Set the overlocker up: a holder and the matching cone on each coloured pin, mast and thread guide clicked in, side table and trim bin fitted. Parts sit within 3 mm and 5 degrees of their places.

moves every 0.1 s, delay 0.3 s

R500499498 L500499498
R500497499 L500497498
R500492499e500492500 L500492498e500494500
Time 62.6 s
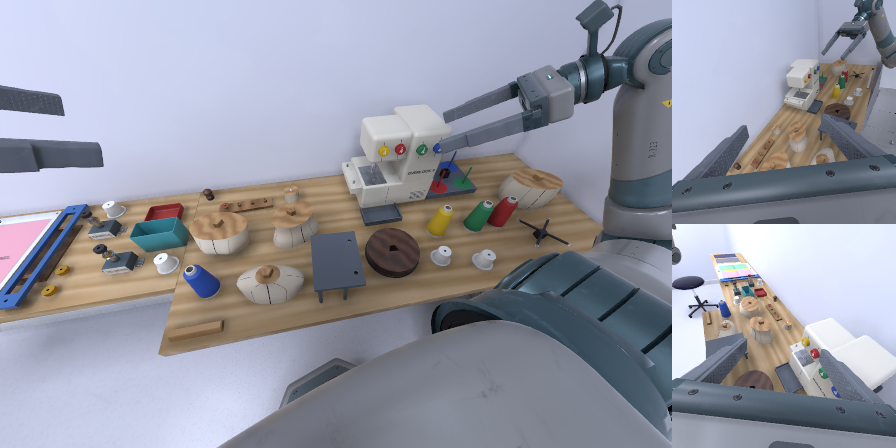C551 R555559358421555527536505593128e641590302 L424533312556548568574508433128e348574247

R499484499e500484500 L500485499e500487500
R499476498e500476500 L499477499e500479500
R500470498e501471502 L499471498e500473502
R500469498e501470503 L499469498e500471502
R500471498e501472502 L500471498e500473502
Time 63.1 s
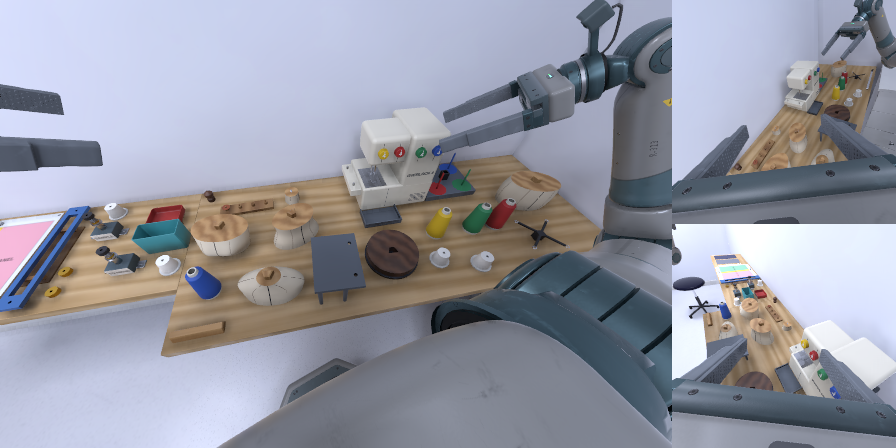C551 R554559358421555527536505593128e641590302 L424533312556548568574508433128e348573247

R499474498e500474501 L500474499e500476501
R499475499e500475500 L500475498e501477500
R500473499e500474500 L500474498e500476500
R500473498e500473500 L499473498e500475500
R500473498e500474500 L499474498e500476500
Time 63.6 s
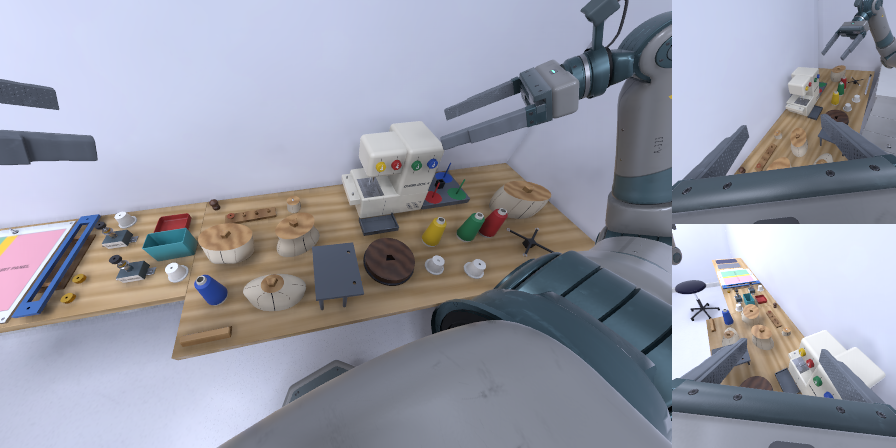C551 R554557358421555527536505593128e641589303 L424531312556548568574508433128e348572248

R499474498e500474500 L499475498e500476500
R499475498e500475500 L500475498e500477500
R500478498e500478499 L500478499e500479499
R500484499e499483498 L500484498e501485498
hold
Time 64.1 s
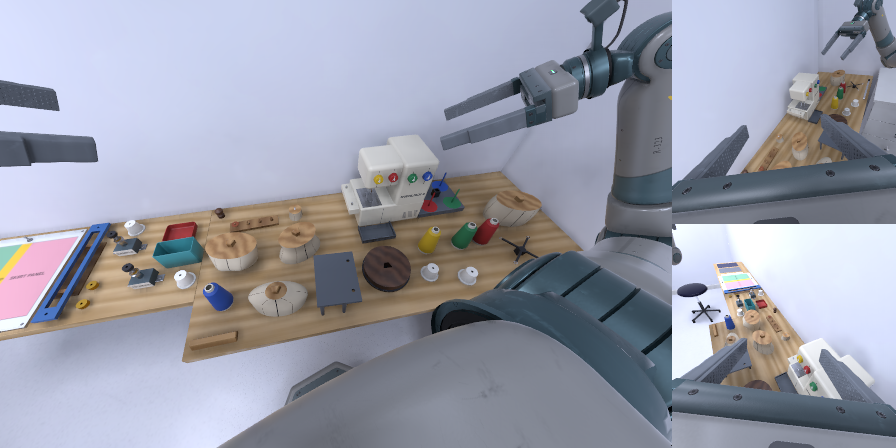C551 R554557358421555527536505593128e641589303 L424531311556548568574508433128e348572248

hold
hold
hold
hold
hold
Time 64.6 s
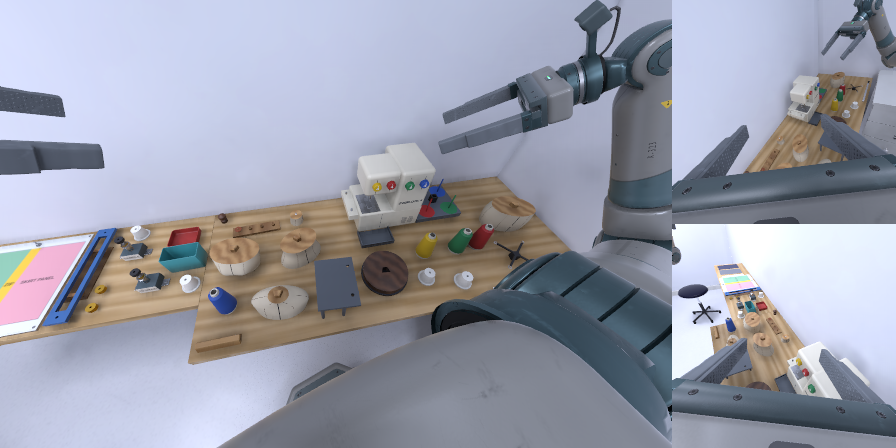C551 R555559358421555527536505593128e641590302 L424533311556548568574508433128e348574247

R488505495500496500500
R474512493500492500500
R459521490500487500500 L499499499
R450526489501484500500
R445530487501482500500
R444530486500482500500
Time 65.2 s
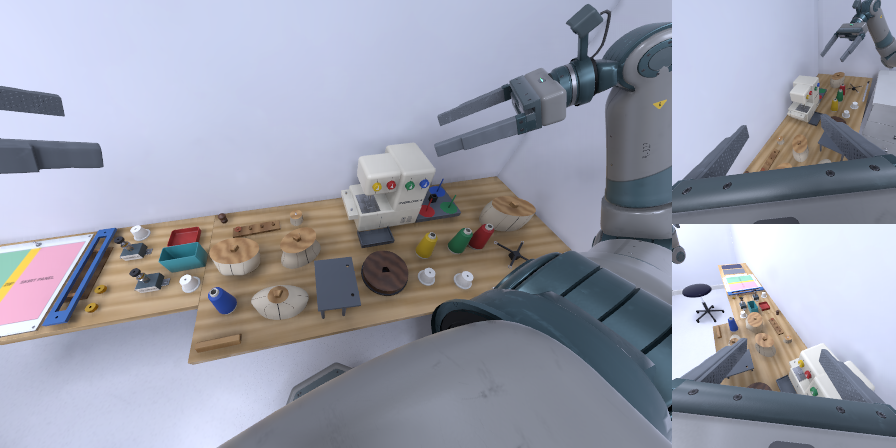C551 R549562357420556522530505595128e640590303 L424533311556548568574508433128e347574247

R448528486500483500500e502468518
R451526487500484501500e504454519
R459521489500487501500e503448519
R469516491500490501500
R477511493501493500500e497466516
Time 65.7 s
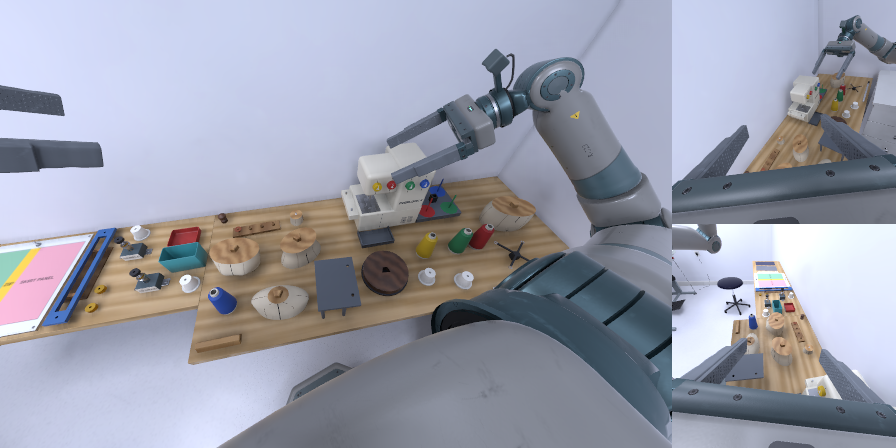C551 R525575352417556500504505600128e641579310 L424533312556548568574508433128e348573247

R481510494501495500500e494485515
R482509494501496500500e486507518
R481509494500495500500e480527521
R473511491500493500500e468546528
R461515488500491500500
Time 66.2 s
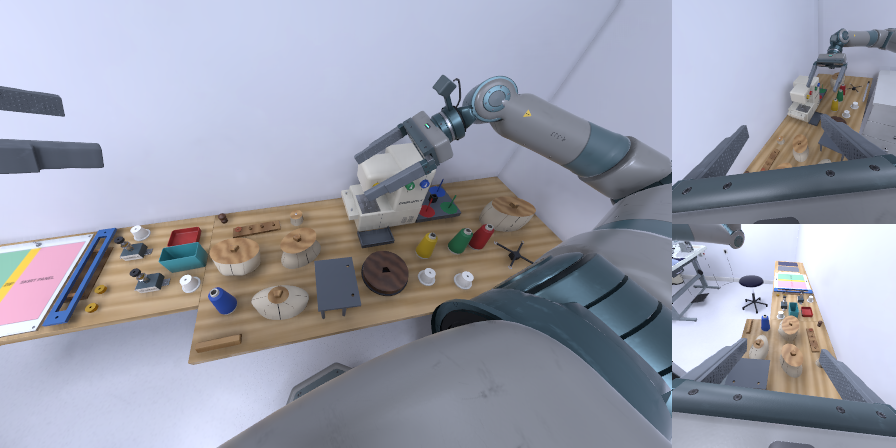C551 R512583349418556489490505599128e640566318 L424533311556548568574508433128e348574247

R450518484501490499500
R444518481501491499500
R442517479501492499500
R441515477501494499500
R441512475501496498500
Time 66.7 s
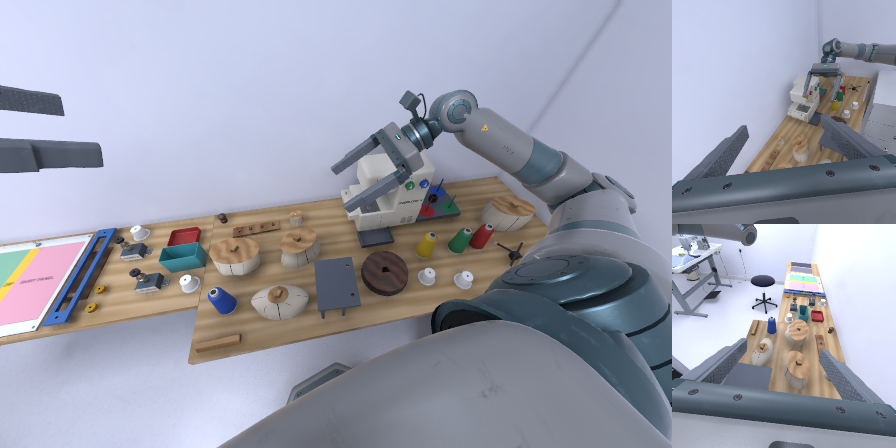C551 R496589344420556479477505597128e620587332 L424533311556548568574508433128e348573247

R442509474502498498500
R442506473502500498500
R443504473502502498500
R443504472502504498500
R443504473502504498500
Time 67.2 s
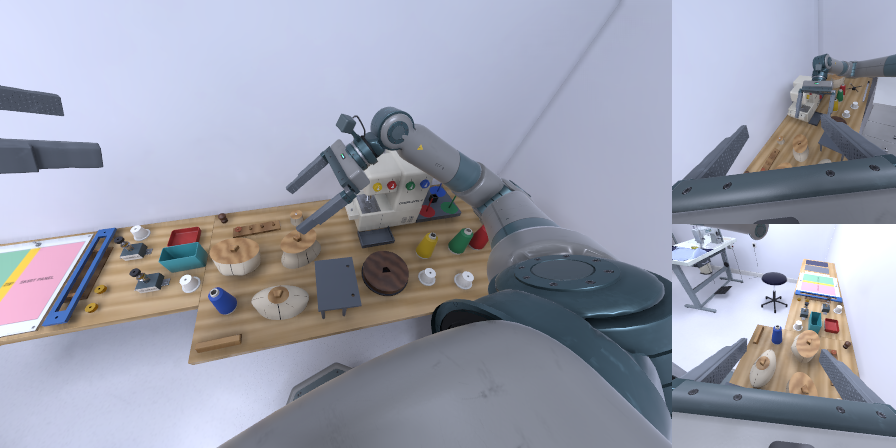C551 R470596334424559473470504595128e592599346 L424533311556548568574508433128e348573247

R443507474502504498500
R442511478502504497500
R443518481502504497460
R445523486502504496460
R447530491502503496460
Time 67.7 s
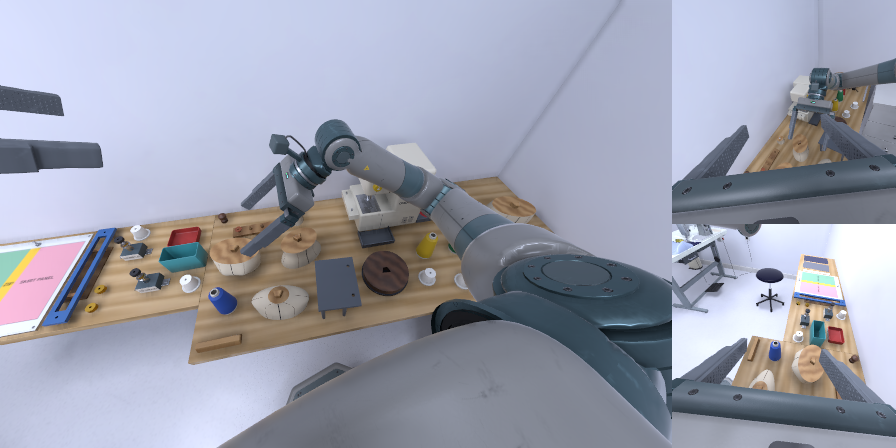C551 R444599323425562479475503597128e560605351 L424533311556548568574508433128e348573247

R450535496502503496469
R454541502502502495500
R458546506502501495500
R462549510502501495500
R464551513502501496500
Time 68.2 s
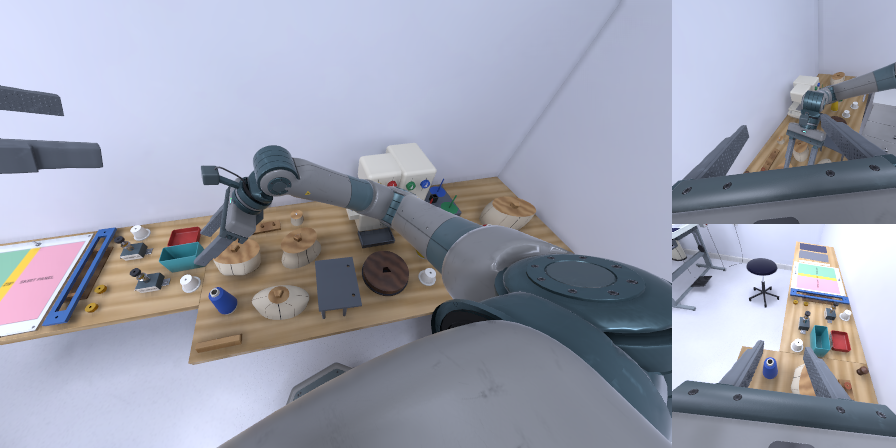C551 R419611318428568484480502598063e536610347 L424533311556548568574508433128e348573247

R466552515502501495500
R467553516502501495500
R468552515502501495500
R469552513501500496500
R472548510501500497500
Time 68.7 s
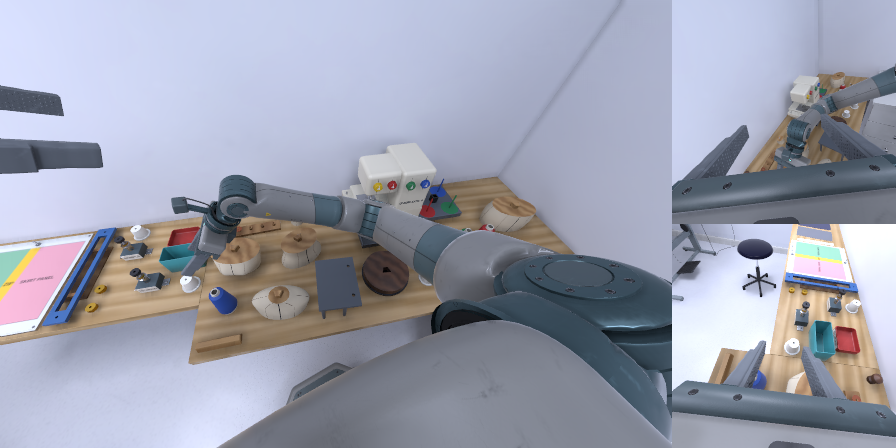C551 R401634323434574487481501598063e523614341 L424533311556548568574508433128e348573247

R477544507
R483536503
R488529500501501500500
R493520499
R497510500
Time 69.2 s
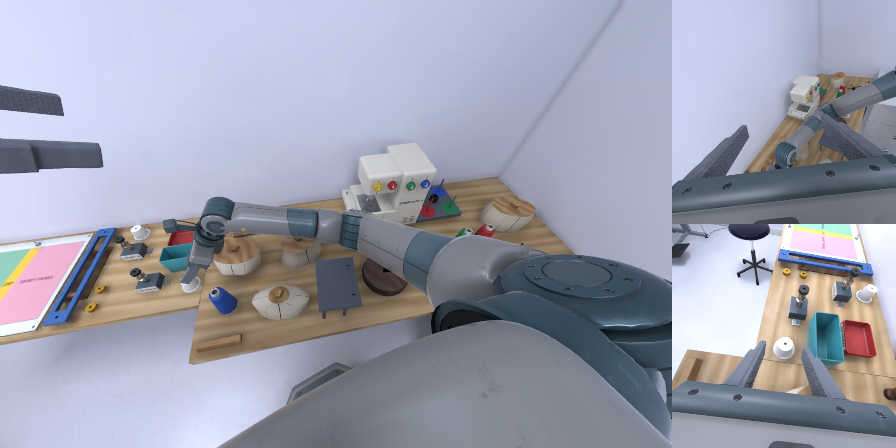C551 R387655327438578487480500598063e513617334 L424533311556548568574508433128e349573247

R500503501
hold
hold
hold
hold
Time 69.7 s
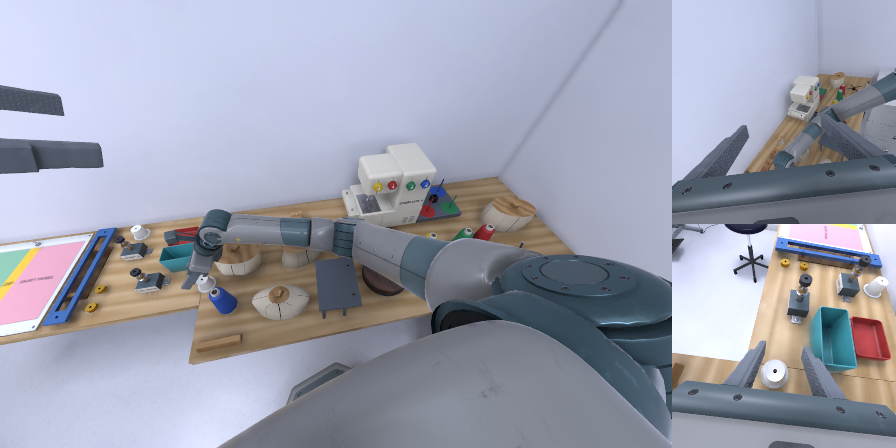C551 R384662327438578489481500598063e511618332 L425533311556548568574508433128e349573247

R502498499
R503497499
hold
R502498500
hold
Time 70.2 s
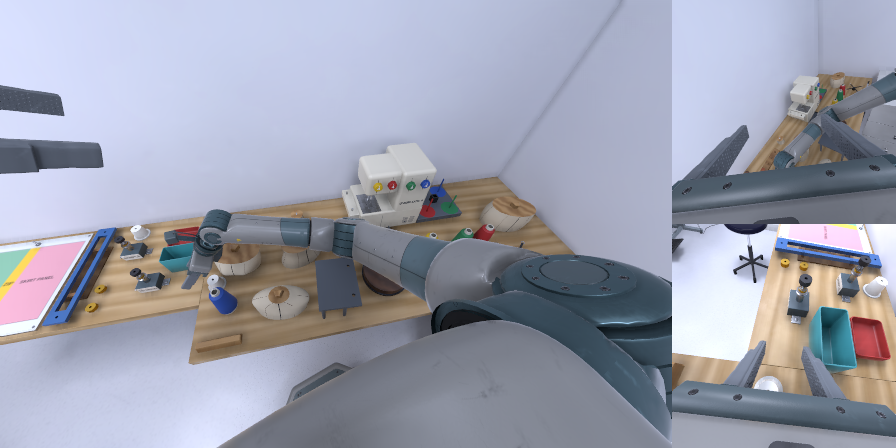C551 R384662327438578489481499598063e511618332 L424533311556547568574508433128e349573247

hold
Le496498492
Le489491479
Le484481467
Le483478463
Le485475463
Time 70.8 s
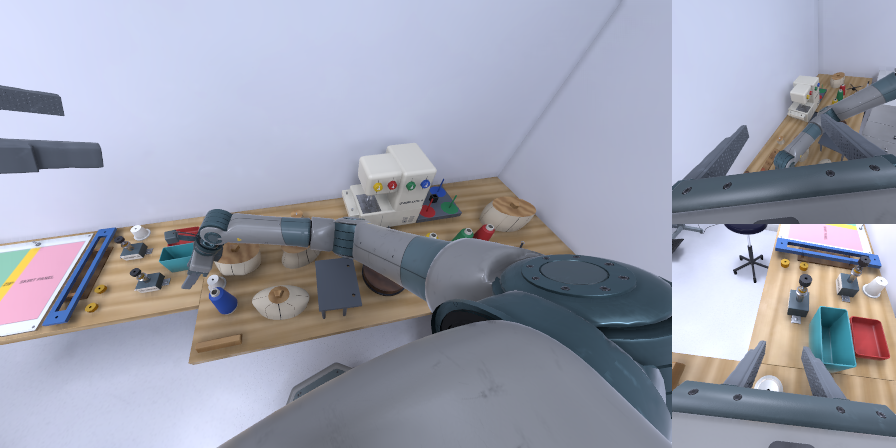C551 R385662327438578489481500598063e511618332 L425533311556548568574508433128e347572244

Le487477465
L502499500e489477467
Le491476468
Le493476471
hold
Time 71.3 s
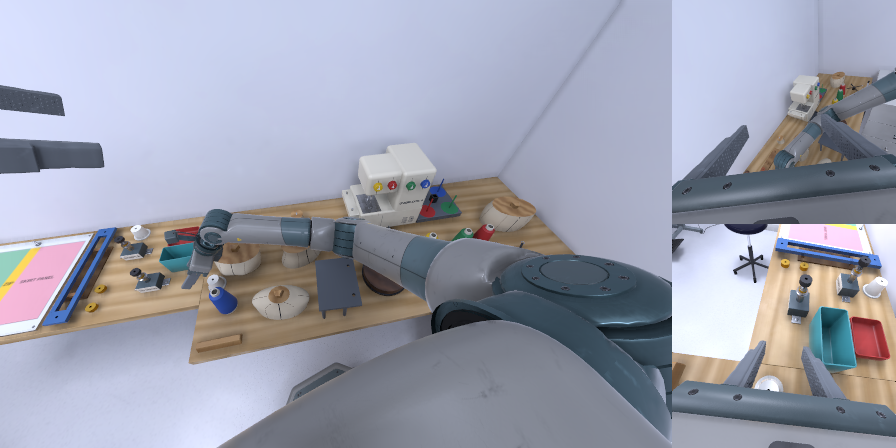C551 R385662327438578489481499598063e511618333 L425533311556548568574508433128e341560229

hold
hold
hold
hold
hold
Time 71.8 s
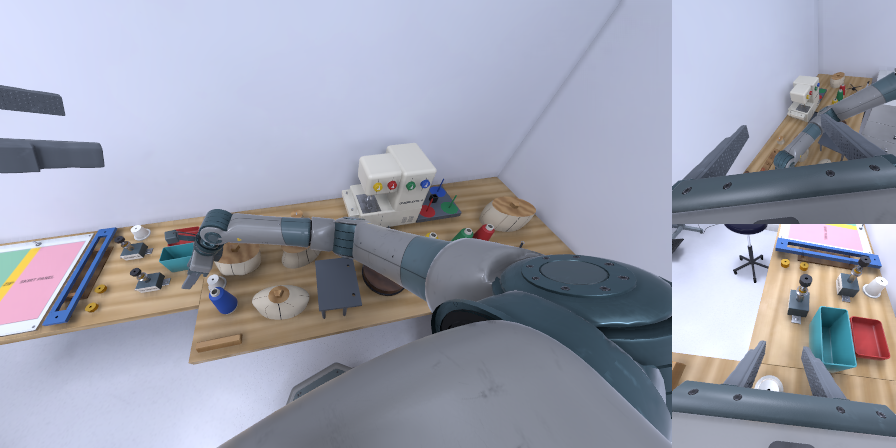C551 R385662327438578489481499598063e511618333 L425533311556547568574508433128e339554221

R505488499
R509477501
R518466506500501501500
R526462511500502501500
R535459515500503501500
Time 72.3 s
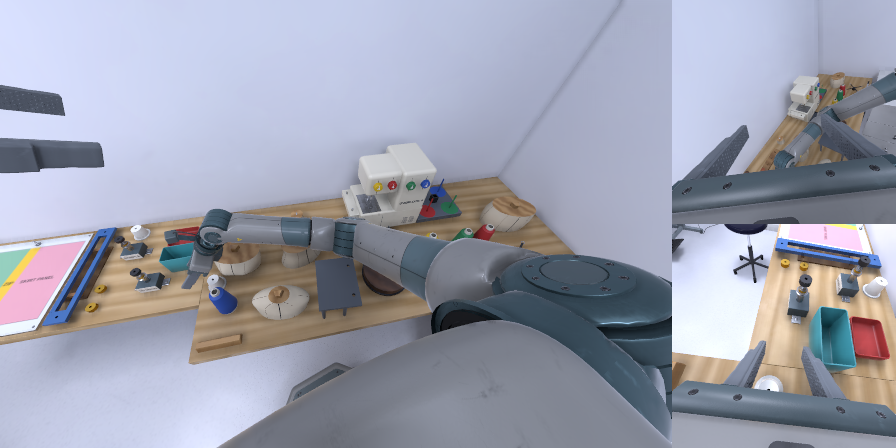C551 R385660327438578489481499598063e512617334 L425533311556547568574508433128e339554221

R539457518500503501500
R542456520500504501500
R543456521500504501500 L501501499
R543456522500505501500 L498512501498499501500
R543456522500506501500 L494526503495499503500
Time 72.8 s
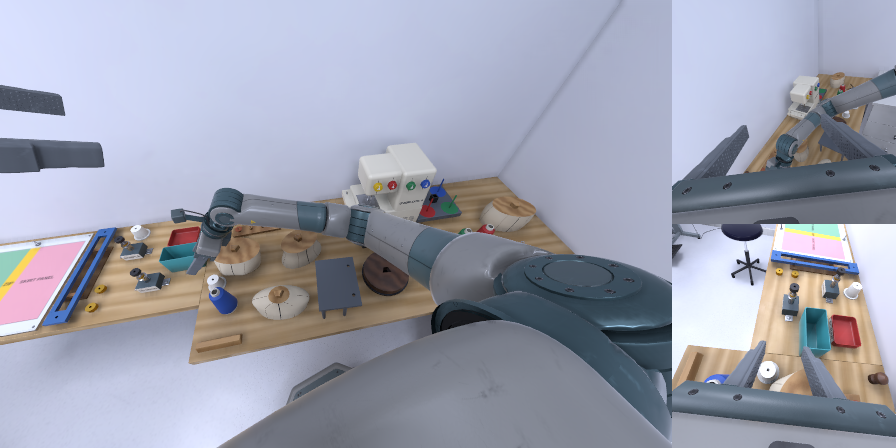C551 R398642333437577492485499599063e525612343 L425533311556547568574508433128e339554221

R543456522500507501500e533486515 L489542506493498504500
R544458523499508501500 L486553507491498505460
R545459523499509501500 L485560506491497505460
R545459524500511501500 L485561506491497505460
R546459524500513502500 L486562505492497504475
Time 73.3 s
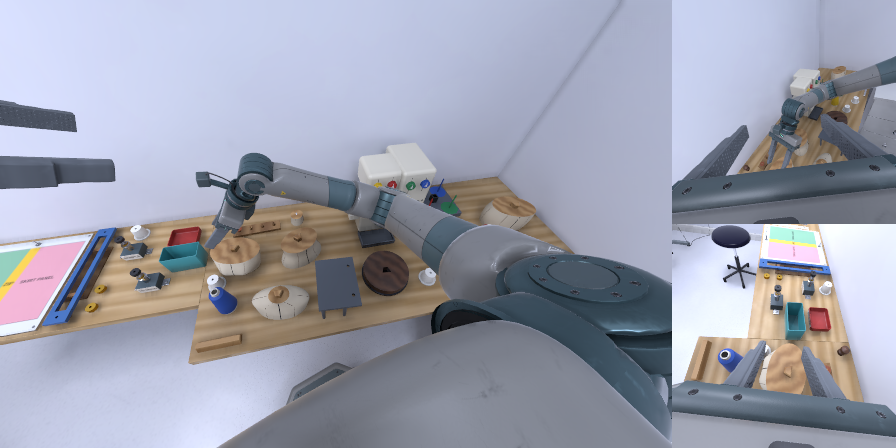C551 R417623343435576498495498600063e540606351 L421544313554553566575506434128e338558219

R546460525500514502500 L486562504493497504500
R547461526500516501500 L487562503494497503500e502519486
R547461526500517501500 L487562502495498503500
R547463527501519501500 L487561501496498503500
R547465526500520502500 L487561501496498503500
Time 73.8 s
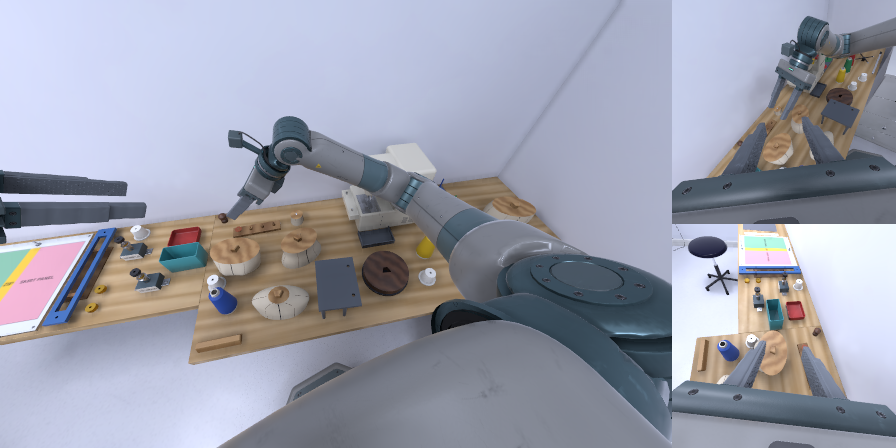C551 R437605354433574510514499599063e556598355 L414572316547564560577503436063e339568212

R545467526500521502500 L487561501496497503500
R544469525500522502500 L487562501496497502500
R541473524500522501500 L488561501497497502500
R539475522501522501500 L488561501497498502500
R536477520501521501500 L487561501496498503500e506519497
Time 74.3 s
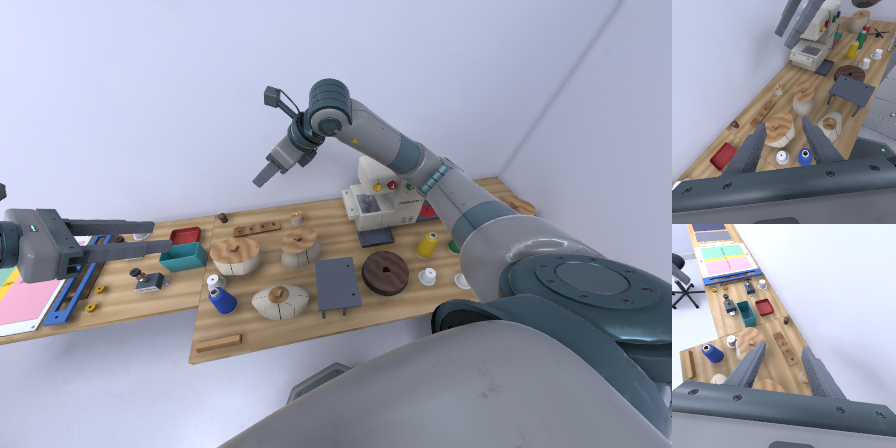C551 R458589366438572530543499590063e568589358 L408600317543570557579502439063e340577206

R534480518500519501500e513480504 L487562501496498503500e506518498
R527484515500515500500e513478504 L487561501496497502500e506519499
R520489510500511500500e512481503 L488561501496497502500e507521500
R511493505e507488502 L489559502497497502500e509522503
L492557504498498502500e509523506
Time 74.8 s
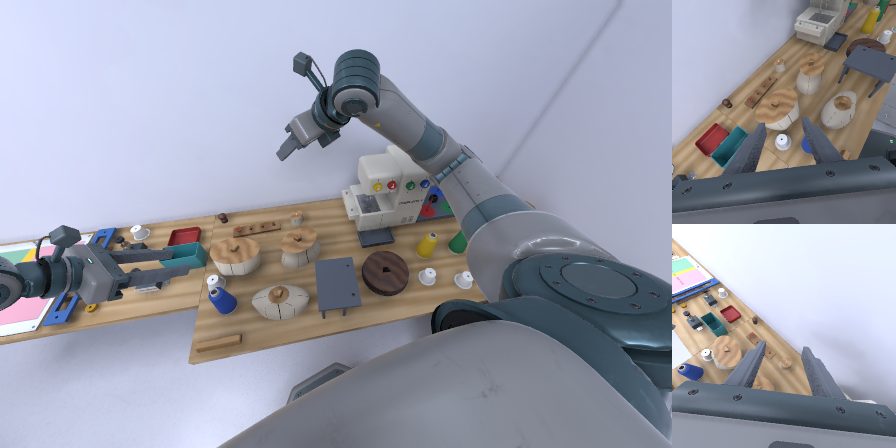C551 R474579376449571549569500572063e575581359 L402628318539574554581501441063e343586203

L498551507498499502500
L502542510
L506532510499499501500
L506523509
L505513505
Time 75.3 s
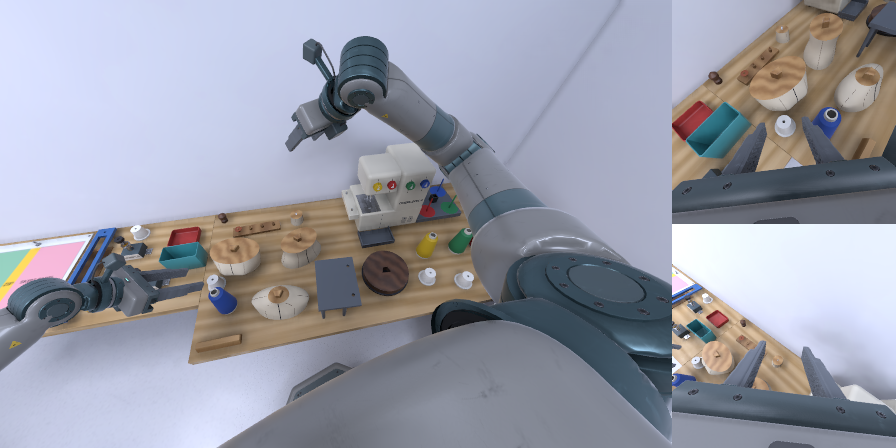C551 R478577378453571553574500567063e577578360 L398654320536577552582500443063e347595205

hold
hold
hold
hold
hold
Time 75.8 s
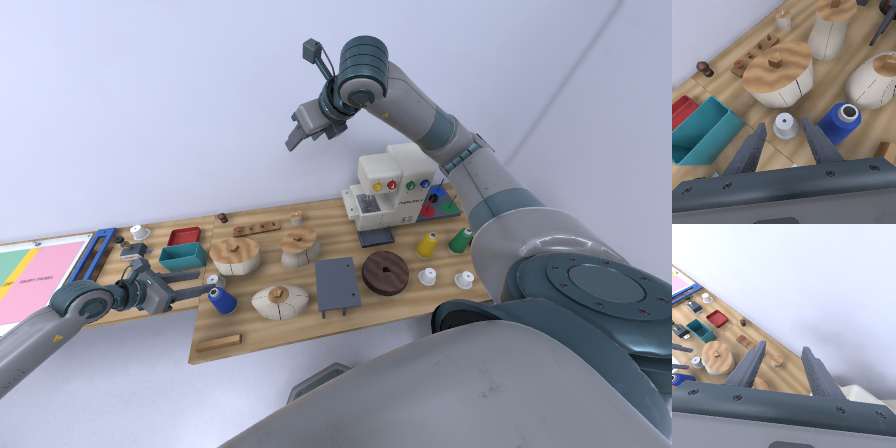C551 R478577378453571552574500567063e577578360 L400662323535578552583500444063e349599208

L501498499
hold
R500500498 L501498499
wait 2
R501499499
hold
L502502501
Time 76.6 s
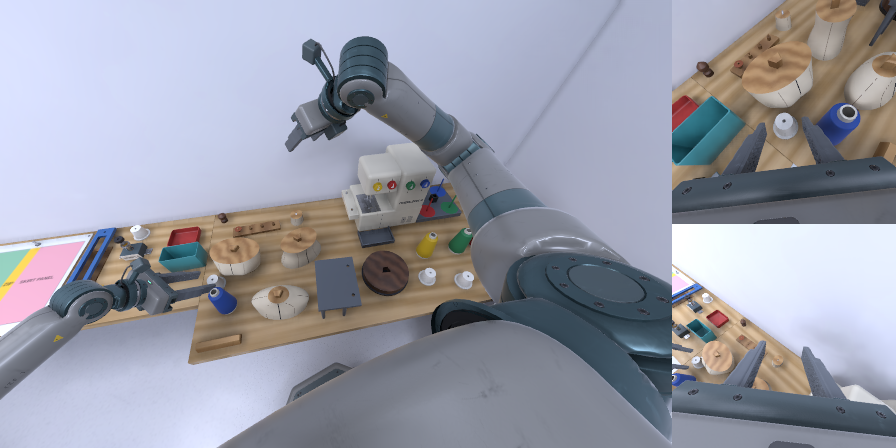C551 R477577378453571552574500567063e576578360 L400662323535578552583500444063e349599208

L504509504
L507516507
L508520509
L508519509501500500500
L507516508
L505511505
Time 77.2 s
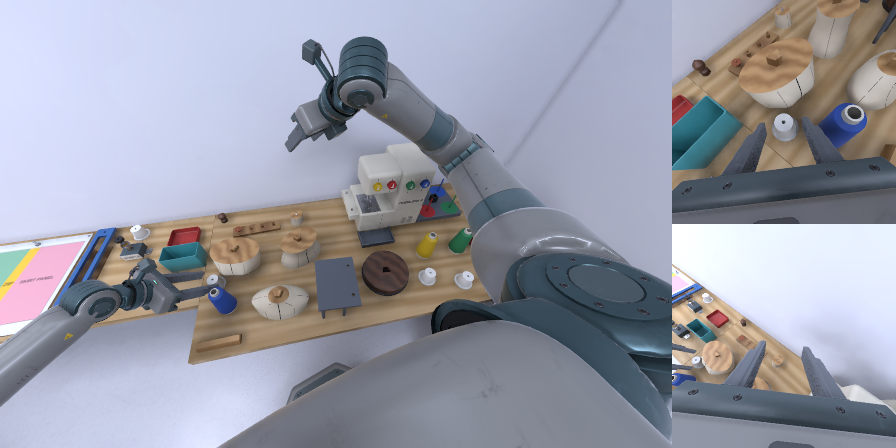C551 R477577378453571552574500567063e576578360 L401667325535578552583500444063e351603210

hold
R501499499 L501501500
hold
L501499500500500500472
hold
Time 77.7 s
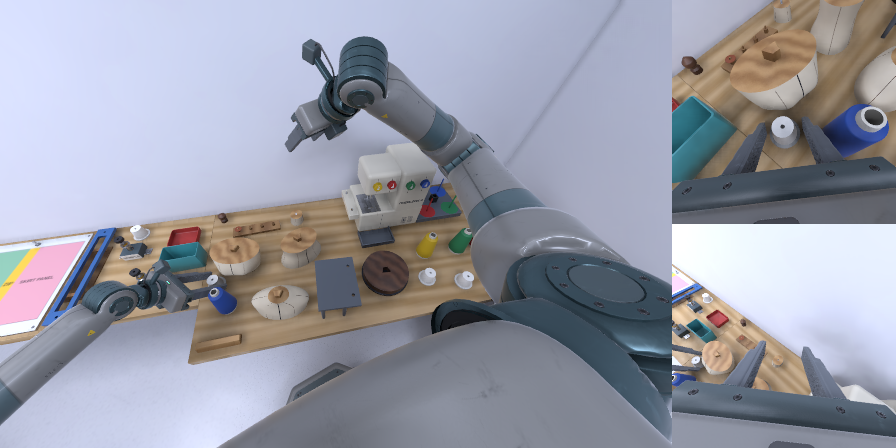C551 R477577378453571552574500567063e576578360 L403671328535577553583500444063e353606212

hold
hold
L500494499
L500484499
L500473499500500500490
L501467499
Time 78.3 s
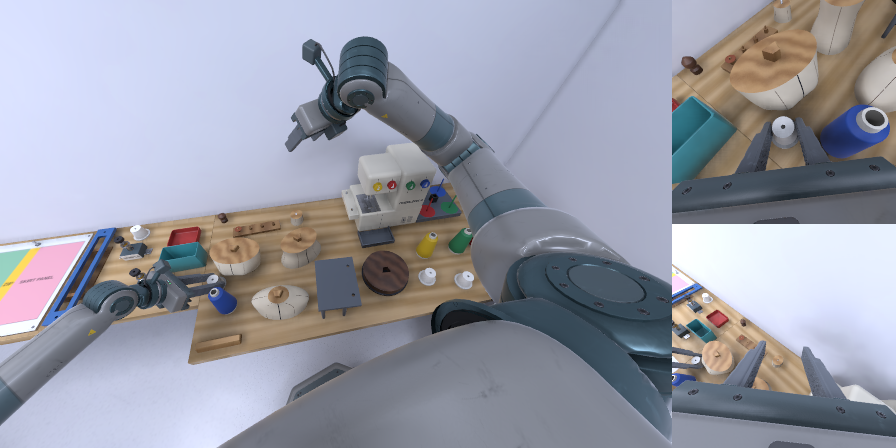C551 R477577378453571552574500567063e576578360 L403671328535578552583500444042e353606212

L501467499
L501473499
L501481499
hold
hold
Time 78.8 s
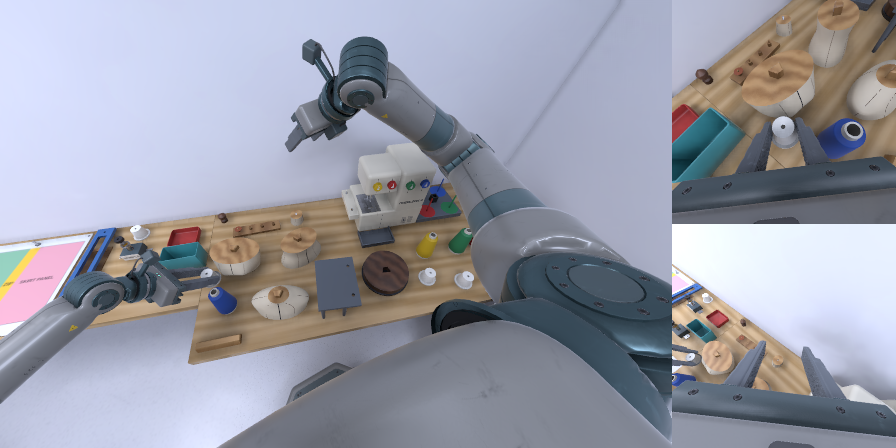C551 R477577378453571552574500567063e576578360 L403659328535578552583500444041e350601212

hold
L503489494500499500500
L505477488500498500500
L509463481500496500500e491483489
L511456476500495500500
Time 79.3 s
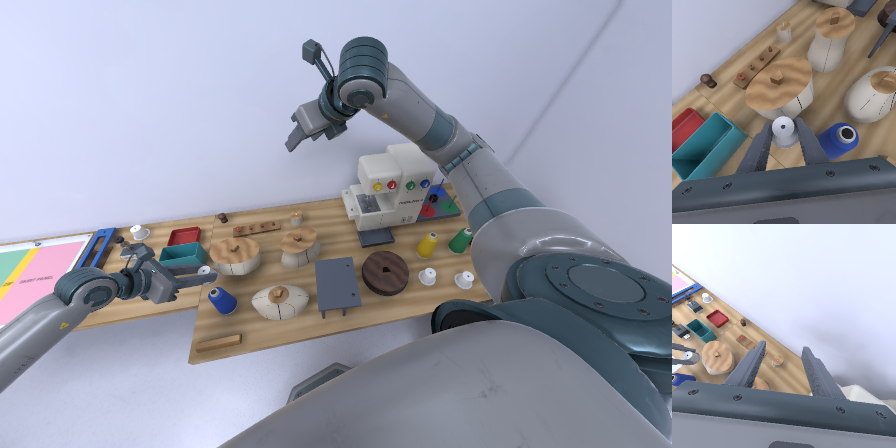C551 R477577378453571552574500567063e577578360 L403656327535578552583500444041e349600212

L514455473500498500500
L515461472500501500500
L514472475500504500500
L512483480500505499500
L508491488500504499500
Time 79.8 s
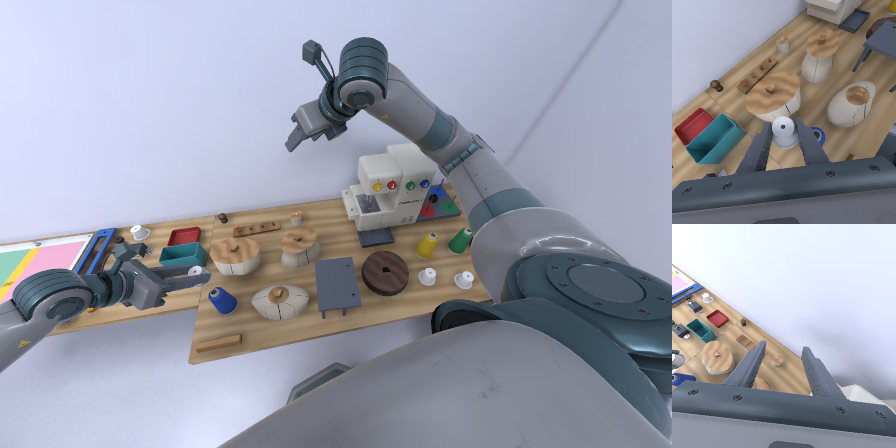C551 R477577378453571552574500567063e576578360 L408638317532578554585501448041e345592206

hold
hold
hold
hold
B500500495
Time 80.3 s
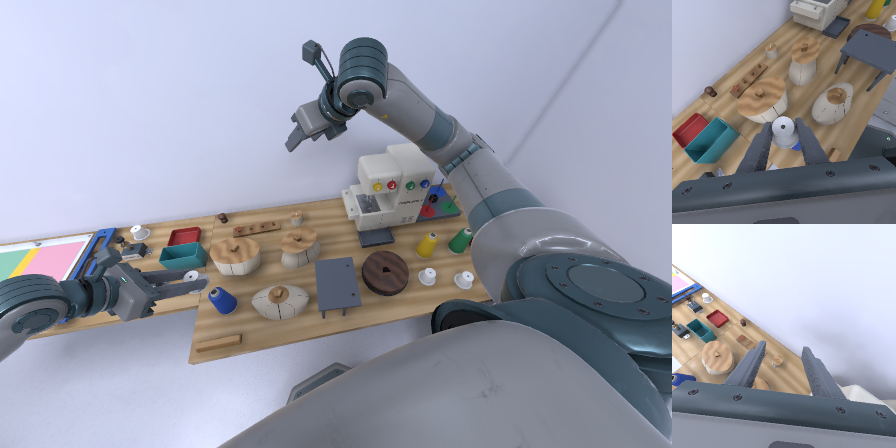C551 R477577378453571552574500567063e577578360 L411634312536577552583500444041e344589204

B500500486
B501500476
B502500467
B502500457
B501500449
B502500442
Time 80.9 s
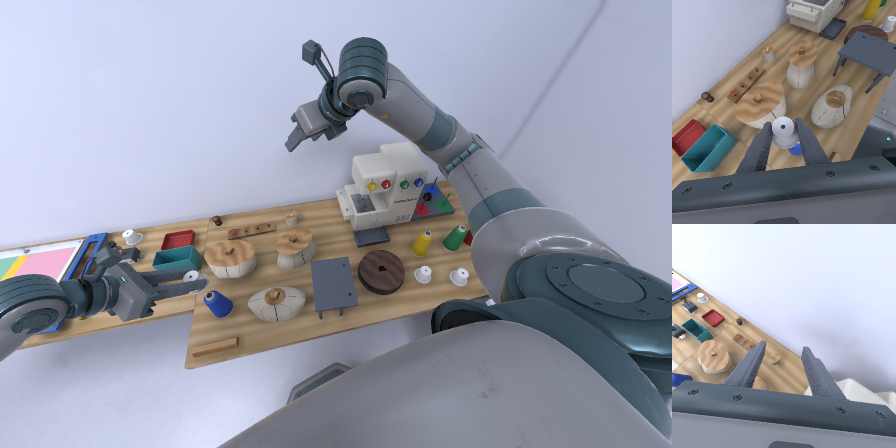C551 R477577378453571553574500567063e579578359 L411634312536577553583500444041e344589206

B502500435
B502500429
B502500425
B503500422
B503499420
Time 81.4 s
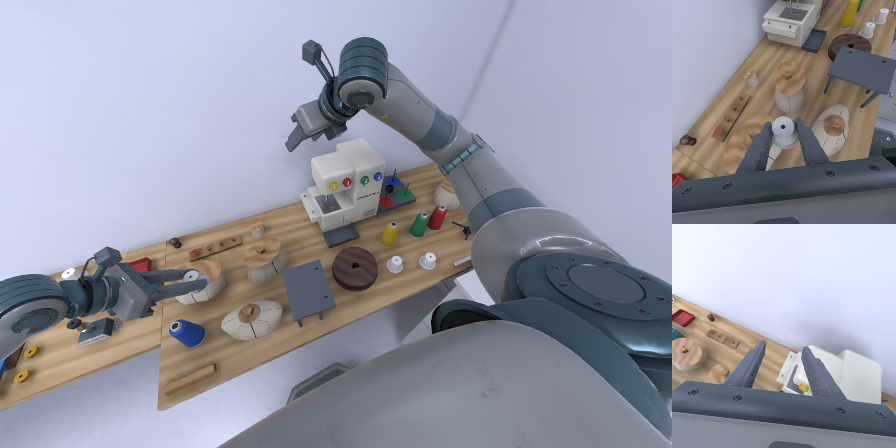C551 R478577378453571553574500567063e581578358 L411634312536577553583500444041e344589208

B503499420
B503500421
B503500422
B503500425
B502500429
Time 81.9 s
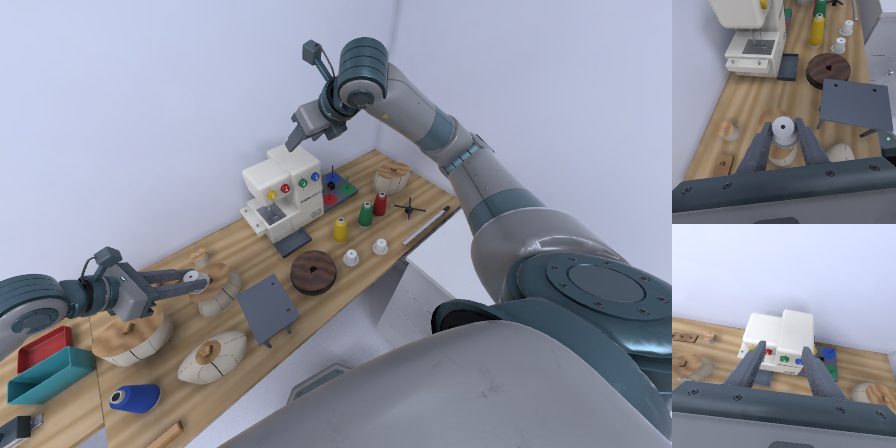C551 R477577378453571552574500567063e581578358 L411634312536577552583500444041e344589208

B502500435
B502500442
B502500449
B501500457
B501500466
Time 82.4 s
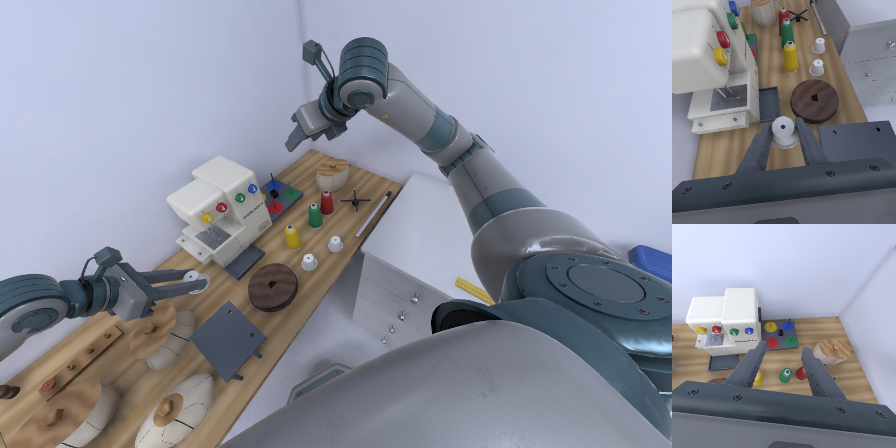C551 R477577378453571552574500567063e579578358 L411634312536577552583500444041e344589207

B501500476
B501500486
hold
hold
hold
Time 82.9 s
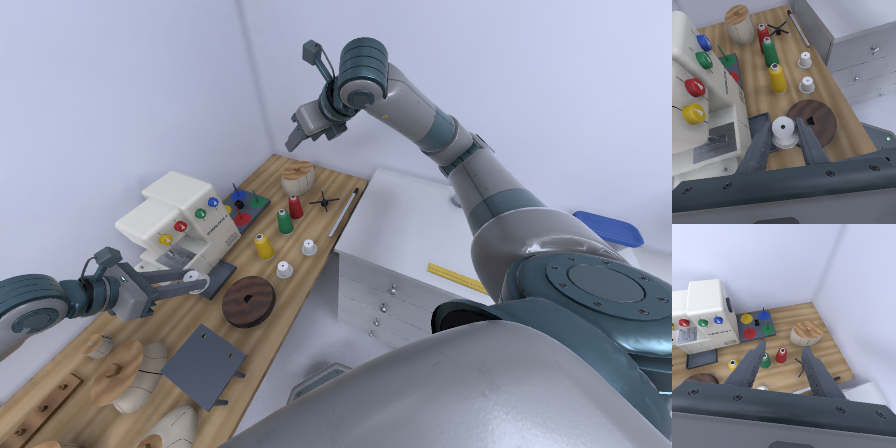C551 R477577378453571552574500567063e577578360 L411634312535577552583500444041e344589204

hold
hold
L502491511500495500500
L503481524500490500500
L506470539500485500500
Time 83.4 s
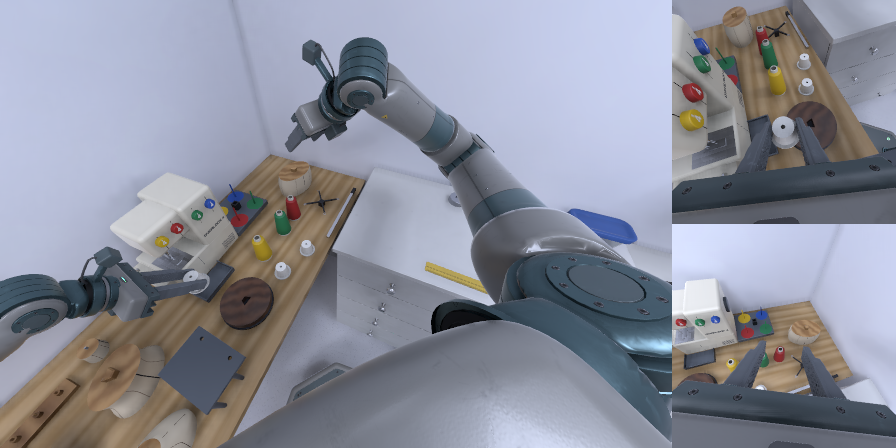C551 R477577378453571552574500567063e577578360 L411634312536577553583500444041e344589204

L507464548500481500500
L507461552500479501500
L507460553500478501500
L509462554501477501500
L511466555501477500500
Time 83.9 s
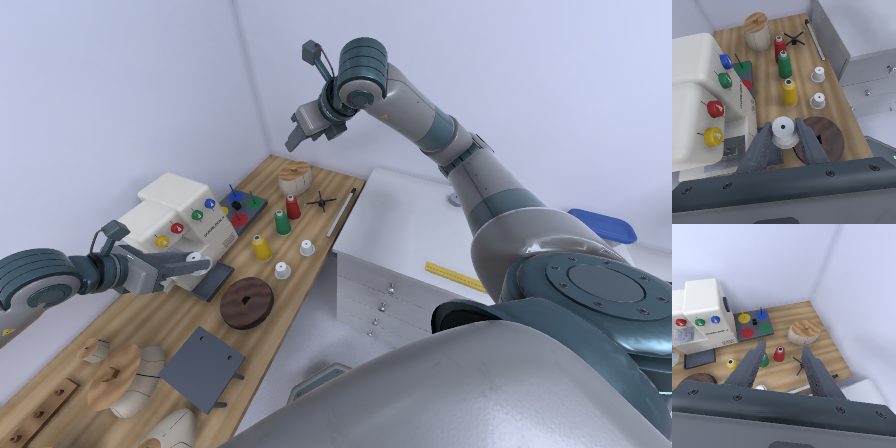C551 R477577378453571553574500567063e577578360 L413624326525578558592499461041e348593224

L515474556501477500500e535494577
L520483556500477500500
L525494556500478501500
L527504556501479501500
L524513556501481501500
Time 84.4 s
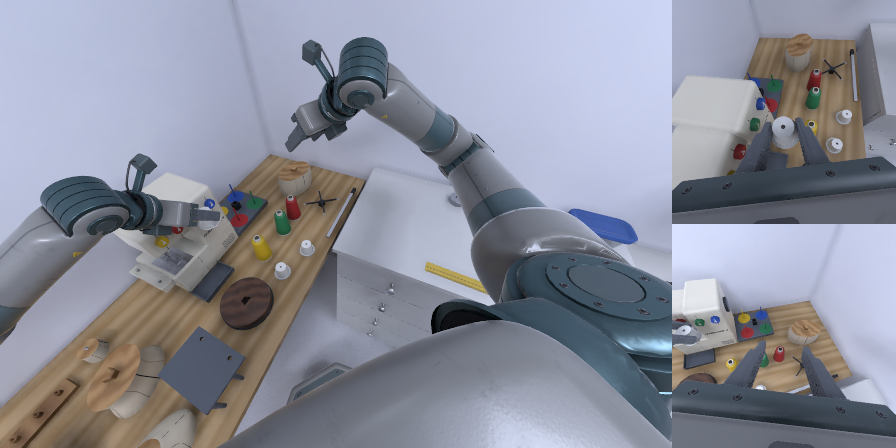C551 R477577378453571553574500567063e576578360 L417610351504578563600499495041e361592259

L517519556501483500500
L506525556501486500500
L495530555501490500500
L485533553501494501500
L479535551501496501500
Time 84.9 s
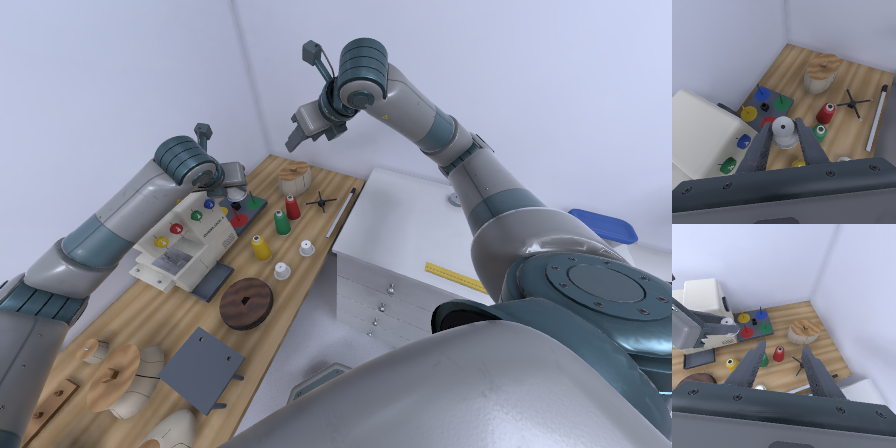C551 R477577378453571553574500567063e576578359 L427613377484578560597500525041e383592282

L477536551501497500500
L476537549501498500500e520490517
L478536544501498500500e521488518
L481535536
L487531522501499500500
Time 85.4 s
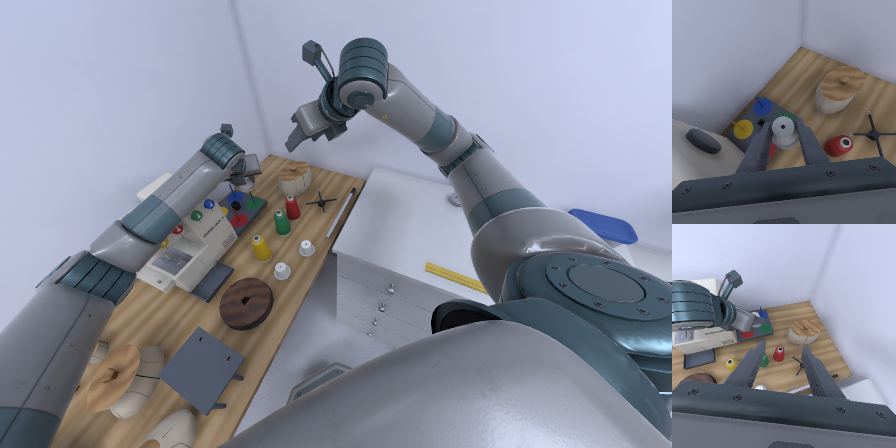C551 R477577378453571553574500567063e576578359 L421628402478578558594500535041e395592290

L492526510e512503505
L496517501e505501502
hold
hold
hold
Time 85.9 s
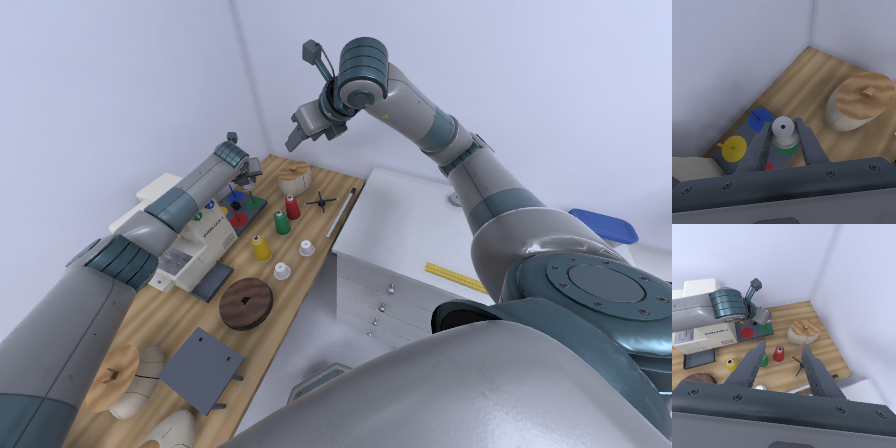C551 R477577378453571552574500567063e576578359 L415642414476578558593500537041e401590294

hold
hold
hold
L499499498
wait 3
L499503498
L499508497
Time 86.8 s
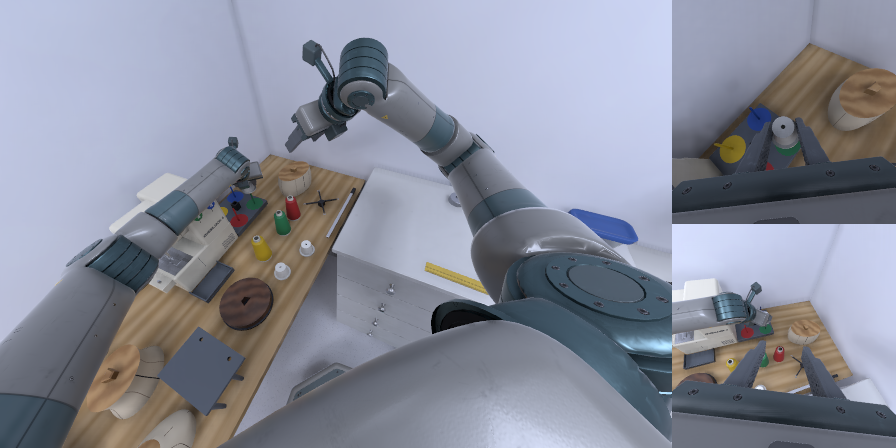C551 R477577378453571552574500567063e576578359 L414644414476578559593500537041e401590294

L499512497
L499514498
L500519499
L499525498
L500530498e509506502
L500531498e509505502
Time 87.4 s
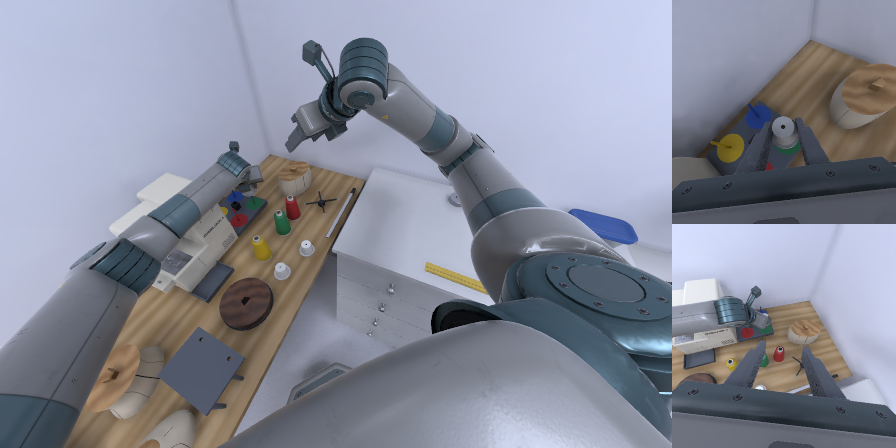C551 R477577378453571552574500567063e576578359 L414648414477578559593500537041e402593294

L500528498e511505502
L500523498
L500514498
hold
hold
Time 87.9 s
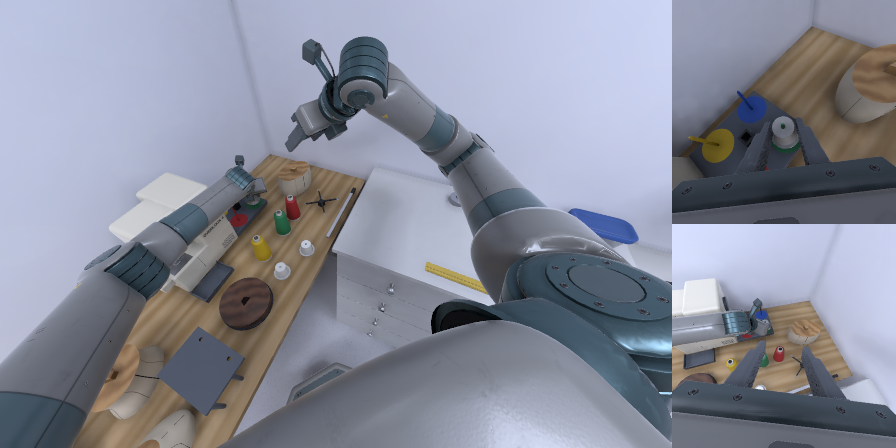C551 R477577378453571552574500567063e576578359 L414662414476578559593500537041e405596293

L499500498
hold
L499500498500500500515
hold
hold
hold
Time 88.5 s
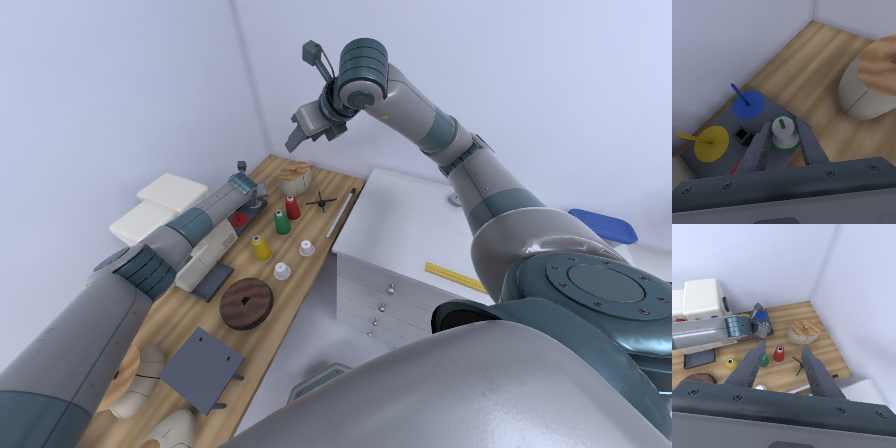C551 R477577378453571552574500567063e576578359 L414664414476577559593500537044e406597294

L500496498
L502488493
L504479487
L505469483
L507463481
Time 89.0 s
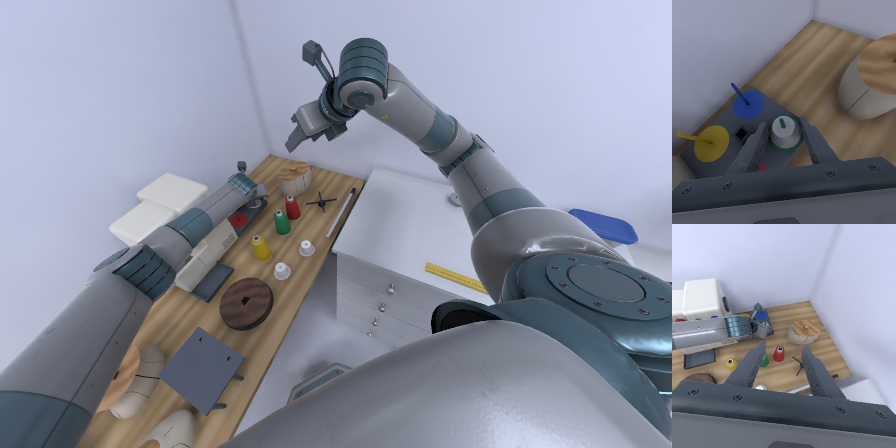C551 R477577378453571552574500567063e576578359 L414664413476578559593500537056e405596293

L507455481
L509450481
L512445479501501500500
L515443477
L518443474501502500500
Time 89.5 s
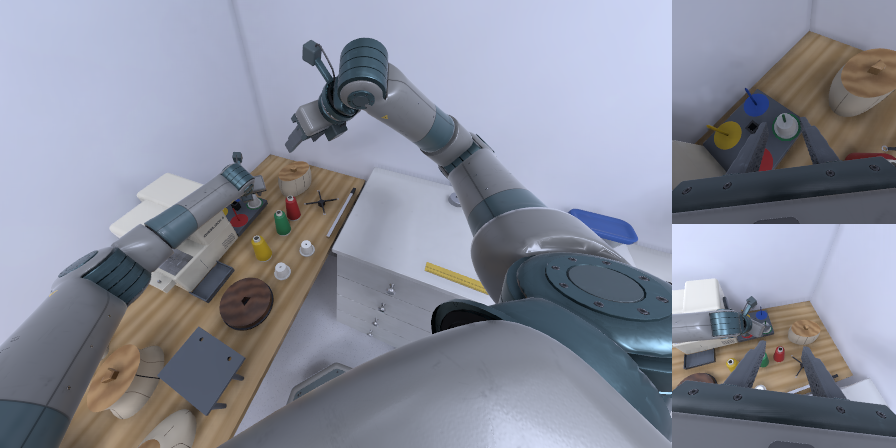C551 R477577378453571552574500567063e576578359 L417647406476577559593500537056e394592290

L520443473501502500500
L519443471501503500500
R498501498 L516445468501503500500
R493510494500496500500 L510447463501503500500e481477495
R486523490500492500500 L504451458501503500500
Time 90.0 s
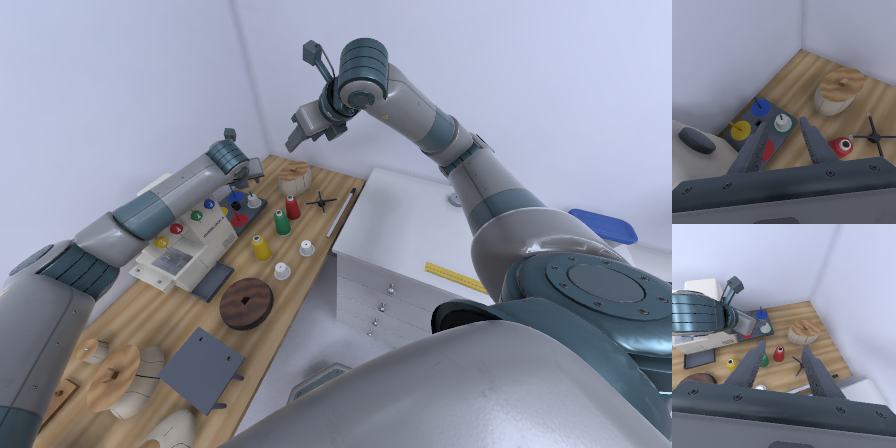C551 R477577378453571552574500567063e576578359 L425622395478576561594500534056e386584289

R479537485500487500500 L496457452501503500500
R474546482500484500500 L488464448500504500500
R471552479500482500500 L480473445500504500500
R470554478501482500500 L474480444500504500500
R473555477501481500500 L470487444500503500500
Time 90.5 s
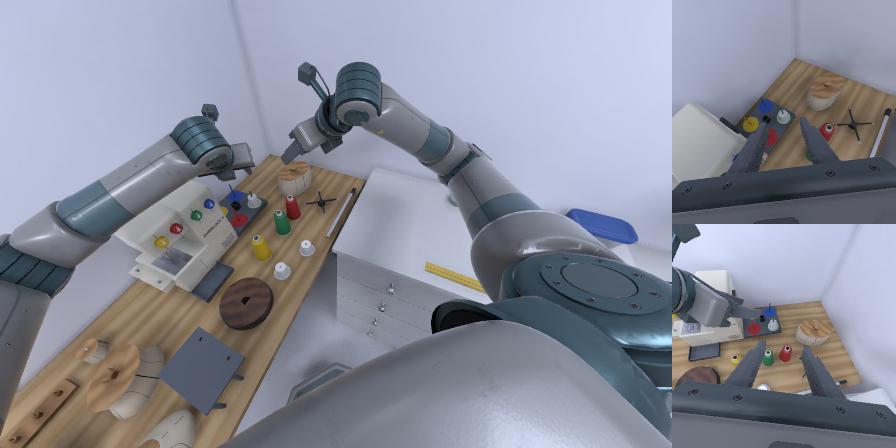C551 R471589374446571545564500576063e577586356 L426601376481574564596499529056e375576283

R476555475500481501500 L467491444499503500500
R483556472500480501500 L465492445499503500500
R489556469500479500500 L464490447499503500500e461493444
R497555466500479500500 L462483452500503500500
R502554464500479500500e524514482 L461475458501502501500
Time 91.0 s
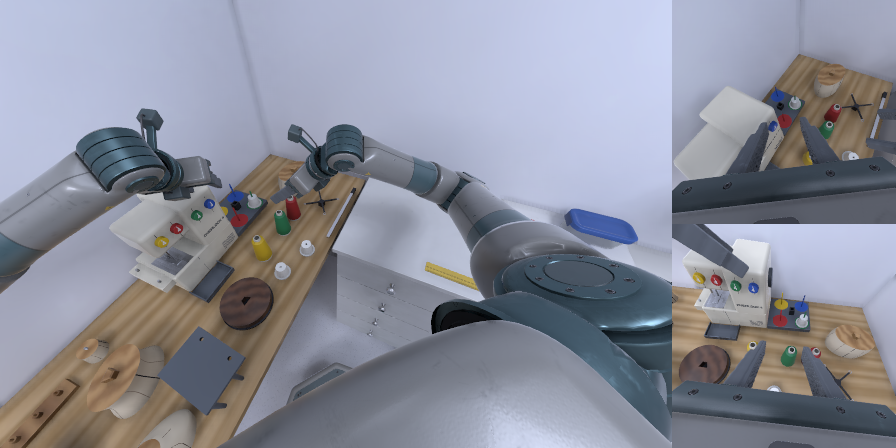C551 R460614364435571528539500592063e581601349 L413595352484574566597499524056e358574264

R508553462500479501500e526510482 L462467468502502501500
R512552462500479500500 L466463478503501501500
R512552463500480500500 L473467488
R509550466500482500500 L481474494502500500500
R501547474499487500500 L490485498
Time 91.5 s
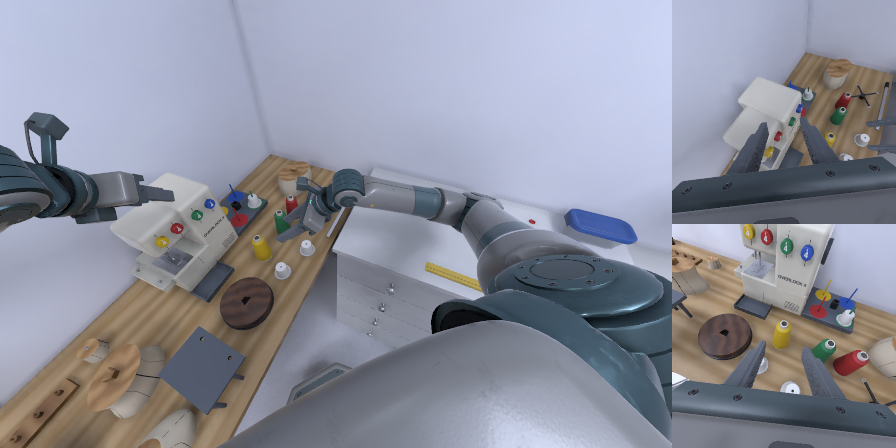C551 R461639348430571506507500600063e591608341 L396584336486572568598500520056e345567241

R494540483499492500500 L496493499
R489531491
R489523495
R492513498
hold
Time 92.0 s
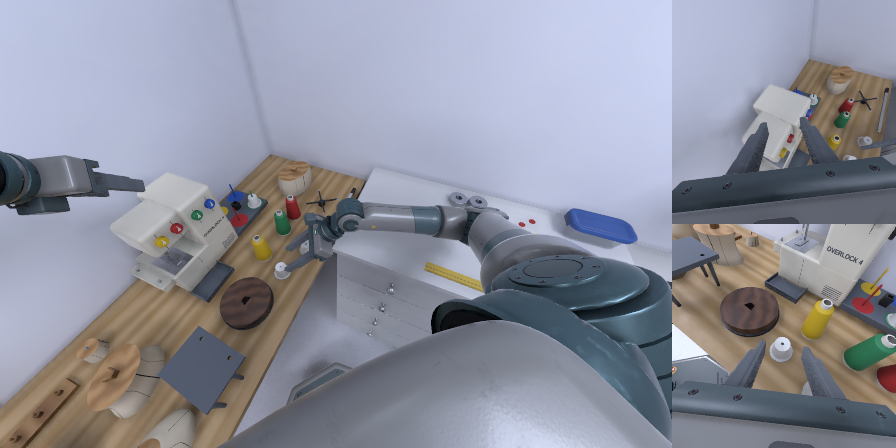C551 R460659338430571492489500599063e592614336 L391577334486571569598499520056e342564236

hold
hold
R501499499
hold
hold
L502500500
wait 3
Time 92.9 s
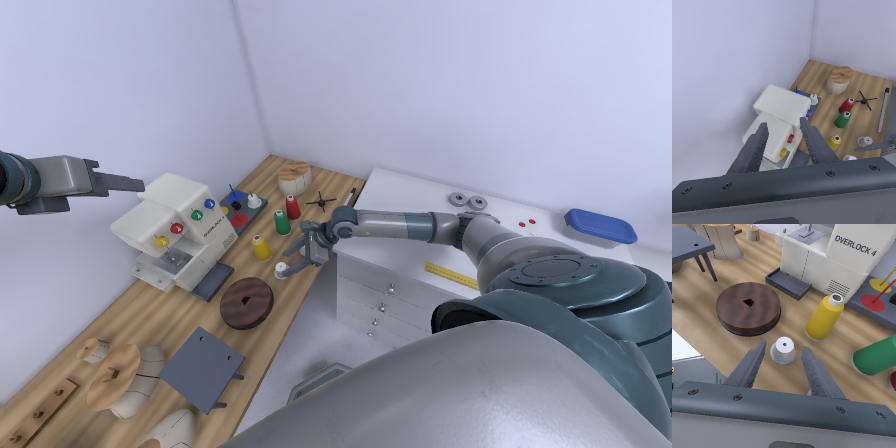C551 R458663338430571492489500599063e590616335 L391577334486571569598499520056e343564237

hold
R496505499
R491512498
R487517498
R486518498
R488516499501500501500
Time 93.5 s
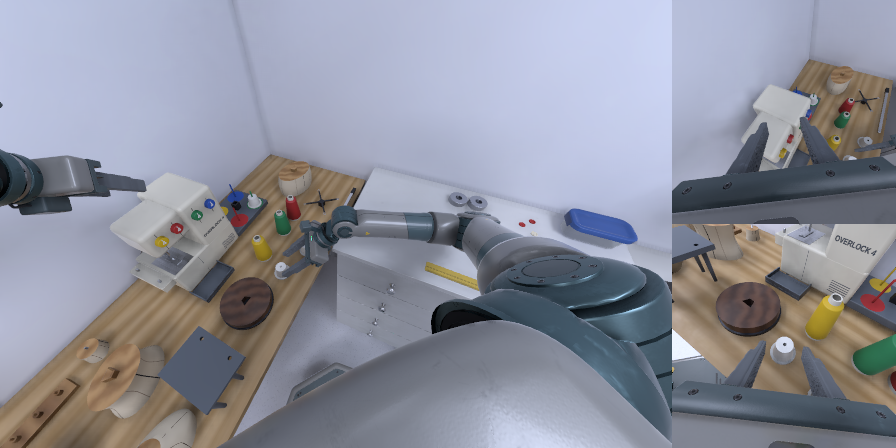C551 R457664338430571492489500599063e589617335 L391577335486571569598499520056e343564237

R490513498
R495507499501500500500
R498502499
hold
R500499499500500500472
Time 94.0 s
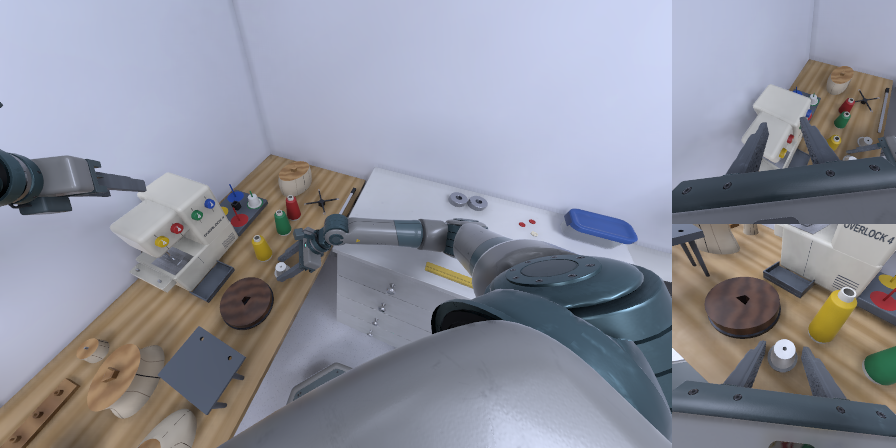C551 R452671337429570492488500599063e584622333 L391578335486571569598499520056e343564237

hold
hold
hold
R501497499
R501489499e500494506
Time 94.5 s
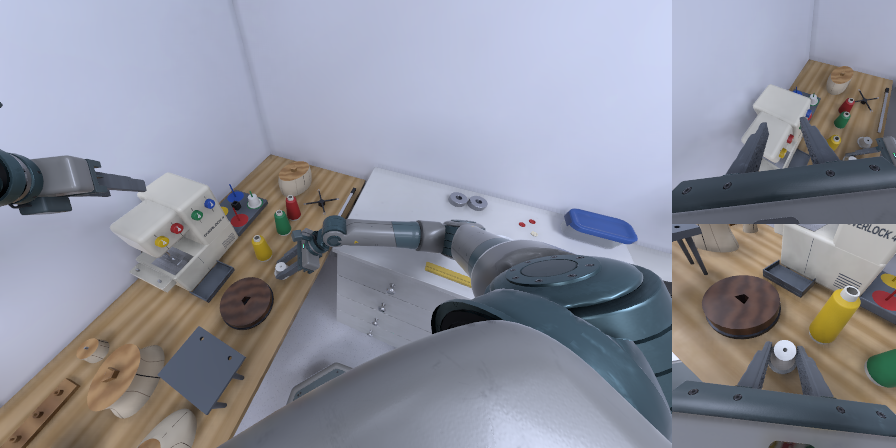C551 R452672337430571492488500599042e583622333 L391577335486571569598499520056e343564237

R501479500500500500490
R500470500
R500466499
R501469499
R501476499
R501486499
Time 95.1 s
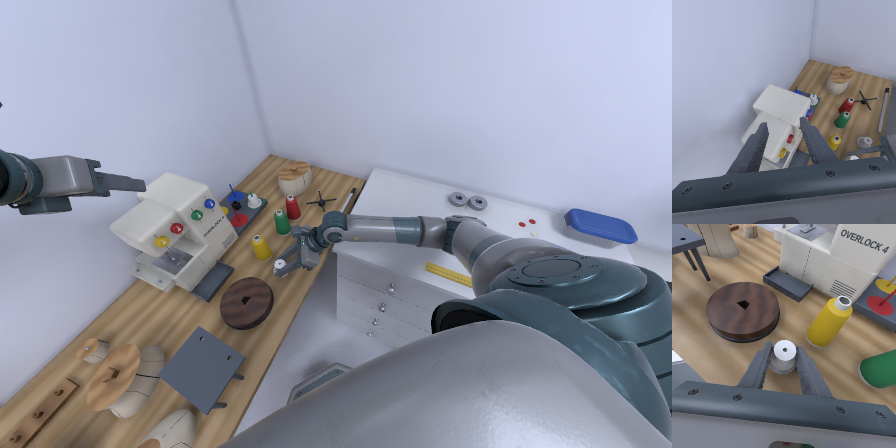C551 R451664337430571492489500599041e584618336 L391577335486571569598499520056e343564237

hold
hold
hold
R502491509
R504481520500501500500
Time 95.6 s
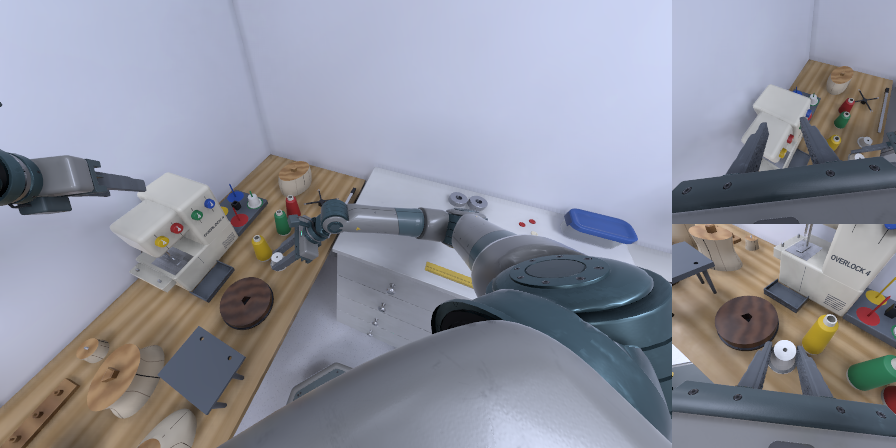C551 R452656337430571492488500599041e584616338 L391577335486571569598499520056e343564237

R502470534500503500500
R498465544500504501500
R490465549500505501500
R482467551501505500500
R470473548501506500500e464485520
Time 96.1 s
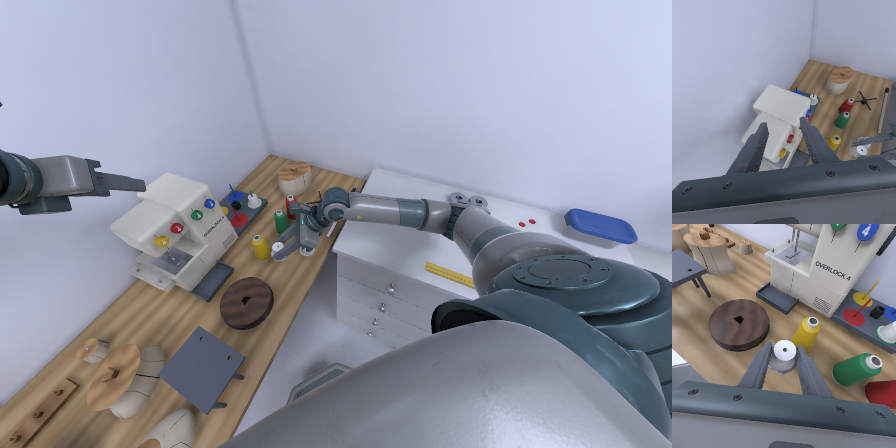C551 R452648348429571494491500600041e583610342 L391577335486571569598499520056e343564237

R461479545501507500500
R454487541500507500500
R449492537501507500500
R446496533501507500500
R444499530501507500500
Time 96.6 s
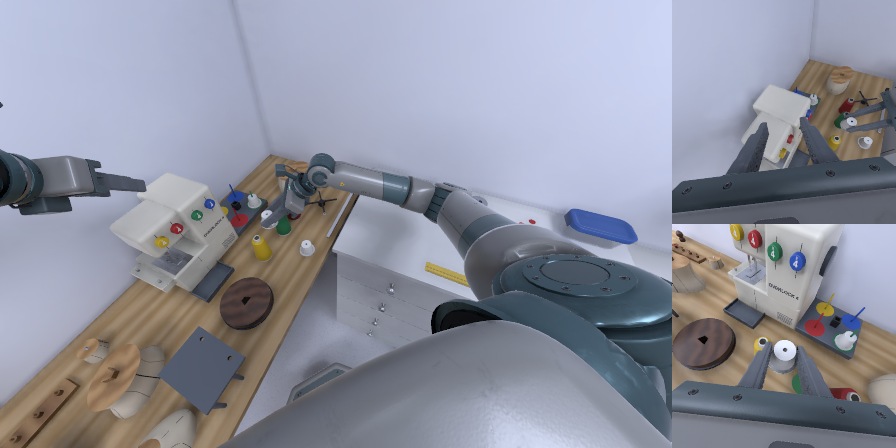C551 R438637369429571500500500600041e568604350 L391578335486571569598499520056e343564237

R444500529501507501500
R446501528501507501500
R453505525501506501500
R462509520501505500500
R477515512501504500500
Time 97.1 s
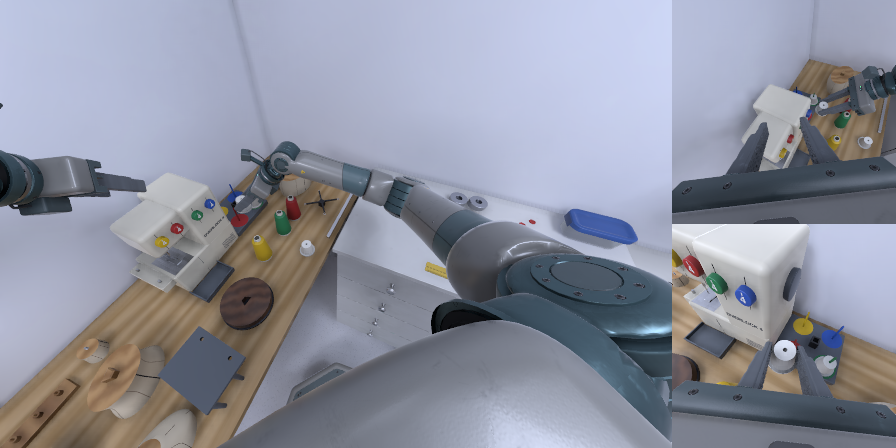C551 R414637384429570506509500600041e542602353 L392578334486571569598499520056e343564237

R489516506 L502498499
R498513501 L502498499
R501506500
hold
hold
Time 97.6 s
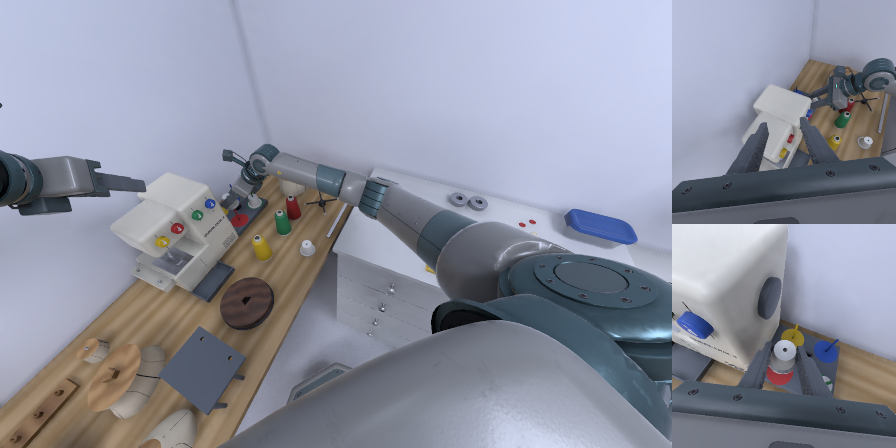C551 R403643389430570510514500599041e530602350 L392578334486571569598499520056e343564237

hold
R501504499
R502509500
R502513500
R502514500
R501519499
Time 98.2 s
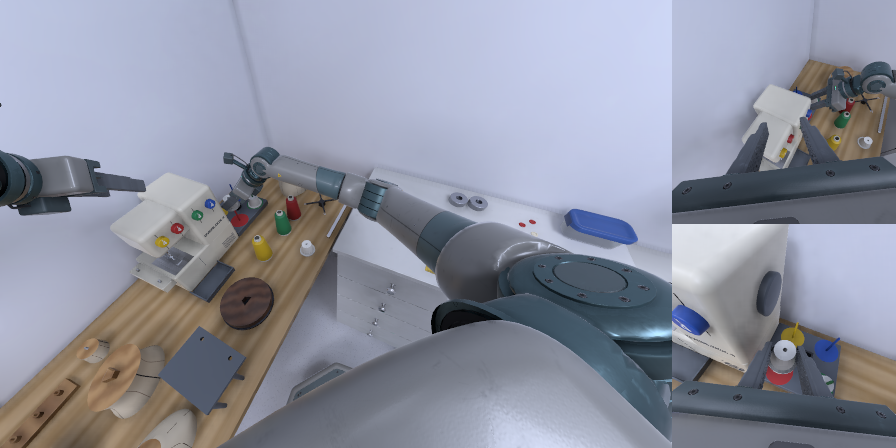C551 R403645390430570511514500599041e529603350 L392578334486571569598499520056e343564237

R501524499
R501529499
R502532500
R501530499
R501524499
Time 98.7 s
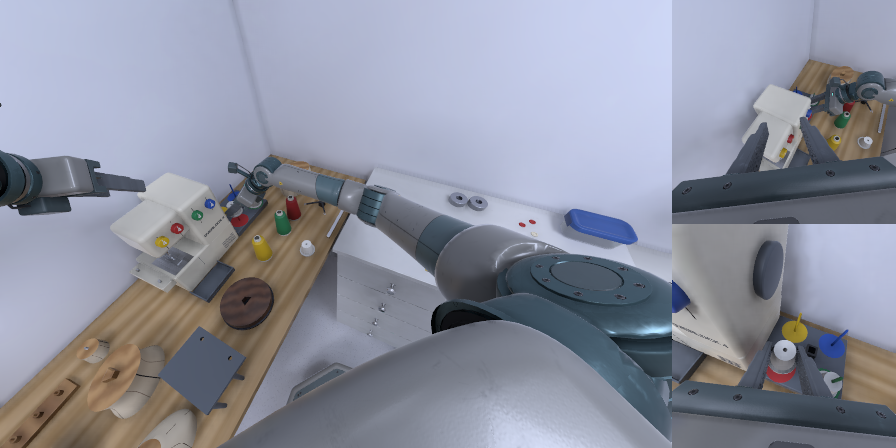C551 R403655390430570510514500599041e528607348 L392578334486571569598499520056e343564237

R501514499
R502506499
hold
hold
R502500499500500500514
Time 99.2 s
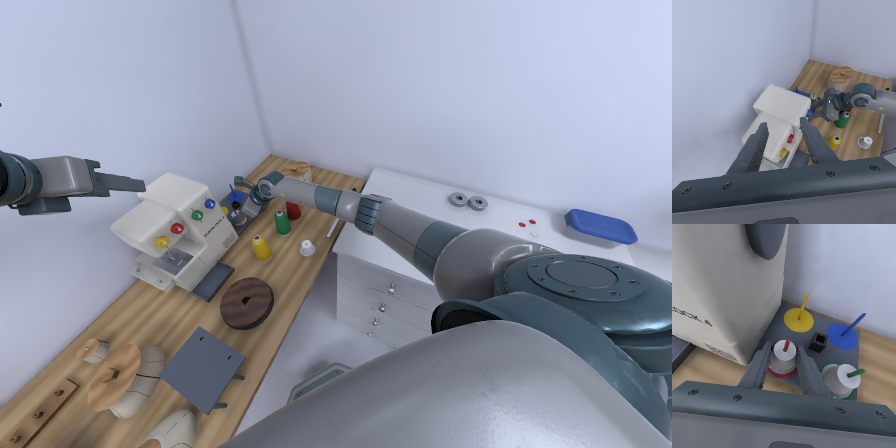C551 R403664390430570511515500599041e527610345 L392577334486571569598499520056e343564237

hold
hold
hold
R505493499 L497498496
R512484498 L488498492
R518473497 L476498486500499501500
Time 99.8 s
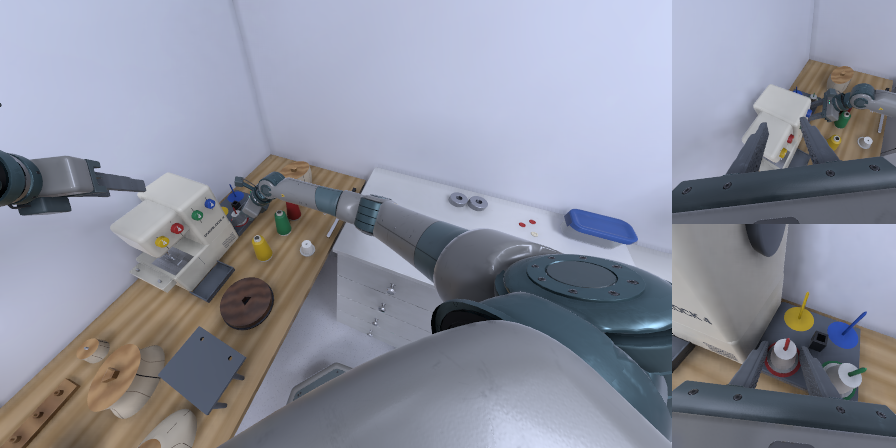C551 R403665390430570511515500599055e527611345 L392578334486571569598499520056e343564237

R522465496 L465498480
R528459495 L460498477
R539455494499499500500 L459497477
R553459492 L466497481e494495458
R569470490 L477498487e496495469
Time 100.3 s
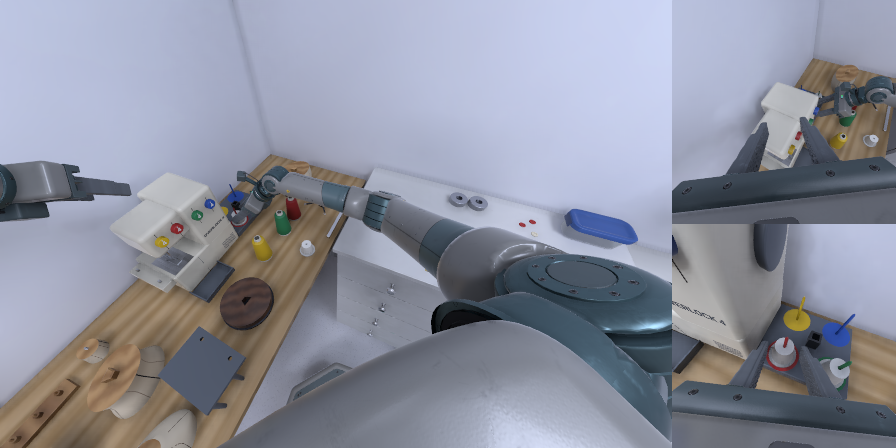C551 R409655389430570511515499599055e537608348 L382577329485571569598500521056e340563223

R580483488 L488498493500500501500
R585489487499499500500
R585492486 L500499499
R585492486498501499500
R585493485498502499500
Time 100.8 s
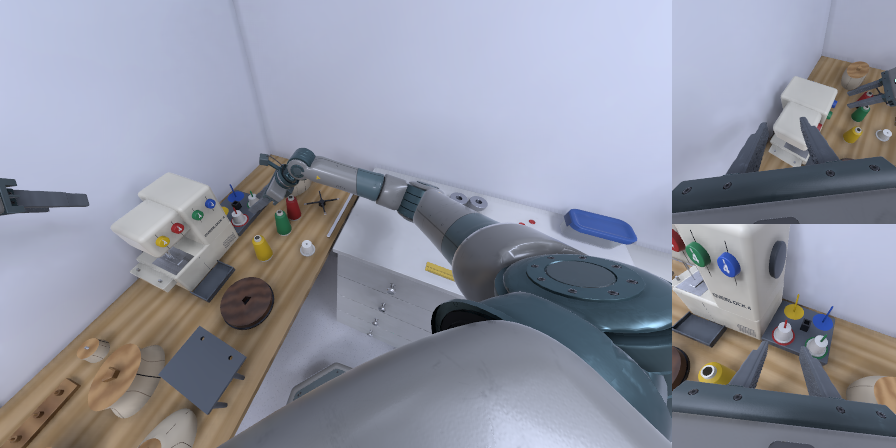C551 R436641385430570511515500599055e568605350 L369577323485571569598500521056e338562210

R585492485499503499500
R585493485499504500500
R585493485499505500500
R585493485499506500500
R585493485499508499500
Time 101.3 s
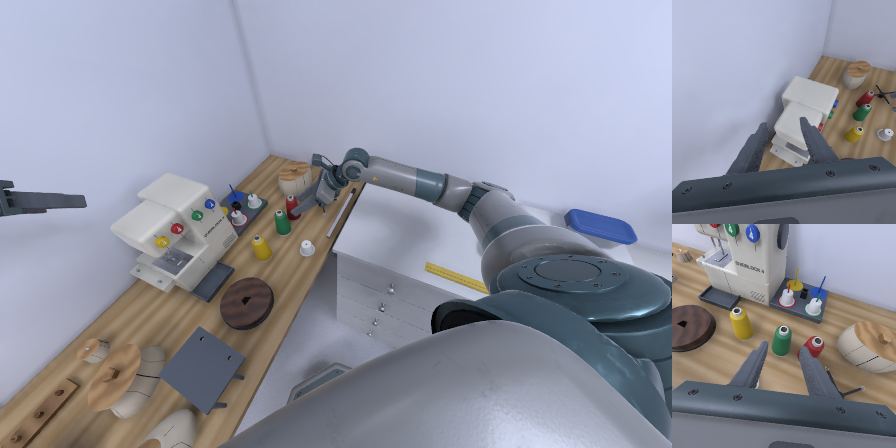C551 R473638379431571512518501598055e604597341 L369577323485571569598500521056e338562210

R584493484498509499500
R584493484499510499500
R583493483499511499500
R583493483499512499500
R583493482499513499500e524406459
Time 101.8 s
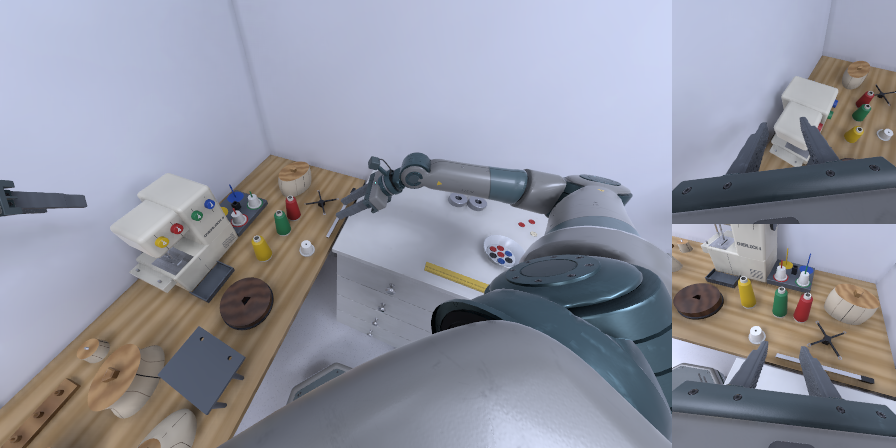C551 R511635373433572519529502596055e635572322 L369577323485571569598500521056e337562210

R584494482499514499500
R578494482499514500500
R569494484499514499500e496432475
R561496485499513499500e487439488
R561496483499514499500e483444492
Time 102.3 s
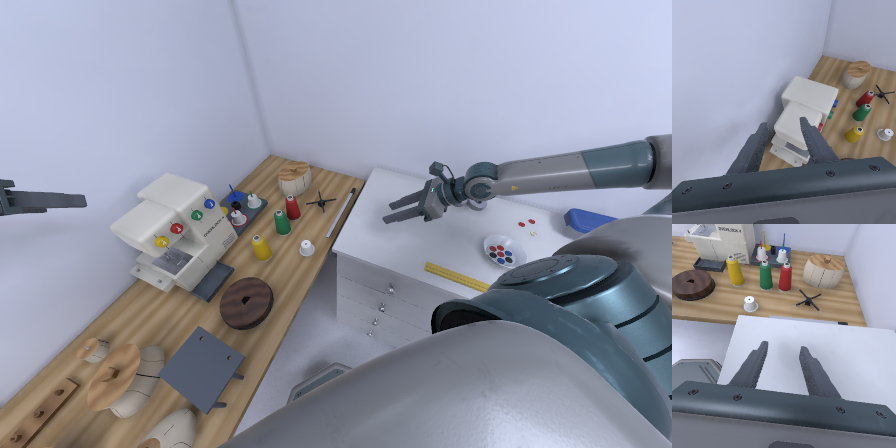C551 R549632366439572531548503588055e646529303 L369577323485571569598501521056e337562210

R569496480499517499500e484450488
R577495476499521499500e488458480
R581495471499524499500
R581496468499526499500
R578496467499528498500
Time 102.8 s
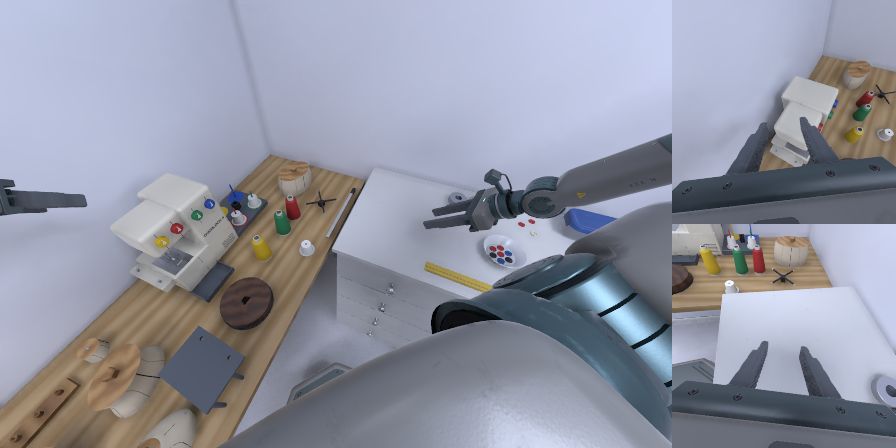C551 R579631358448573544567503574055e640505296 L369577324485571569598501521056e337562210

R573497467498529498500
R568498466498529498500
R562499465498529499500
R557499464499529499500e498492491
R553500463498529499500
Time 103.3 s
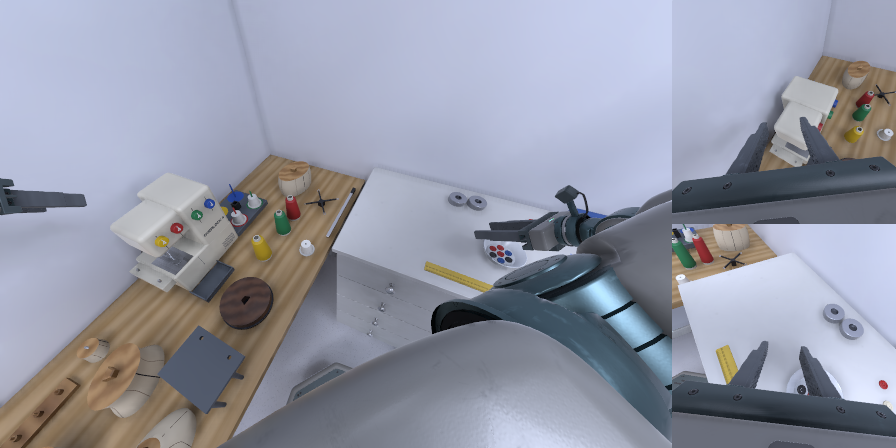C551 R613629344471575559592503540055e638495285 L369577324485571569598501521056e337562211

R552500463498529498500
R550500462498530498500
R549499462498530498500
R549499461499529499500
R549499461499529499500
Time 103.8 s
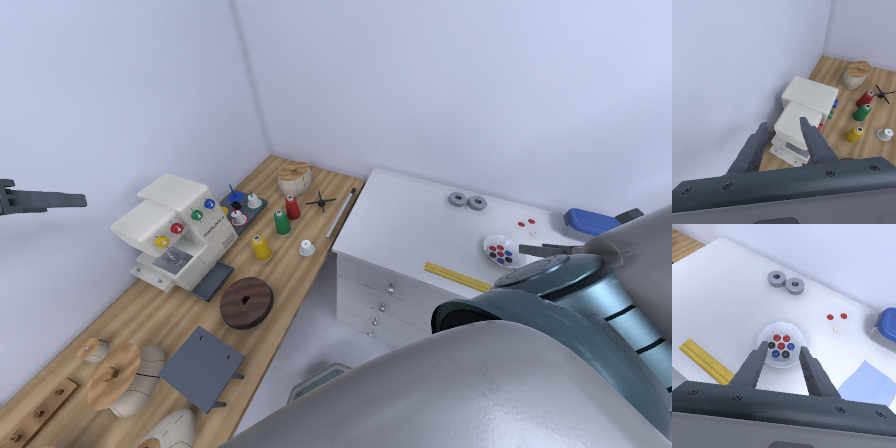C551 R638629328501577564600502496055e638492281 L369577324485571569598501521056e337562211

R546500463499527499500
R540500467498524499500
R532499473499520499500
R523499479499515499500
R515499487499509499500
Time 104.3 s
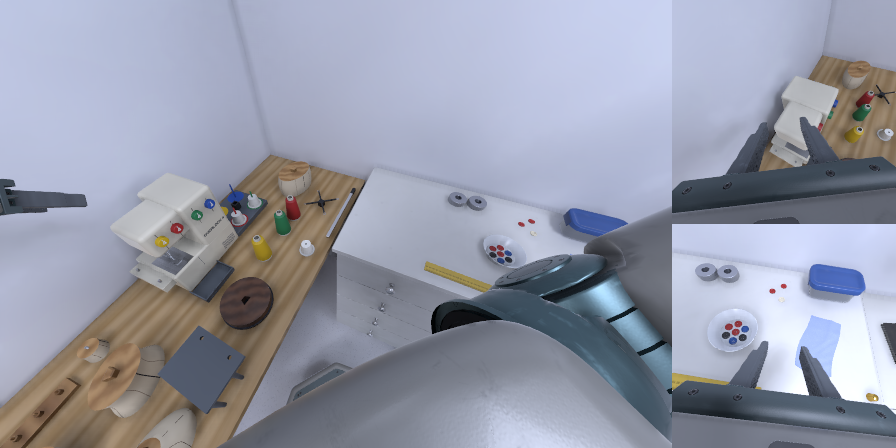C551 R660629312529578556588501453055e638492279 L369577324485571569598501521056e337562211

hold
hold
R500500498500501500500
hold
hold
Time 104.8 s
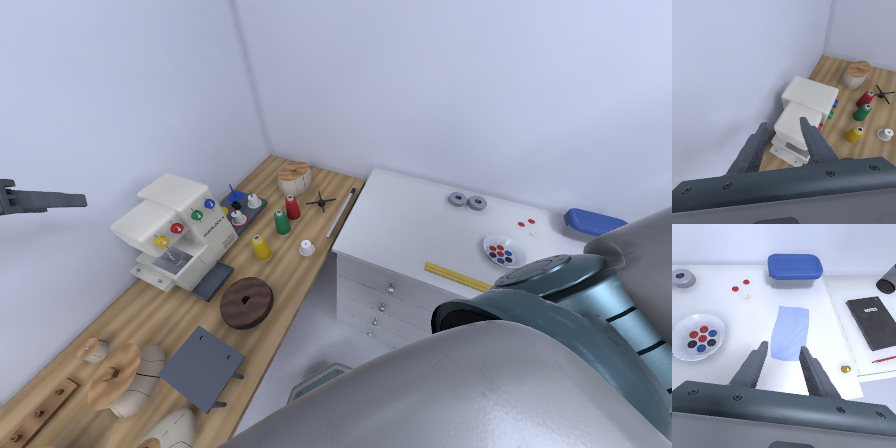C551 R668629305539578549579499439055e638492279 L369577324485571569598501521056e337562211

hold
hold
hold
L499499498
R499499499
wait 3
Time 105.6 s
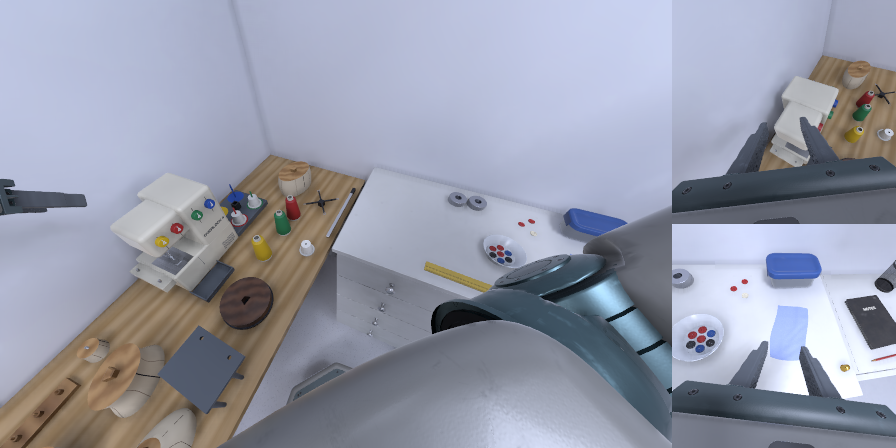C551 R668629305539578549579499438055e638492279 L368577324485571569598501521056e337562211

hold
B500502505
B500506513
B500510523
R498498498 B500514532
B500517540
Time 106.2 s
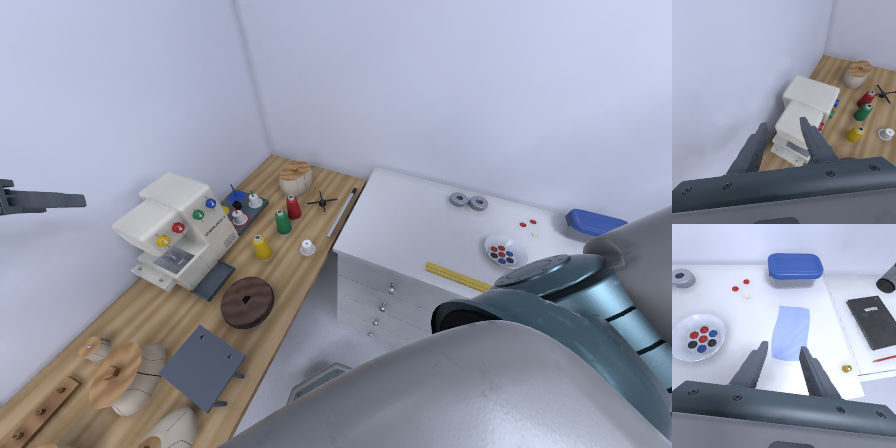C551 R668629305539578549579499438055e637492279 L368577324484571569598501521056e336562210

B500521548
B499524556
B499527563
B499529568
B499531573
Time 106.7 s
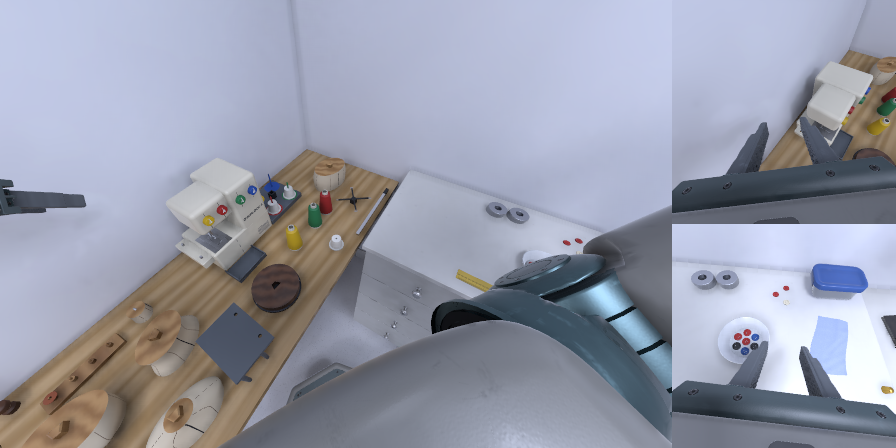C551 R668629305539578549579499438055e638492279 L368577323485571569598501521056e337562210

B498533577
B498534580
B498534581
B498534581
B498535580
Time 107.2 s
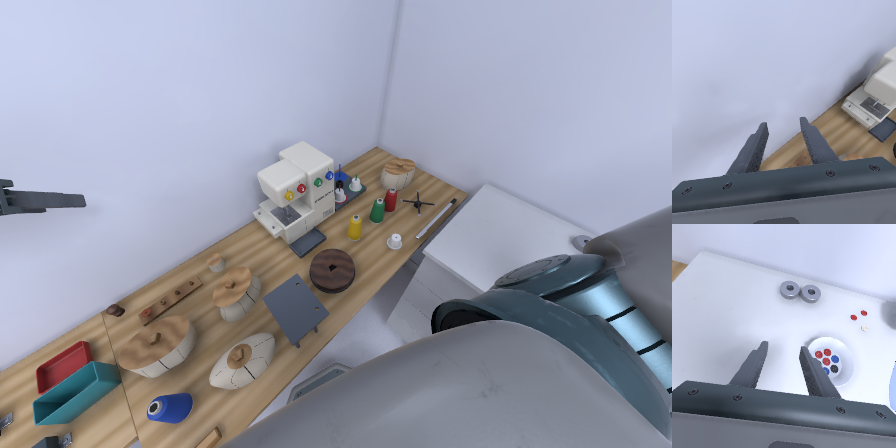C551 R668629304539578549579499438055e638492279 L368577323485571569598501521056e337562210

B498534579
B498532576
B499530571
B499528566
B499525560
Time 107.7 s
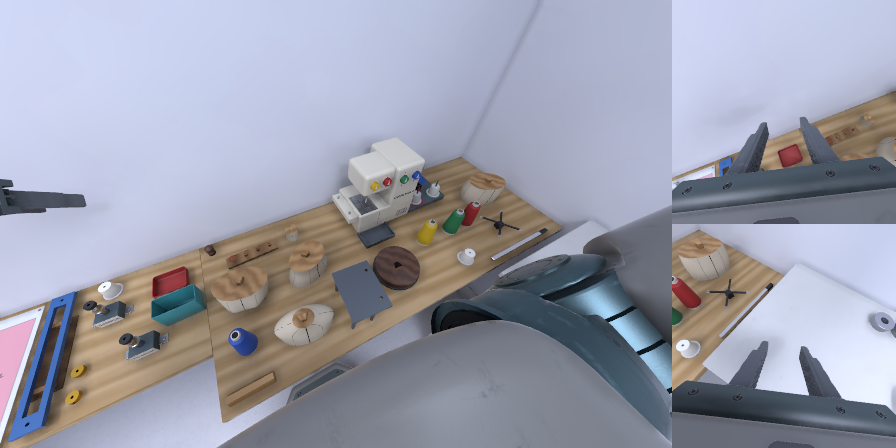C551 R668629305539578549579499438055e639492279 L369577323485571569598500521056e338562210

B499523554
B500520546
B500516537
B500512528
B500508519
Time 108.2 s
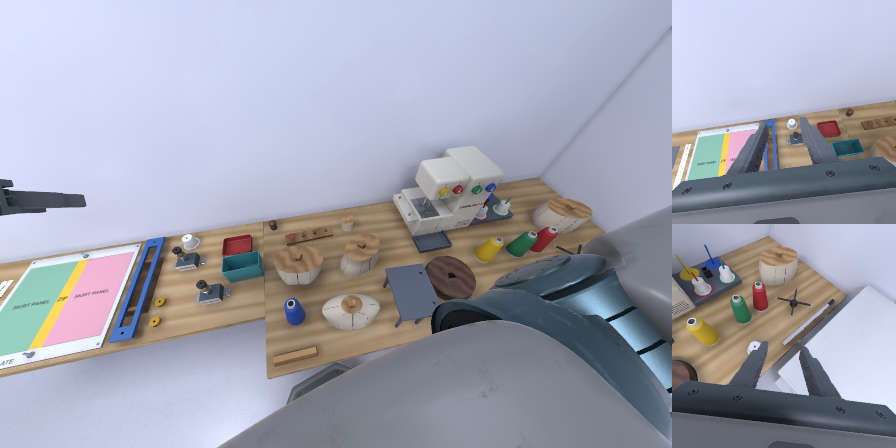C551 R668629305539578549579499438055e639492279 L368577324485571569598500521056e337562211

B500504510
hold
hold
hold
hold
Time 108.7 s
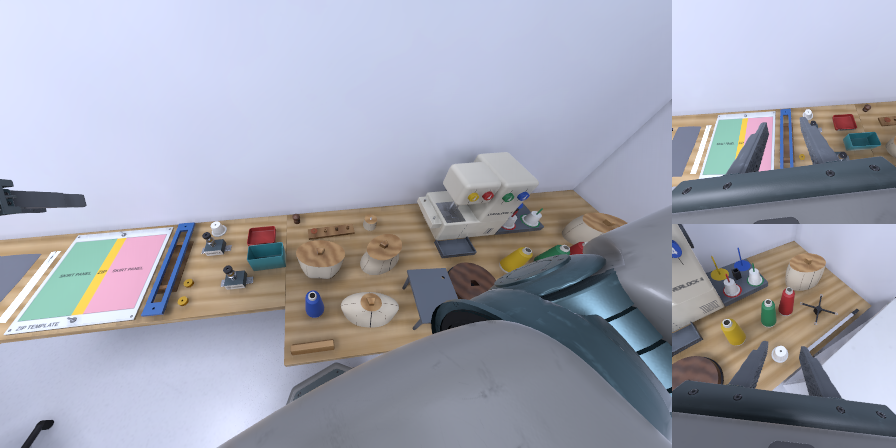C551 R668629305539578549579499438055e639492279 L368577324485571569598500521056e337562211

hold
R499510499500500500508
R500523499
R500539499501500500500
R502548499
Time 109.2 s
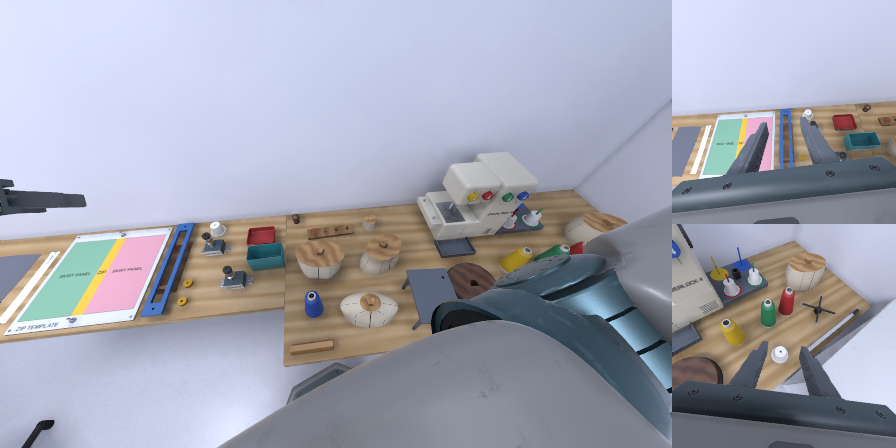C551 R668630305539578549579499438063e639493280 L368577324485571569598501521056e337562211

R502551501
R504548504
R505542506
R506535508
R507527507
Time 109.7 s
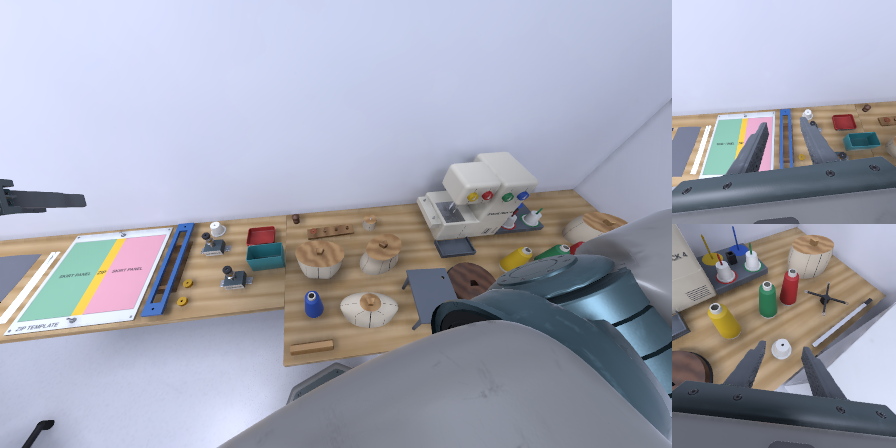C551 R668650305539578550579500438063e647514287 L368577324485571569598501521056e337562211

R506519507
R504511504
hold
hold
hold
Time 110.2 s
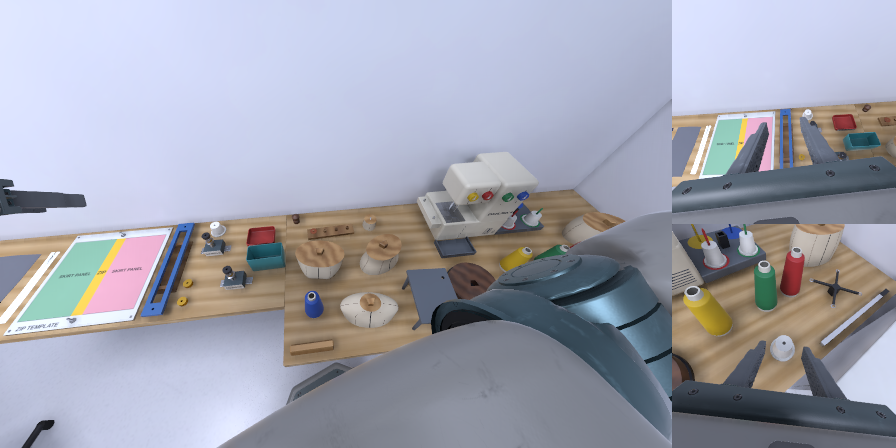C551 R671662309539578549579500438063e650527292 L368577324485571569598501521056e337562210

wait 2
R503505502
R506512506
R508518509501500501500
R508520510
R507518509
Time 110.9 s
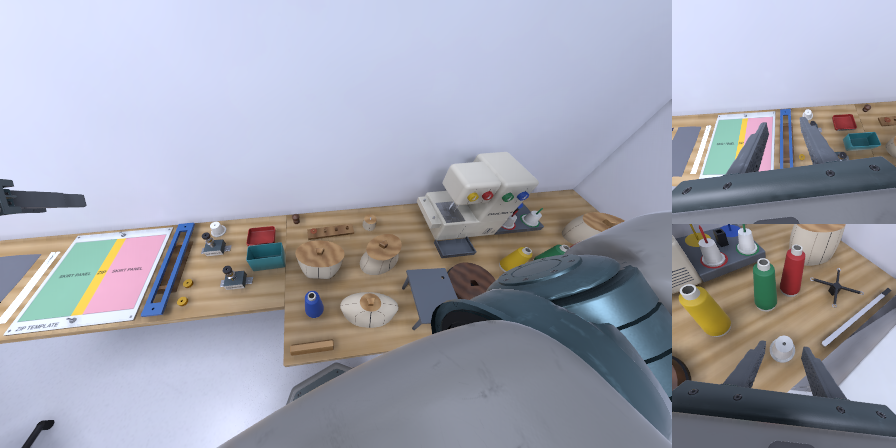C551 R672664310539578549579500438063e650529293 L368577324485571569598501521056e337562211

R506514507
R504508503
hold
hold
R499499499500500500471
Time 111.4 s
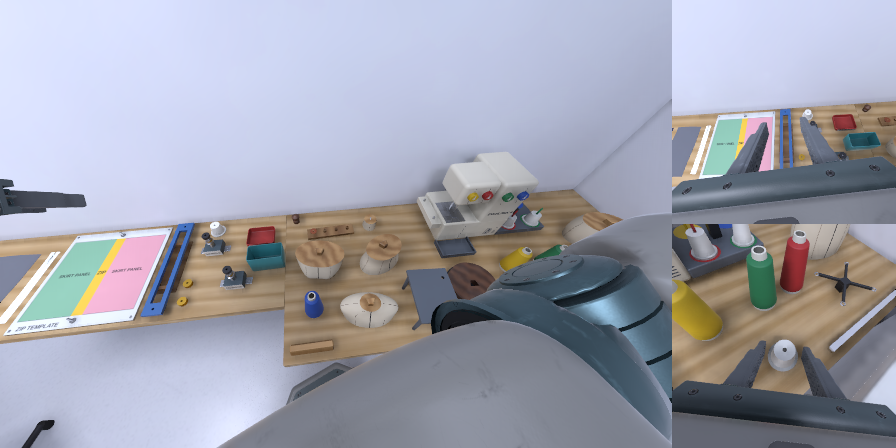C551 R675672314538578550579501438063e650536297 L368577324485571569598501521056e337562210

hold
hold
hold
R500497499
R500489499
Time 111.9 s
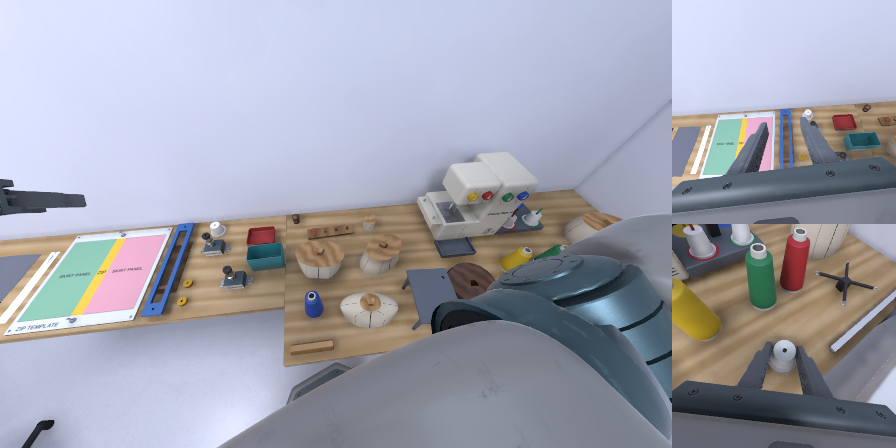C551 R675672314538578550579501438042e650537297 L368577324485571569598501521056e337562210

R500478499500500500490
R500469499
R500466499
R500469498
R500477498
R500486499
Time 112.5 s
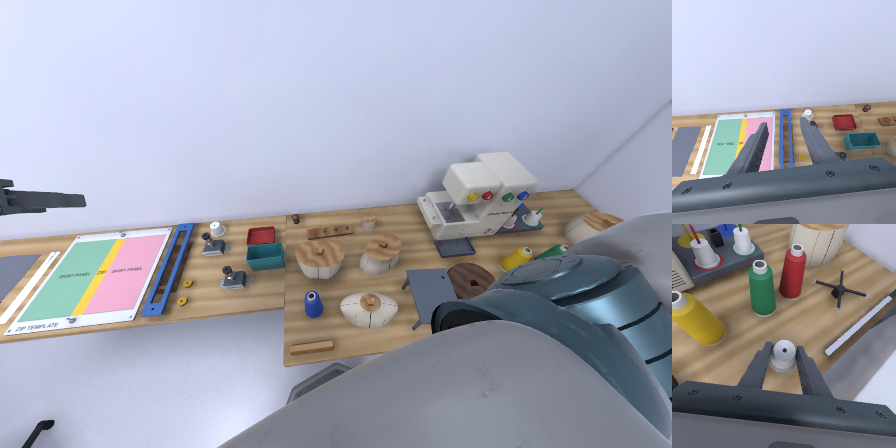C551 R675663314539578549579500438042e650527293 L368577324485571569598501521056e337562210

hold
hold
hold
R504488507500497500500
R508476516500494500500e496477486
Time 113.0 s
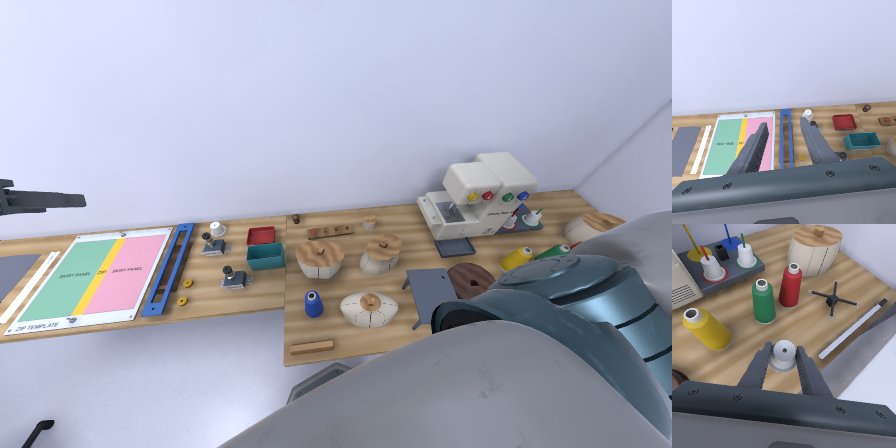C551 R675657314538578550579501438042e649520290 L368577324485571569598501521056e337562211

R513464529500491500500
R514459538501490500500
R514459547501490500500
R513463552501490500500
R512470557501492500500
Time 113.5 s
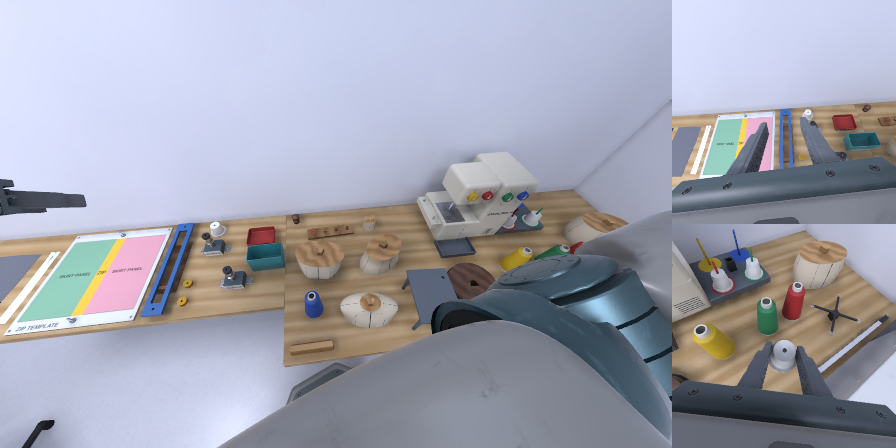C551 R679647323534578553584501446042e647510285 L368577324485571569598501521056e337562211

R511477561501493499500
R508485563501495500500
R506492565500496500500
R504498565
R503501565
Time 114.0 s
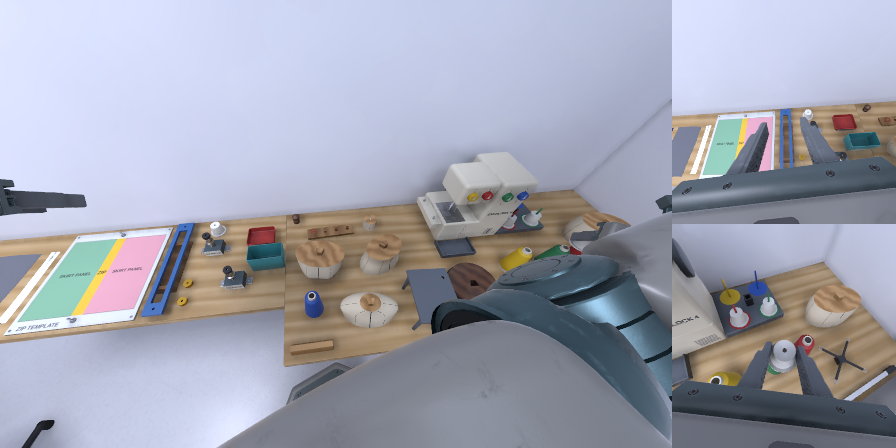C551 R684635349527578557590501456042e645505284 L368577324485571569598501521056e337562211

R502502565501499499500
R503502565
R503502564
R503502564501499500500
R502502564
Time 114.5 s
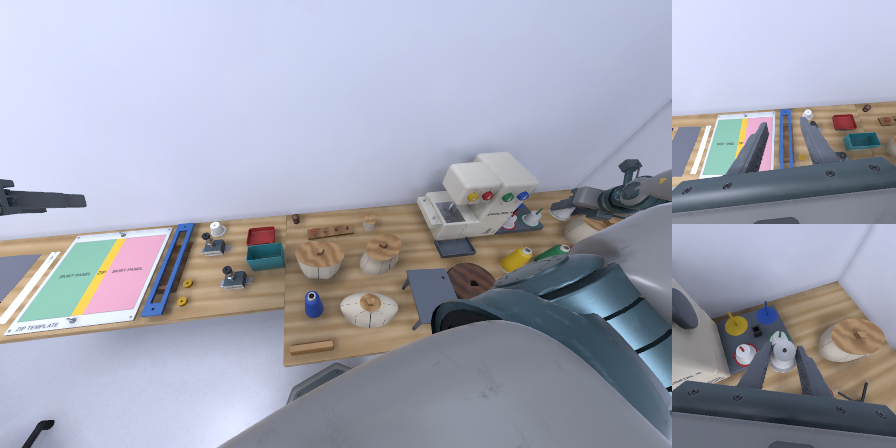C551 R686635379526578557591500459042e644513298 L368577324485571569598501521056e337562210

R502503563501498500500
R502506555
R502509544
R503514527
R502516513
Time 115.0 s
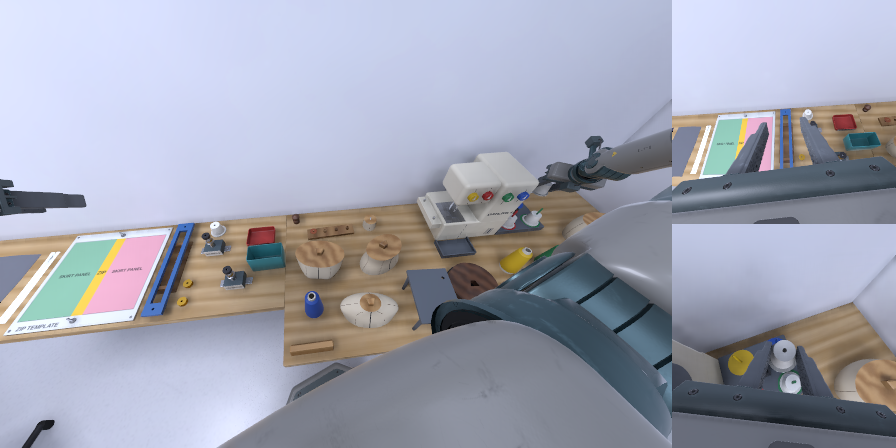C551 R687637408524578558592501461042e642529312 L368577323485571569598501521056e337562210

R501512503
hold
hold
hold
hold
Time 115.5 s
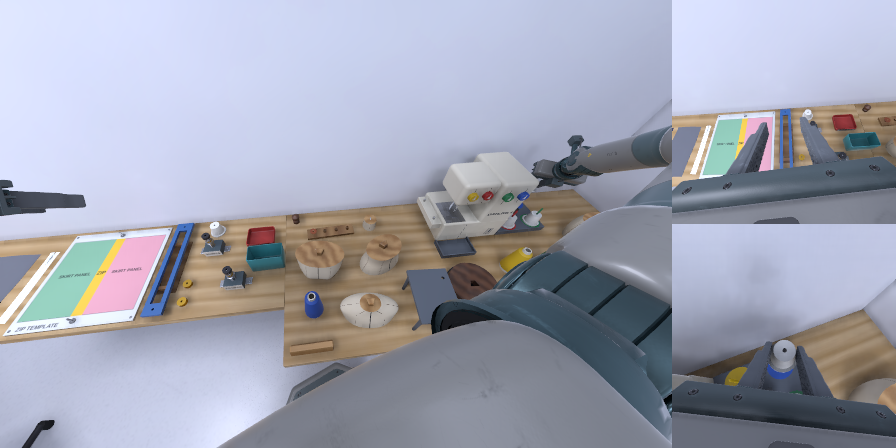C551 R688643416524578558592501461042e641539316 L368577323485571569598501521056e337562210

hold
R499497498
hold
hold
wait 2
R500503498
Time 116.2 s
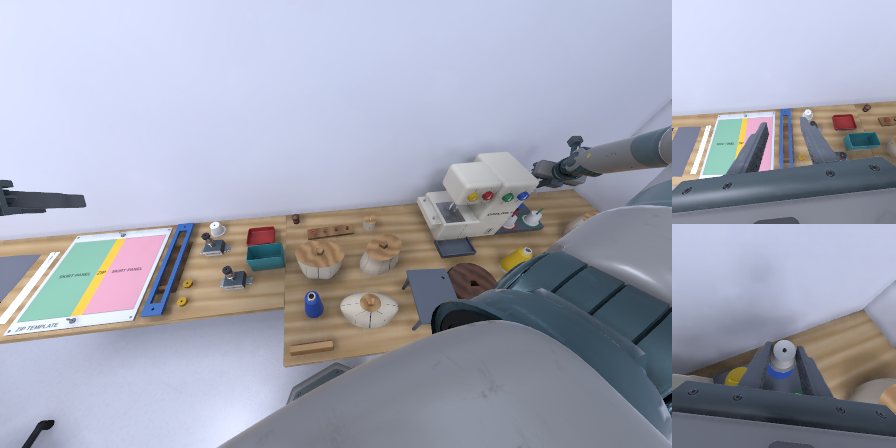C551 R688643416524577558592501461042e641539316 L368577323485571569598501521056e337562210

R501507498
R501510498501500500500
R500510498
R499512499
R499515498
R500519498
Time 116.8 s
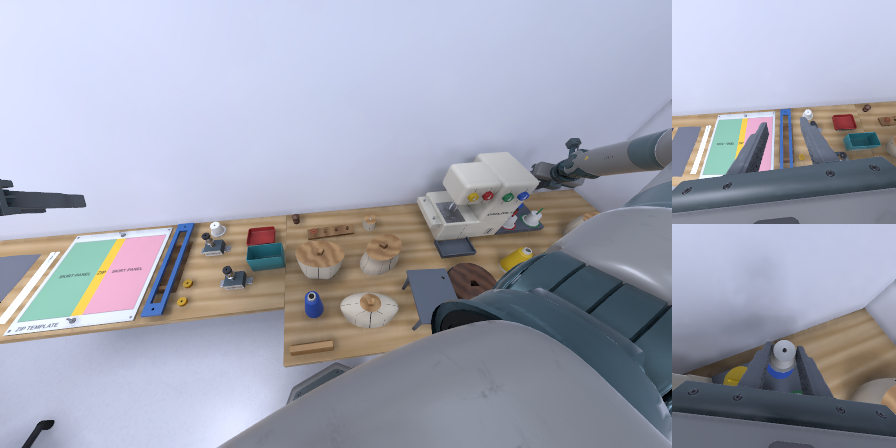C551 R688646416524577559592501461042e641542316 L368577323485571569598501521056e337562210

R499524498
R499526498
R500524498e511551477
R501521498e510552476
R500519499e505548481
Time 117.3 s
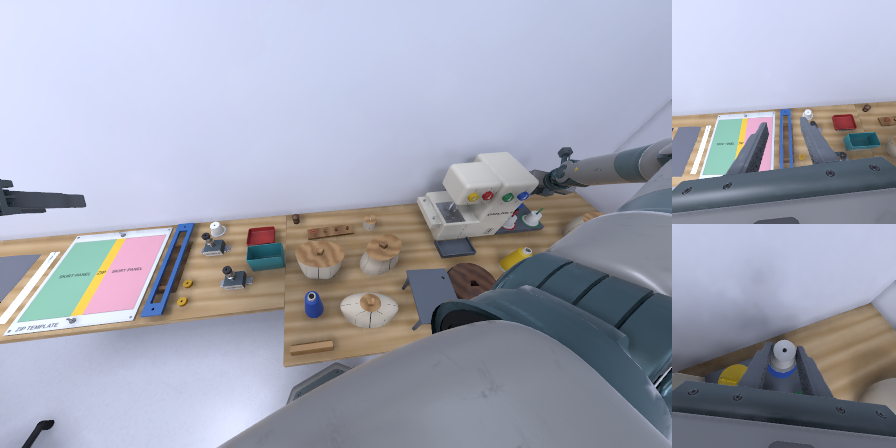C551 R688655416525577559592500461042e642552315 L368577323485571569598501521056e337562210

R499514499
R499507499
hold
hold
R500499498
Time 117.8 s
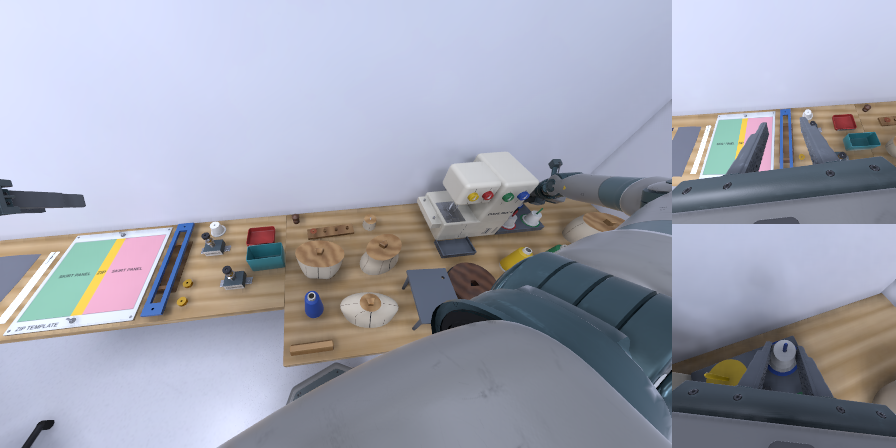C551 R688664416524577559592501461042e644569308 L368576323485571569598501521056e337562210

hold
R500499498500500500514
hold
hold
R500492496
R496487493
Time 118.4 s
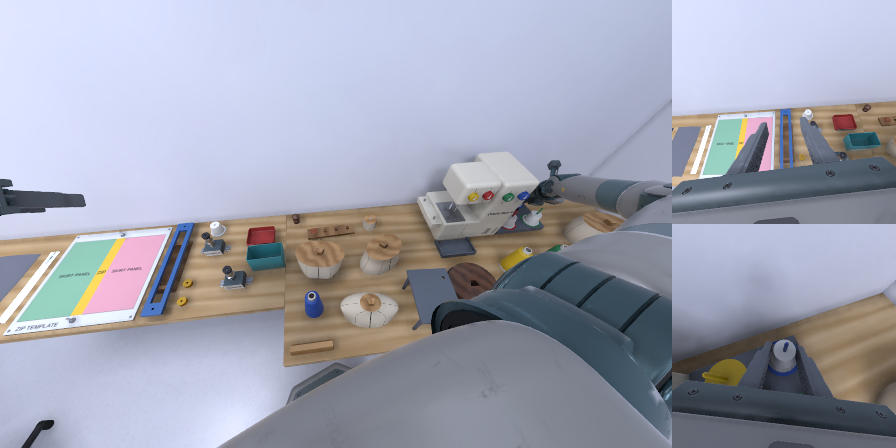C551 R688665416524577559592501461056e645569308 L368576323485571569598501521056e337562210

R492482491e494446522
R491480488e489442526 Le500499502
R494475487e489447520 Le500500501
R498472485e493455509
R500469483
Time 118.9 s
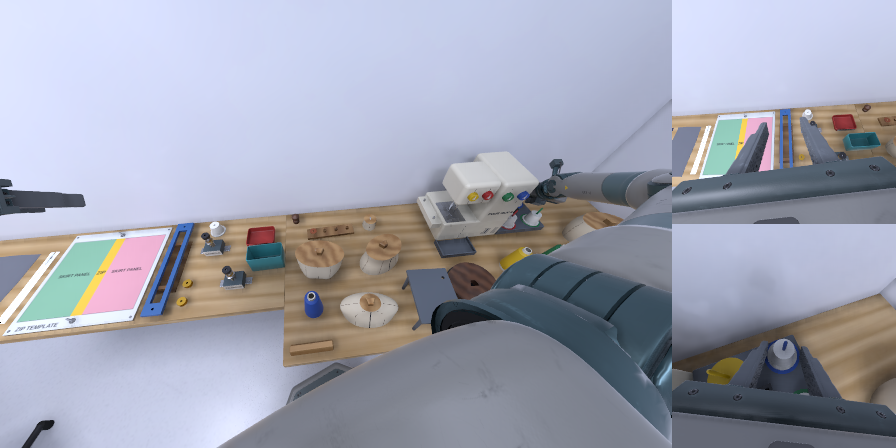C551 R686661414524577559592501461056e643554314 L368577323485571569598501521056e337562210

R499471481499499500500
R498470480
R497471480499498500500
R498477479500497500500
R498485478500495500500
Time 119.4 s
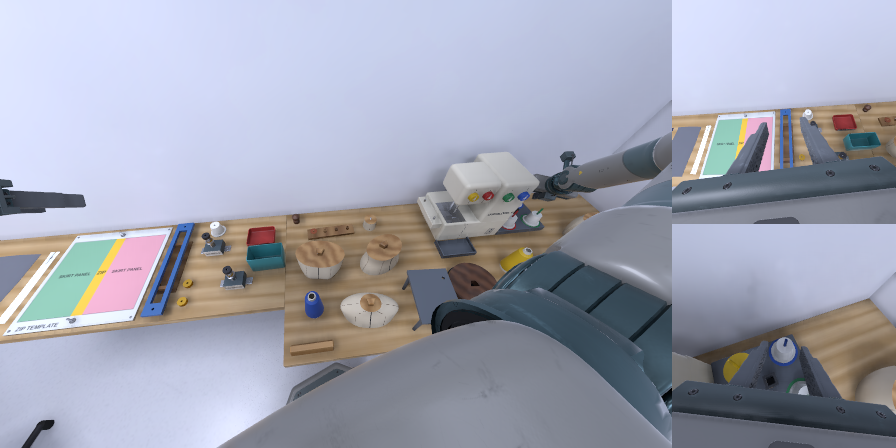C551 R685649408524577559592501462056e642535314 L368577323485571569598501521056e337561210

R498492477500494500500
R498493477500494500500
R498493477500495500500
R497493475500494500500e512498469
R496492473500493500500e513499465
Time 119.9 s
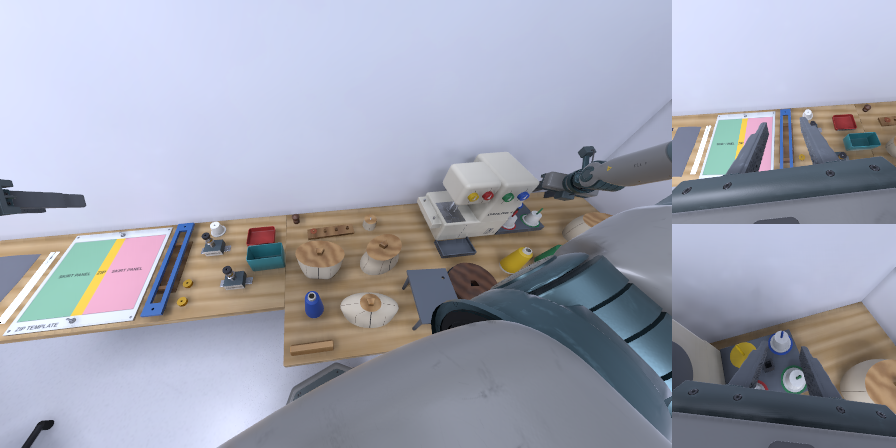C551 R684642399521577561595500467056e646528302 L368577323485571569598501521056e337561210

R495493470500492501500e513501462
R495493468499491501500e512501459
R492493465499490500500
R487491457500486500500
R479490448500482500500e511506434
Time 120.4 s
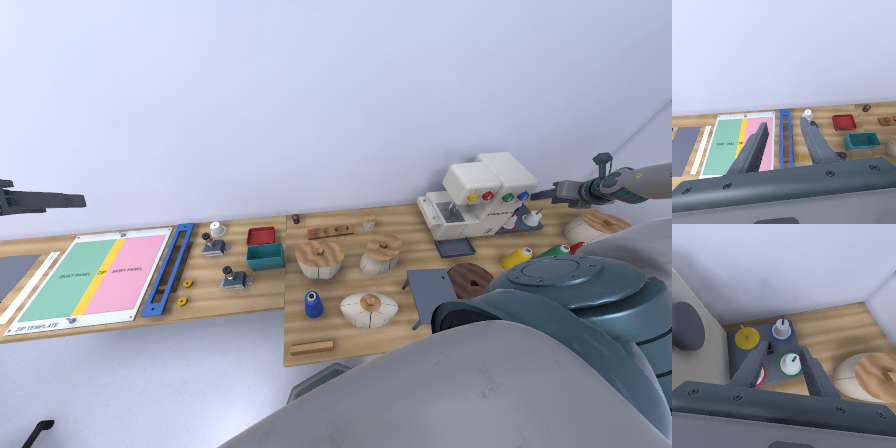C551 R683639387514577562597501477056e652528286 L368577323485571569598501521056e337562210

R469490443500479500500
R460491443500478500500
R451492451500477501500
R444493459500477501500
R438495469500478501500
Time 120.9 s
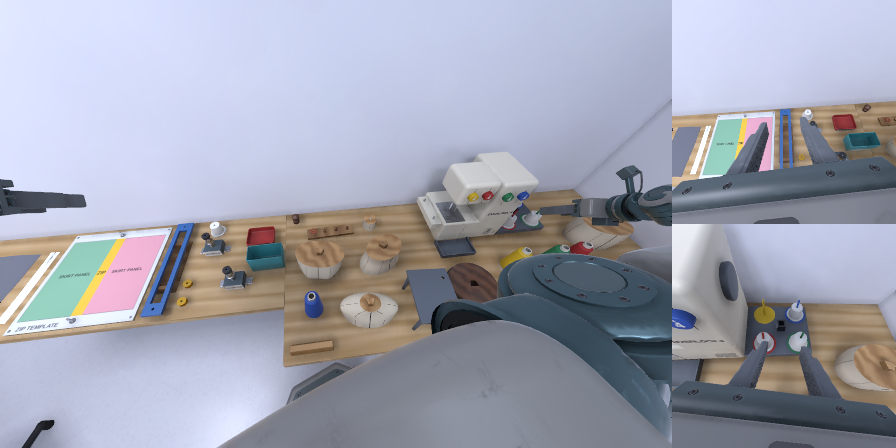C551 R674636367499577564600500501056e655529259 L368577324485571569598501521056e337561210

R434497477499479500500
R431499486499481500500
R431500493499482500500
R431502499500484501500
R432503503500485501500
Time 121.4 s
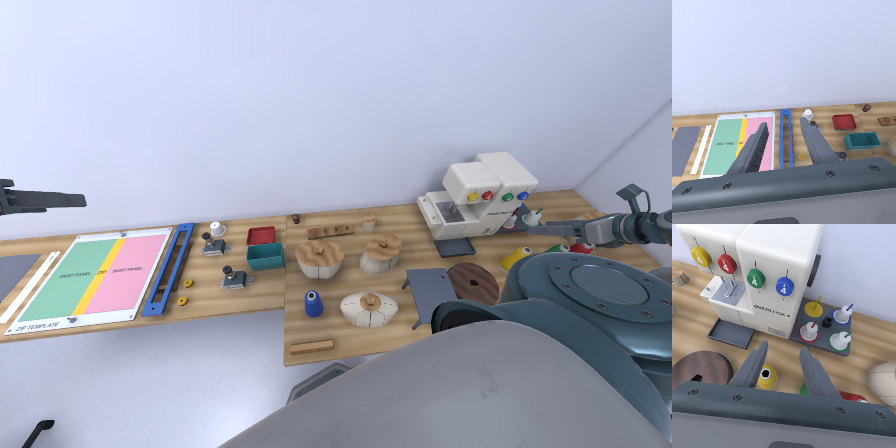C551 R648634352478577560594500534056e654529246 L368577324485571569598501521056e337562211

R431503505500486501500
R432503507500486500500
R432503507500487500500
R433503507500487500500
R438503506500488501500
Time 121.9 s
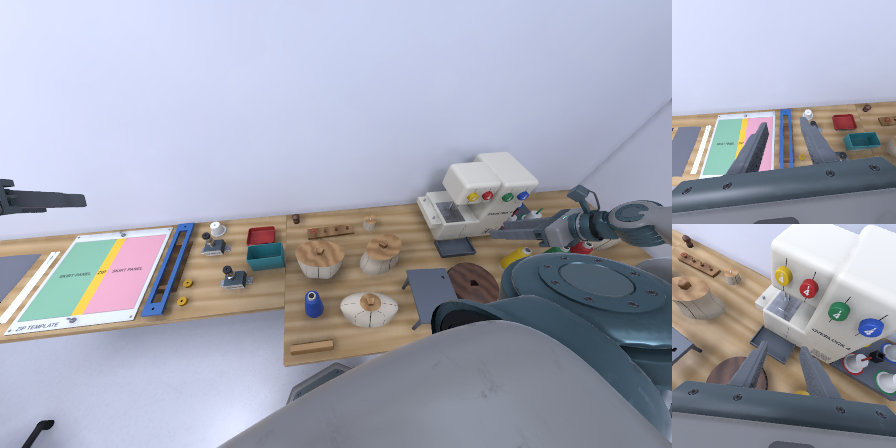C551 R617635353465577553583500555056e654523260 L368577324485571569598501521056e337562211

R443503505500489501500
R448502505500490501500
R452502504501490501500
R458502503501492501500
R466501502501494501500
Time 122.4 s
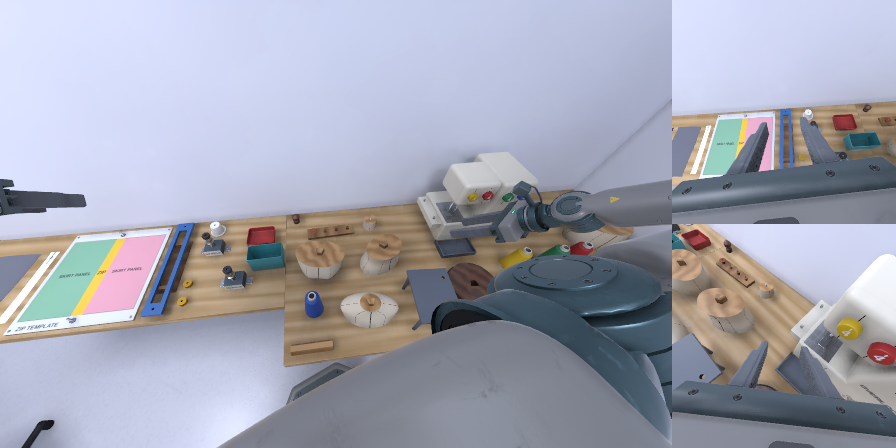C551 R589637356456578545572500570056e649517286 L368577324485571569598501521056e337561210

R477500501500496500500
R488500500
hold
hold
hold
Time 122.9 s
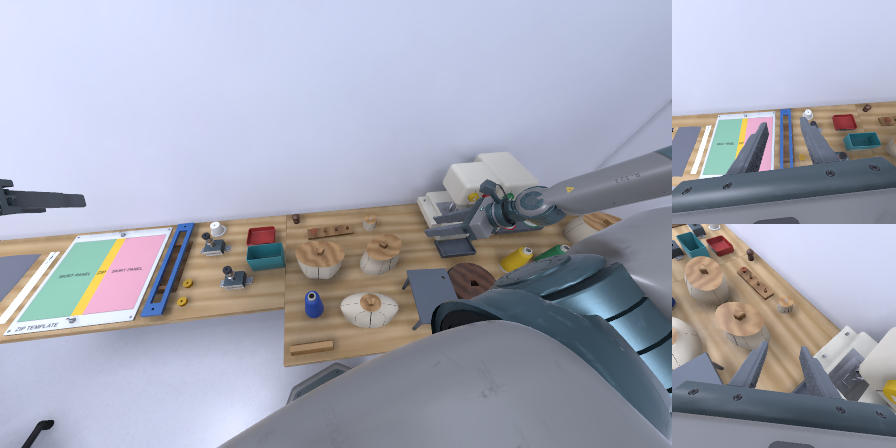C551 R574638358451577540564500577056e643515300 L368577323485571569598501521056e337561210

hold
hold
hold
R501499500
hold
hold
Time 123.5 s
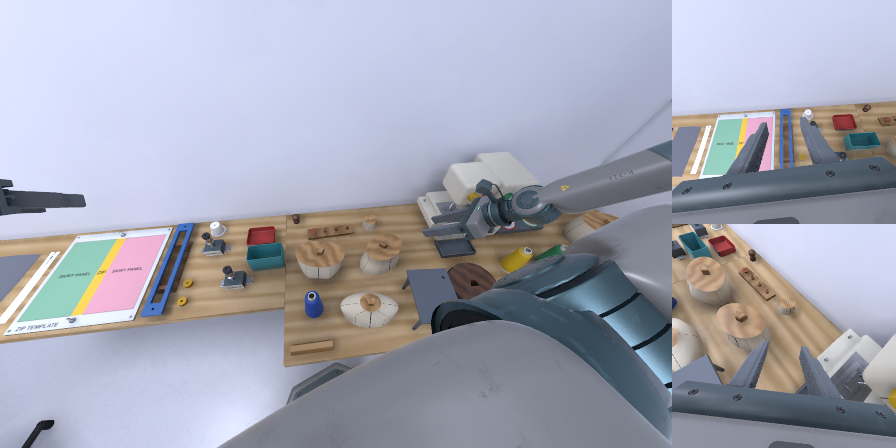C551 R573638358451577540564500577056e644516300 L368577323485571569598501521056e337561210

hold
hold
Re504505496
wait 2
Re504506495
hold
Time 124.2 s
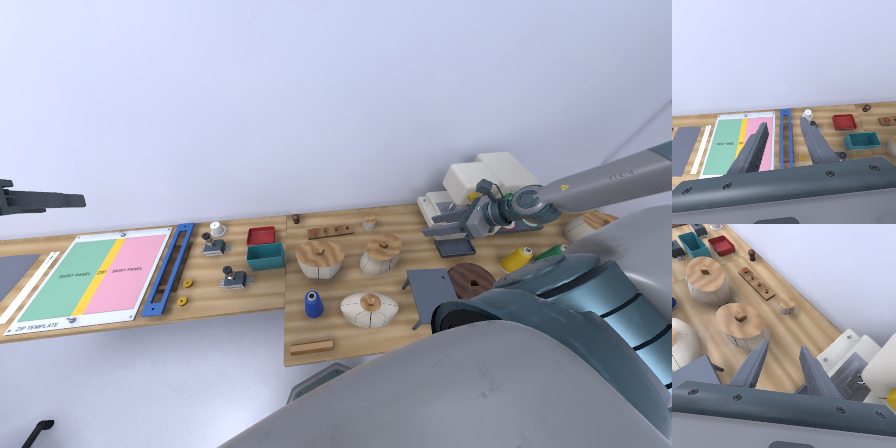C551 R573638358451577540564500577056e645517299 L368577323485571569598501521056e337561210

R500499499
Re503505496
hold
hold
Re502504497
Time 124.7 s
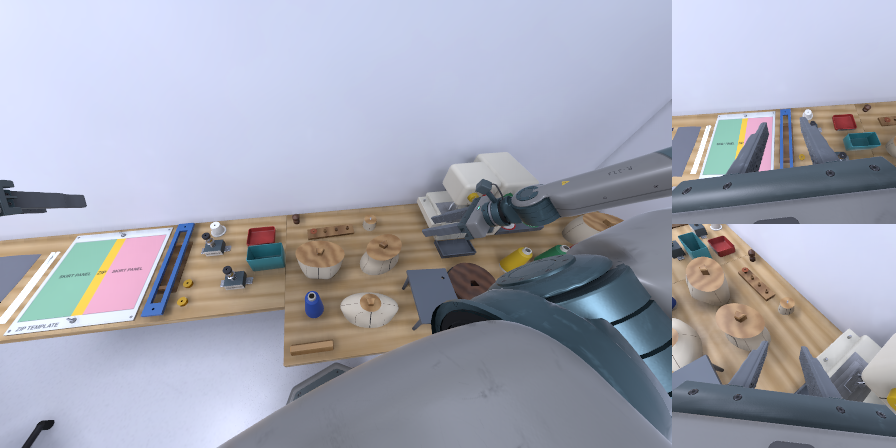C551 R573638358451577540564500577056e646519297 L368577323485571569598501521056e337562210

hold
hold
Re503504497
hold
hold
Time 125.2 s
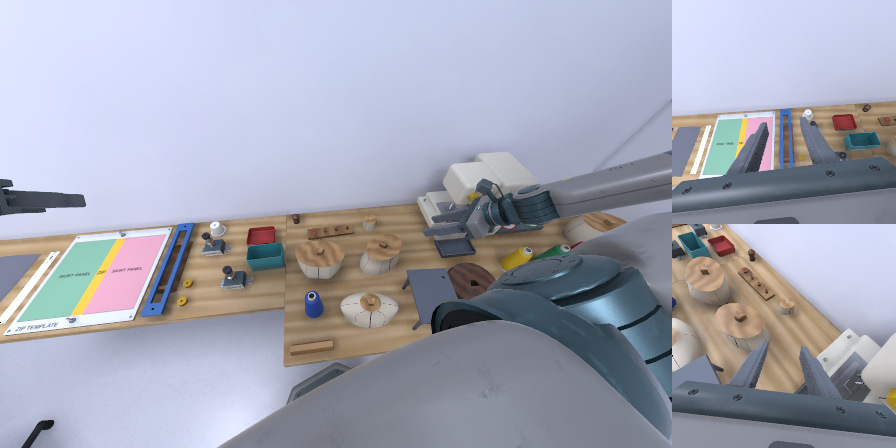C551 R573638358451577540564500577056e647520295 L368576323485571569598501521056e337561210

Re503506496
hold
Re503506496
R494500499500498500500
R484500500500496500500e499509509
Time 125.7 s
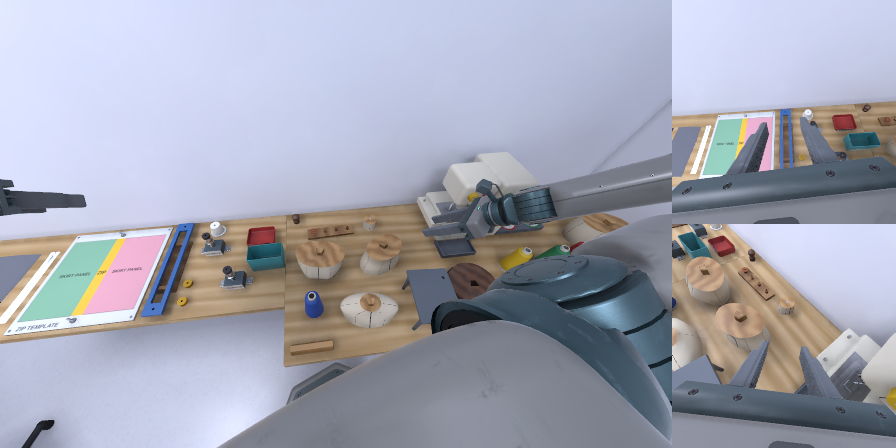C551 R573638358451577540564500577056e649522293 L368577323485571569598501521056e337561210

R473501502500494500500e497512517
R465501503500493500500e495515523
R455502504500491500500e492520531
R444503505500489500500e489528538
R436504506500488500500
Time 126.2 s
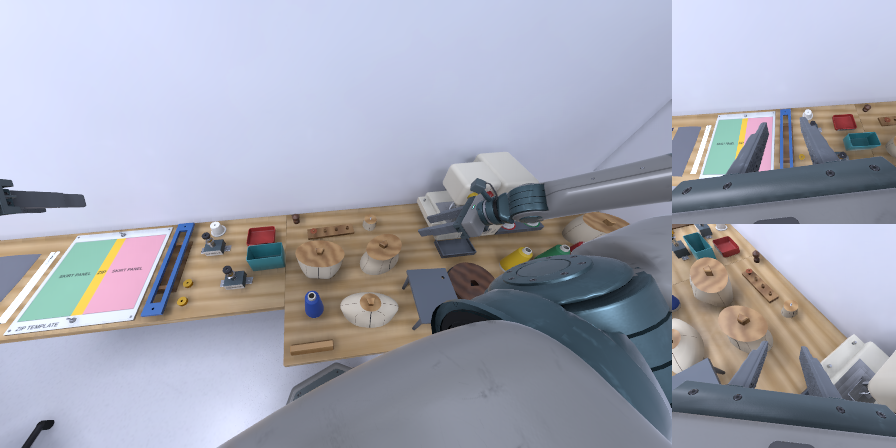C551 R567638359449577537560500580056e648526298 L368577324485571569598501521056e337561210

R434504506501488501500
R448502505501490501500
R468499502
R485498500500497500500
R491498499500498500500
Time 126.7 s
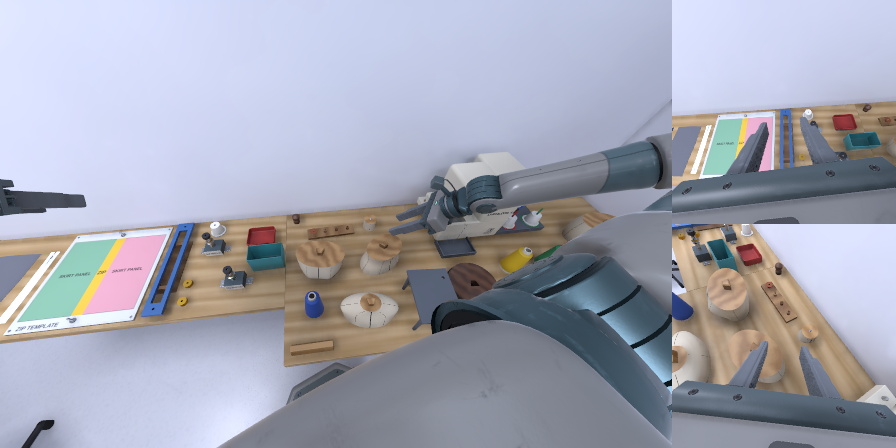C551 R541641362443577528545500589056e644545312 L369577323485571569598501521056e337561210

R492499500
R492500501500498500500
R492500501
R492500500500498501500
R492499500
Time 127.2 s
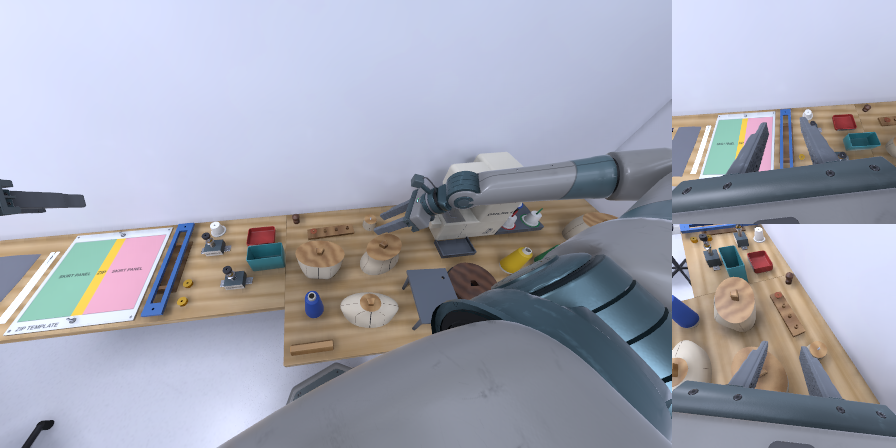C551 R534641363442578525541500591056e643553314 L368577323485571569598501521056e337561210

R492500499
R492500499501499500500e497510505
R492500500501498500500e495506508
R491499500e494504509
R491499500500498500500e494503510
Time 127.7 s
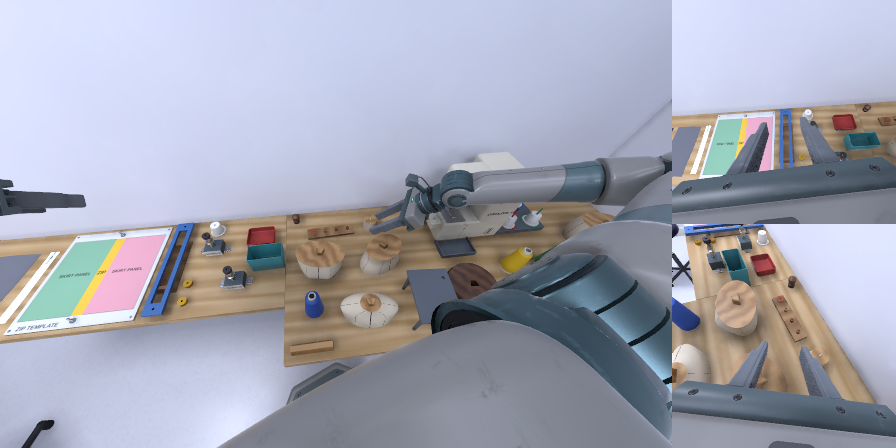C551 R530641363441577524539501592056e642558315 L369577323485571569598501521056e337561210

R491500500500498500500e493504510
R491499500500498500500e494504509
R489499500500498500500e493504511
R485500500500497500500e489503516
R481500501500496499500e487504519
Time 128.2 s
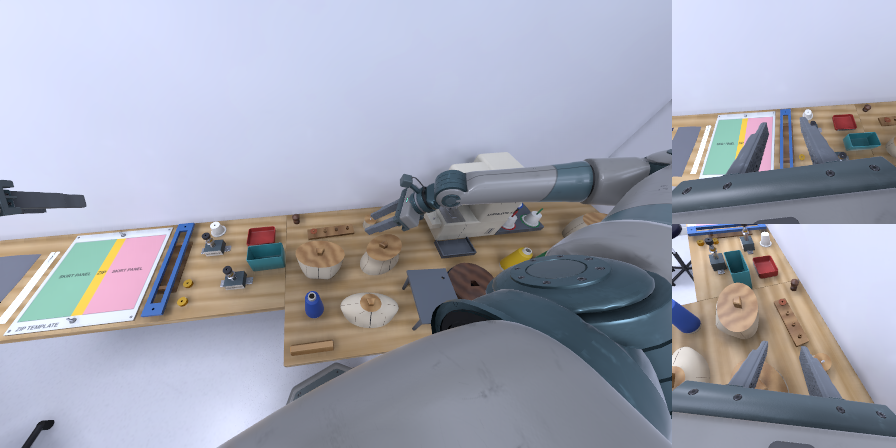C551 R527642363440577523536500593056e640559318 L369577323485571569598501521056e337561210

R479500502500495499500e484505521
R479500502500495499500e484503521
R479500502500496500500e483501521
R473500502500495500500e479498526
R459502503500492501500e465496538
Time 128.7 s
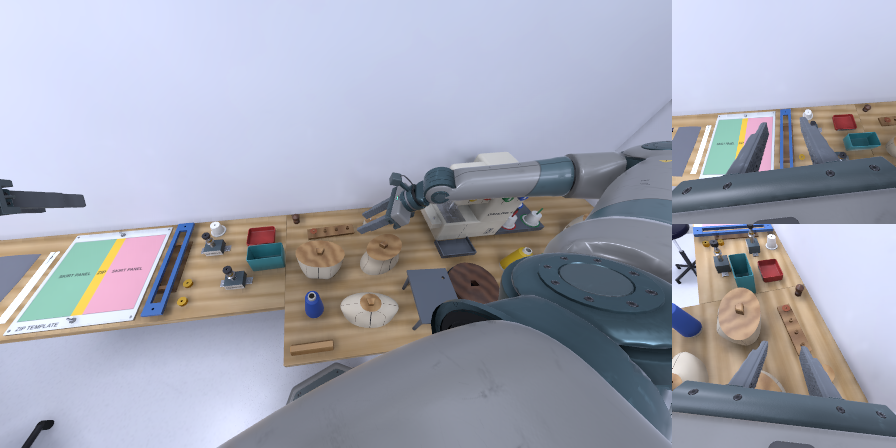C551 R519642364440577519531501595056e635561325 L369577323485571569598501521056e337561210

R446503505500489501500e450488550
R437504506500488500500e436479557
R435503507501488499500e426469557
R435502507501489499500e420466551 Le500500501
R436502506501490500500e418467543
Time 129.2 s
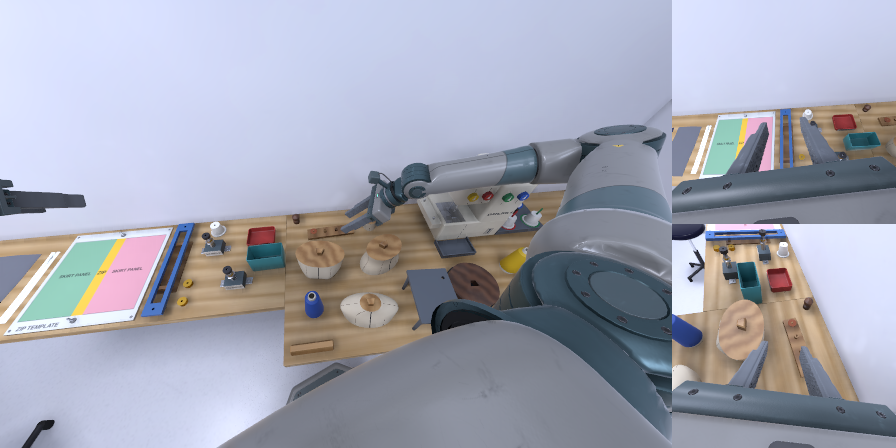C551 R502643366437577511519501598056e617557343 L368577323485571569598501521056e337561210

R436503506500493500500e421480534
R436504506500495500507e423488527
R435504506
R435504506501500500500
R435505506501503500500
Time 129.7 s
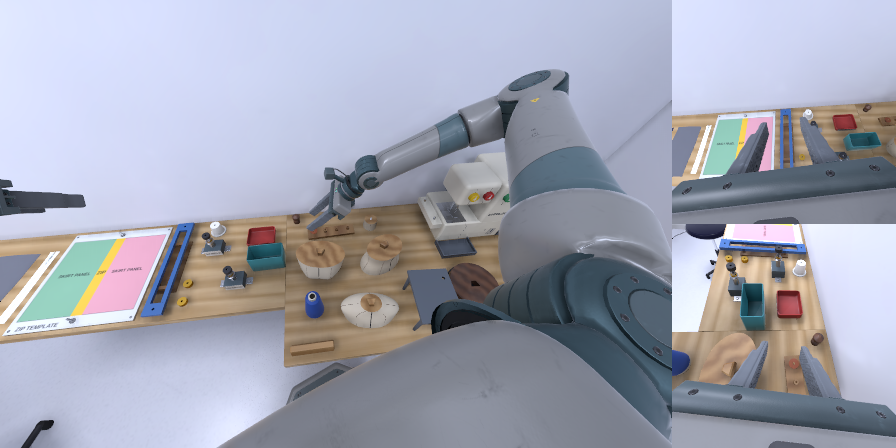C551 R473645370436577502504501600056e583545361 L369576323485571569598501521056e338561210

R435504506501505500500
R435504506500507500500
R435504506500510501500
R436505506500512501500
R436505507501514500500
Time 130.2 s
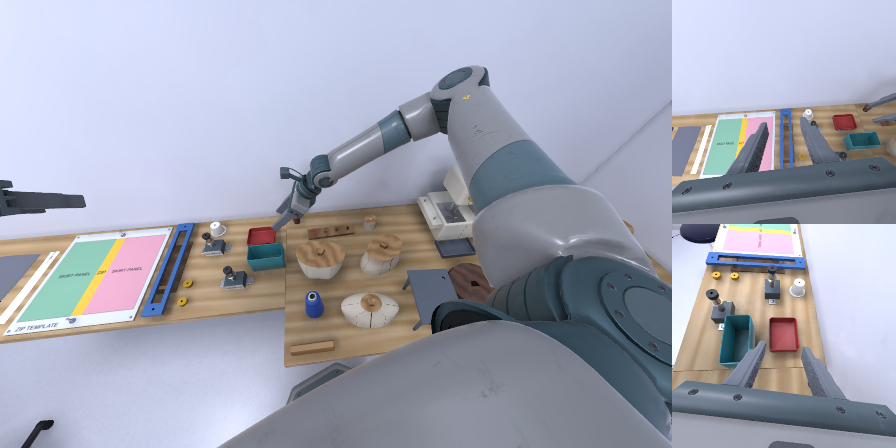C551 R443647373437578503506500600063e555550366 L369577323485571569598501521056e338561209

R436504507501515500500
R436505507501515500500
R438507507501515501500
R443511508501514501500
R455518508501510501500
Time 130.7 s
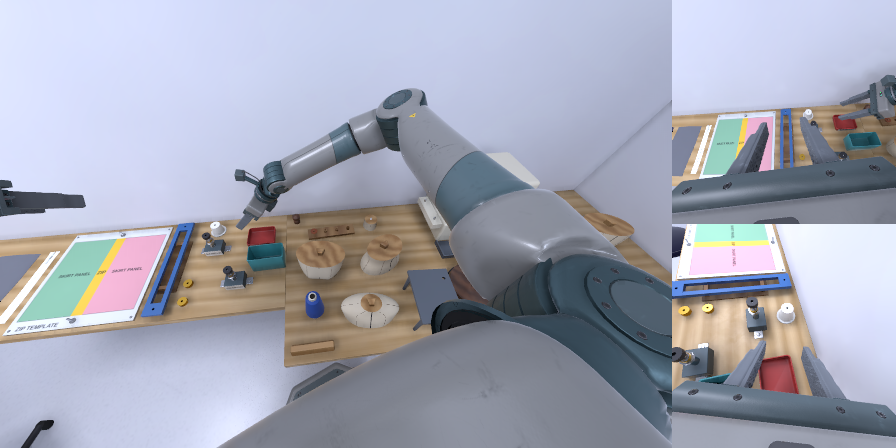C551 R414650376439578515524501597063e528560363 L369577323485571569598501521056e338561209

R467524508501506500500
R480525507
R489521506
R497512504500501501500
hold
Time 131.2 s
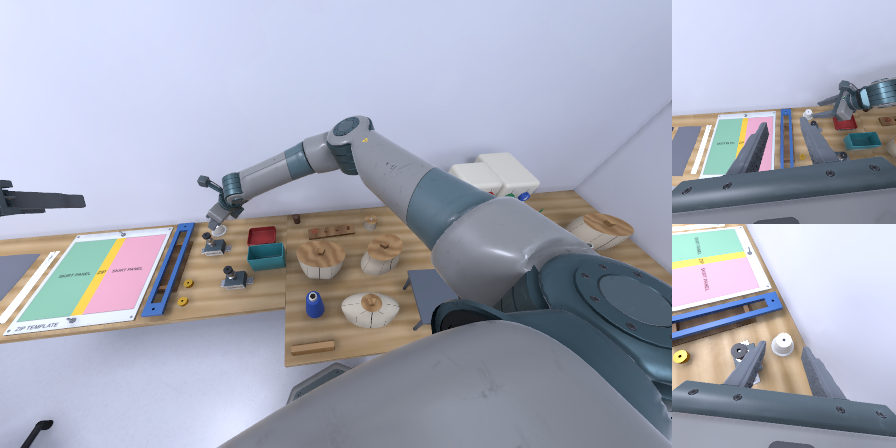C551 R391658379442578524538500592063e507570355 L369577323485571569598500521056e338561210

R502500500
hold
hold
hold
hold
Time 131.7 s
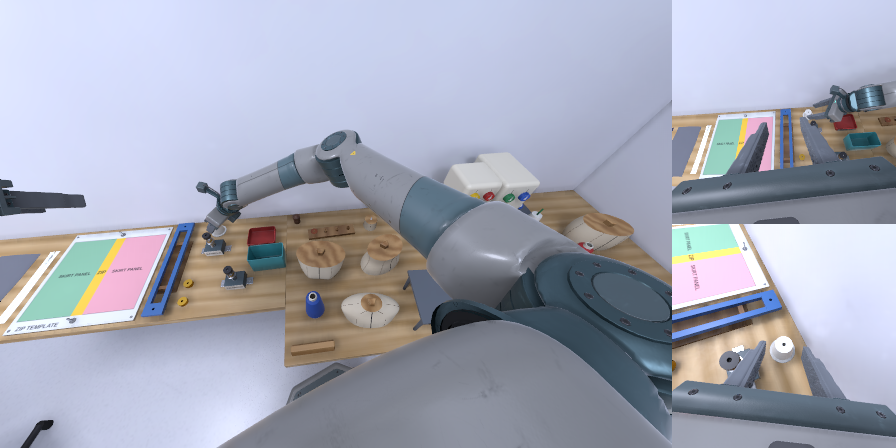C551 R389662380442578524539500592063e505573353 L369577323485571569598500521056e338561210

R503499499
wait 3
R497505500
R493512502
R489518503
R489519504501500500500
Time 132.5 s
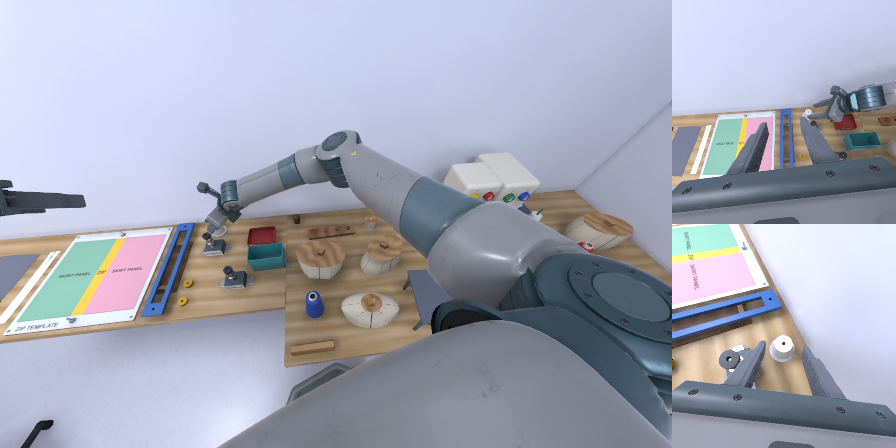C551 R389663380442578525539500592063e505573353 L369577323485571569598500521056e338561210

R490516504
R493513502
R497506501
R500503499
hold
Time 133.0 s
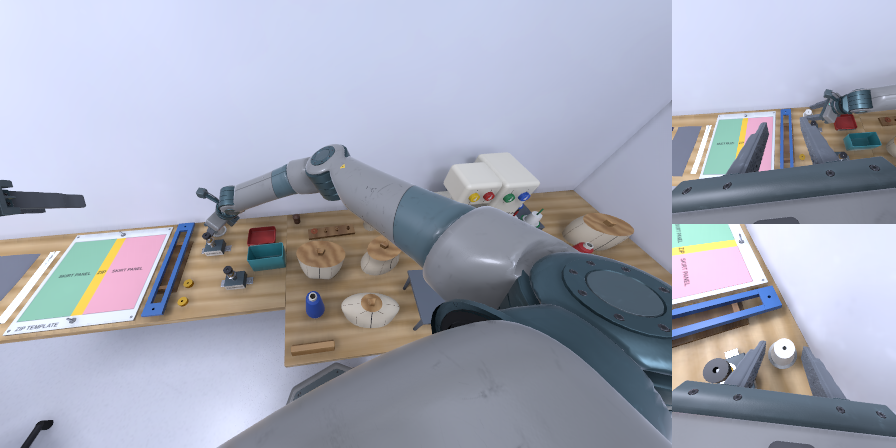C551 R384671382442578525539500592063e498580347 L369577323485571569598500521056e338561210

R502499499500500500472
R502498499
hold
hold
R502496499
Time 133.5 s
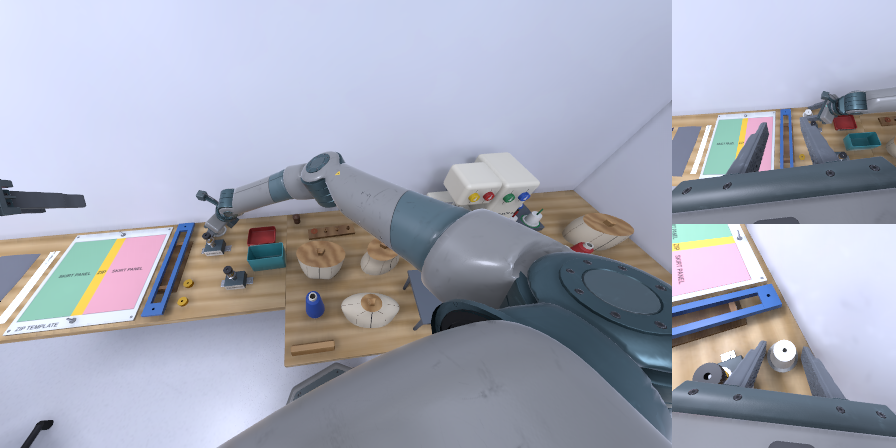C551 R383672383442578525539500592042e497581346 L369577323485571569598500521056e338561210

R502488499
R501478499500500500490
R501469499
R502466498
R502469498
R502476498
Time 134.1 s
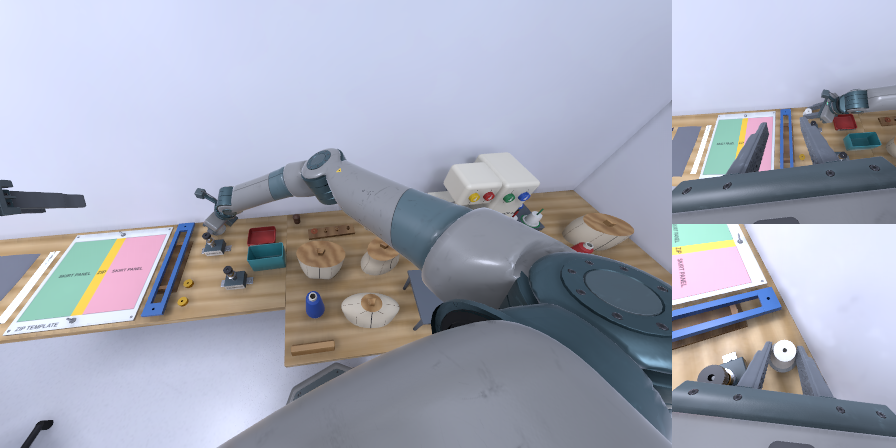C551 R383668383442578525539500592042e498577348 L369577323485571569598500521056e338561210

R502486499
R502493499
hold
hold
R504487495500502500500e500489502
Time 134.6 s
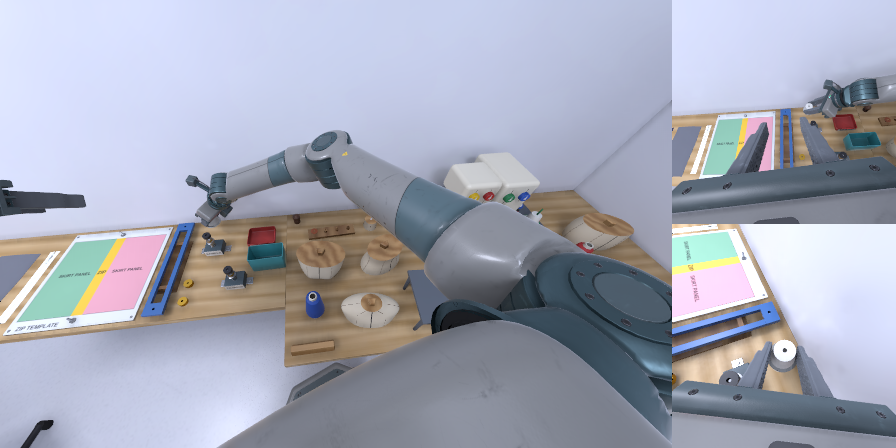C551 R383657383442578525539500592042e500571351 L369577323485571569598500521056e338561210

R507476489500504500500
R512462482500505500500
R515456477500504500500
R517456473500501500500
R516462470500498500500
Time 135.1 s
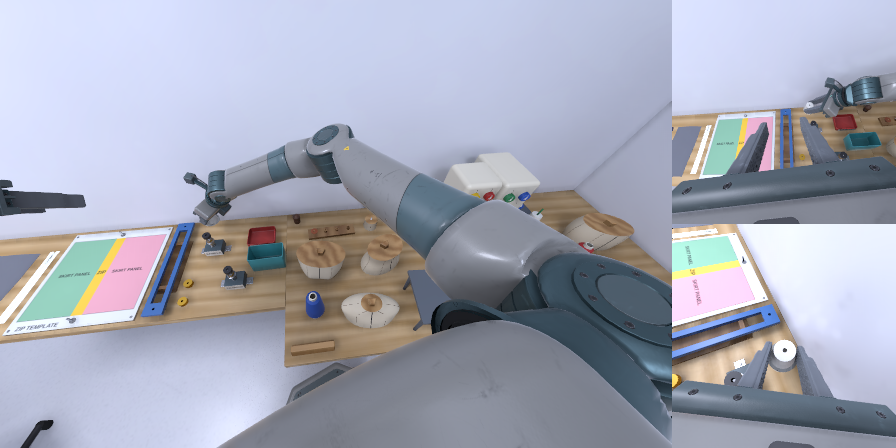C551 R385652380443578526542500591042e502565353 L369577323485571569598500521056e338561210

R514473472500496500500
R510482478500495500500
R506491487
hold
R502498498
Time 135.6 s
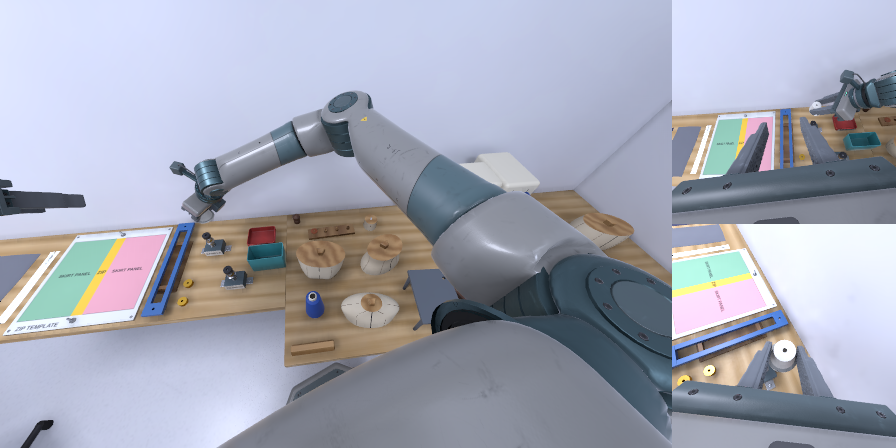C551 R391636369443577527542499591042e510554358 L369577323485571569598500521056e338561210

hold
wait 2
B500499500
B497494495
B493483485
B488471474
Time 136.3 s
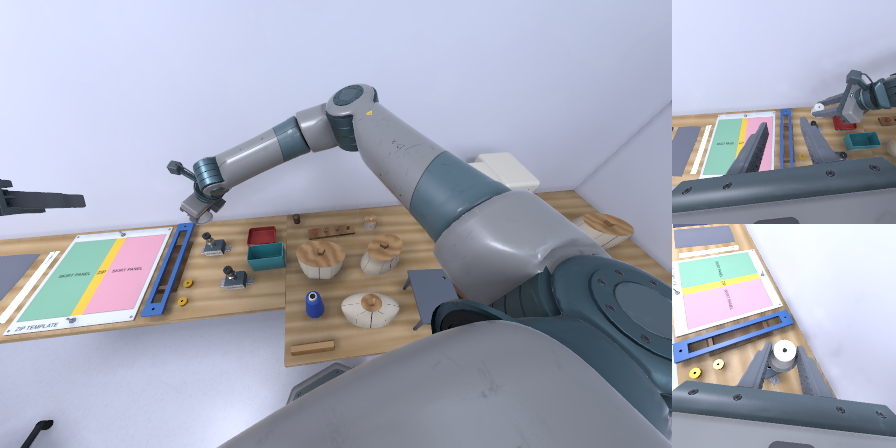C551 R391634367442578525539499592042e510553358 L369577323485571569598500521056e338561210

B483460465
B479451457
R504498499 B476446451
B475443449
B475443449
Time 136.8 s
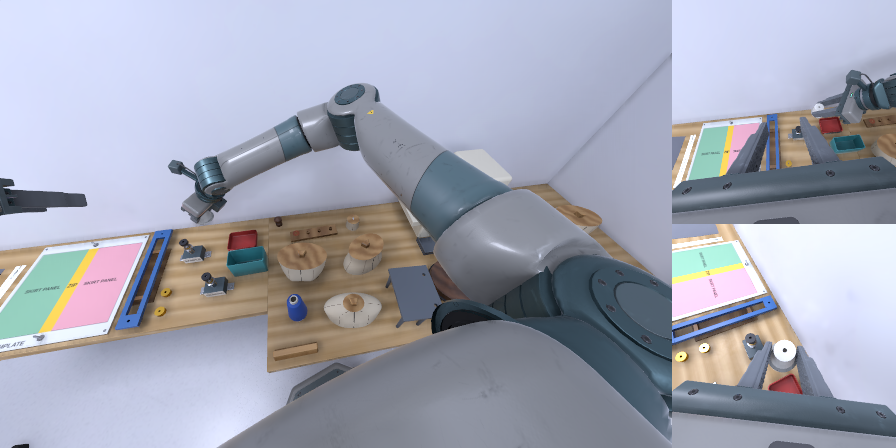C551 R393635367443578525540499592042e519552359 L371577323485571569598500521056e343561214

B476446451
B478452455
B482459461
B486468470
R498500499500500499500 B491479481
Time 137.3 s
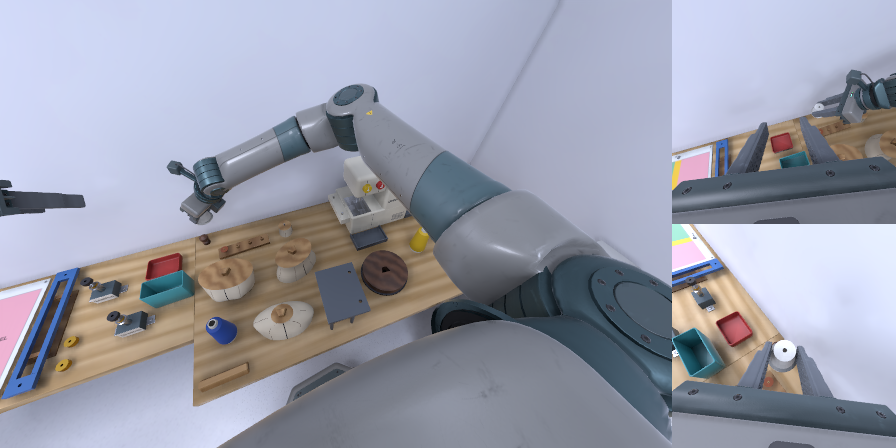C551 R391634366442577525539500592042e514553358 L369577323485571569598501521056e340561212

B496490491
hold
hold
hold
hold
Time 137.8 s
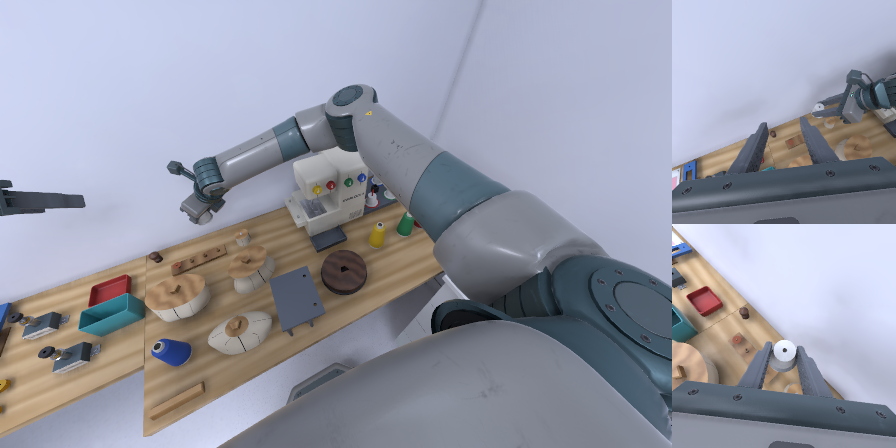C551 R390634367442578525539500592042e508553358 L368576323484571569598501521056e336561209

hold
hold
hold
hold
R512499493
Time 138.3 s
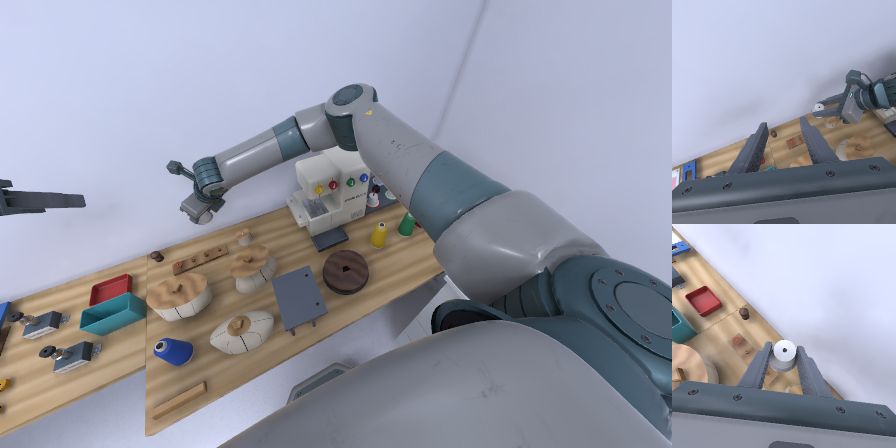C551 R391634367442578525539499592042e510553358 L369577323485571569598501521056e338561210

R525499487500499500500
R541499479500498500500
R549500474500497500500
R554501470
R555502469499498500500
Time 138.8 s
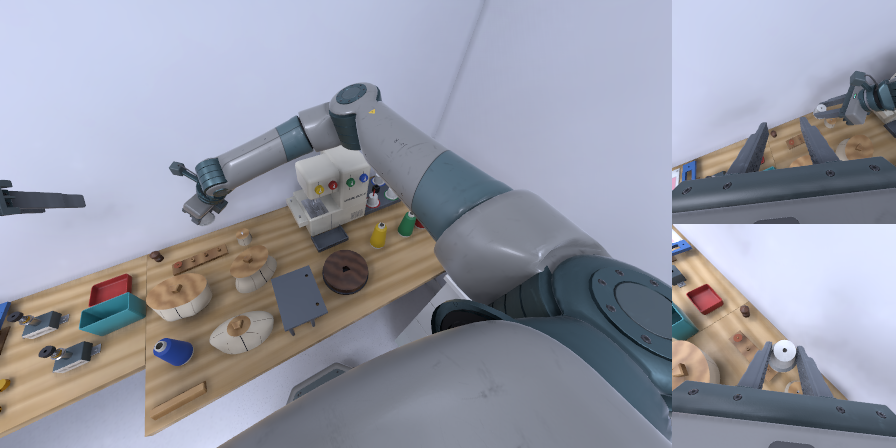C551 R396634364442578525539499592042e517552360 L369577323485571569598500521056e339561210

R555502468499497500500 L501499499
R555502468
R555502468500497499500
R555502469500497499500
R552501471
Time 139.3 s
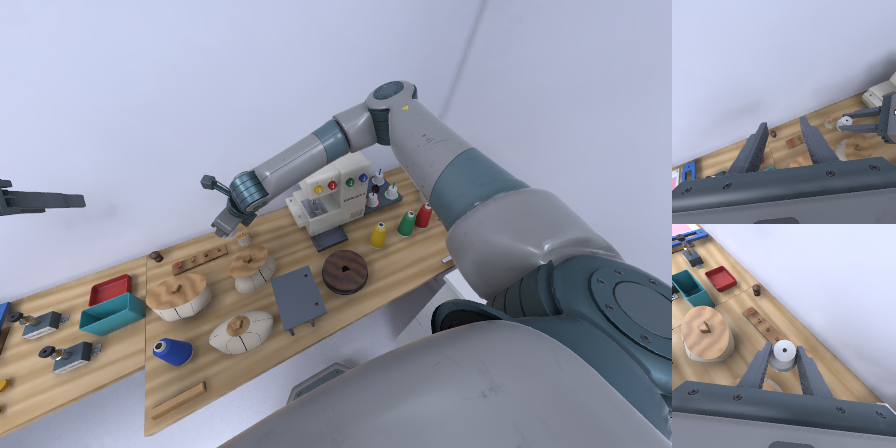C551 R419635351441577523535500594042e536554365 L369577323485571569598500521056e338561210

R547501474499498500500
R537501479
R527501485
R515501491500499500500
R507500496
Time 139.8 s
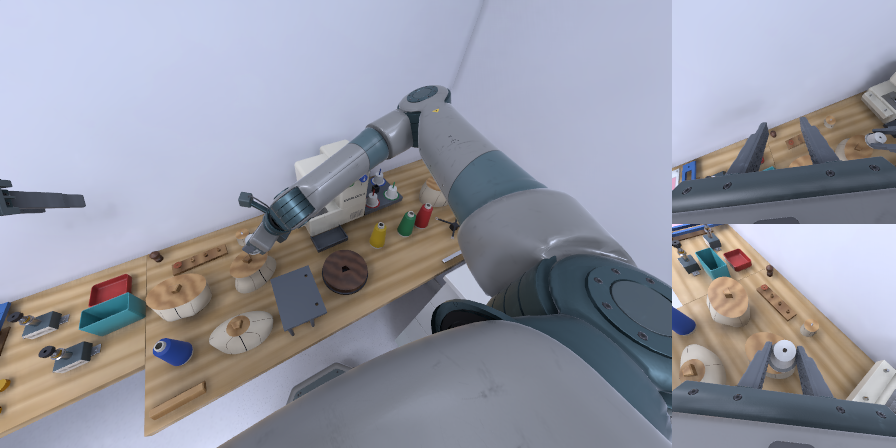C551 R442636339440578521532500595042e552557366 L369577323485571569598500521056e338561210

hold
hold
hold
B501499495
B505495483
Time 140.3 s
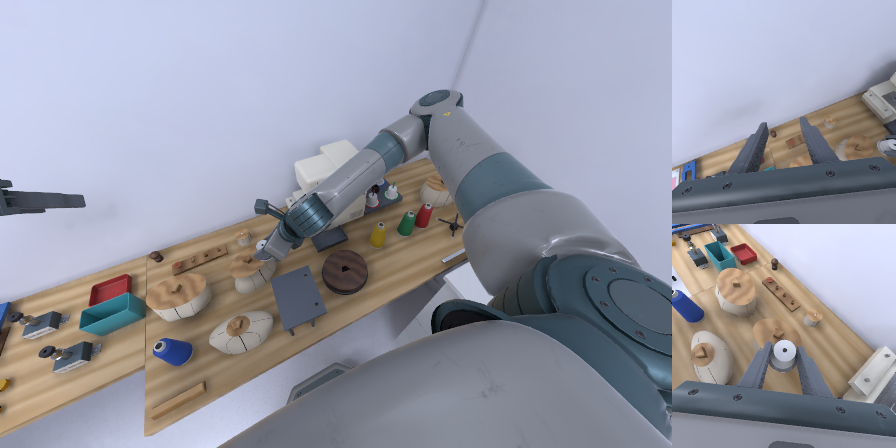C551 R447636336440578520531500595042e555558366 L369577323485571569598500521056e338561210

B511490467
R503500503 B515486452
B518483441
B520481435
B520481436
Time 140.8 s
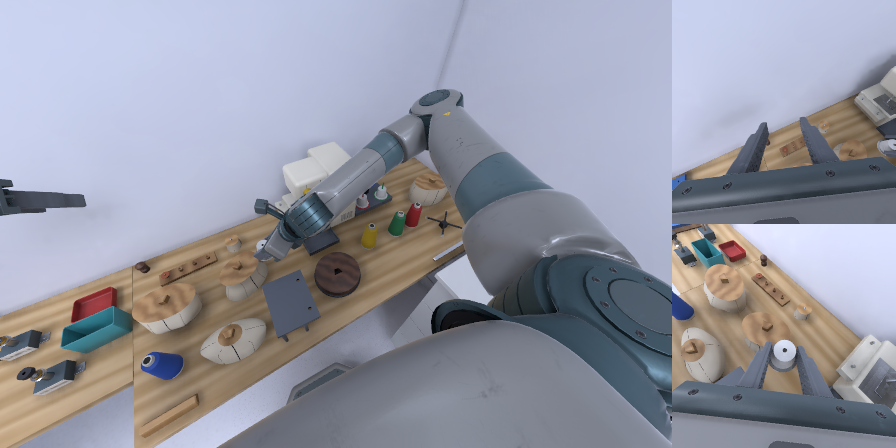C551 R447636337440578520531499595042e556558368 L369577324485570569598500521056e339561212

B517483442
B513487453
B509492468
B504497486
hold
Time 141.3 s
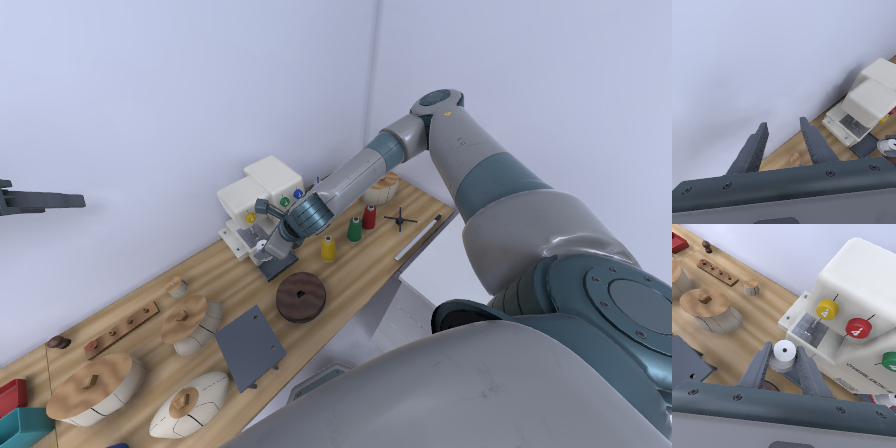C551 R447636335440578519531500595042e555557365 L369577322485571569598501521056e337561208

hold
hold
hold
hold
hold
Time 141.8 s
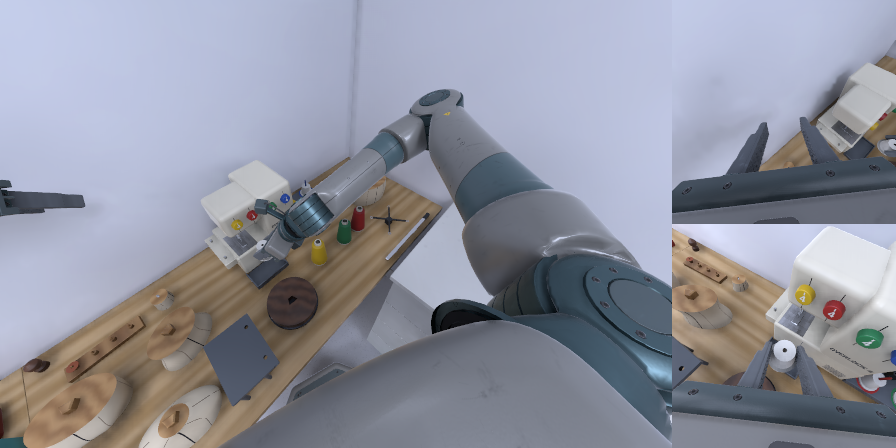C551 R447636336440578520531500595042e555558367 L369577323485570569598500521056e338561210

hold
hold
R513498506500497500500
R527498514500494500500
R544497524500492500500
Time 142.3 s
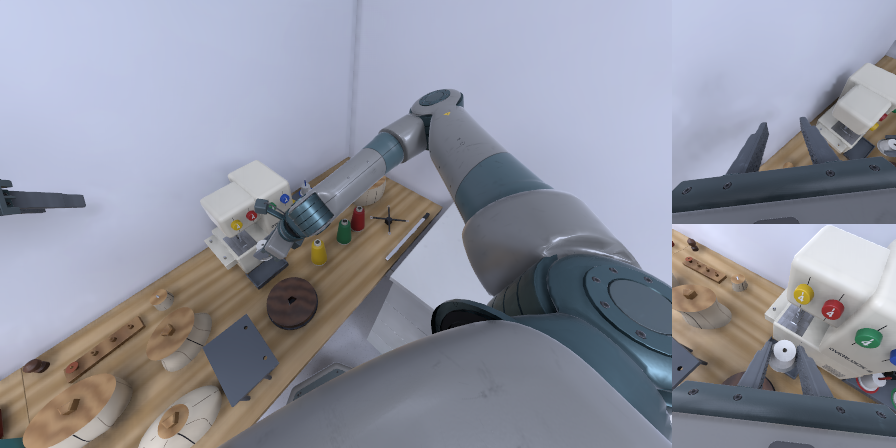C551 R447636336440578520531500595042e555558366 L369577323485571569598500521056e338561210

R554498528500490500500
R559498529500491500500
R561498527500492500500
R562499524
R563501523e566487471
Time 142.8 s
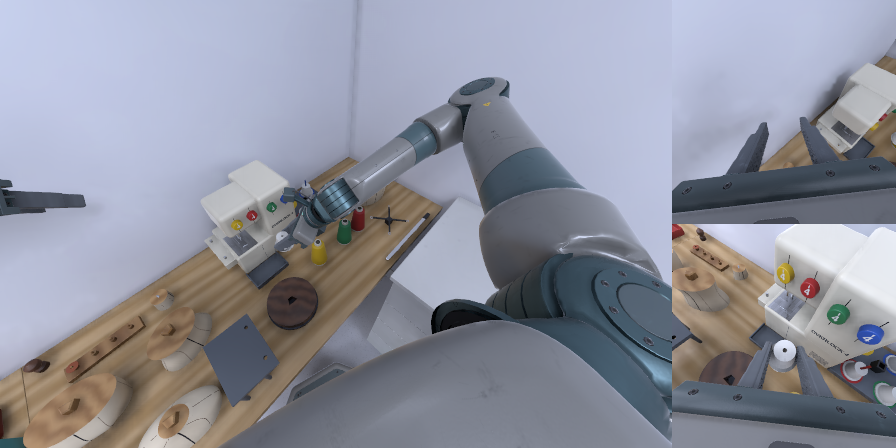C551 R464636345438578513519500598042e580549362 L369577323485571569598500521056e338561209

R565503520e564493467
R566504518499503500500e563502462
R566505514500506500500e564508457
R566507511500508500500e562520451
R567507509500511499500e561523445
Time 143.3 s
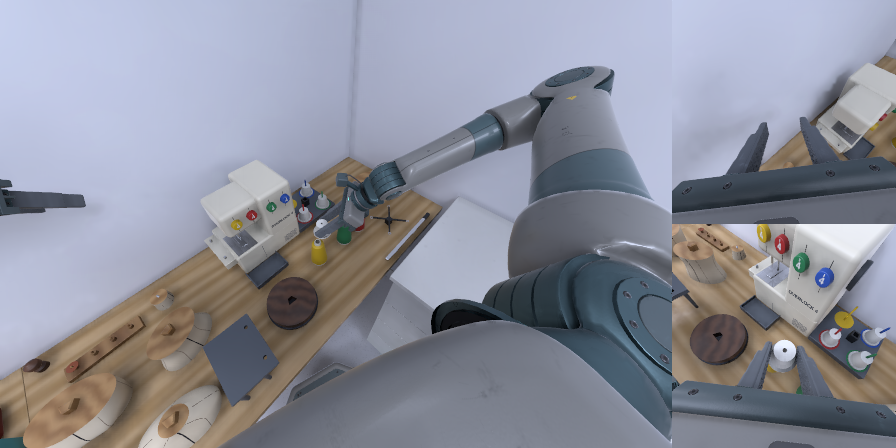C551 R493636356438577510516500599042e610544348 L369577323485571569598500521056e338561210

R568508507500513499500e556524439
R568508507500515500500e549519438
R568508508500516500500e543513438
R569506511500516500500e537507441
R567505512500516499500e530502447
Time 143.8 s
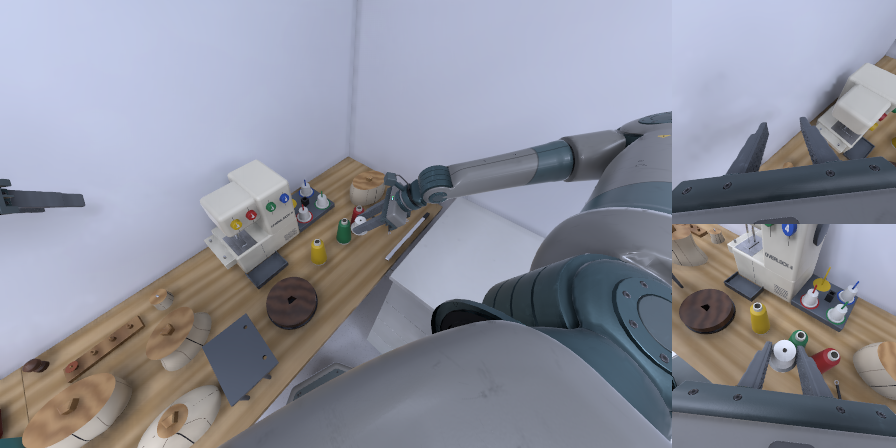C551 R523639361440577521533500594042e637553323 L369576323485571569598501521056e337561210

R559502513500514499500e521496458
R549501513500512499500e514491470
R542499513500510499500e509485480 Le500499502
R540499513500509499500e505480486 Le500499501
R540498514500509500500e503475490
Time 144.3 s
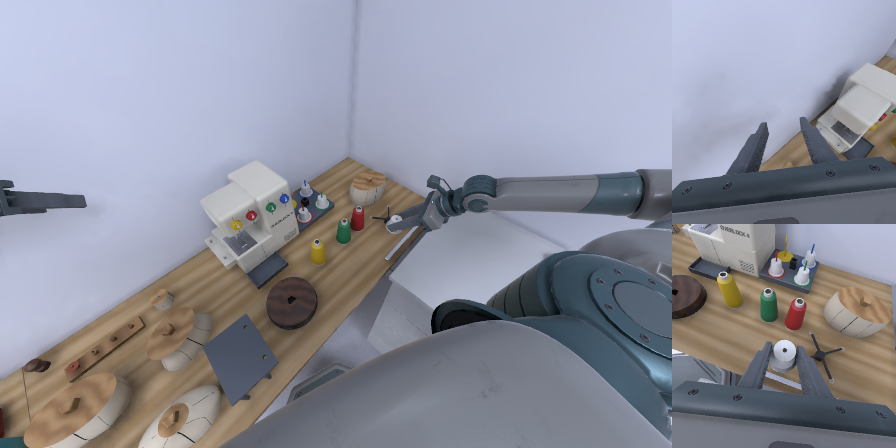C551 R551642366447578533554501584042e650554300 L369577323485571569598501521056e337561210

R540496515501510500500e502473493 Le500501501
R537496515501509500500e499473498
R535497515500508500500e497474500
R532496515500507500500e495474504
R531496515500508500500e493473508
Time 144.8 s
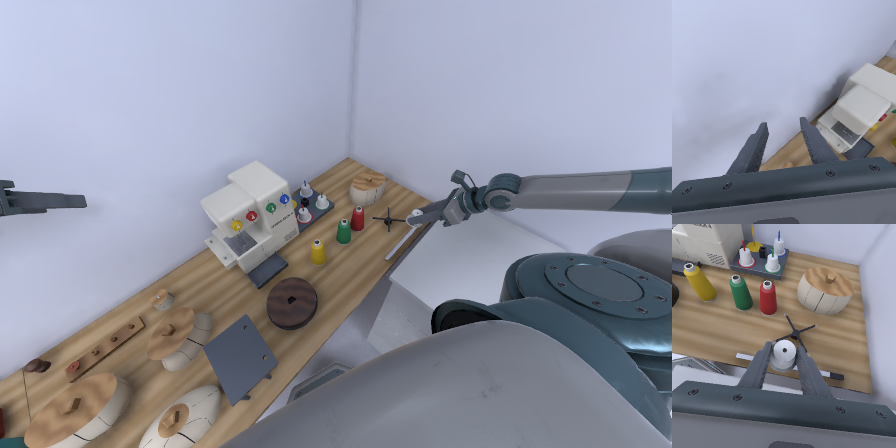C551 R568642373452578541565500576042e652543295 L369577323485571569598501521056e337561210

R529495514500507499500e492472510
R525496512500506499500e490474513
R521496510501505500500e489475514
R518496509501504500500
R517496509500504500500e485474518
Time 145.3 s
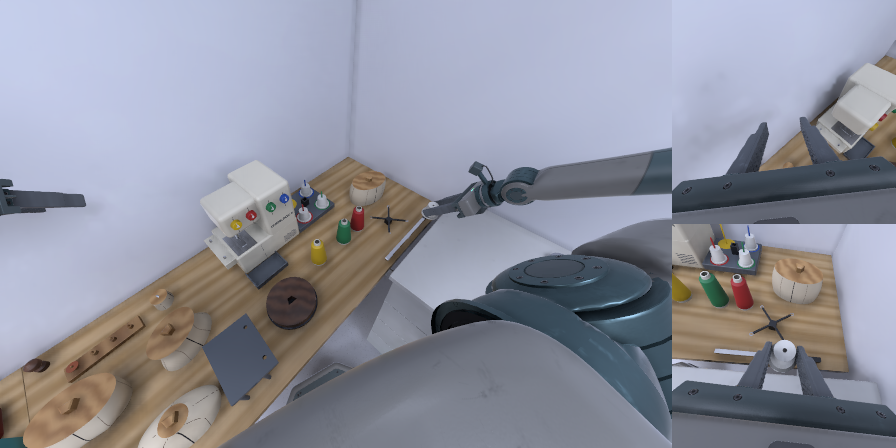C551 R582640380457578546573500568042e649531298 L369577323485571569598501521056e337561210

R517495510500504500500e481472522
R518496510500504500500e479473524
R519496511500504500500e482478520
R519496510500504500500e487486514
R513497506500503500500e493493508
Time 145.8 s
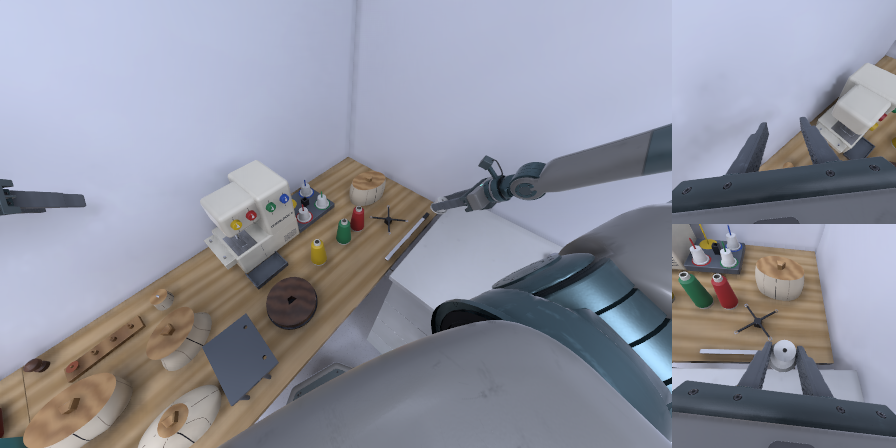C551 R590639385460578549577500563042e641518307 L369577323485571569598501521056e337561210

Re498498502
hold
hold
hold
hold
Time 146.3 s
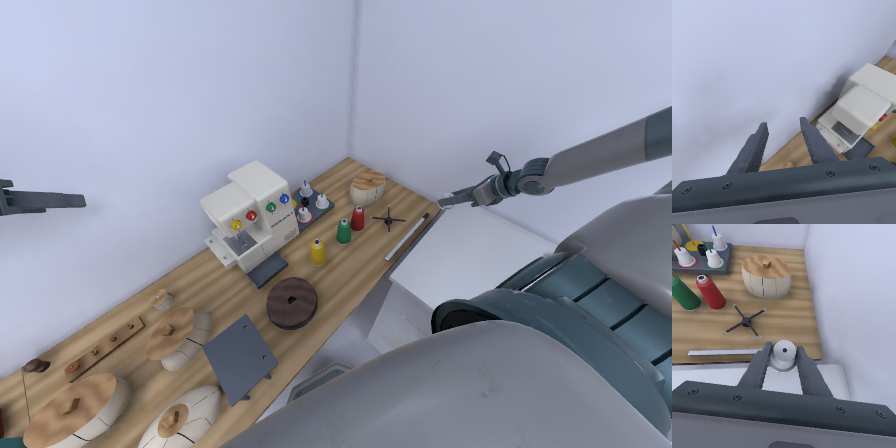C551 R595638388462578550580500560042e638515310 L369577323485571569598501521056e337561210

hold
R498499498
hold
R498499498
hold
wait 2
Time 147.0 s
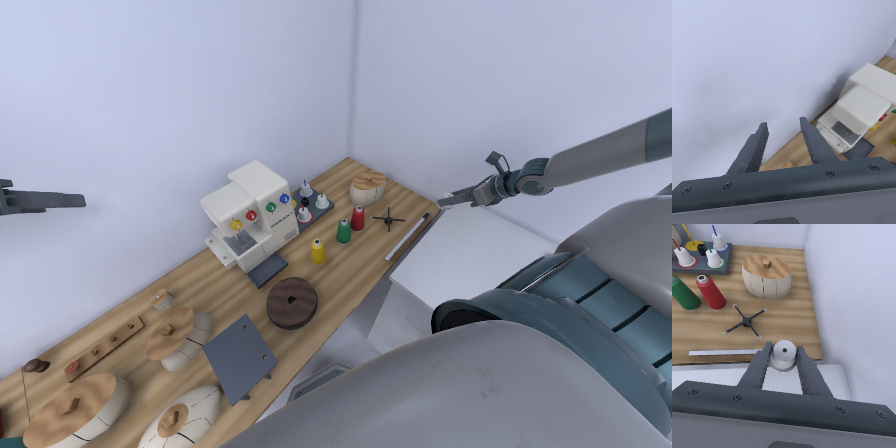C551 R594638387462578550580500560042e639515309 L369577323485571569598501521056e337561210

B500500503
B500500512
B500500525
B501500537
B501500547
B501499557
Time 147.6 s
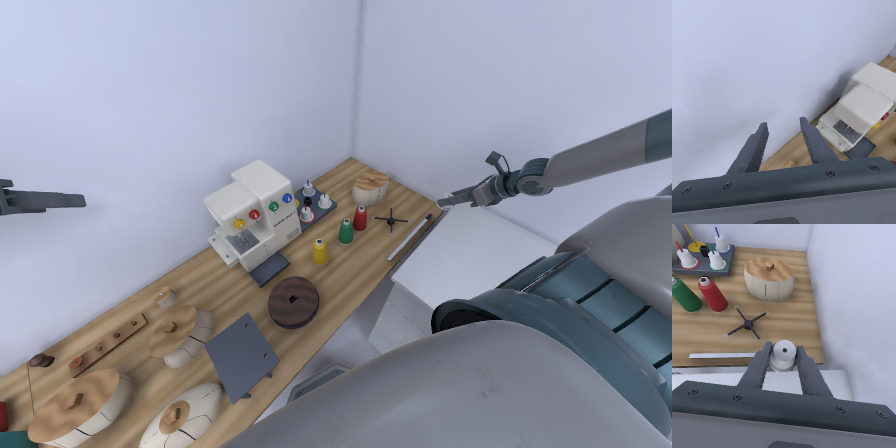C551 R594638387462578550580500560042e638515309 L369576323485571569598501521056e337561210

B501499565
R500498498 B501500571
B501500574
B500500576
B501500576
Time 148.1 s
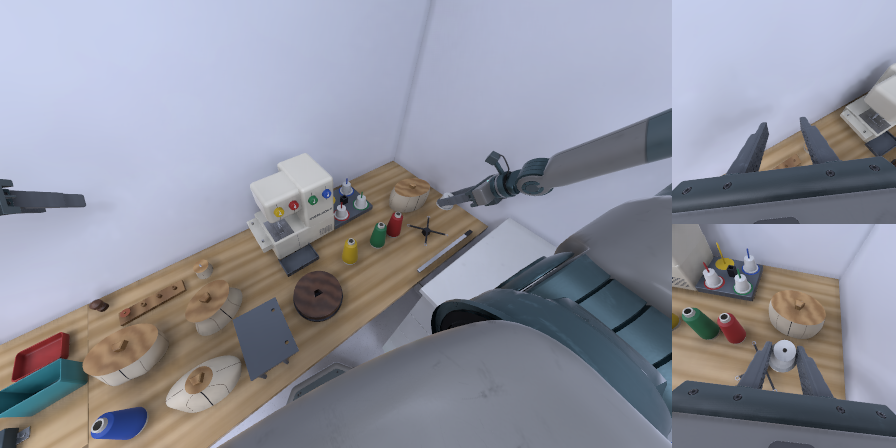C551 R594638387462578550580500560042e638515309 L369577323485571569598501521056e337561210

B501500574
B501499570
B500499563
B501500554
B501500544
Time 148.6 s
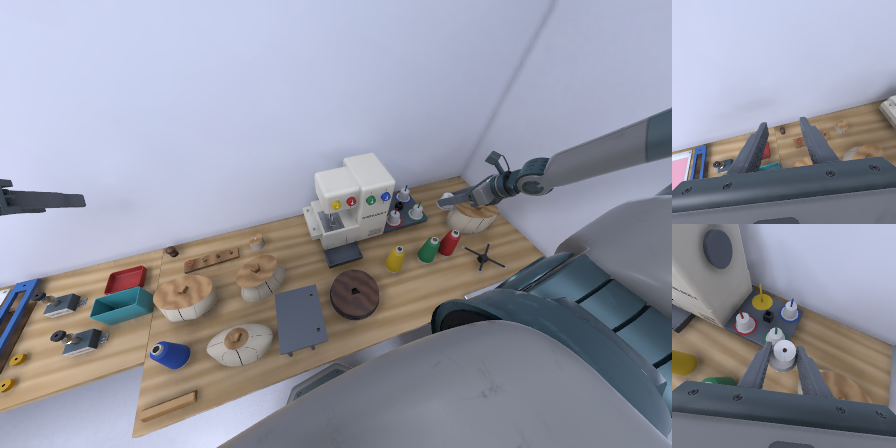C551 R594638387462578550580500560042e639515309 L369577323485571569598500521056e337561210

B500500534
B500500522
B500500510
hold
hold
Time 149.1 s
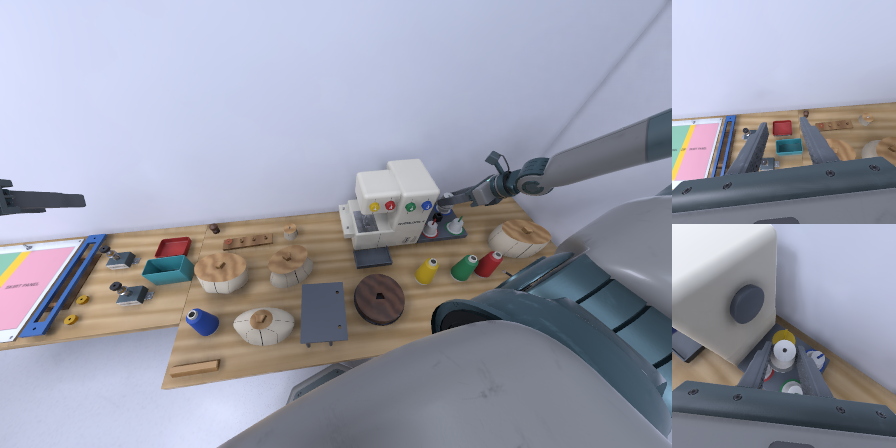C551 R594638387462578550580500560042e639515309 L369577323485571569598500521056e337561210

hold
hold
hold
R502501508
R505504519500501500500
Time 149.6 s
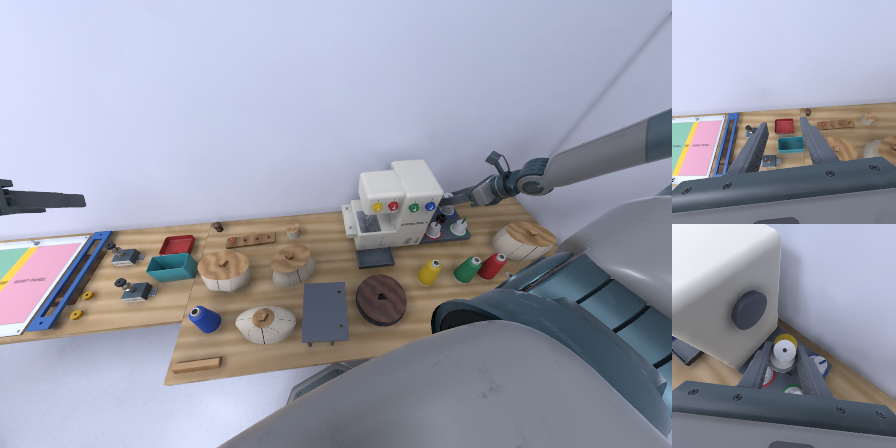C551 R594638387462578550580500560042e639515309 L369577323485571569598501521056e337561210

R505506528
R502506530
R492500525501501500500
R482495517
R476495509501500500500
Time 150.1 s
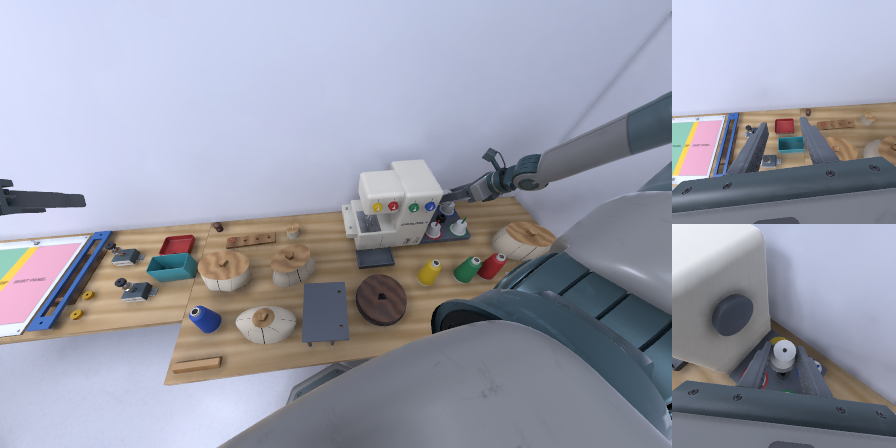C551 R596640396462578550580501560042e633515318 L369577323485571569598501521056e337561210

R477500504
R484508501
R492512500
R498510499
hold
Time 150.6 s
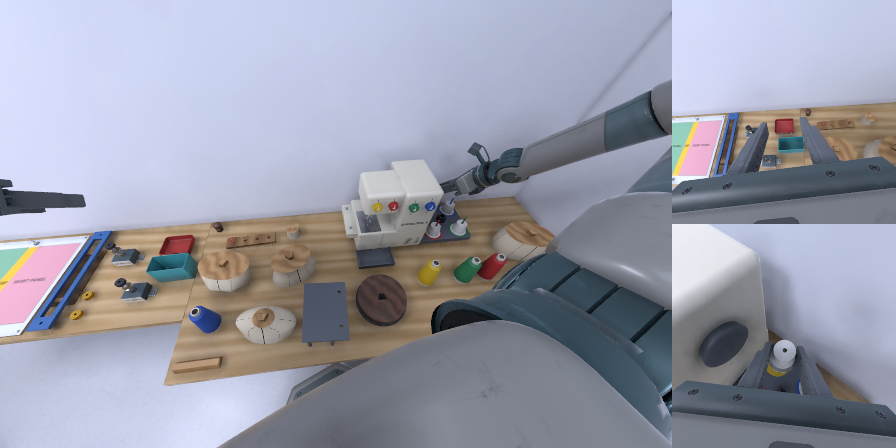C551 R587641401463578551580500559042e635521319 L369576323485571569598501521056e337561210

hold
hold
hold
hold
R499504499501500500500
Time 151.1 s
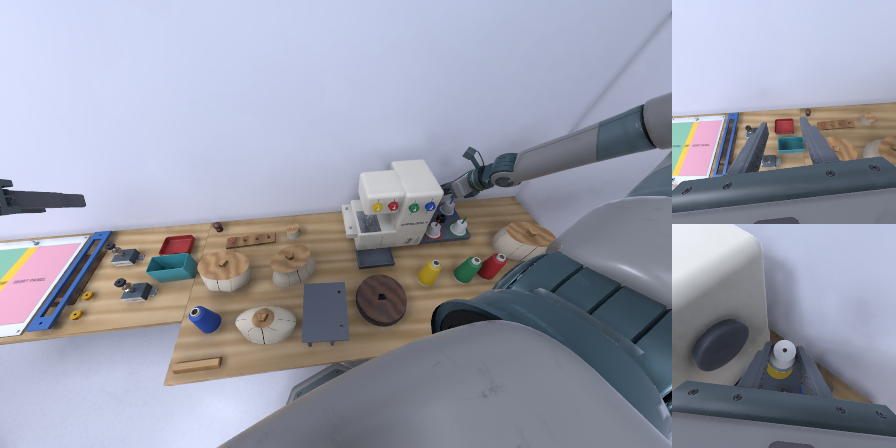C551 R587644401462578551580500560042e636525319 L369577323485571569598501521056e337561210

R499509499
R499513498
R500513499
R500518498
R500525498
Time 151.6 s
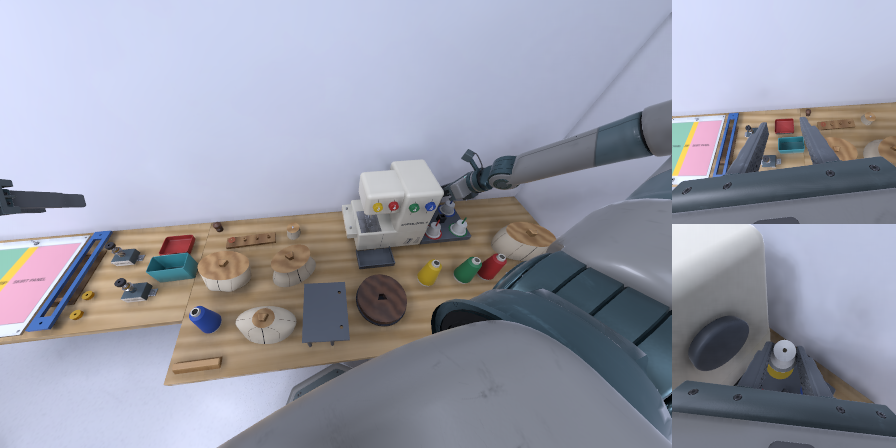C551 R586646401462577551580500560042e638530317 L369577323485571569598501521056e337561210

R500530499
R500532499e503534502
R500528498
R500523498
R500514498
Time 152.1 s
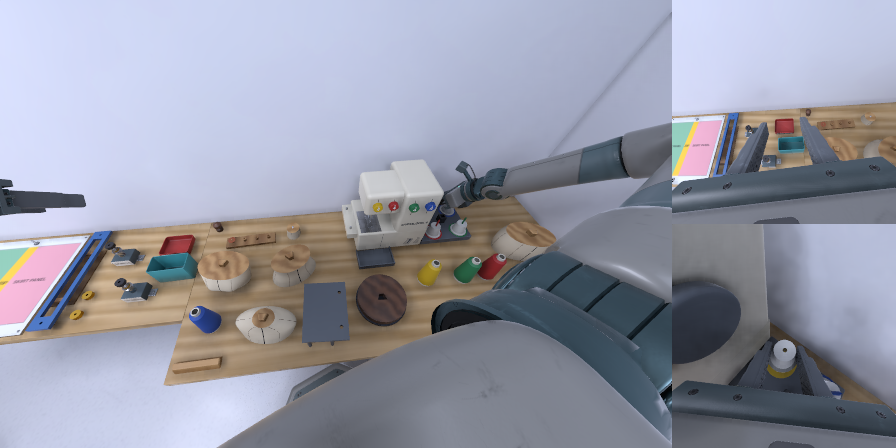C551 R586658402462577551580500560042e640543318 L369577323485571569598501521056e337561210

hold
R500500498
hold
hold
R500498499
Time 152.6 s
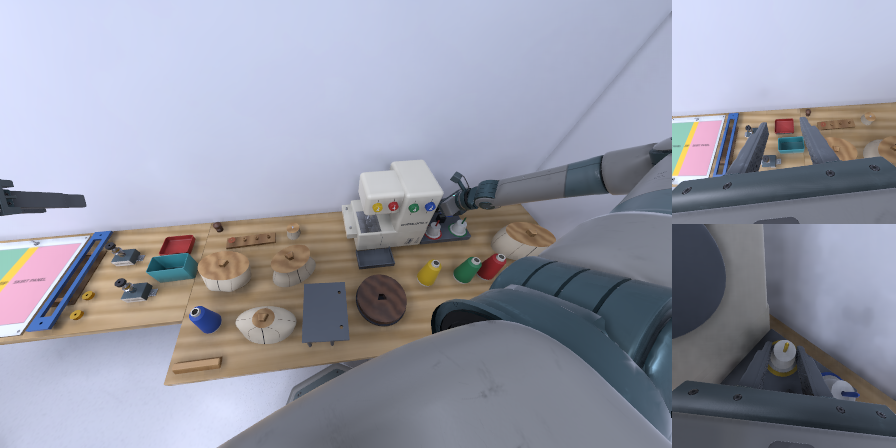C551 R586665402462577551580500560042e641550318 L369577323485571569598501521056e337561210

hold
hold
hold
hold
hold
hold
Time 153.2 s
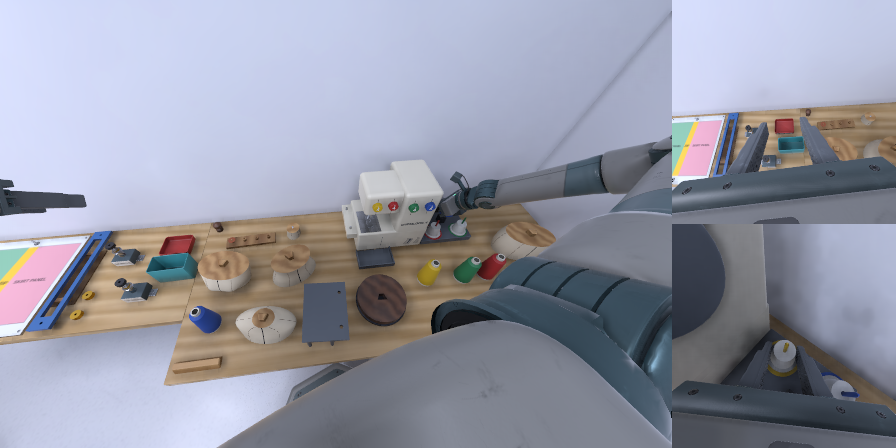C551 R586665402462577551580500560042e640549318 L369577323485571569598501521056e337561210

hold
hold
R500498498500500500514
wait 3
R501496497
R502492495
R503488493
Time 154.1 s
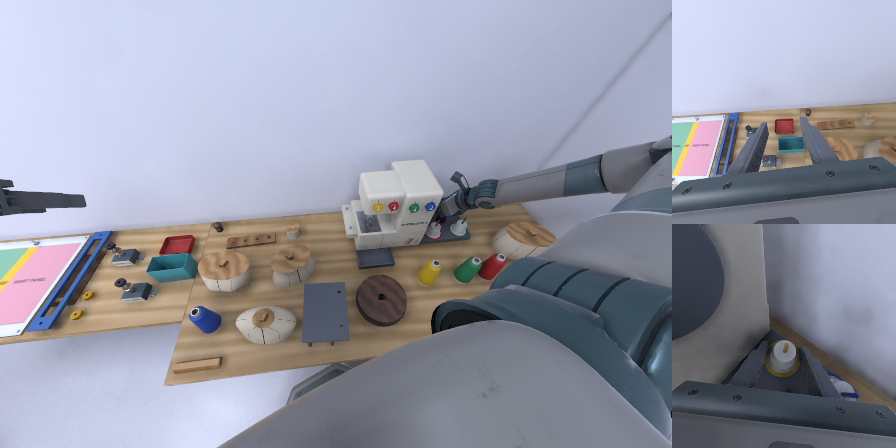C551 R586665402462577551580500560056e640549318 L369577323485571569598501521056e337561210

R504486492
R505486491
R506482490
R507476488
R508471487
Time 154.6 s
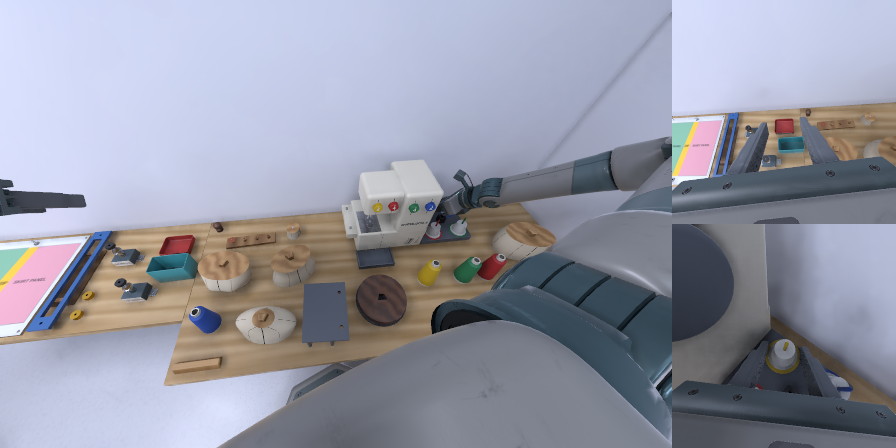C551 R588661400462577551580500560056e641545316 L369577323485571569598501521056e337561210

R508469485501500501500
R508469484502500502500
R508470484502500503500
R508475484503500503500
R508483485504500504500
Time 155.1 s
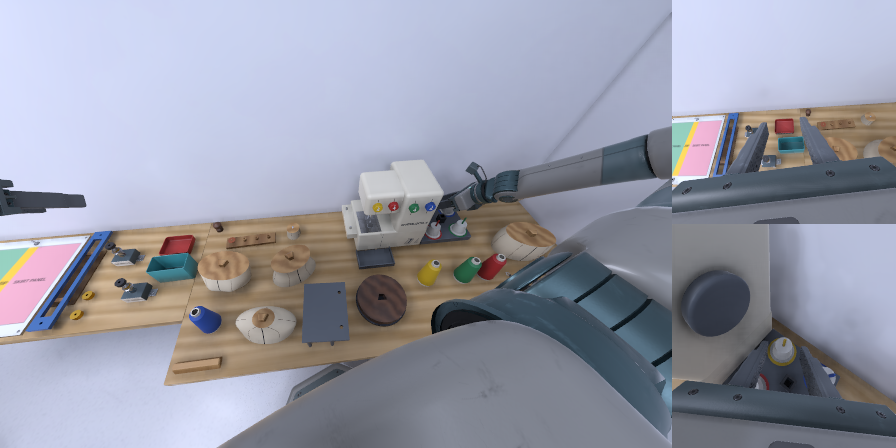C551 R591649395462576552580500559056e644533310 L369577323485571569598501521056e337561210

R505490485504500505500
R505493486504500505500
R505494485504500505500e510506478
R505494485505500505500e509506479
R506491480506500508500e509502476
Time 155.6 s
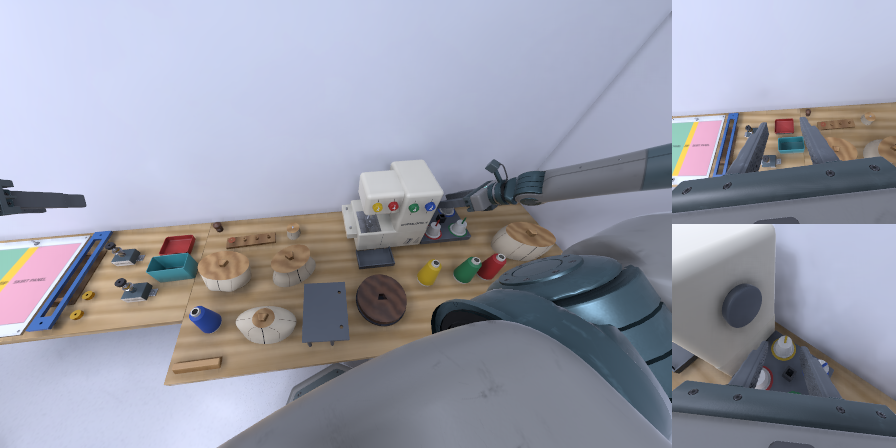C551 R594642389457571556581502559056e648531299 L369577323485571569598501521056e337561210

R508487470507499513500e508498475
R507482463506497518500e505492479
R503478460504494520500e500486490
R496475464500491520500
R490475469496488519500
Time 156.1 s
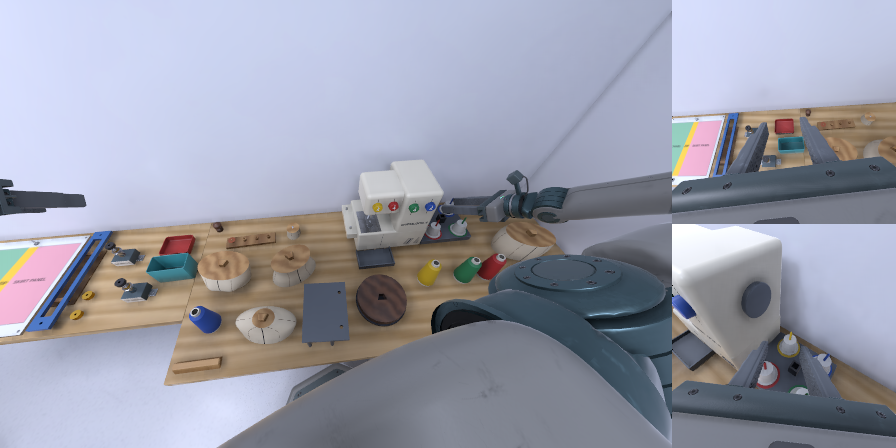C551 R597637378446558561579509560056e652531288 L369577323485571569598501521056e337561210

R485475474493486518500
R484476476491485516500e492492518
R484475478491485516500
R484475478491485516500
R484474478492485516500
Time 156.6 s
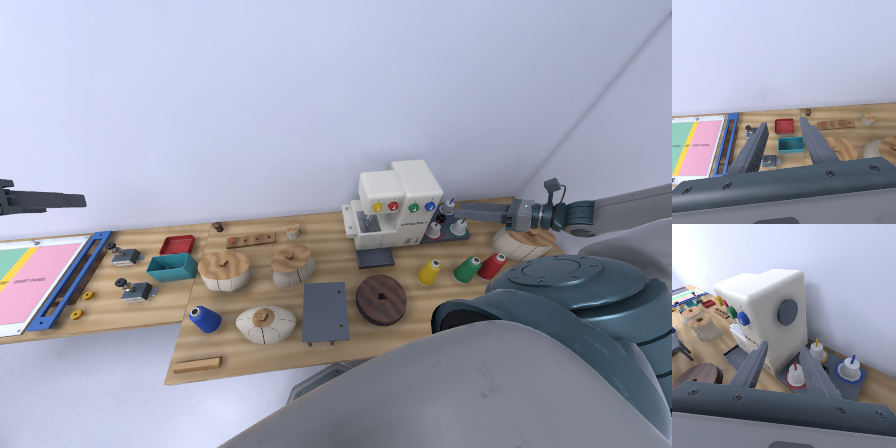C551 R594627365423542547562534571056e650525291 L368577324485571569598501521056e337561210

R485474478492485515500
R485474479491485515500
R484474479491485515500
R481473478492485516500
R478472477492484515500
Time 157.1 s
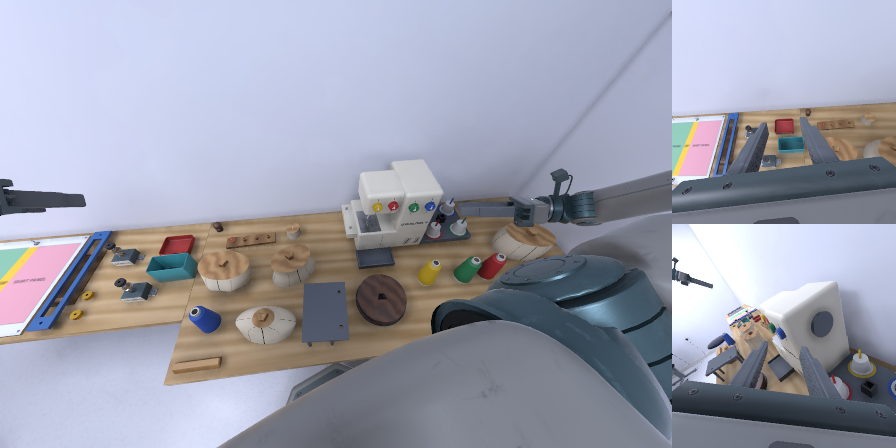C551 R587615356406526522534555576056e648525296 L369576323485571569598501521056e337561210

R470471475493484515500
R462471474494483514500
R457473475496484512500
R457478479499486508500
R462484483500490505500
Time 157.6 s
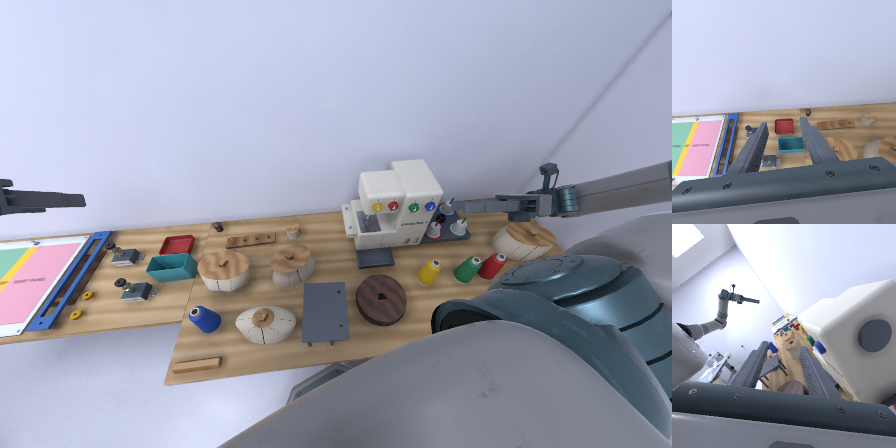C551 R575603346400505497501569572056e648530299 L368576323485571569598501521056e337561210

R469488487501493504500
R479492491
R490495495501498501500
R497498497500499500500
hold
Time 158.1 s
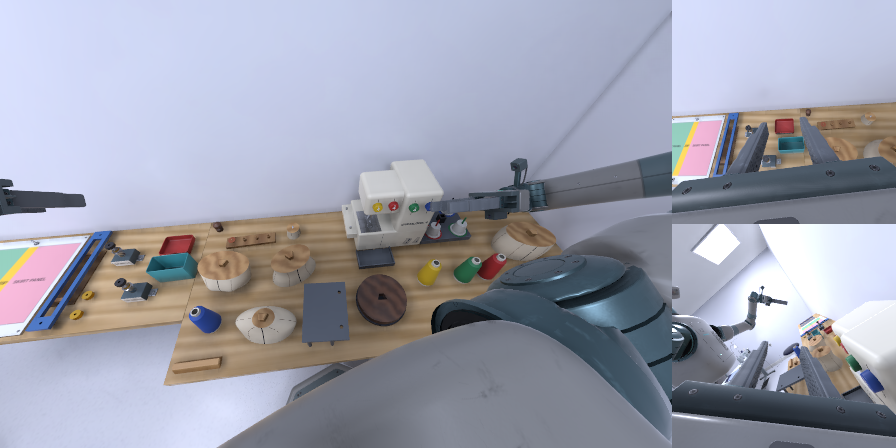C551 R559596339402496481483569571056e648534302 L369577323485571569598501521056e337561210

hold
R491498497501499500500
R481496494502497500500
R471493491503496501500
R464492490503495501500
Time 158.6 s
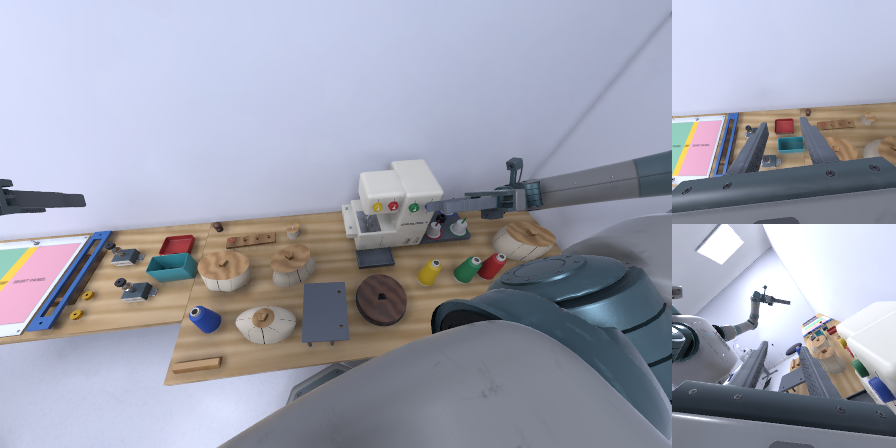C551 R558596339402496480483569570056e648534302 L369576323485571569598501521056e337561210

R454492488505494500500
R444493487507494499500
R438494487508495497500
R435495487509496496500
R434496487510496496500
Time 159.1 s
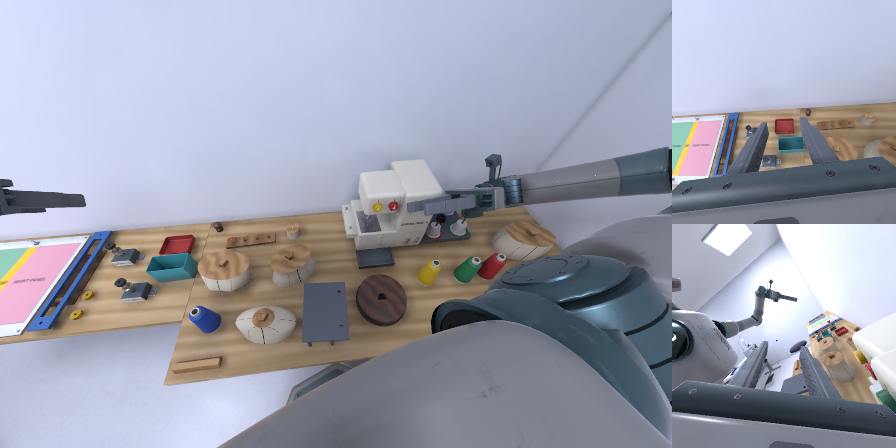C551 R540593335404497472476564573056e647540305 L369577323485571569598501521056e337561210

R435498487511496496500
R435499487511496495500
R435501486511496495500
R435501485512495495500
R436502484512495495500
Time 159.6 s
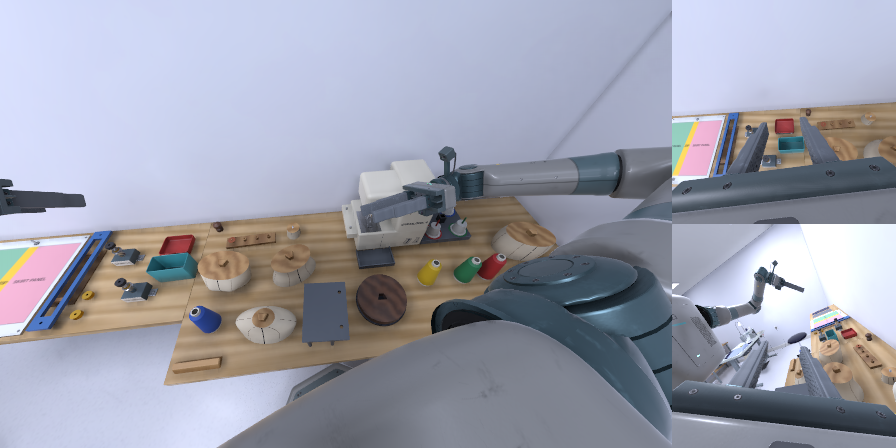C551 R511592329407508465474554580056e643555314 L369577323485571569598501521056e337561210

R436503482512494495500e453537547
R436504480512494495500e446525551
R437506478513493495500
R438508477513493495500
R439510476513492494500
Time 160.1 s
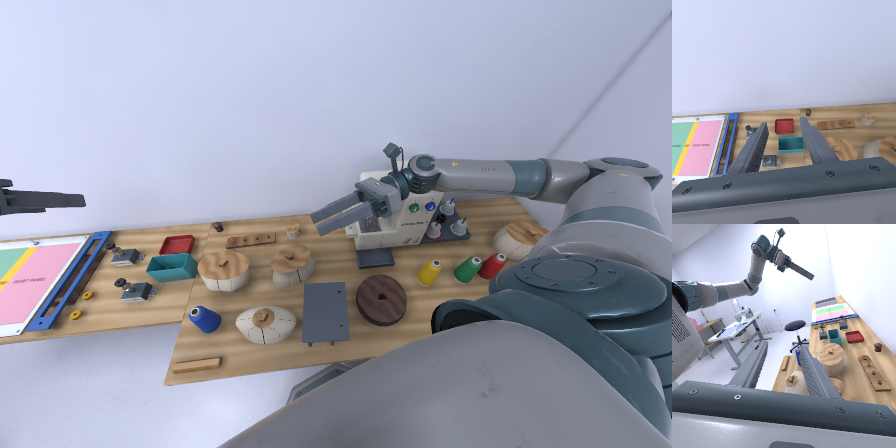C551 R482594322411521459470541586056e625574333 L369577323485571569598501521056e337561210

R440511475513492494500
R441512474514491494500
R442513472514490494500
R444514471514490494500e412487530
R445515470513490494500e412486523
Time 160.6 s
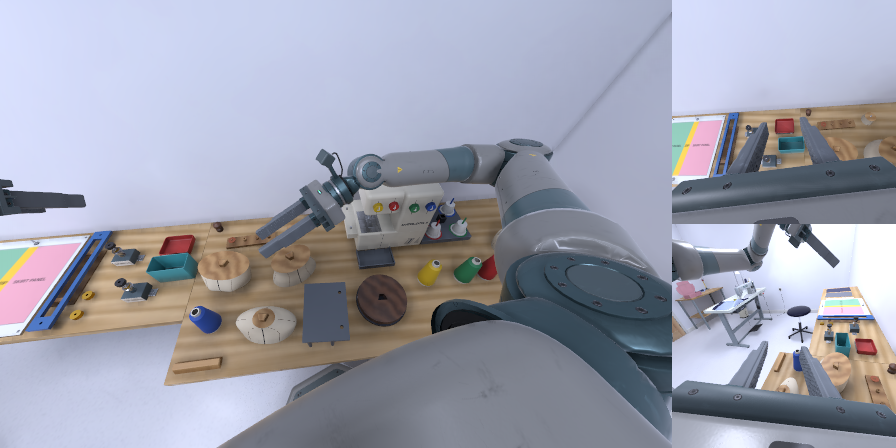C551 R455599311419537454461527588056e593575355 L369577323485571569598501521056e338561210

R446516469514490494500e410488515
R447517468514489494500e410488508
R447517467514489495500e410487501
R448517468514488495500
R451517469513489495500
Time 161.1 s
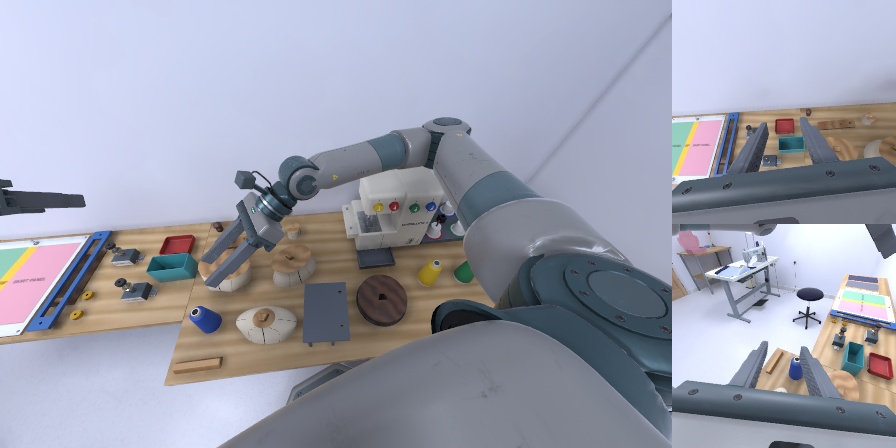C551 R429606298432554450448513585056e553569365 L369577323485571569598501521056e338561210

R456515472512490495500
R466512477510492496500
R476508484507494497500
R488504491
hold
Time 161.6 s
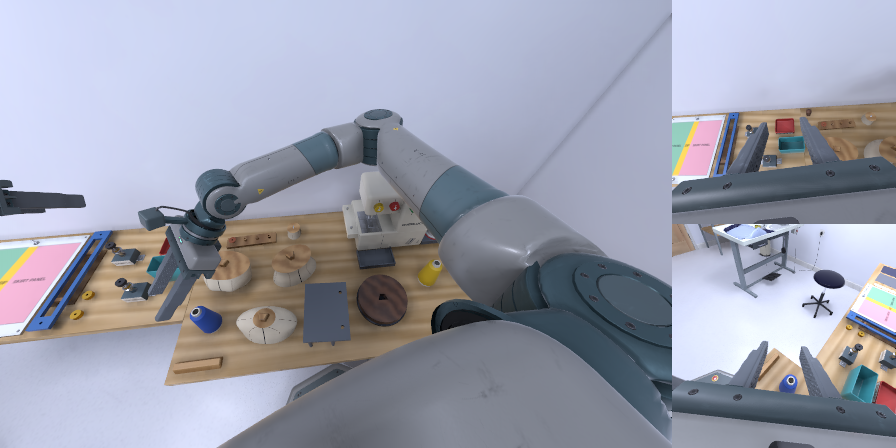C551 R408613285445568451435502576056e519564360 L369577323485571569598500521056e338561210

hold
hold
hold
R501499499501500500500
hold
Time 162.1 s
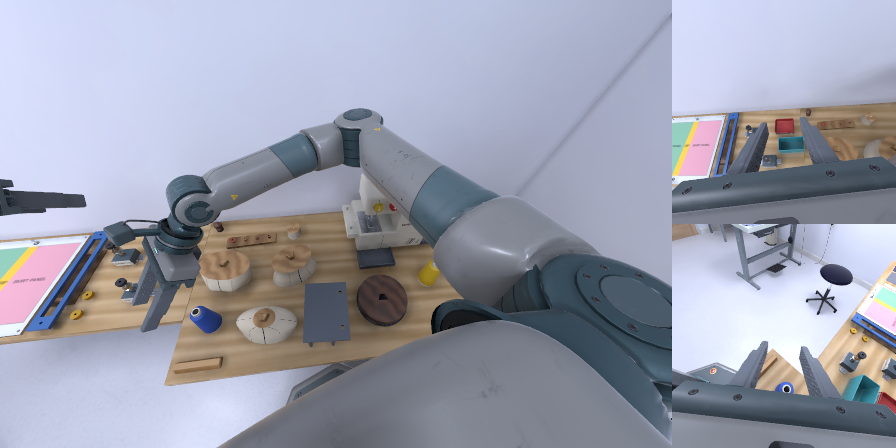C551 R404615283448570452433501574056e513563358 L369577323485571569598501521056e338561210

B499502496
B496506483
B493512466
B490518451
B488523441
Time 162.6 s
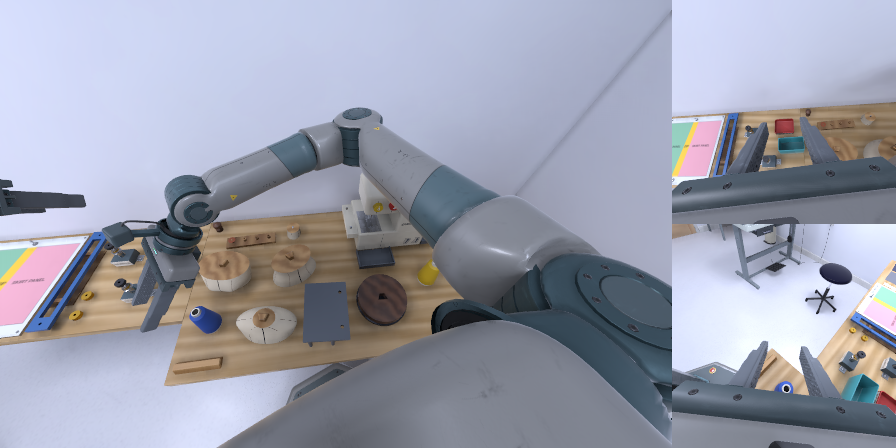C551 R404615283448571453433500574056e512563358 L369577323485571569598500521056e338561209

B486525436
B486524435
B488522440
B491518451
B493513465
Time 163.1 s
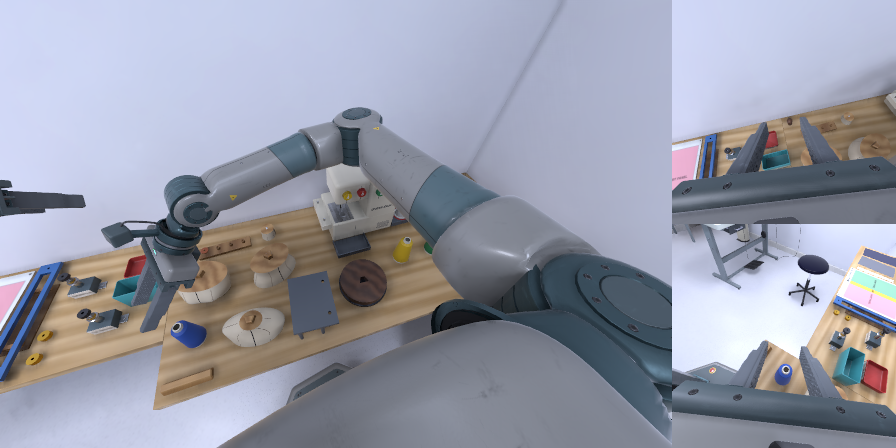C551 R404615283448571453433500574056e513563359 L369577323485571569598500521056e338561210

B496506482
hold
hold
hold
R501499499
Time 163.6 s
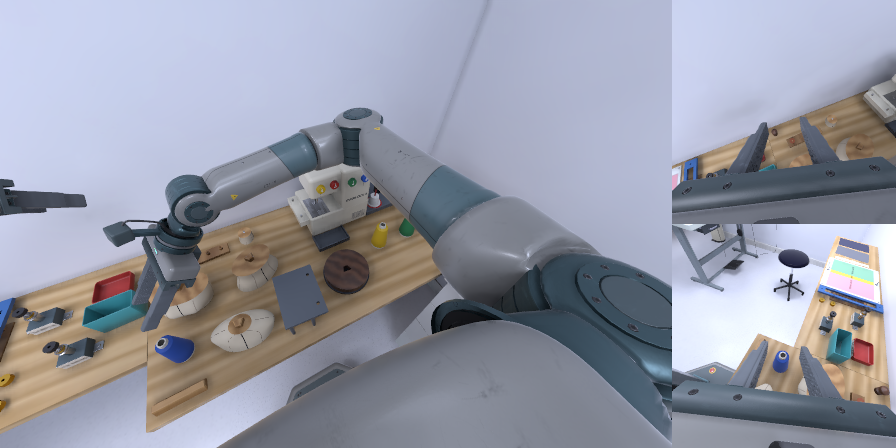C551 R404615283448571453433500574056e513563359 L369577323485571569598500521056e338561210

hold
hold
hold
hold
R502511500500500500514
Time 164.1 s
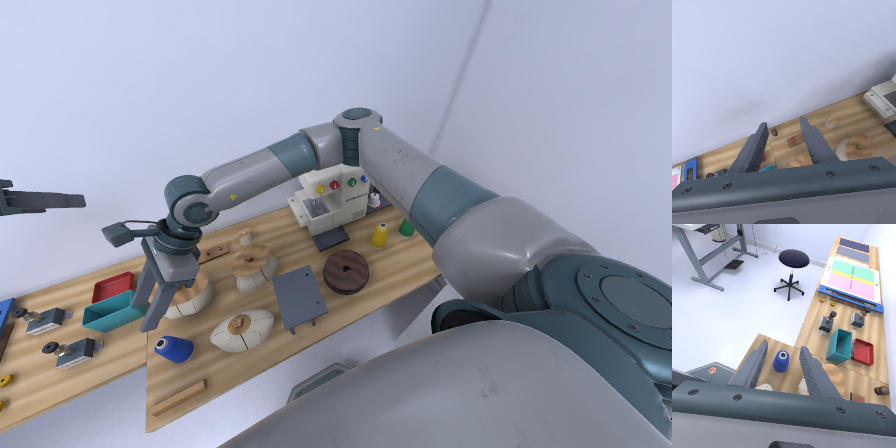C551 R404615283448571453433500574056e512563358 L369577323485571569598500521056e338561210

R501524501
R501540502
R500549503
R499553502500501501500
R497551500e499533491
R494544495
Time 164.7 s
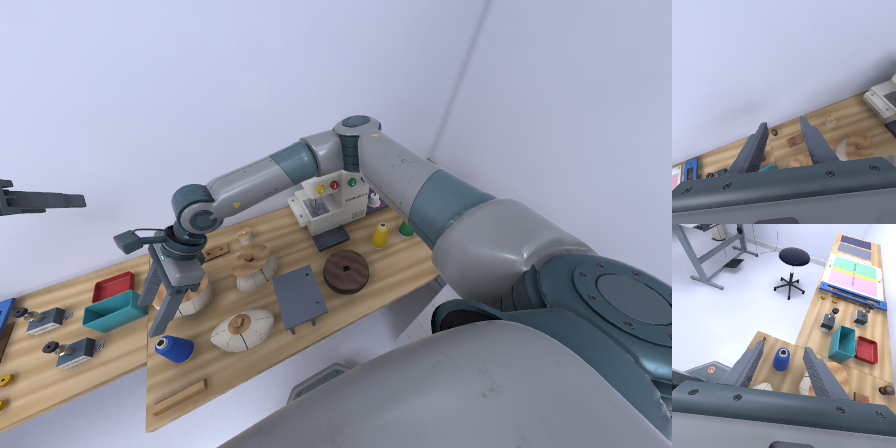C551 R404624284448571452433501574070e513571357 L369577323485571569598500521056e338561210

R492536492
R491528490
R493521492
R496511495
hold
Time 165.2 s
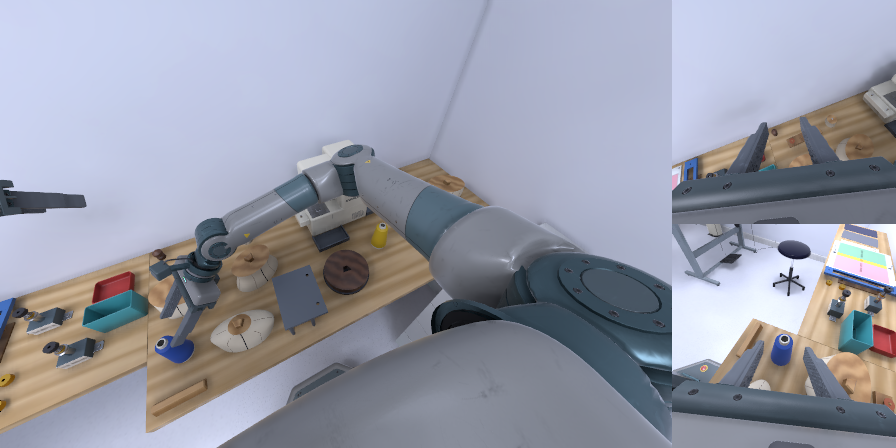C551 R401645282447570453433500575070e511584353 L369577323485571569598500521056e338561210

hold
hold
hold
hold
hold
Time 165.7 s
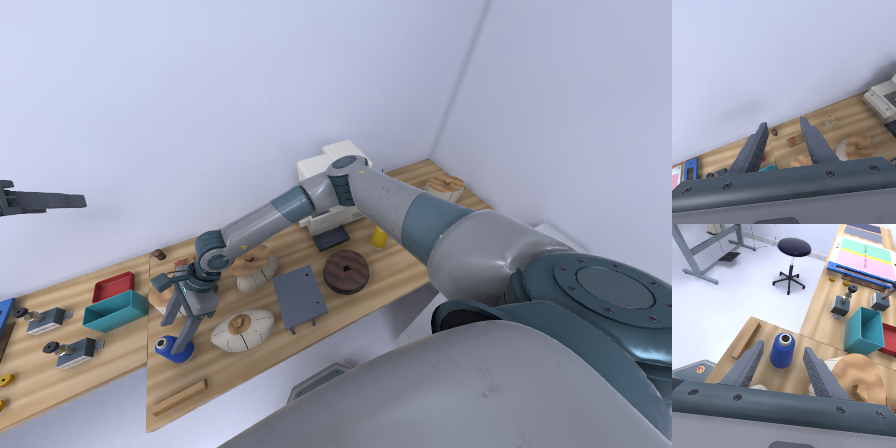C551 R399650281447571453434500575070e509586351 L369577323485571569598500521056e338561210

R502499500
R503499501
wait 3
R497505496
R494511492
R491517489
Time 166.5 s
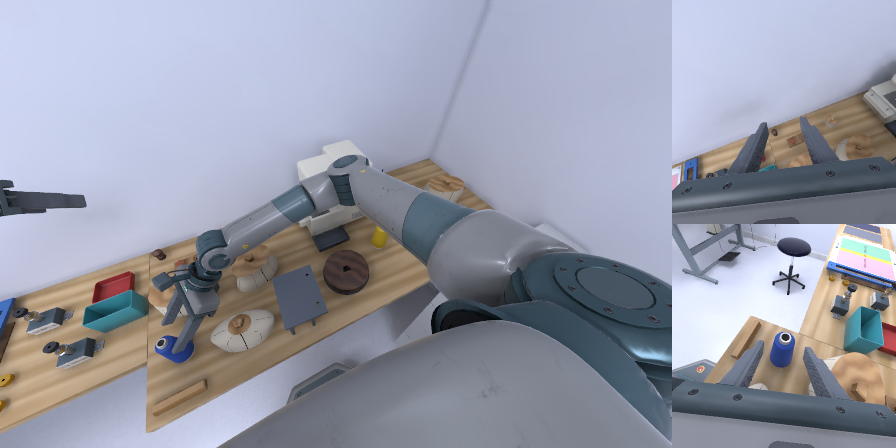C551 R400650281447571453434500575070e510586351 L369577323485571569598500521056e338561210

R490518489
R489519488
R490519489
R491517490
R493513493
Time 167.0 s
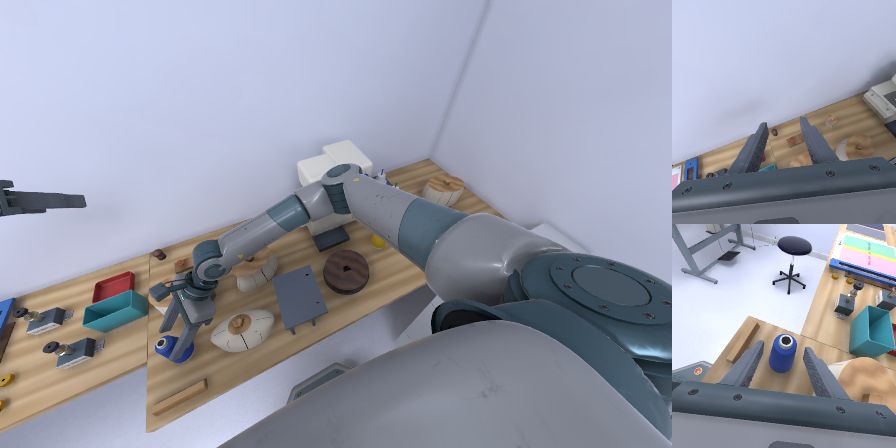C551 R395657277447571453434500575070e505591347 L369577323485571569598500521056e338561210

R496507495
hold
hold
R502498500500500500470
hold
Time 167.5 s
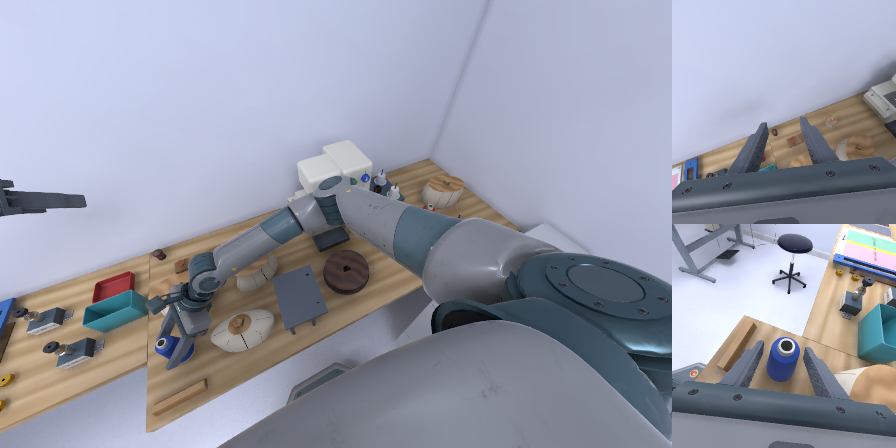C551 R392662274447571453434500575070e502595343 L369577323485571569598500521056e338561210

hold
R501499499
R501497499
R501488499
R501477500500500500490e496484506
R501467500
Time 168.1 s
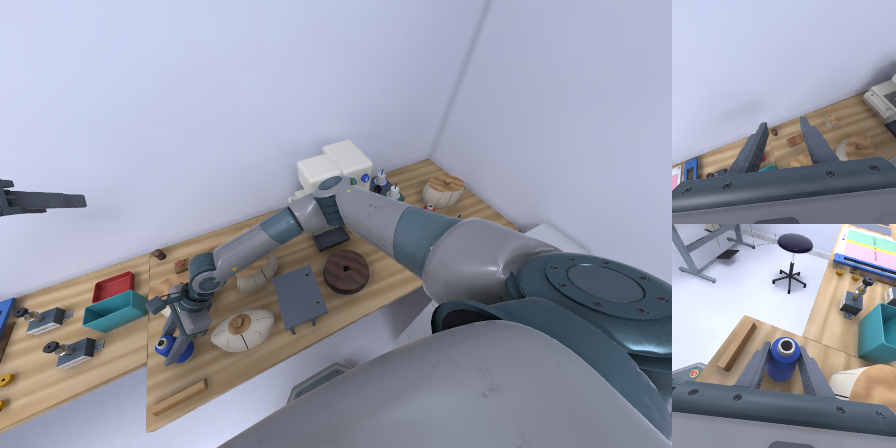C551 R392662274447571453434500575046e502595343 L369577323485571569598500521056e338561210

R502463500
R502467499
R502474499
R502484499
R501492499
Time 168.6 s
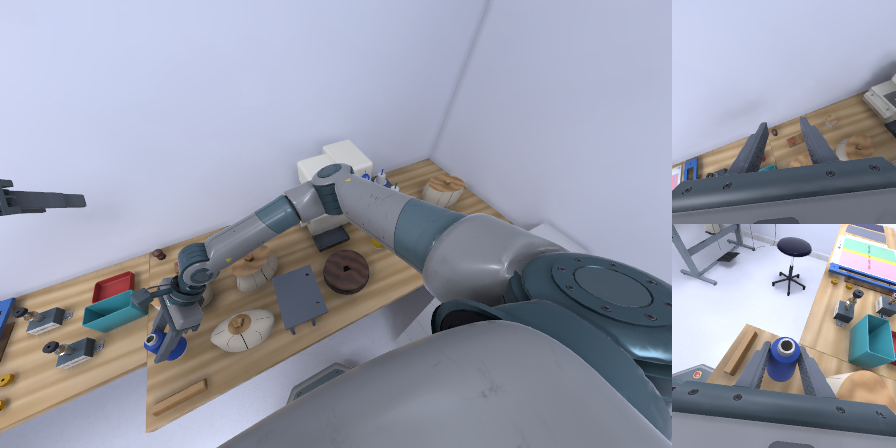C551 R392650275447571453434500575046e501587347 L369577323485571569598500521056e338561210

hold
hold
hold
R512493507500501500500
R523487517500502500500
R535480528500503500500
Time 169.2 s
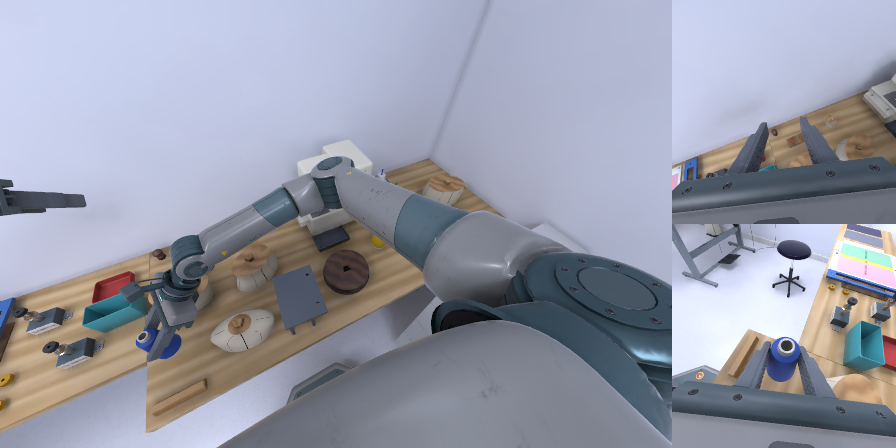C551 R392646274447571453434500575046e501585347 L369577323485571569598500521056e338561210

R543476533500503500500e545482526
R547473536500504500500e551477527
R548472537500504500500
R548472537500504500500
R548473537500504500500
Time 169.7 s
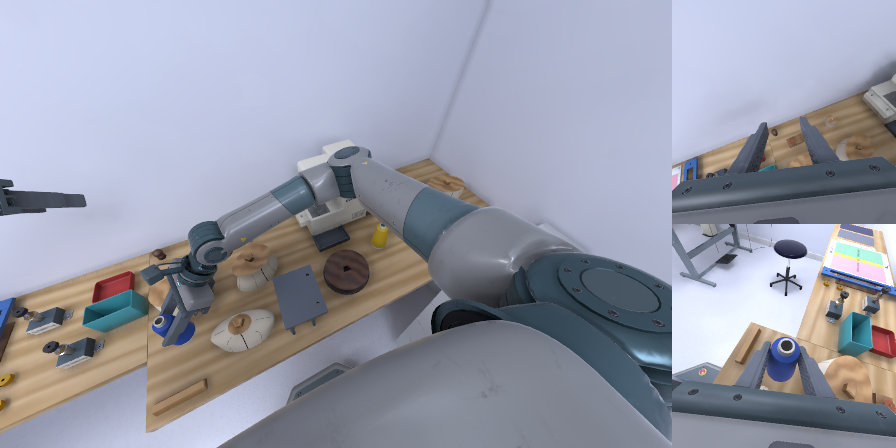C551 R404639284445571455437500577046e517579357 L369577323485571569598500521056e338561210

R549473538500504500500
R549473538500504500500e561476511
R549473538500504500500
R548474537500504499500
R549476538500505499500
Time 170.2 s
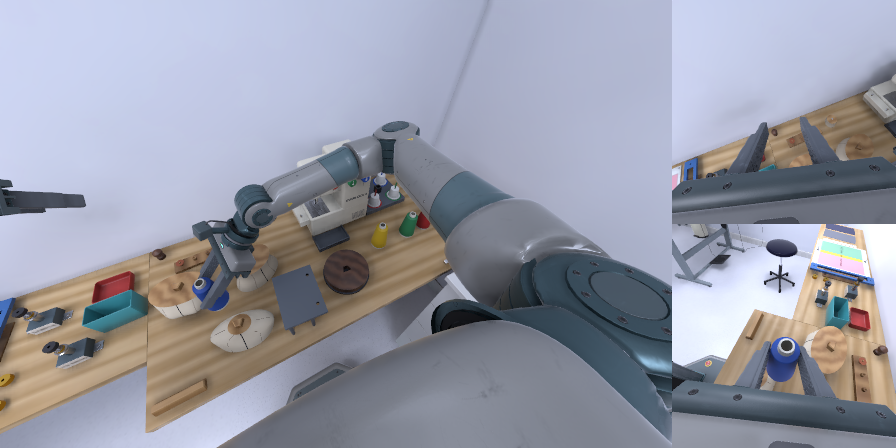C551 R425627301442571459442500582046e544569365 L369577323485571569598500521056e338561210

R549478538500506500500
R551480539500507500500e567484491
R552483538500508500500
R553485538500510500500
R553489538500511500500
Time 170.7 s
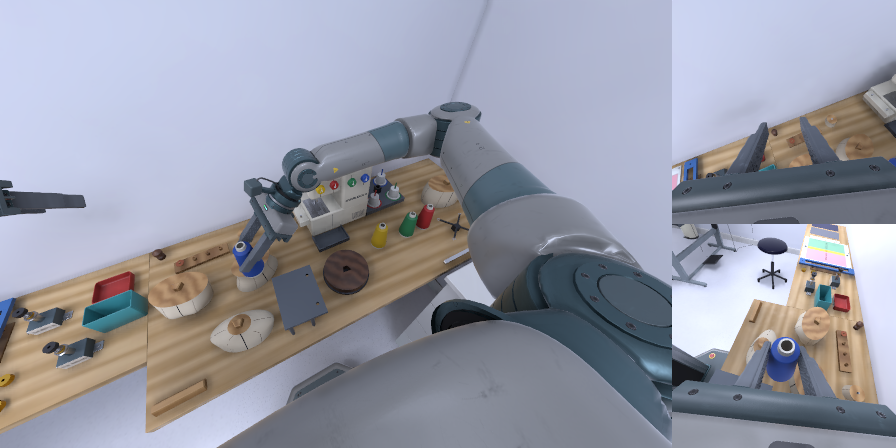C551 R447616319439571464449500586046e573561364 L369577323485571569598500521056e338561209

R554492538500512500500
R554496538500512500500e560494471
R554498538500514500500
R554501538500515500500
R555504537500516500500
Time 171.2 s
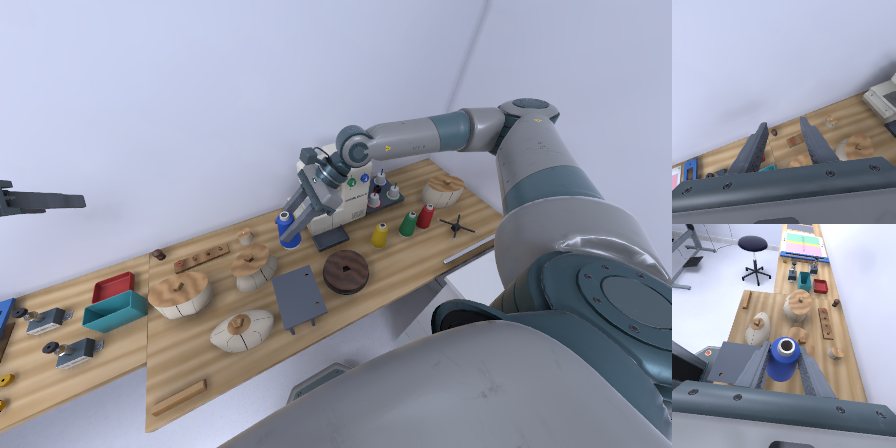C551 R470611336434571475464500593046e603557353 L369577323485571569598500521056e338561209

R556507537500517500500
R556510536500518500500
R556512536500519499500
R556514536500519499500
R555515536500520500500
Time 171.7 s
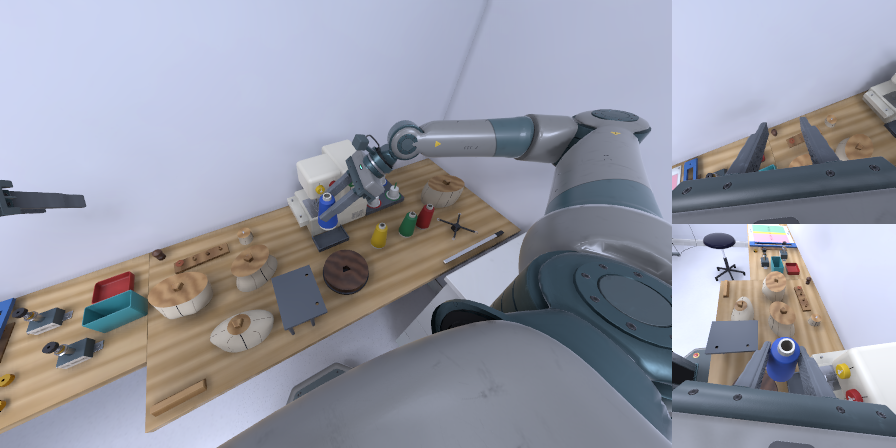C551 R495613354429570491487500599046e626556336 L369577323485571569598500521056e337561210

R555516536500520500500
R555516537500520500500
R553515541500521500500
R549514545501521499500
R544511551501522499500
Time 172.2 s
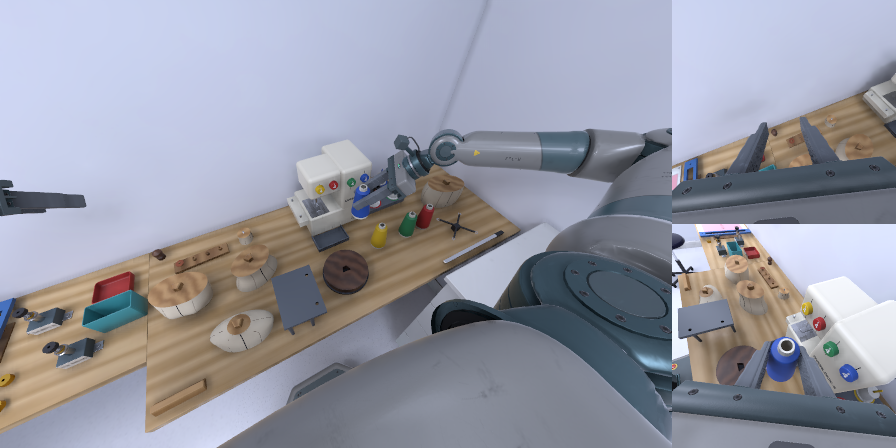C551 R519620371430570512518500598046e640554319 L369577323485571569598501521056e337561210

R539510555500522499500
R532508560500522500500
R526506563501522500500
R519504566501521500500
R513501567501521500500e479506531
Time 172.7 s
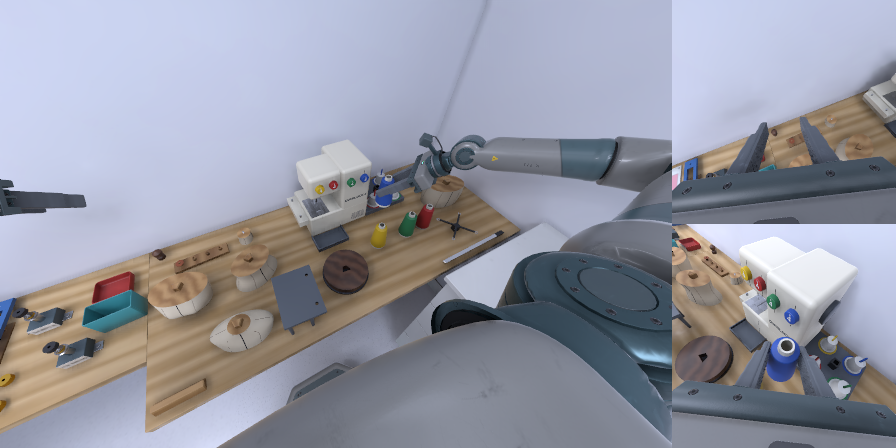C551 R540626393438571534549501587046e642554316 L369577323485571569598501521056e337561210

R507499568500520500500
R504498568501520500500
R502498568501519499500
R502498566501519499500
R501500559501517499500
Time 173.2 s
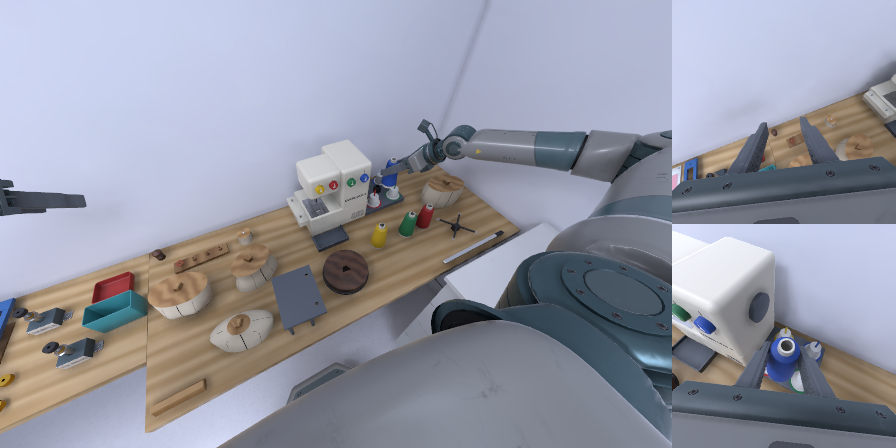C551 R547628423451570552574501568046e633557328 L369577323485571569598501521056e337561210

R501504548501514500500e467505530
R500510530501509500500e476506520
R500513515
R500511504
hold
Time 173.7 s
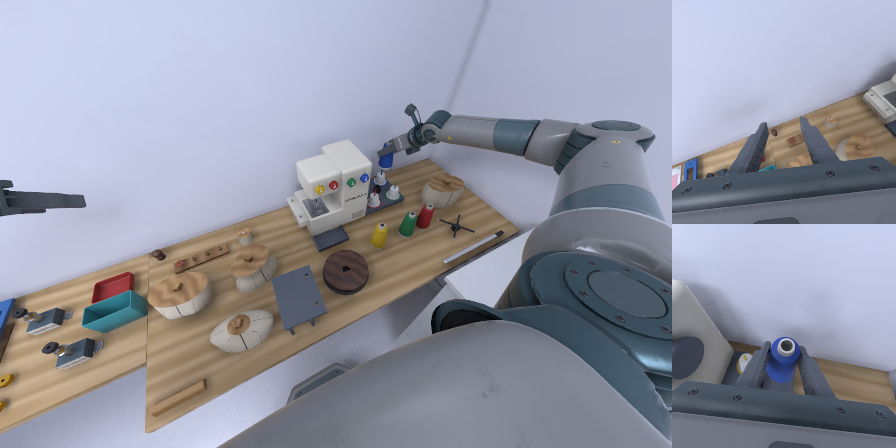C551 R549630449466570562588501547046e620560341 L369577323485571569598501521056e337561209

R499500499
hold
hold
hold
hold
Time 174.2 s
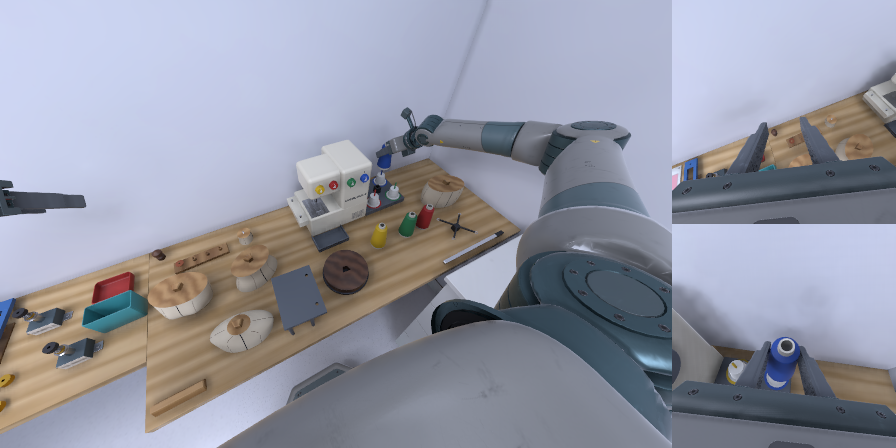C551 R549634452468570564589500545046e618562342 L369577323485571569598501521056e337561209

R499498498
hold
R499498498
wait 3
R500508498500501500500
R500518497
R499529497
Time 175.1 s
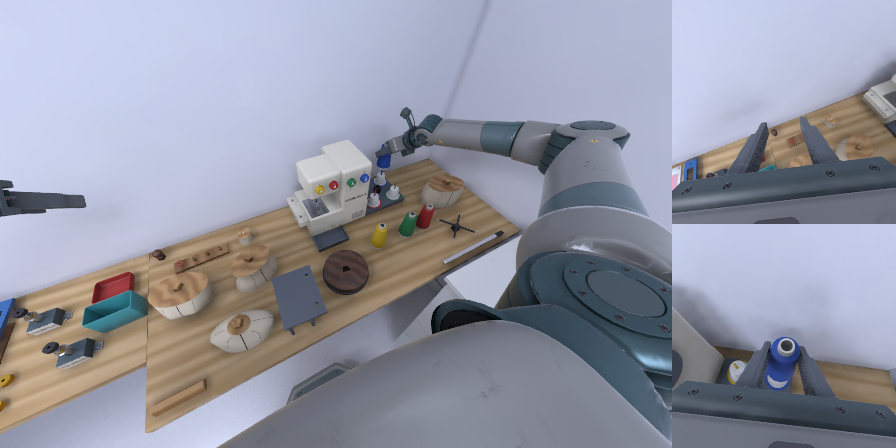C551 R548634452468570563589500545046e618562342 L369577323485571569598501521056e337561209

R500534498500500500500
R500533499
R500528499
R500523498
R500518498
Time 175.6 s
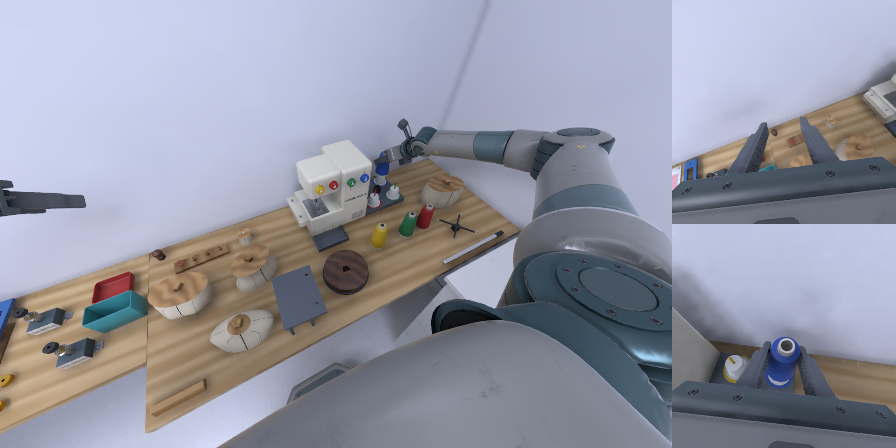C551 R548646451468570563589501545046e615567343 L369577323485571569598501521056e337561209

R500511498
hold
hold
hold
R500499499500500500516
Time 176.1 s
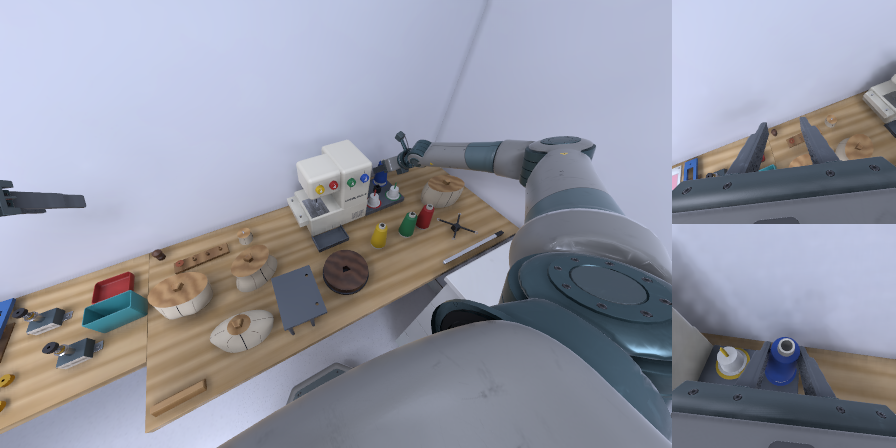C551 R548654451468570564589501545046e613570344 L369577323485571569598501521056e337561209

hold
hold
hold
R501494494e502494500
R505485488
R509476482
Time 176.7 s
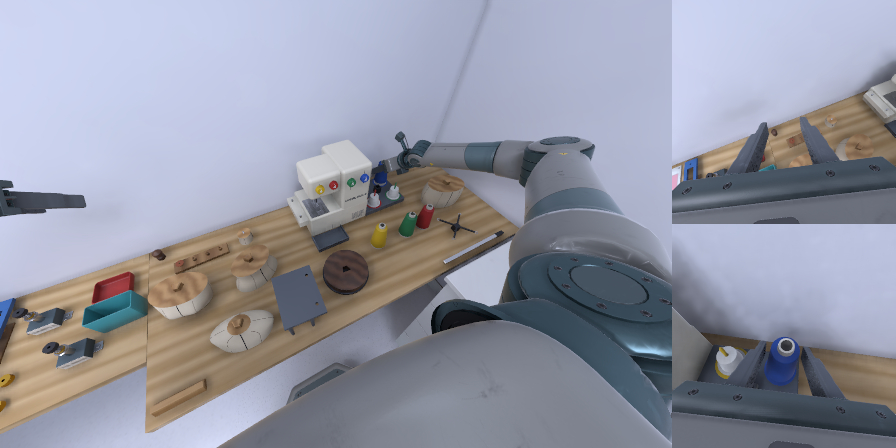C551 R548654451468570563589500545062e613570344 L369577323485571569598501521056e337561209

R511470478
R511466475500499500507
R510462472499498500500
R507466464499494500500
R502477453499489499500
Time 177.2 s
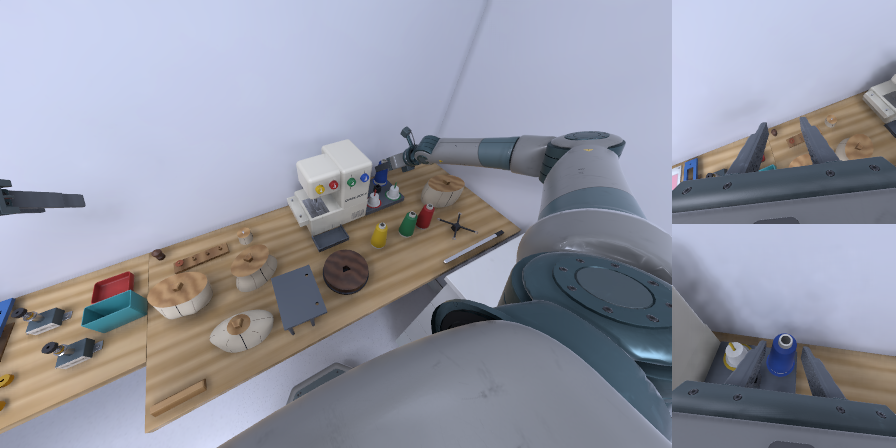C551 R552644444468570564589500545069e622564338 L369576323485571569598501521056e337561210

R498489442499484498500
R495498435498481498500
R494502431498480498500
R494503430498479498500
R494504429497479498500
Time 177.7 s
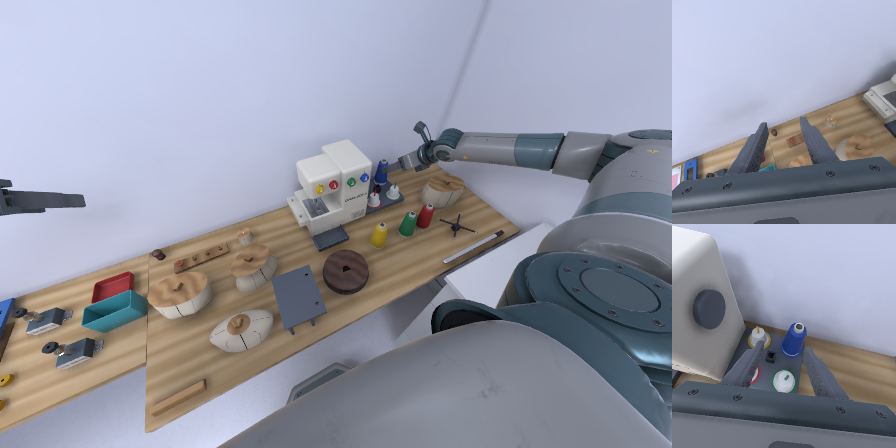C551 R553635423459572556581499559069e635558326 L369576323485571569598501521056e337561210

R495504429497479498500
R495504429497478498500
R495503429498478498500
R495505431498479498500
R494506435498480498500
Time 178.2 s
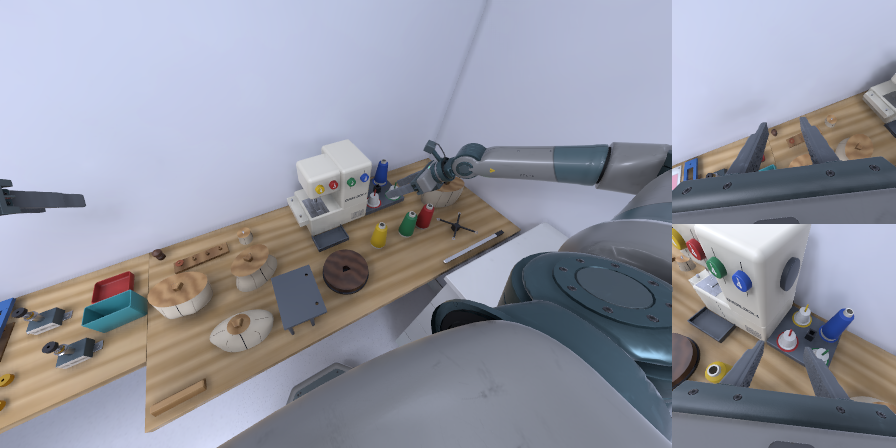C551 R551636393447575539558499581069e644553312 L369577323485571569598501521056e337561210

R491512446498484499500
R487521464498488499500
R486527481498493500500
R487526494
R491519499
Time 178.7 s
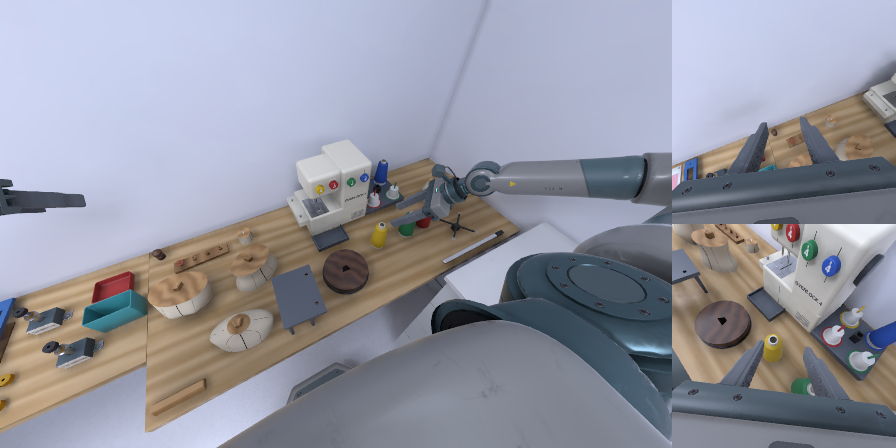C551 R547641368441577522534499594069e648551306 L369576323485571569598501521056e337561210

R495509499
hold
hold
hold
hold
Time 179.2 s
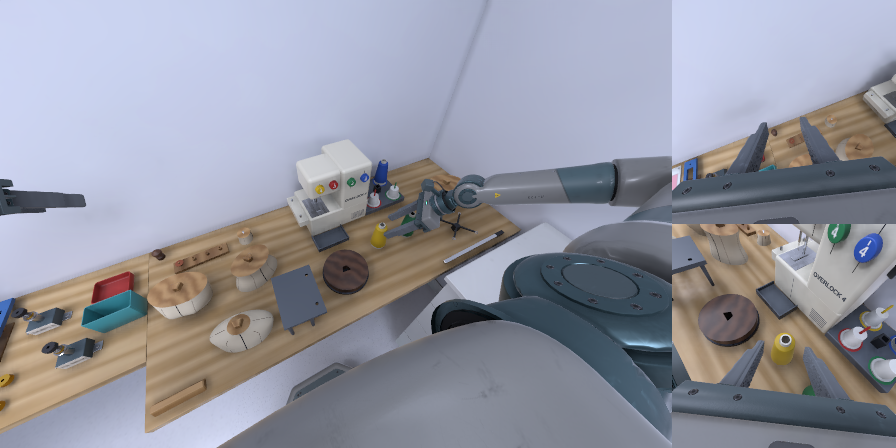C551 R544649366440578519532501595069e645554310 L369577323485571569598501521056e337561210

hold
hold
R500500500
hold
hold
hold
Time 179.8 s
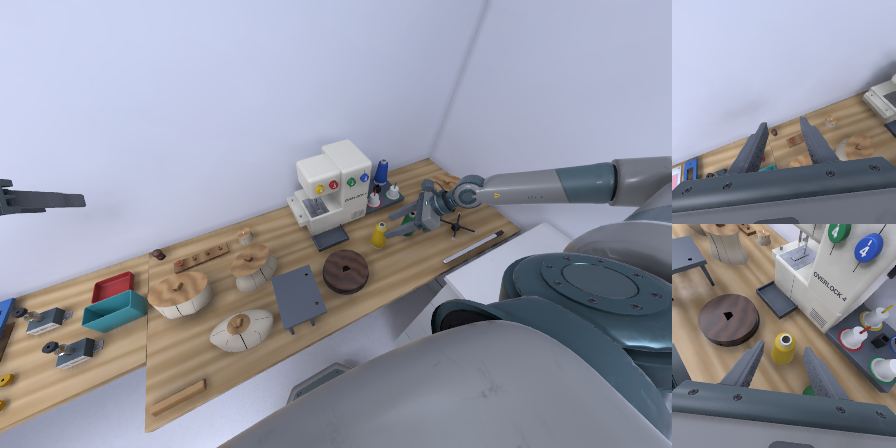C551 R544649366440578519532501595069e645554311 L369577323485571569598501521056e337561210

R494508501
R488518503501500499500
R484525505
R483527505e484514525
R485524505e484512523
R487520504
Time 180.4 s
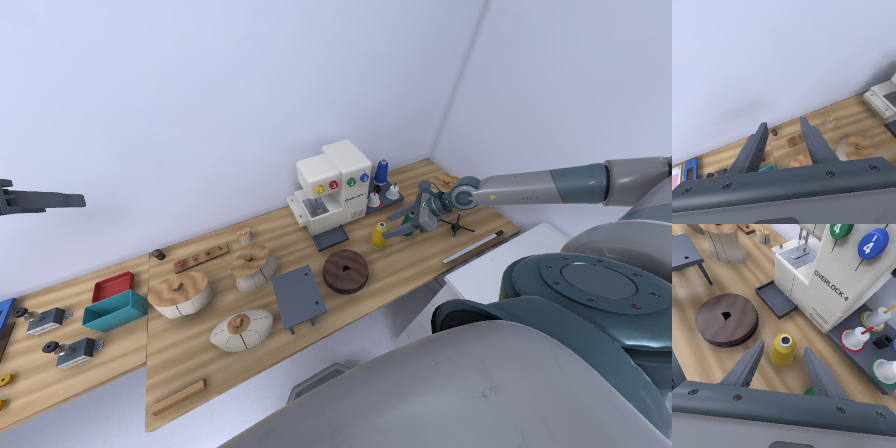C551 R541653367440578520532500595069e642557316 L369576323485571569598501521056e337561210

R492512502
R497505500
hold
R501499498500500500471
R500499499
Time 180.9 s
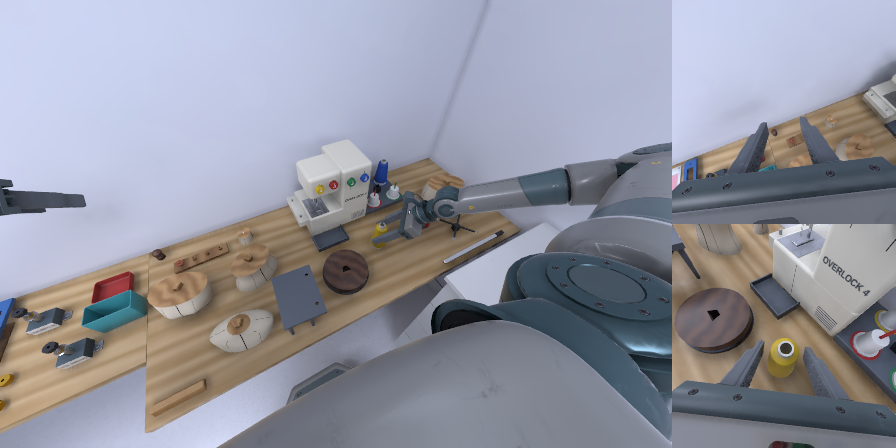C551 R535662369441578520532500595069e637561322 L369577323485571569598501521056e337561210

hold
hold
R500498499
R500489499
R500477499500500500490
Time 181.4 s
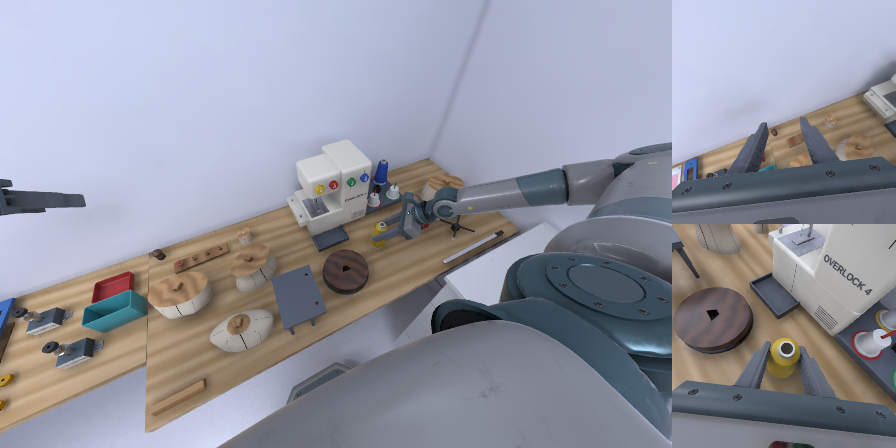C551 R536662369441578520532500595047e637561323 L369577323485571569598501521056e337561210

R500466498
R500463498
R499467498
R499474499
R500484499
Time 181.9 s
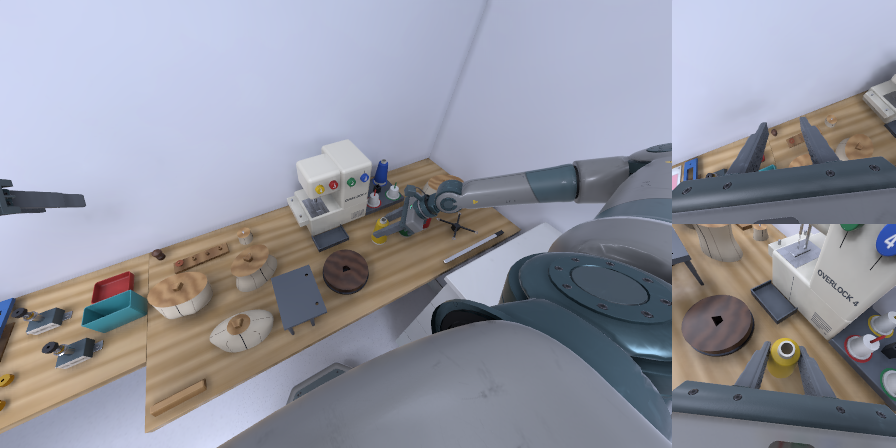C551 R536653369441578520532500595047e640558319 L369577323485571569598501521056e337561210

hold
hold
hold
R503495511501502500500
R507490525501505500500
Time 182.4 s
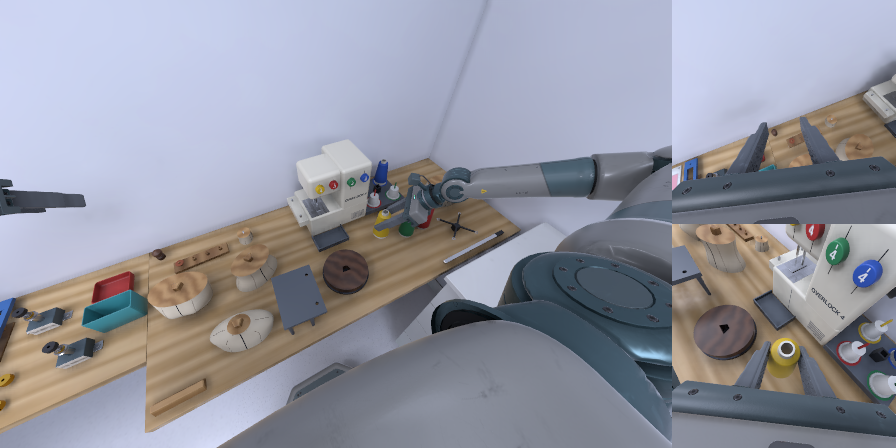C551 R536646369441578520532500595047e641556316 L369577323485571569598501521056e337561210

R511483541500508500500
R515479551500510500500
R517477556500511500500
R517477558501512500500
R517477558501512500500
R516477558501511500500
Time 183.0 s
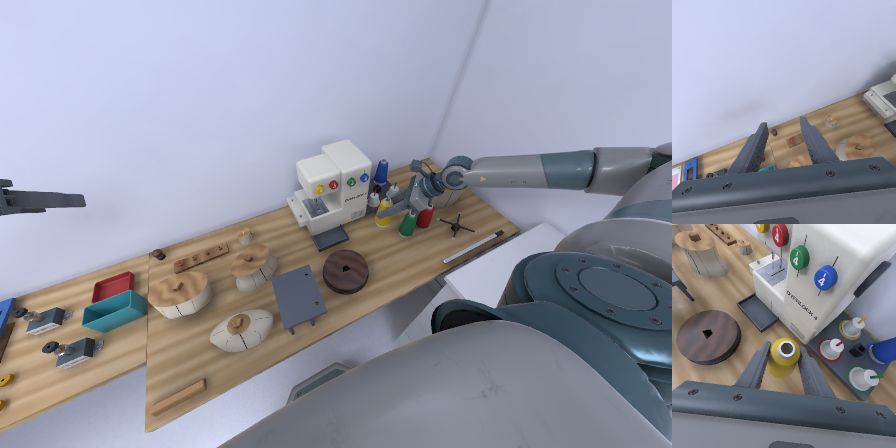C551 R540641384443578525541500591047e640556319 L369577323485571569598501521056e337561210

R509478559501508500500
R500481558e475500532
R485486555501498500500e466504539
R472489551501493500500e459506543
R461495544501488499500e452511545
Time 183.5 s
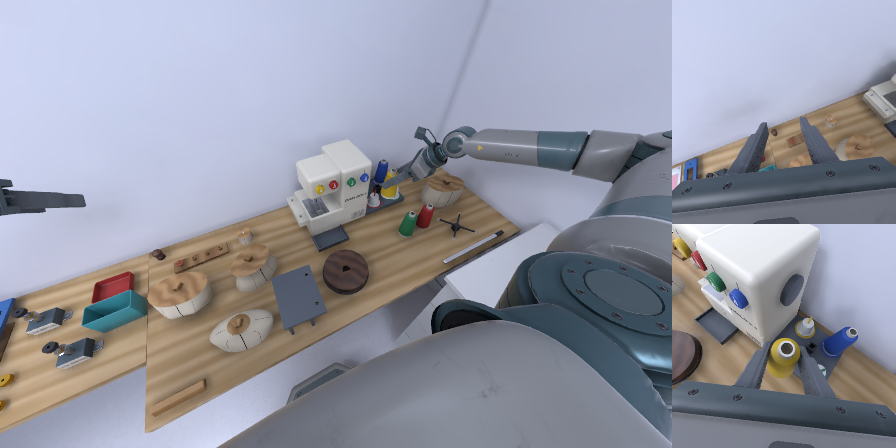C551 R546631411447578534554500584047e634556327 L369576323485571569598501521056e337561210

R455498538501485499500e446513545
R457503531501485500500e446513541
R465507523501487500500
R478511514501492500500
R489514506
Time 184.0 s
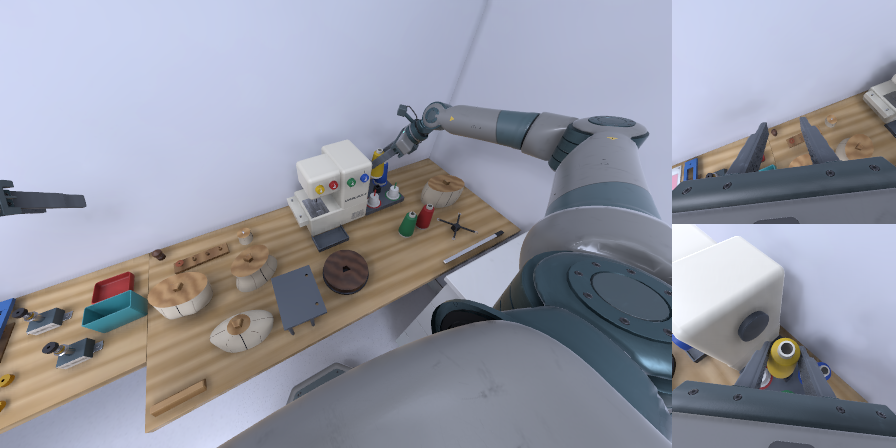C551 R532629432443578525540500591047e613560346 L369577323485571569598501521056e337561209

R497511501
hold
hold
hold
R500509499
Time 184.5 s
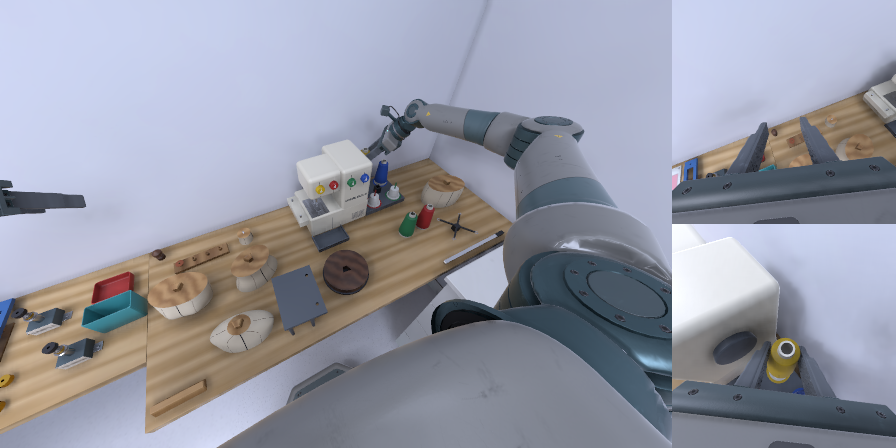C551 R524634437441578520532499595047e605564350 L369577323485571569598501521056e337561209

R501519499499500500500
R501530499
R501534499
R500532499
R500527499
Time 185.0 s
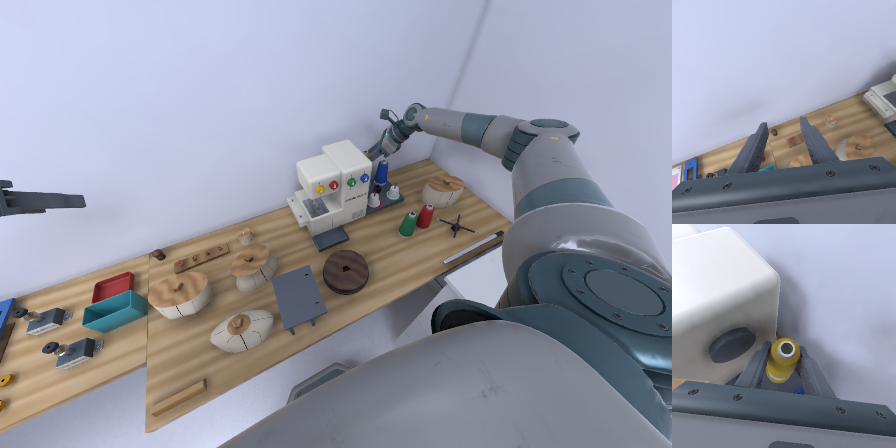C551 R524639438440578520532500595047e604567351 L369577323485571569598501521056e337561209

R500521499
R501517499
R500510498
hold
R500500499
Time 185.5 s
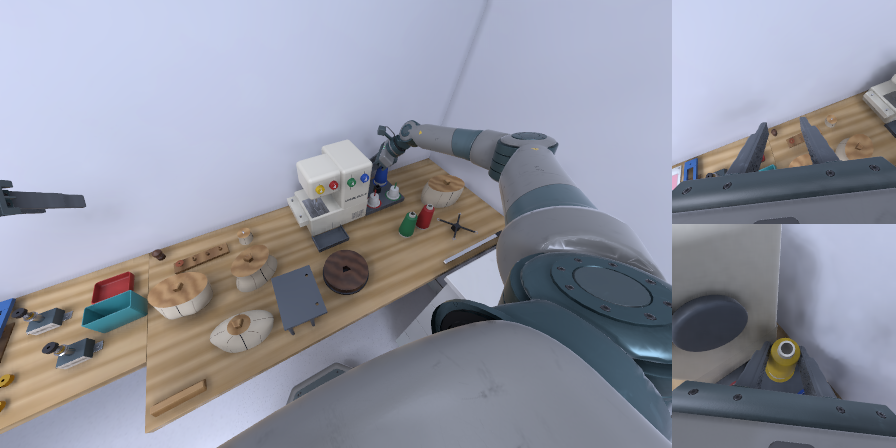C551 R524652438440578519532500595047e600573351 L369577323485571569598501521056e337561209

hold
hold
R500500499500500500515
hold
hold
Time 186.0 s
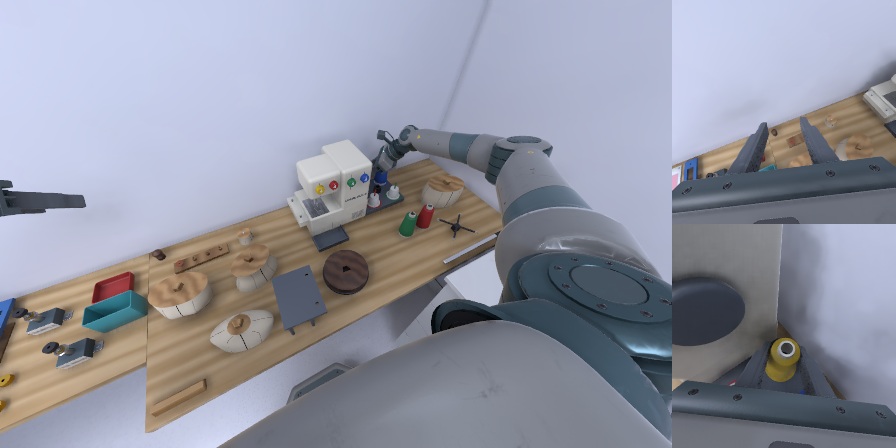C551 R524654438440578520532500595047e600574352 L369577323485571569598501521056e337561209

hold
R501496498
R507488496
R513480495
R518472493
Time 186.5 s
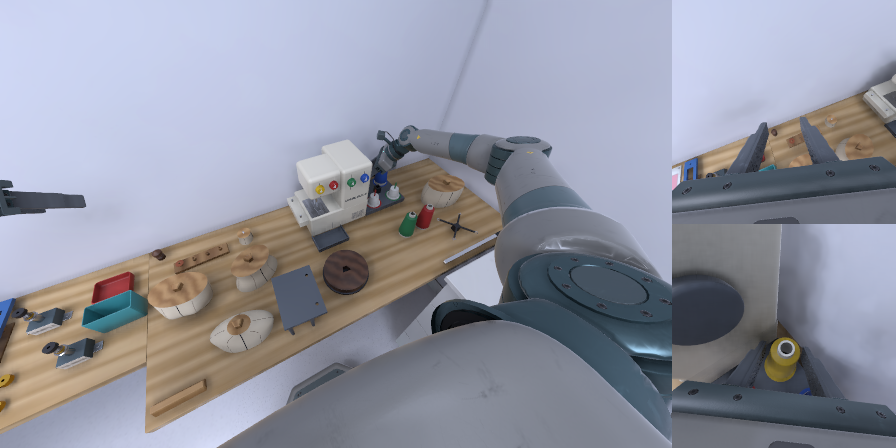C551 R524654438440578520532500595062e600574351 L369577323485571569598501521056e337561209

R520467492500499500508
R522461490500500501500
R524460488500501501500
R530469480500504501500
R536481471501507501500
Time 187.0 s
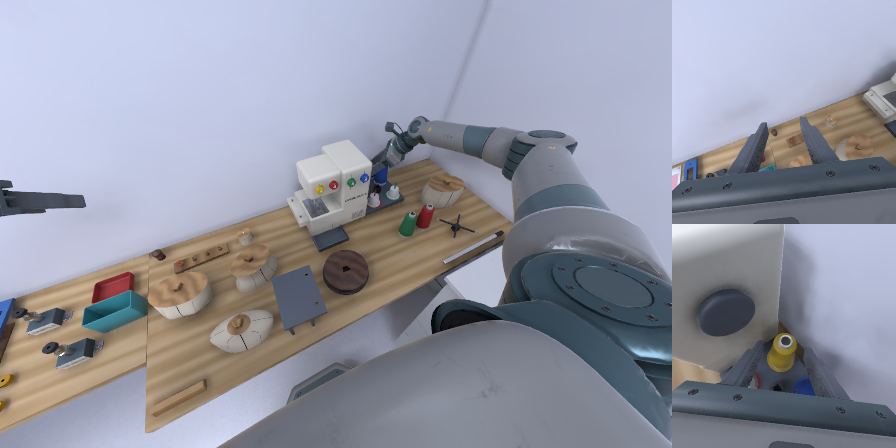C551 R532643435440578520532500595070e609568348 L369577323485571569598501521056e337561209

R542494463501509502500
R545500459501511502500
R546503457501511502500
R546503457501512503500
R546504457501512503500
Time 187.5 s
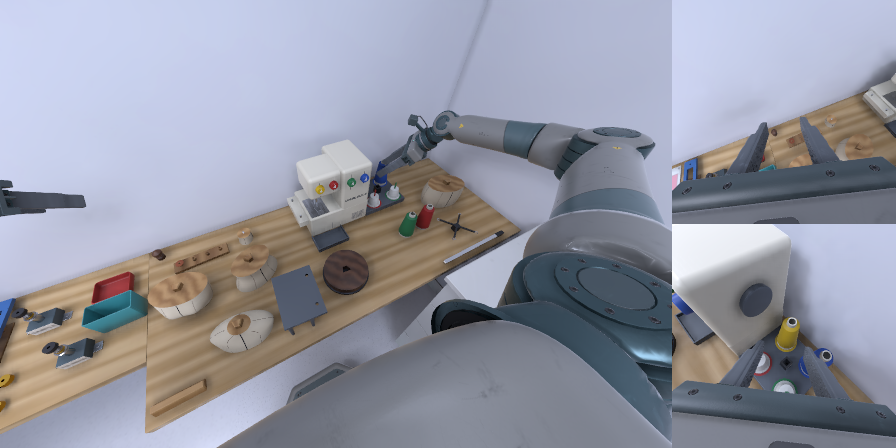C551 R548635423442576528542499591070e628561333 L369577323485571569598501521056e337561209

R546505457501512502500
R546504457501511502500
R547504457501511502500e526480452
R547504457501512502500e524482450
R546505457501512502500e520483451
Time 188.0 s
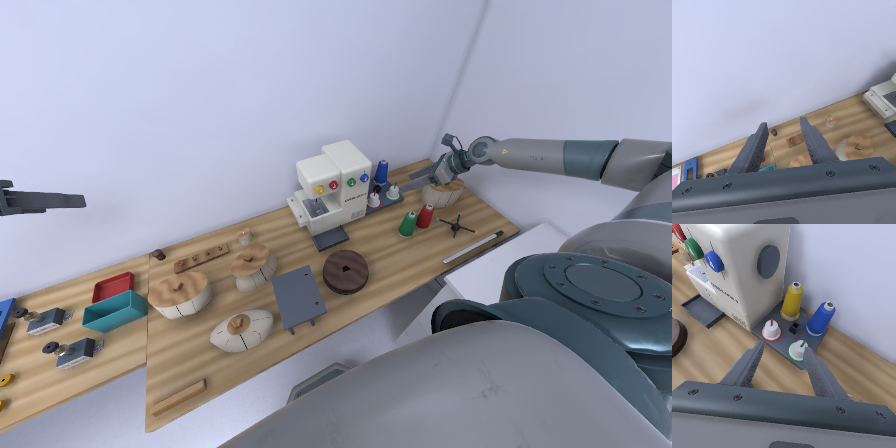C551 R569637404446574540558499581070e645552310 L369577323485571569598501521056e337561210

R541505461501511502500e515484458
R535509467501509502500e510489467
R522516480501506501500
R509523493500504501500
R499524503
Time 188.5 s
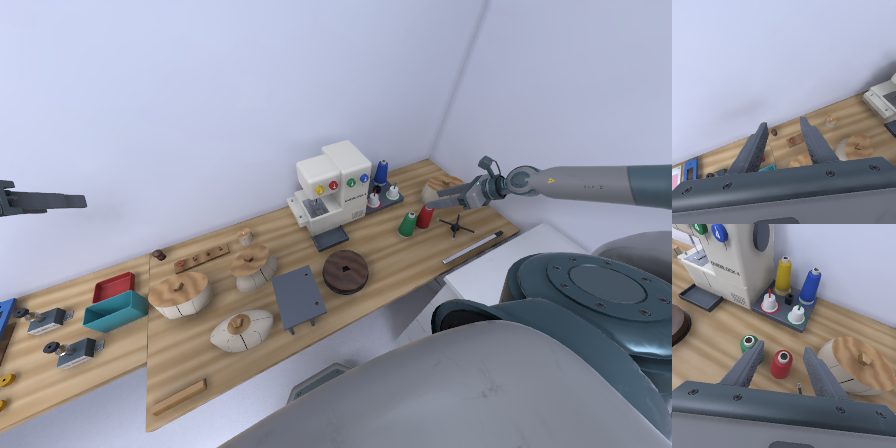C551 R588640387451571551572500570070e653544290 L369577323485571569598501521056e337561210

R495522507
R496513505
R498505501
hold
hold
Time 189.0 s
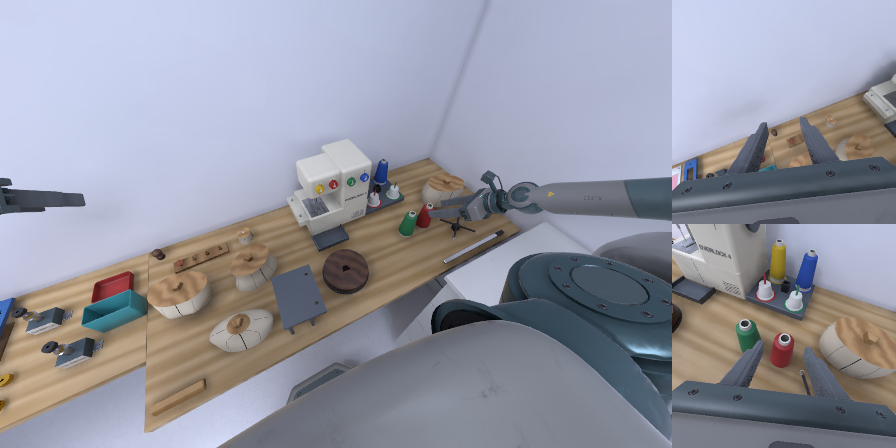C551 R590649387452571552574500567070e652547293 L369576323485571569598501521056e337561210

hold
R495508504
R491516509
R487523513500501500500
R487524514
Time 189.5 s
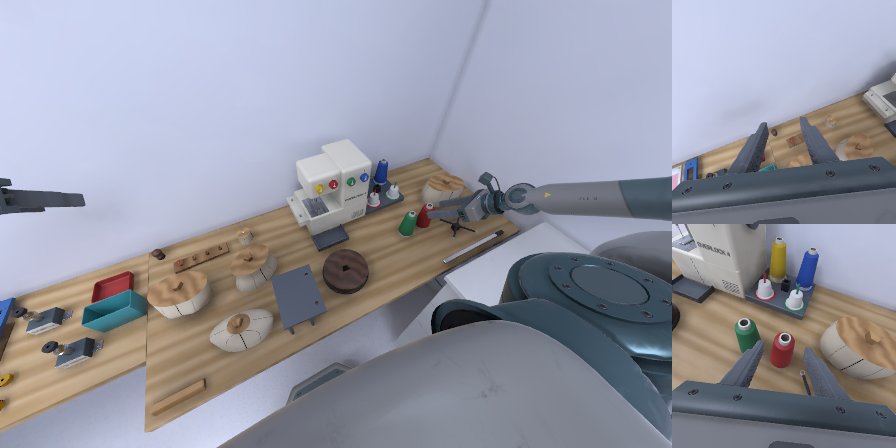C551 R589650387452571552574500567070e652548294 L369576323485571569598501521056e337561210

R488522512
R490518510
R494511506
hold
hold
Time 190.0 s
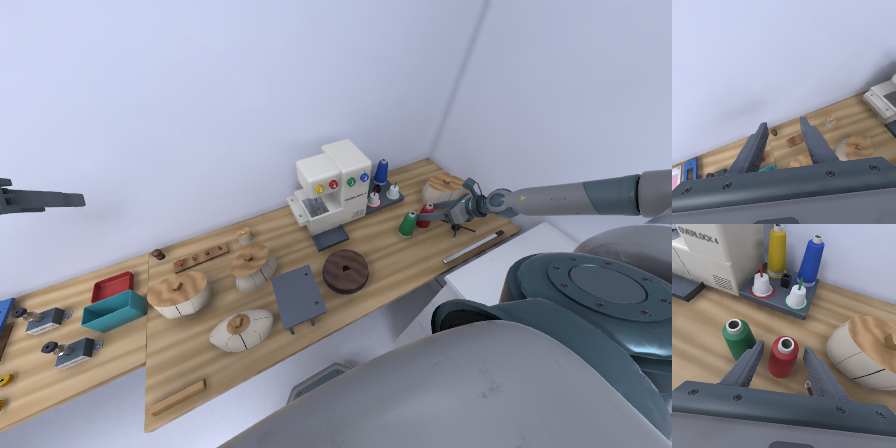C551 R583660393453571553575501566070e648553305 L369576323485571569598501521056e337561210

R501499499501500500470
hold
hold
R500499499500500500500
R500498499
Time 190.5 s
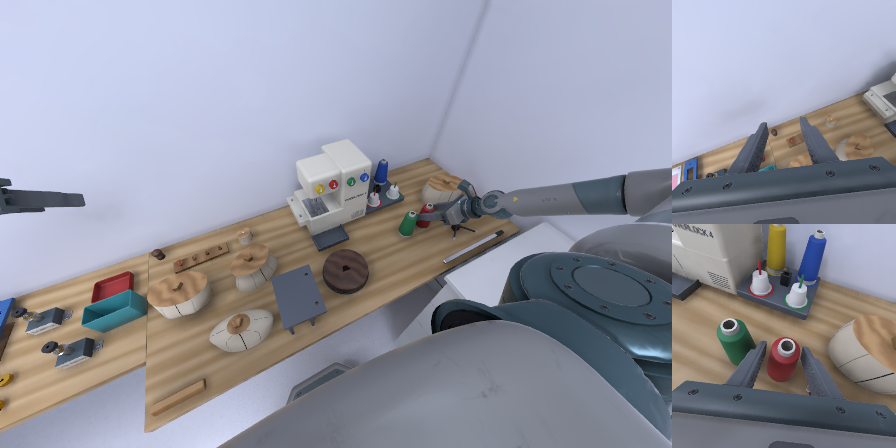C551 R583662394453571553575500566046e647554307 L369576323485571569598501521056e337561210

R500494498
R500488498500500500490e500492500 Le500501502
R500484498e501489499
R500483498e500487499 Le500500502
R499476499e502486495
R499469499e503482492 Le499500501
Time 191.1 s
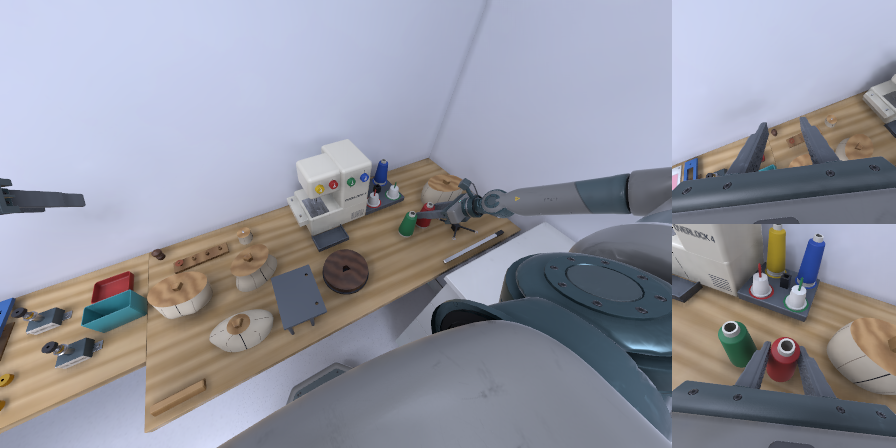C551 R583660394453571553575500566046e647552306 L369577323485571569598501521056e337562210

R499466500
R499472499
R499482499
R500491499
hold
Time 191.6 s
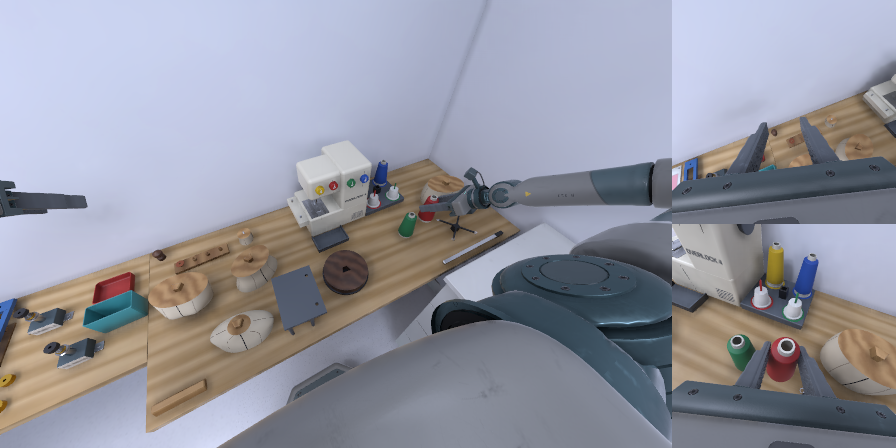C551 R583649394453571553575500566046e649546303 L369577323485571569598501521056e337562210

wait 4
R500498498
hold
R500498498
hold
hold
R491495507
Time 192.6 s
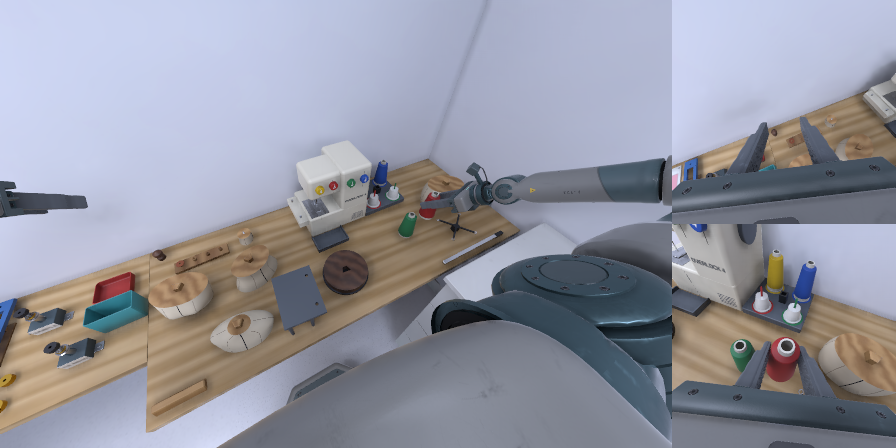C551 R583647394453571553575500566046e649545302 L369577323485571569598501521056e337562210

R482491516500499500500
R469486526500500500500
R462482532500502500500
R455480533501504500500
R452479530501506500500
R449478525501509500500
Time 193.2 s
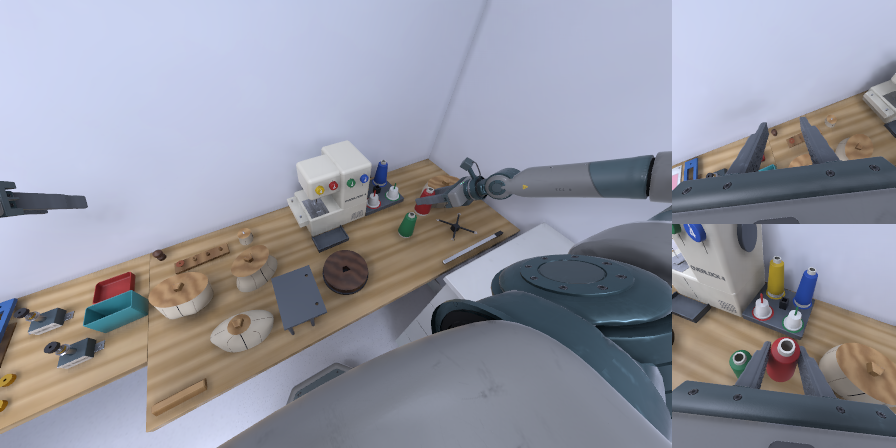C551 R575644400453571552575501567046e646549308 L369577323485571569598501521056e337562210

R447478521501511500500
R447478519501513500500
R449480517501513501500e472530534
R457487513501511501500
R467495509501508501500
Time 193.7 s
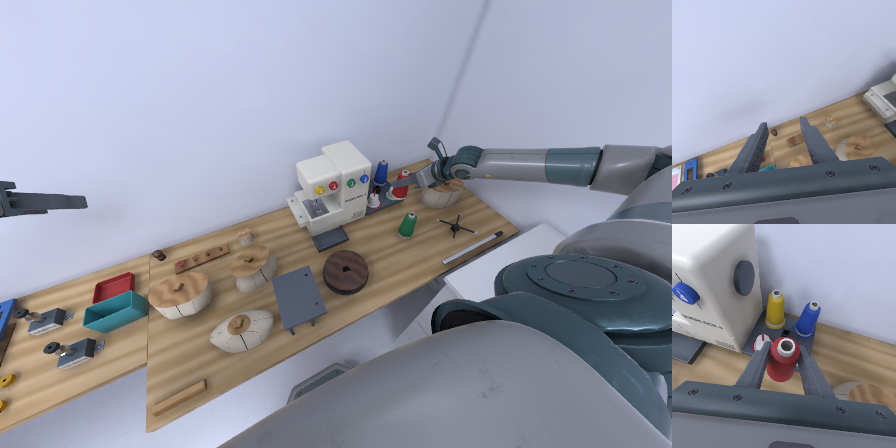C551 R553635412460571558582500557046e638559321 L369577323485571569598501521056e337562210

R479504505501505500500
R489510501500503500500
R496510499
hold
hold
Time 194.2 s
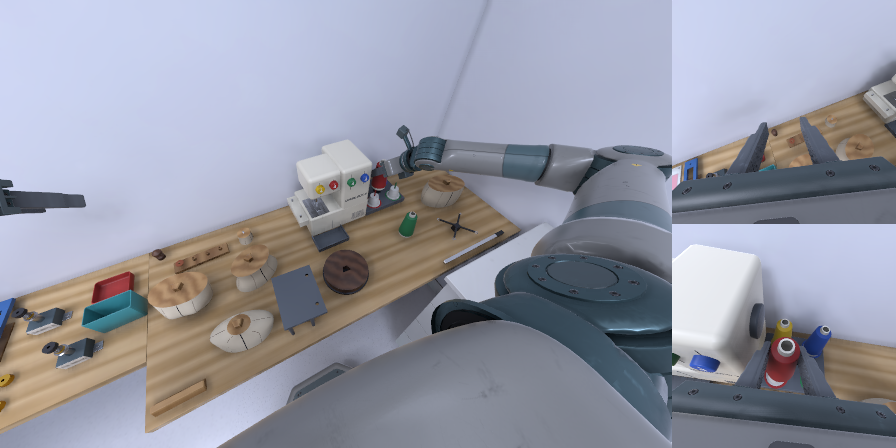C551 R538632418468570564589500545046e630568330 L369577323485571569598501521056e337562210

hold
R501509500
R501519500
R501530500500500501500
R500533499
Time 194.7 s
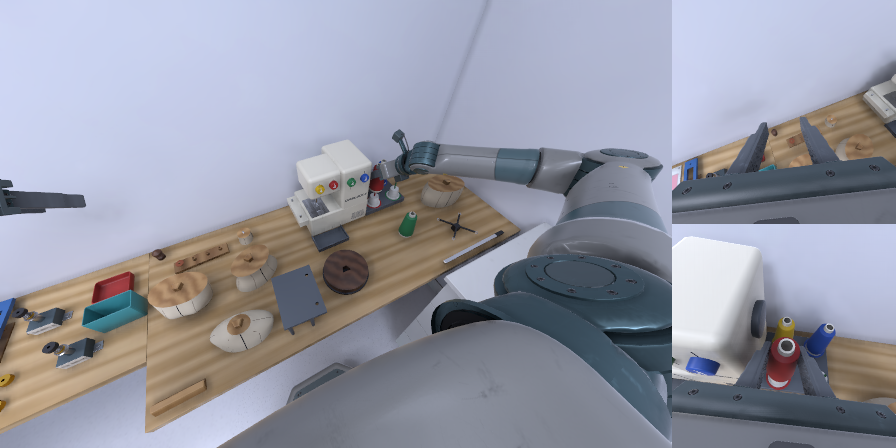C551 R537635418468570564589500545046e629569331 L369577323485571569598501521056e337562210

R501532499
R500526499
R500521499
R500517498e494507504
R500510498
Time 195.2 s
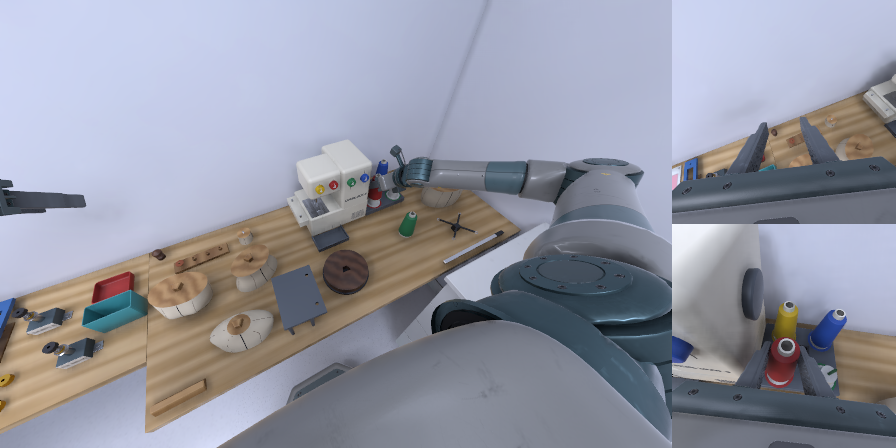C551 R537649418467570564589501545046e627575331 L369577323485571569598501521056e337562210

R500504499
hold
hold
hold
hold
R500500499500500500516
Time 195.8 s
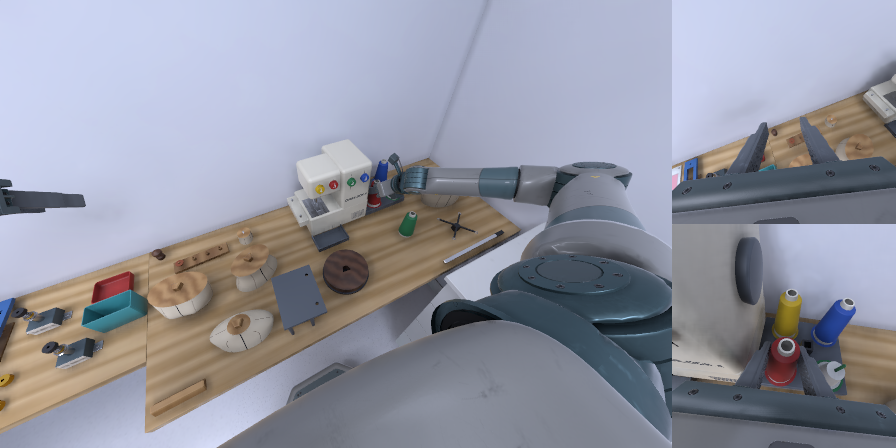C551 R537653418468570564589501545046e626576332 L369576323485571569598501521056e337562210

hold
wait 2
R501497497
R504490492
R508481485
R510473480
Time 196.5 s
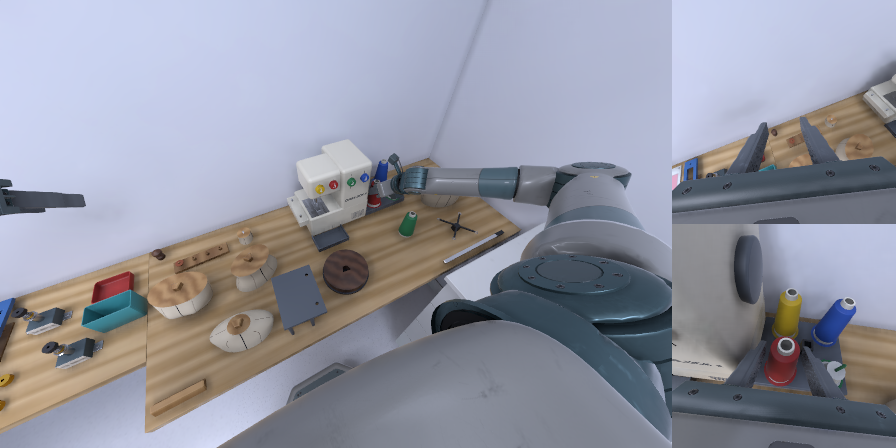C551 R537654418468570563589501545062e626576332 L369576323485571569598501521056e337562210

R511468477
R511464478500499500500
R511463479500497500500
R510472483500492500500
R509484487499487500500
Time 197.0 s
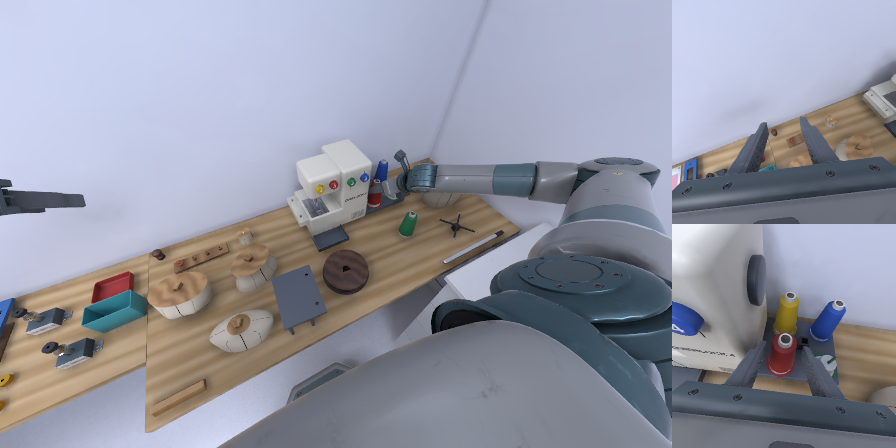C551 R541644411468570564590501545062e633568326 L369576323485571569598501521056e337562210

R508495490499482500500
R508501492500480500500
R509503493500479500500
R509503494500480500500
R508503494500481500500
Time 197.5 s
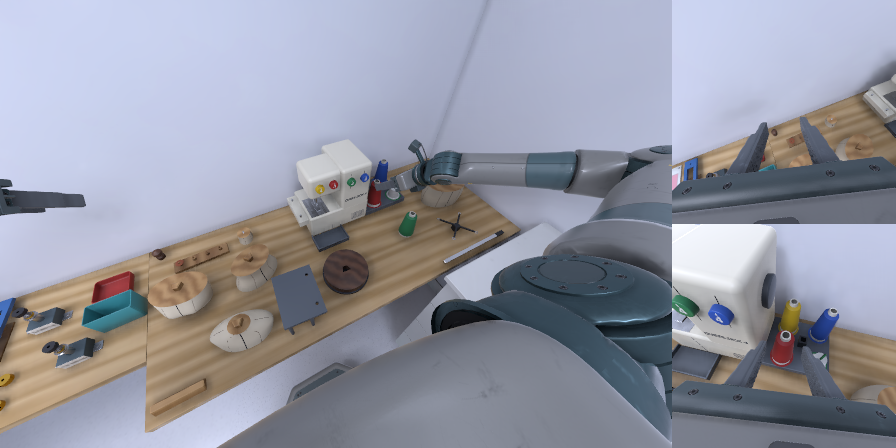C551 R545636405458571557580501559062e639559319 L369576323485571569598501521056e337562210

R507503494500482500500
R507503494501483500500
R509502492501482500500
R512502489500481500500
R520501482500484501500
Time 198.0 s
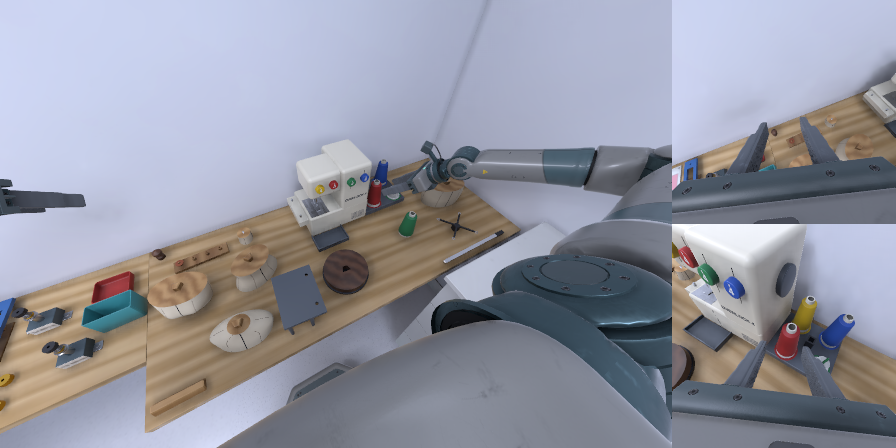C551 R549638403443571542560501580062e641557317 L369576323485571569598501521056e337562210

R529500474500488501500
R539498465500495500500
R544496460500502500508
R541496459500510500500
R534499462500515500500
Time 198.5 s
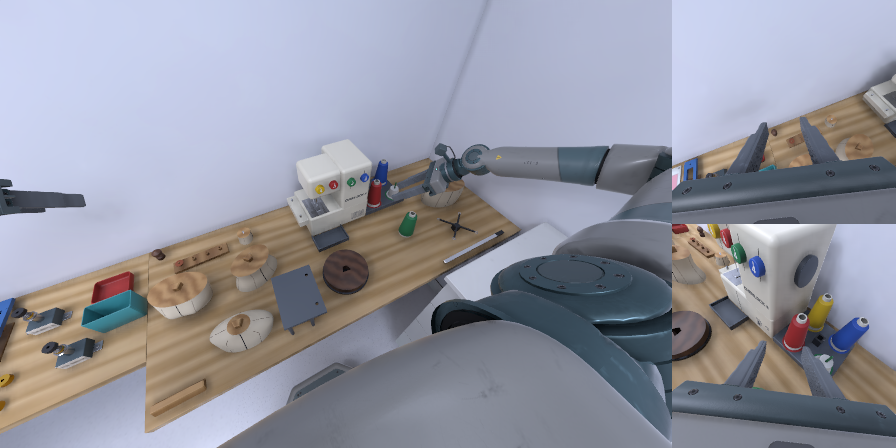C551 R558639396435570528540501592062e644552311 L369577323485571569598501521056e337562210

R523501468500518499500
R514502474500519499500
R507501479500517500500
R504501484500514500500
R503502487500512500500
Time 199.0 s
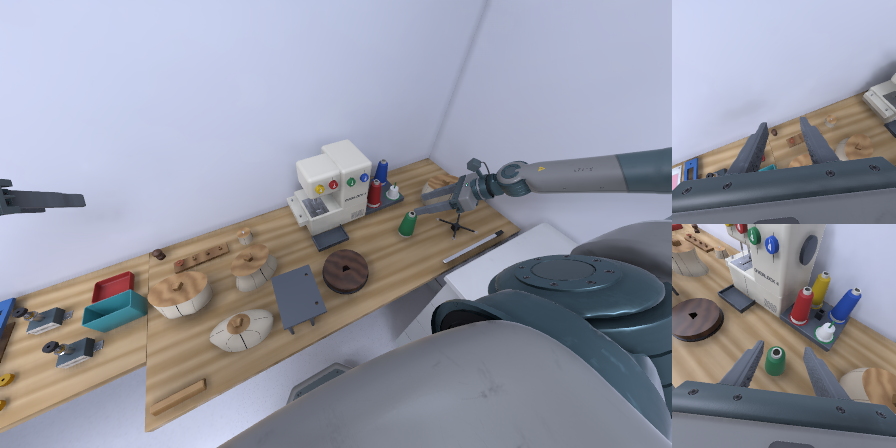C551 R573639380442571540556500583070e649536299 L369576323485571569598501521056e337562211

R500509492500510500500e488486521
R495519499500508500500e489502526
R492524504500505500500
R492524507500503500500
R494516506
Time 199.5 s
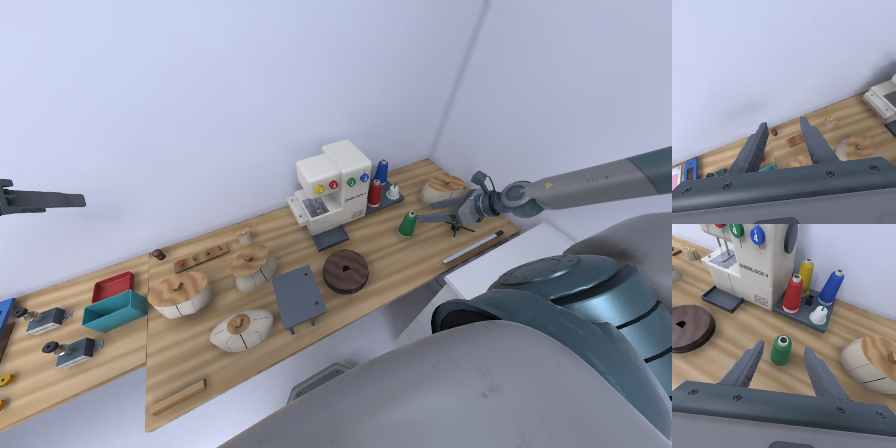C551 R574641374451571551572500569070e645528304 L369577323485571569598501521056e337562211

R497508502
hold
hold
hold
R499500500
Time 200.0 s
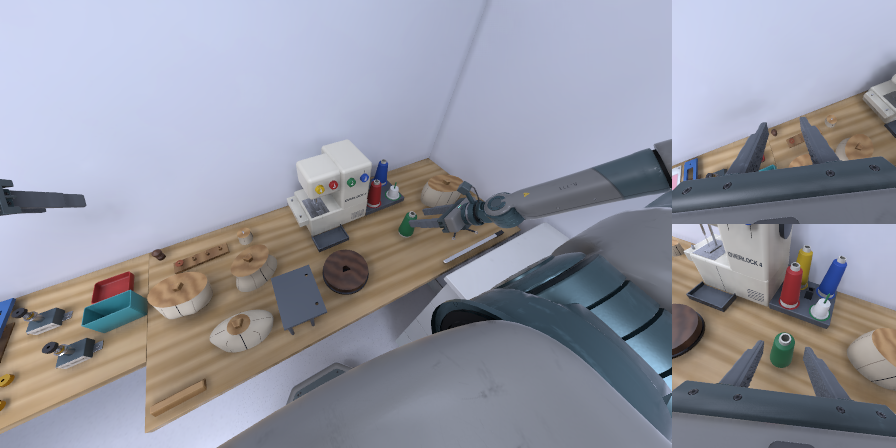C551 R571650377453571552575500567070e644534309 L369577323485571569598501521056e337562210

R496508504
R491516509
R488523512
R487524514
R488522512
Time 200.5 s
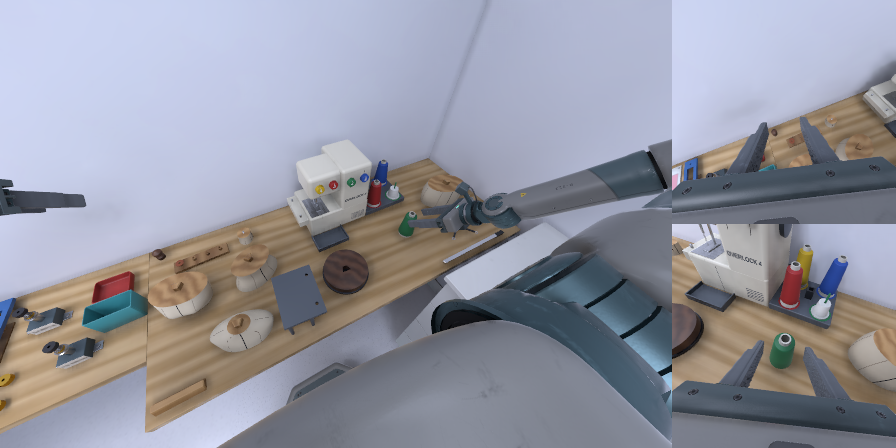C551 R570652378453571552575500567070e644538311 L369577323485571569598501521056e337562210

R490518510
R494511505
R498504502
hold
R501499499501500500470
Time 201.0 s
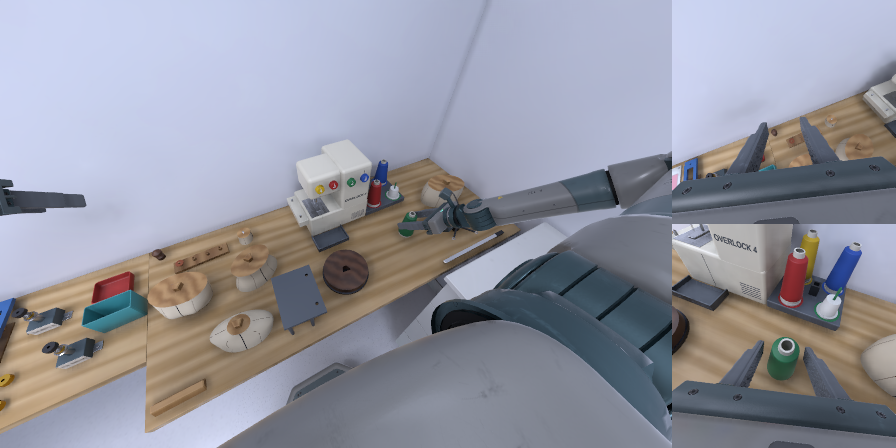C551 R565662384453571552575500567070e643552313 L369577323485571569598501521056e337562210

hold
hold
hold
R501497498
R501488498
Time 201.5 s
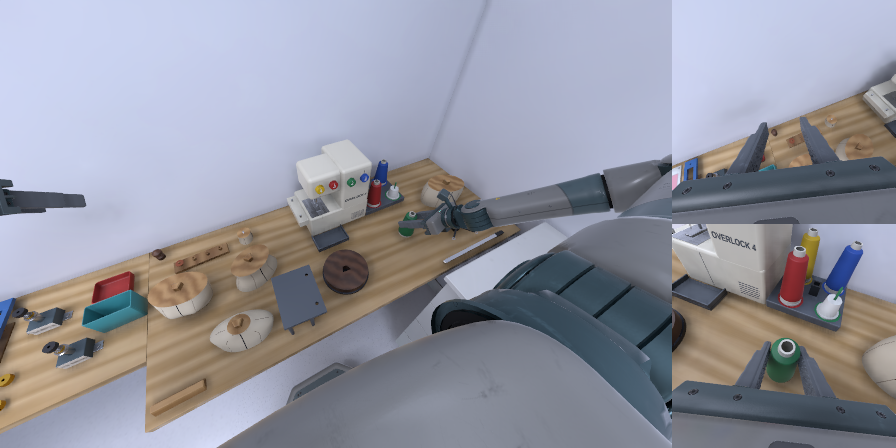C551 R565662384453571553575500567046e643553313 L369577323485571569598501521056e337562210

R500477498500500500490
R500466498
R500462498
R500466498
R500474498
R500485499
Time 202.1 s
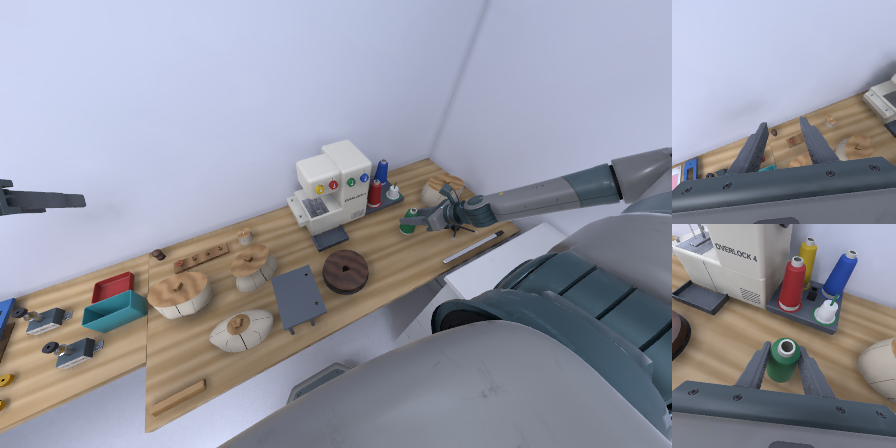C551 R565654384453571553575500567046e642542314 L369577323485571569598501521056e337562210

R501493499
hold
hold
hold
R506494507500496500500
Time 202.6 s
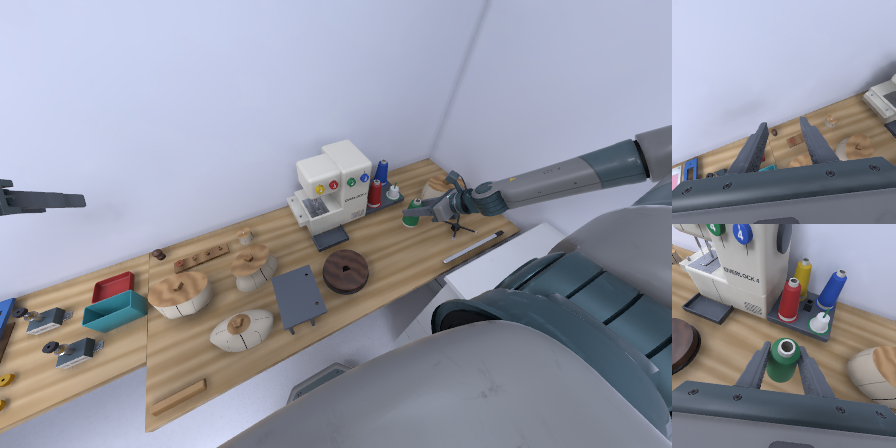C551 R565646384453571553575500567046e642535314 L369577323485571569598501521056e337562210

R513489518500491500500
R522483530500485500500
R527480538500483500500
R527477545501484500500
R522476548501487500500
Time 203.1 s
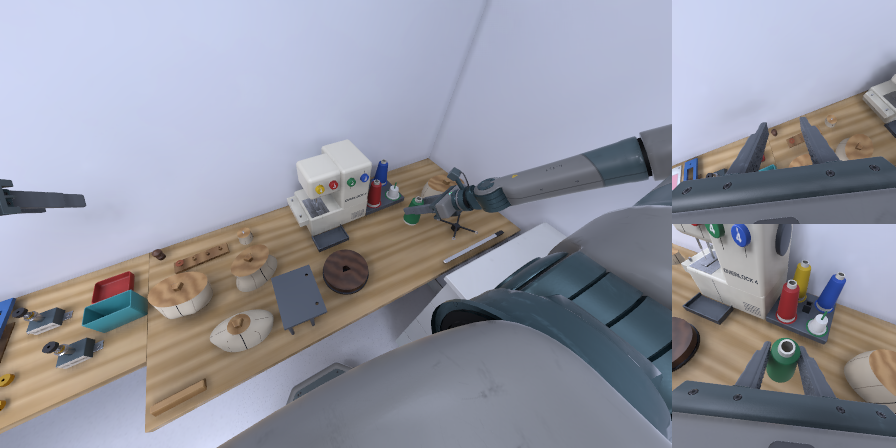C551 R567644388449571549570500572046e643534312 L369577323485571569598501521056e337562210

R512478544501494500500
R502482540500501500500
R494485534500507500500
R490488527501511499500
R487490521501514500500
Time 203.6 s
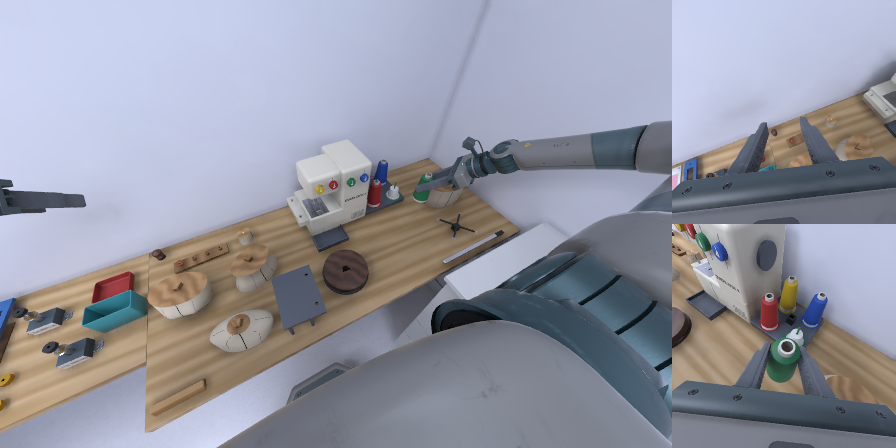C551 R576635408440570538554500584046e642545314 L369577323485571569598501521056e337562210

R484492518501516500500
R480493517501519500500
R476493518501520500500
R475493518501521500500
R476494518501520500500
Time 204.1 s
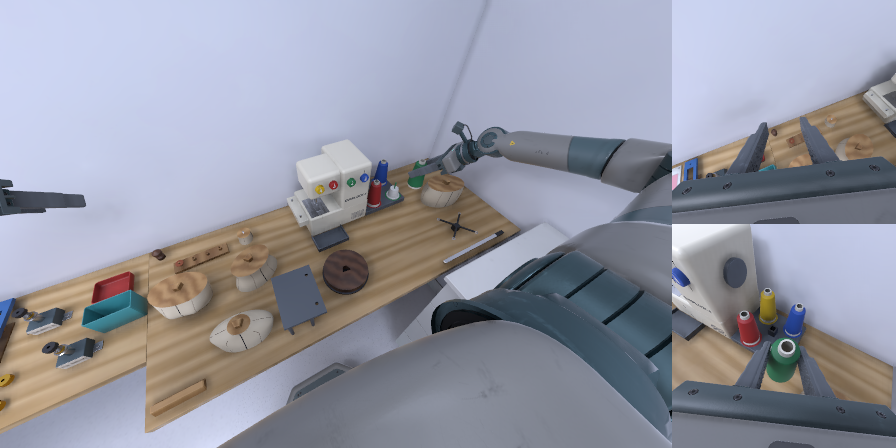C551 R571631420449571548569500572046e642561314 L369577323485571569598501521056e337562210

R481497515501518500500
R486503511501514500500
R491510506501509501500
R496513502
R499510500
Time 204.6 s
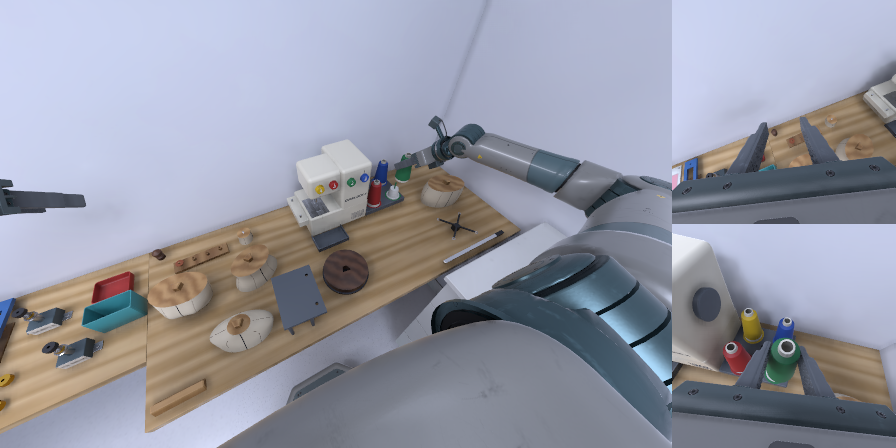C551 R561630428465571562587500549046e635579319 L369577323485571569598501521056e337562210

hold
hold
hold
R500509498
R500520498499500499500
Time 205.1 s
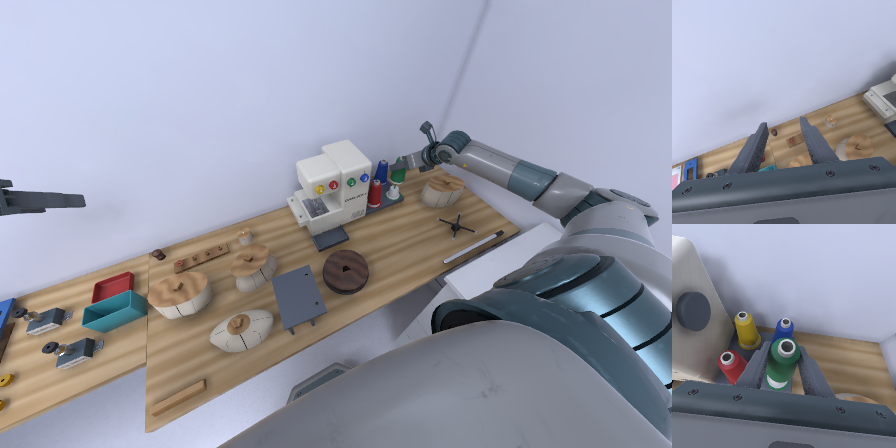C551 R559634430468570564590500544046e633584319 L369577323485571569598501521056e337562210

R500531498
R500533499
R500531499
R500525499
R501521498
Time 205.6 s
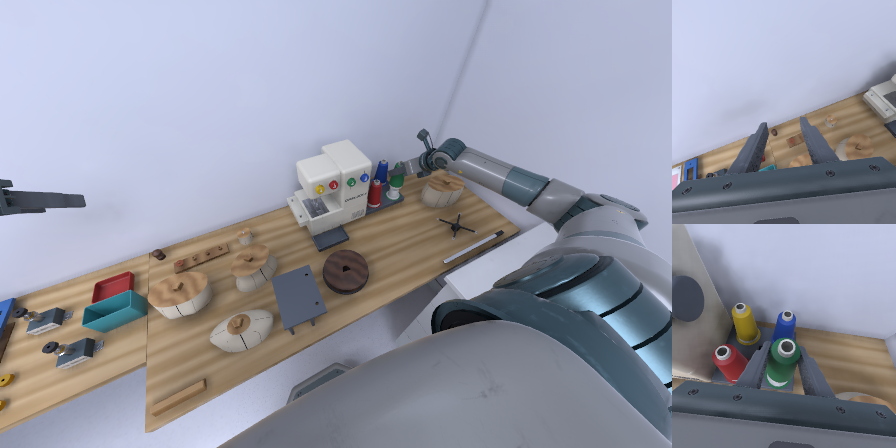C551 R559643429469571563590500544046e631589319 L369577323485571569598501521056e337562210

R500517498
R500511498
hold
hold
hold
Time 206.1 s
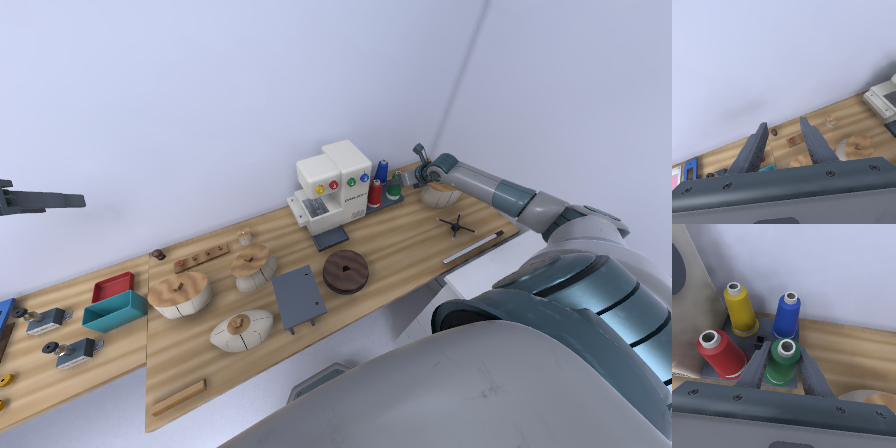C551 R559653429469571563590500544046e629595318 L369577323485571569598501521056e337562210

R500499499500500500516
hold
hold
hold
R502493495
R506485488
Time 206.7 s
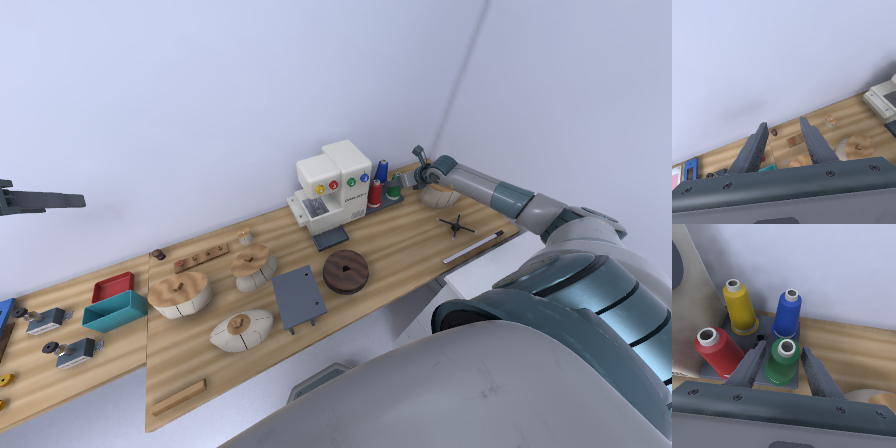C551 R559654430469571563590500544062e629595318 L369577323485571569598501521056e337562210

R509476481
R511470477
R512465476500500500460
R514461475500502501500e523444493
R517467475499506501500e520440494
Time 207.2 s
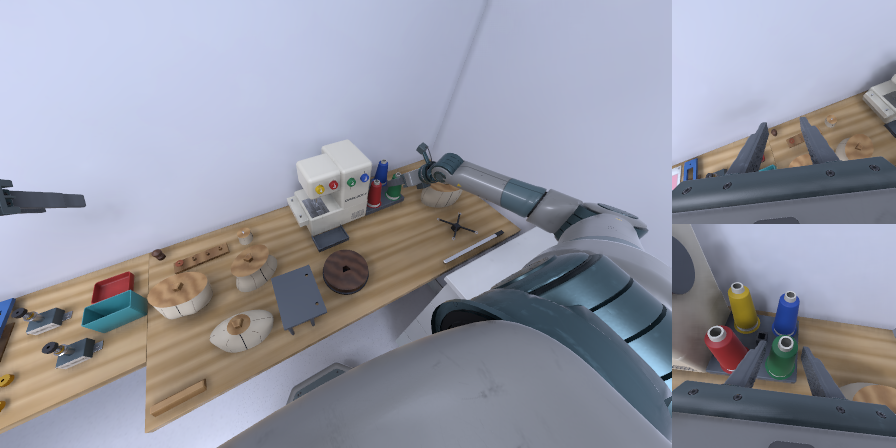C551 R562647424469571564590500544062e635587315 L369577323485571569598501521056e337562210

R520481474497511501500e514439498
R522495475496515501500e505435507
R522503475496517501500e497434513
R523505475496518501500e495447510 Le500501501
R525507473496519502500
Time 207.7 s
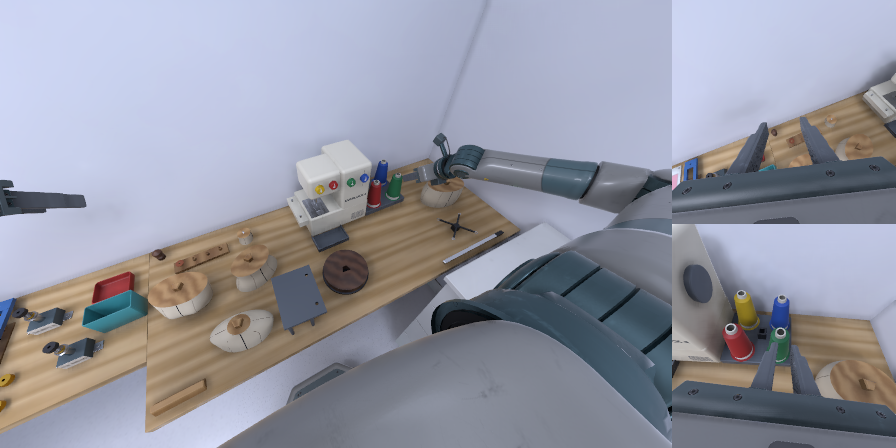C551 R570636414476572565594502533022e643560313 L369577323485571569598501521056e337562210

R528507472496521502500
R530508471496522502500
R530509470495523501500
R530509470495523501500
R529509469495523501500
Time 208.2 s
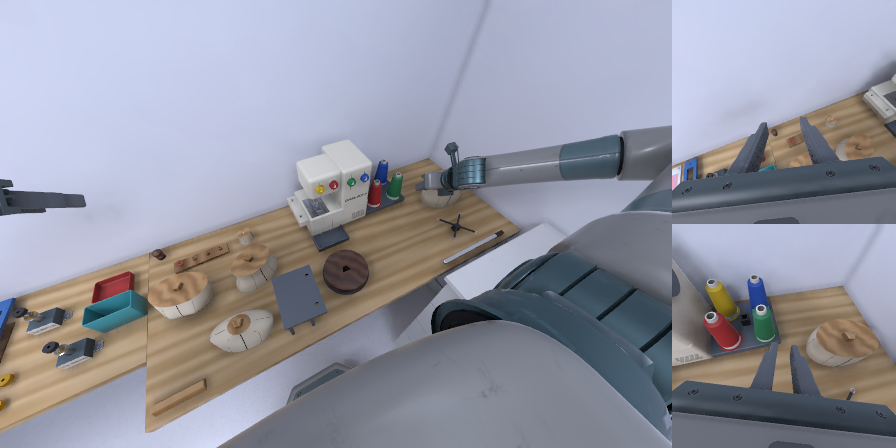C551 R581640403494575565600505504022e642541315 L369577323485571569598501521056e337562210

R529509469495523501500
R529510469495523501500
R529509469495522501500e498496501
R529509469496522502500e499493500
R528509468496522501500e499493501
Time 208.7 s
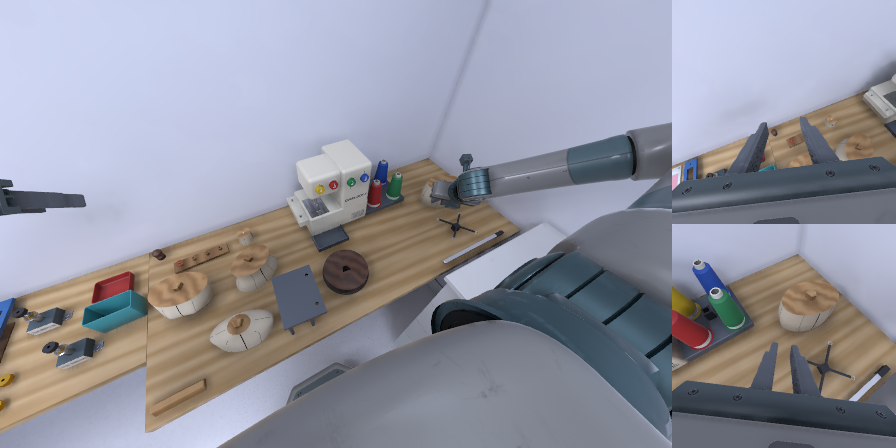C551 R594644389514580558595506468022e642538315 L369577323485571569598501521056e337562210

R527509468495523501500e500498500
R528510468495523501500
R528509468495523501500
R528509468495522501500
R527509468495522501500
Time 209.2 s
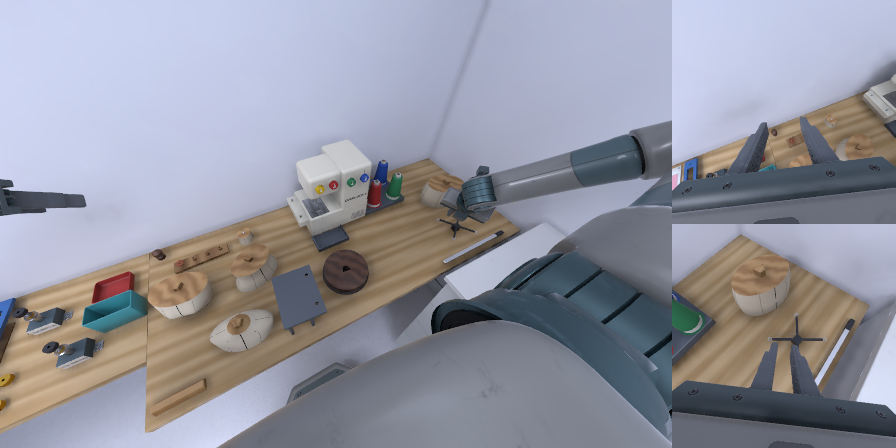C551 R607649376530584544578505437022e641535315 L369577323485571569598501521056e337562210

R526510470496521502500
R524512473496519501500
R522520480497515501500
R519529489498510500500
R515531496499505500500
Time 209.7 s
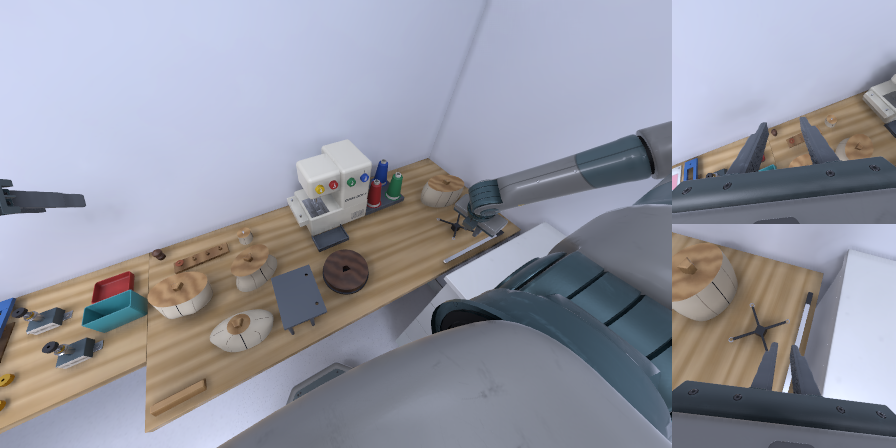C551 R619654363540588527553502415022e641533314 L369577323485571569598501521056e337562210

R511526500
R506515501
hold
hold
hold
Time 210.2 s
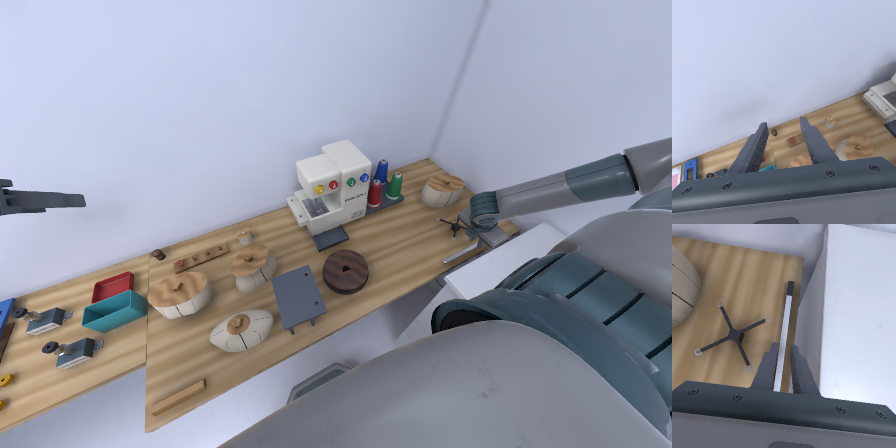C551 R625666360542588521545500411022e643542313 L369577323485571569598501521056e337562210

hold
R504508502
R508516505
R509522505
R508520504
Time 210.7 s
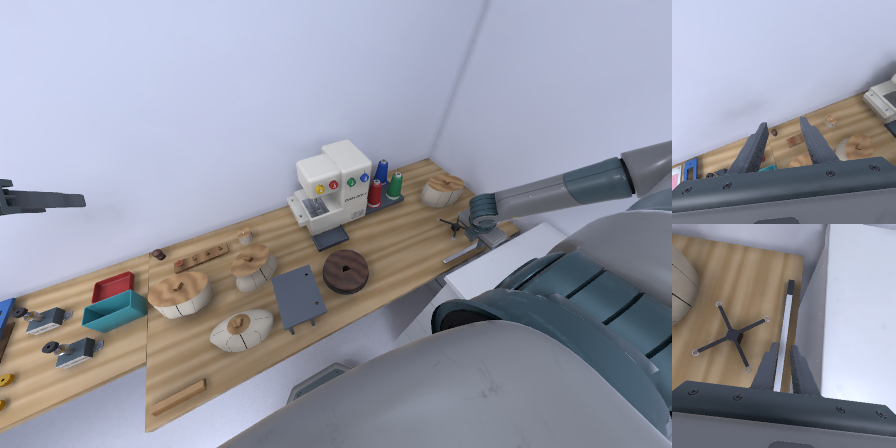C551 R625666361542588521545500411022e643543314 L369577323485571569598501521056e337562210

R505513502
hold
hold
R500498499500500500478
hold
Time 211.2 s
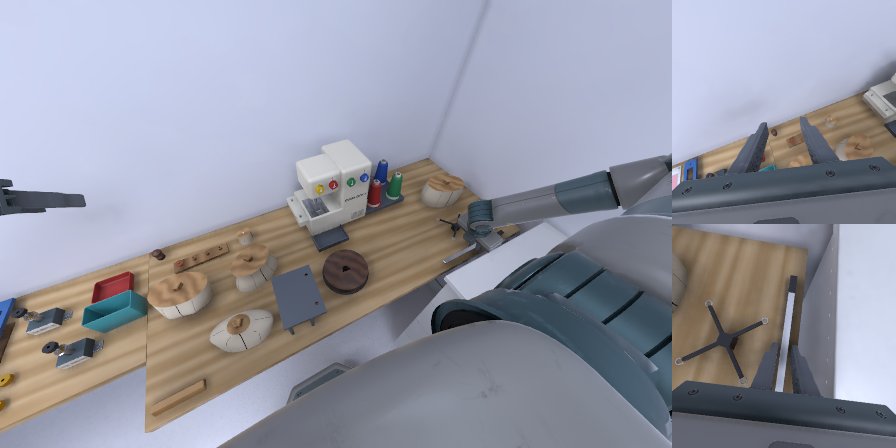C551 R628674363542588521545500411022e643550313 L369577323485571569598501521056e337562210

R500499499
hold
R500497499
R500487499
R500475499
R500464499
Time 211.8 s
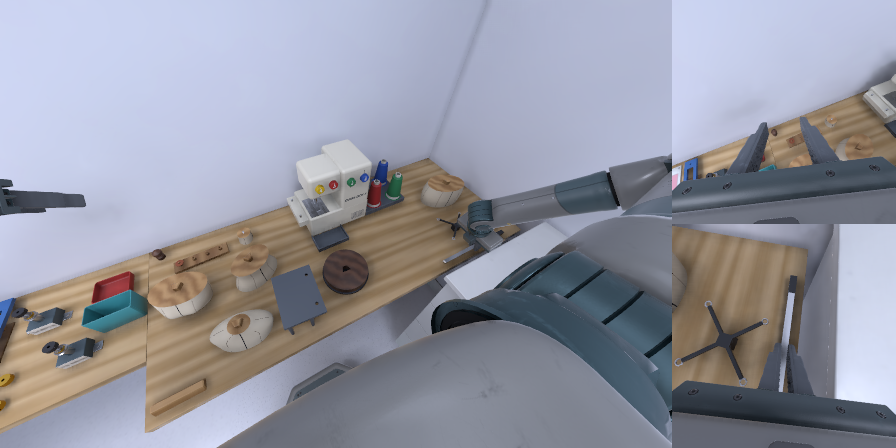C551 R628674363542588521545500411010e644550313 L369577323485571569598501521056e337562210

R500460499
R500464499e493461503
R499472499
R500484498
R500493498
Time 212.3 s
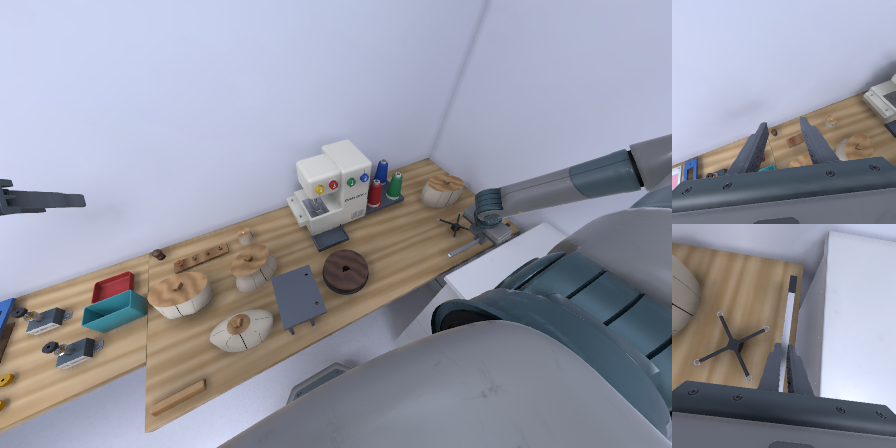C551 R628660363542588521545500411010e642535314 L369577323485571569598501521056e337562210

hold
hold
hold
hold
R493491502501502505500
R485483505501504509500
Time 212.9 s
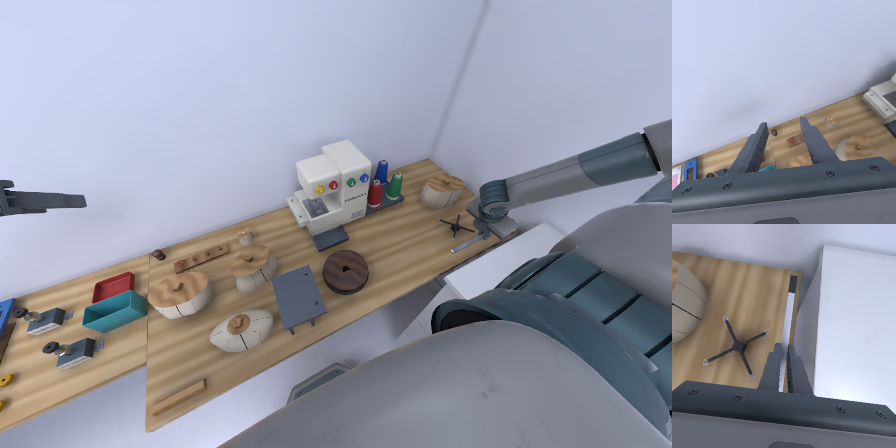C551 R628657363542588521545500411010e641531314 L369577323485571569598501521056e337562210

R476472509501506515500
R470467511501507518500
R467463512502508520500
R465462512502509521500
R465461513502509521500e495468485
R466461514502508522500e496474485
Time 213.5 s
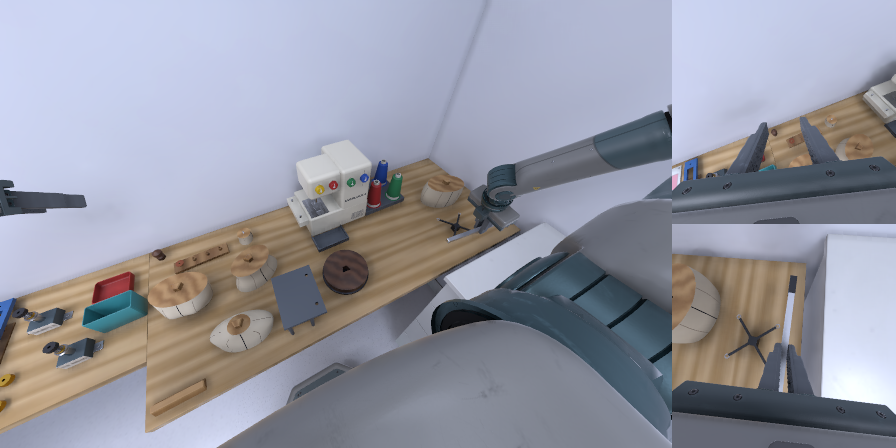C551 R620648366527594520537509408010e639518311 L369577323485571569598501521056e337562210

R466461514503508521500
R465461514503508521500
R465461513502509521500
R466460513502508522500
R466460513502508522500
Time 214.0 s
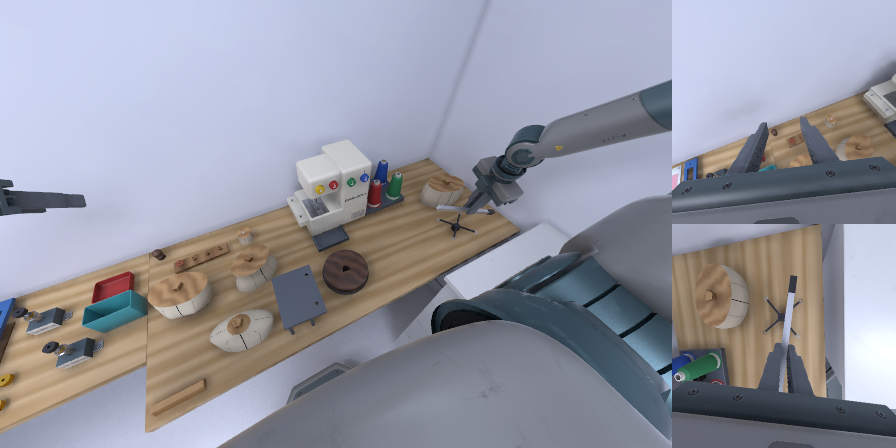C551 R604630373498598522519522404010e638506303 L369577323485571569598501521056e337562210

R466460513502508521500
R466460514502509521500
R466459514502509521500
R466459514502508521500
R466458514502508521500
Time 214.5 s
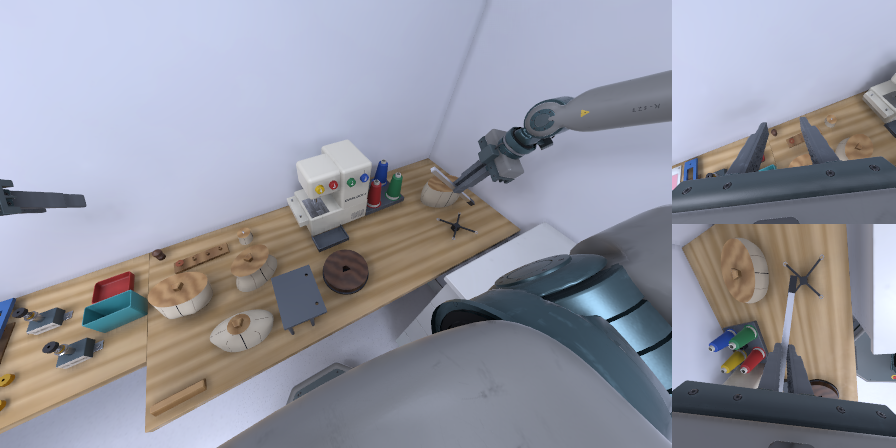C551 R589613379470592527498527404010e643509295 L369577323485571569598501521056e337562210

R465457515502509520500
R464456515502511519500e504509498
R462455516502515516500
R461458518502518513500
R462470522501520511500
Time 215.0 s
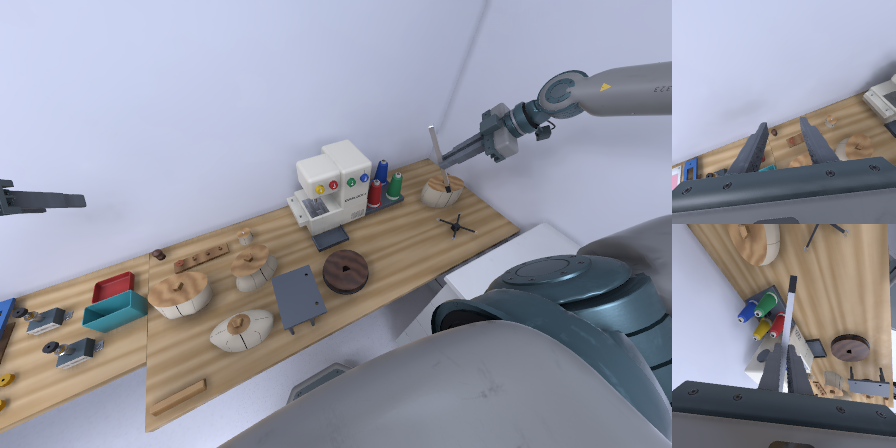C551 R573595387447577535476526406010e646514292 L369577323485571569598501521056e337562210

R466486526501519511500e472465527
R473504529501517511500e470473535
R481518531502515510500
R486526533502514510500
R488530534502515510500e460491551
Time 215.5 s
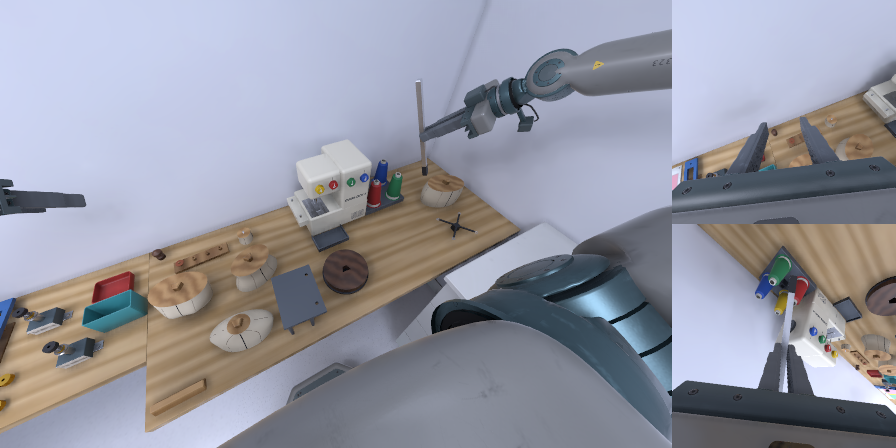C551 R558581397446566551447520418010e637501300 L369577323485571569598501521056e337562211

R488532536502516510500e465505552
R488535539503517510500e472521553
R488538542503518511500e481538551
R489539541503518511500e486547547
R491538537502517510500e488552541
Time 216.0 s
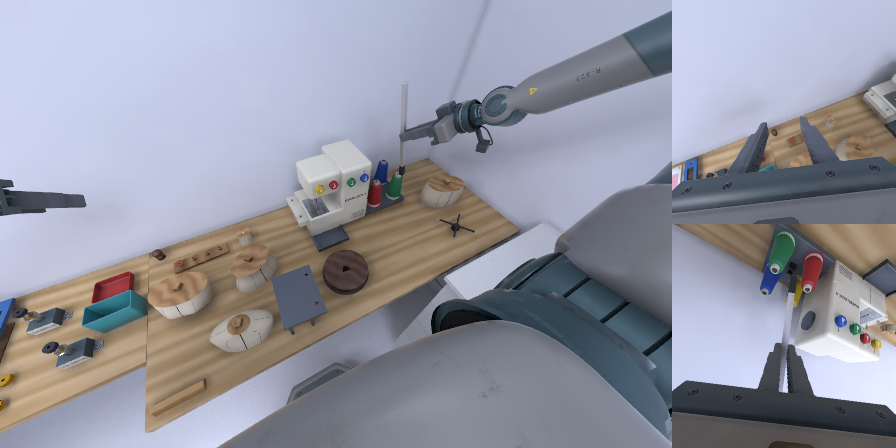C551 R550593413449556565427511433010e622499321 L369577323485571569598501521056e337562210

R493536528502513508500
R496535518501509505500
R499531509
R500527503
R501518500
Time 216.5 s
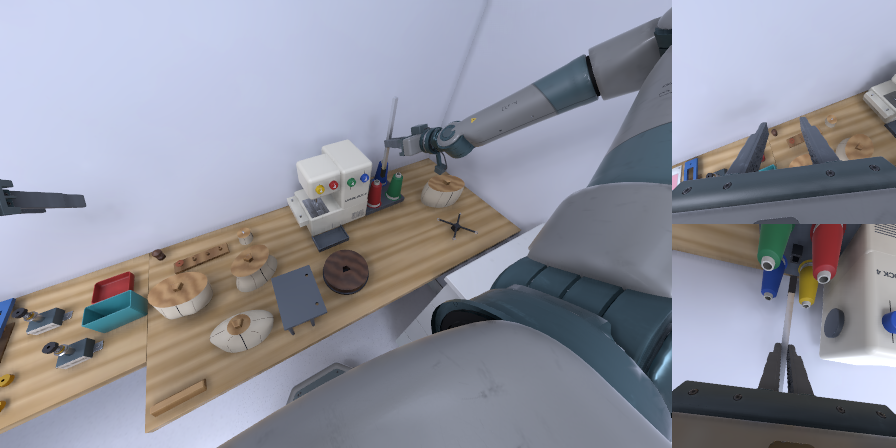C551 R545610429459547578412501453010e617519337 L369577323485571569598501521056e337562210

hold
hold
R500499498
hold
hold
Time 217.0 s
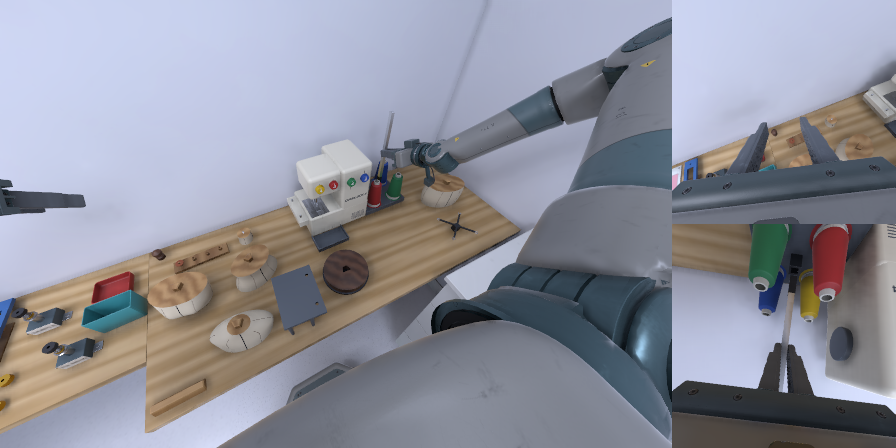C551 R545620431460547579411500455010e616526340 L369577323485571569598501521056e337562210

R500500498
R500503497
R500504497e496503504
R500505497501500500500e495504505
R500505498
R500506499
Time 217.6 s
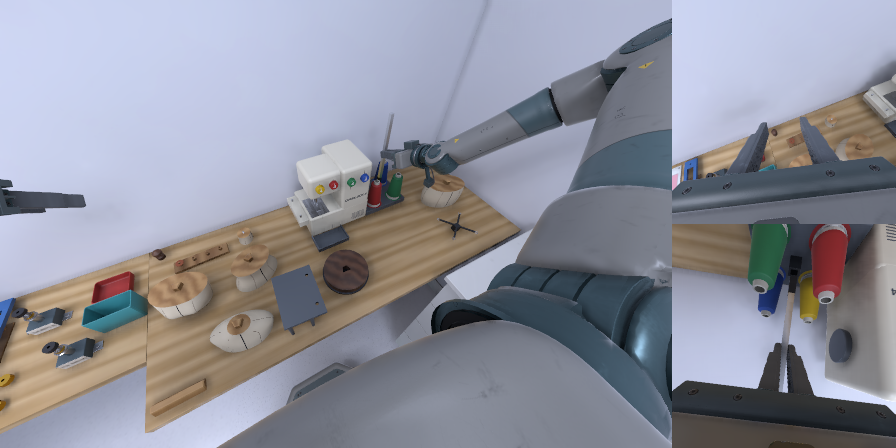C551 R545621431460547579411500455010e616526341 L369577323485571569598501521056e337562210

R501505499
R501505499
R501505499
R500506498
R500505499
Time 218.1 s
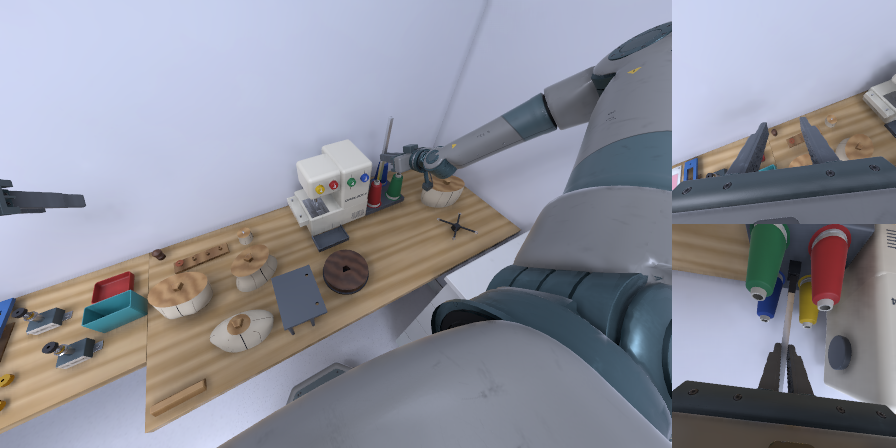C551 R545624431460546579411500455010e616528342 L369577323485571569598501521056e337562210

R500506498
R500506499
R500505499
R500505499
R500505498
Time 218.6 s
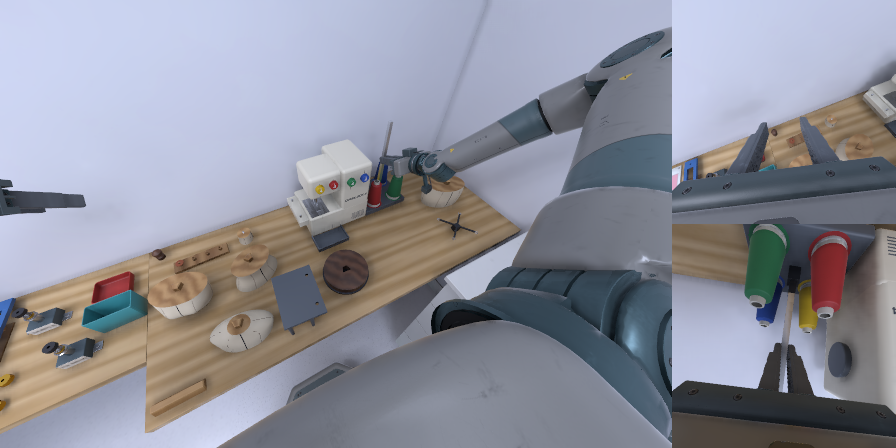C551 R545627430460546579411500455010e615531343 L369577323485571569598501521056e337562210

R500505498
R500505499
R500505499
R500505499
R500506499
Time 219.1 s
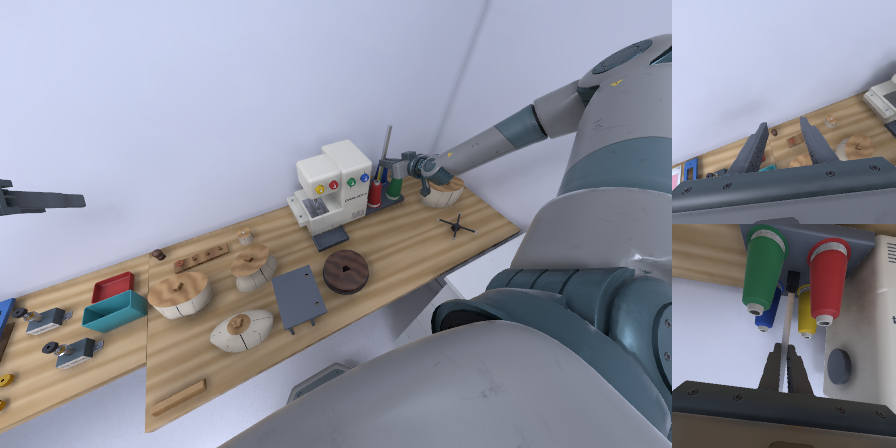C551 R545630430460546580411500455010e615533343 L369577323485571569598501521056e337562210

R500509499
R501511499
R501513499
R500515498
R501517498e490505508
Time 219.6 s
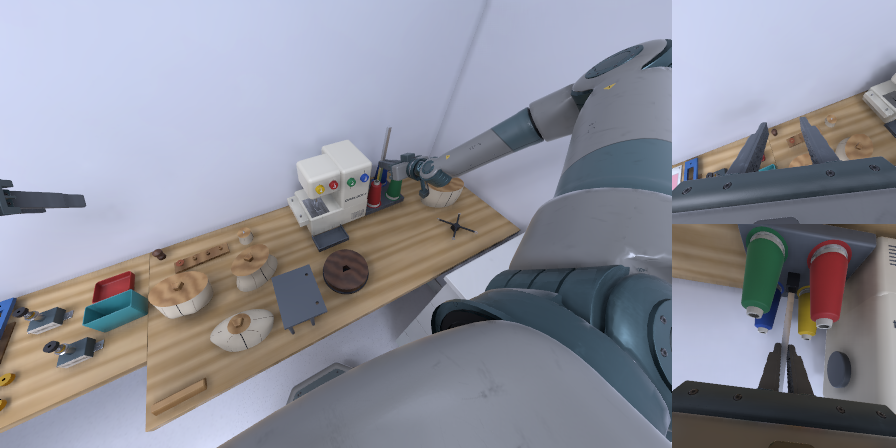C551 R545631432460545580410500456010e615535345 L369577323485571569598500521056e337562211

R501520498497500499500
R501501501499500500500
hold
hold
hold
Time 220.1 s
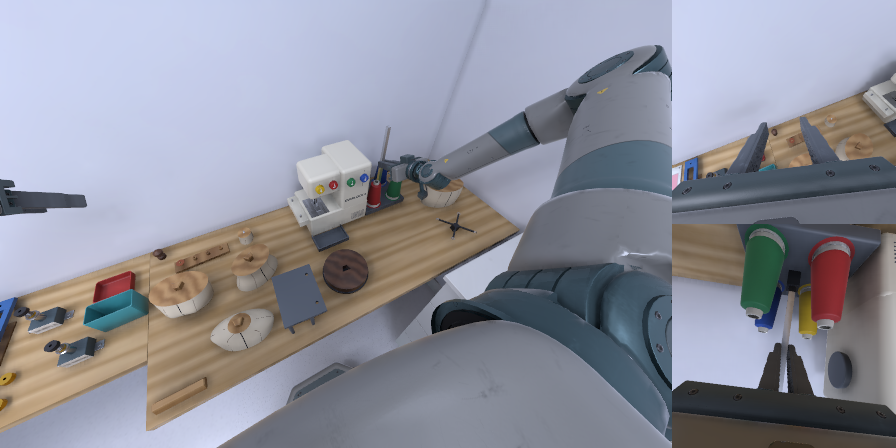C551 R545631432460542581410500456010e614537346 L368577324485570569598500521056e337562212

hold
hold
R500499501
R500498501
R500496501
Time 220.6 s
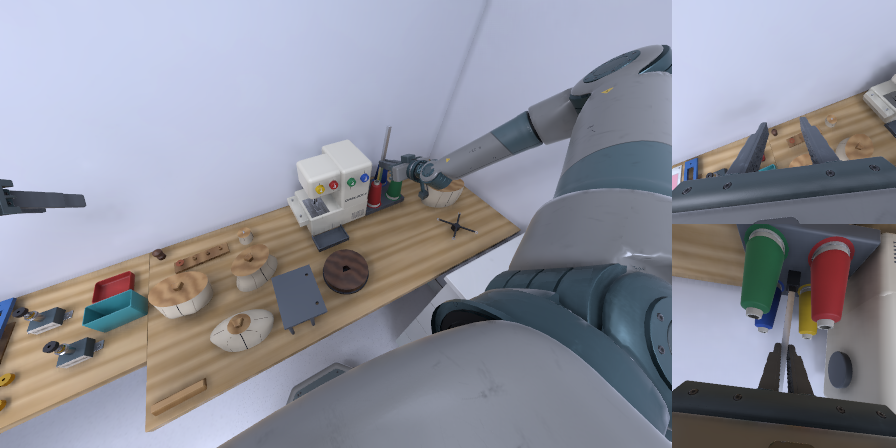C551 R545631431460543581410500456010e615536344 L369577323485571569598501521056e337562210

R500495501
R500494501
hold
hold
R500498498500500500500
hold
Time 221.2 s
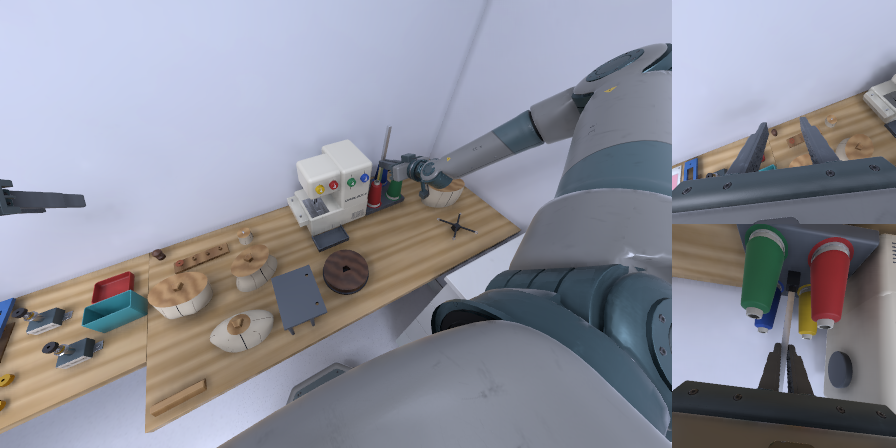C551 R545631431460544580411500455010e615535343 L369577323485571569598501521056e337562210

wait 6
R500498499500500500519
hold
hold
hold
hold
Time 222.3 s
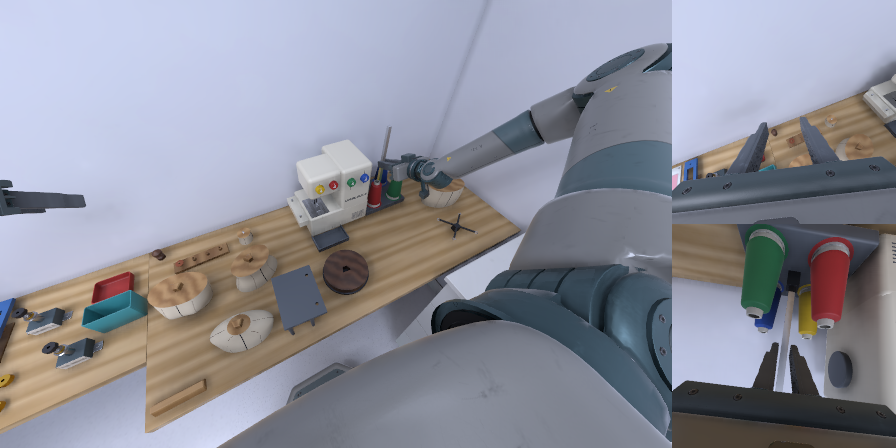C551 R545630431460544580411500455029e615535343 L369577323485571569598501521056e337562210

R503495493
R508488485
R513480476
R516475470500500500534e526486474
R517475469500499498500
R517478472499497497500
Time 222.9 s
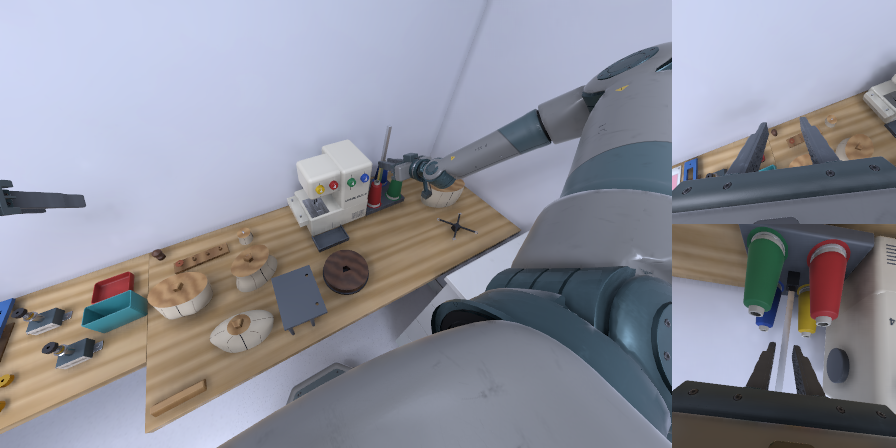C551 R547627427460544580410500455029e620534339 L369577323485571569598501521056e338562210

R518488477498493494500
R521500481496490491500
R524510483495487488500
R526514484494485486500
R528515484494484485500
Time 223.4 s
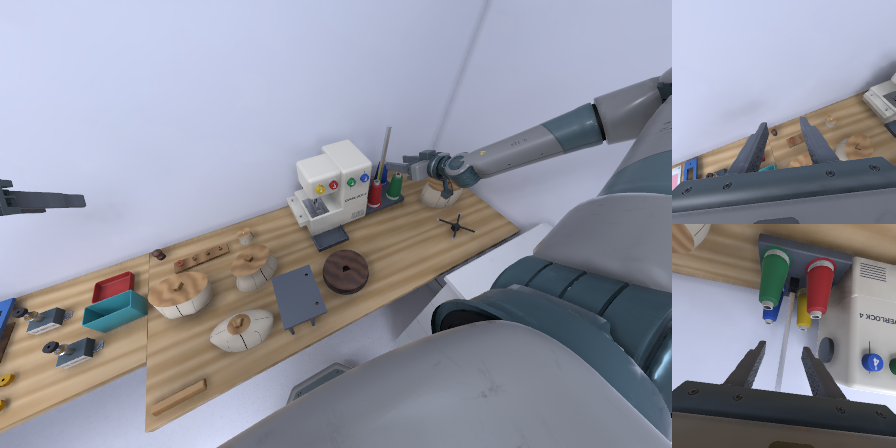C551 R555620416457548576414504449063e631527327 L369577323485571569598500521056e337562210

R529515484493484485500
R529515483494484485500
R529515483494484485500
R529515483494484485500
R529514483493484486500
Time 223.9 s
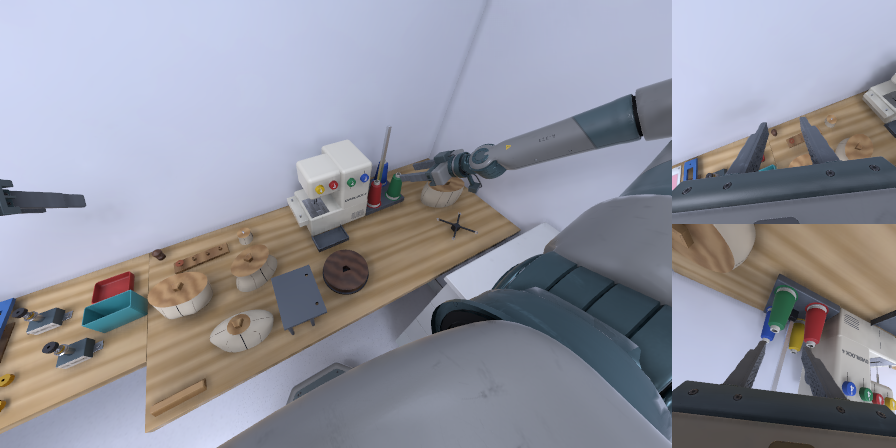C551 R567627409453565560432516429063e635524320 L369577323485571569598501521056e337562210

R529514483493485486500e505505495
R530514483494484485500
R530514484494484485500
R530514483494484485500
R530514483494484485500
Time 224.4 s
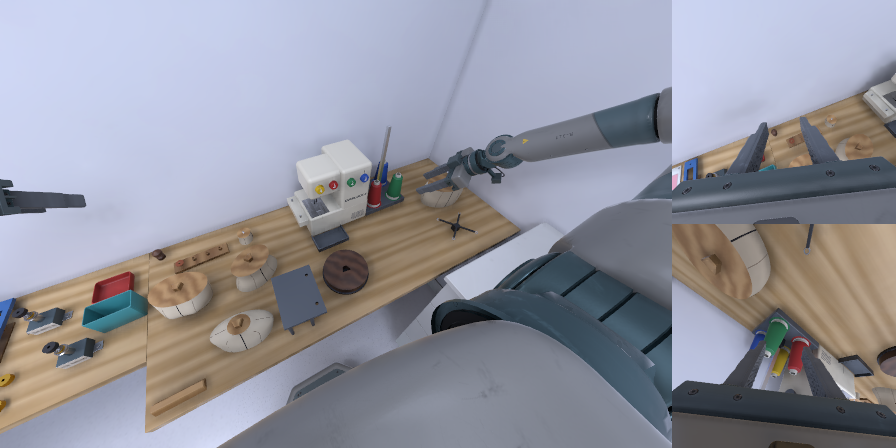C551 R580635402457580541456521413063e638525316 L369577323485571569598501521056e337562210

R531513483494484485500
R531513483493484485500
R531513484494485485500
R531513484494485485500
R531513484494484486500
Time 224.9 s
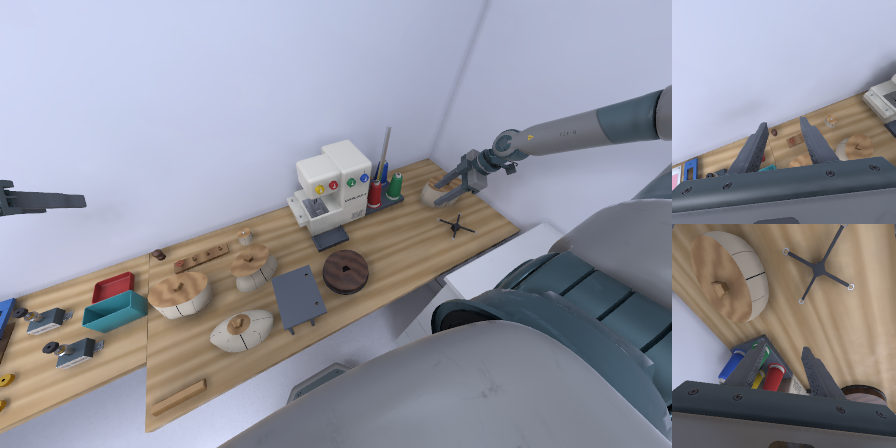C551 R593641395468592523484519403063e637525317 L369577323485571569598501521056e337562210

R532512484494484486500
R532512484494484485500
R530513485494485486500
R528514486494486487500
R522521488495489490500
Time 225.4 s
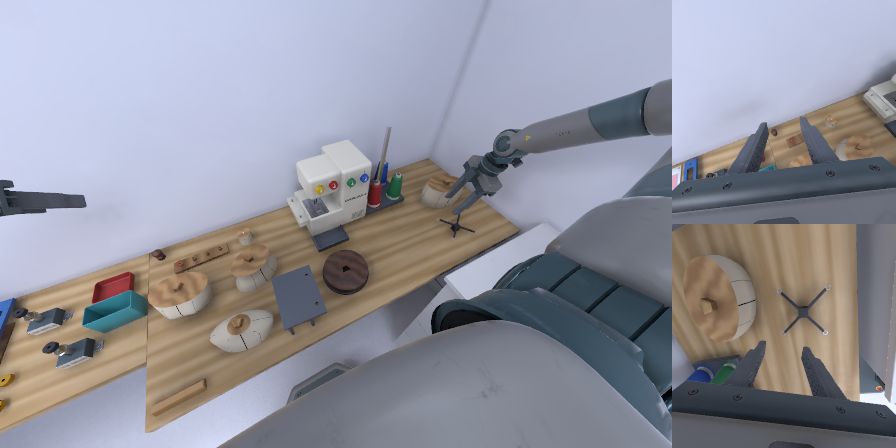C551 R608648388486599508512510401063e635525321 L369577323485571569598501521056e337562210

R516529491497492492500
R509533495
R504530497500498498500
R501520499
hold
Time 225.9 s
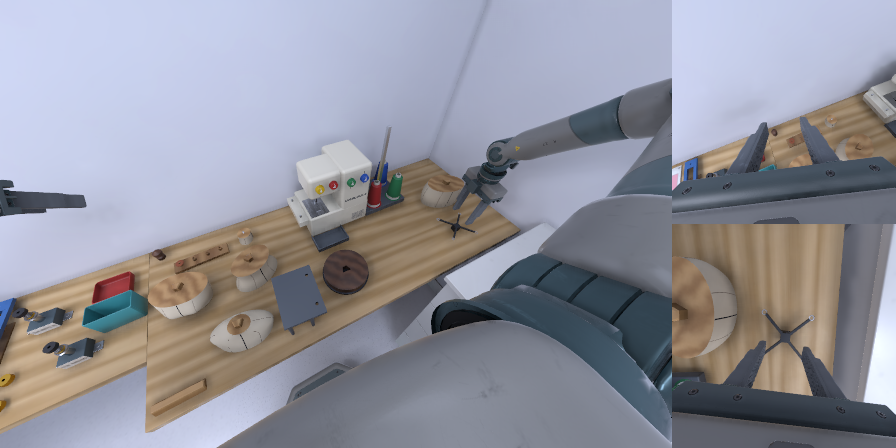C551 R617659384500600500529500404063e632530326 L369577323485571569598501521056e337562210

hold
R500498498
R500498498
hold
R500505499
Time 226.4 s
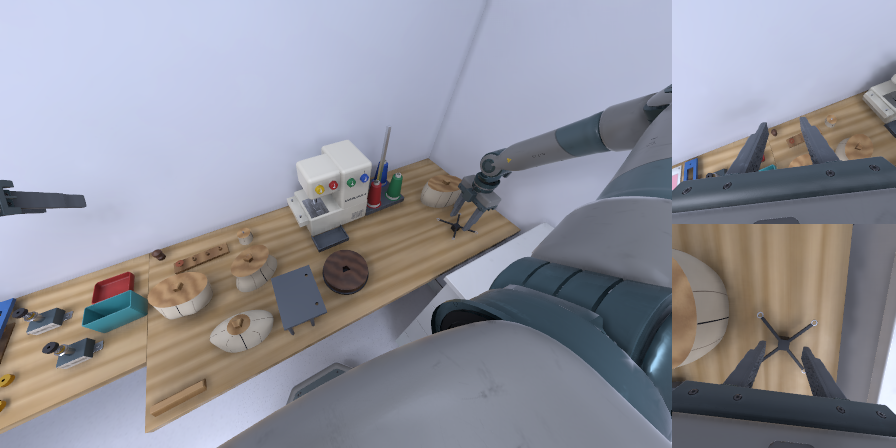C551 R617664384500600500529500404063e632534327 L369577323485571569598501521056e337562210

R501515500
R501521500
R501522500
R500516499
hold
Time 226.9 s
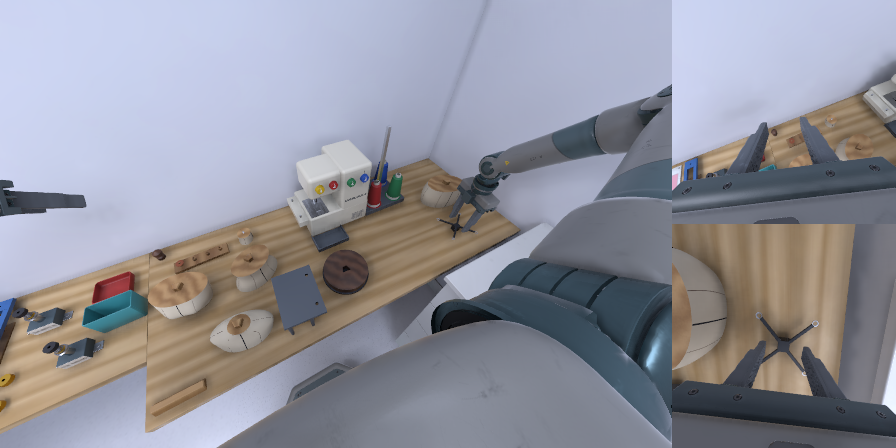C551 R618669384500600500529500404063e631538329 L369577323485571569598501521056e337562210

hold
R500498499500500500460
R500498498500500500460
R500499499500500500460
R500499499500500500468
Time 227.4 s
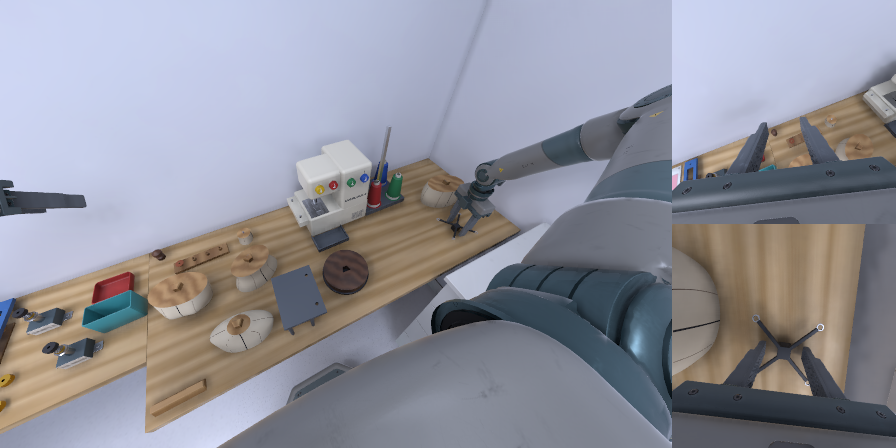C551 R618673384500600500529500404061e630540330 L369577323485571569598501521056e337562210

hold
R500493499
R500484499
R499474498e509490488
R499468498e509487487
R500469498e506484489
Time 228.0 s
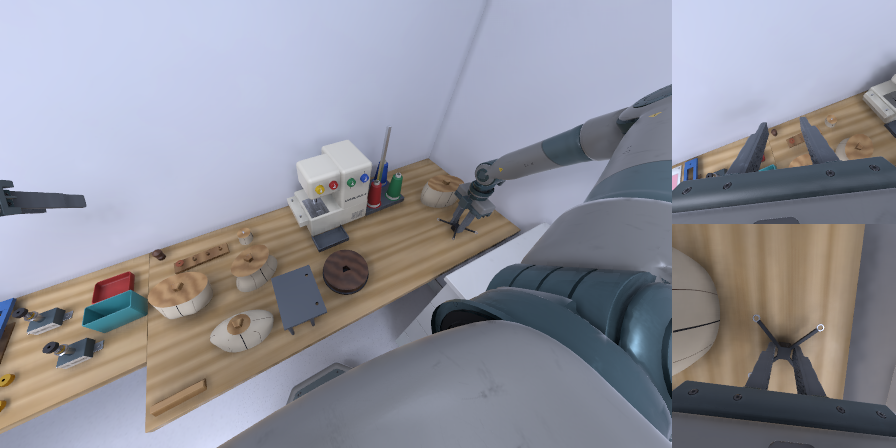C551 R618672384500600500529500404030e631539330 L369577323485571569598501521056e337562210

R500475498
R500483498
hold
hold
R500498499
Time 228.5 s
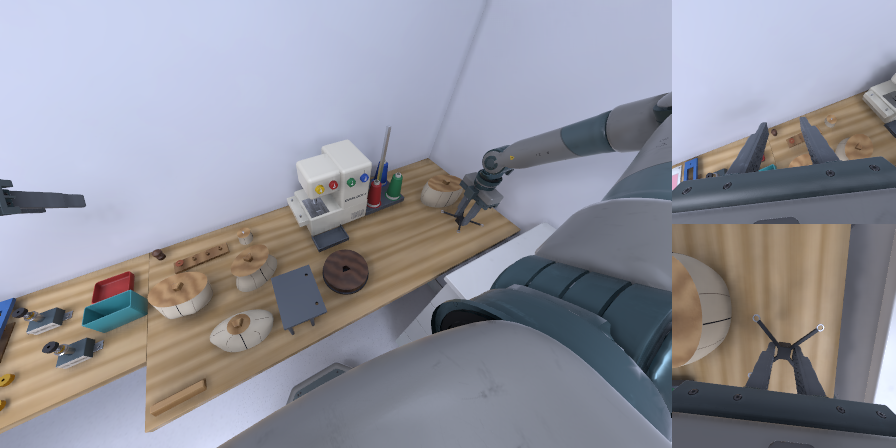C551 R618660384500600500529500404030e633533325 L369577323485571569598501521056e337562210

hold
hold
R493494500500497500500
R482488501500492500500
R468479502500486500500
R457473503500481500500
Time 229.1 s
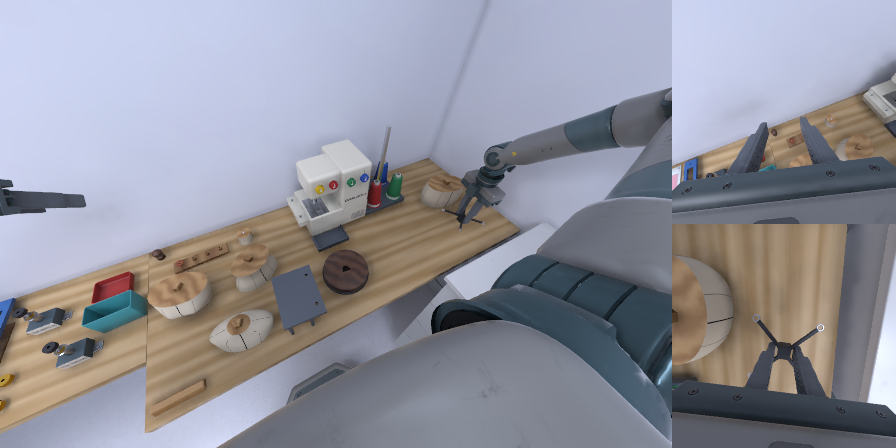C551 R617659384500600500530500405030e633532325 L369577323485571569598501521056e337562210

R450468504500478501500
R448467504500477501500
R448467504500478501500
R448468504500478500500
R448468505500477500500
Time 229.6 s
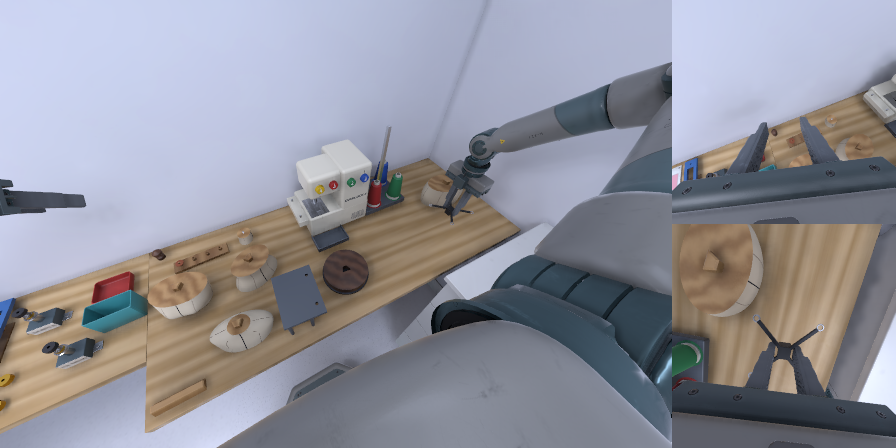C551 R599648386500600500555500417030e627524329 L369577323485571569598501521056e337562210

R448469507500477501500
R449469509500477501500
R449470510500477501500
R450471511500477501500
R450472513500478501500
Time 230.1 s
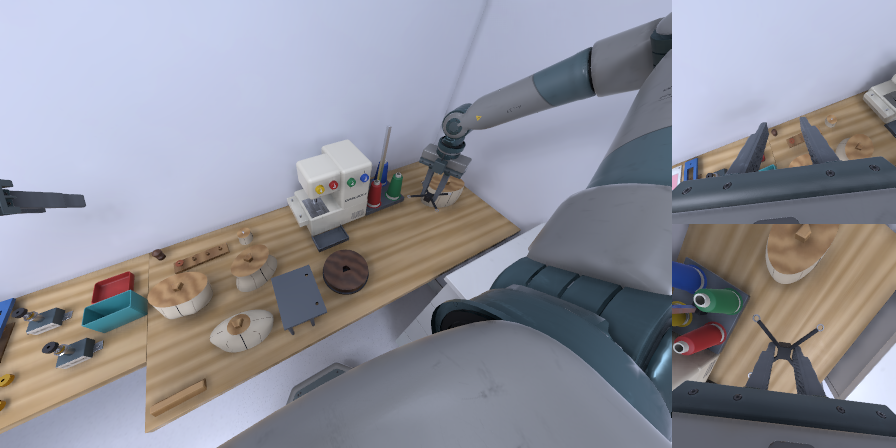C551 R576634390500600500581500441030e616514336 L369577323485571569598501521056e337562210

R454471516500478501500
R459468518501478500500
R467464521501477500500
R475461523501477500500
R483458526500477501500
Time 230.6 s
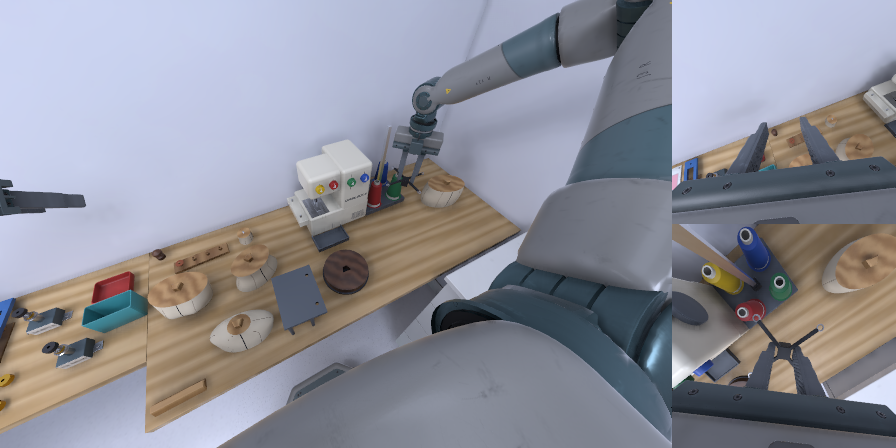C551 R554621397500600500596500473030e603508343 L369577323485571569598501521056e338562210

R490455528500477501500
R496452531500478500500
R500450532500478500500
R501450532501478500500e483499508
R502451531501478500500e481499509
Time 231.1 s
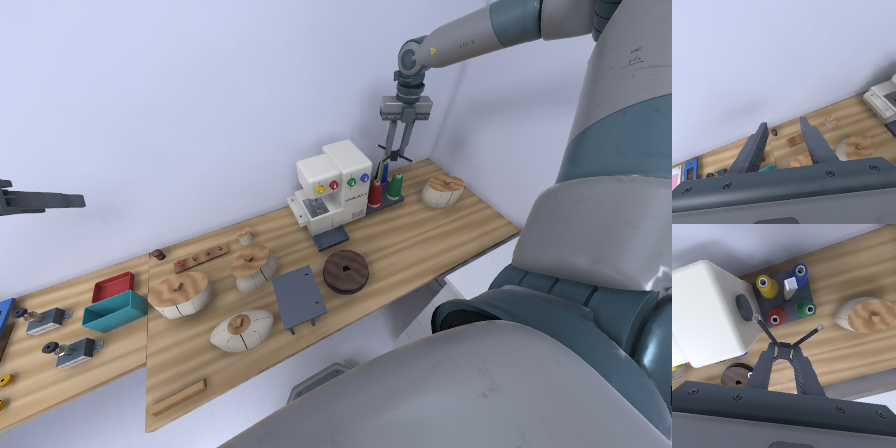C551 R547602409499600500600501509030e596505345 L369577323485571569598501521056e337562210

R502458529501480500500e479501510
R501469524500483500500
R500487518500489500500
R498503513501494500500
R499510507501497500500
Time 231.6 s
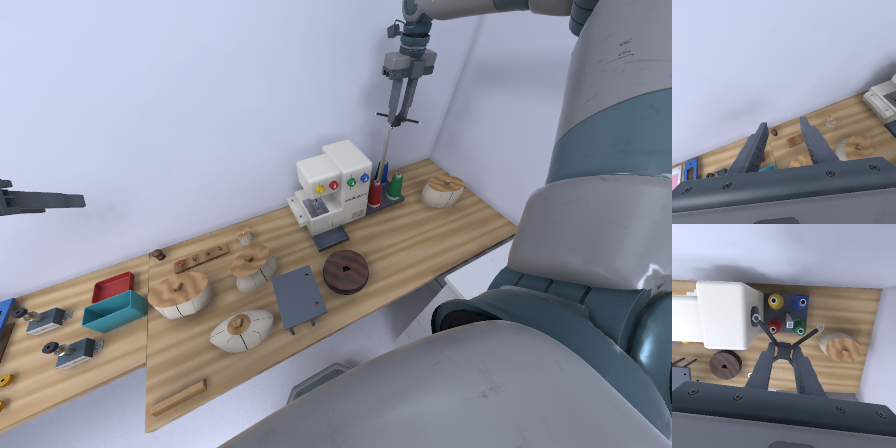C551 R547583423499600500592501540030e588504348 L369577323485571569598501521056e338562210

R500507503
hold
hold
R500499498
hold
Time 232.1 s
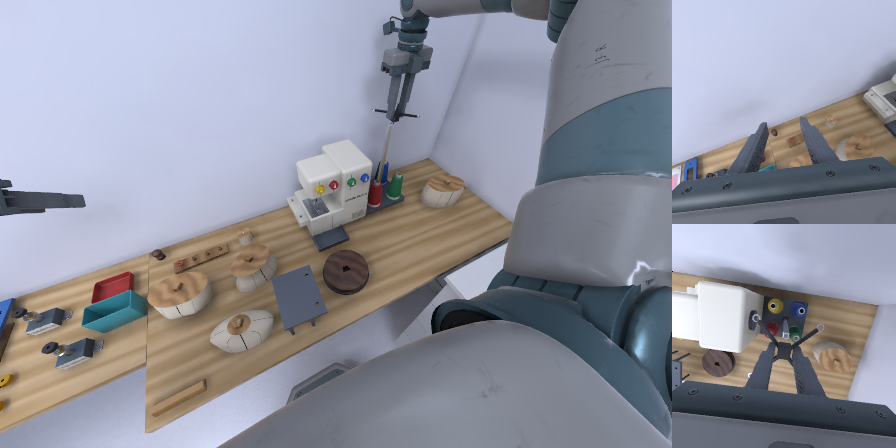C551 R547585427499600500589501545030e585506350 L369577323485571569598501521056e338562209

R500500500
R499502501500501499500
R499503502
R498504503
R498504503
R498504503
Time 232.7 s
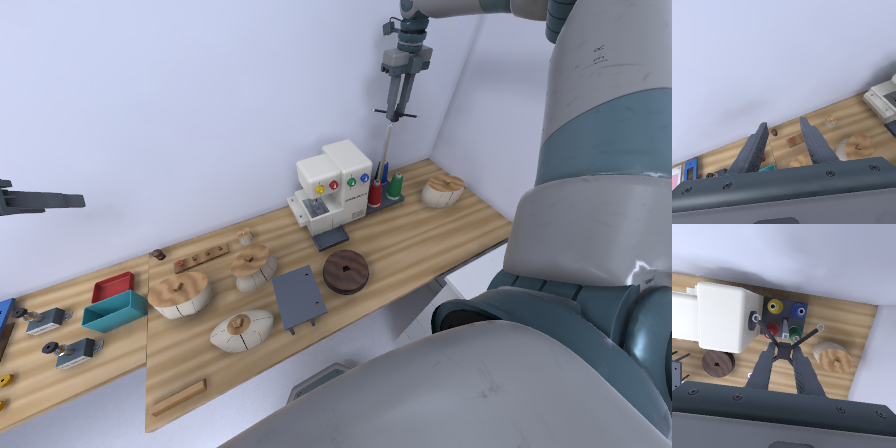C551 R546585427500600500589500545030e584506351 L369577323485571569598501521056e337562210

R498503503
R498503503
R499503503
R499504502500501499500
R500505501
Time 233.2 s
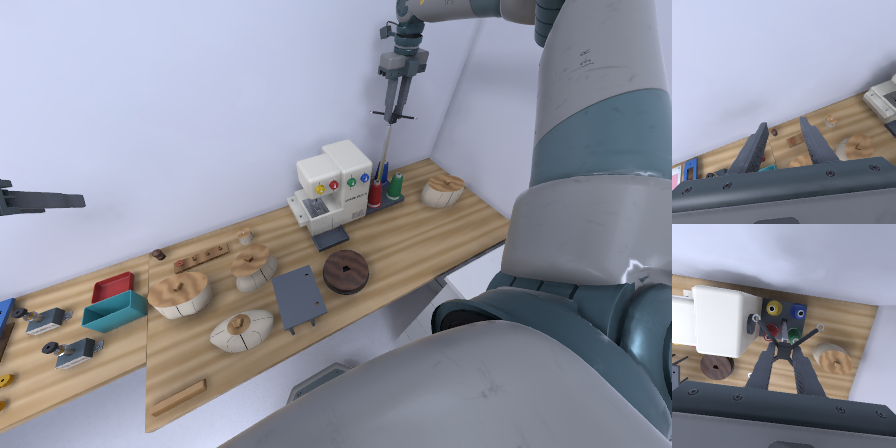C551 R545587429500600500590500545030e582508352 L369577323485571569598501521056e338562210

R500505500
R501505499
R501505498
R501506498
R500506499
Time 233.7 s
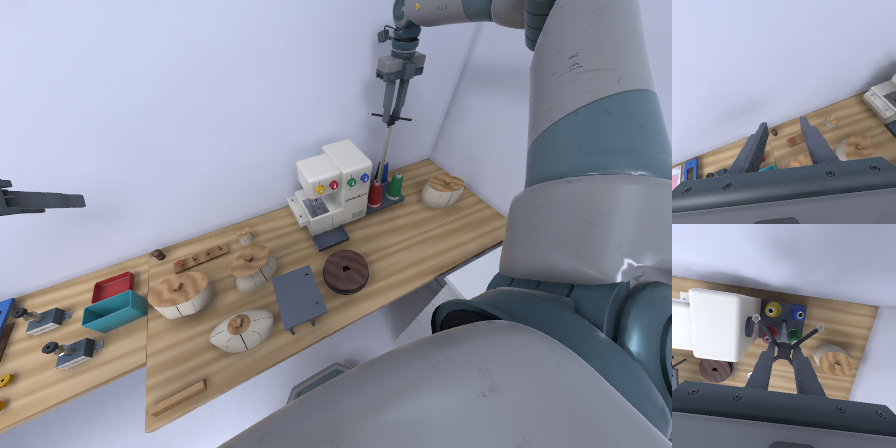C551 R545590431501600500590499544030e580509353 L369577323485571569598501521056e338562210

R500507499
R501507499
R501506498
R501505498
R500505498
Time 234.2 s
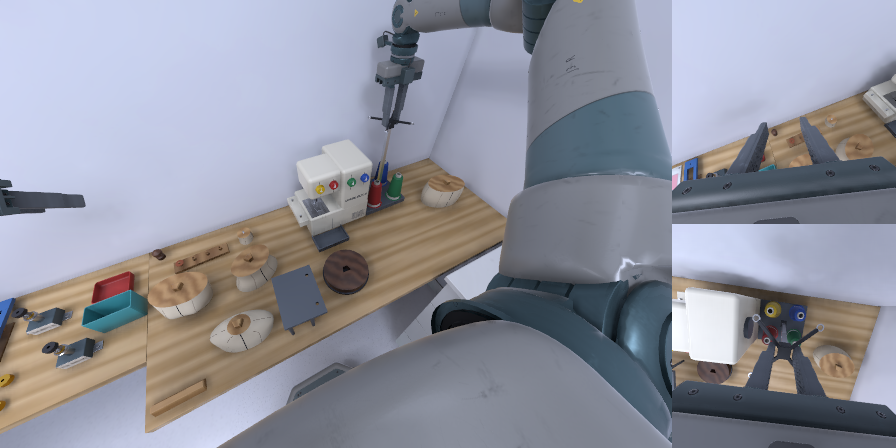C551 R545593431501600500590499544030e580510354 L369577323485571569598501521056e338562210

R500506498
R500506498
R501508498
R501510499
R501512499
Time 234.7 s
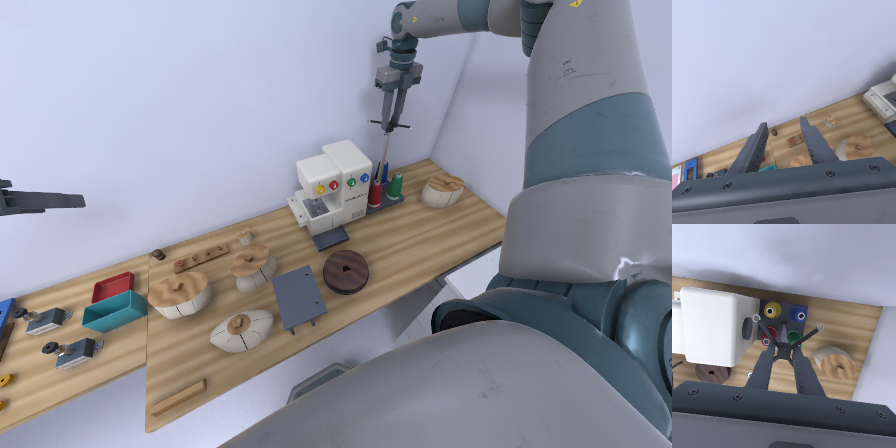C551 R545595431500600501590499544030e581511354 L369577323485571569598501521056e338562210

R501515499
R501517499
R501520499
R501501500
R501500499499500500500
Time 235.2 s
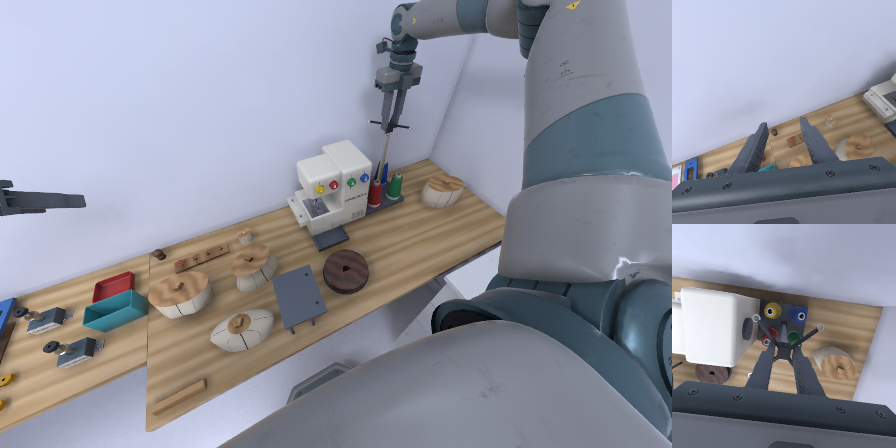C551 R545595432500600501590499544030e580512356 L369577323485570569598500521056e338562211

hold
hold
hold
hold
R500499498
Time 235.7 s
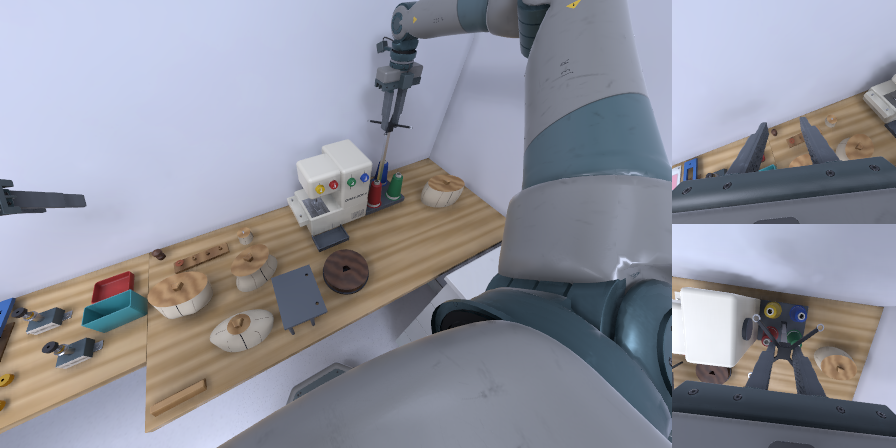C551 R545595431500600500590500544030e580511354 L369577323485571569598501521056e337562210

R500498498
R500497498
R500496498
hold
hold
R500498498500500500500
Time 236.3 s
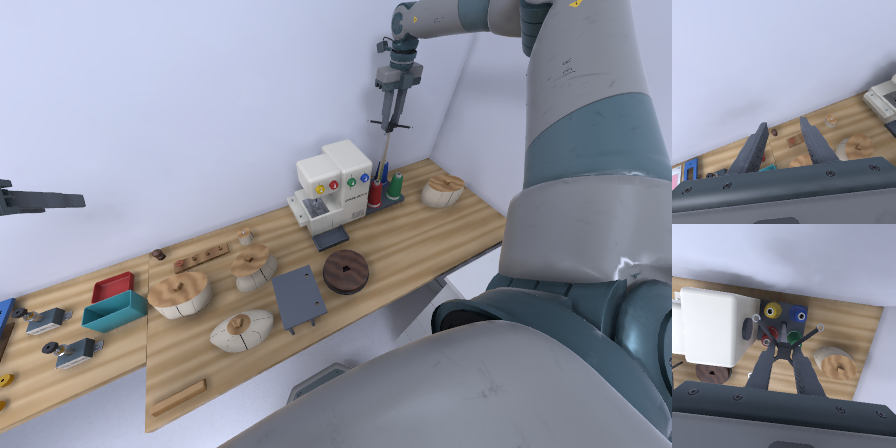C551 R545595431500600500590500544030e581511354 L369577323485571569598501521056e337562209

hold
hold
hold
R500498498500500500522
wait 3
R501495499 L504504499500502500500
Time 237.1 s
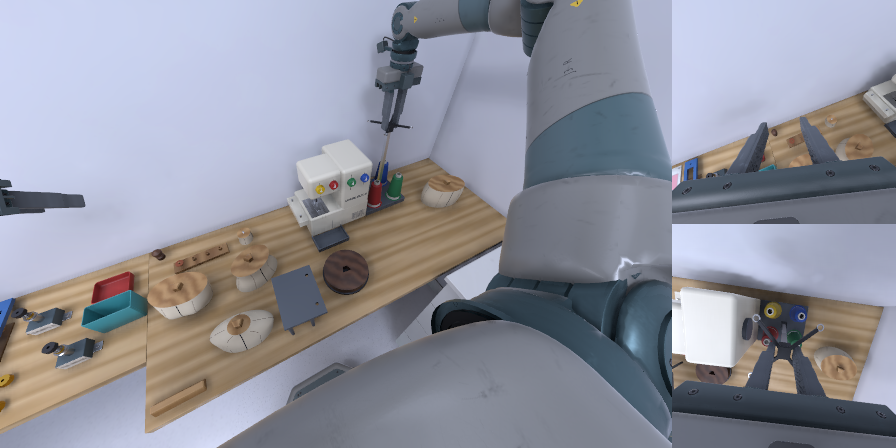C551 R545595431500600500590500544052e581511354 L369577323485571569598501521056e338562209

R501483499 L512515500500506500500
R502471498 L523528501500511500500
R504464497501499500500 L532542501500517500500
R511467495503498502500 L538550501501520500500
R525475491508495504500 L542554500501522500500
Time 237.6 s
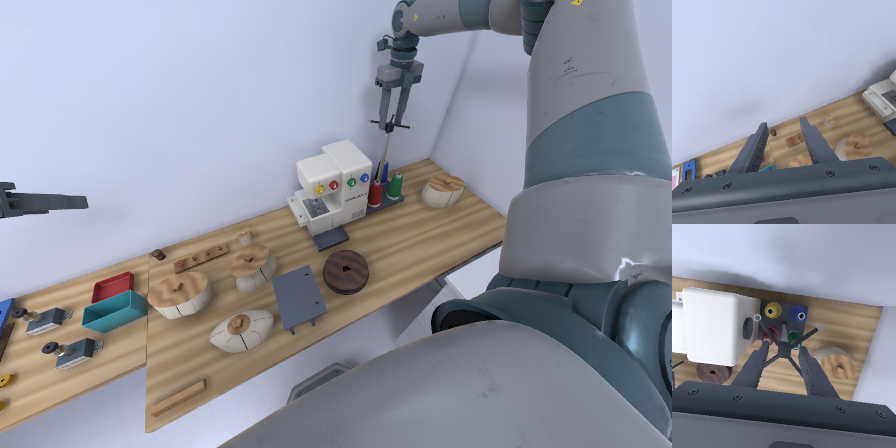C551 R545592430500600500590500544052e581509353 L371580323488571570599501517056e338564208

R540484486512493507500 L545553499501522499500
R550490480516492509500e587506456 L547552498500522499500e505523499
R552496475518494510500e593521450 L547549497500521500474e504522502
R547501472518497510500e589536447 L546546495500520500500
R540505471517499509500e579550449 L543542494500519500500
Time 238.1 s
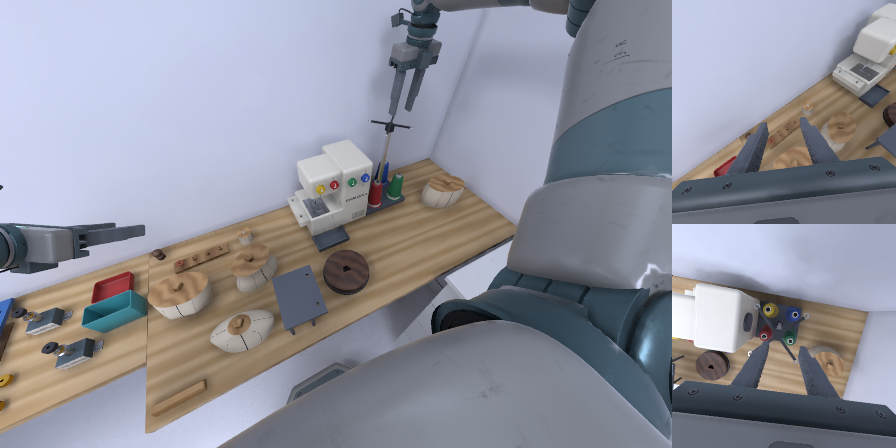C551 R555580427494599511587499549052e602504341 L389603324510570570599500485056e340575205

R529507473514500507500 L536534494500516499500
R520508476511502506500 L529526494500513499500
R516509479509503505500 L526521494500511500500
R514509480508503504500 L524519494501510500500
R513511479508504504500e515596486 L526520492500510500500
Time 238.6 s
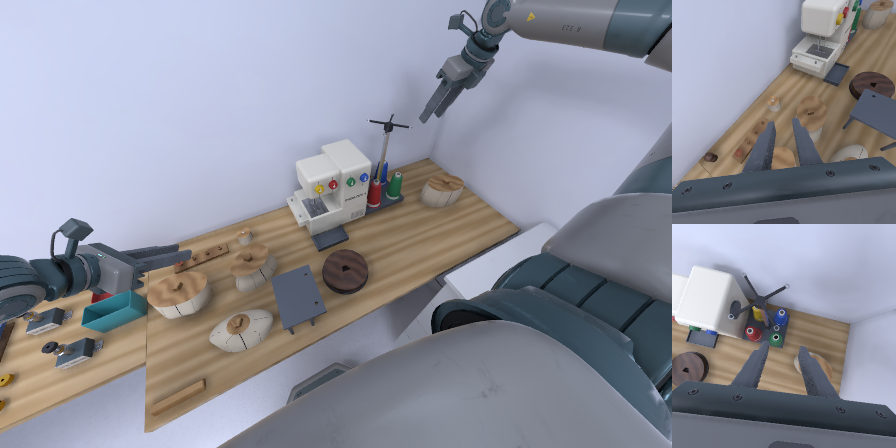C551 R573582416480591536585498552052e636526320 L407622322530570565591500458030e341583208

R513513476508505504500e506600485 L529520491500511500500
R515516474509507505500e503589476 L531521490500512500500
R516518472509508505500e501575469 L533523489500513500500
R516521468510511505500e498573462 L540527487500515499500
R515523464510512506500e493574456 L549532484500518499500
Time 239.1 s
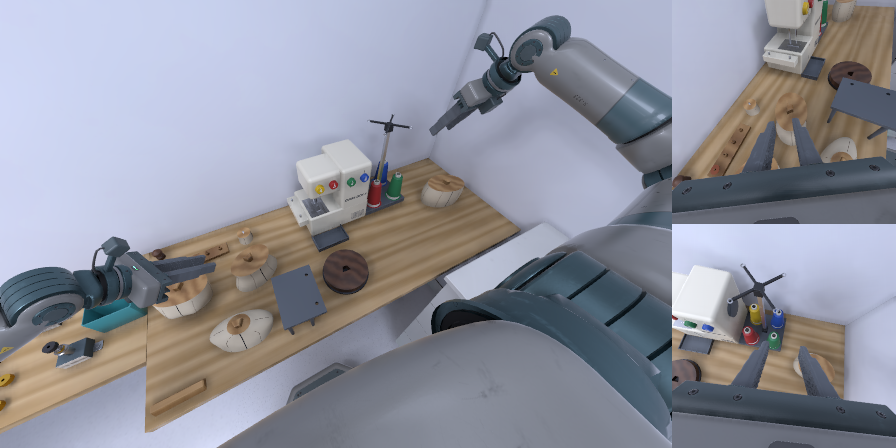C551 R579587407476583550588497547052e643569311 L420631320540570559582500443030e343589211

R512522468509511505500 L553536483500519499500
R510516476507508504500 L552536485501518500500
R505509486 L544536492501514500500
R502504494501502501500 L534535499500509500500
R500500498 L523530504e514520517
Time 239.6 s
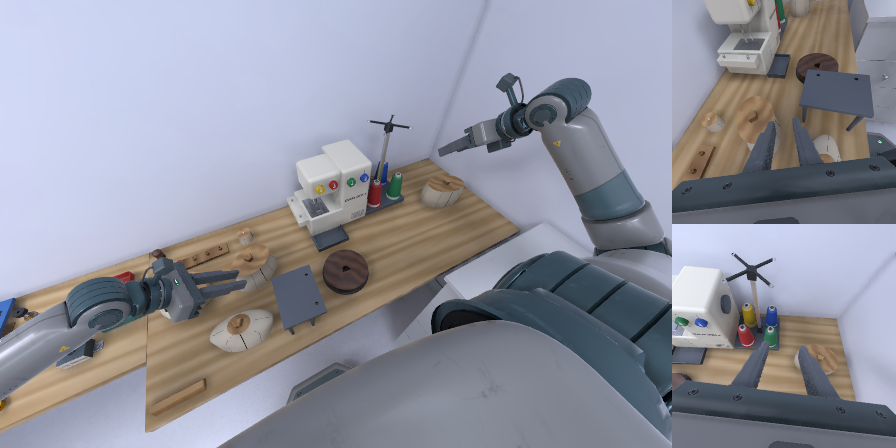C551 R585597394478572566595499532052e640600293 L440645314555569547565500424030e349599218

L515524505e511515513
L507514504
L503505501
hold
hold
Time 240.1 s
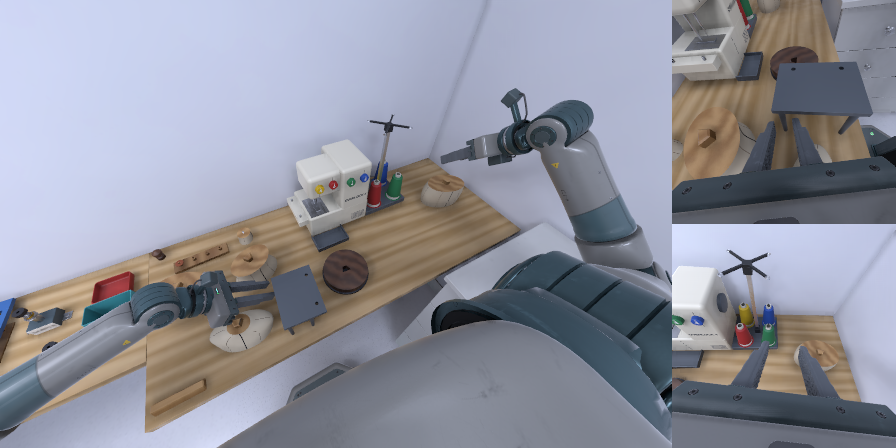C551 R586598392479571568596500529052e640602291 L453659314559569541557500418030e355607225

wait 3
L499499499
hold
hold
L503504502
L507509505
L511514507
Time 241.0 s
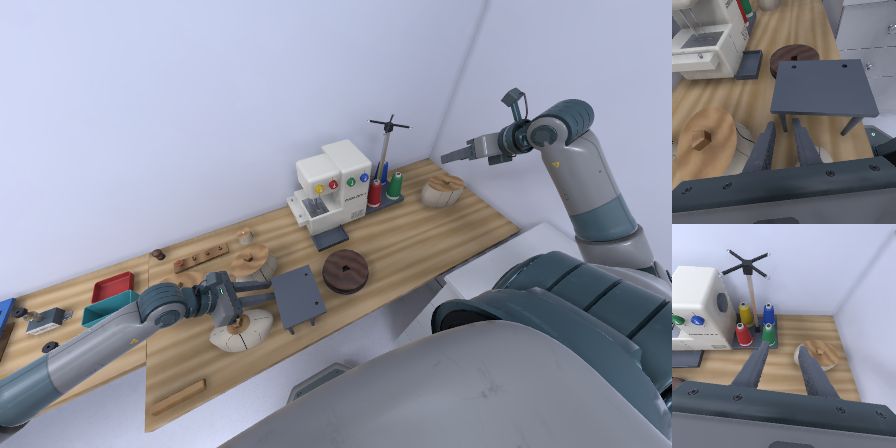C551 R586598392479571567596500529052e640602291 L453660315559569541557500418030e355608225

L512515508
L511513507
L509510505
L505506503
hold
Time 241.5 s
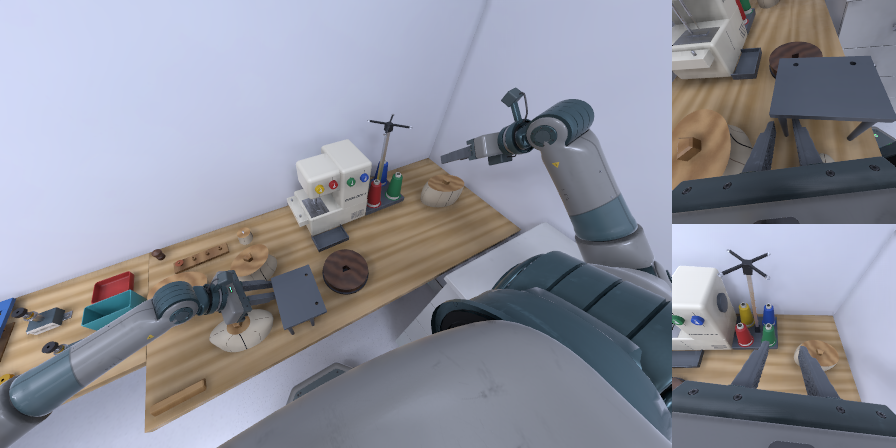C551 R586598392479571567596500529052e639602291 L457665318559569541557500418030e359612229

hold
L500499499501500500470
hold
hold
hold
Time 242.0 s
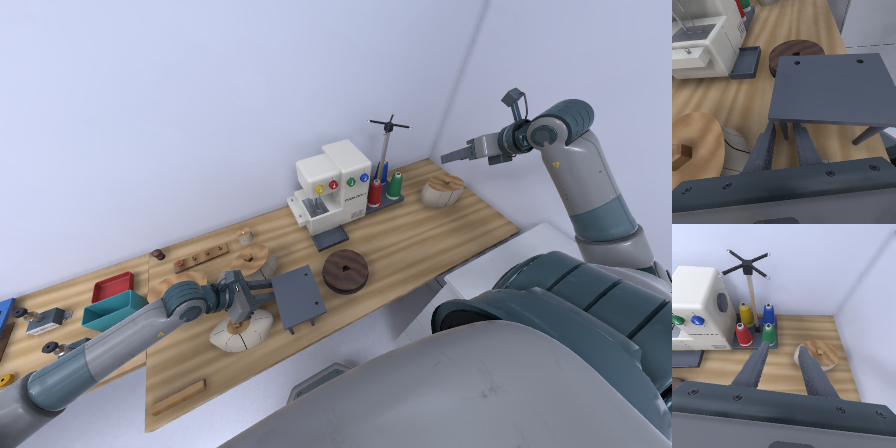C551 R586598392479571567596500529052e639602291 L458667319559569541557500418021e360614230

L499498498
L499491498
L500483499
L500476499
L500474499
L499476499
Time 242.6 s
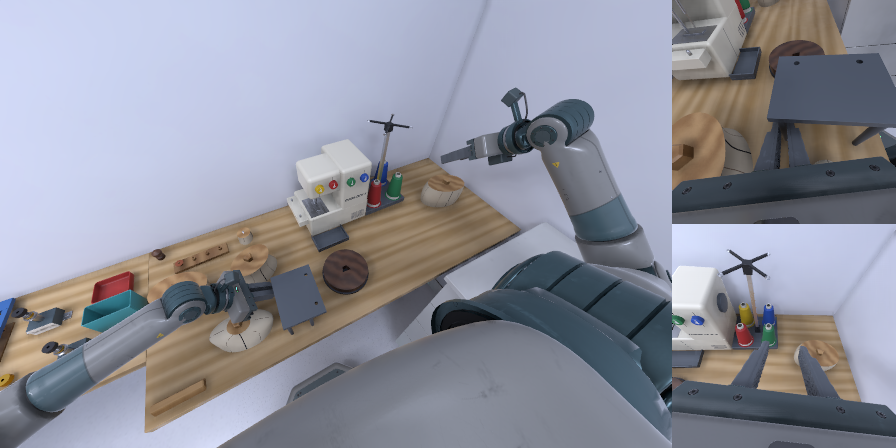C551 R586598392479571567596500530052e640602291 L458664319559569542557501418011e360613230

L500482498
L500489498
hold
hold
hold
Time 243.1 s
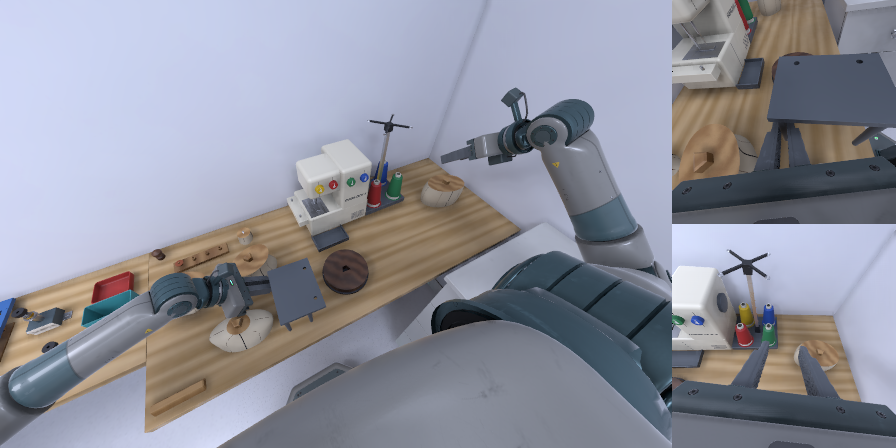C551 R586598392479571567596500529052e640602291 L458656319559569541557501418011e358610231

L499488507499502499500e497489512
L498477516499504499500e496481523
L497464528500507499500e496473535
L497458534500508500500
L495456542500507500500
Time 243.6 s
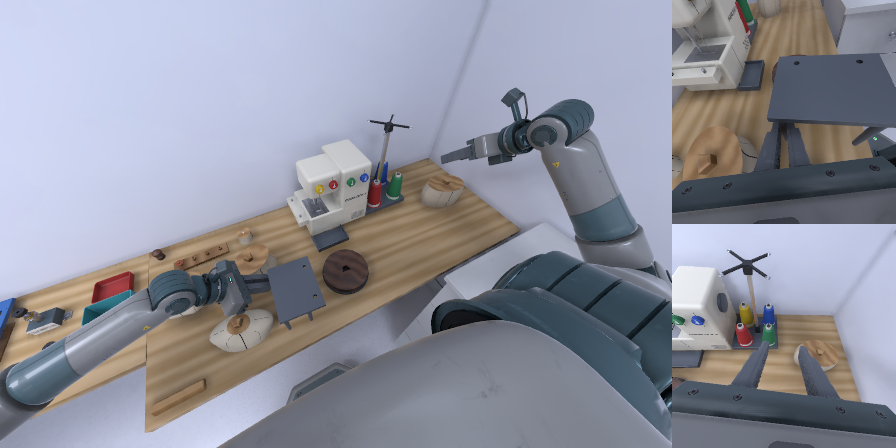C551 R586598392479571568596500529052e640602291 L458653322560569540555500417011e358608235

L492460547500505500500
L488472553500500499500
L485485557500494499500
L481502558500488499500
L479515557501484500500
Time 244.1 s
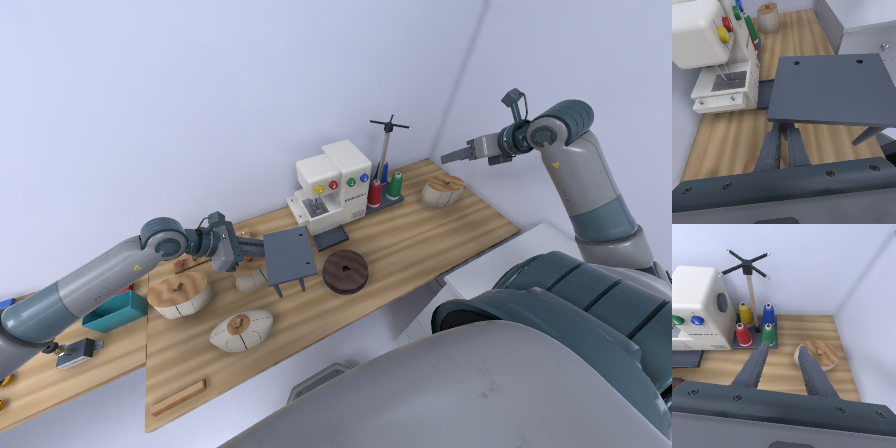C551 R586598392479571567596500529052e639602291 L455636341563570534547500412011e359596252

L477527554501480500500
L477533552501479500500
L475537549500479500500e520516514
L473537547500482500500e521513515
L466533541
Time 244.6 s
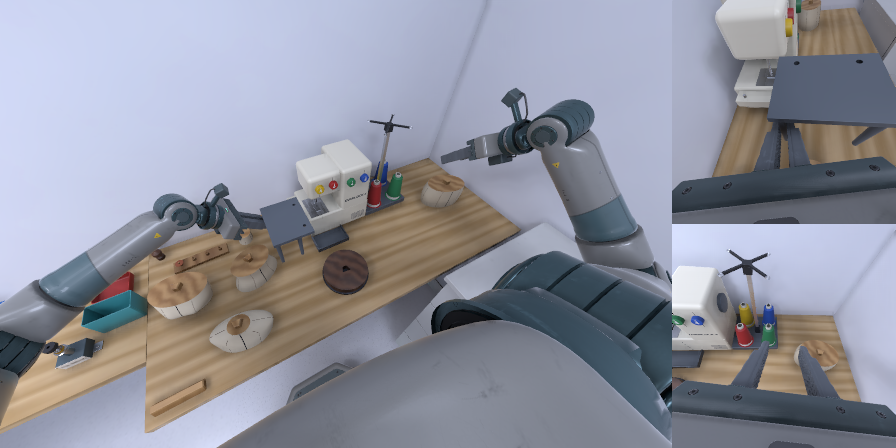C551 R586598391479571567596500529052e639602291 L447643367554569548567499425011e366599261

L459527533501498500500
L455518522501508500500
L458511513501514500500
L469508509501514500500
L483509507500511499500
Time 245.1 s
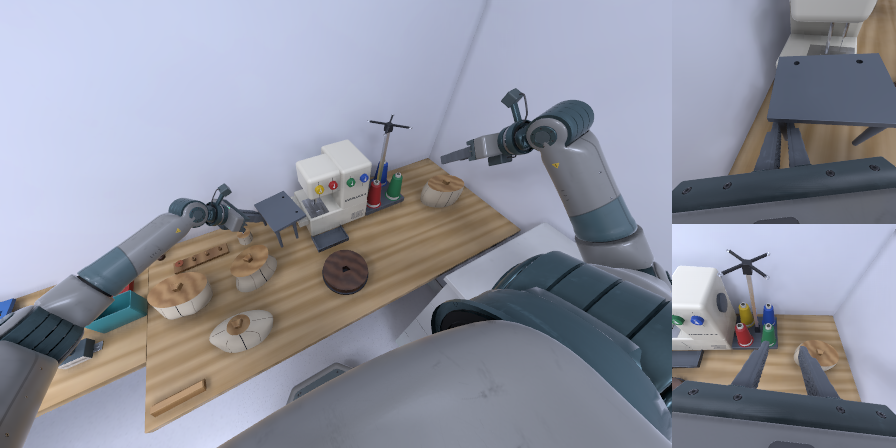C551 R586599391479571567596500529052e639602290 L431657385548570553574499433011e373602267

L499512507500507500500
L507513506
L508509503
hold
hold
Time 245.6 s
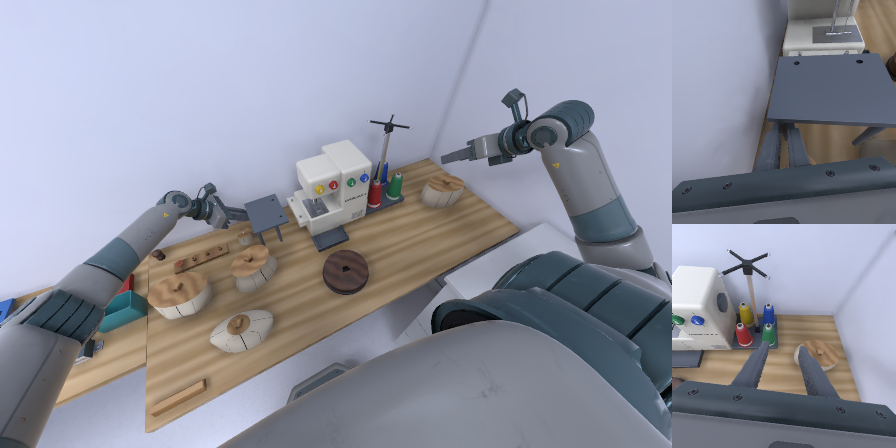C551 R586599391479571567596500529052e639602290 L425662389556569545563500422011e380602274

L499498498500500499500
hold
hold
hold
hold
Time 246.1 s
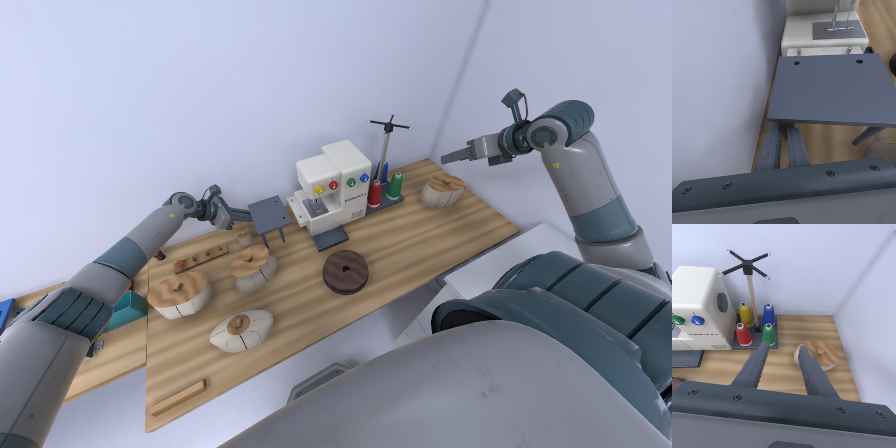C551 R586599391479571567596500529052e640602290 L426664389556569545563500422011e381602275

L500498498
hold
L500498498
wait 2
L506498501
L513498505
L519498508500501500500
L521498509
L521498508
L520498508
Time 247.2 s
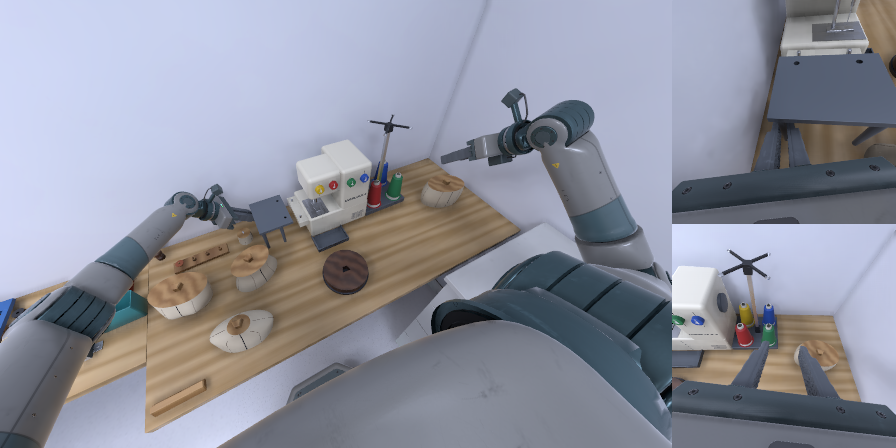C551 R586598391479571567596500529052e640602290 L428664391556569545563500422011e383602277

L517499507501500499500
L514499506
L510501502
L504503500
L501504498
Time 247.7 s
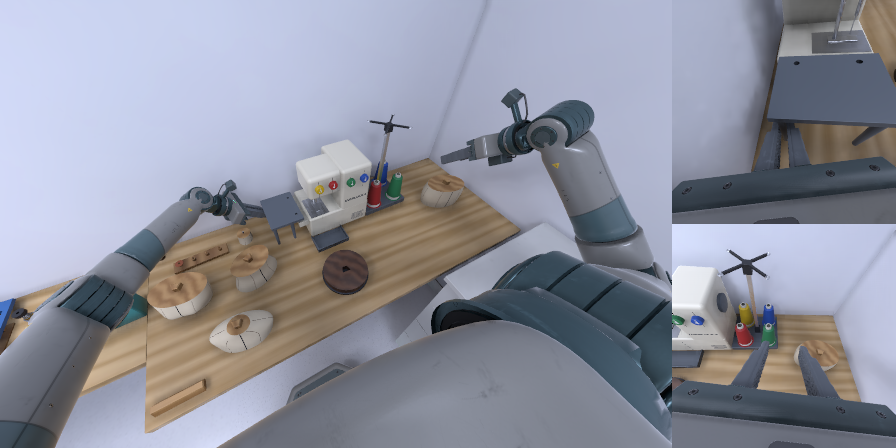C551 R586599391479571567596500529052e639602290 L437664395557569545562500422011e389602281

L500504499
L500504498
L500504499
L500502498500500500500
hold
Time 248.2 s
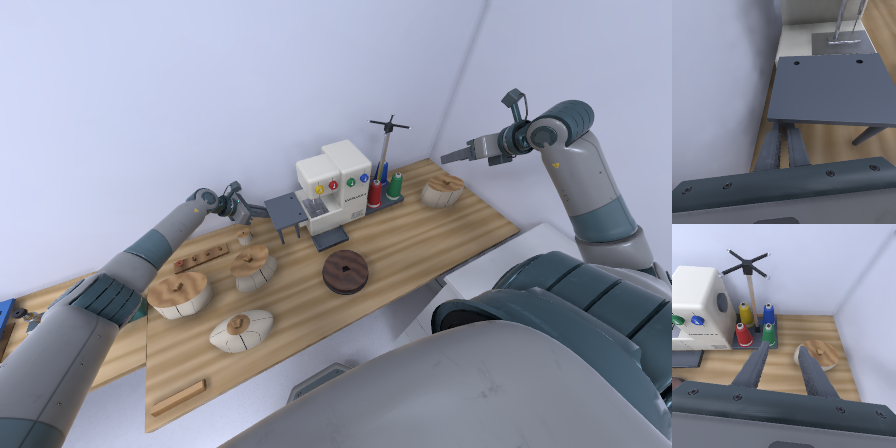C551 R586599391479571567596500529052e639602290 L439666396557569545562500422011e391603282

hold
L500499499500500500515
hold
hold
hold
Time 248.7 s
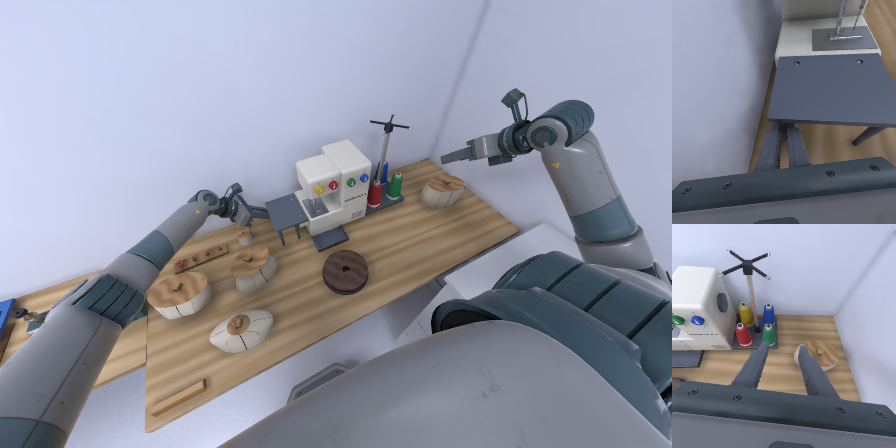C551 R586599391479571567596500530052e639602290 L439667396557569545562500422011e391603282

L498497497
L493491493
L486482487
L480474483
L476469480
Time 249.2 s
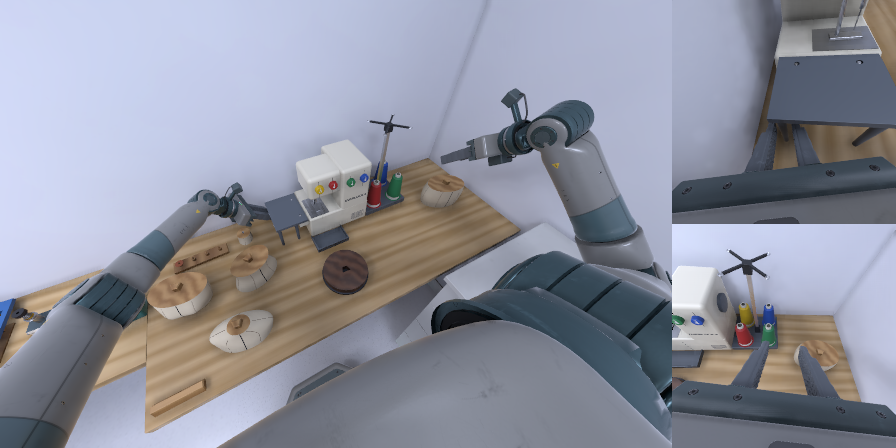C551 R586599391479571567596500529052e639602290 L439667396557569545562500422026e390603281

L473467475500497500500
L468468469500493500500
L463475461499487500500
L459482455499483499500
L458487452499480499500
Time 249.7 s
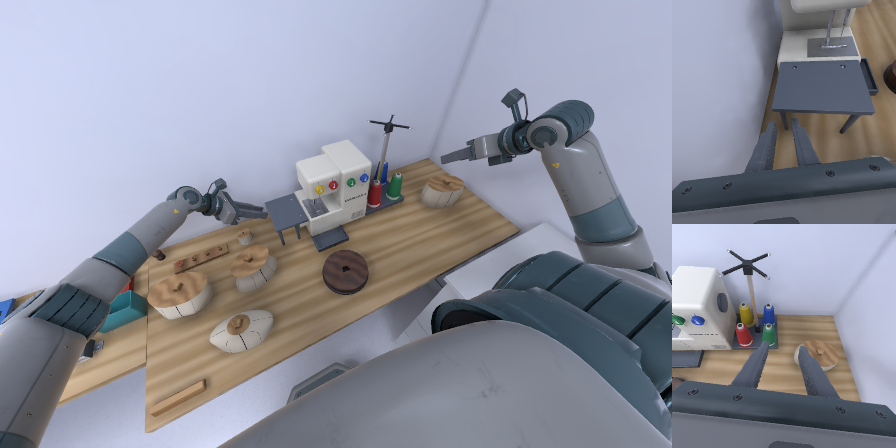C551 R586599391479571567596500530052e639602290 L429655388555569547564501423026e374599271

L457488451499479499500
L457489451499479499500
L457489451499479499500
L457489451499479499500
L456490451498479500500
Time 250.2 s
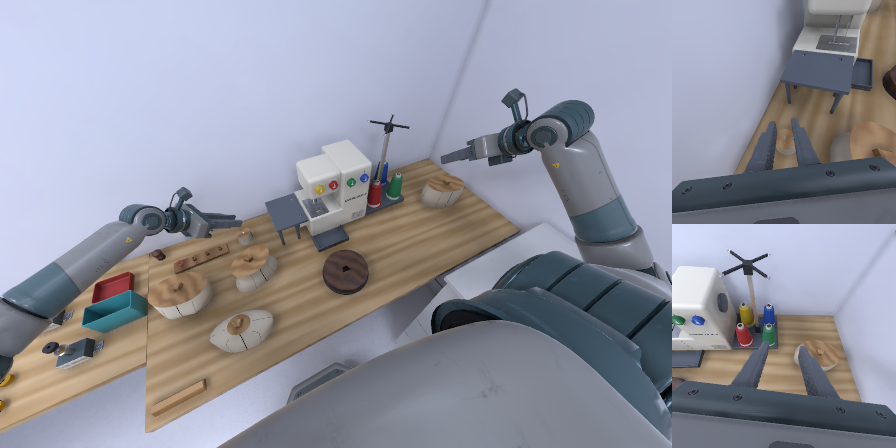C551 R586598391479571567596500530052e640602291 L410648368540570559583500444026e355595245

L456492450498479500500
L455493450498479500540
L455495449498479500540
L455496449498479500540
L456497448498479500540
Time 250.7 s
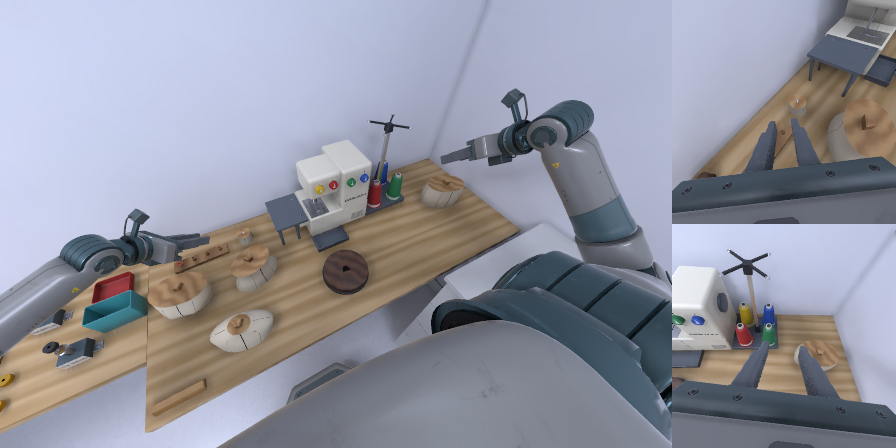C551 R586599392479571567596500530052e640602291 L391644347519571568597499474026e346593219

L456498448497479500540e494483455
L456499448497479500525e494478456
L456500448497480500500
L456502447497480500500
L457502448497480500500
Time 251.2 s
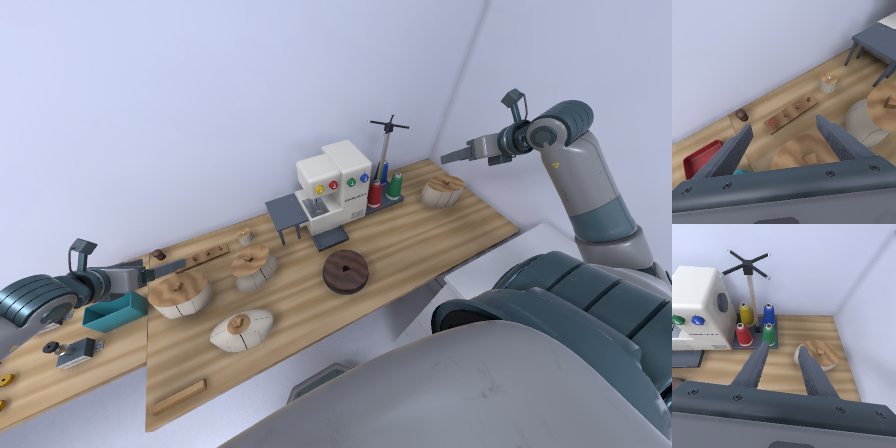C551 R586598392479571567596500530052e640602291 L371642324496574567600498507126e343586197

L459504450497481500500
L462506457497482500500
L469515472498487500500
L476524488498491500500
L484527501
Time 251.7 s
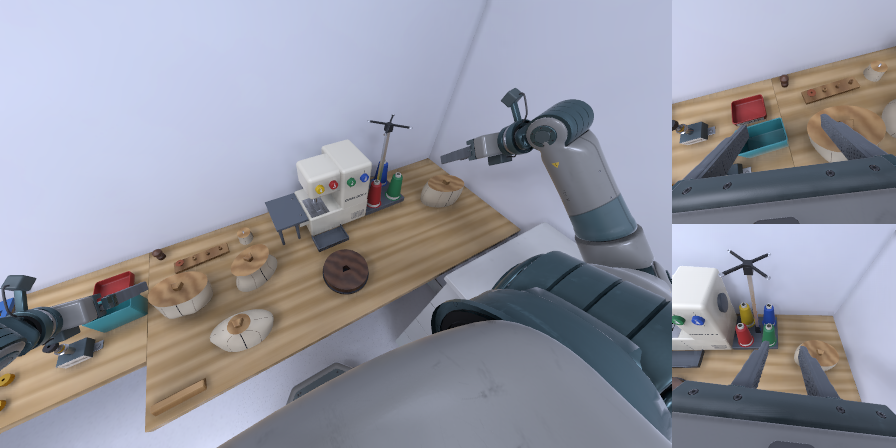C551 R586598392479571567596500530052e640602291 L351644301477577560593499537128e343576180

L491523506
L496513505
L499505501
hold
hold
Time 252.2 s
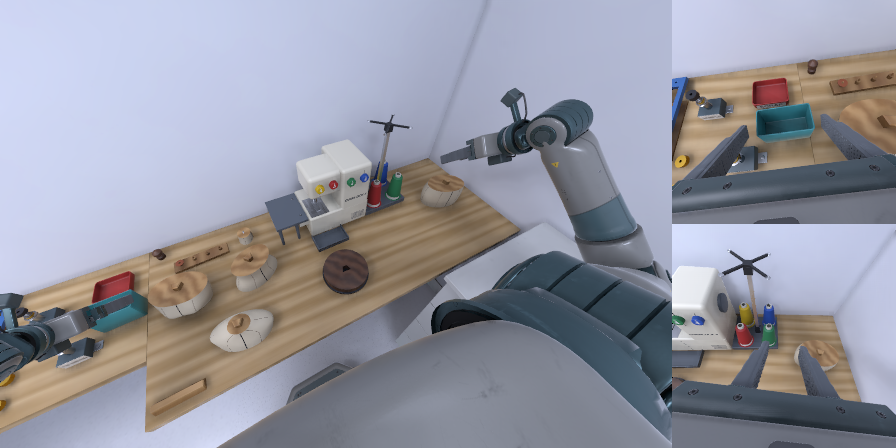C551 R586598392479571567596500529052e640602291 L342653298471578556588500547128e344579180

hold
hold
hold
L501500500
hold
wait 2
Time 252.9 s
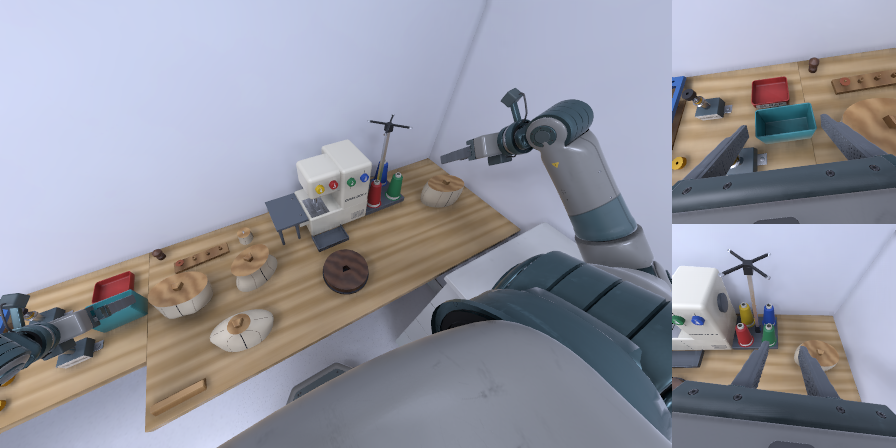C551 R586598392479571567596500529052e640602291 L342654298471578555588500547128e344580181

L498507503
L496515507
L494522511e502515513
L494523512e502515514
L494521511e502514513
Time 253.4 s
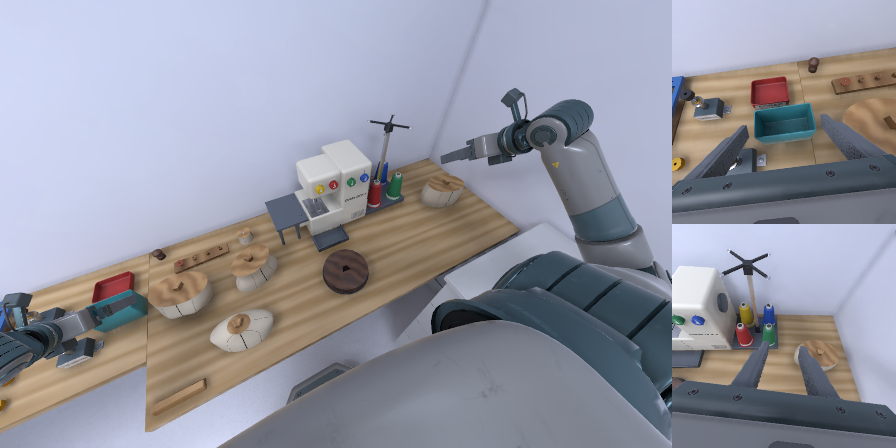C551 R586598392479571567596500530052e640602291 L342657300471578555588500547128e344582182

L496517508
L497510504
L499504501
hold
L500499499501500501481
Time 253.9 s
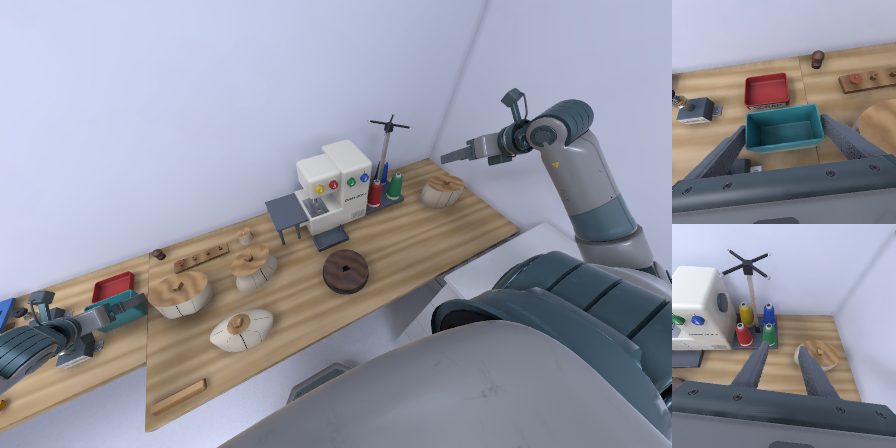C551 R586598392479571567596500529052e640602291 L340665304471578555588500547128e345587187

hold
hold
hold
L500498499
L500490499500500500493
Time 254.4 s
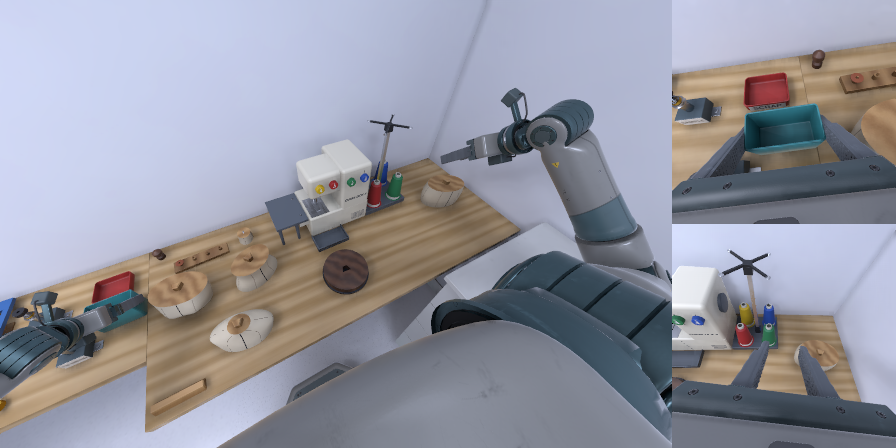C551 R586598392479571567596500530052e640602291 L339666304470577556588500547114e345588187

L501481499
L501472499500500500504
L501469499
L500471499
L500478500
L500487500
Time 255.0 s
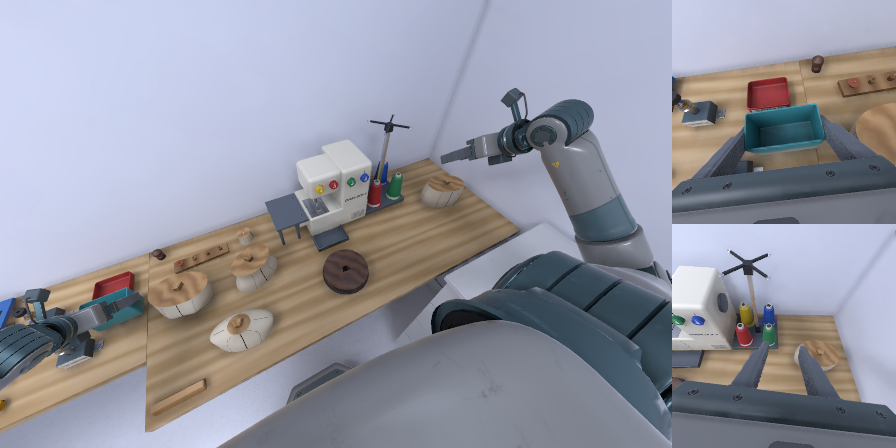C551 R586598392479571567596500529052e640602291 L340659304470577556588500547113e344584186

hold
hold
hold
L507487503500505500500
L514474508500510500500
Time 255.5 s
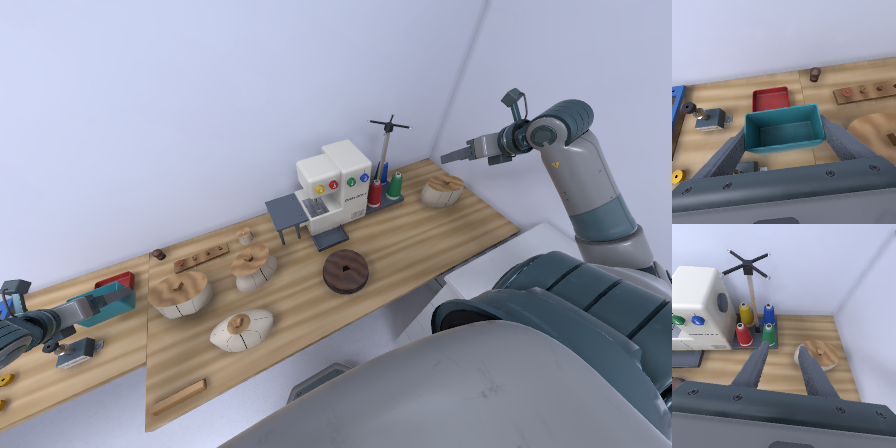C551 R586598392479571567596500529052e640602291 L339652304470577556588500547114e343582185

L522458514500516500500
L527449518500520500500
L531443520500522500500e493479510
L532442521500523499500
L532442520500523499500
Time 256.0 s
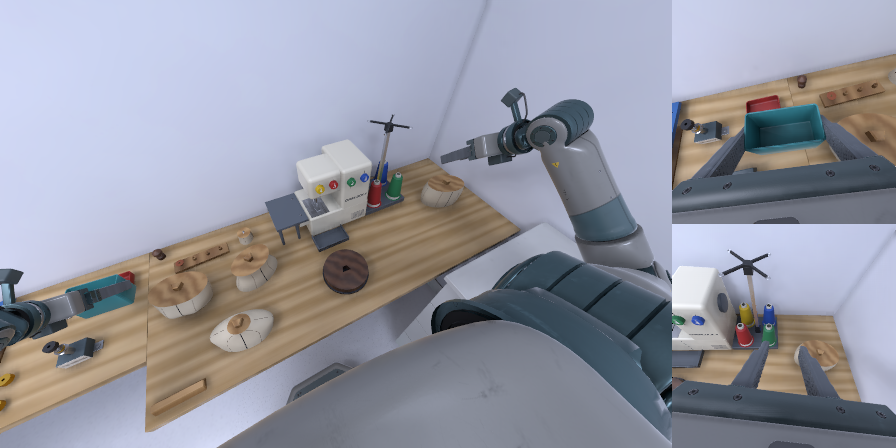C551 R586598392479571568596500529052e640602291 L346640309480577560595501531114e342577186

L532442519500523499500
L532442519501523500500
L533443519501522500500
L536445519500520500500
L539447520500517500500
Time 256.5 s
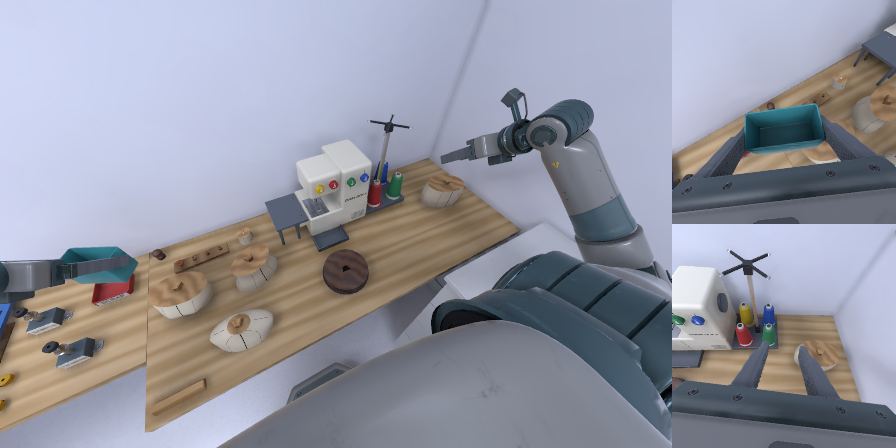C551 R586598392479571567596500529052e640602291 L360614318502578563600500496114e339570193

L543451520500513500500
L547455520500509500500e500492548
L551461519e502490550
L554466519501500500500e505489553
L557472518501494500500
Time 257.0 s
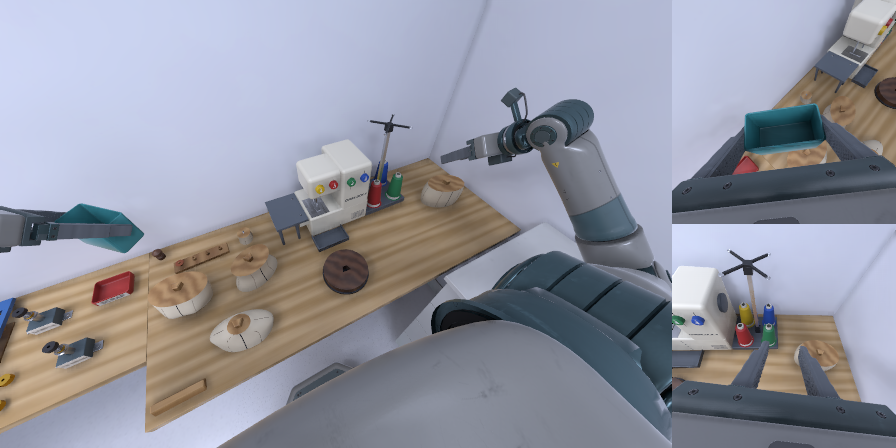C551 R586598392479571567596500529052e640602291 L378591327517578560596500472114e338567211

L559478518501490499500
L560484517500487499500
L560489517500485499500
L561494517500484500500
L561500517501483500500
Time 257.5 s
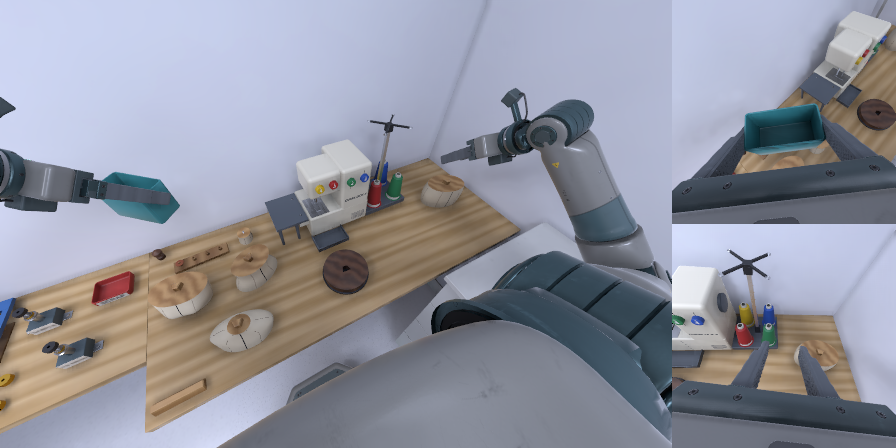C551 R586598392479571567596500529052e640602291 L403580336512577562598500481114e342563238

L560506516501484500500
L559512516500484500500e548489569
L557519516500486499500e549483560
L555525516500487500500e548479553
L551532516501489499500e548487545
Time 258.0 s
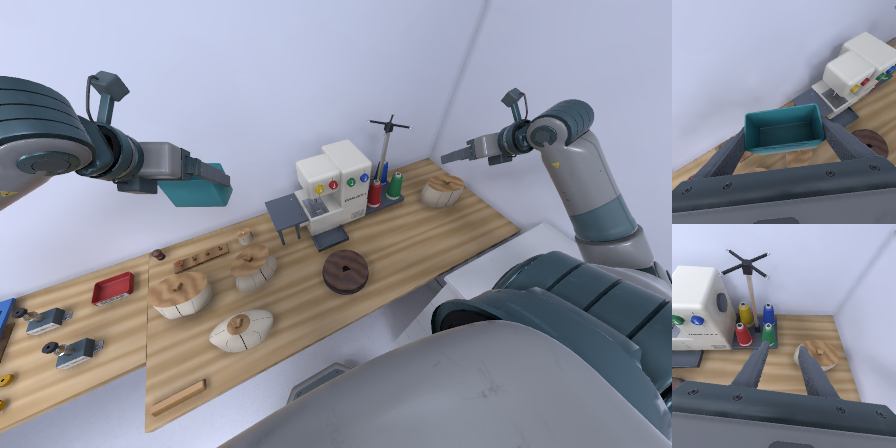C551 R586598392479571567596500529052e639602291 L430581344496578563600500506114e360559271

L548538515501491500500e547490540
L544543515500492499500e547503535
L542546515500493499500
L541547515500494499500e547517528
L540548514501495500500e547514525
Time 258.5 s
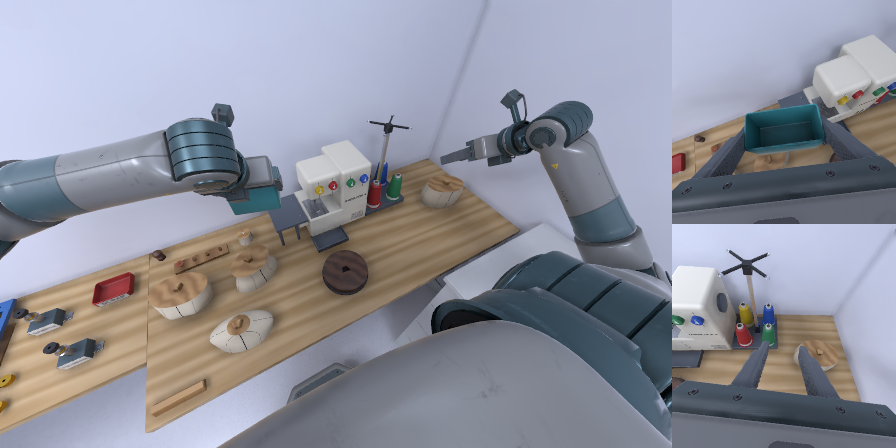C551 R586599391479571567596500529052e639602291 L453596352485577562597501524114e381554292

L539548514501495500500e547517522
L540548514500494499500
L540548514500494499500
L540548514500494499500
L540548514501495500500
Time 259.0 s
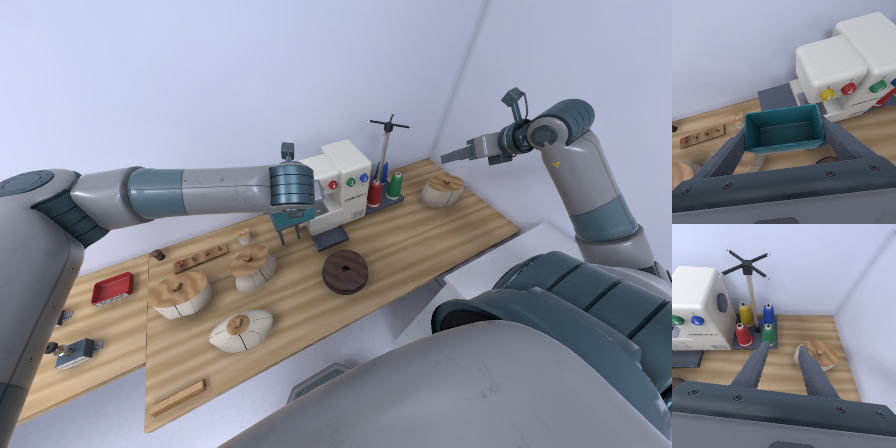C551 R586598391479571567596500529052e639602291 L472618359479577560594500533114e402562303

L539548514501495500500
L536546514501495500500
L531544514500495499500
L520539514
L508534513
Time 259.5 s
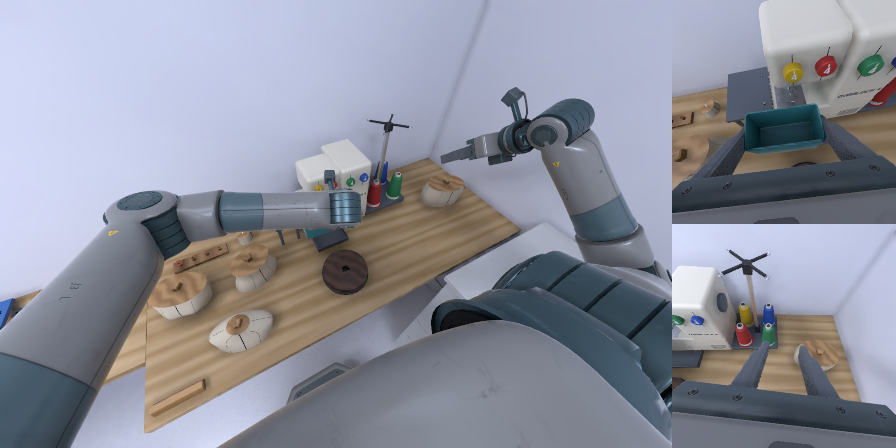C551 R586598391479571567596500529052e639601291 L489640366473577558591501542114e425577307

L499528512
L495522510
L496513506
hold
hold
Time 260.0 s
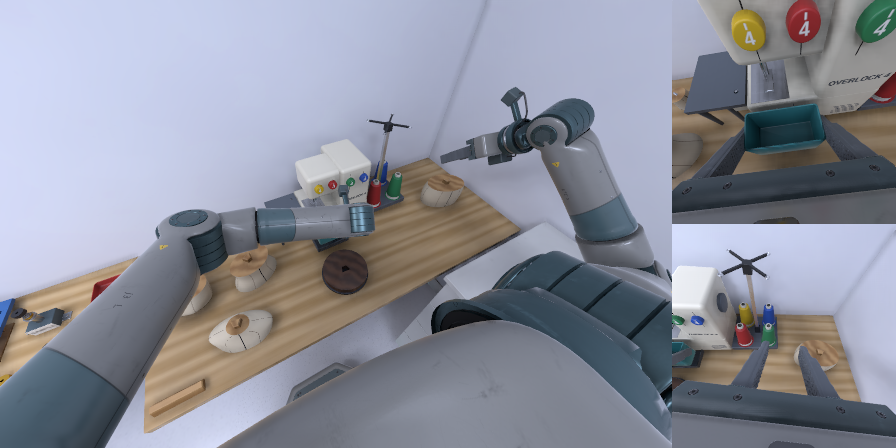C551 R586598391479571567596500529052e639601291 L494656373472577557590500544114e434586306

hold
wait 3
L499498498501499500500
hold
hold
L499499498500500500500
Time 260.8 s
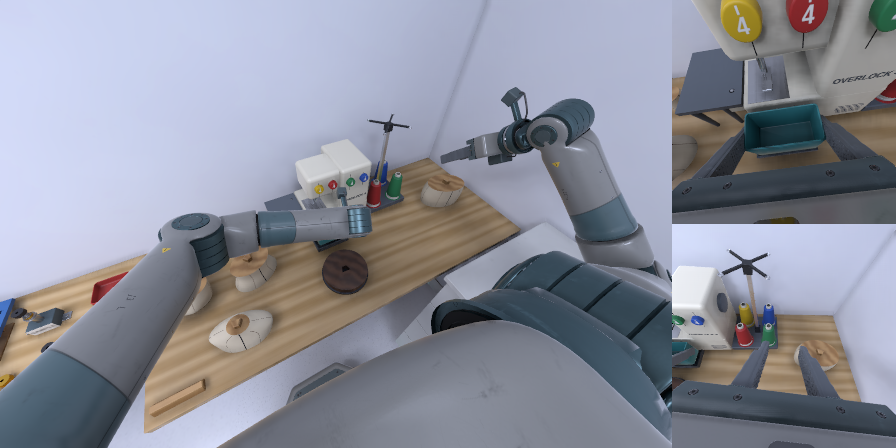C551 R586598391479571567596500529052e639601291 L493657374472578557590500544114e434586305

hold
hold
L498503500
L497508501500501501500
L497511501e503503499
L498511500e504503499
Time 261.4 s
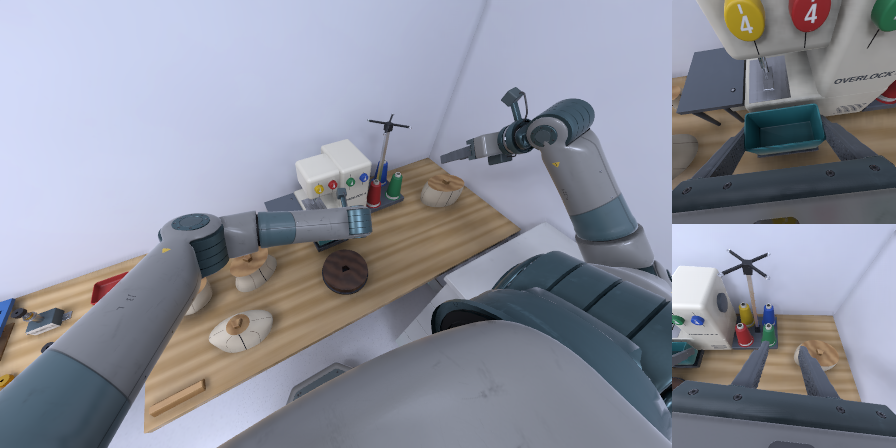C551 R586598391479571567596500529052e639601291 L493657373472577557589500545114e434587305

L499510499
L499509499
L499506498
hold
hold
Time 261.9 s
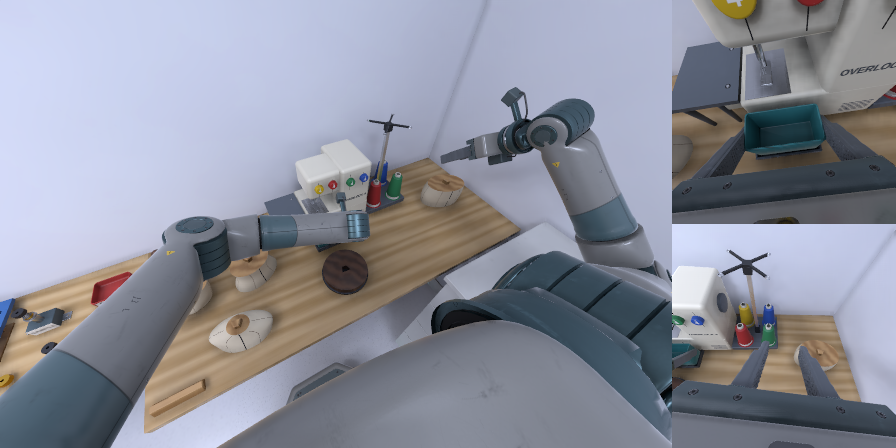C551 R586598391479571567596500529052e639601291 L492663374472577557590500544114e435589305

L500499499500500500515
hold
hold
L499499498
L500498497
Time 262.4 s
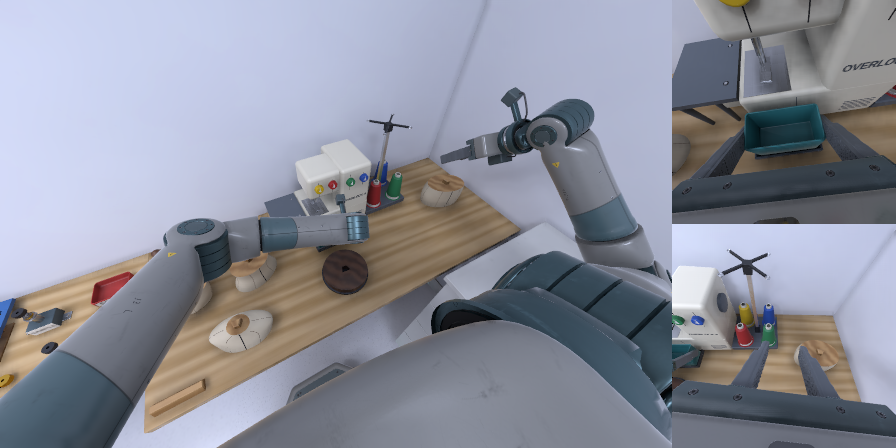C551 R586598391479571567596500530052e639602291 L492664374472577557590500544128e435589305

L502491493
L505482488
L507474484
L508470482
L508465481
L508460481
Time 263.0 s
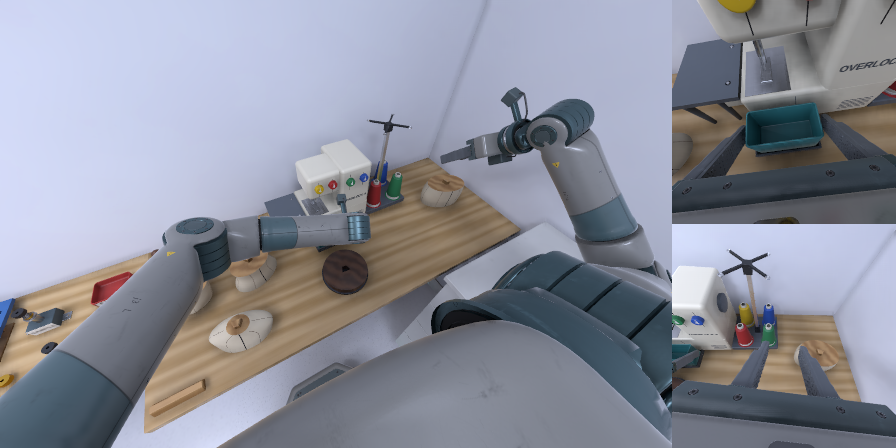C551 R586598391479571567596500530052e639602291 L494660372472577557590500544128e434587305

L507454483
L506449487e501471508
L504445491e502455511
L501443495e500452510
L500445497e502456508
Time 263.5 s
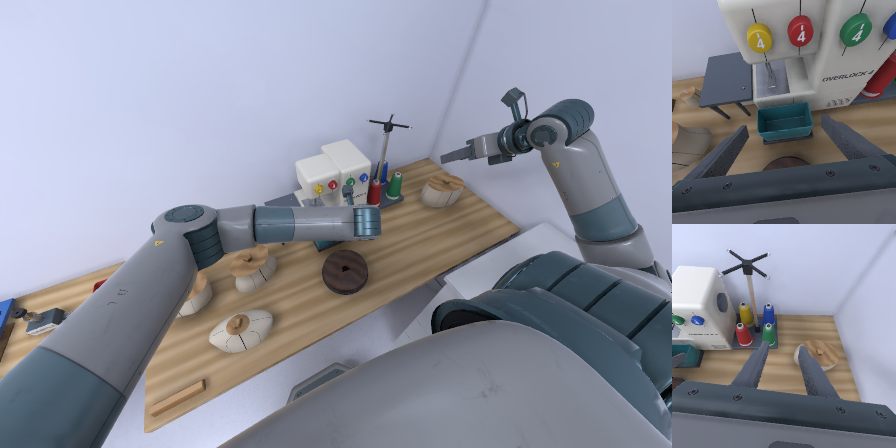C551 R586598391479571567596500530052e639602291 L497643364472577557590500544128e433579308

L499451498e500461505
L499462499e502461504
L499472499e501470502
L500485499e501483501
hold
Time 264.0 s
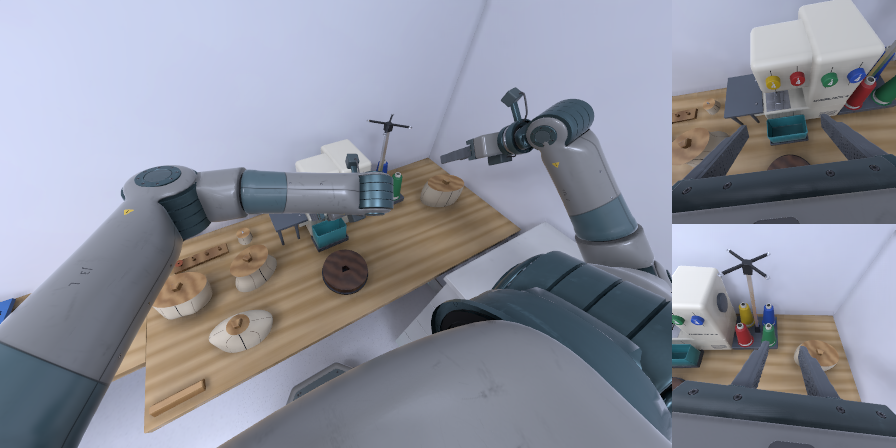C551 R586598391479571567596500529052e639602291 L498620363472577557590500544128e433559311

hold
L499498499
hold
hold
hold
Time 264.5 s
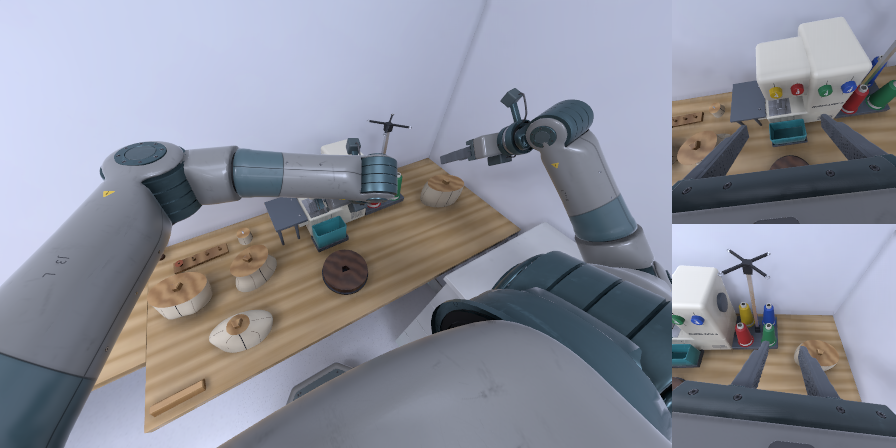C551 R586598391479571567596500530052e639602291 L498615363472577557590500544128e433554311

hold
hold
hold
hold
hold
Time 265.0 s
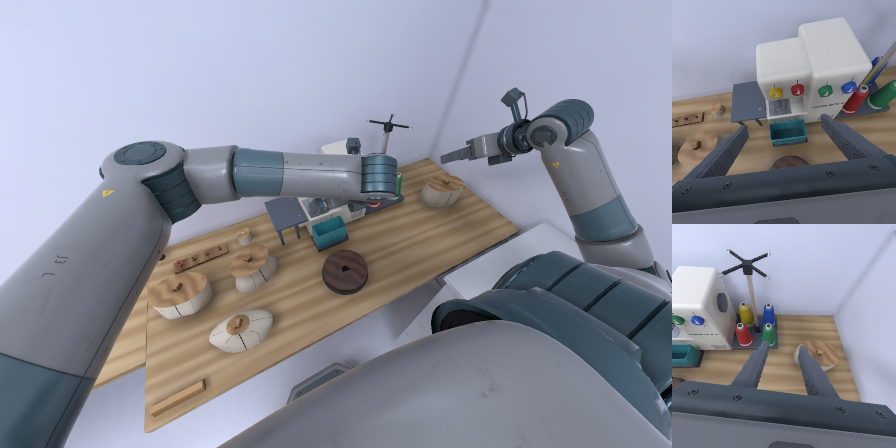C551 R586598391479571567596500530052e639602291 L498615363472577557590500544128e433554311

hold
hold
hold
hold
hold
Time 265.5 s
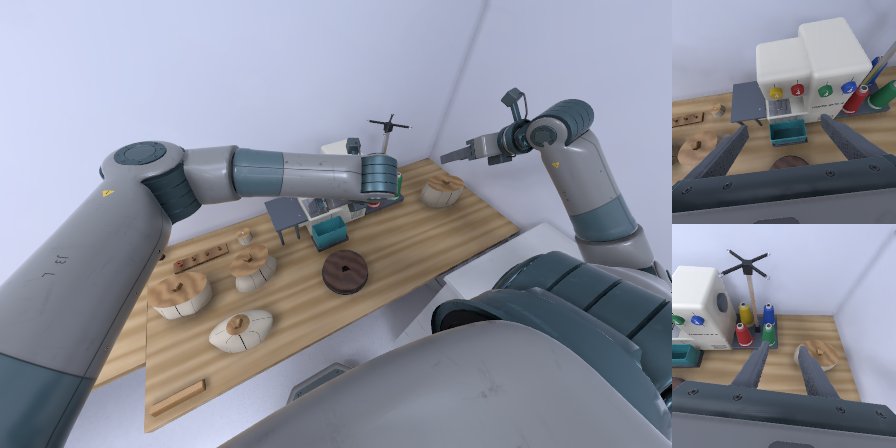C551 R586598391479571567596500530052e639602291 L498615363472577557590500544128e433554311

done
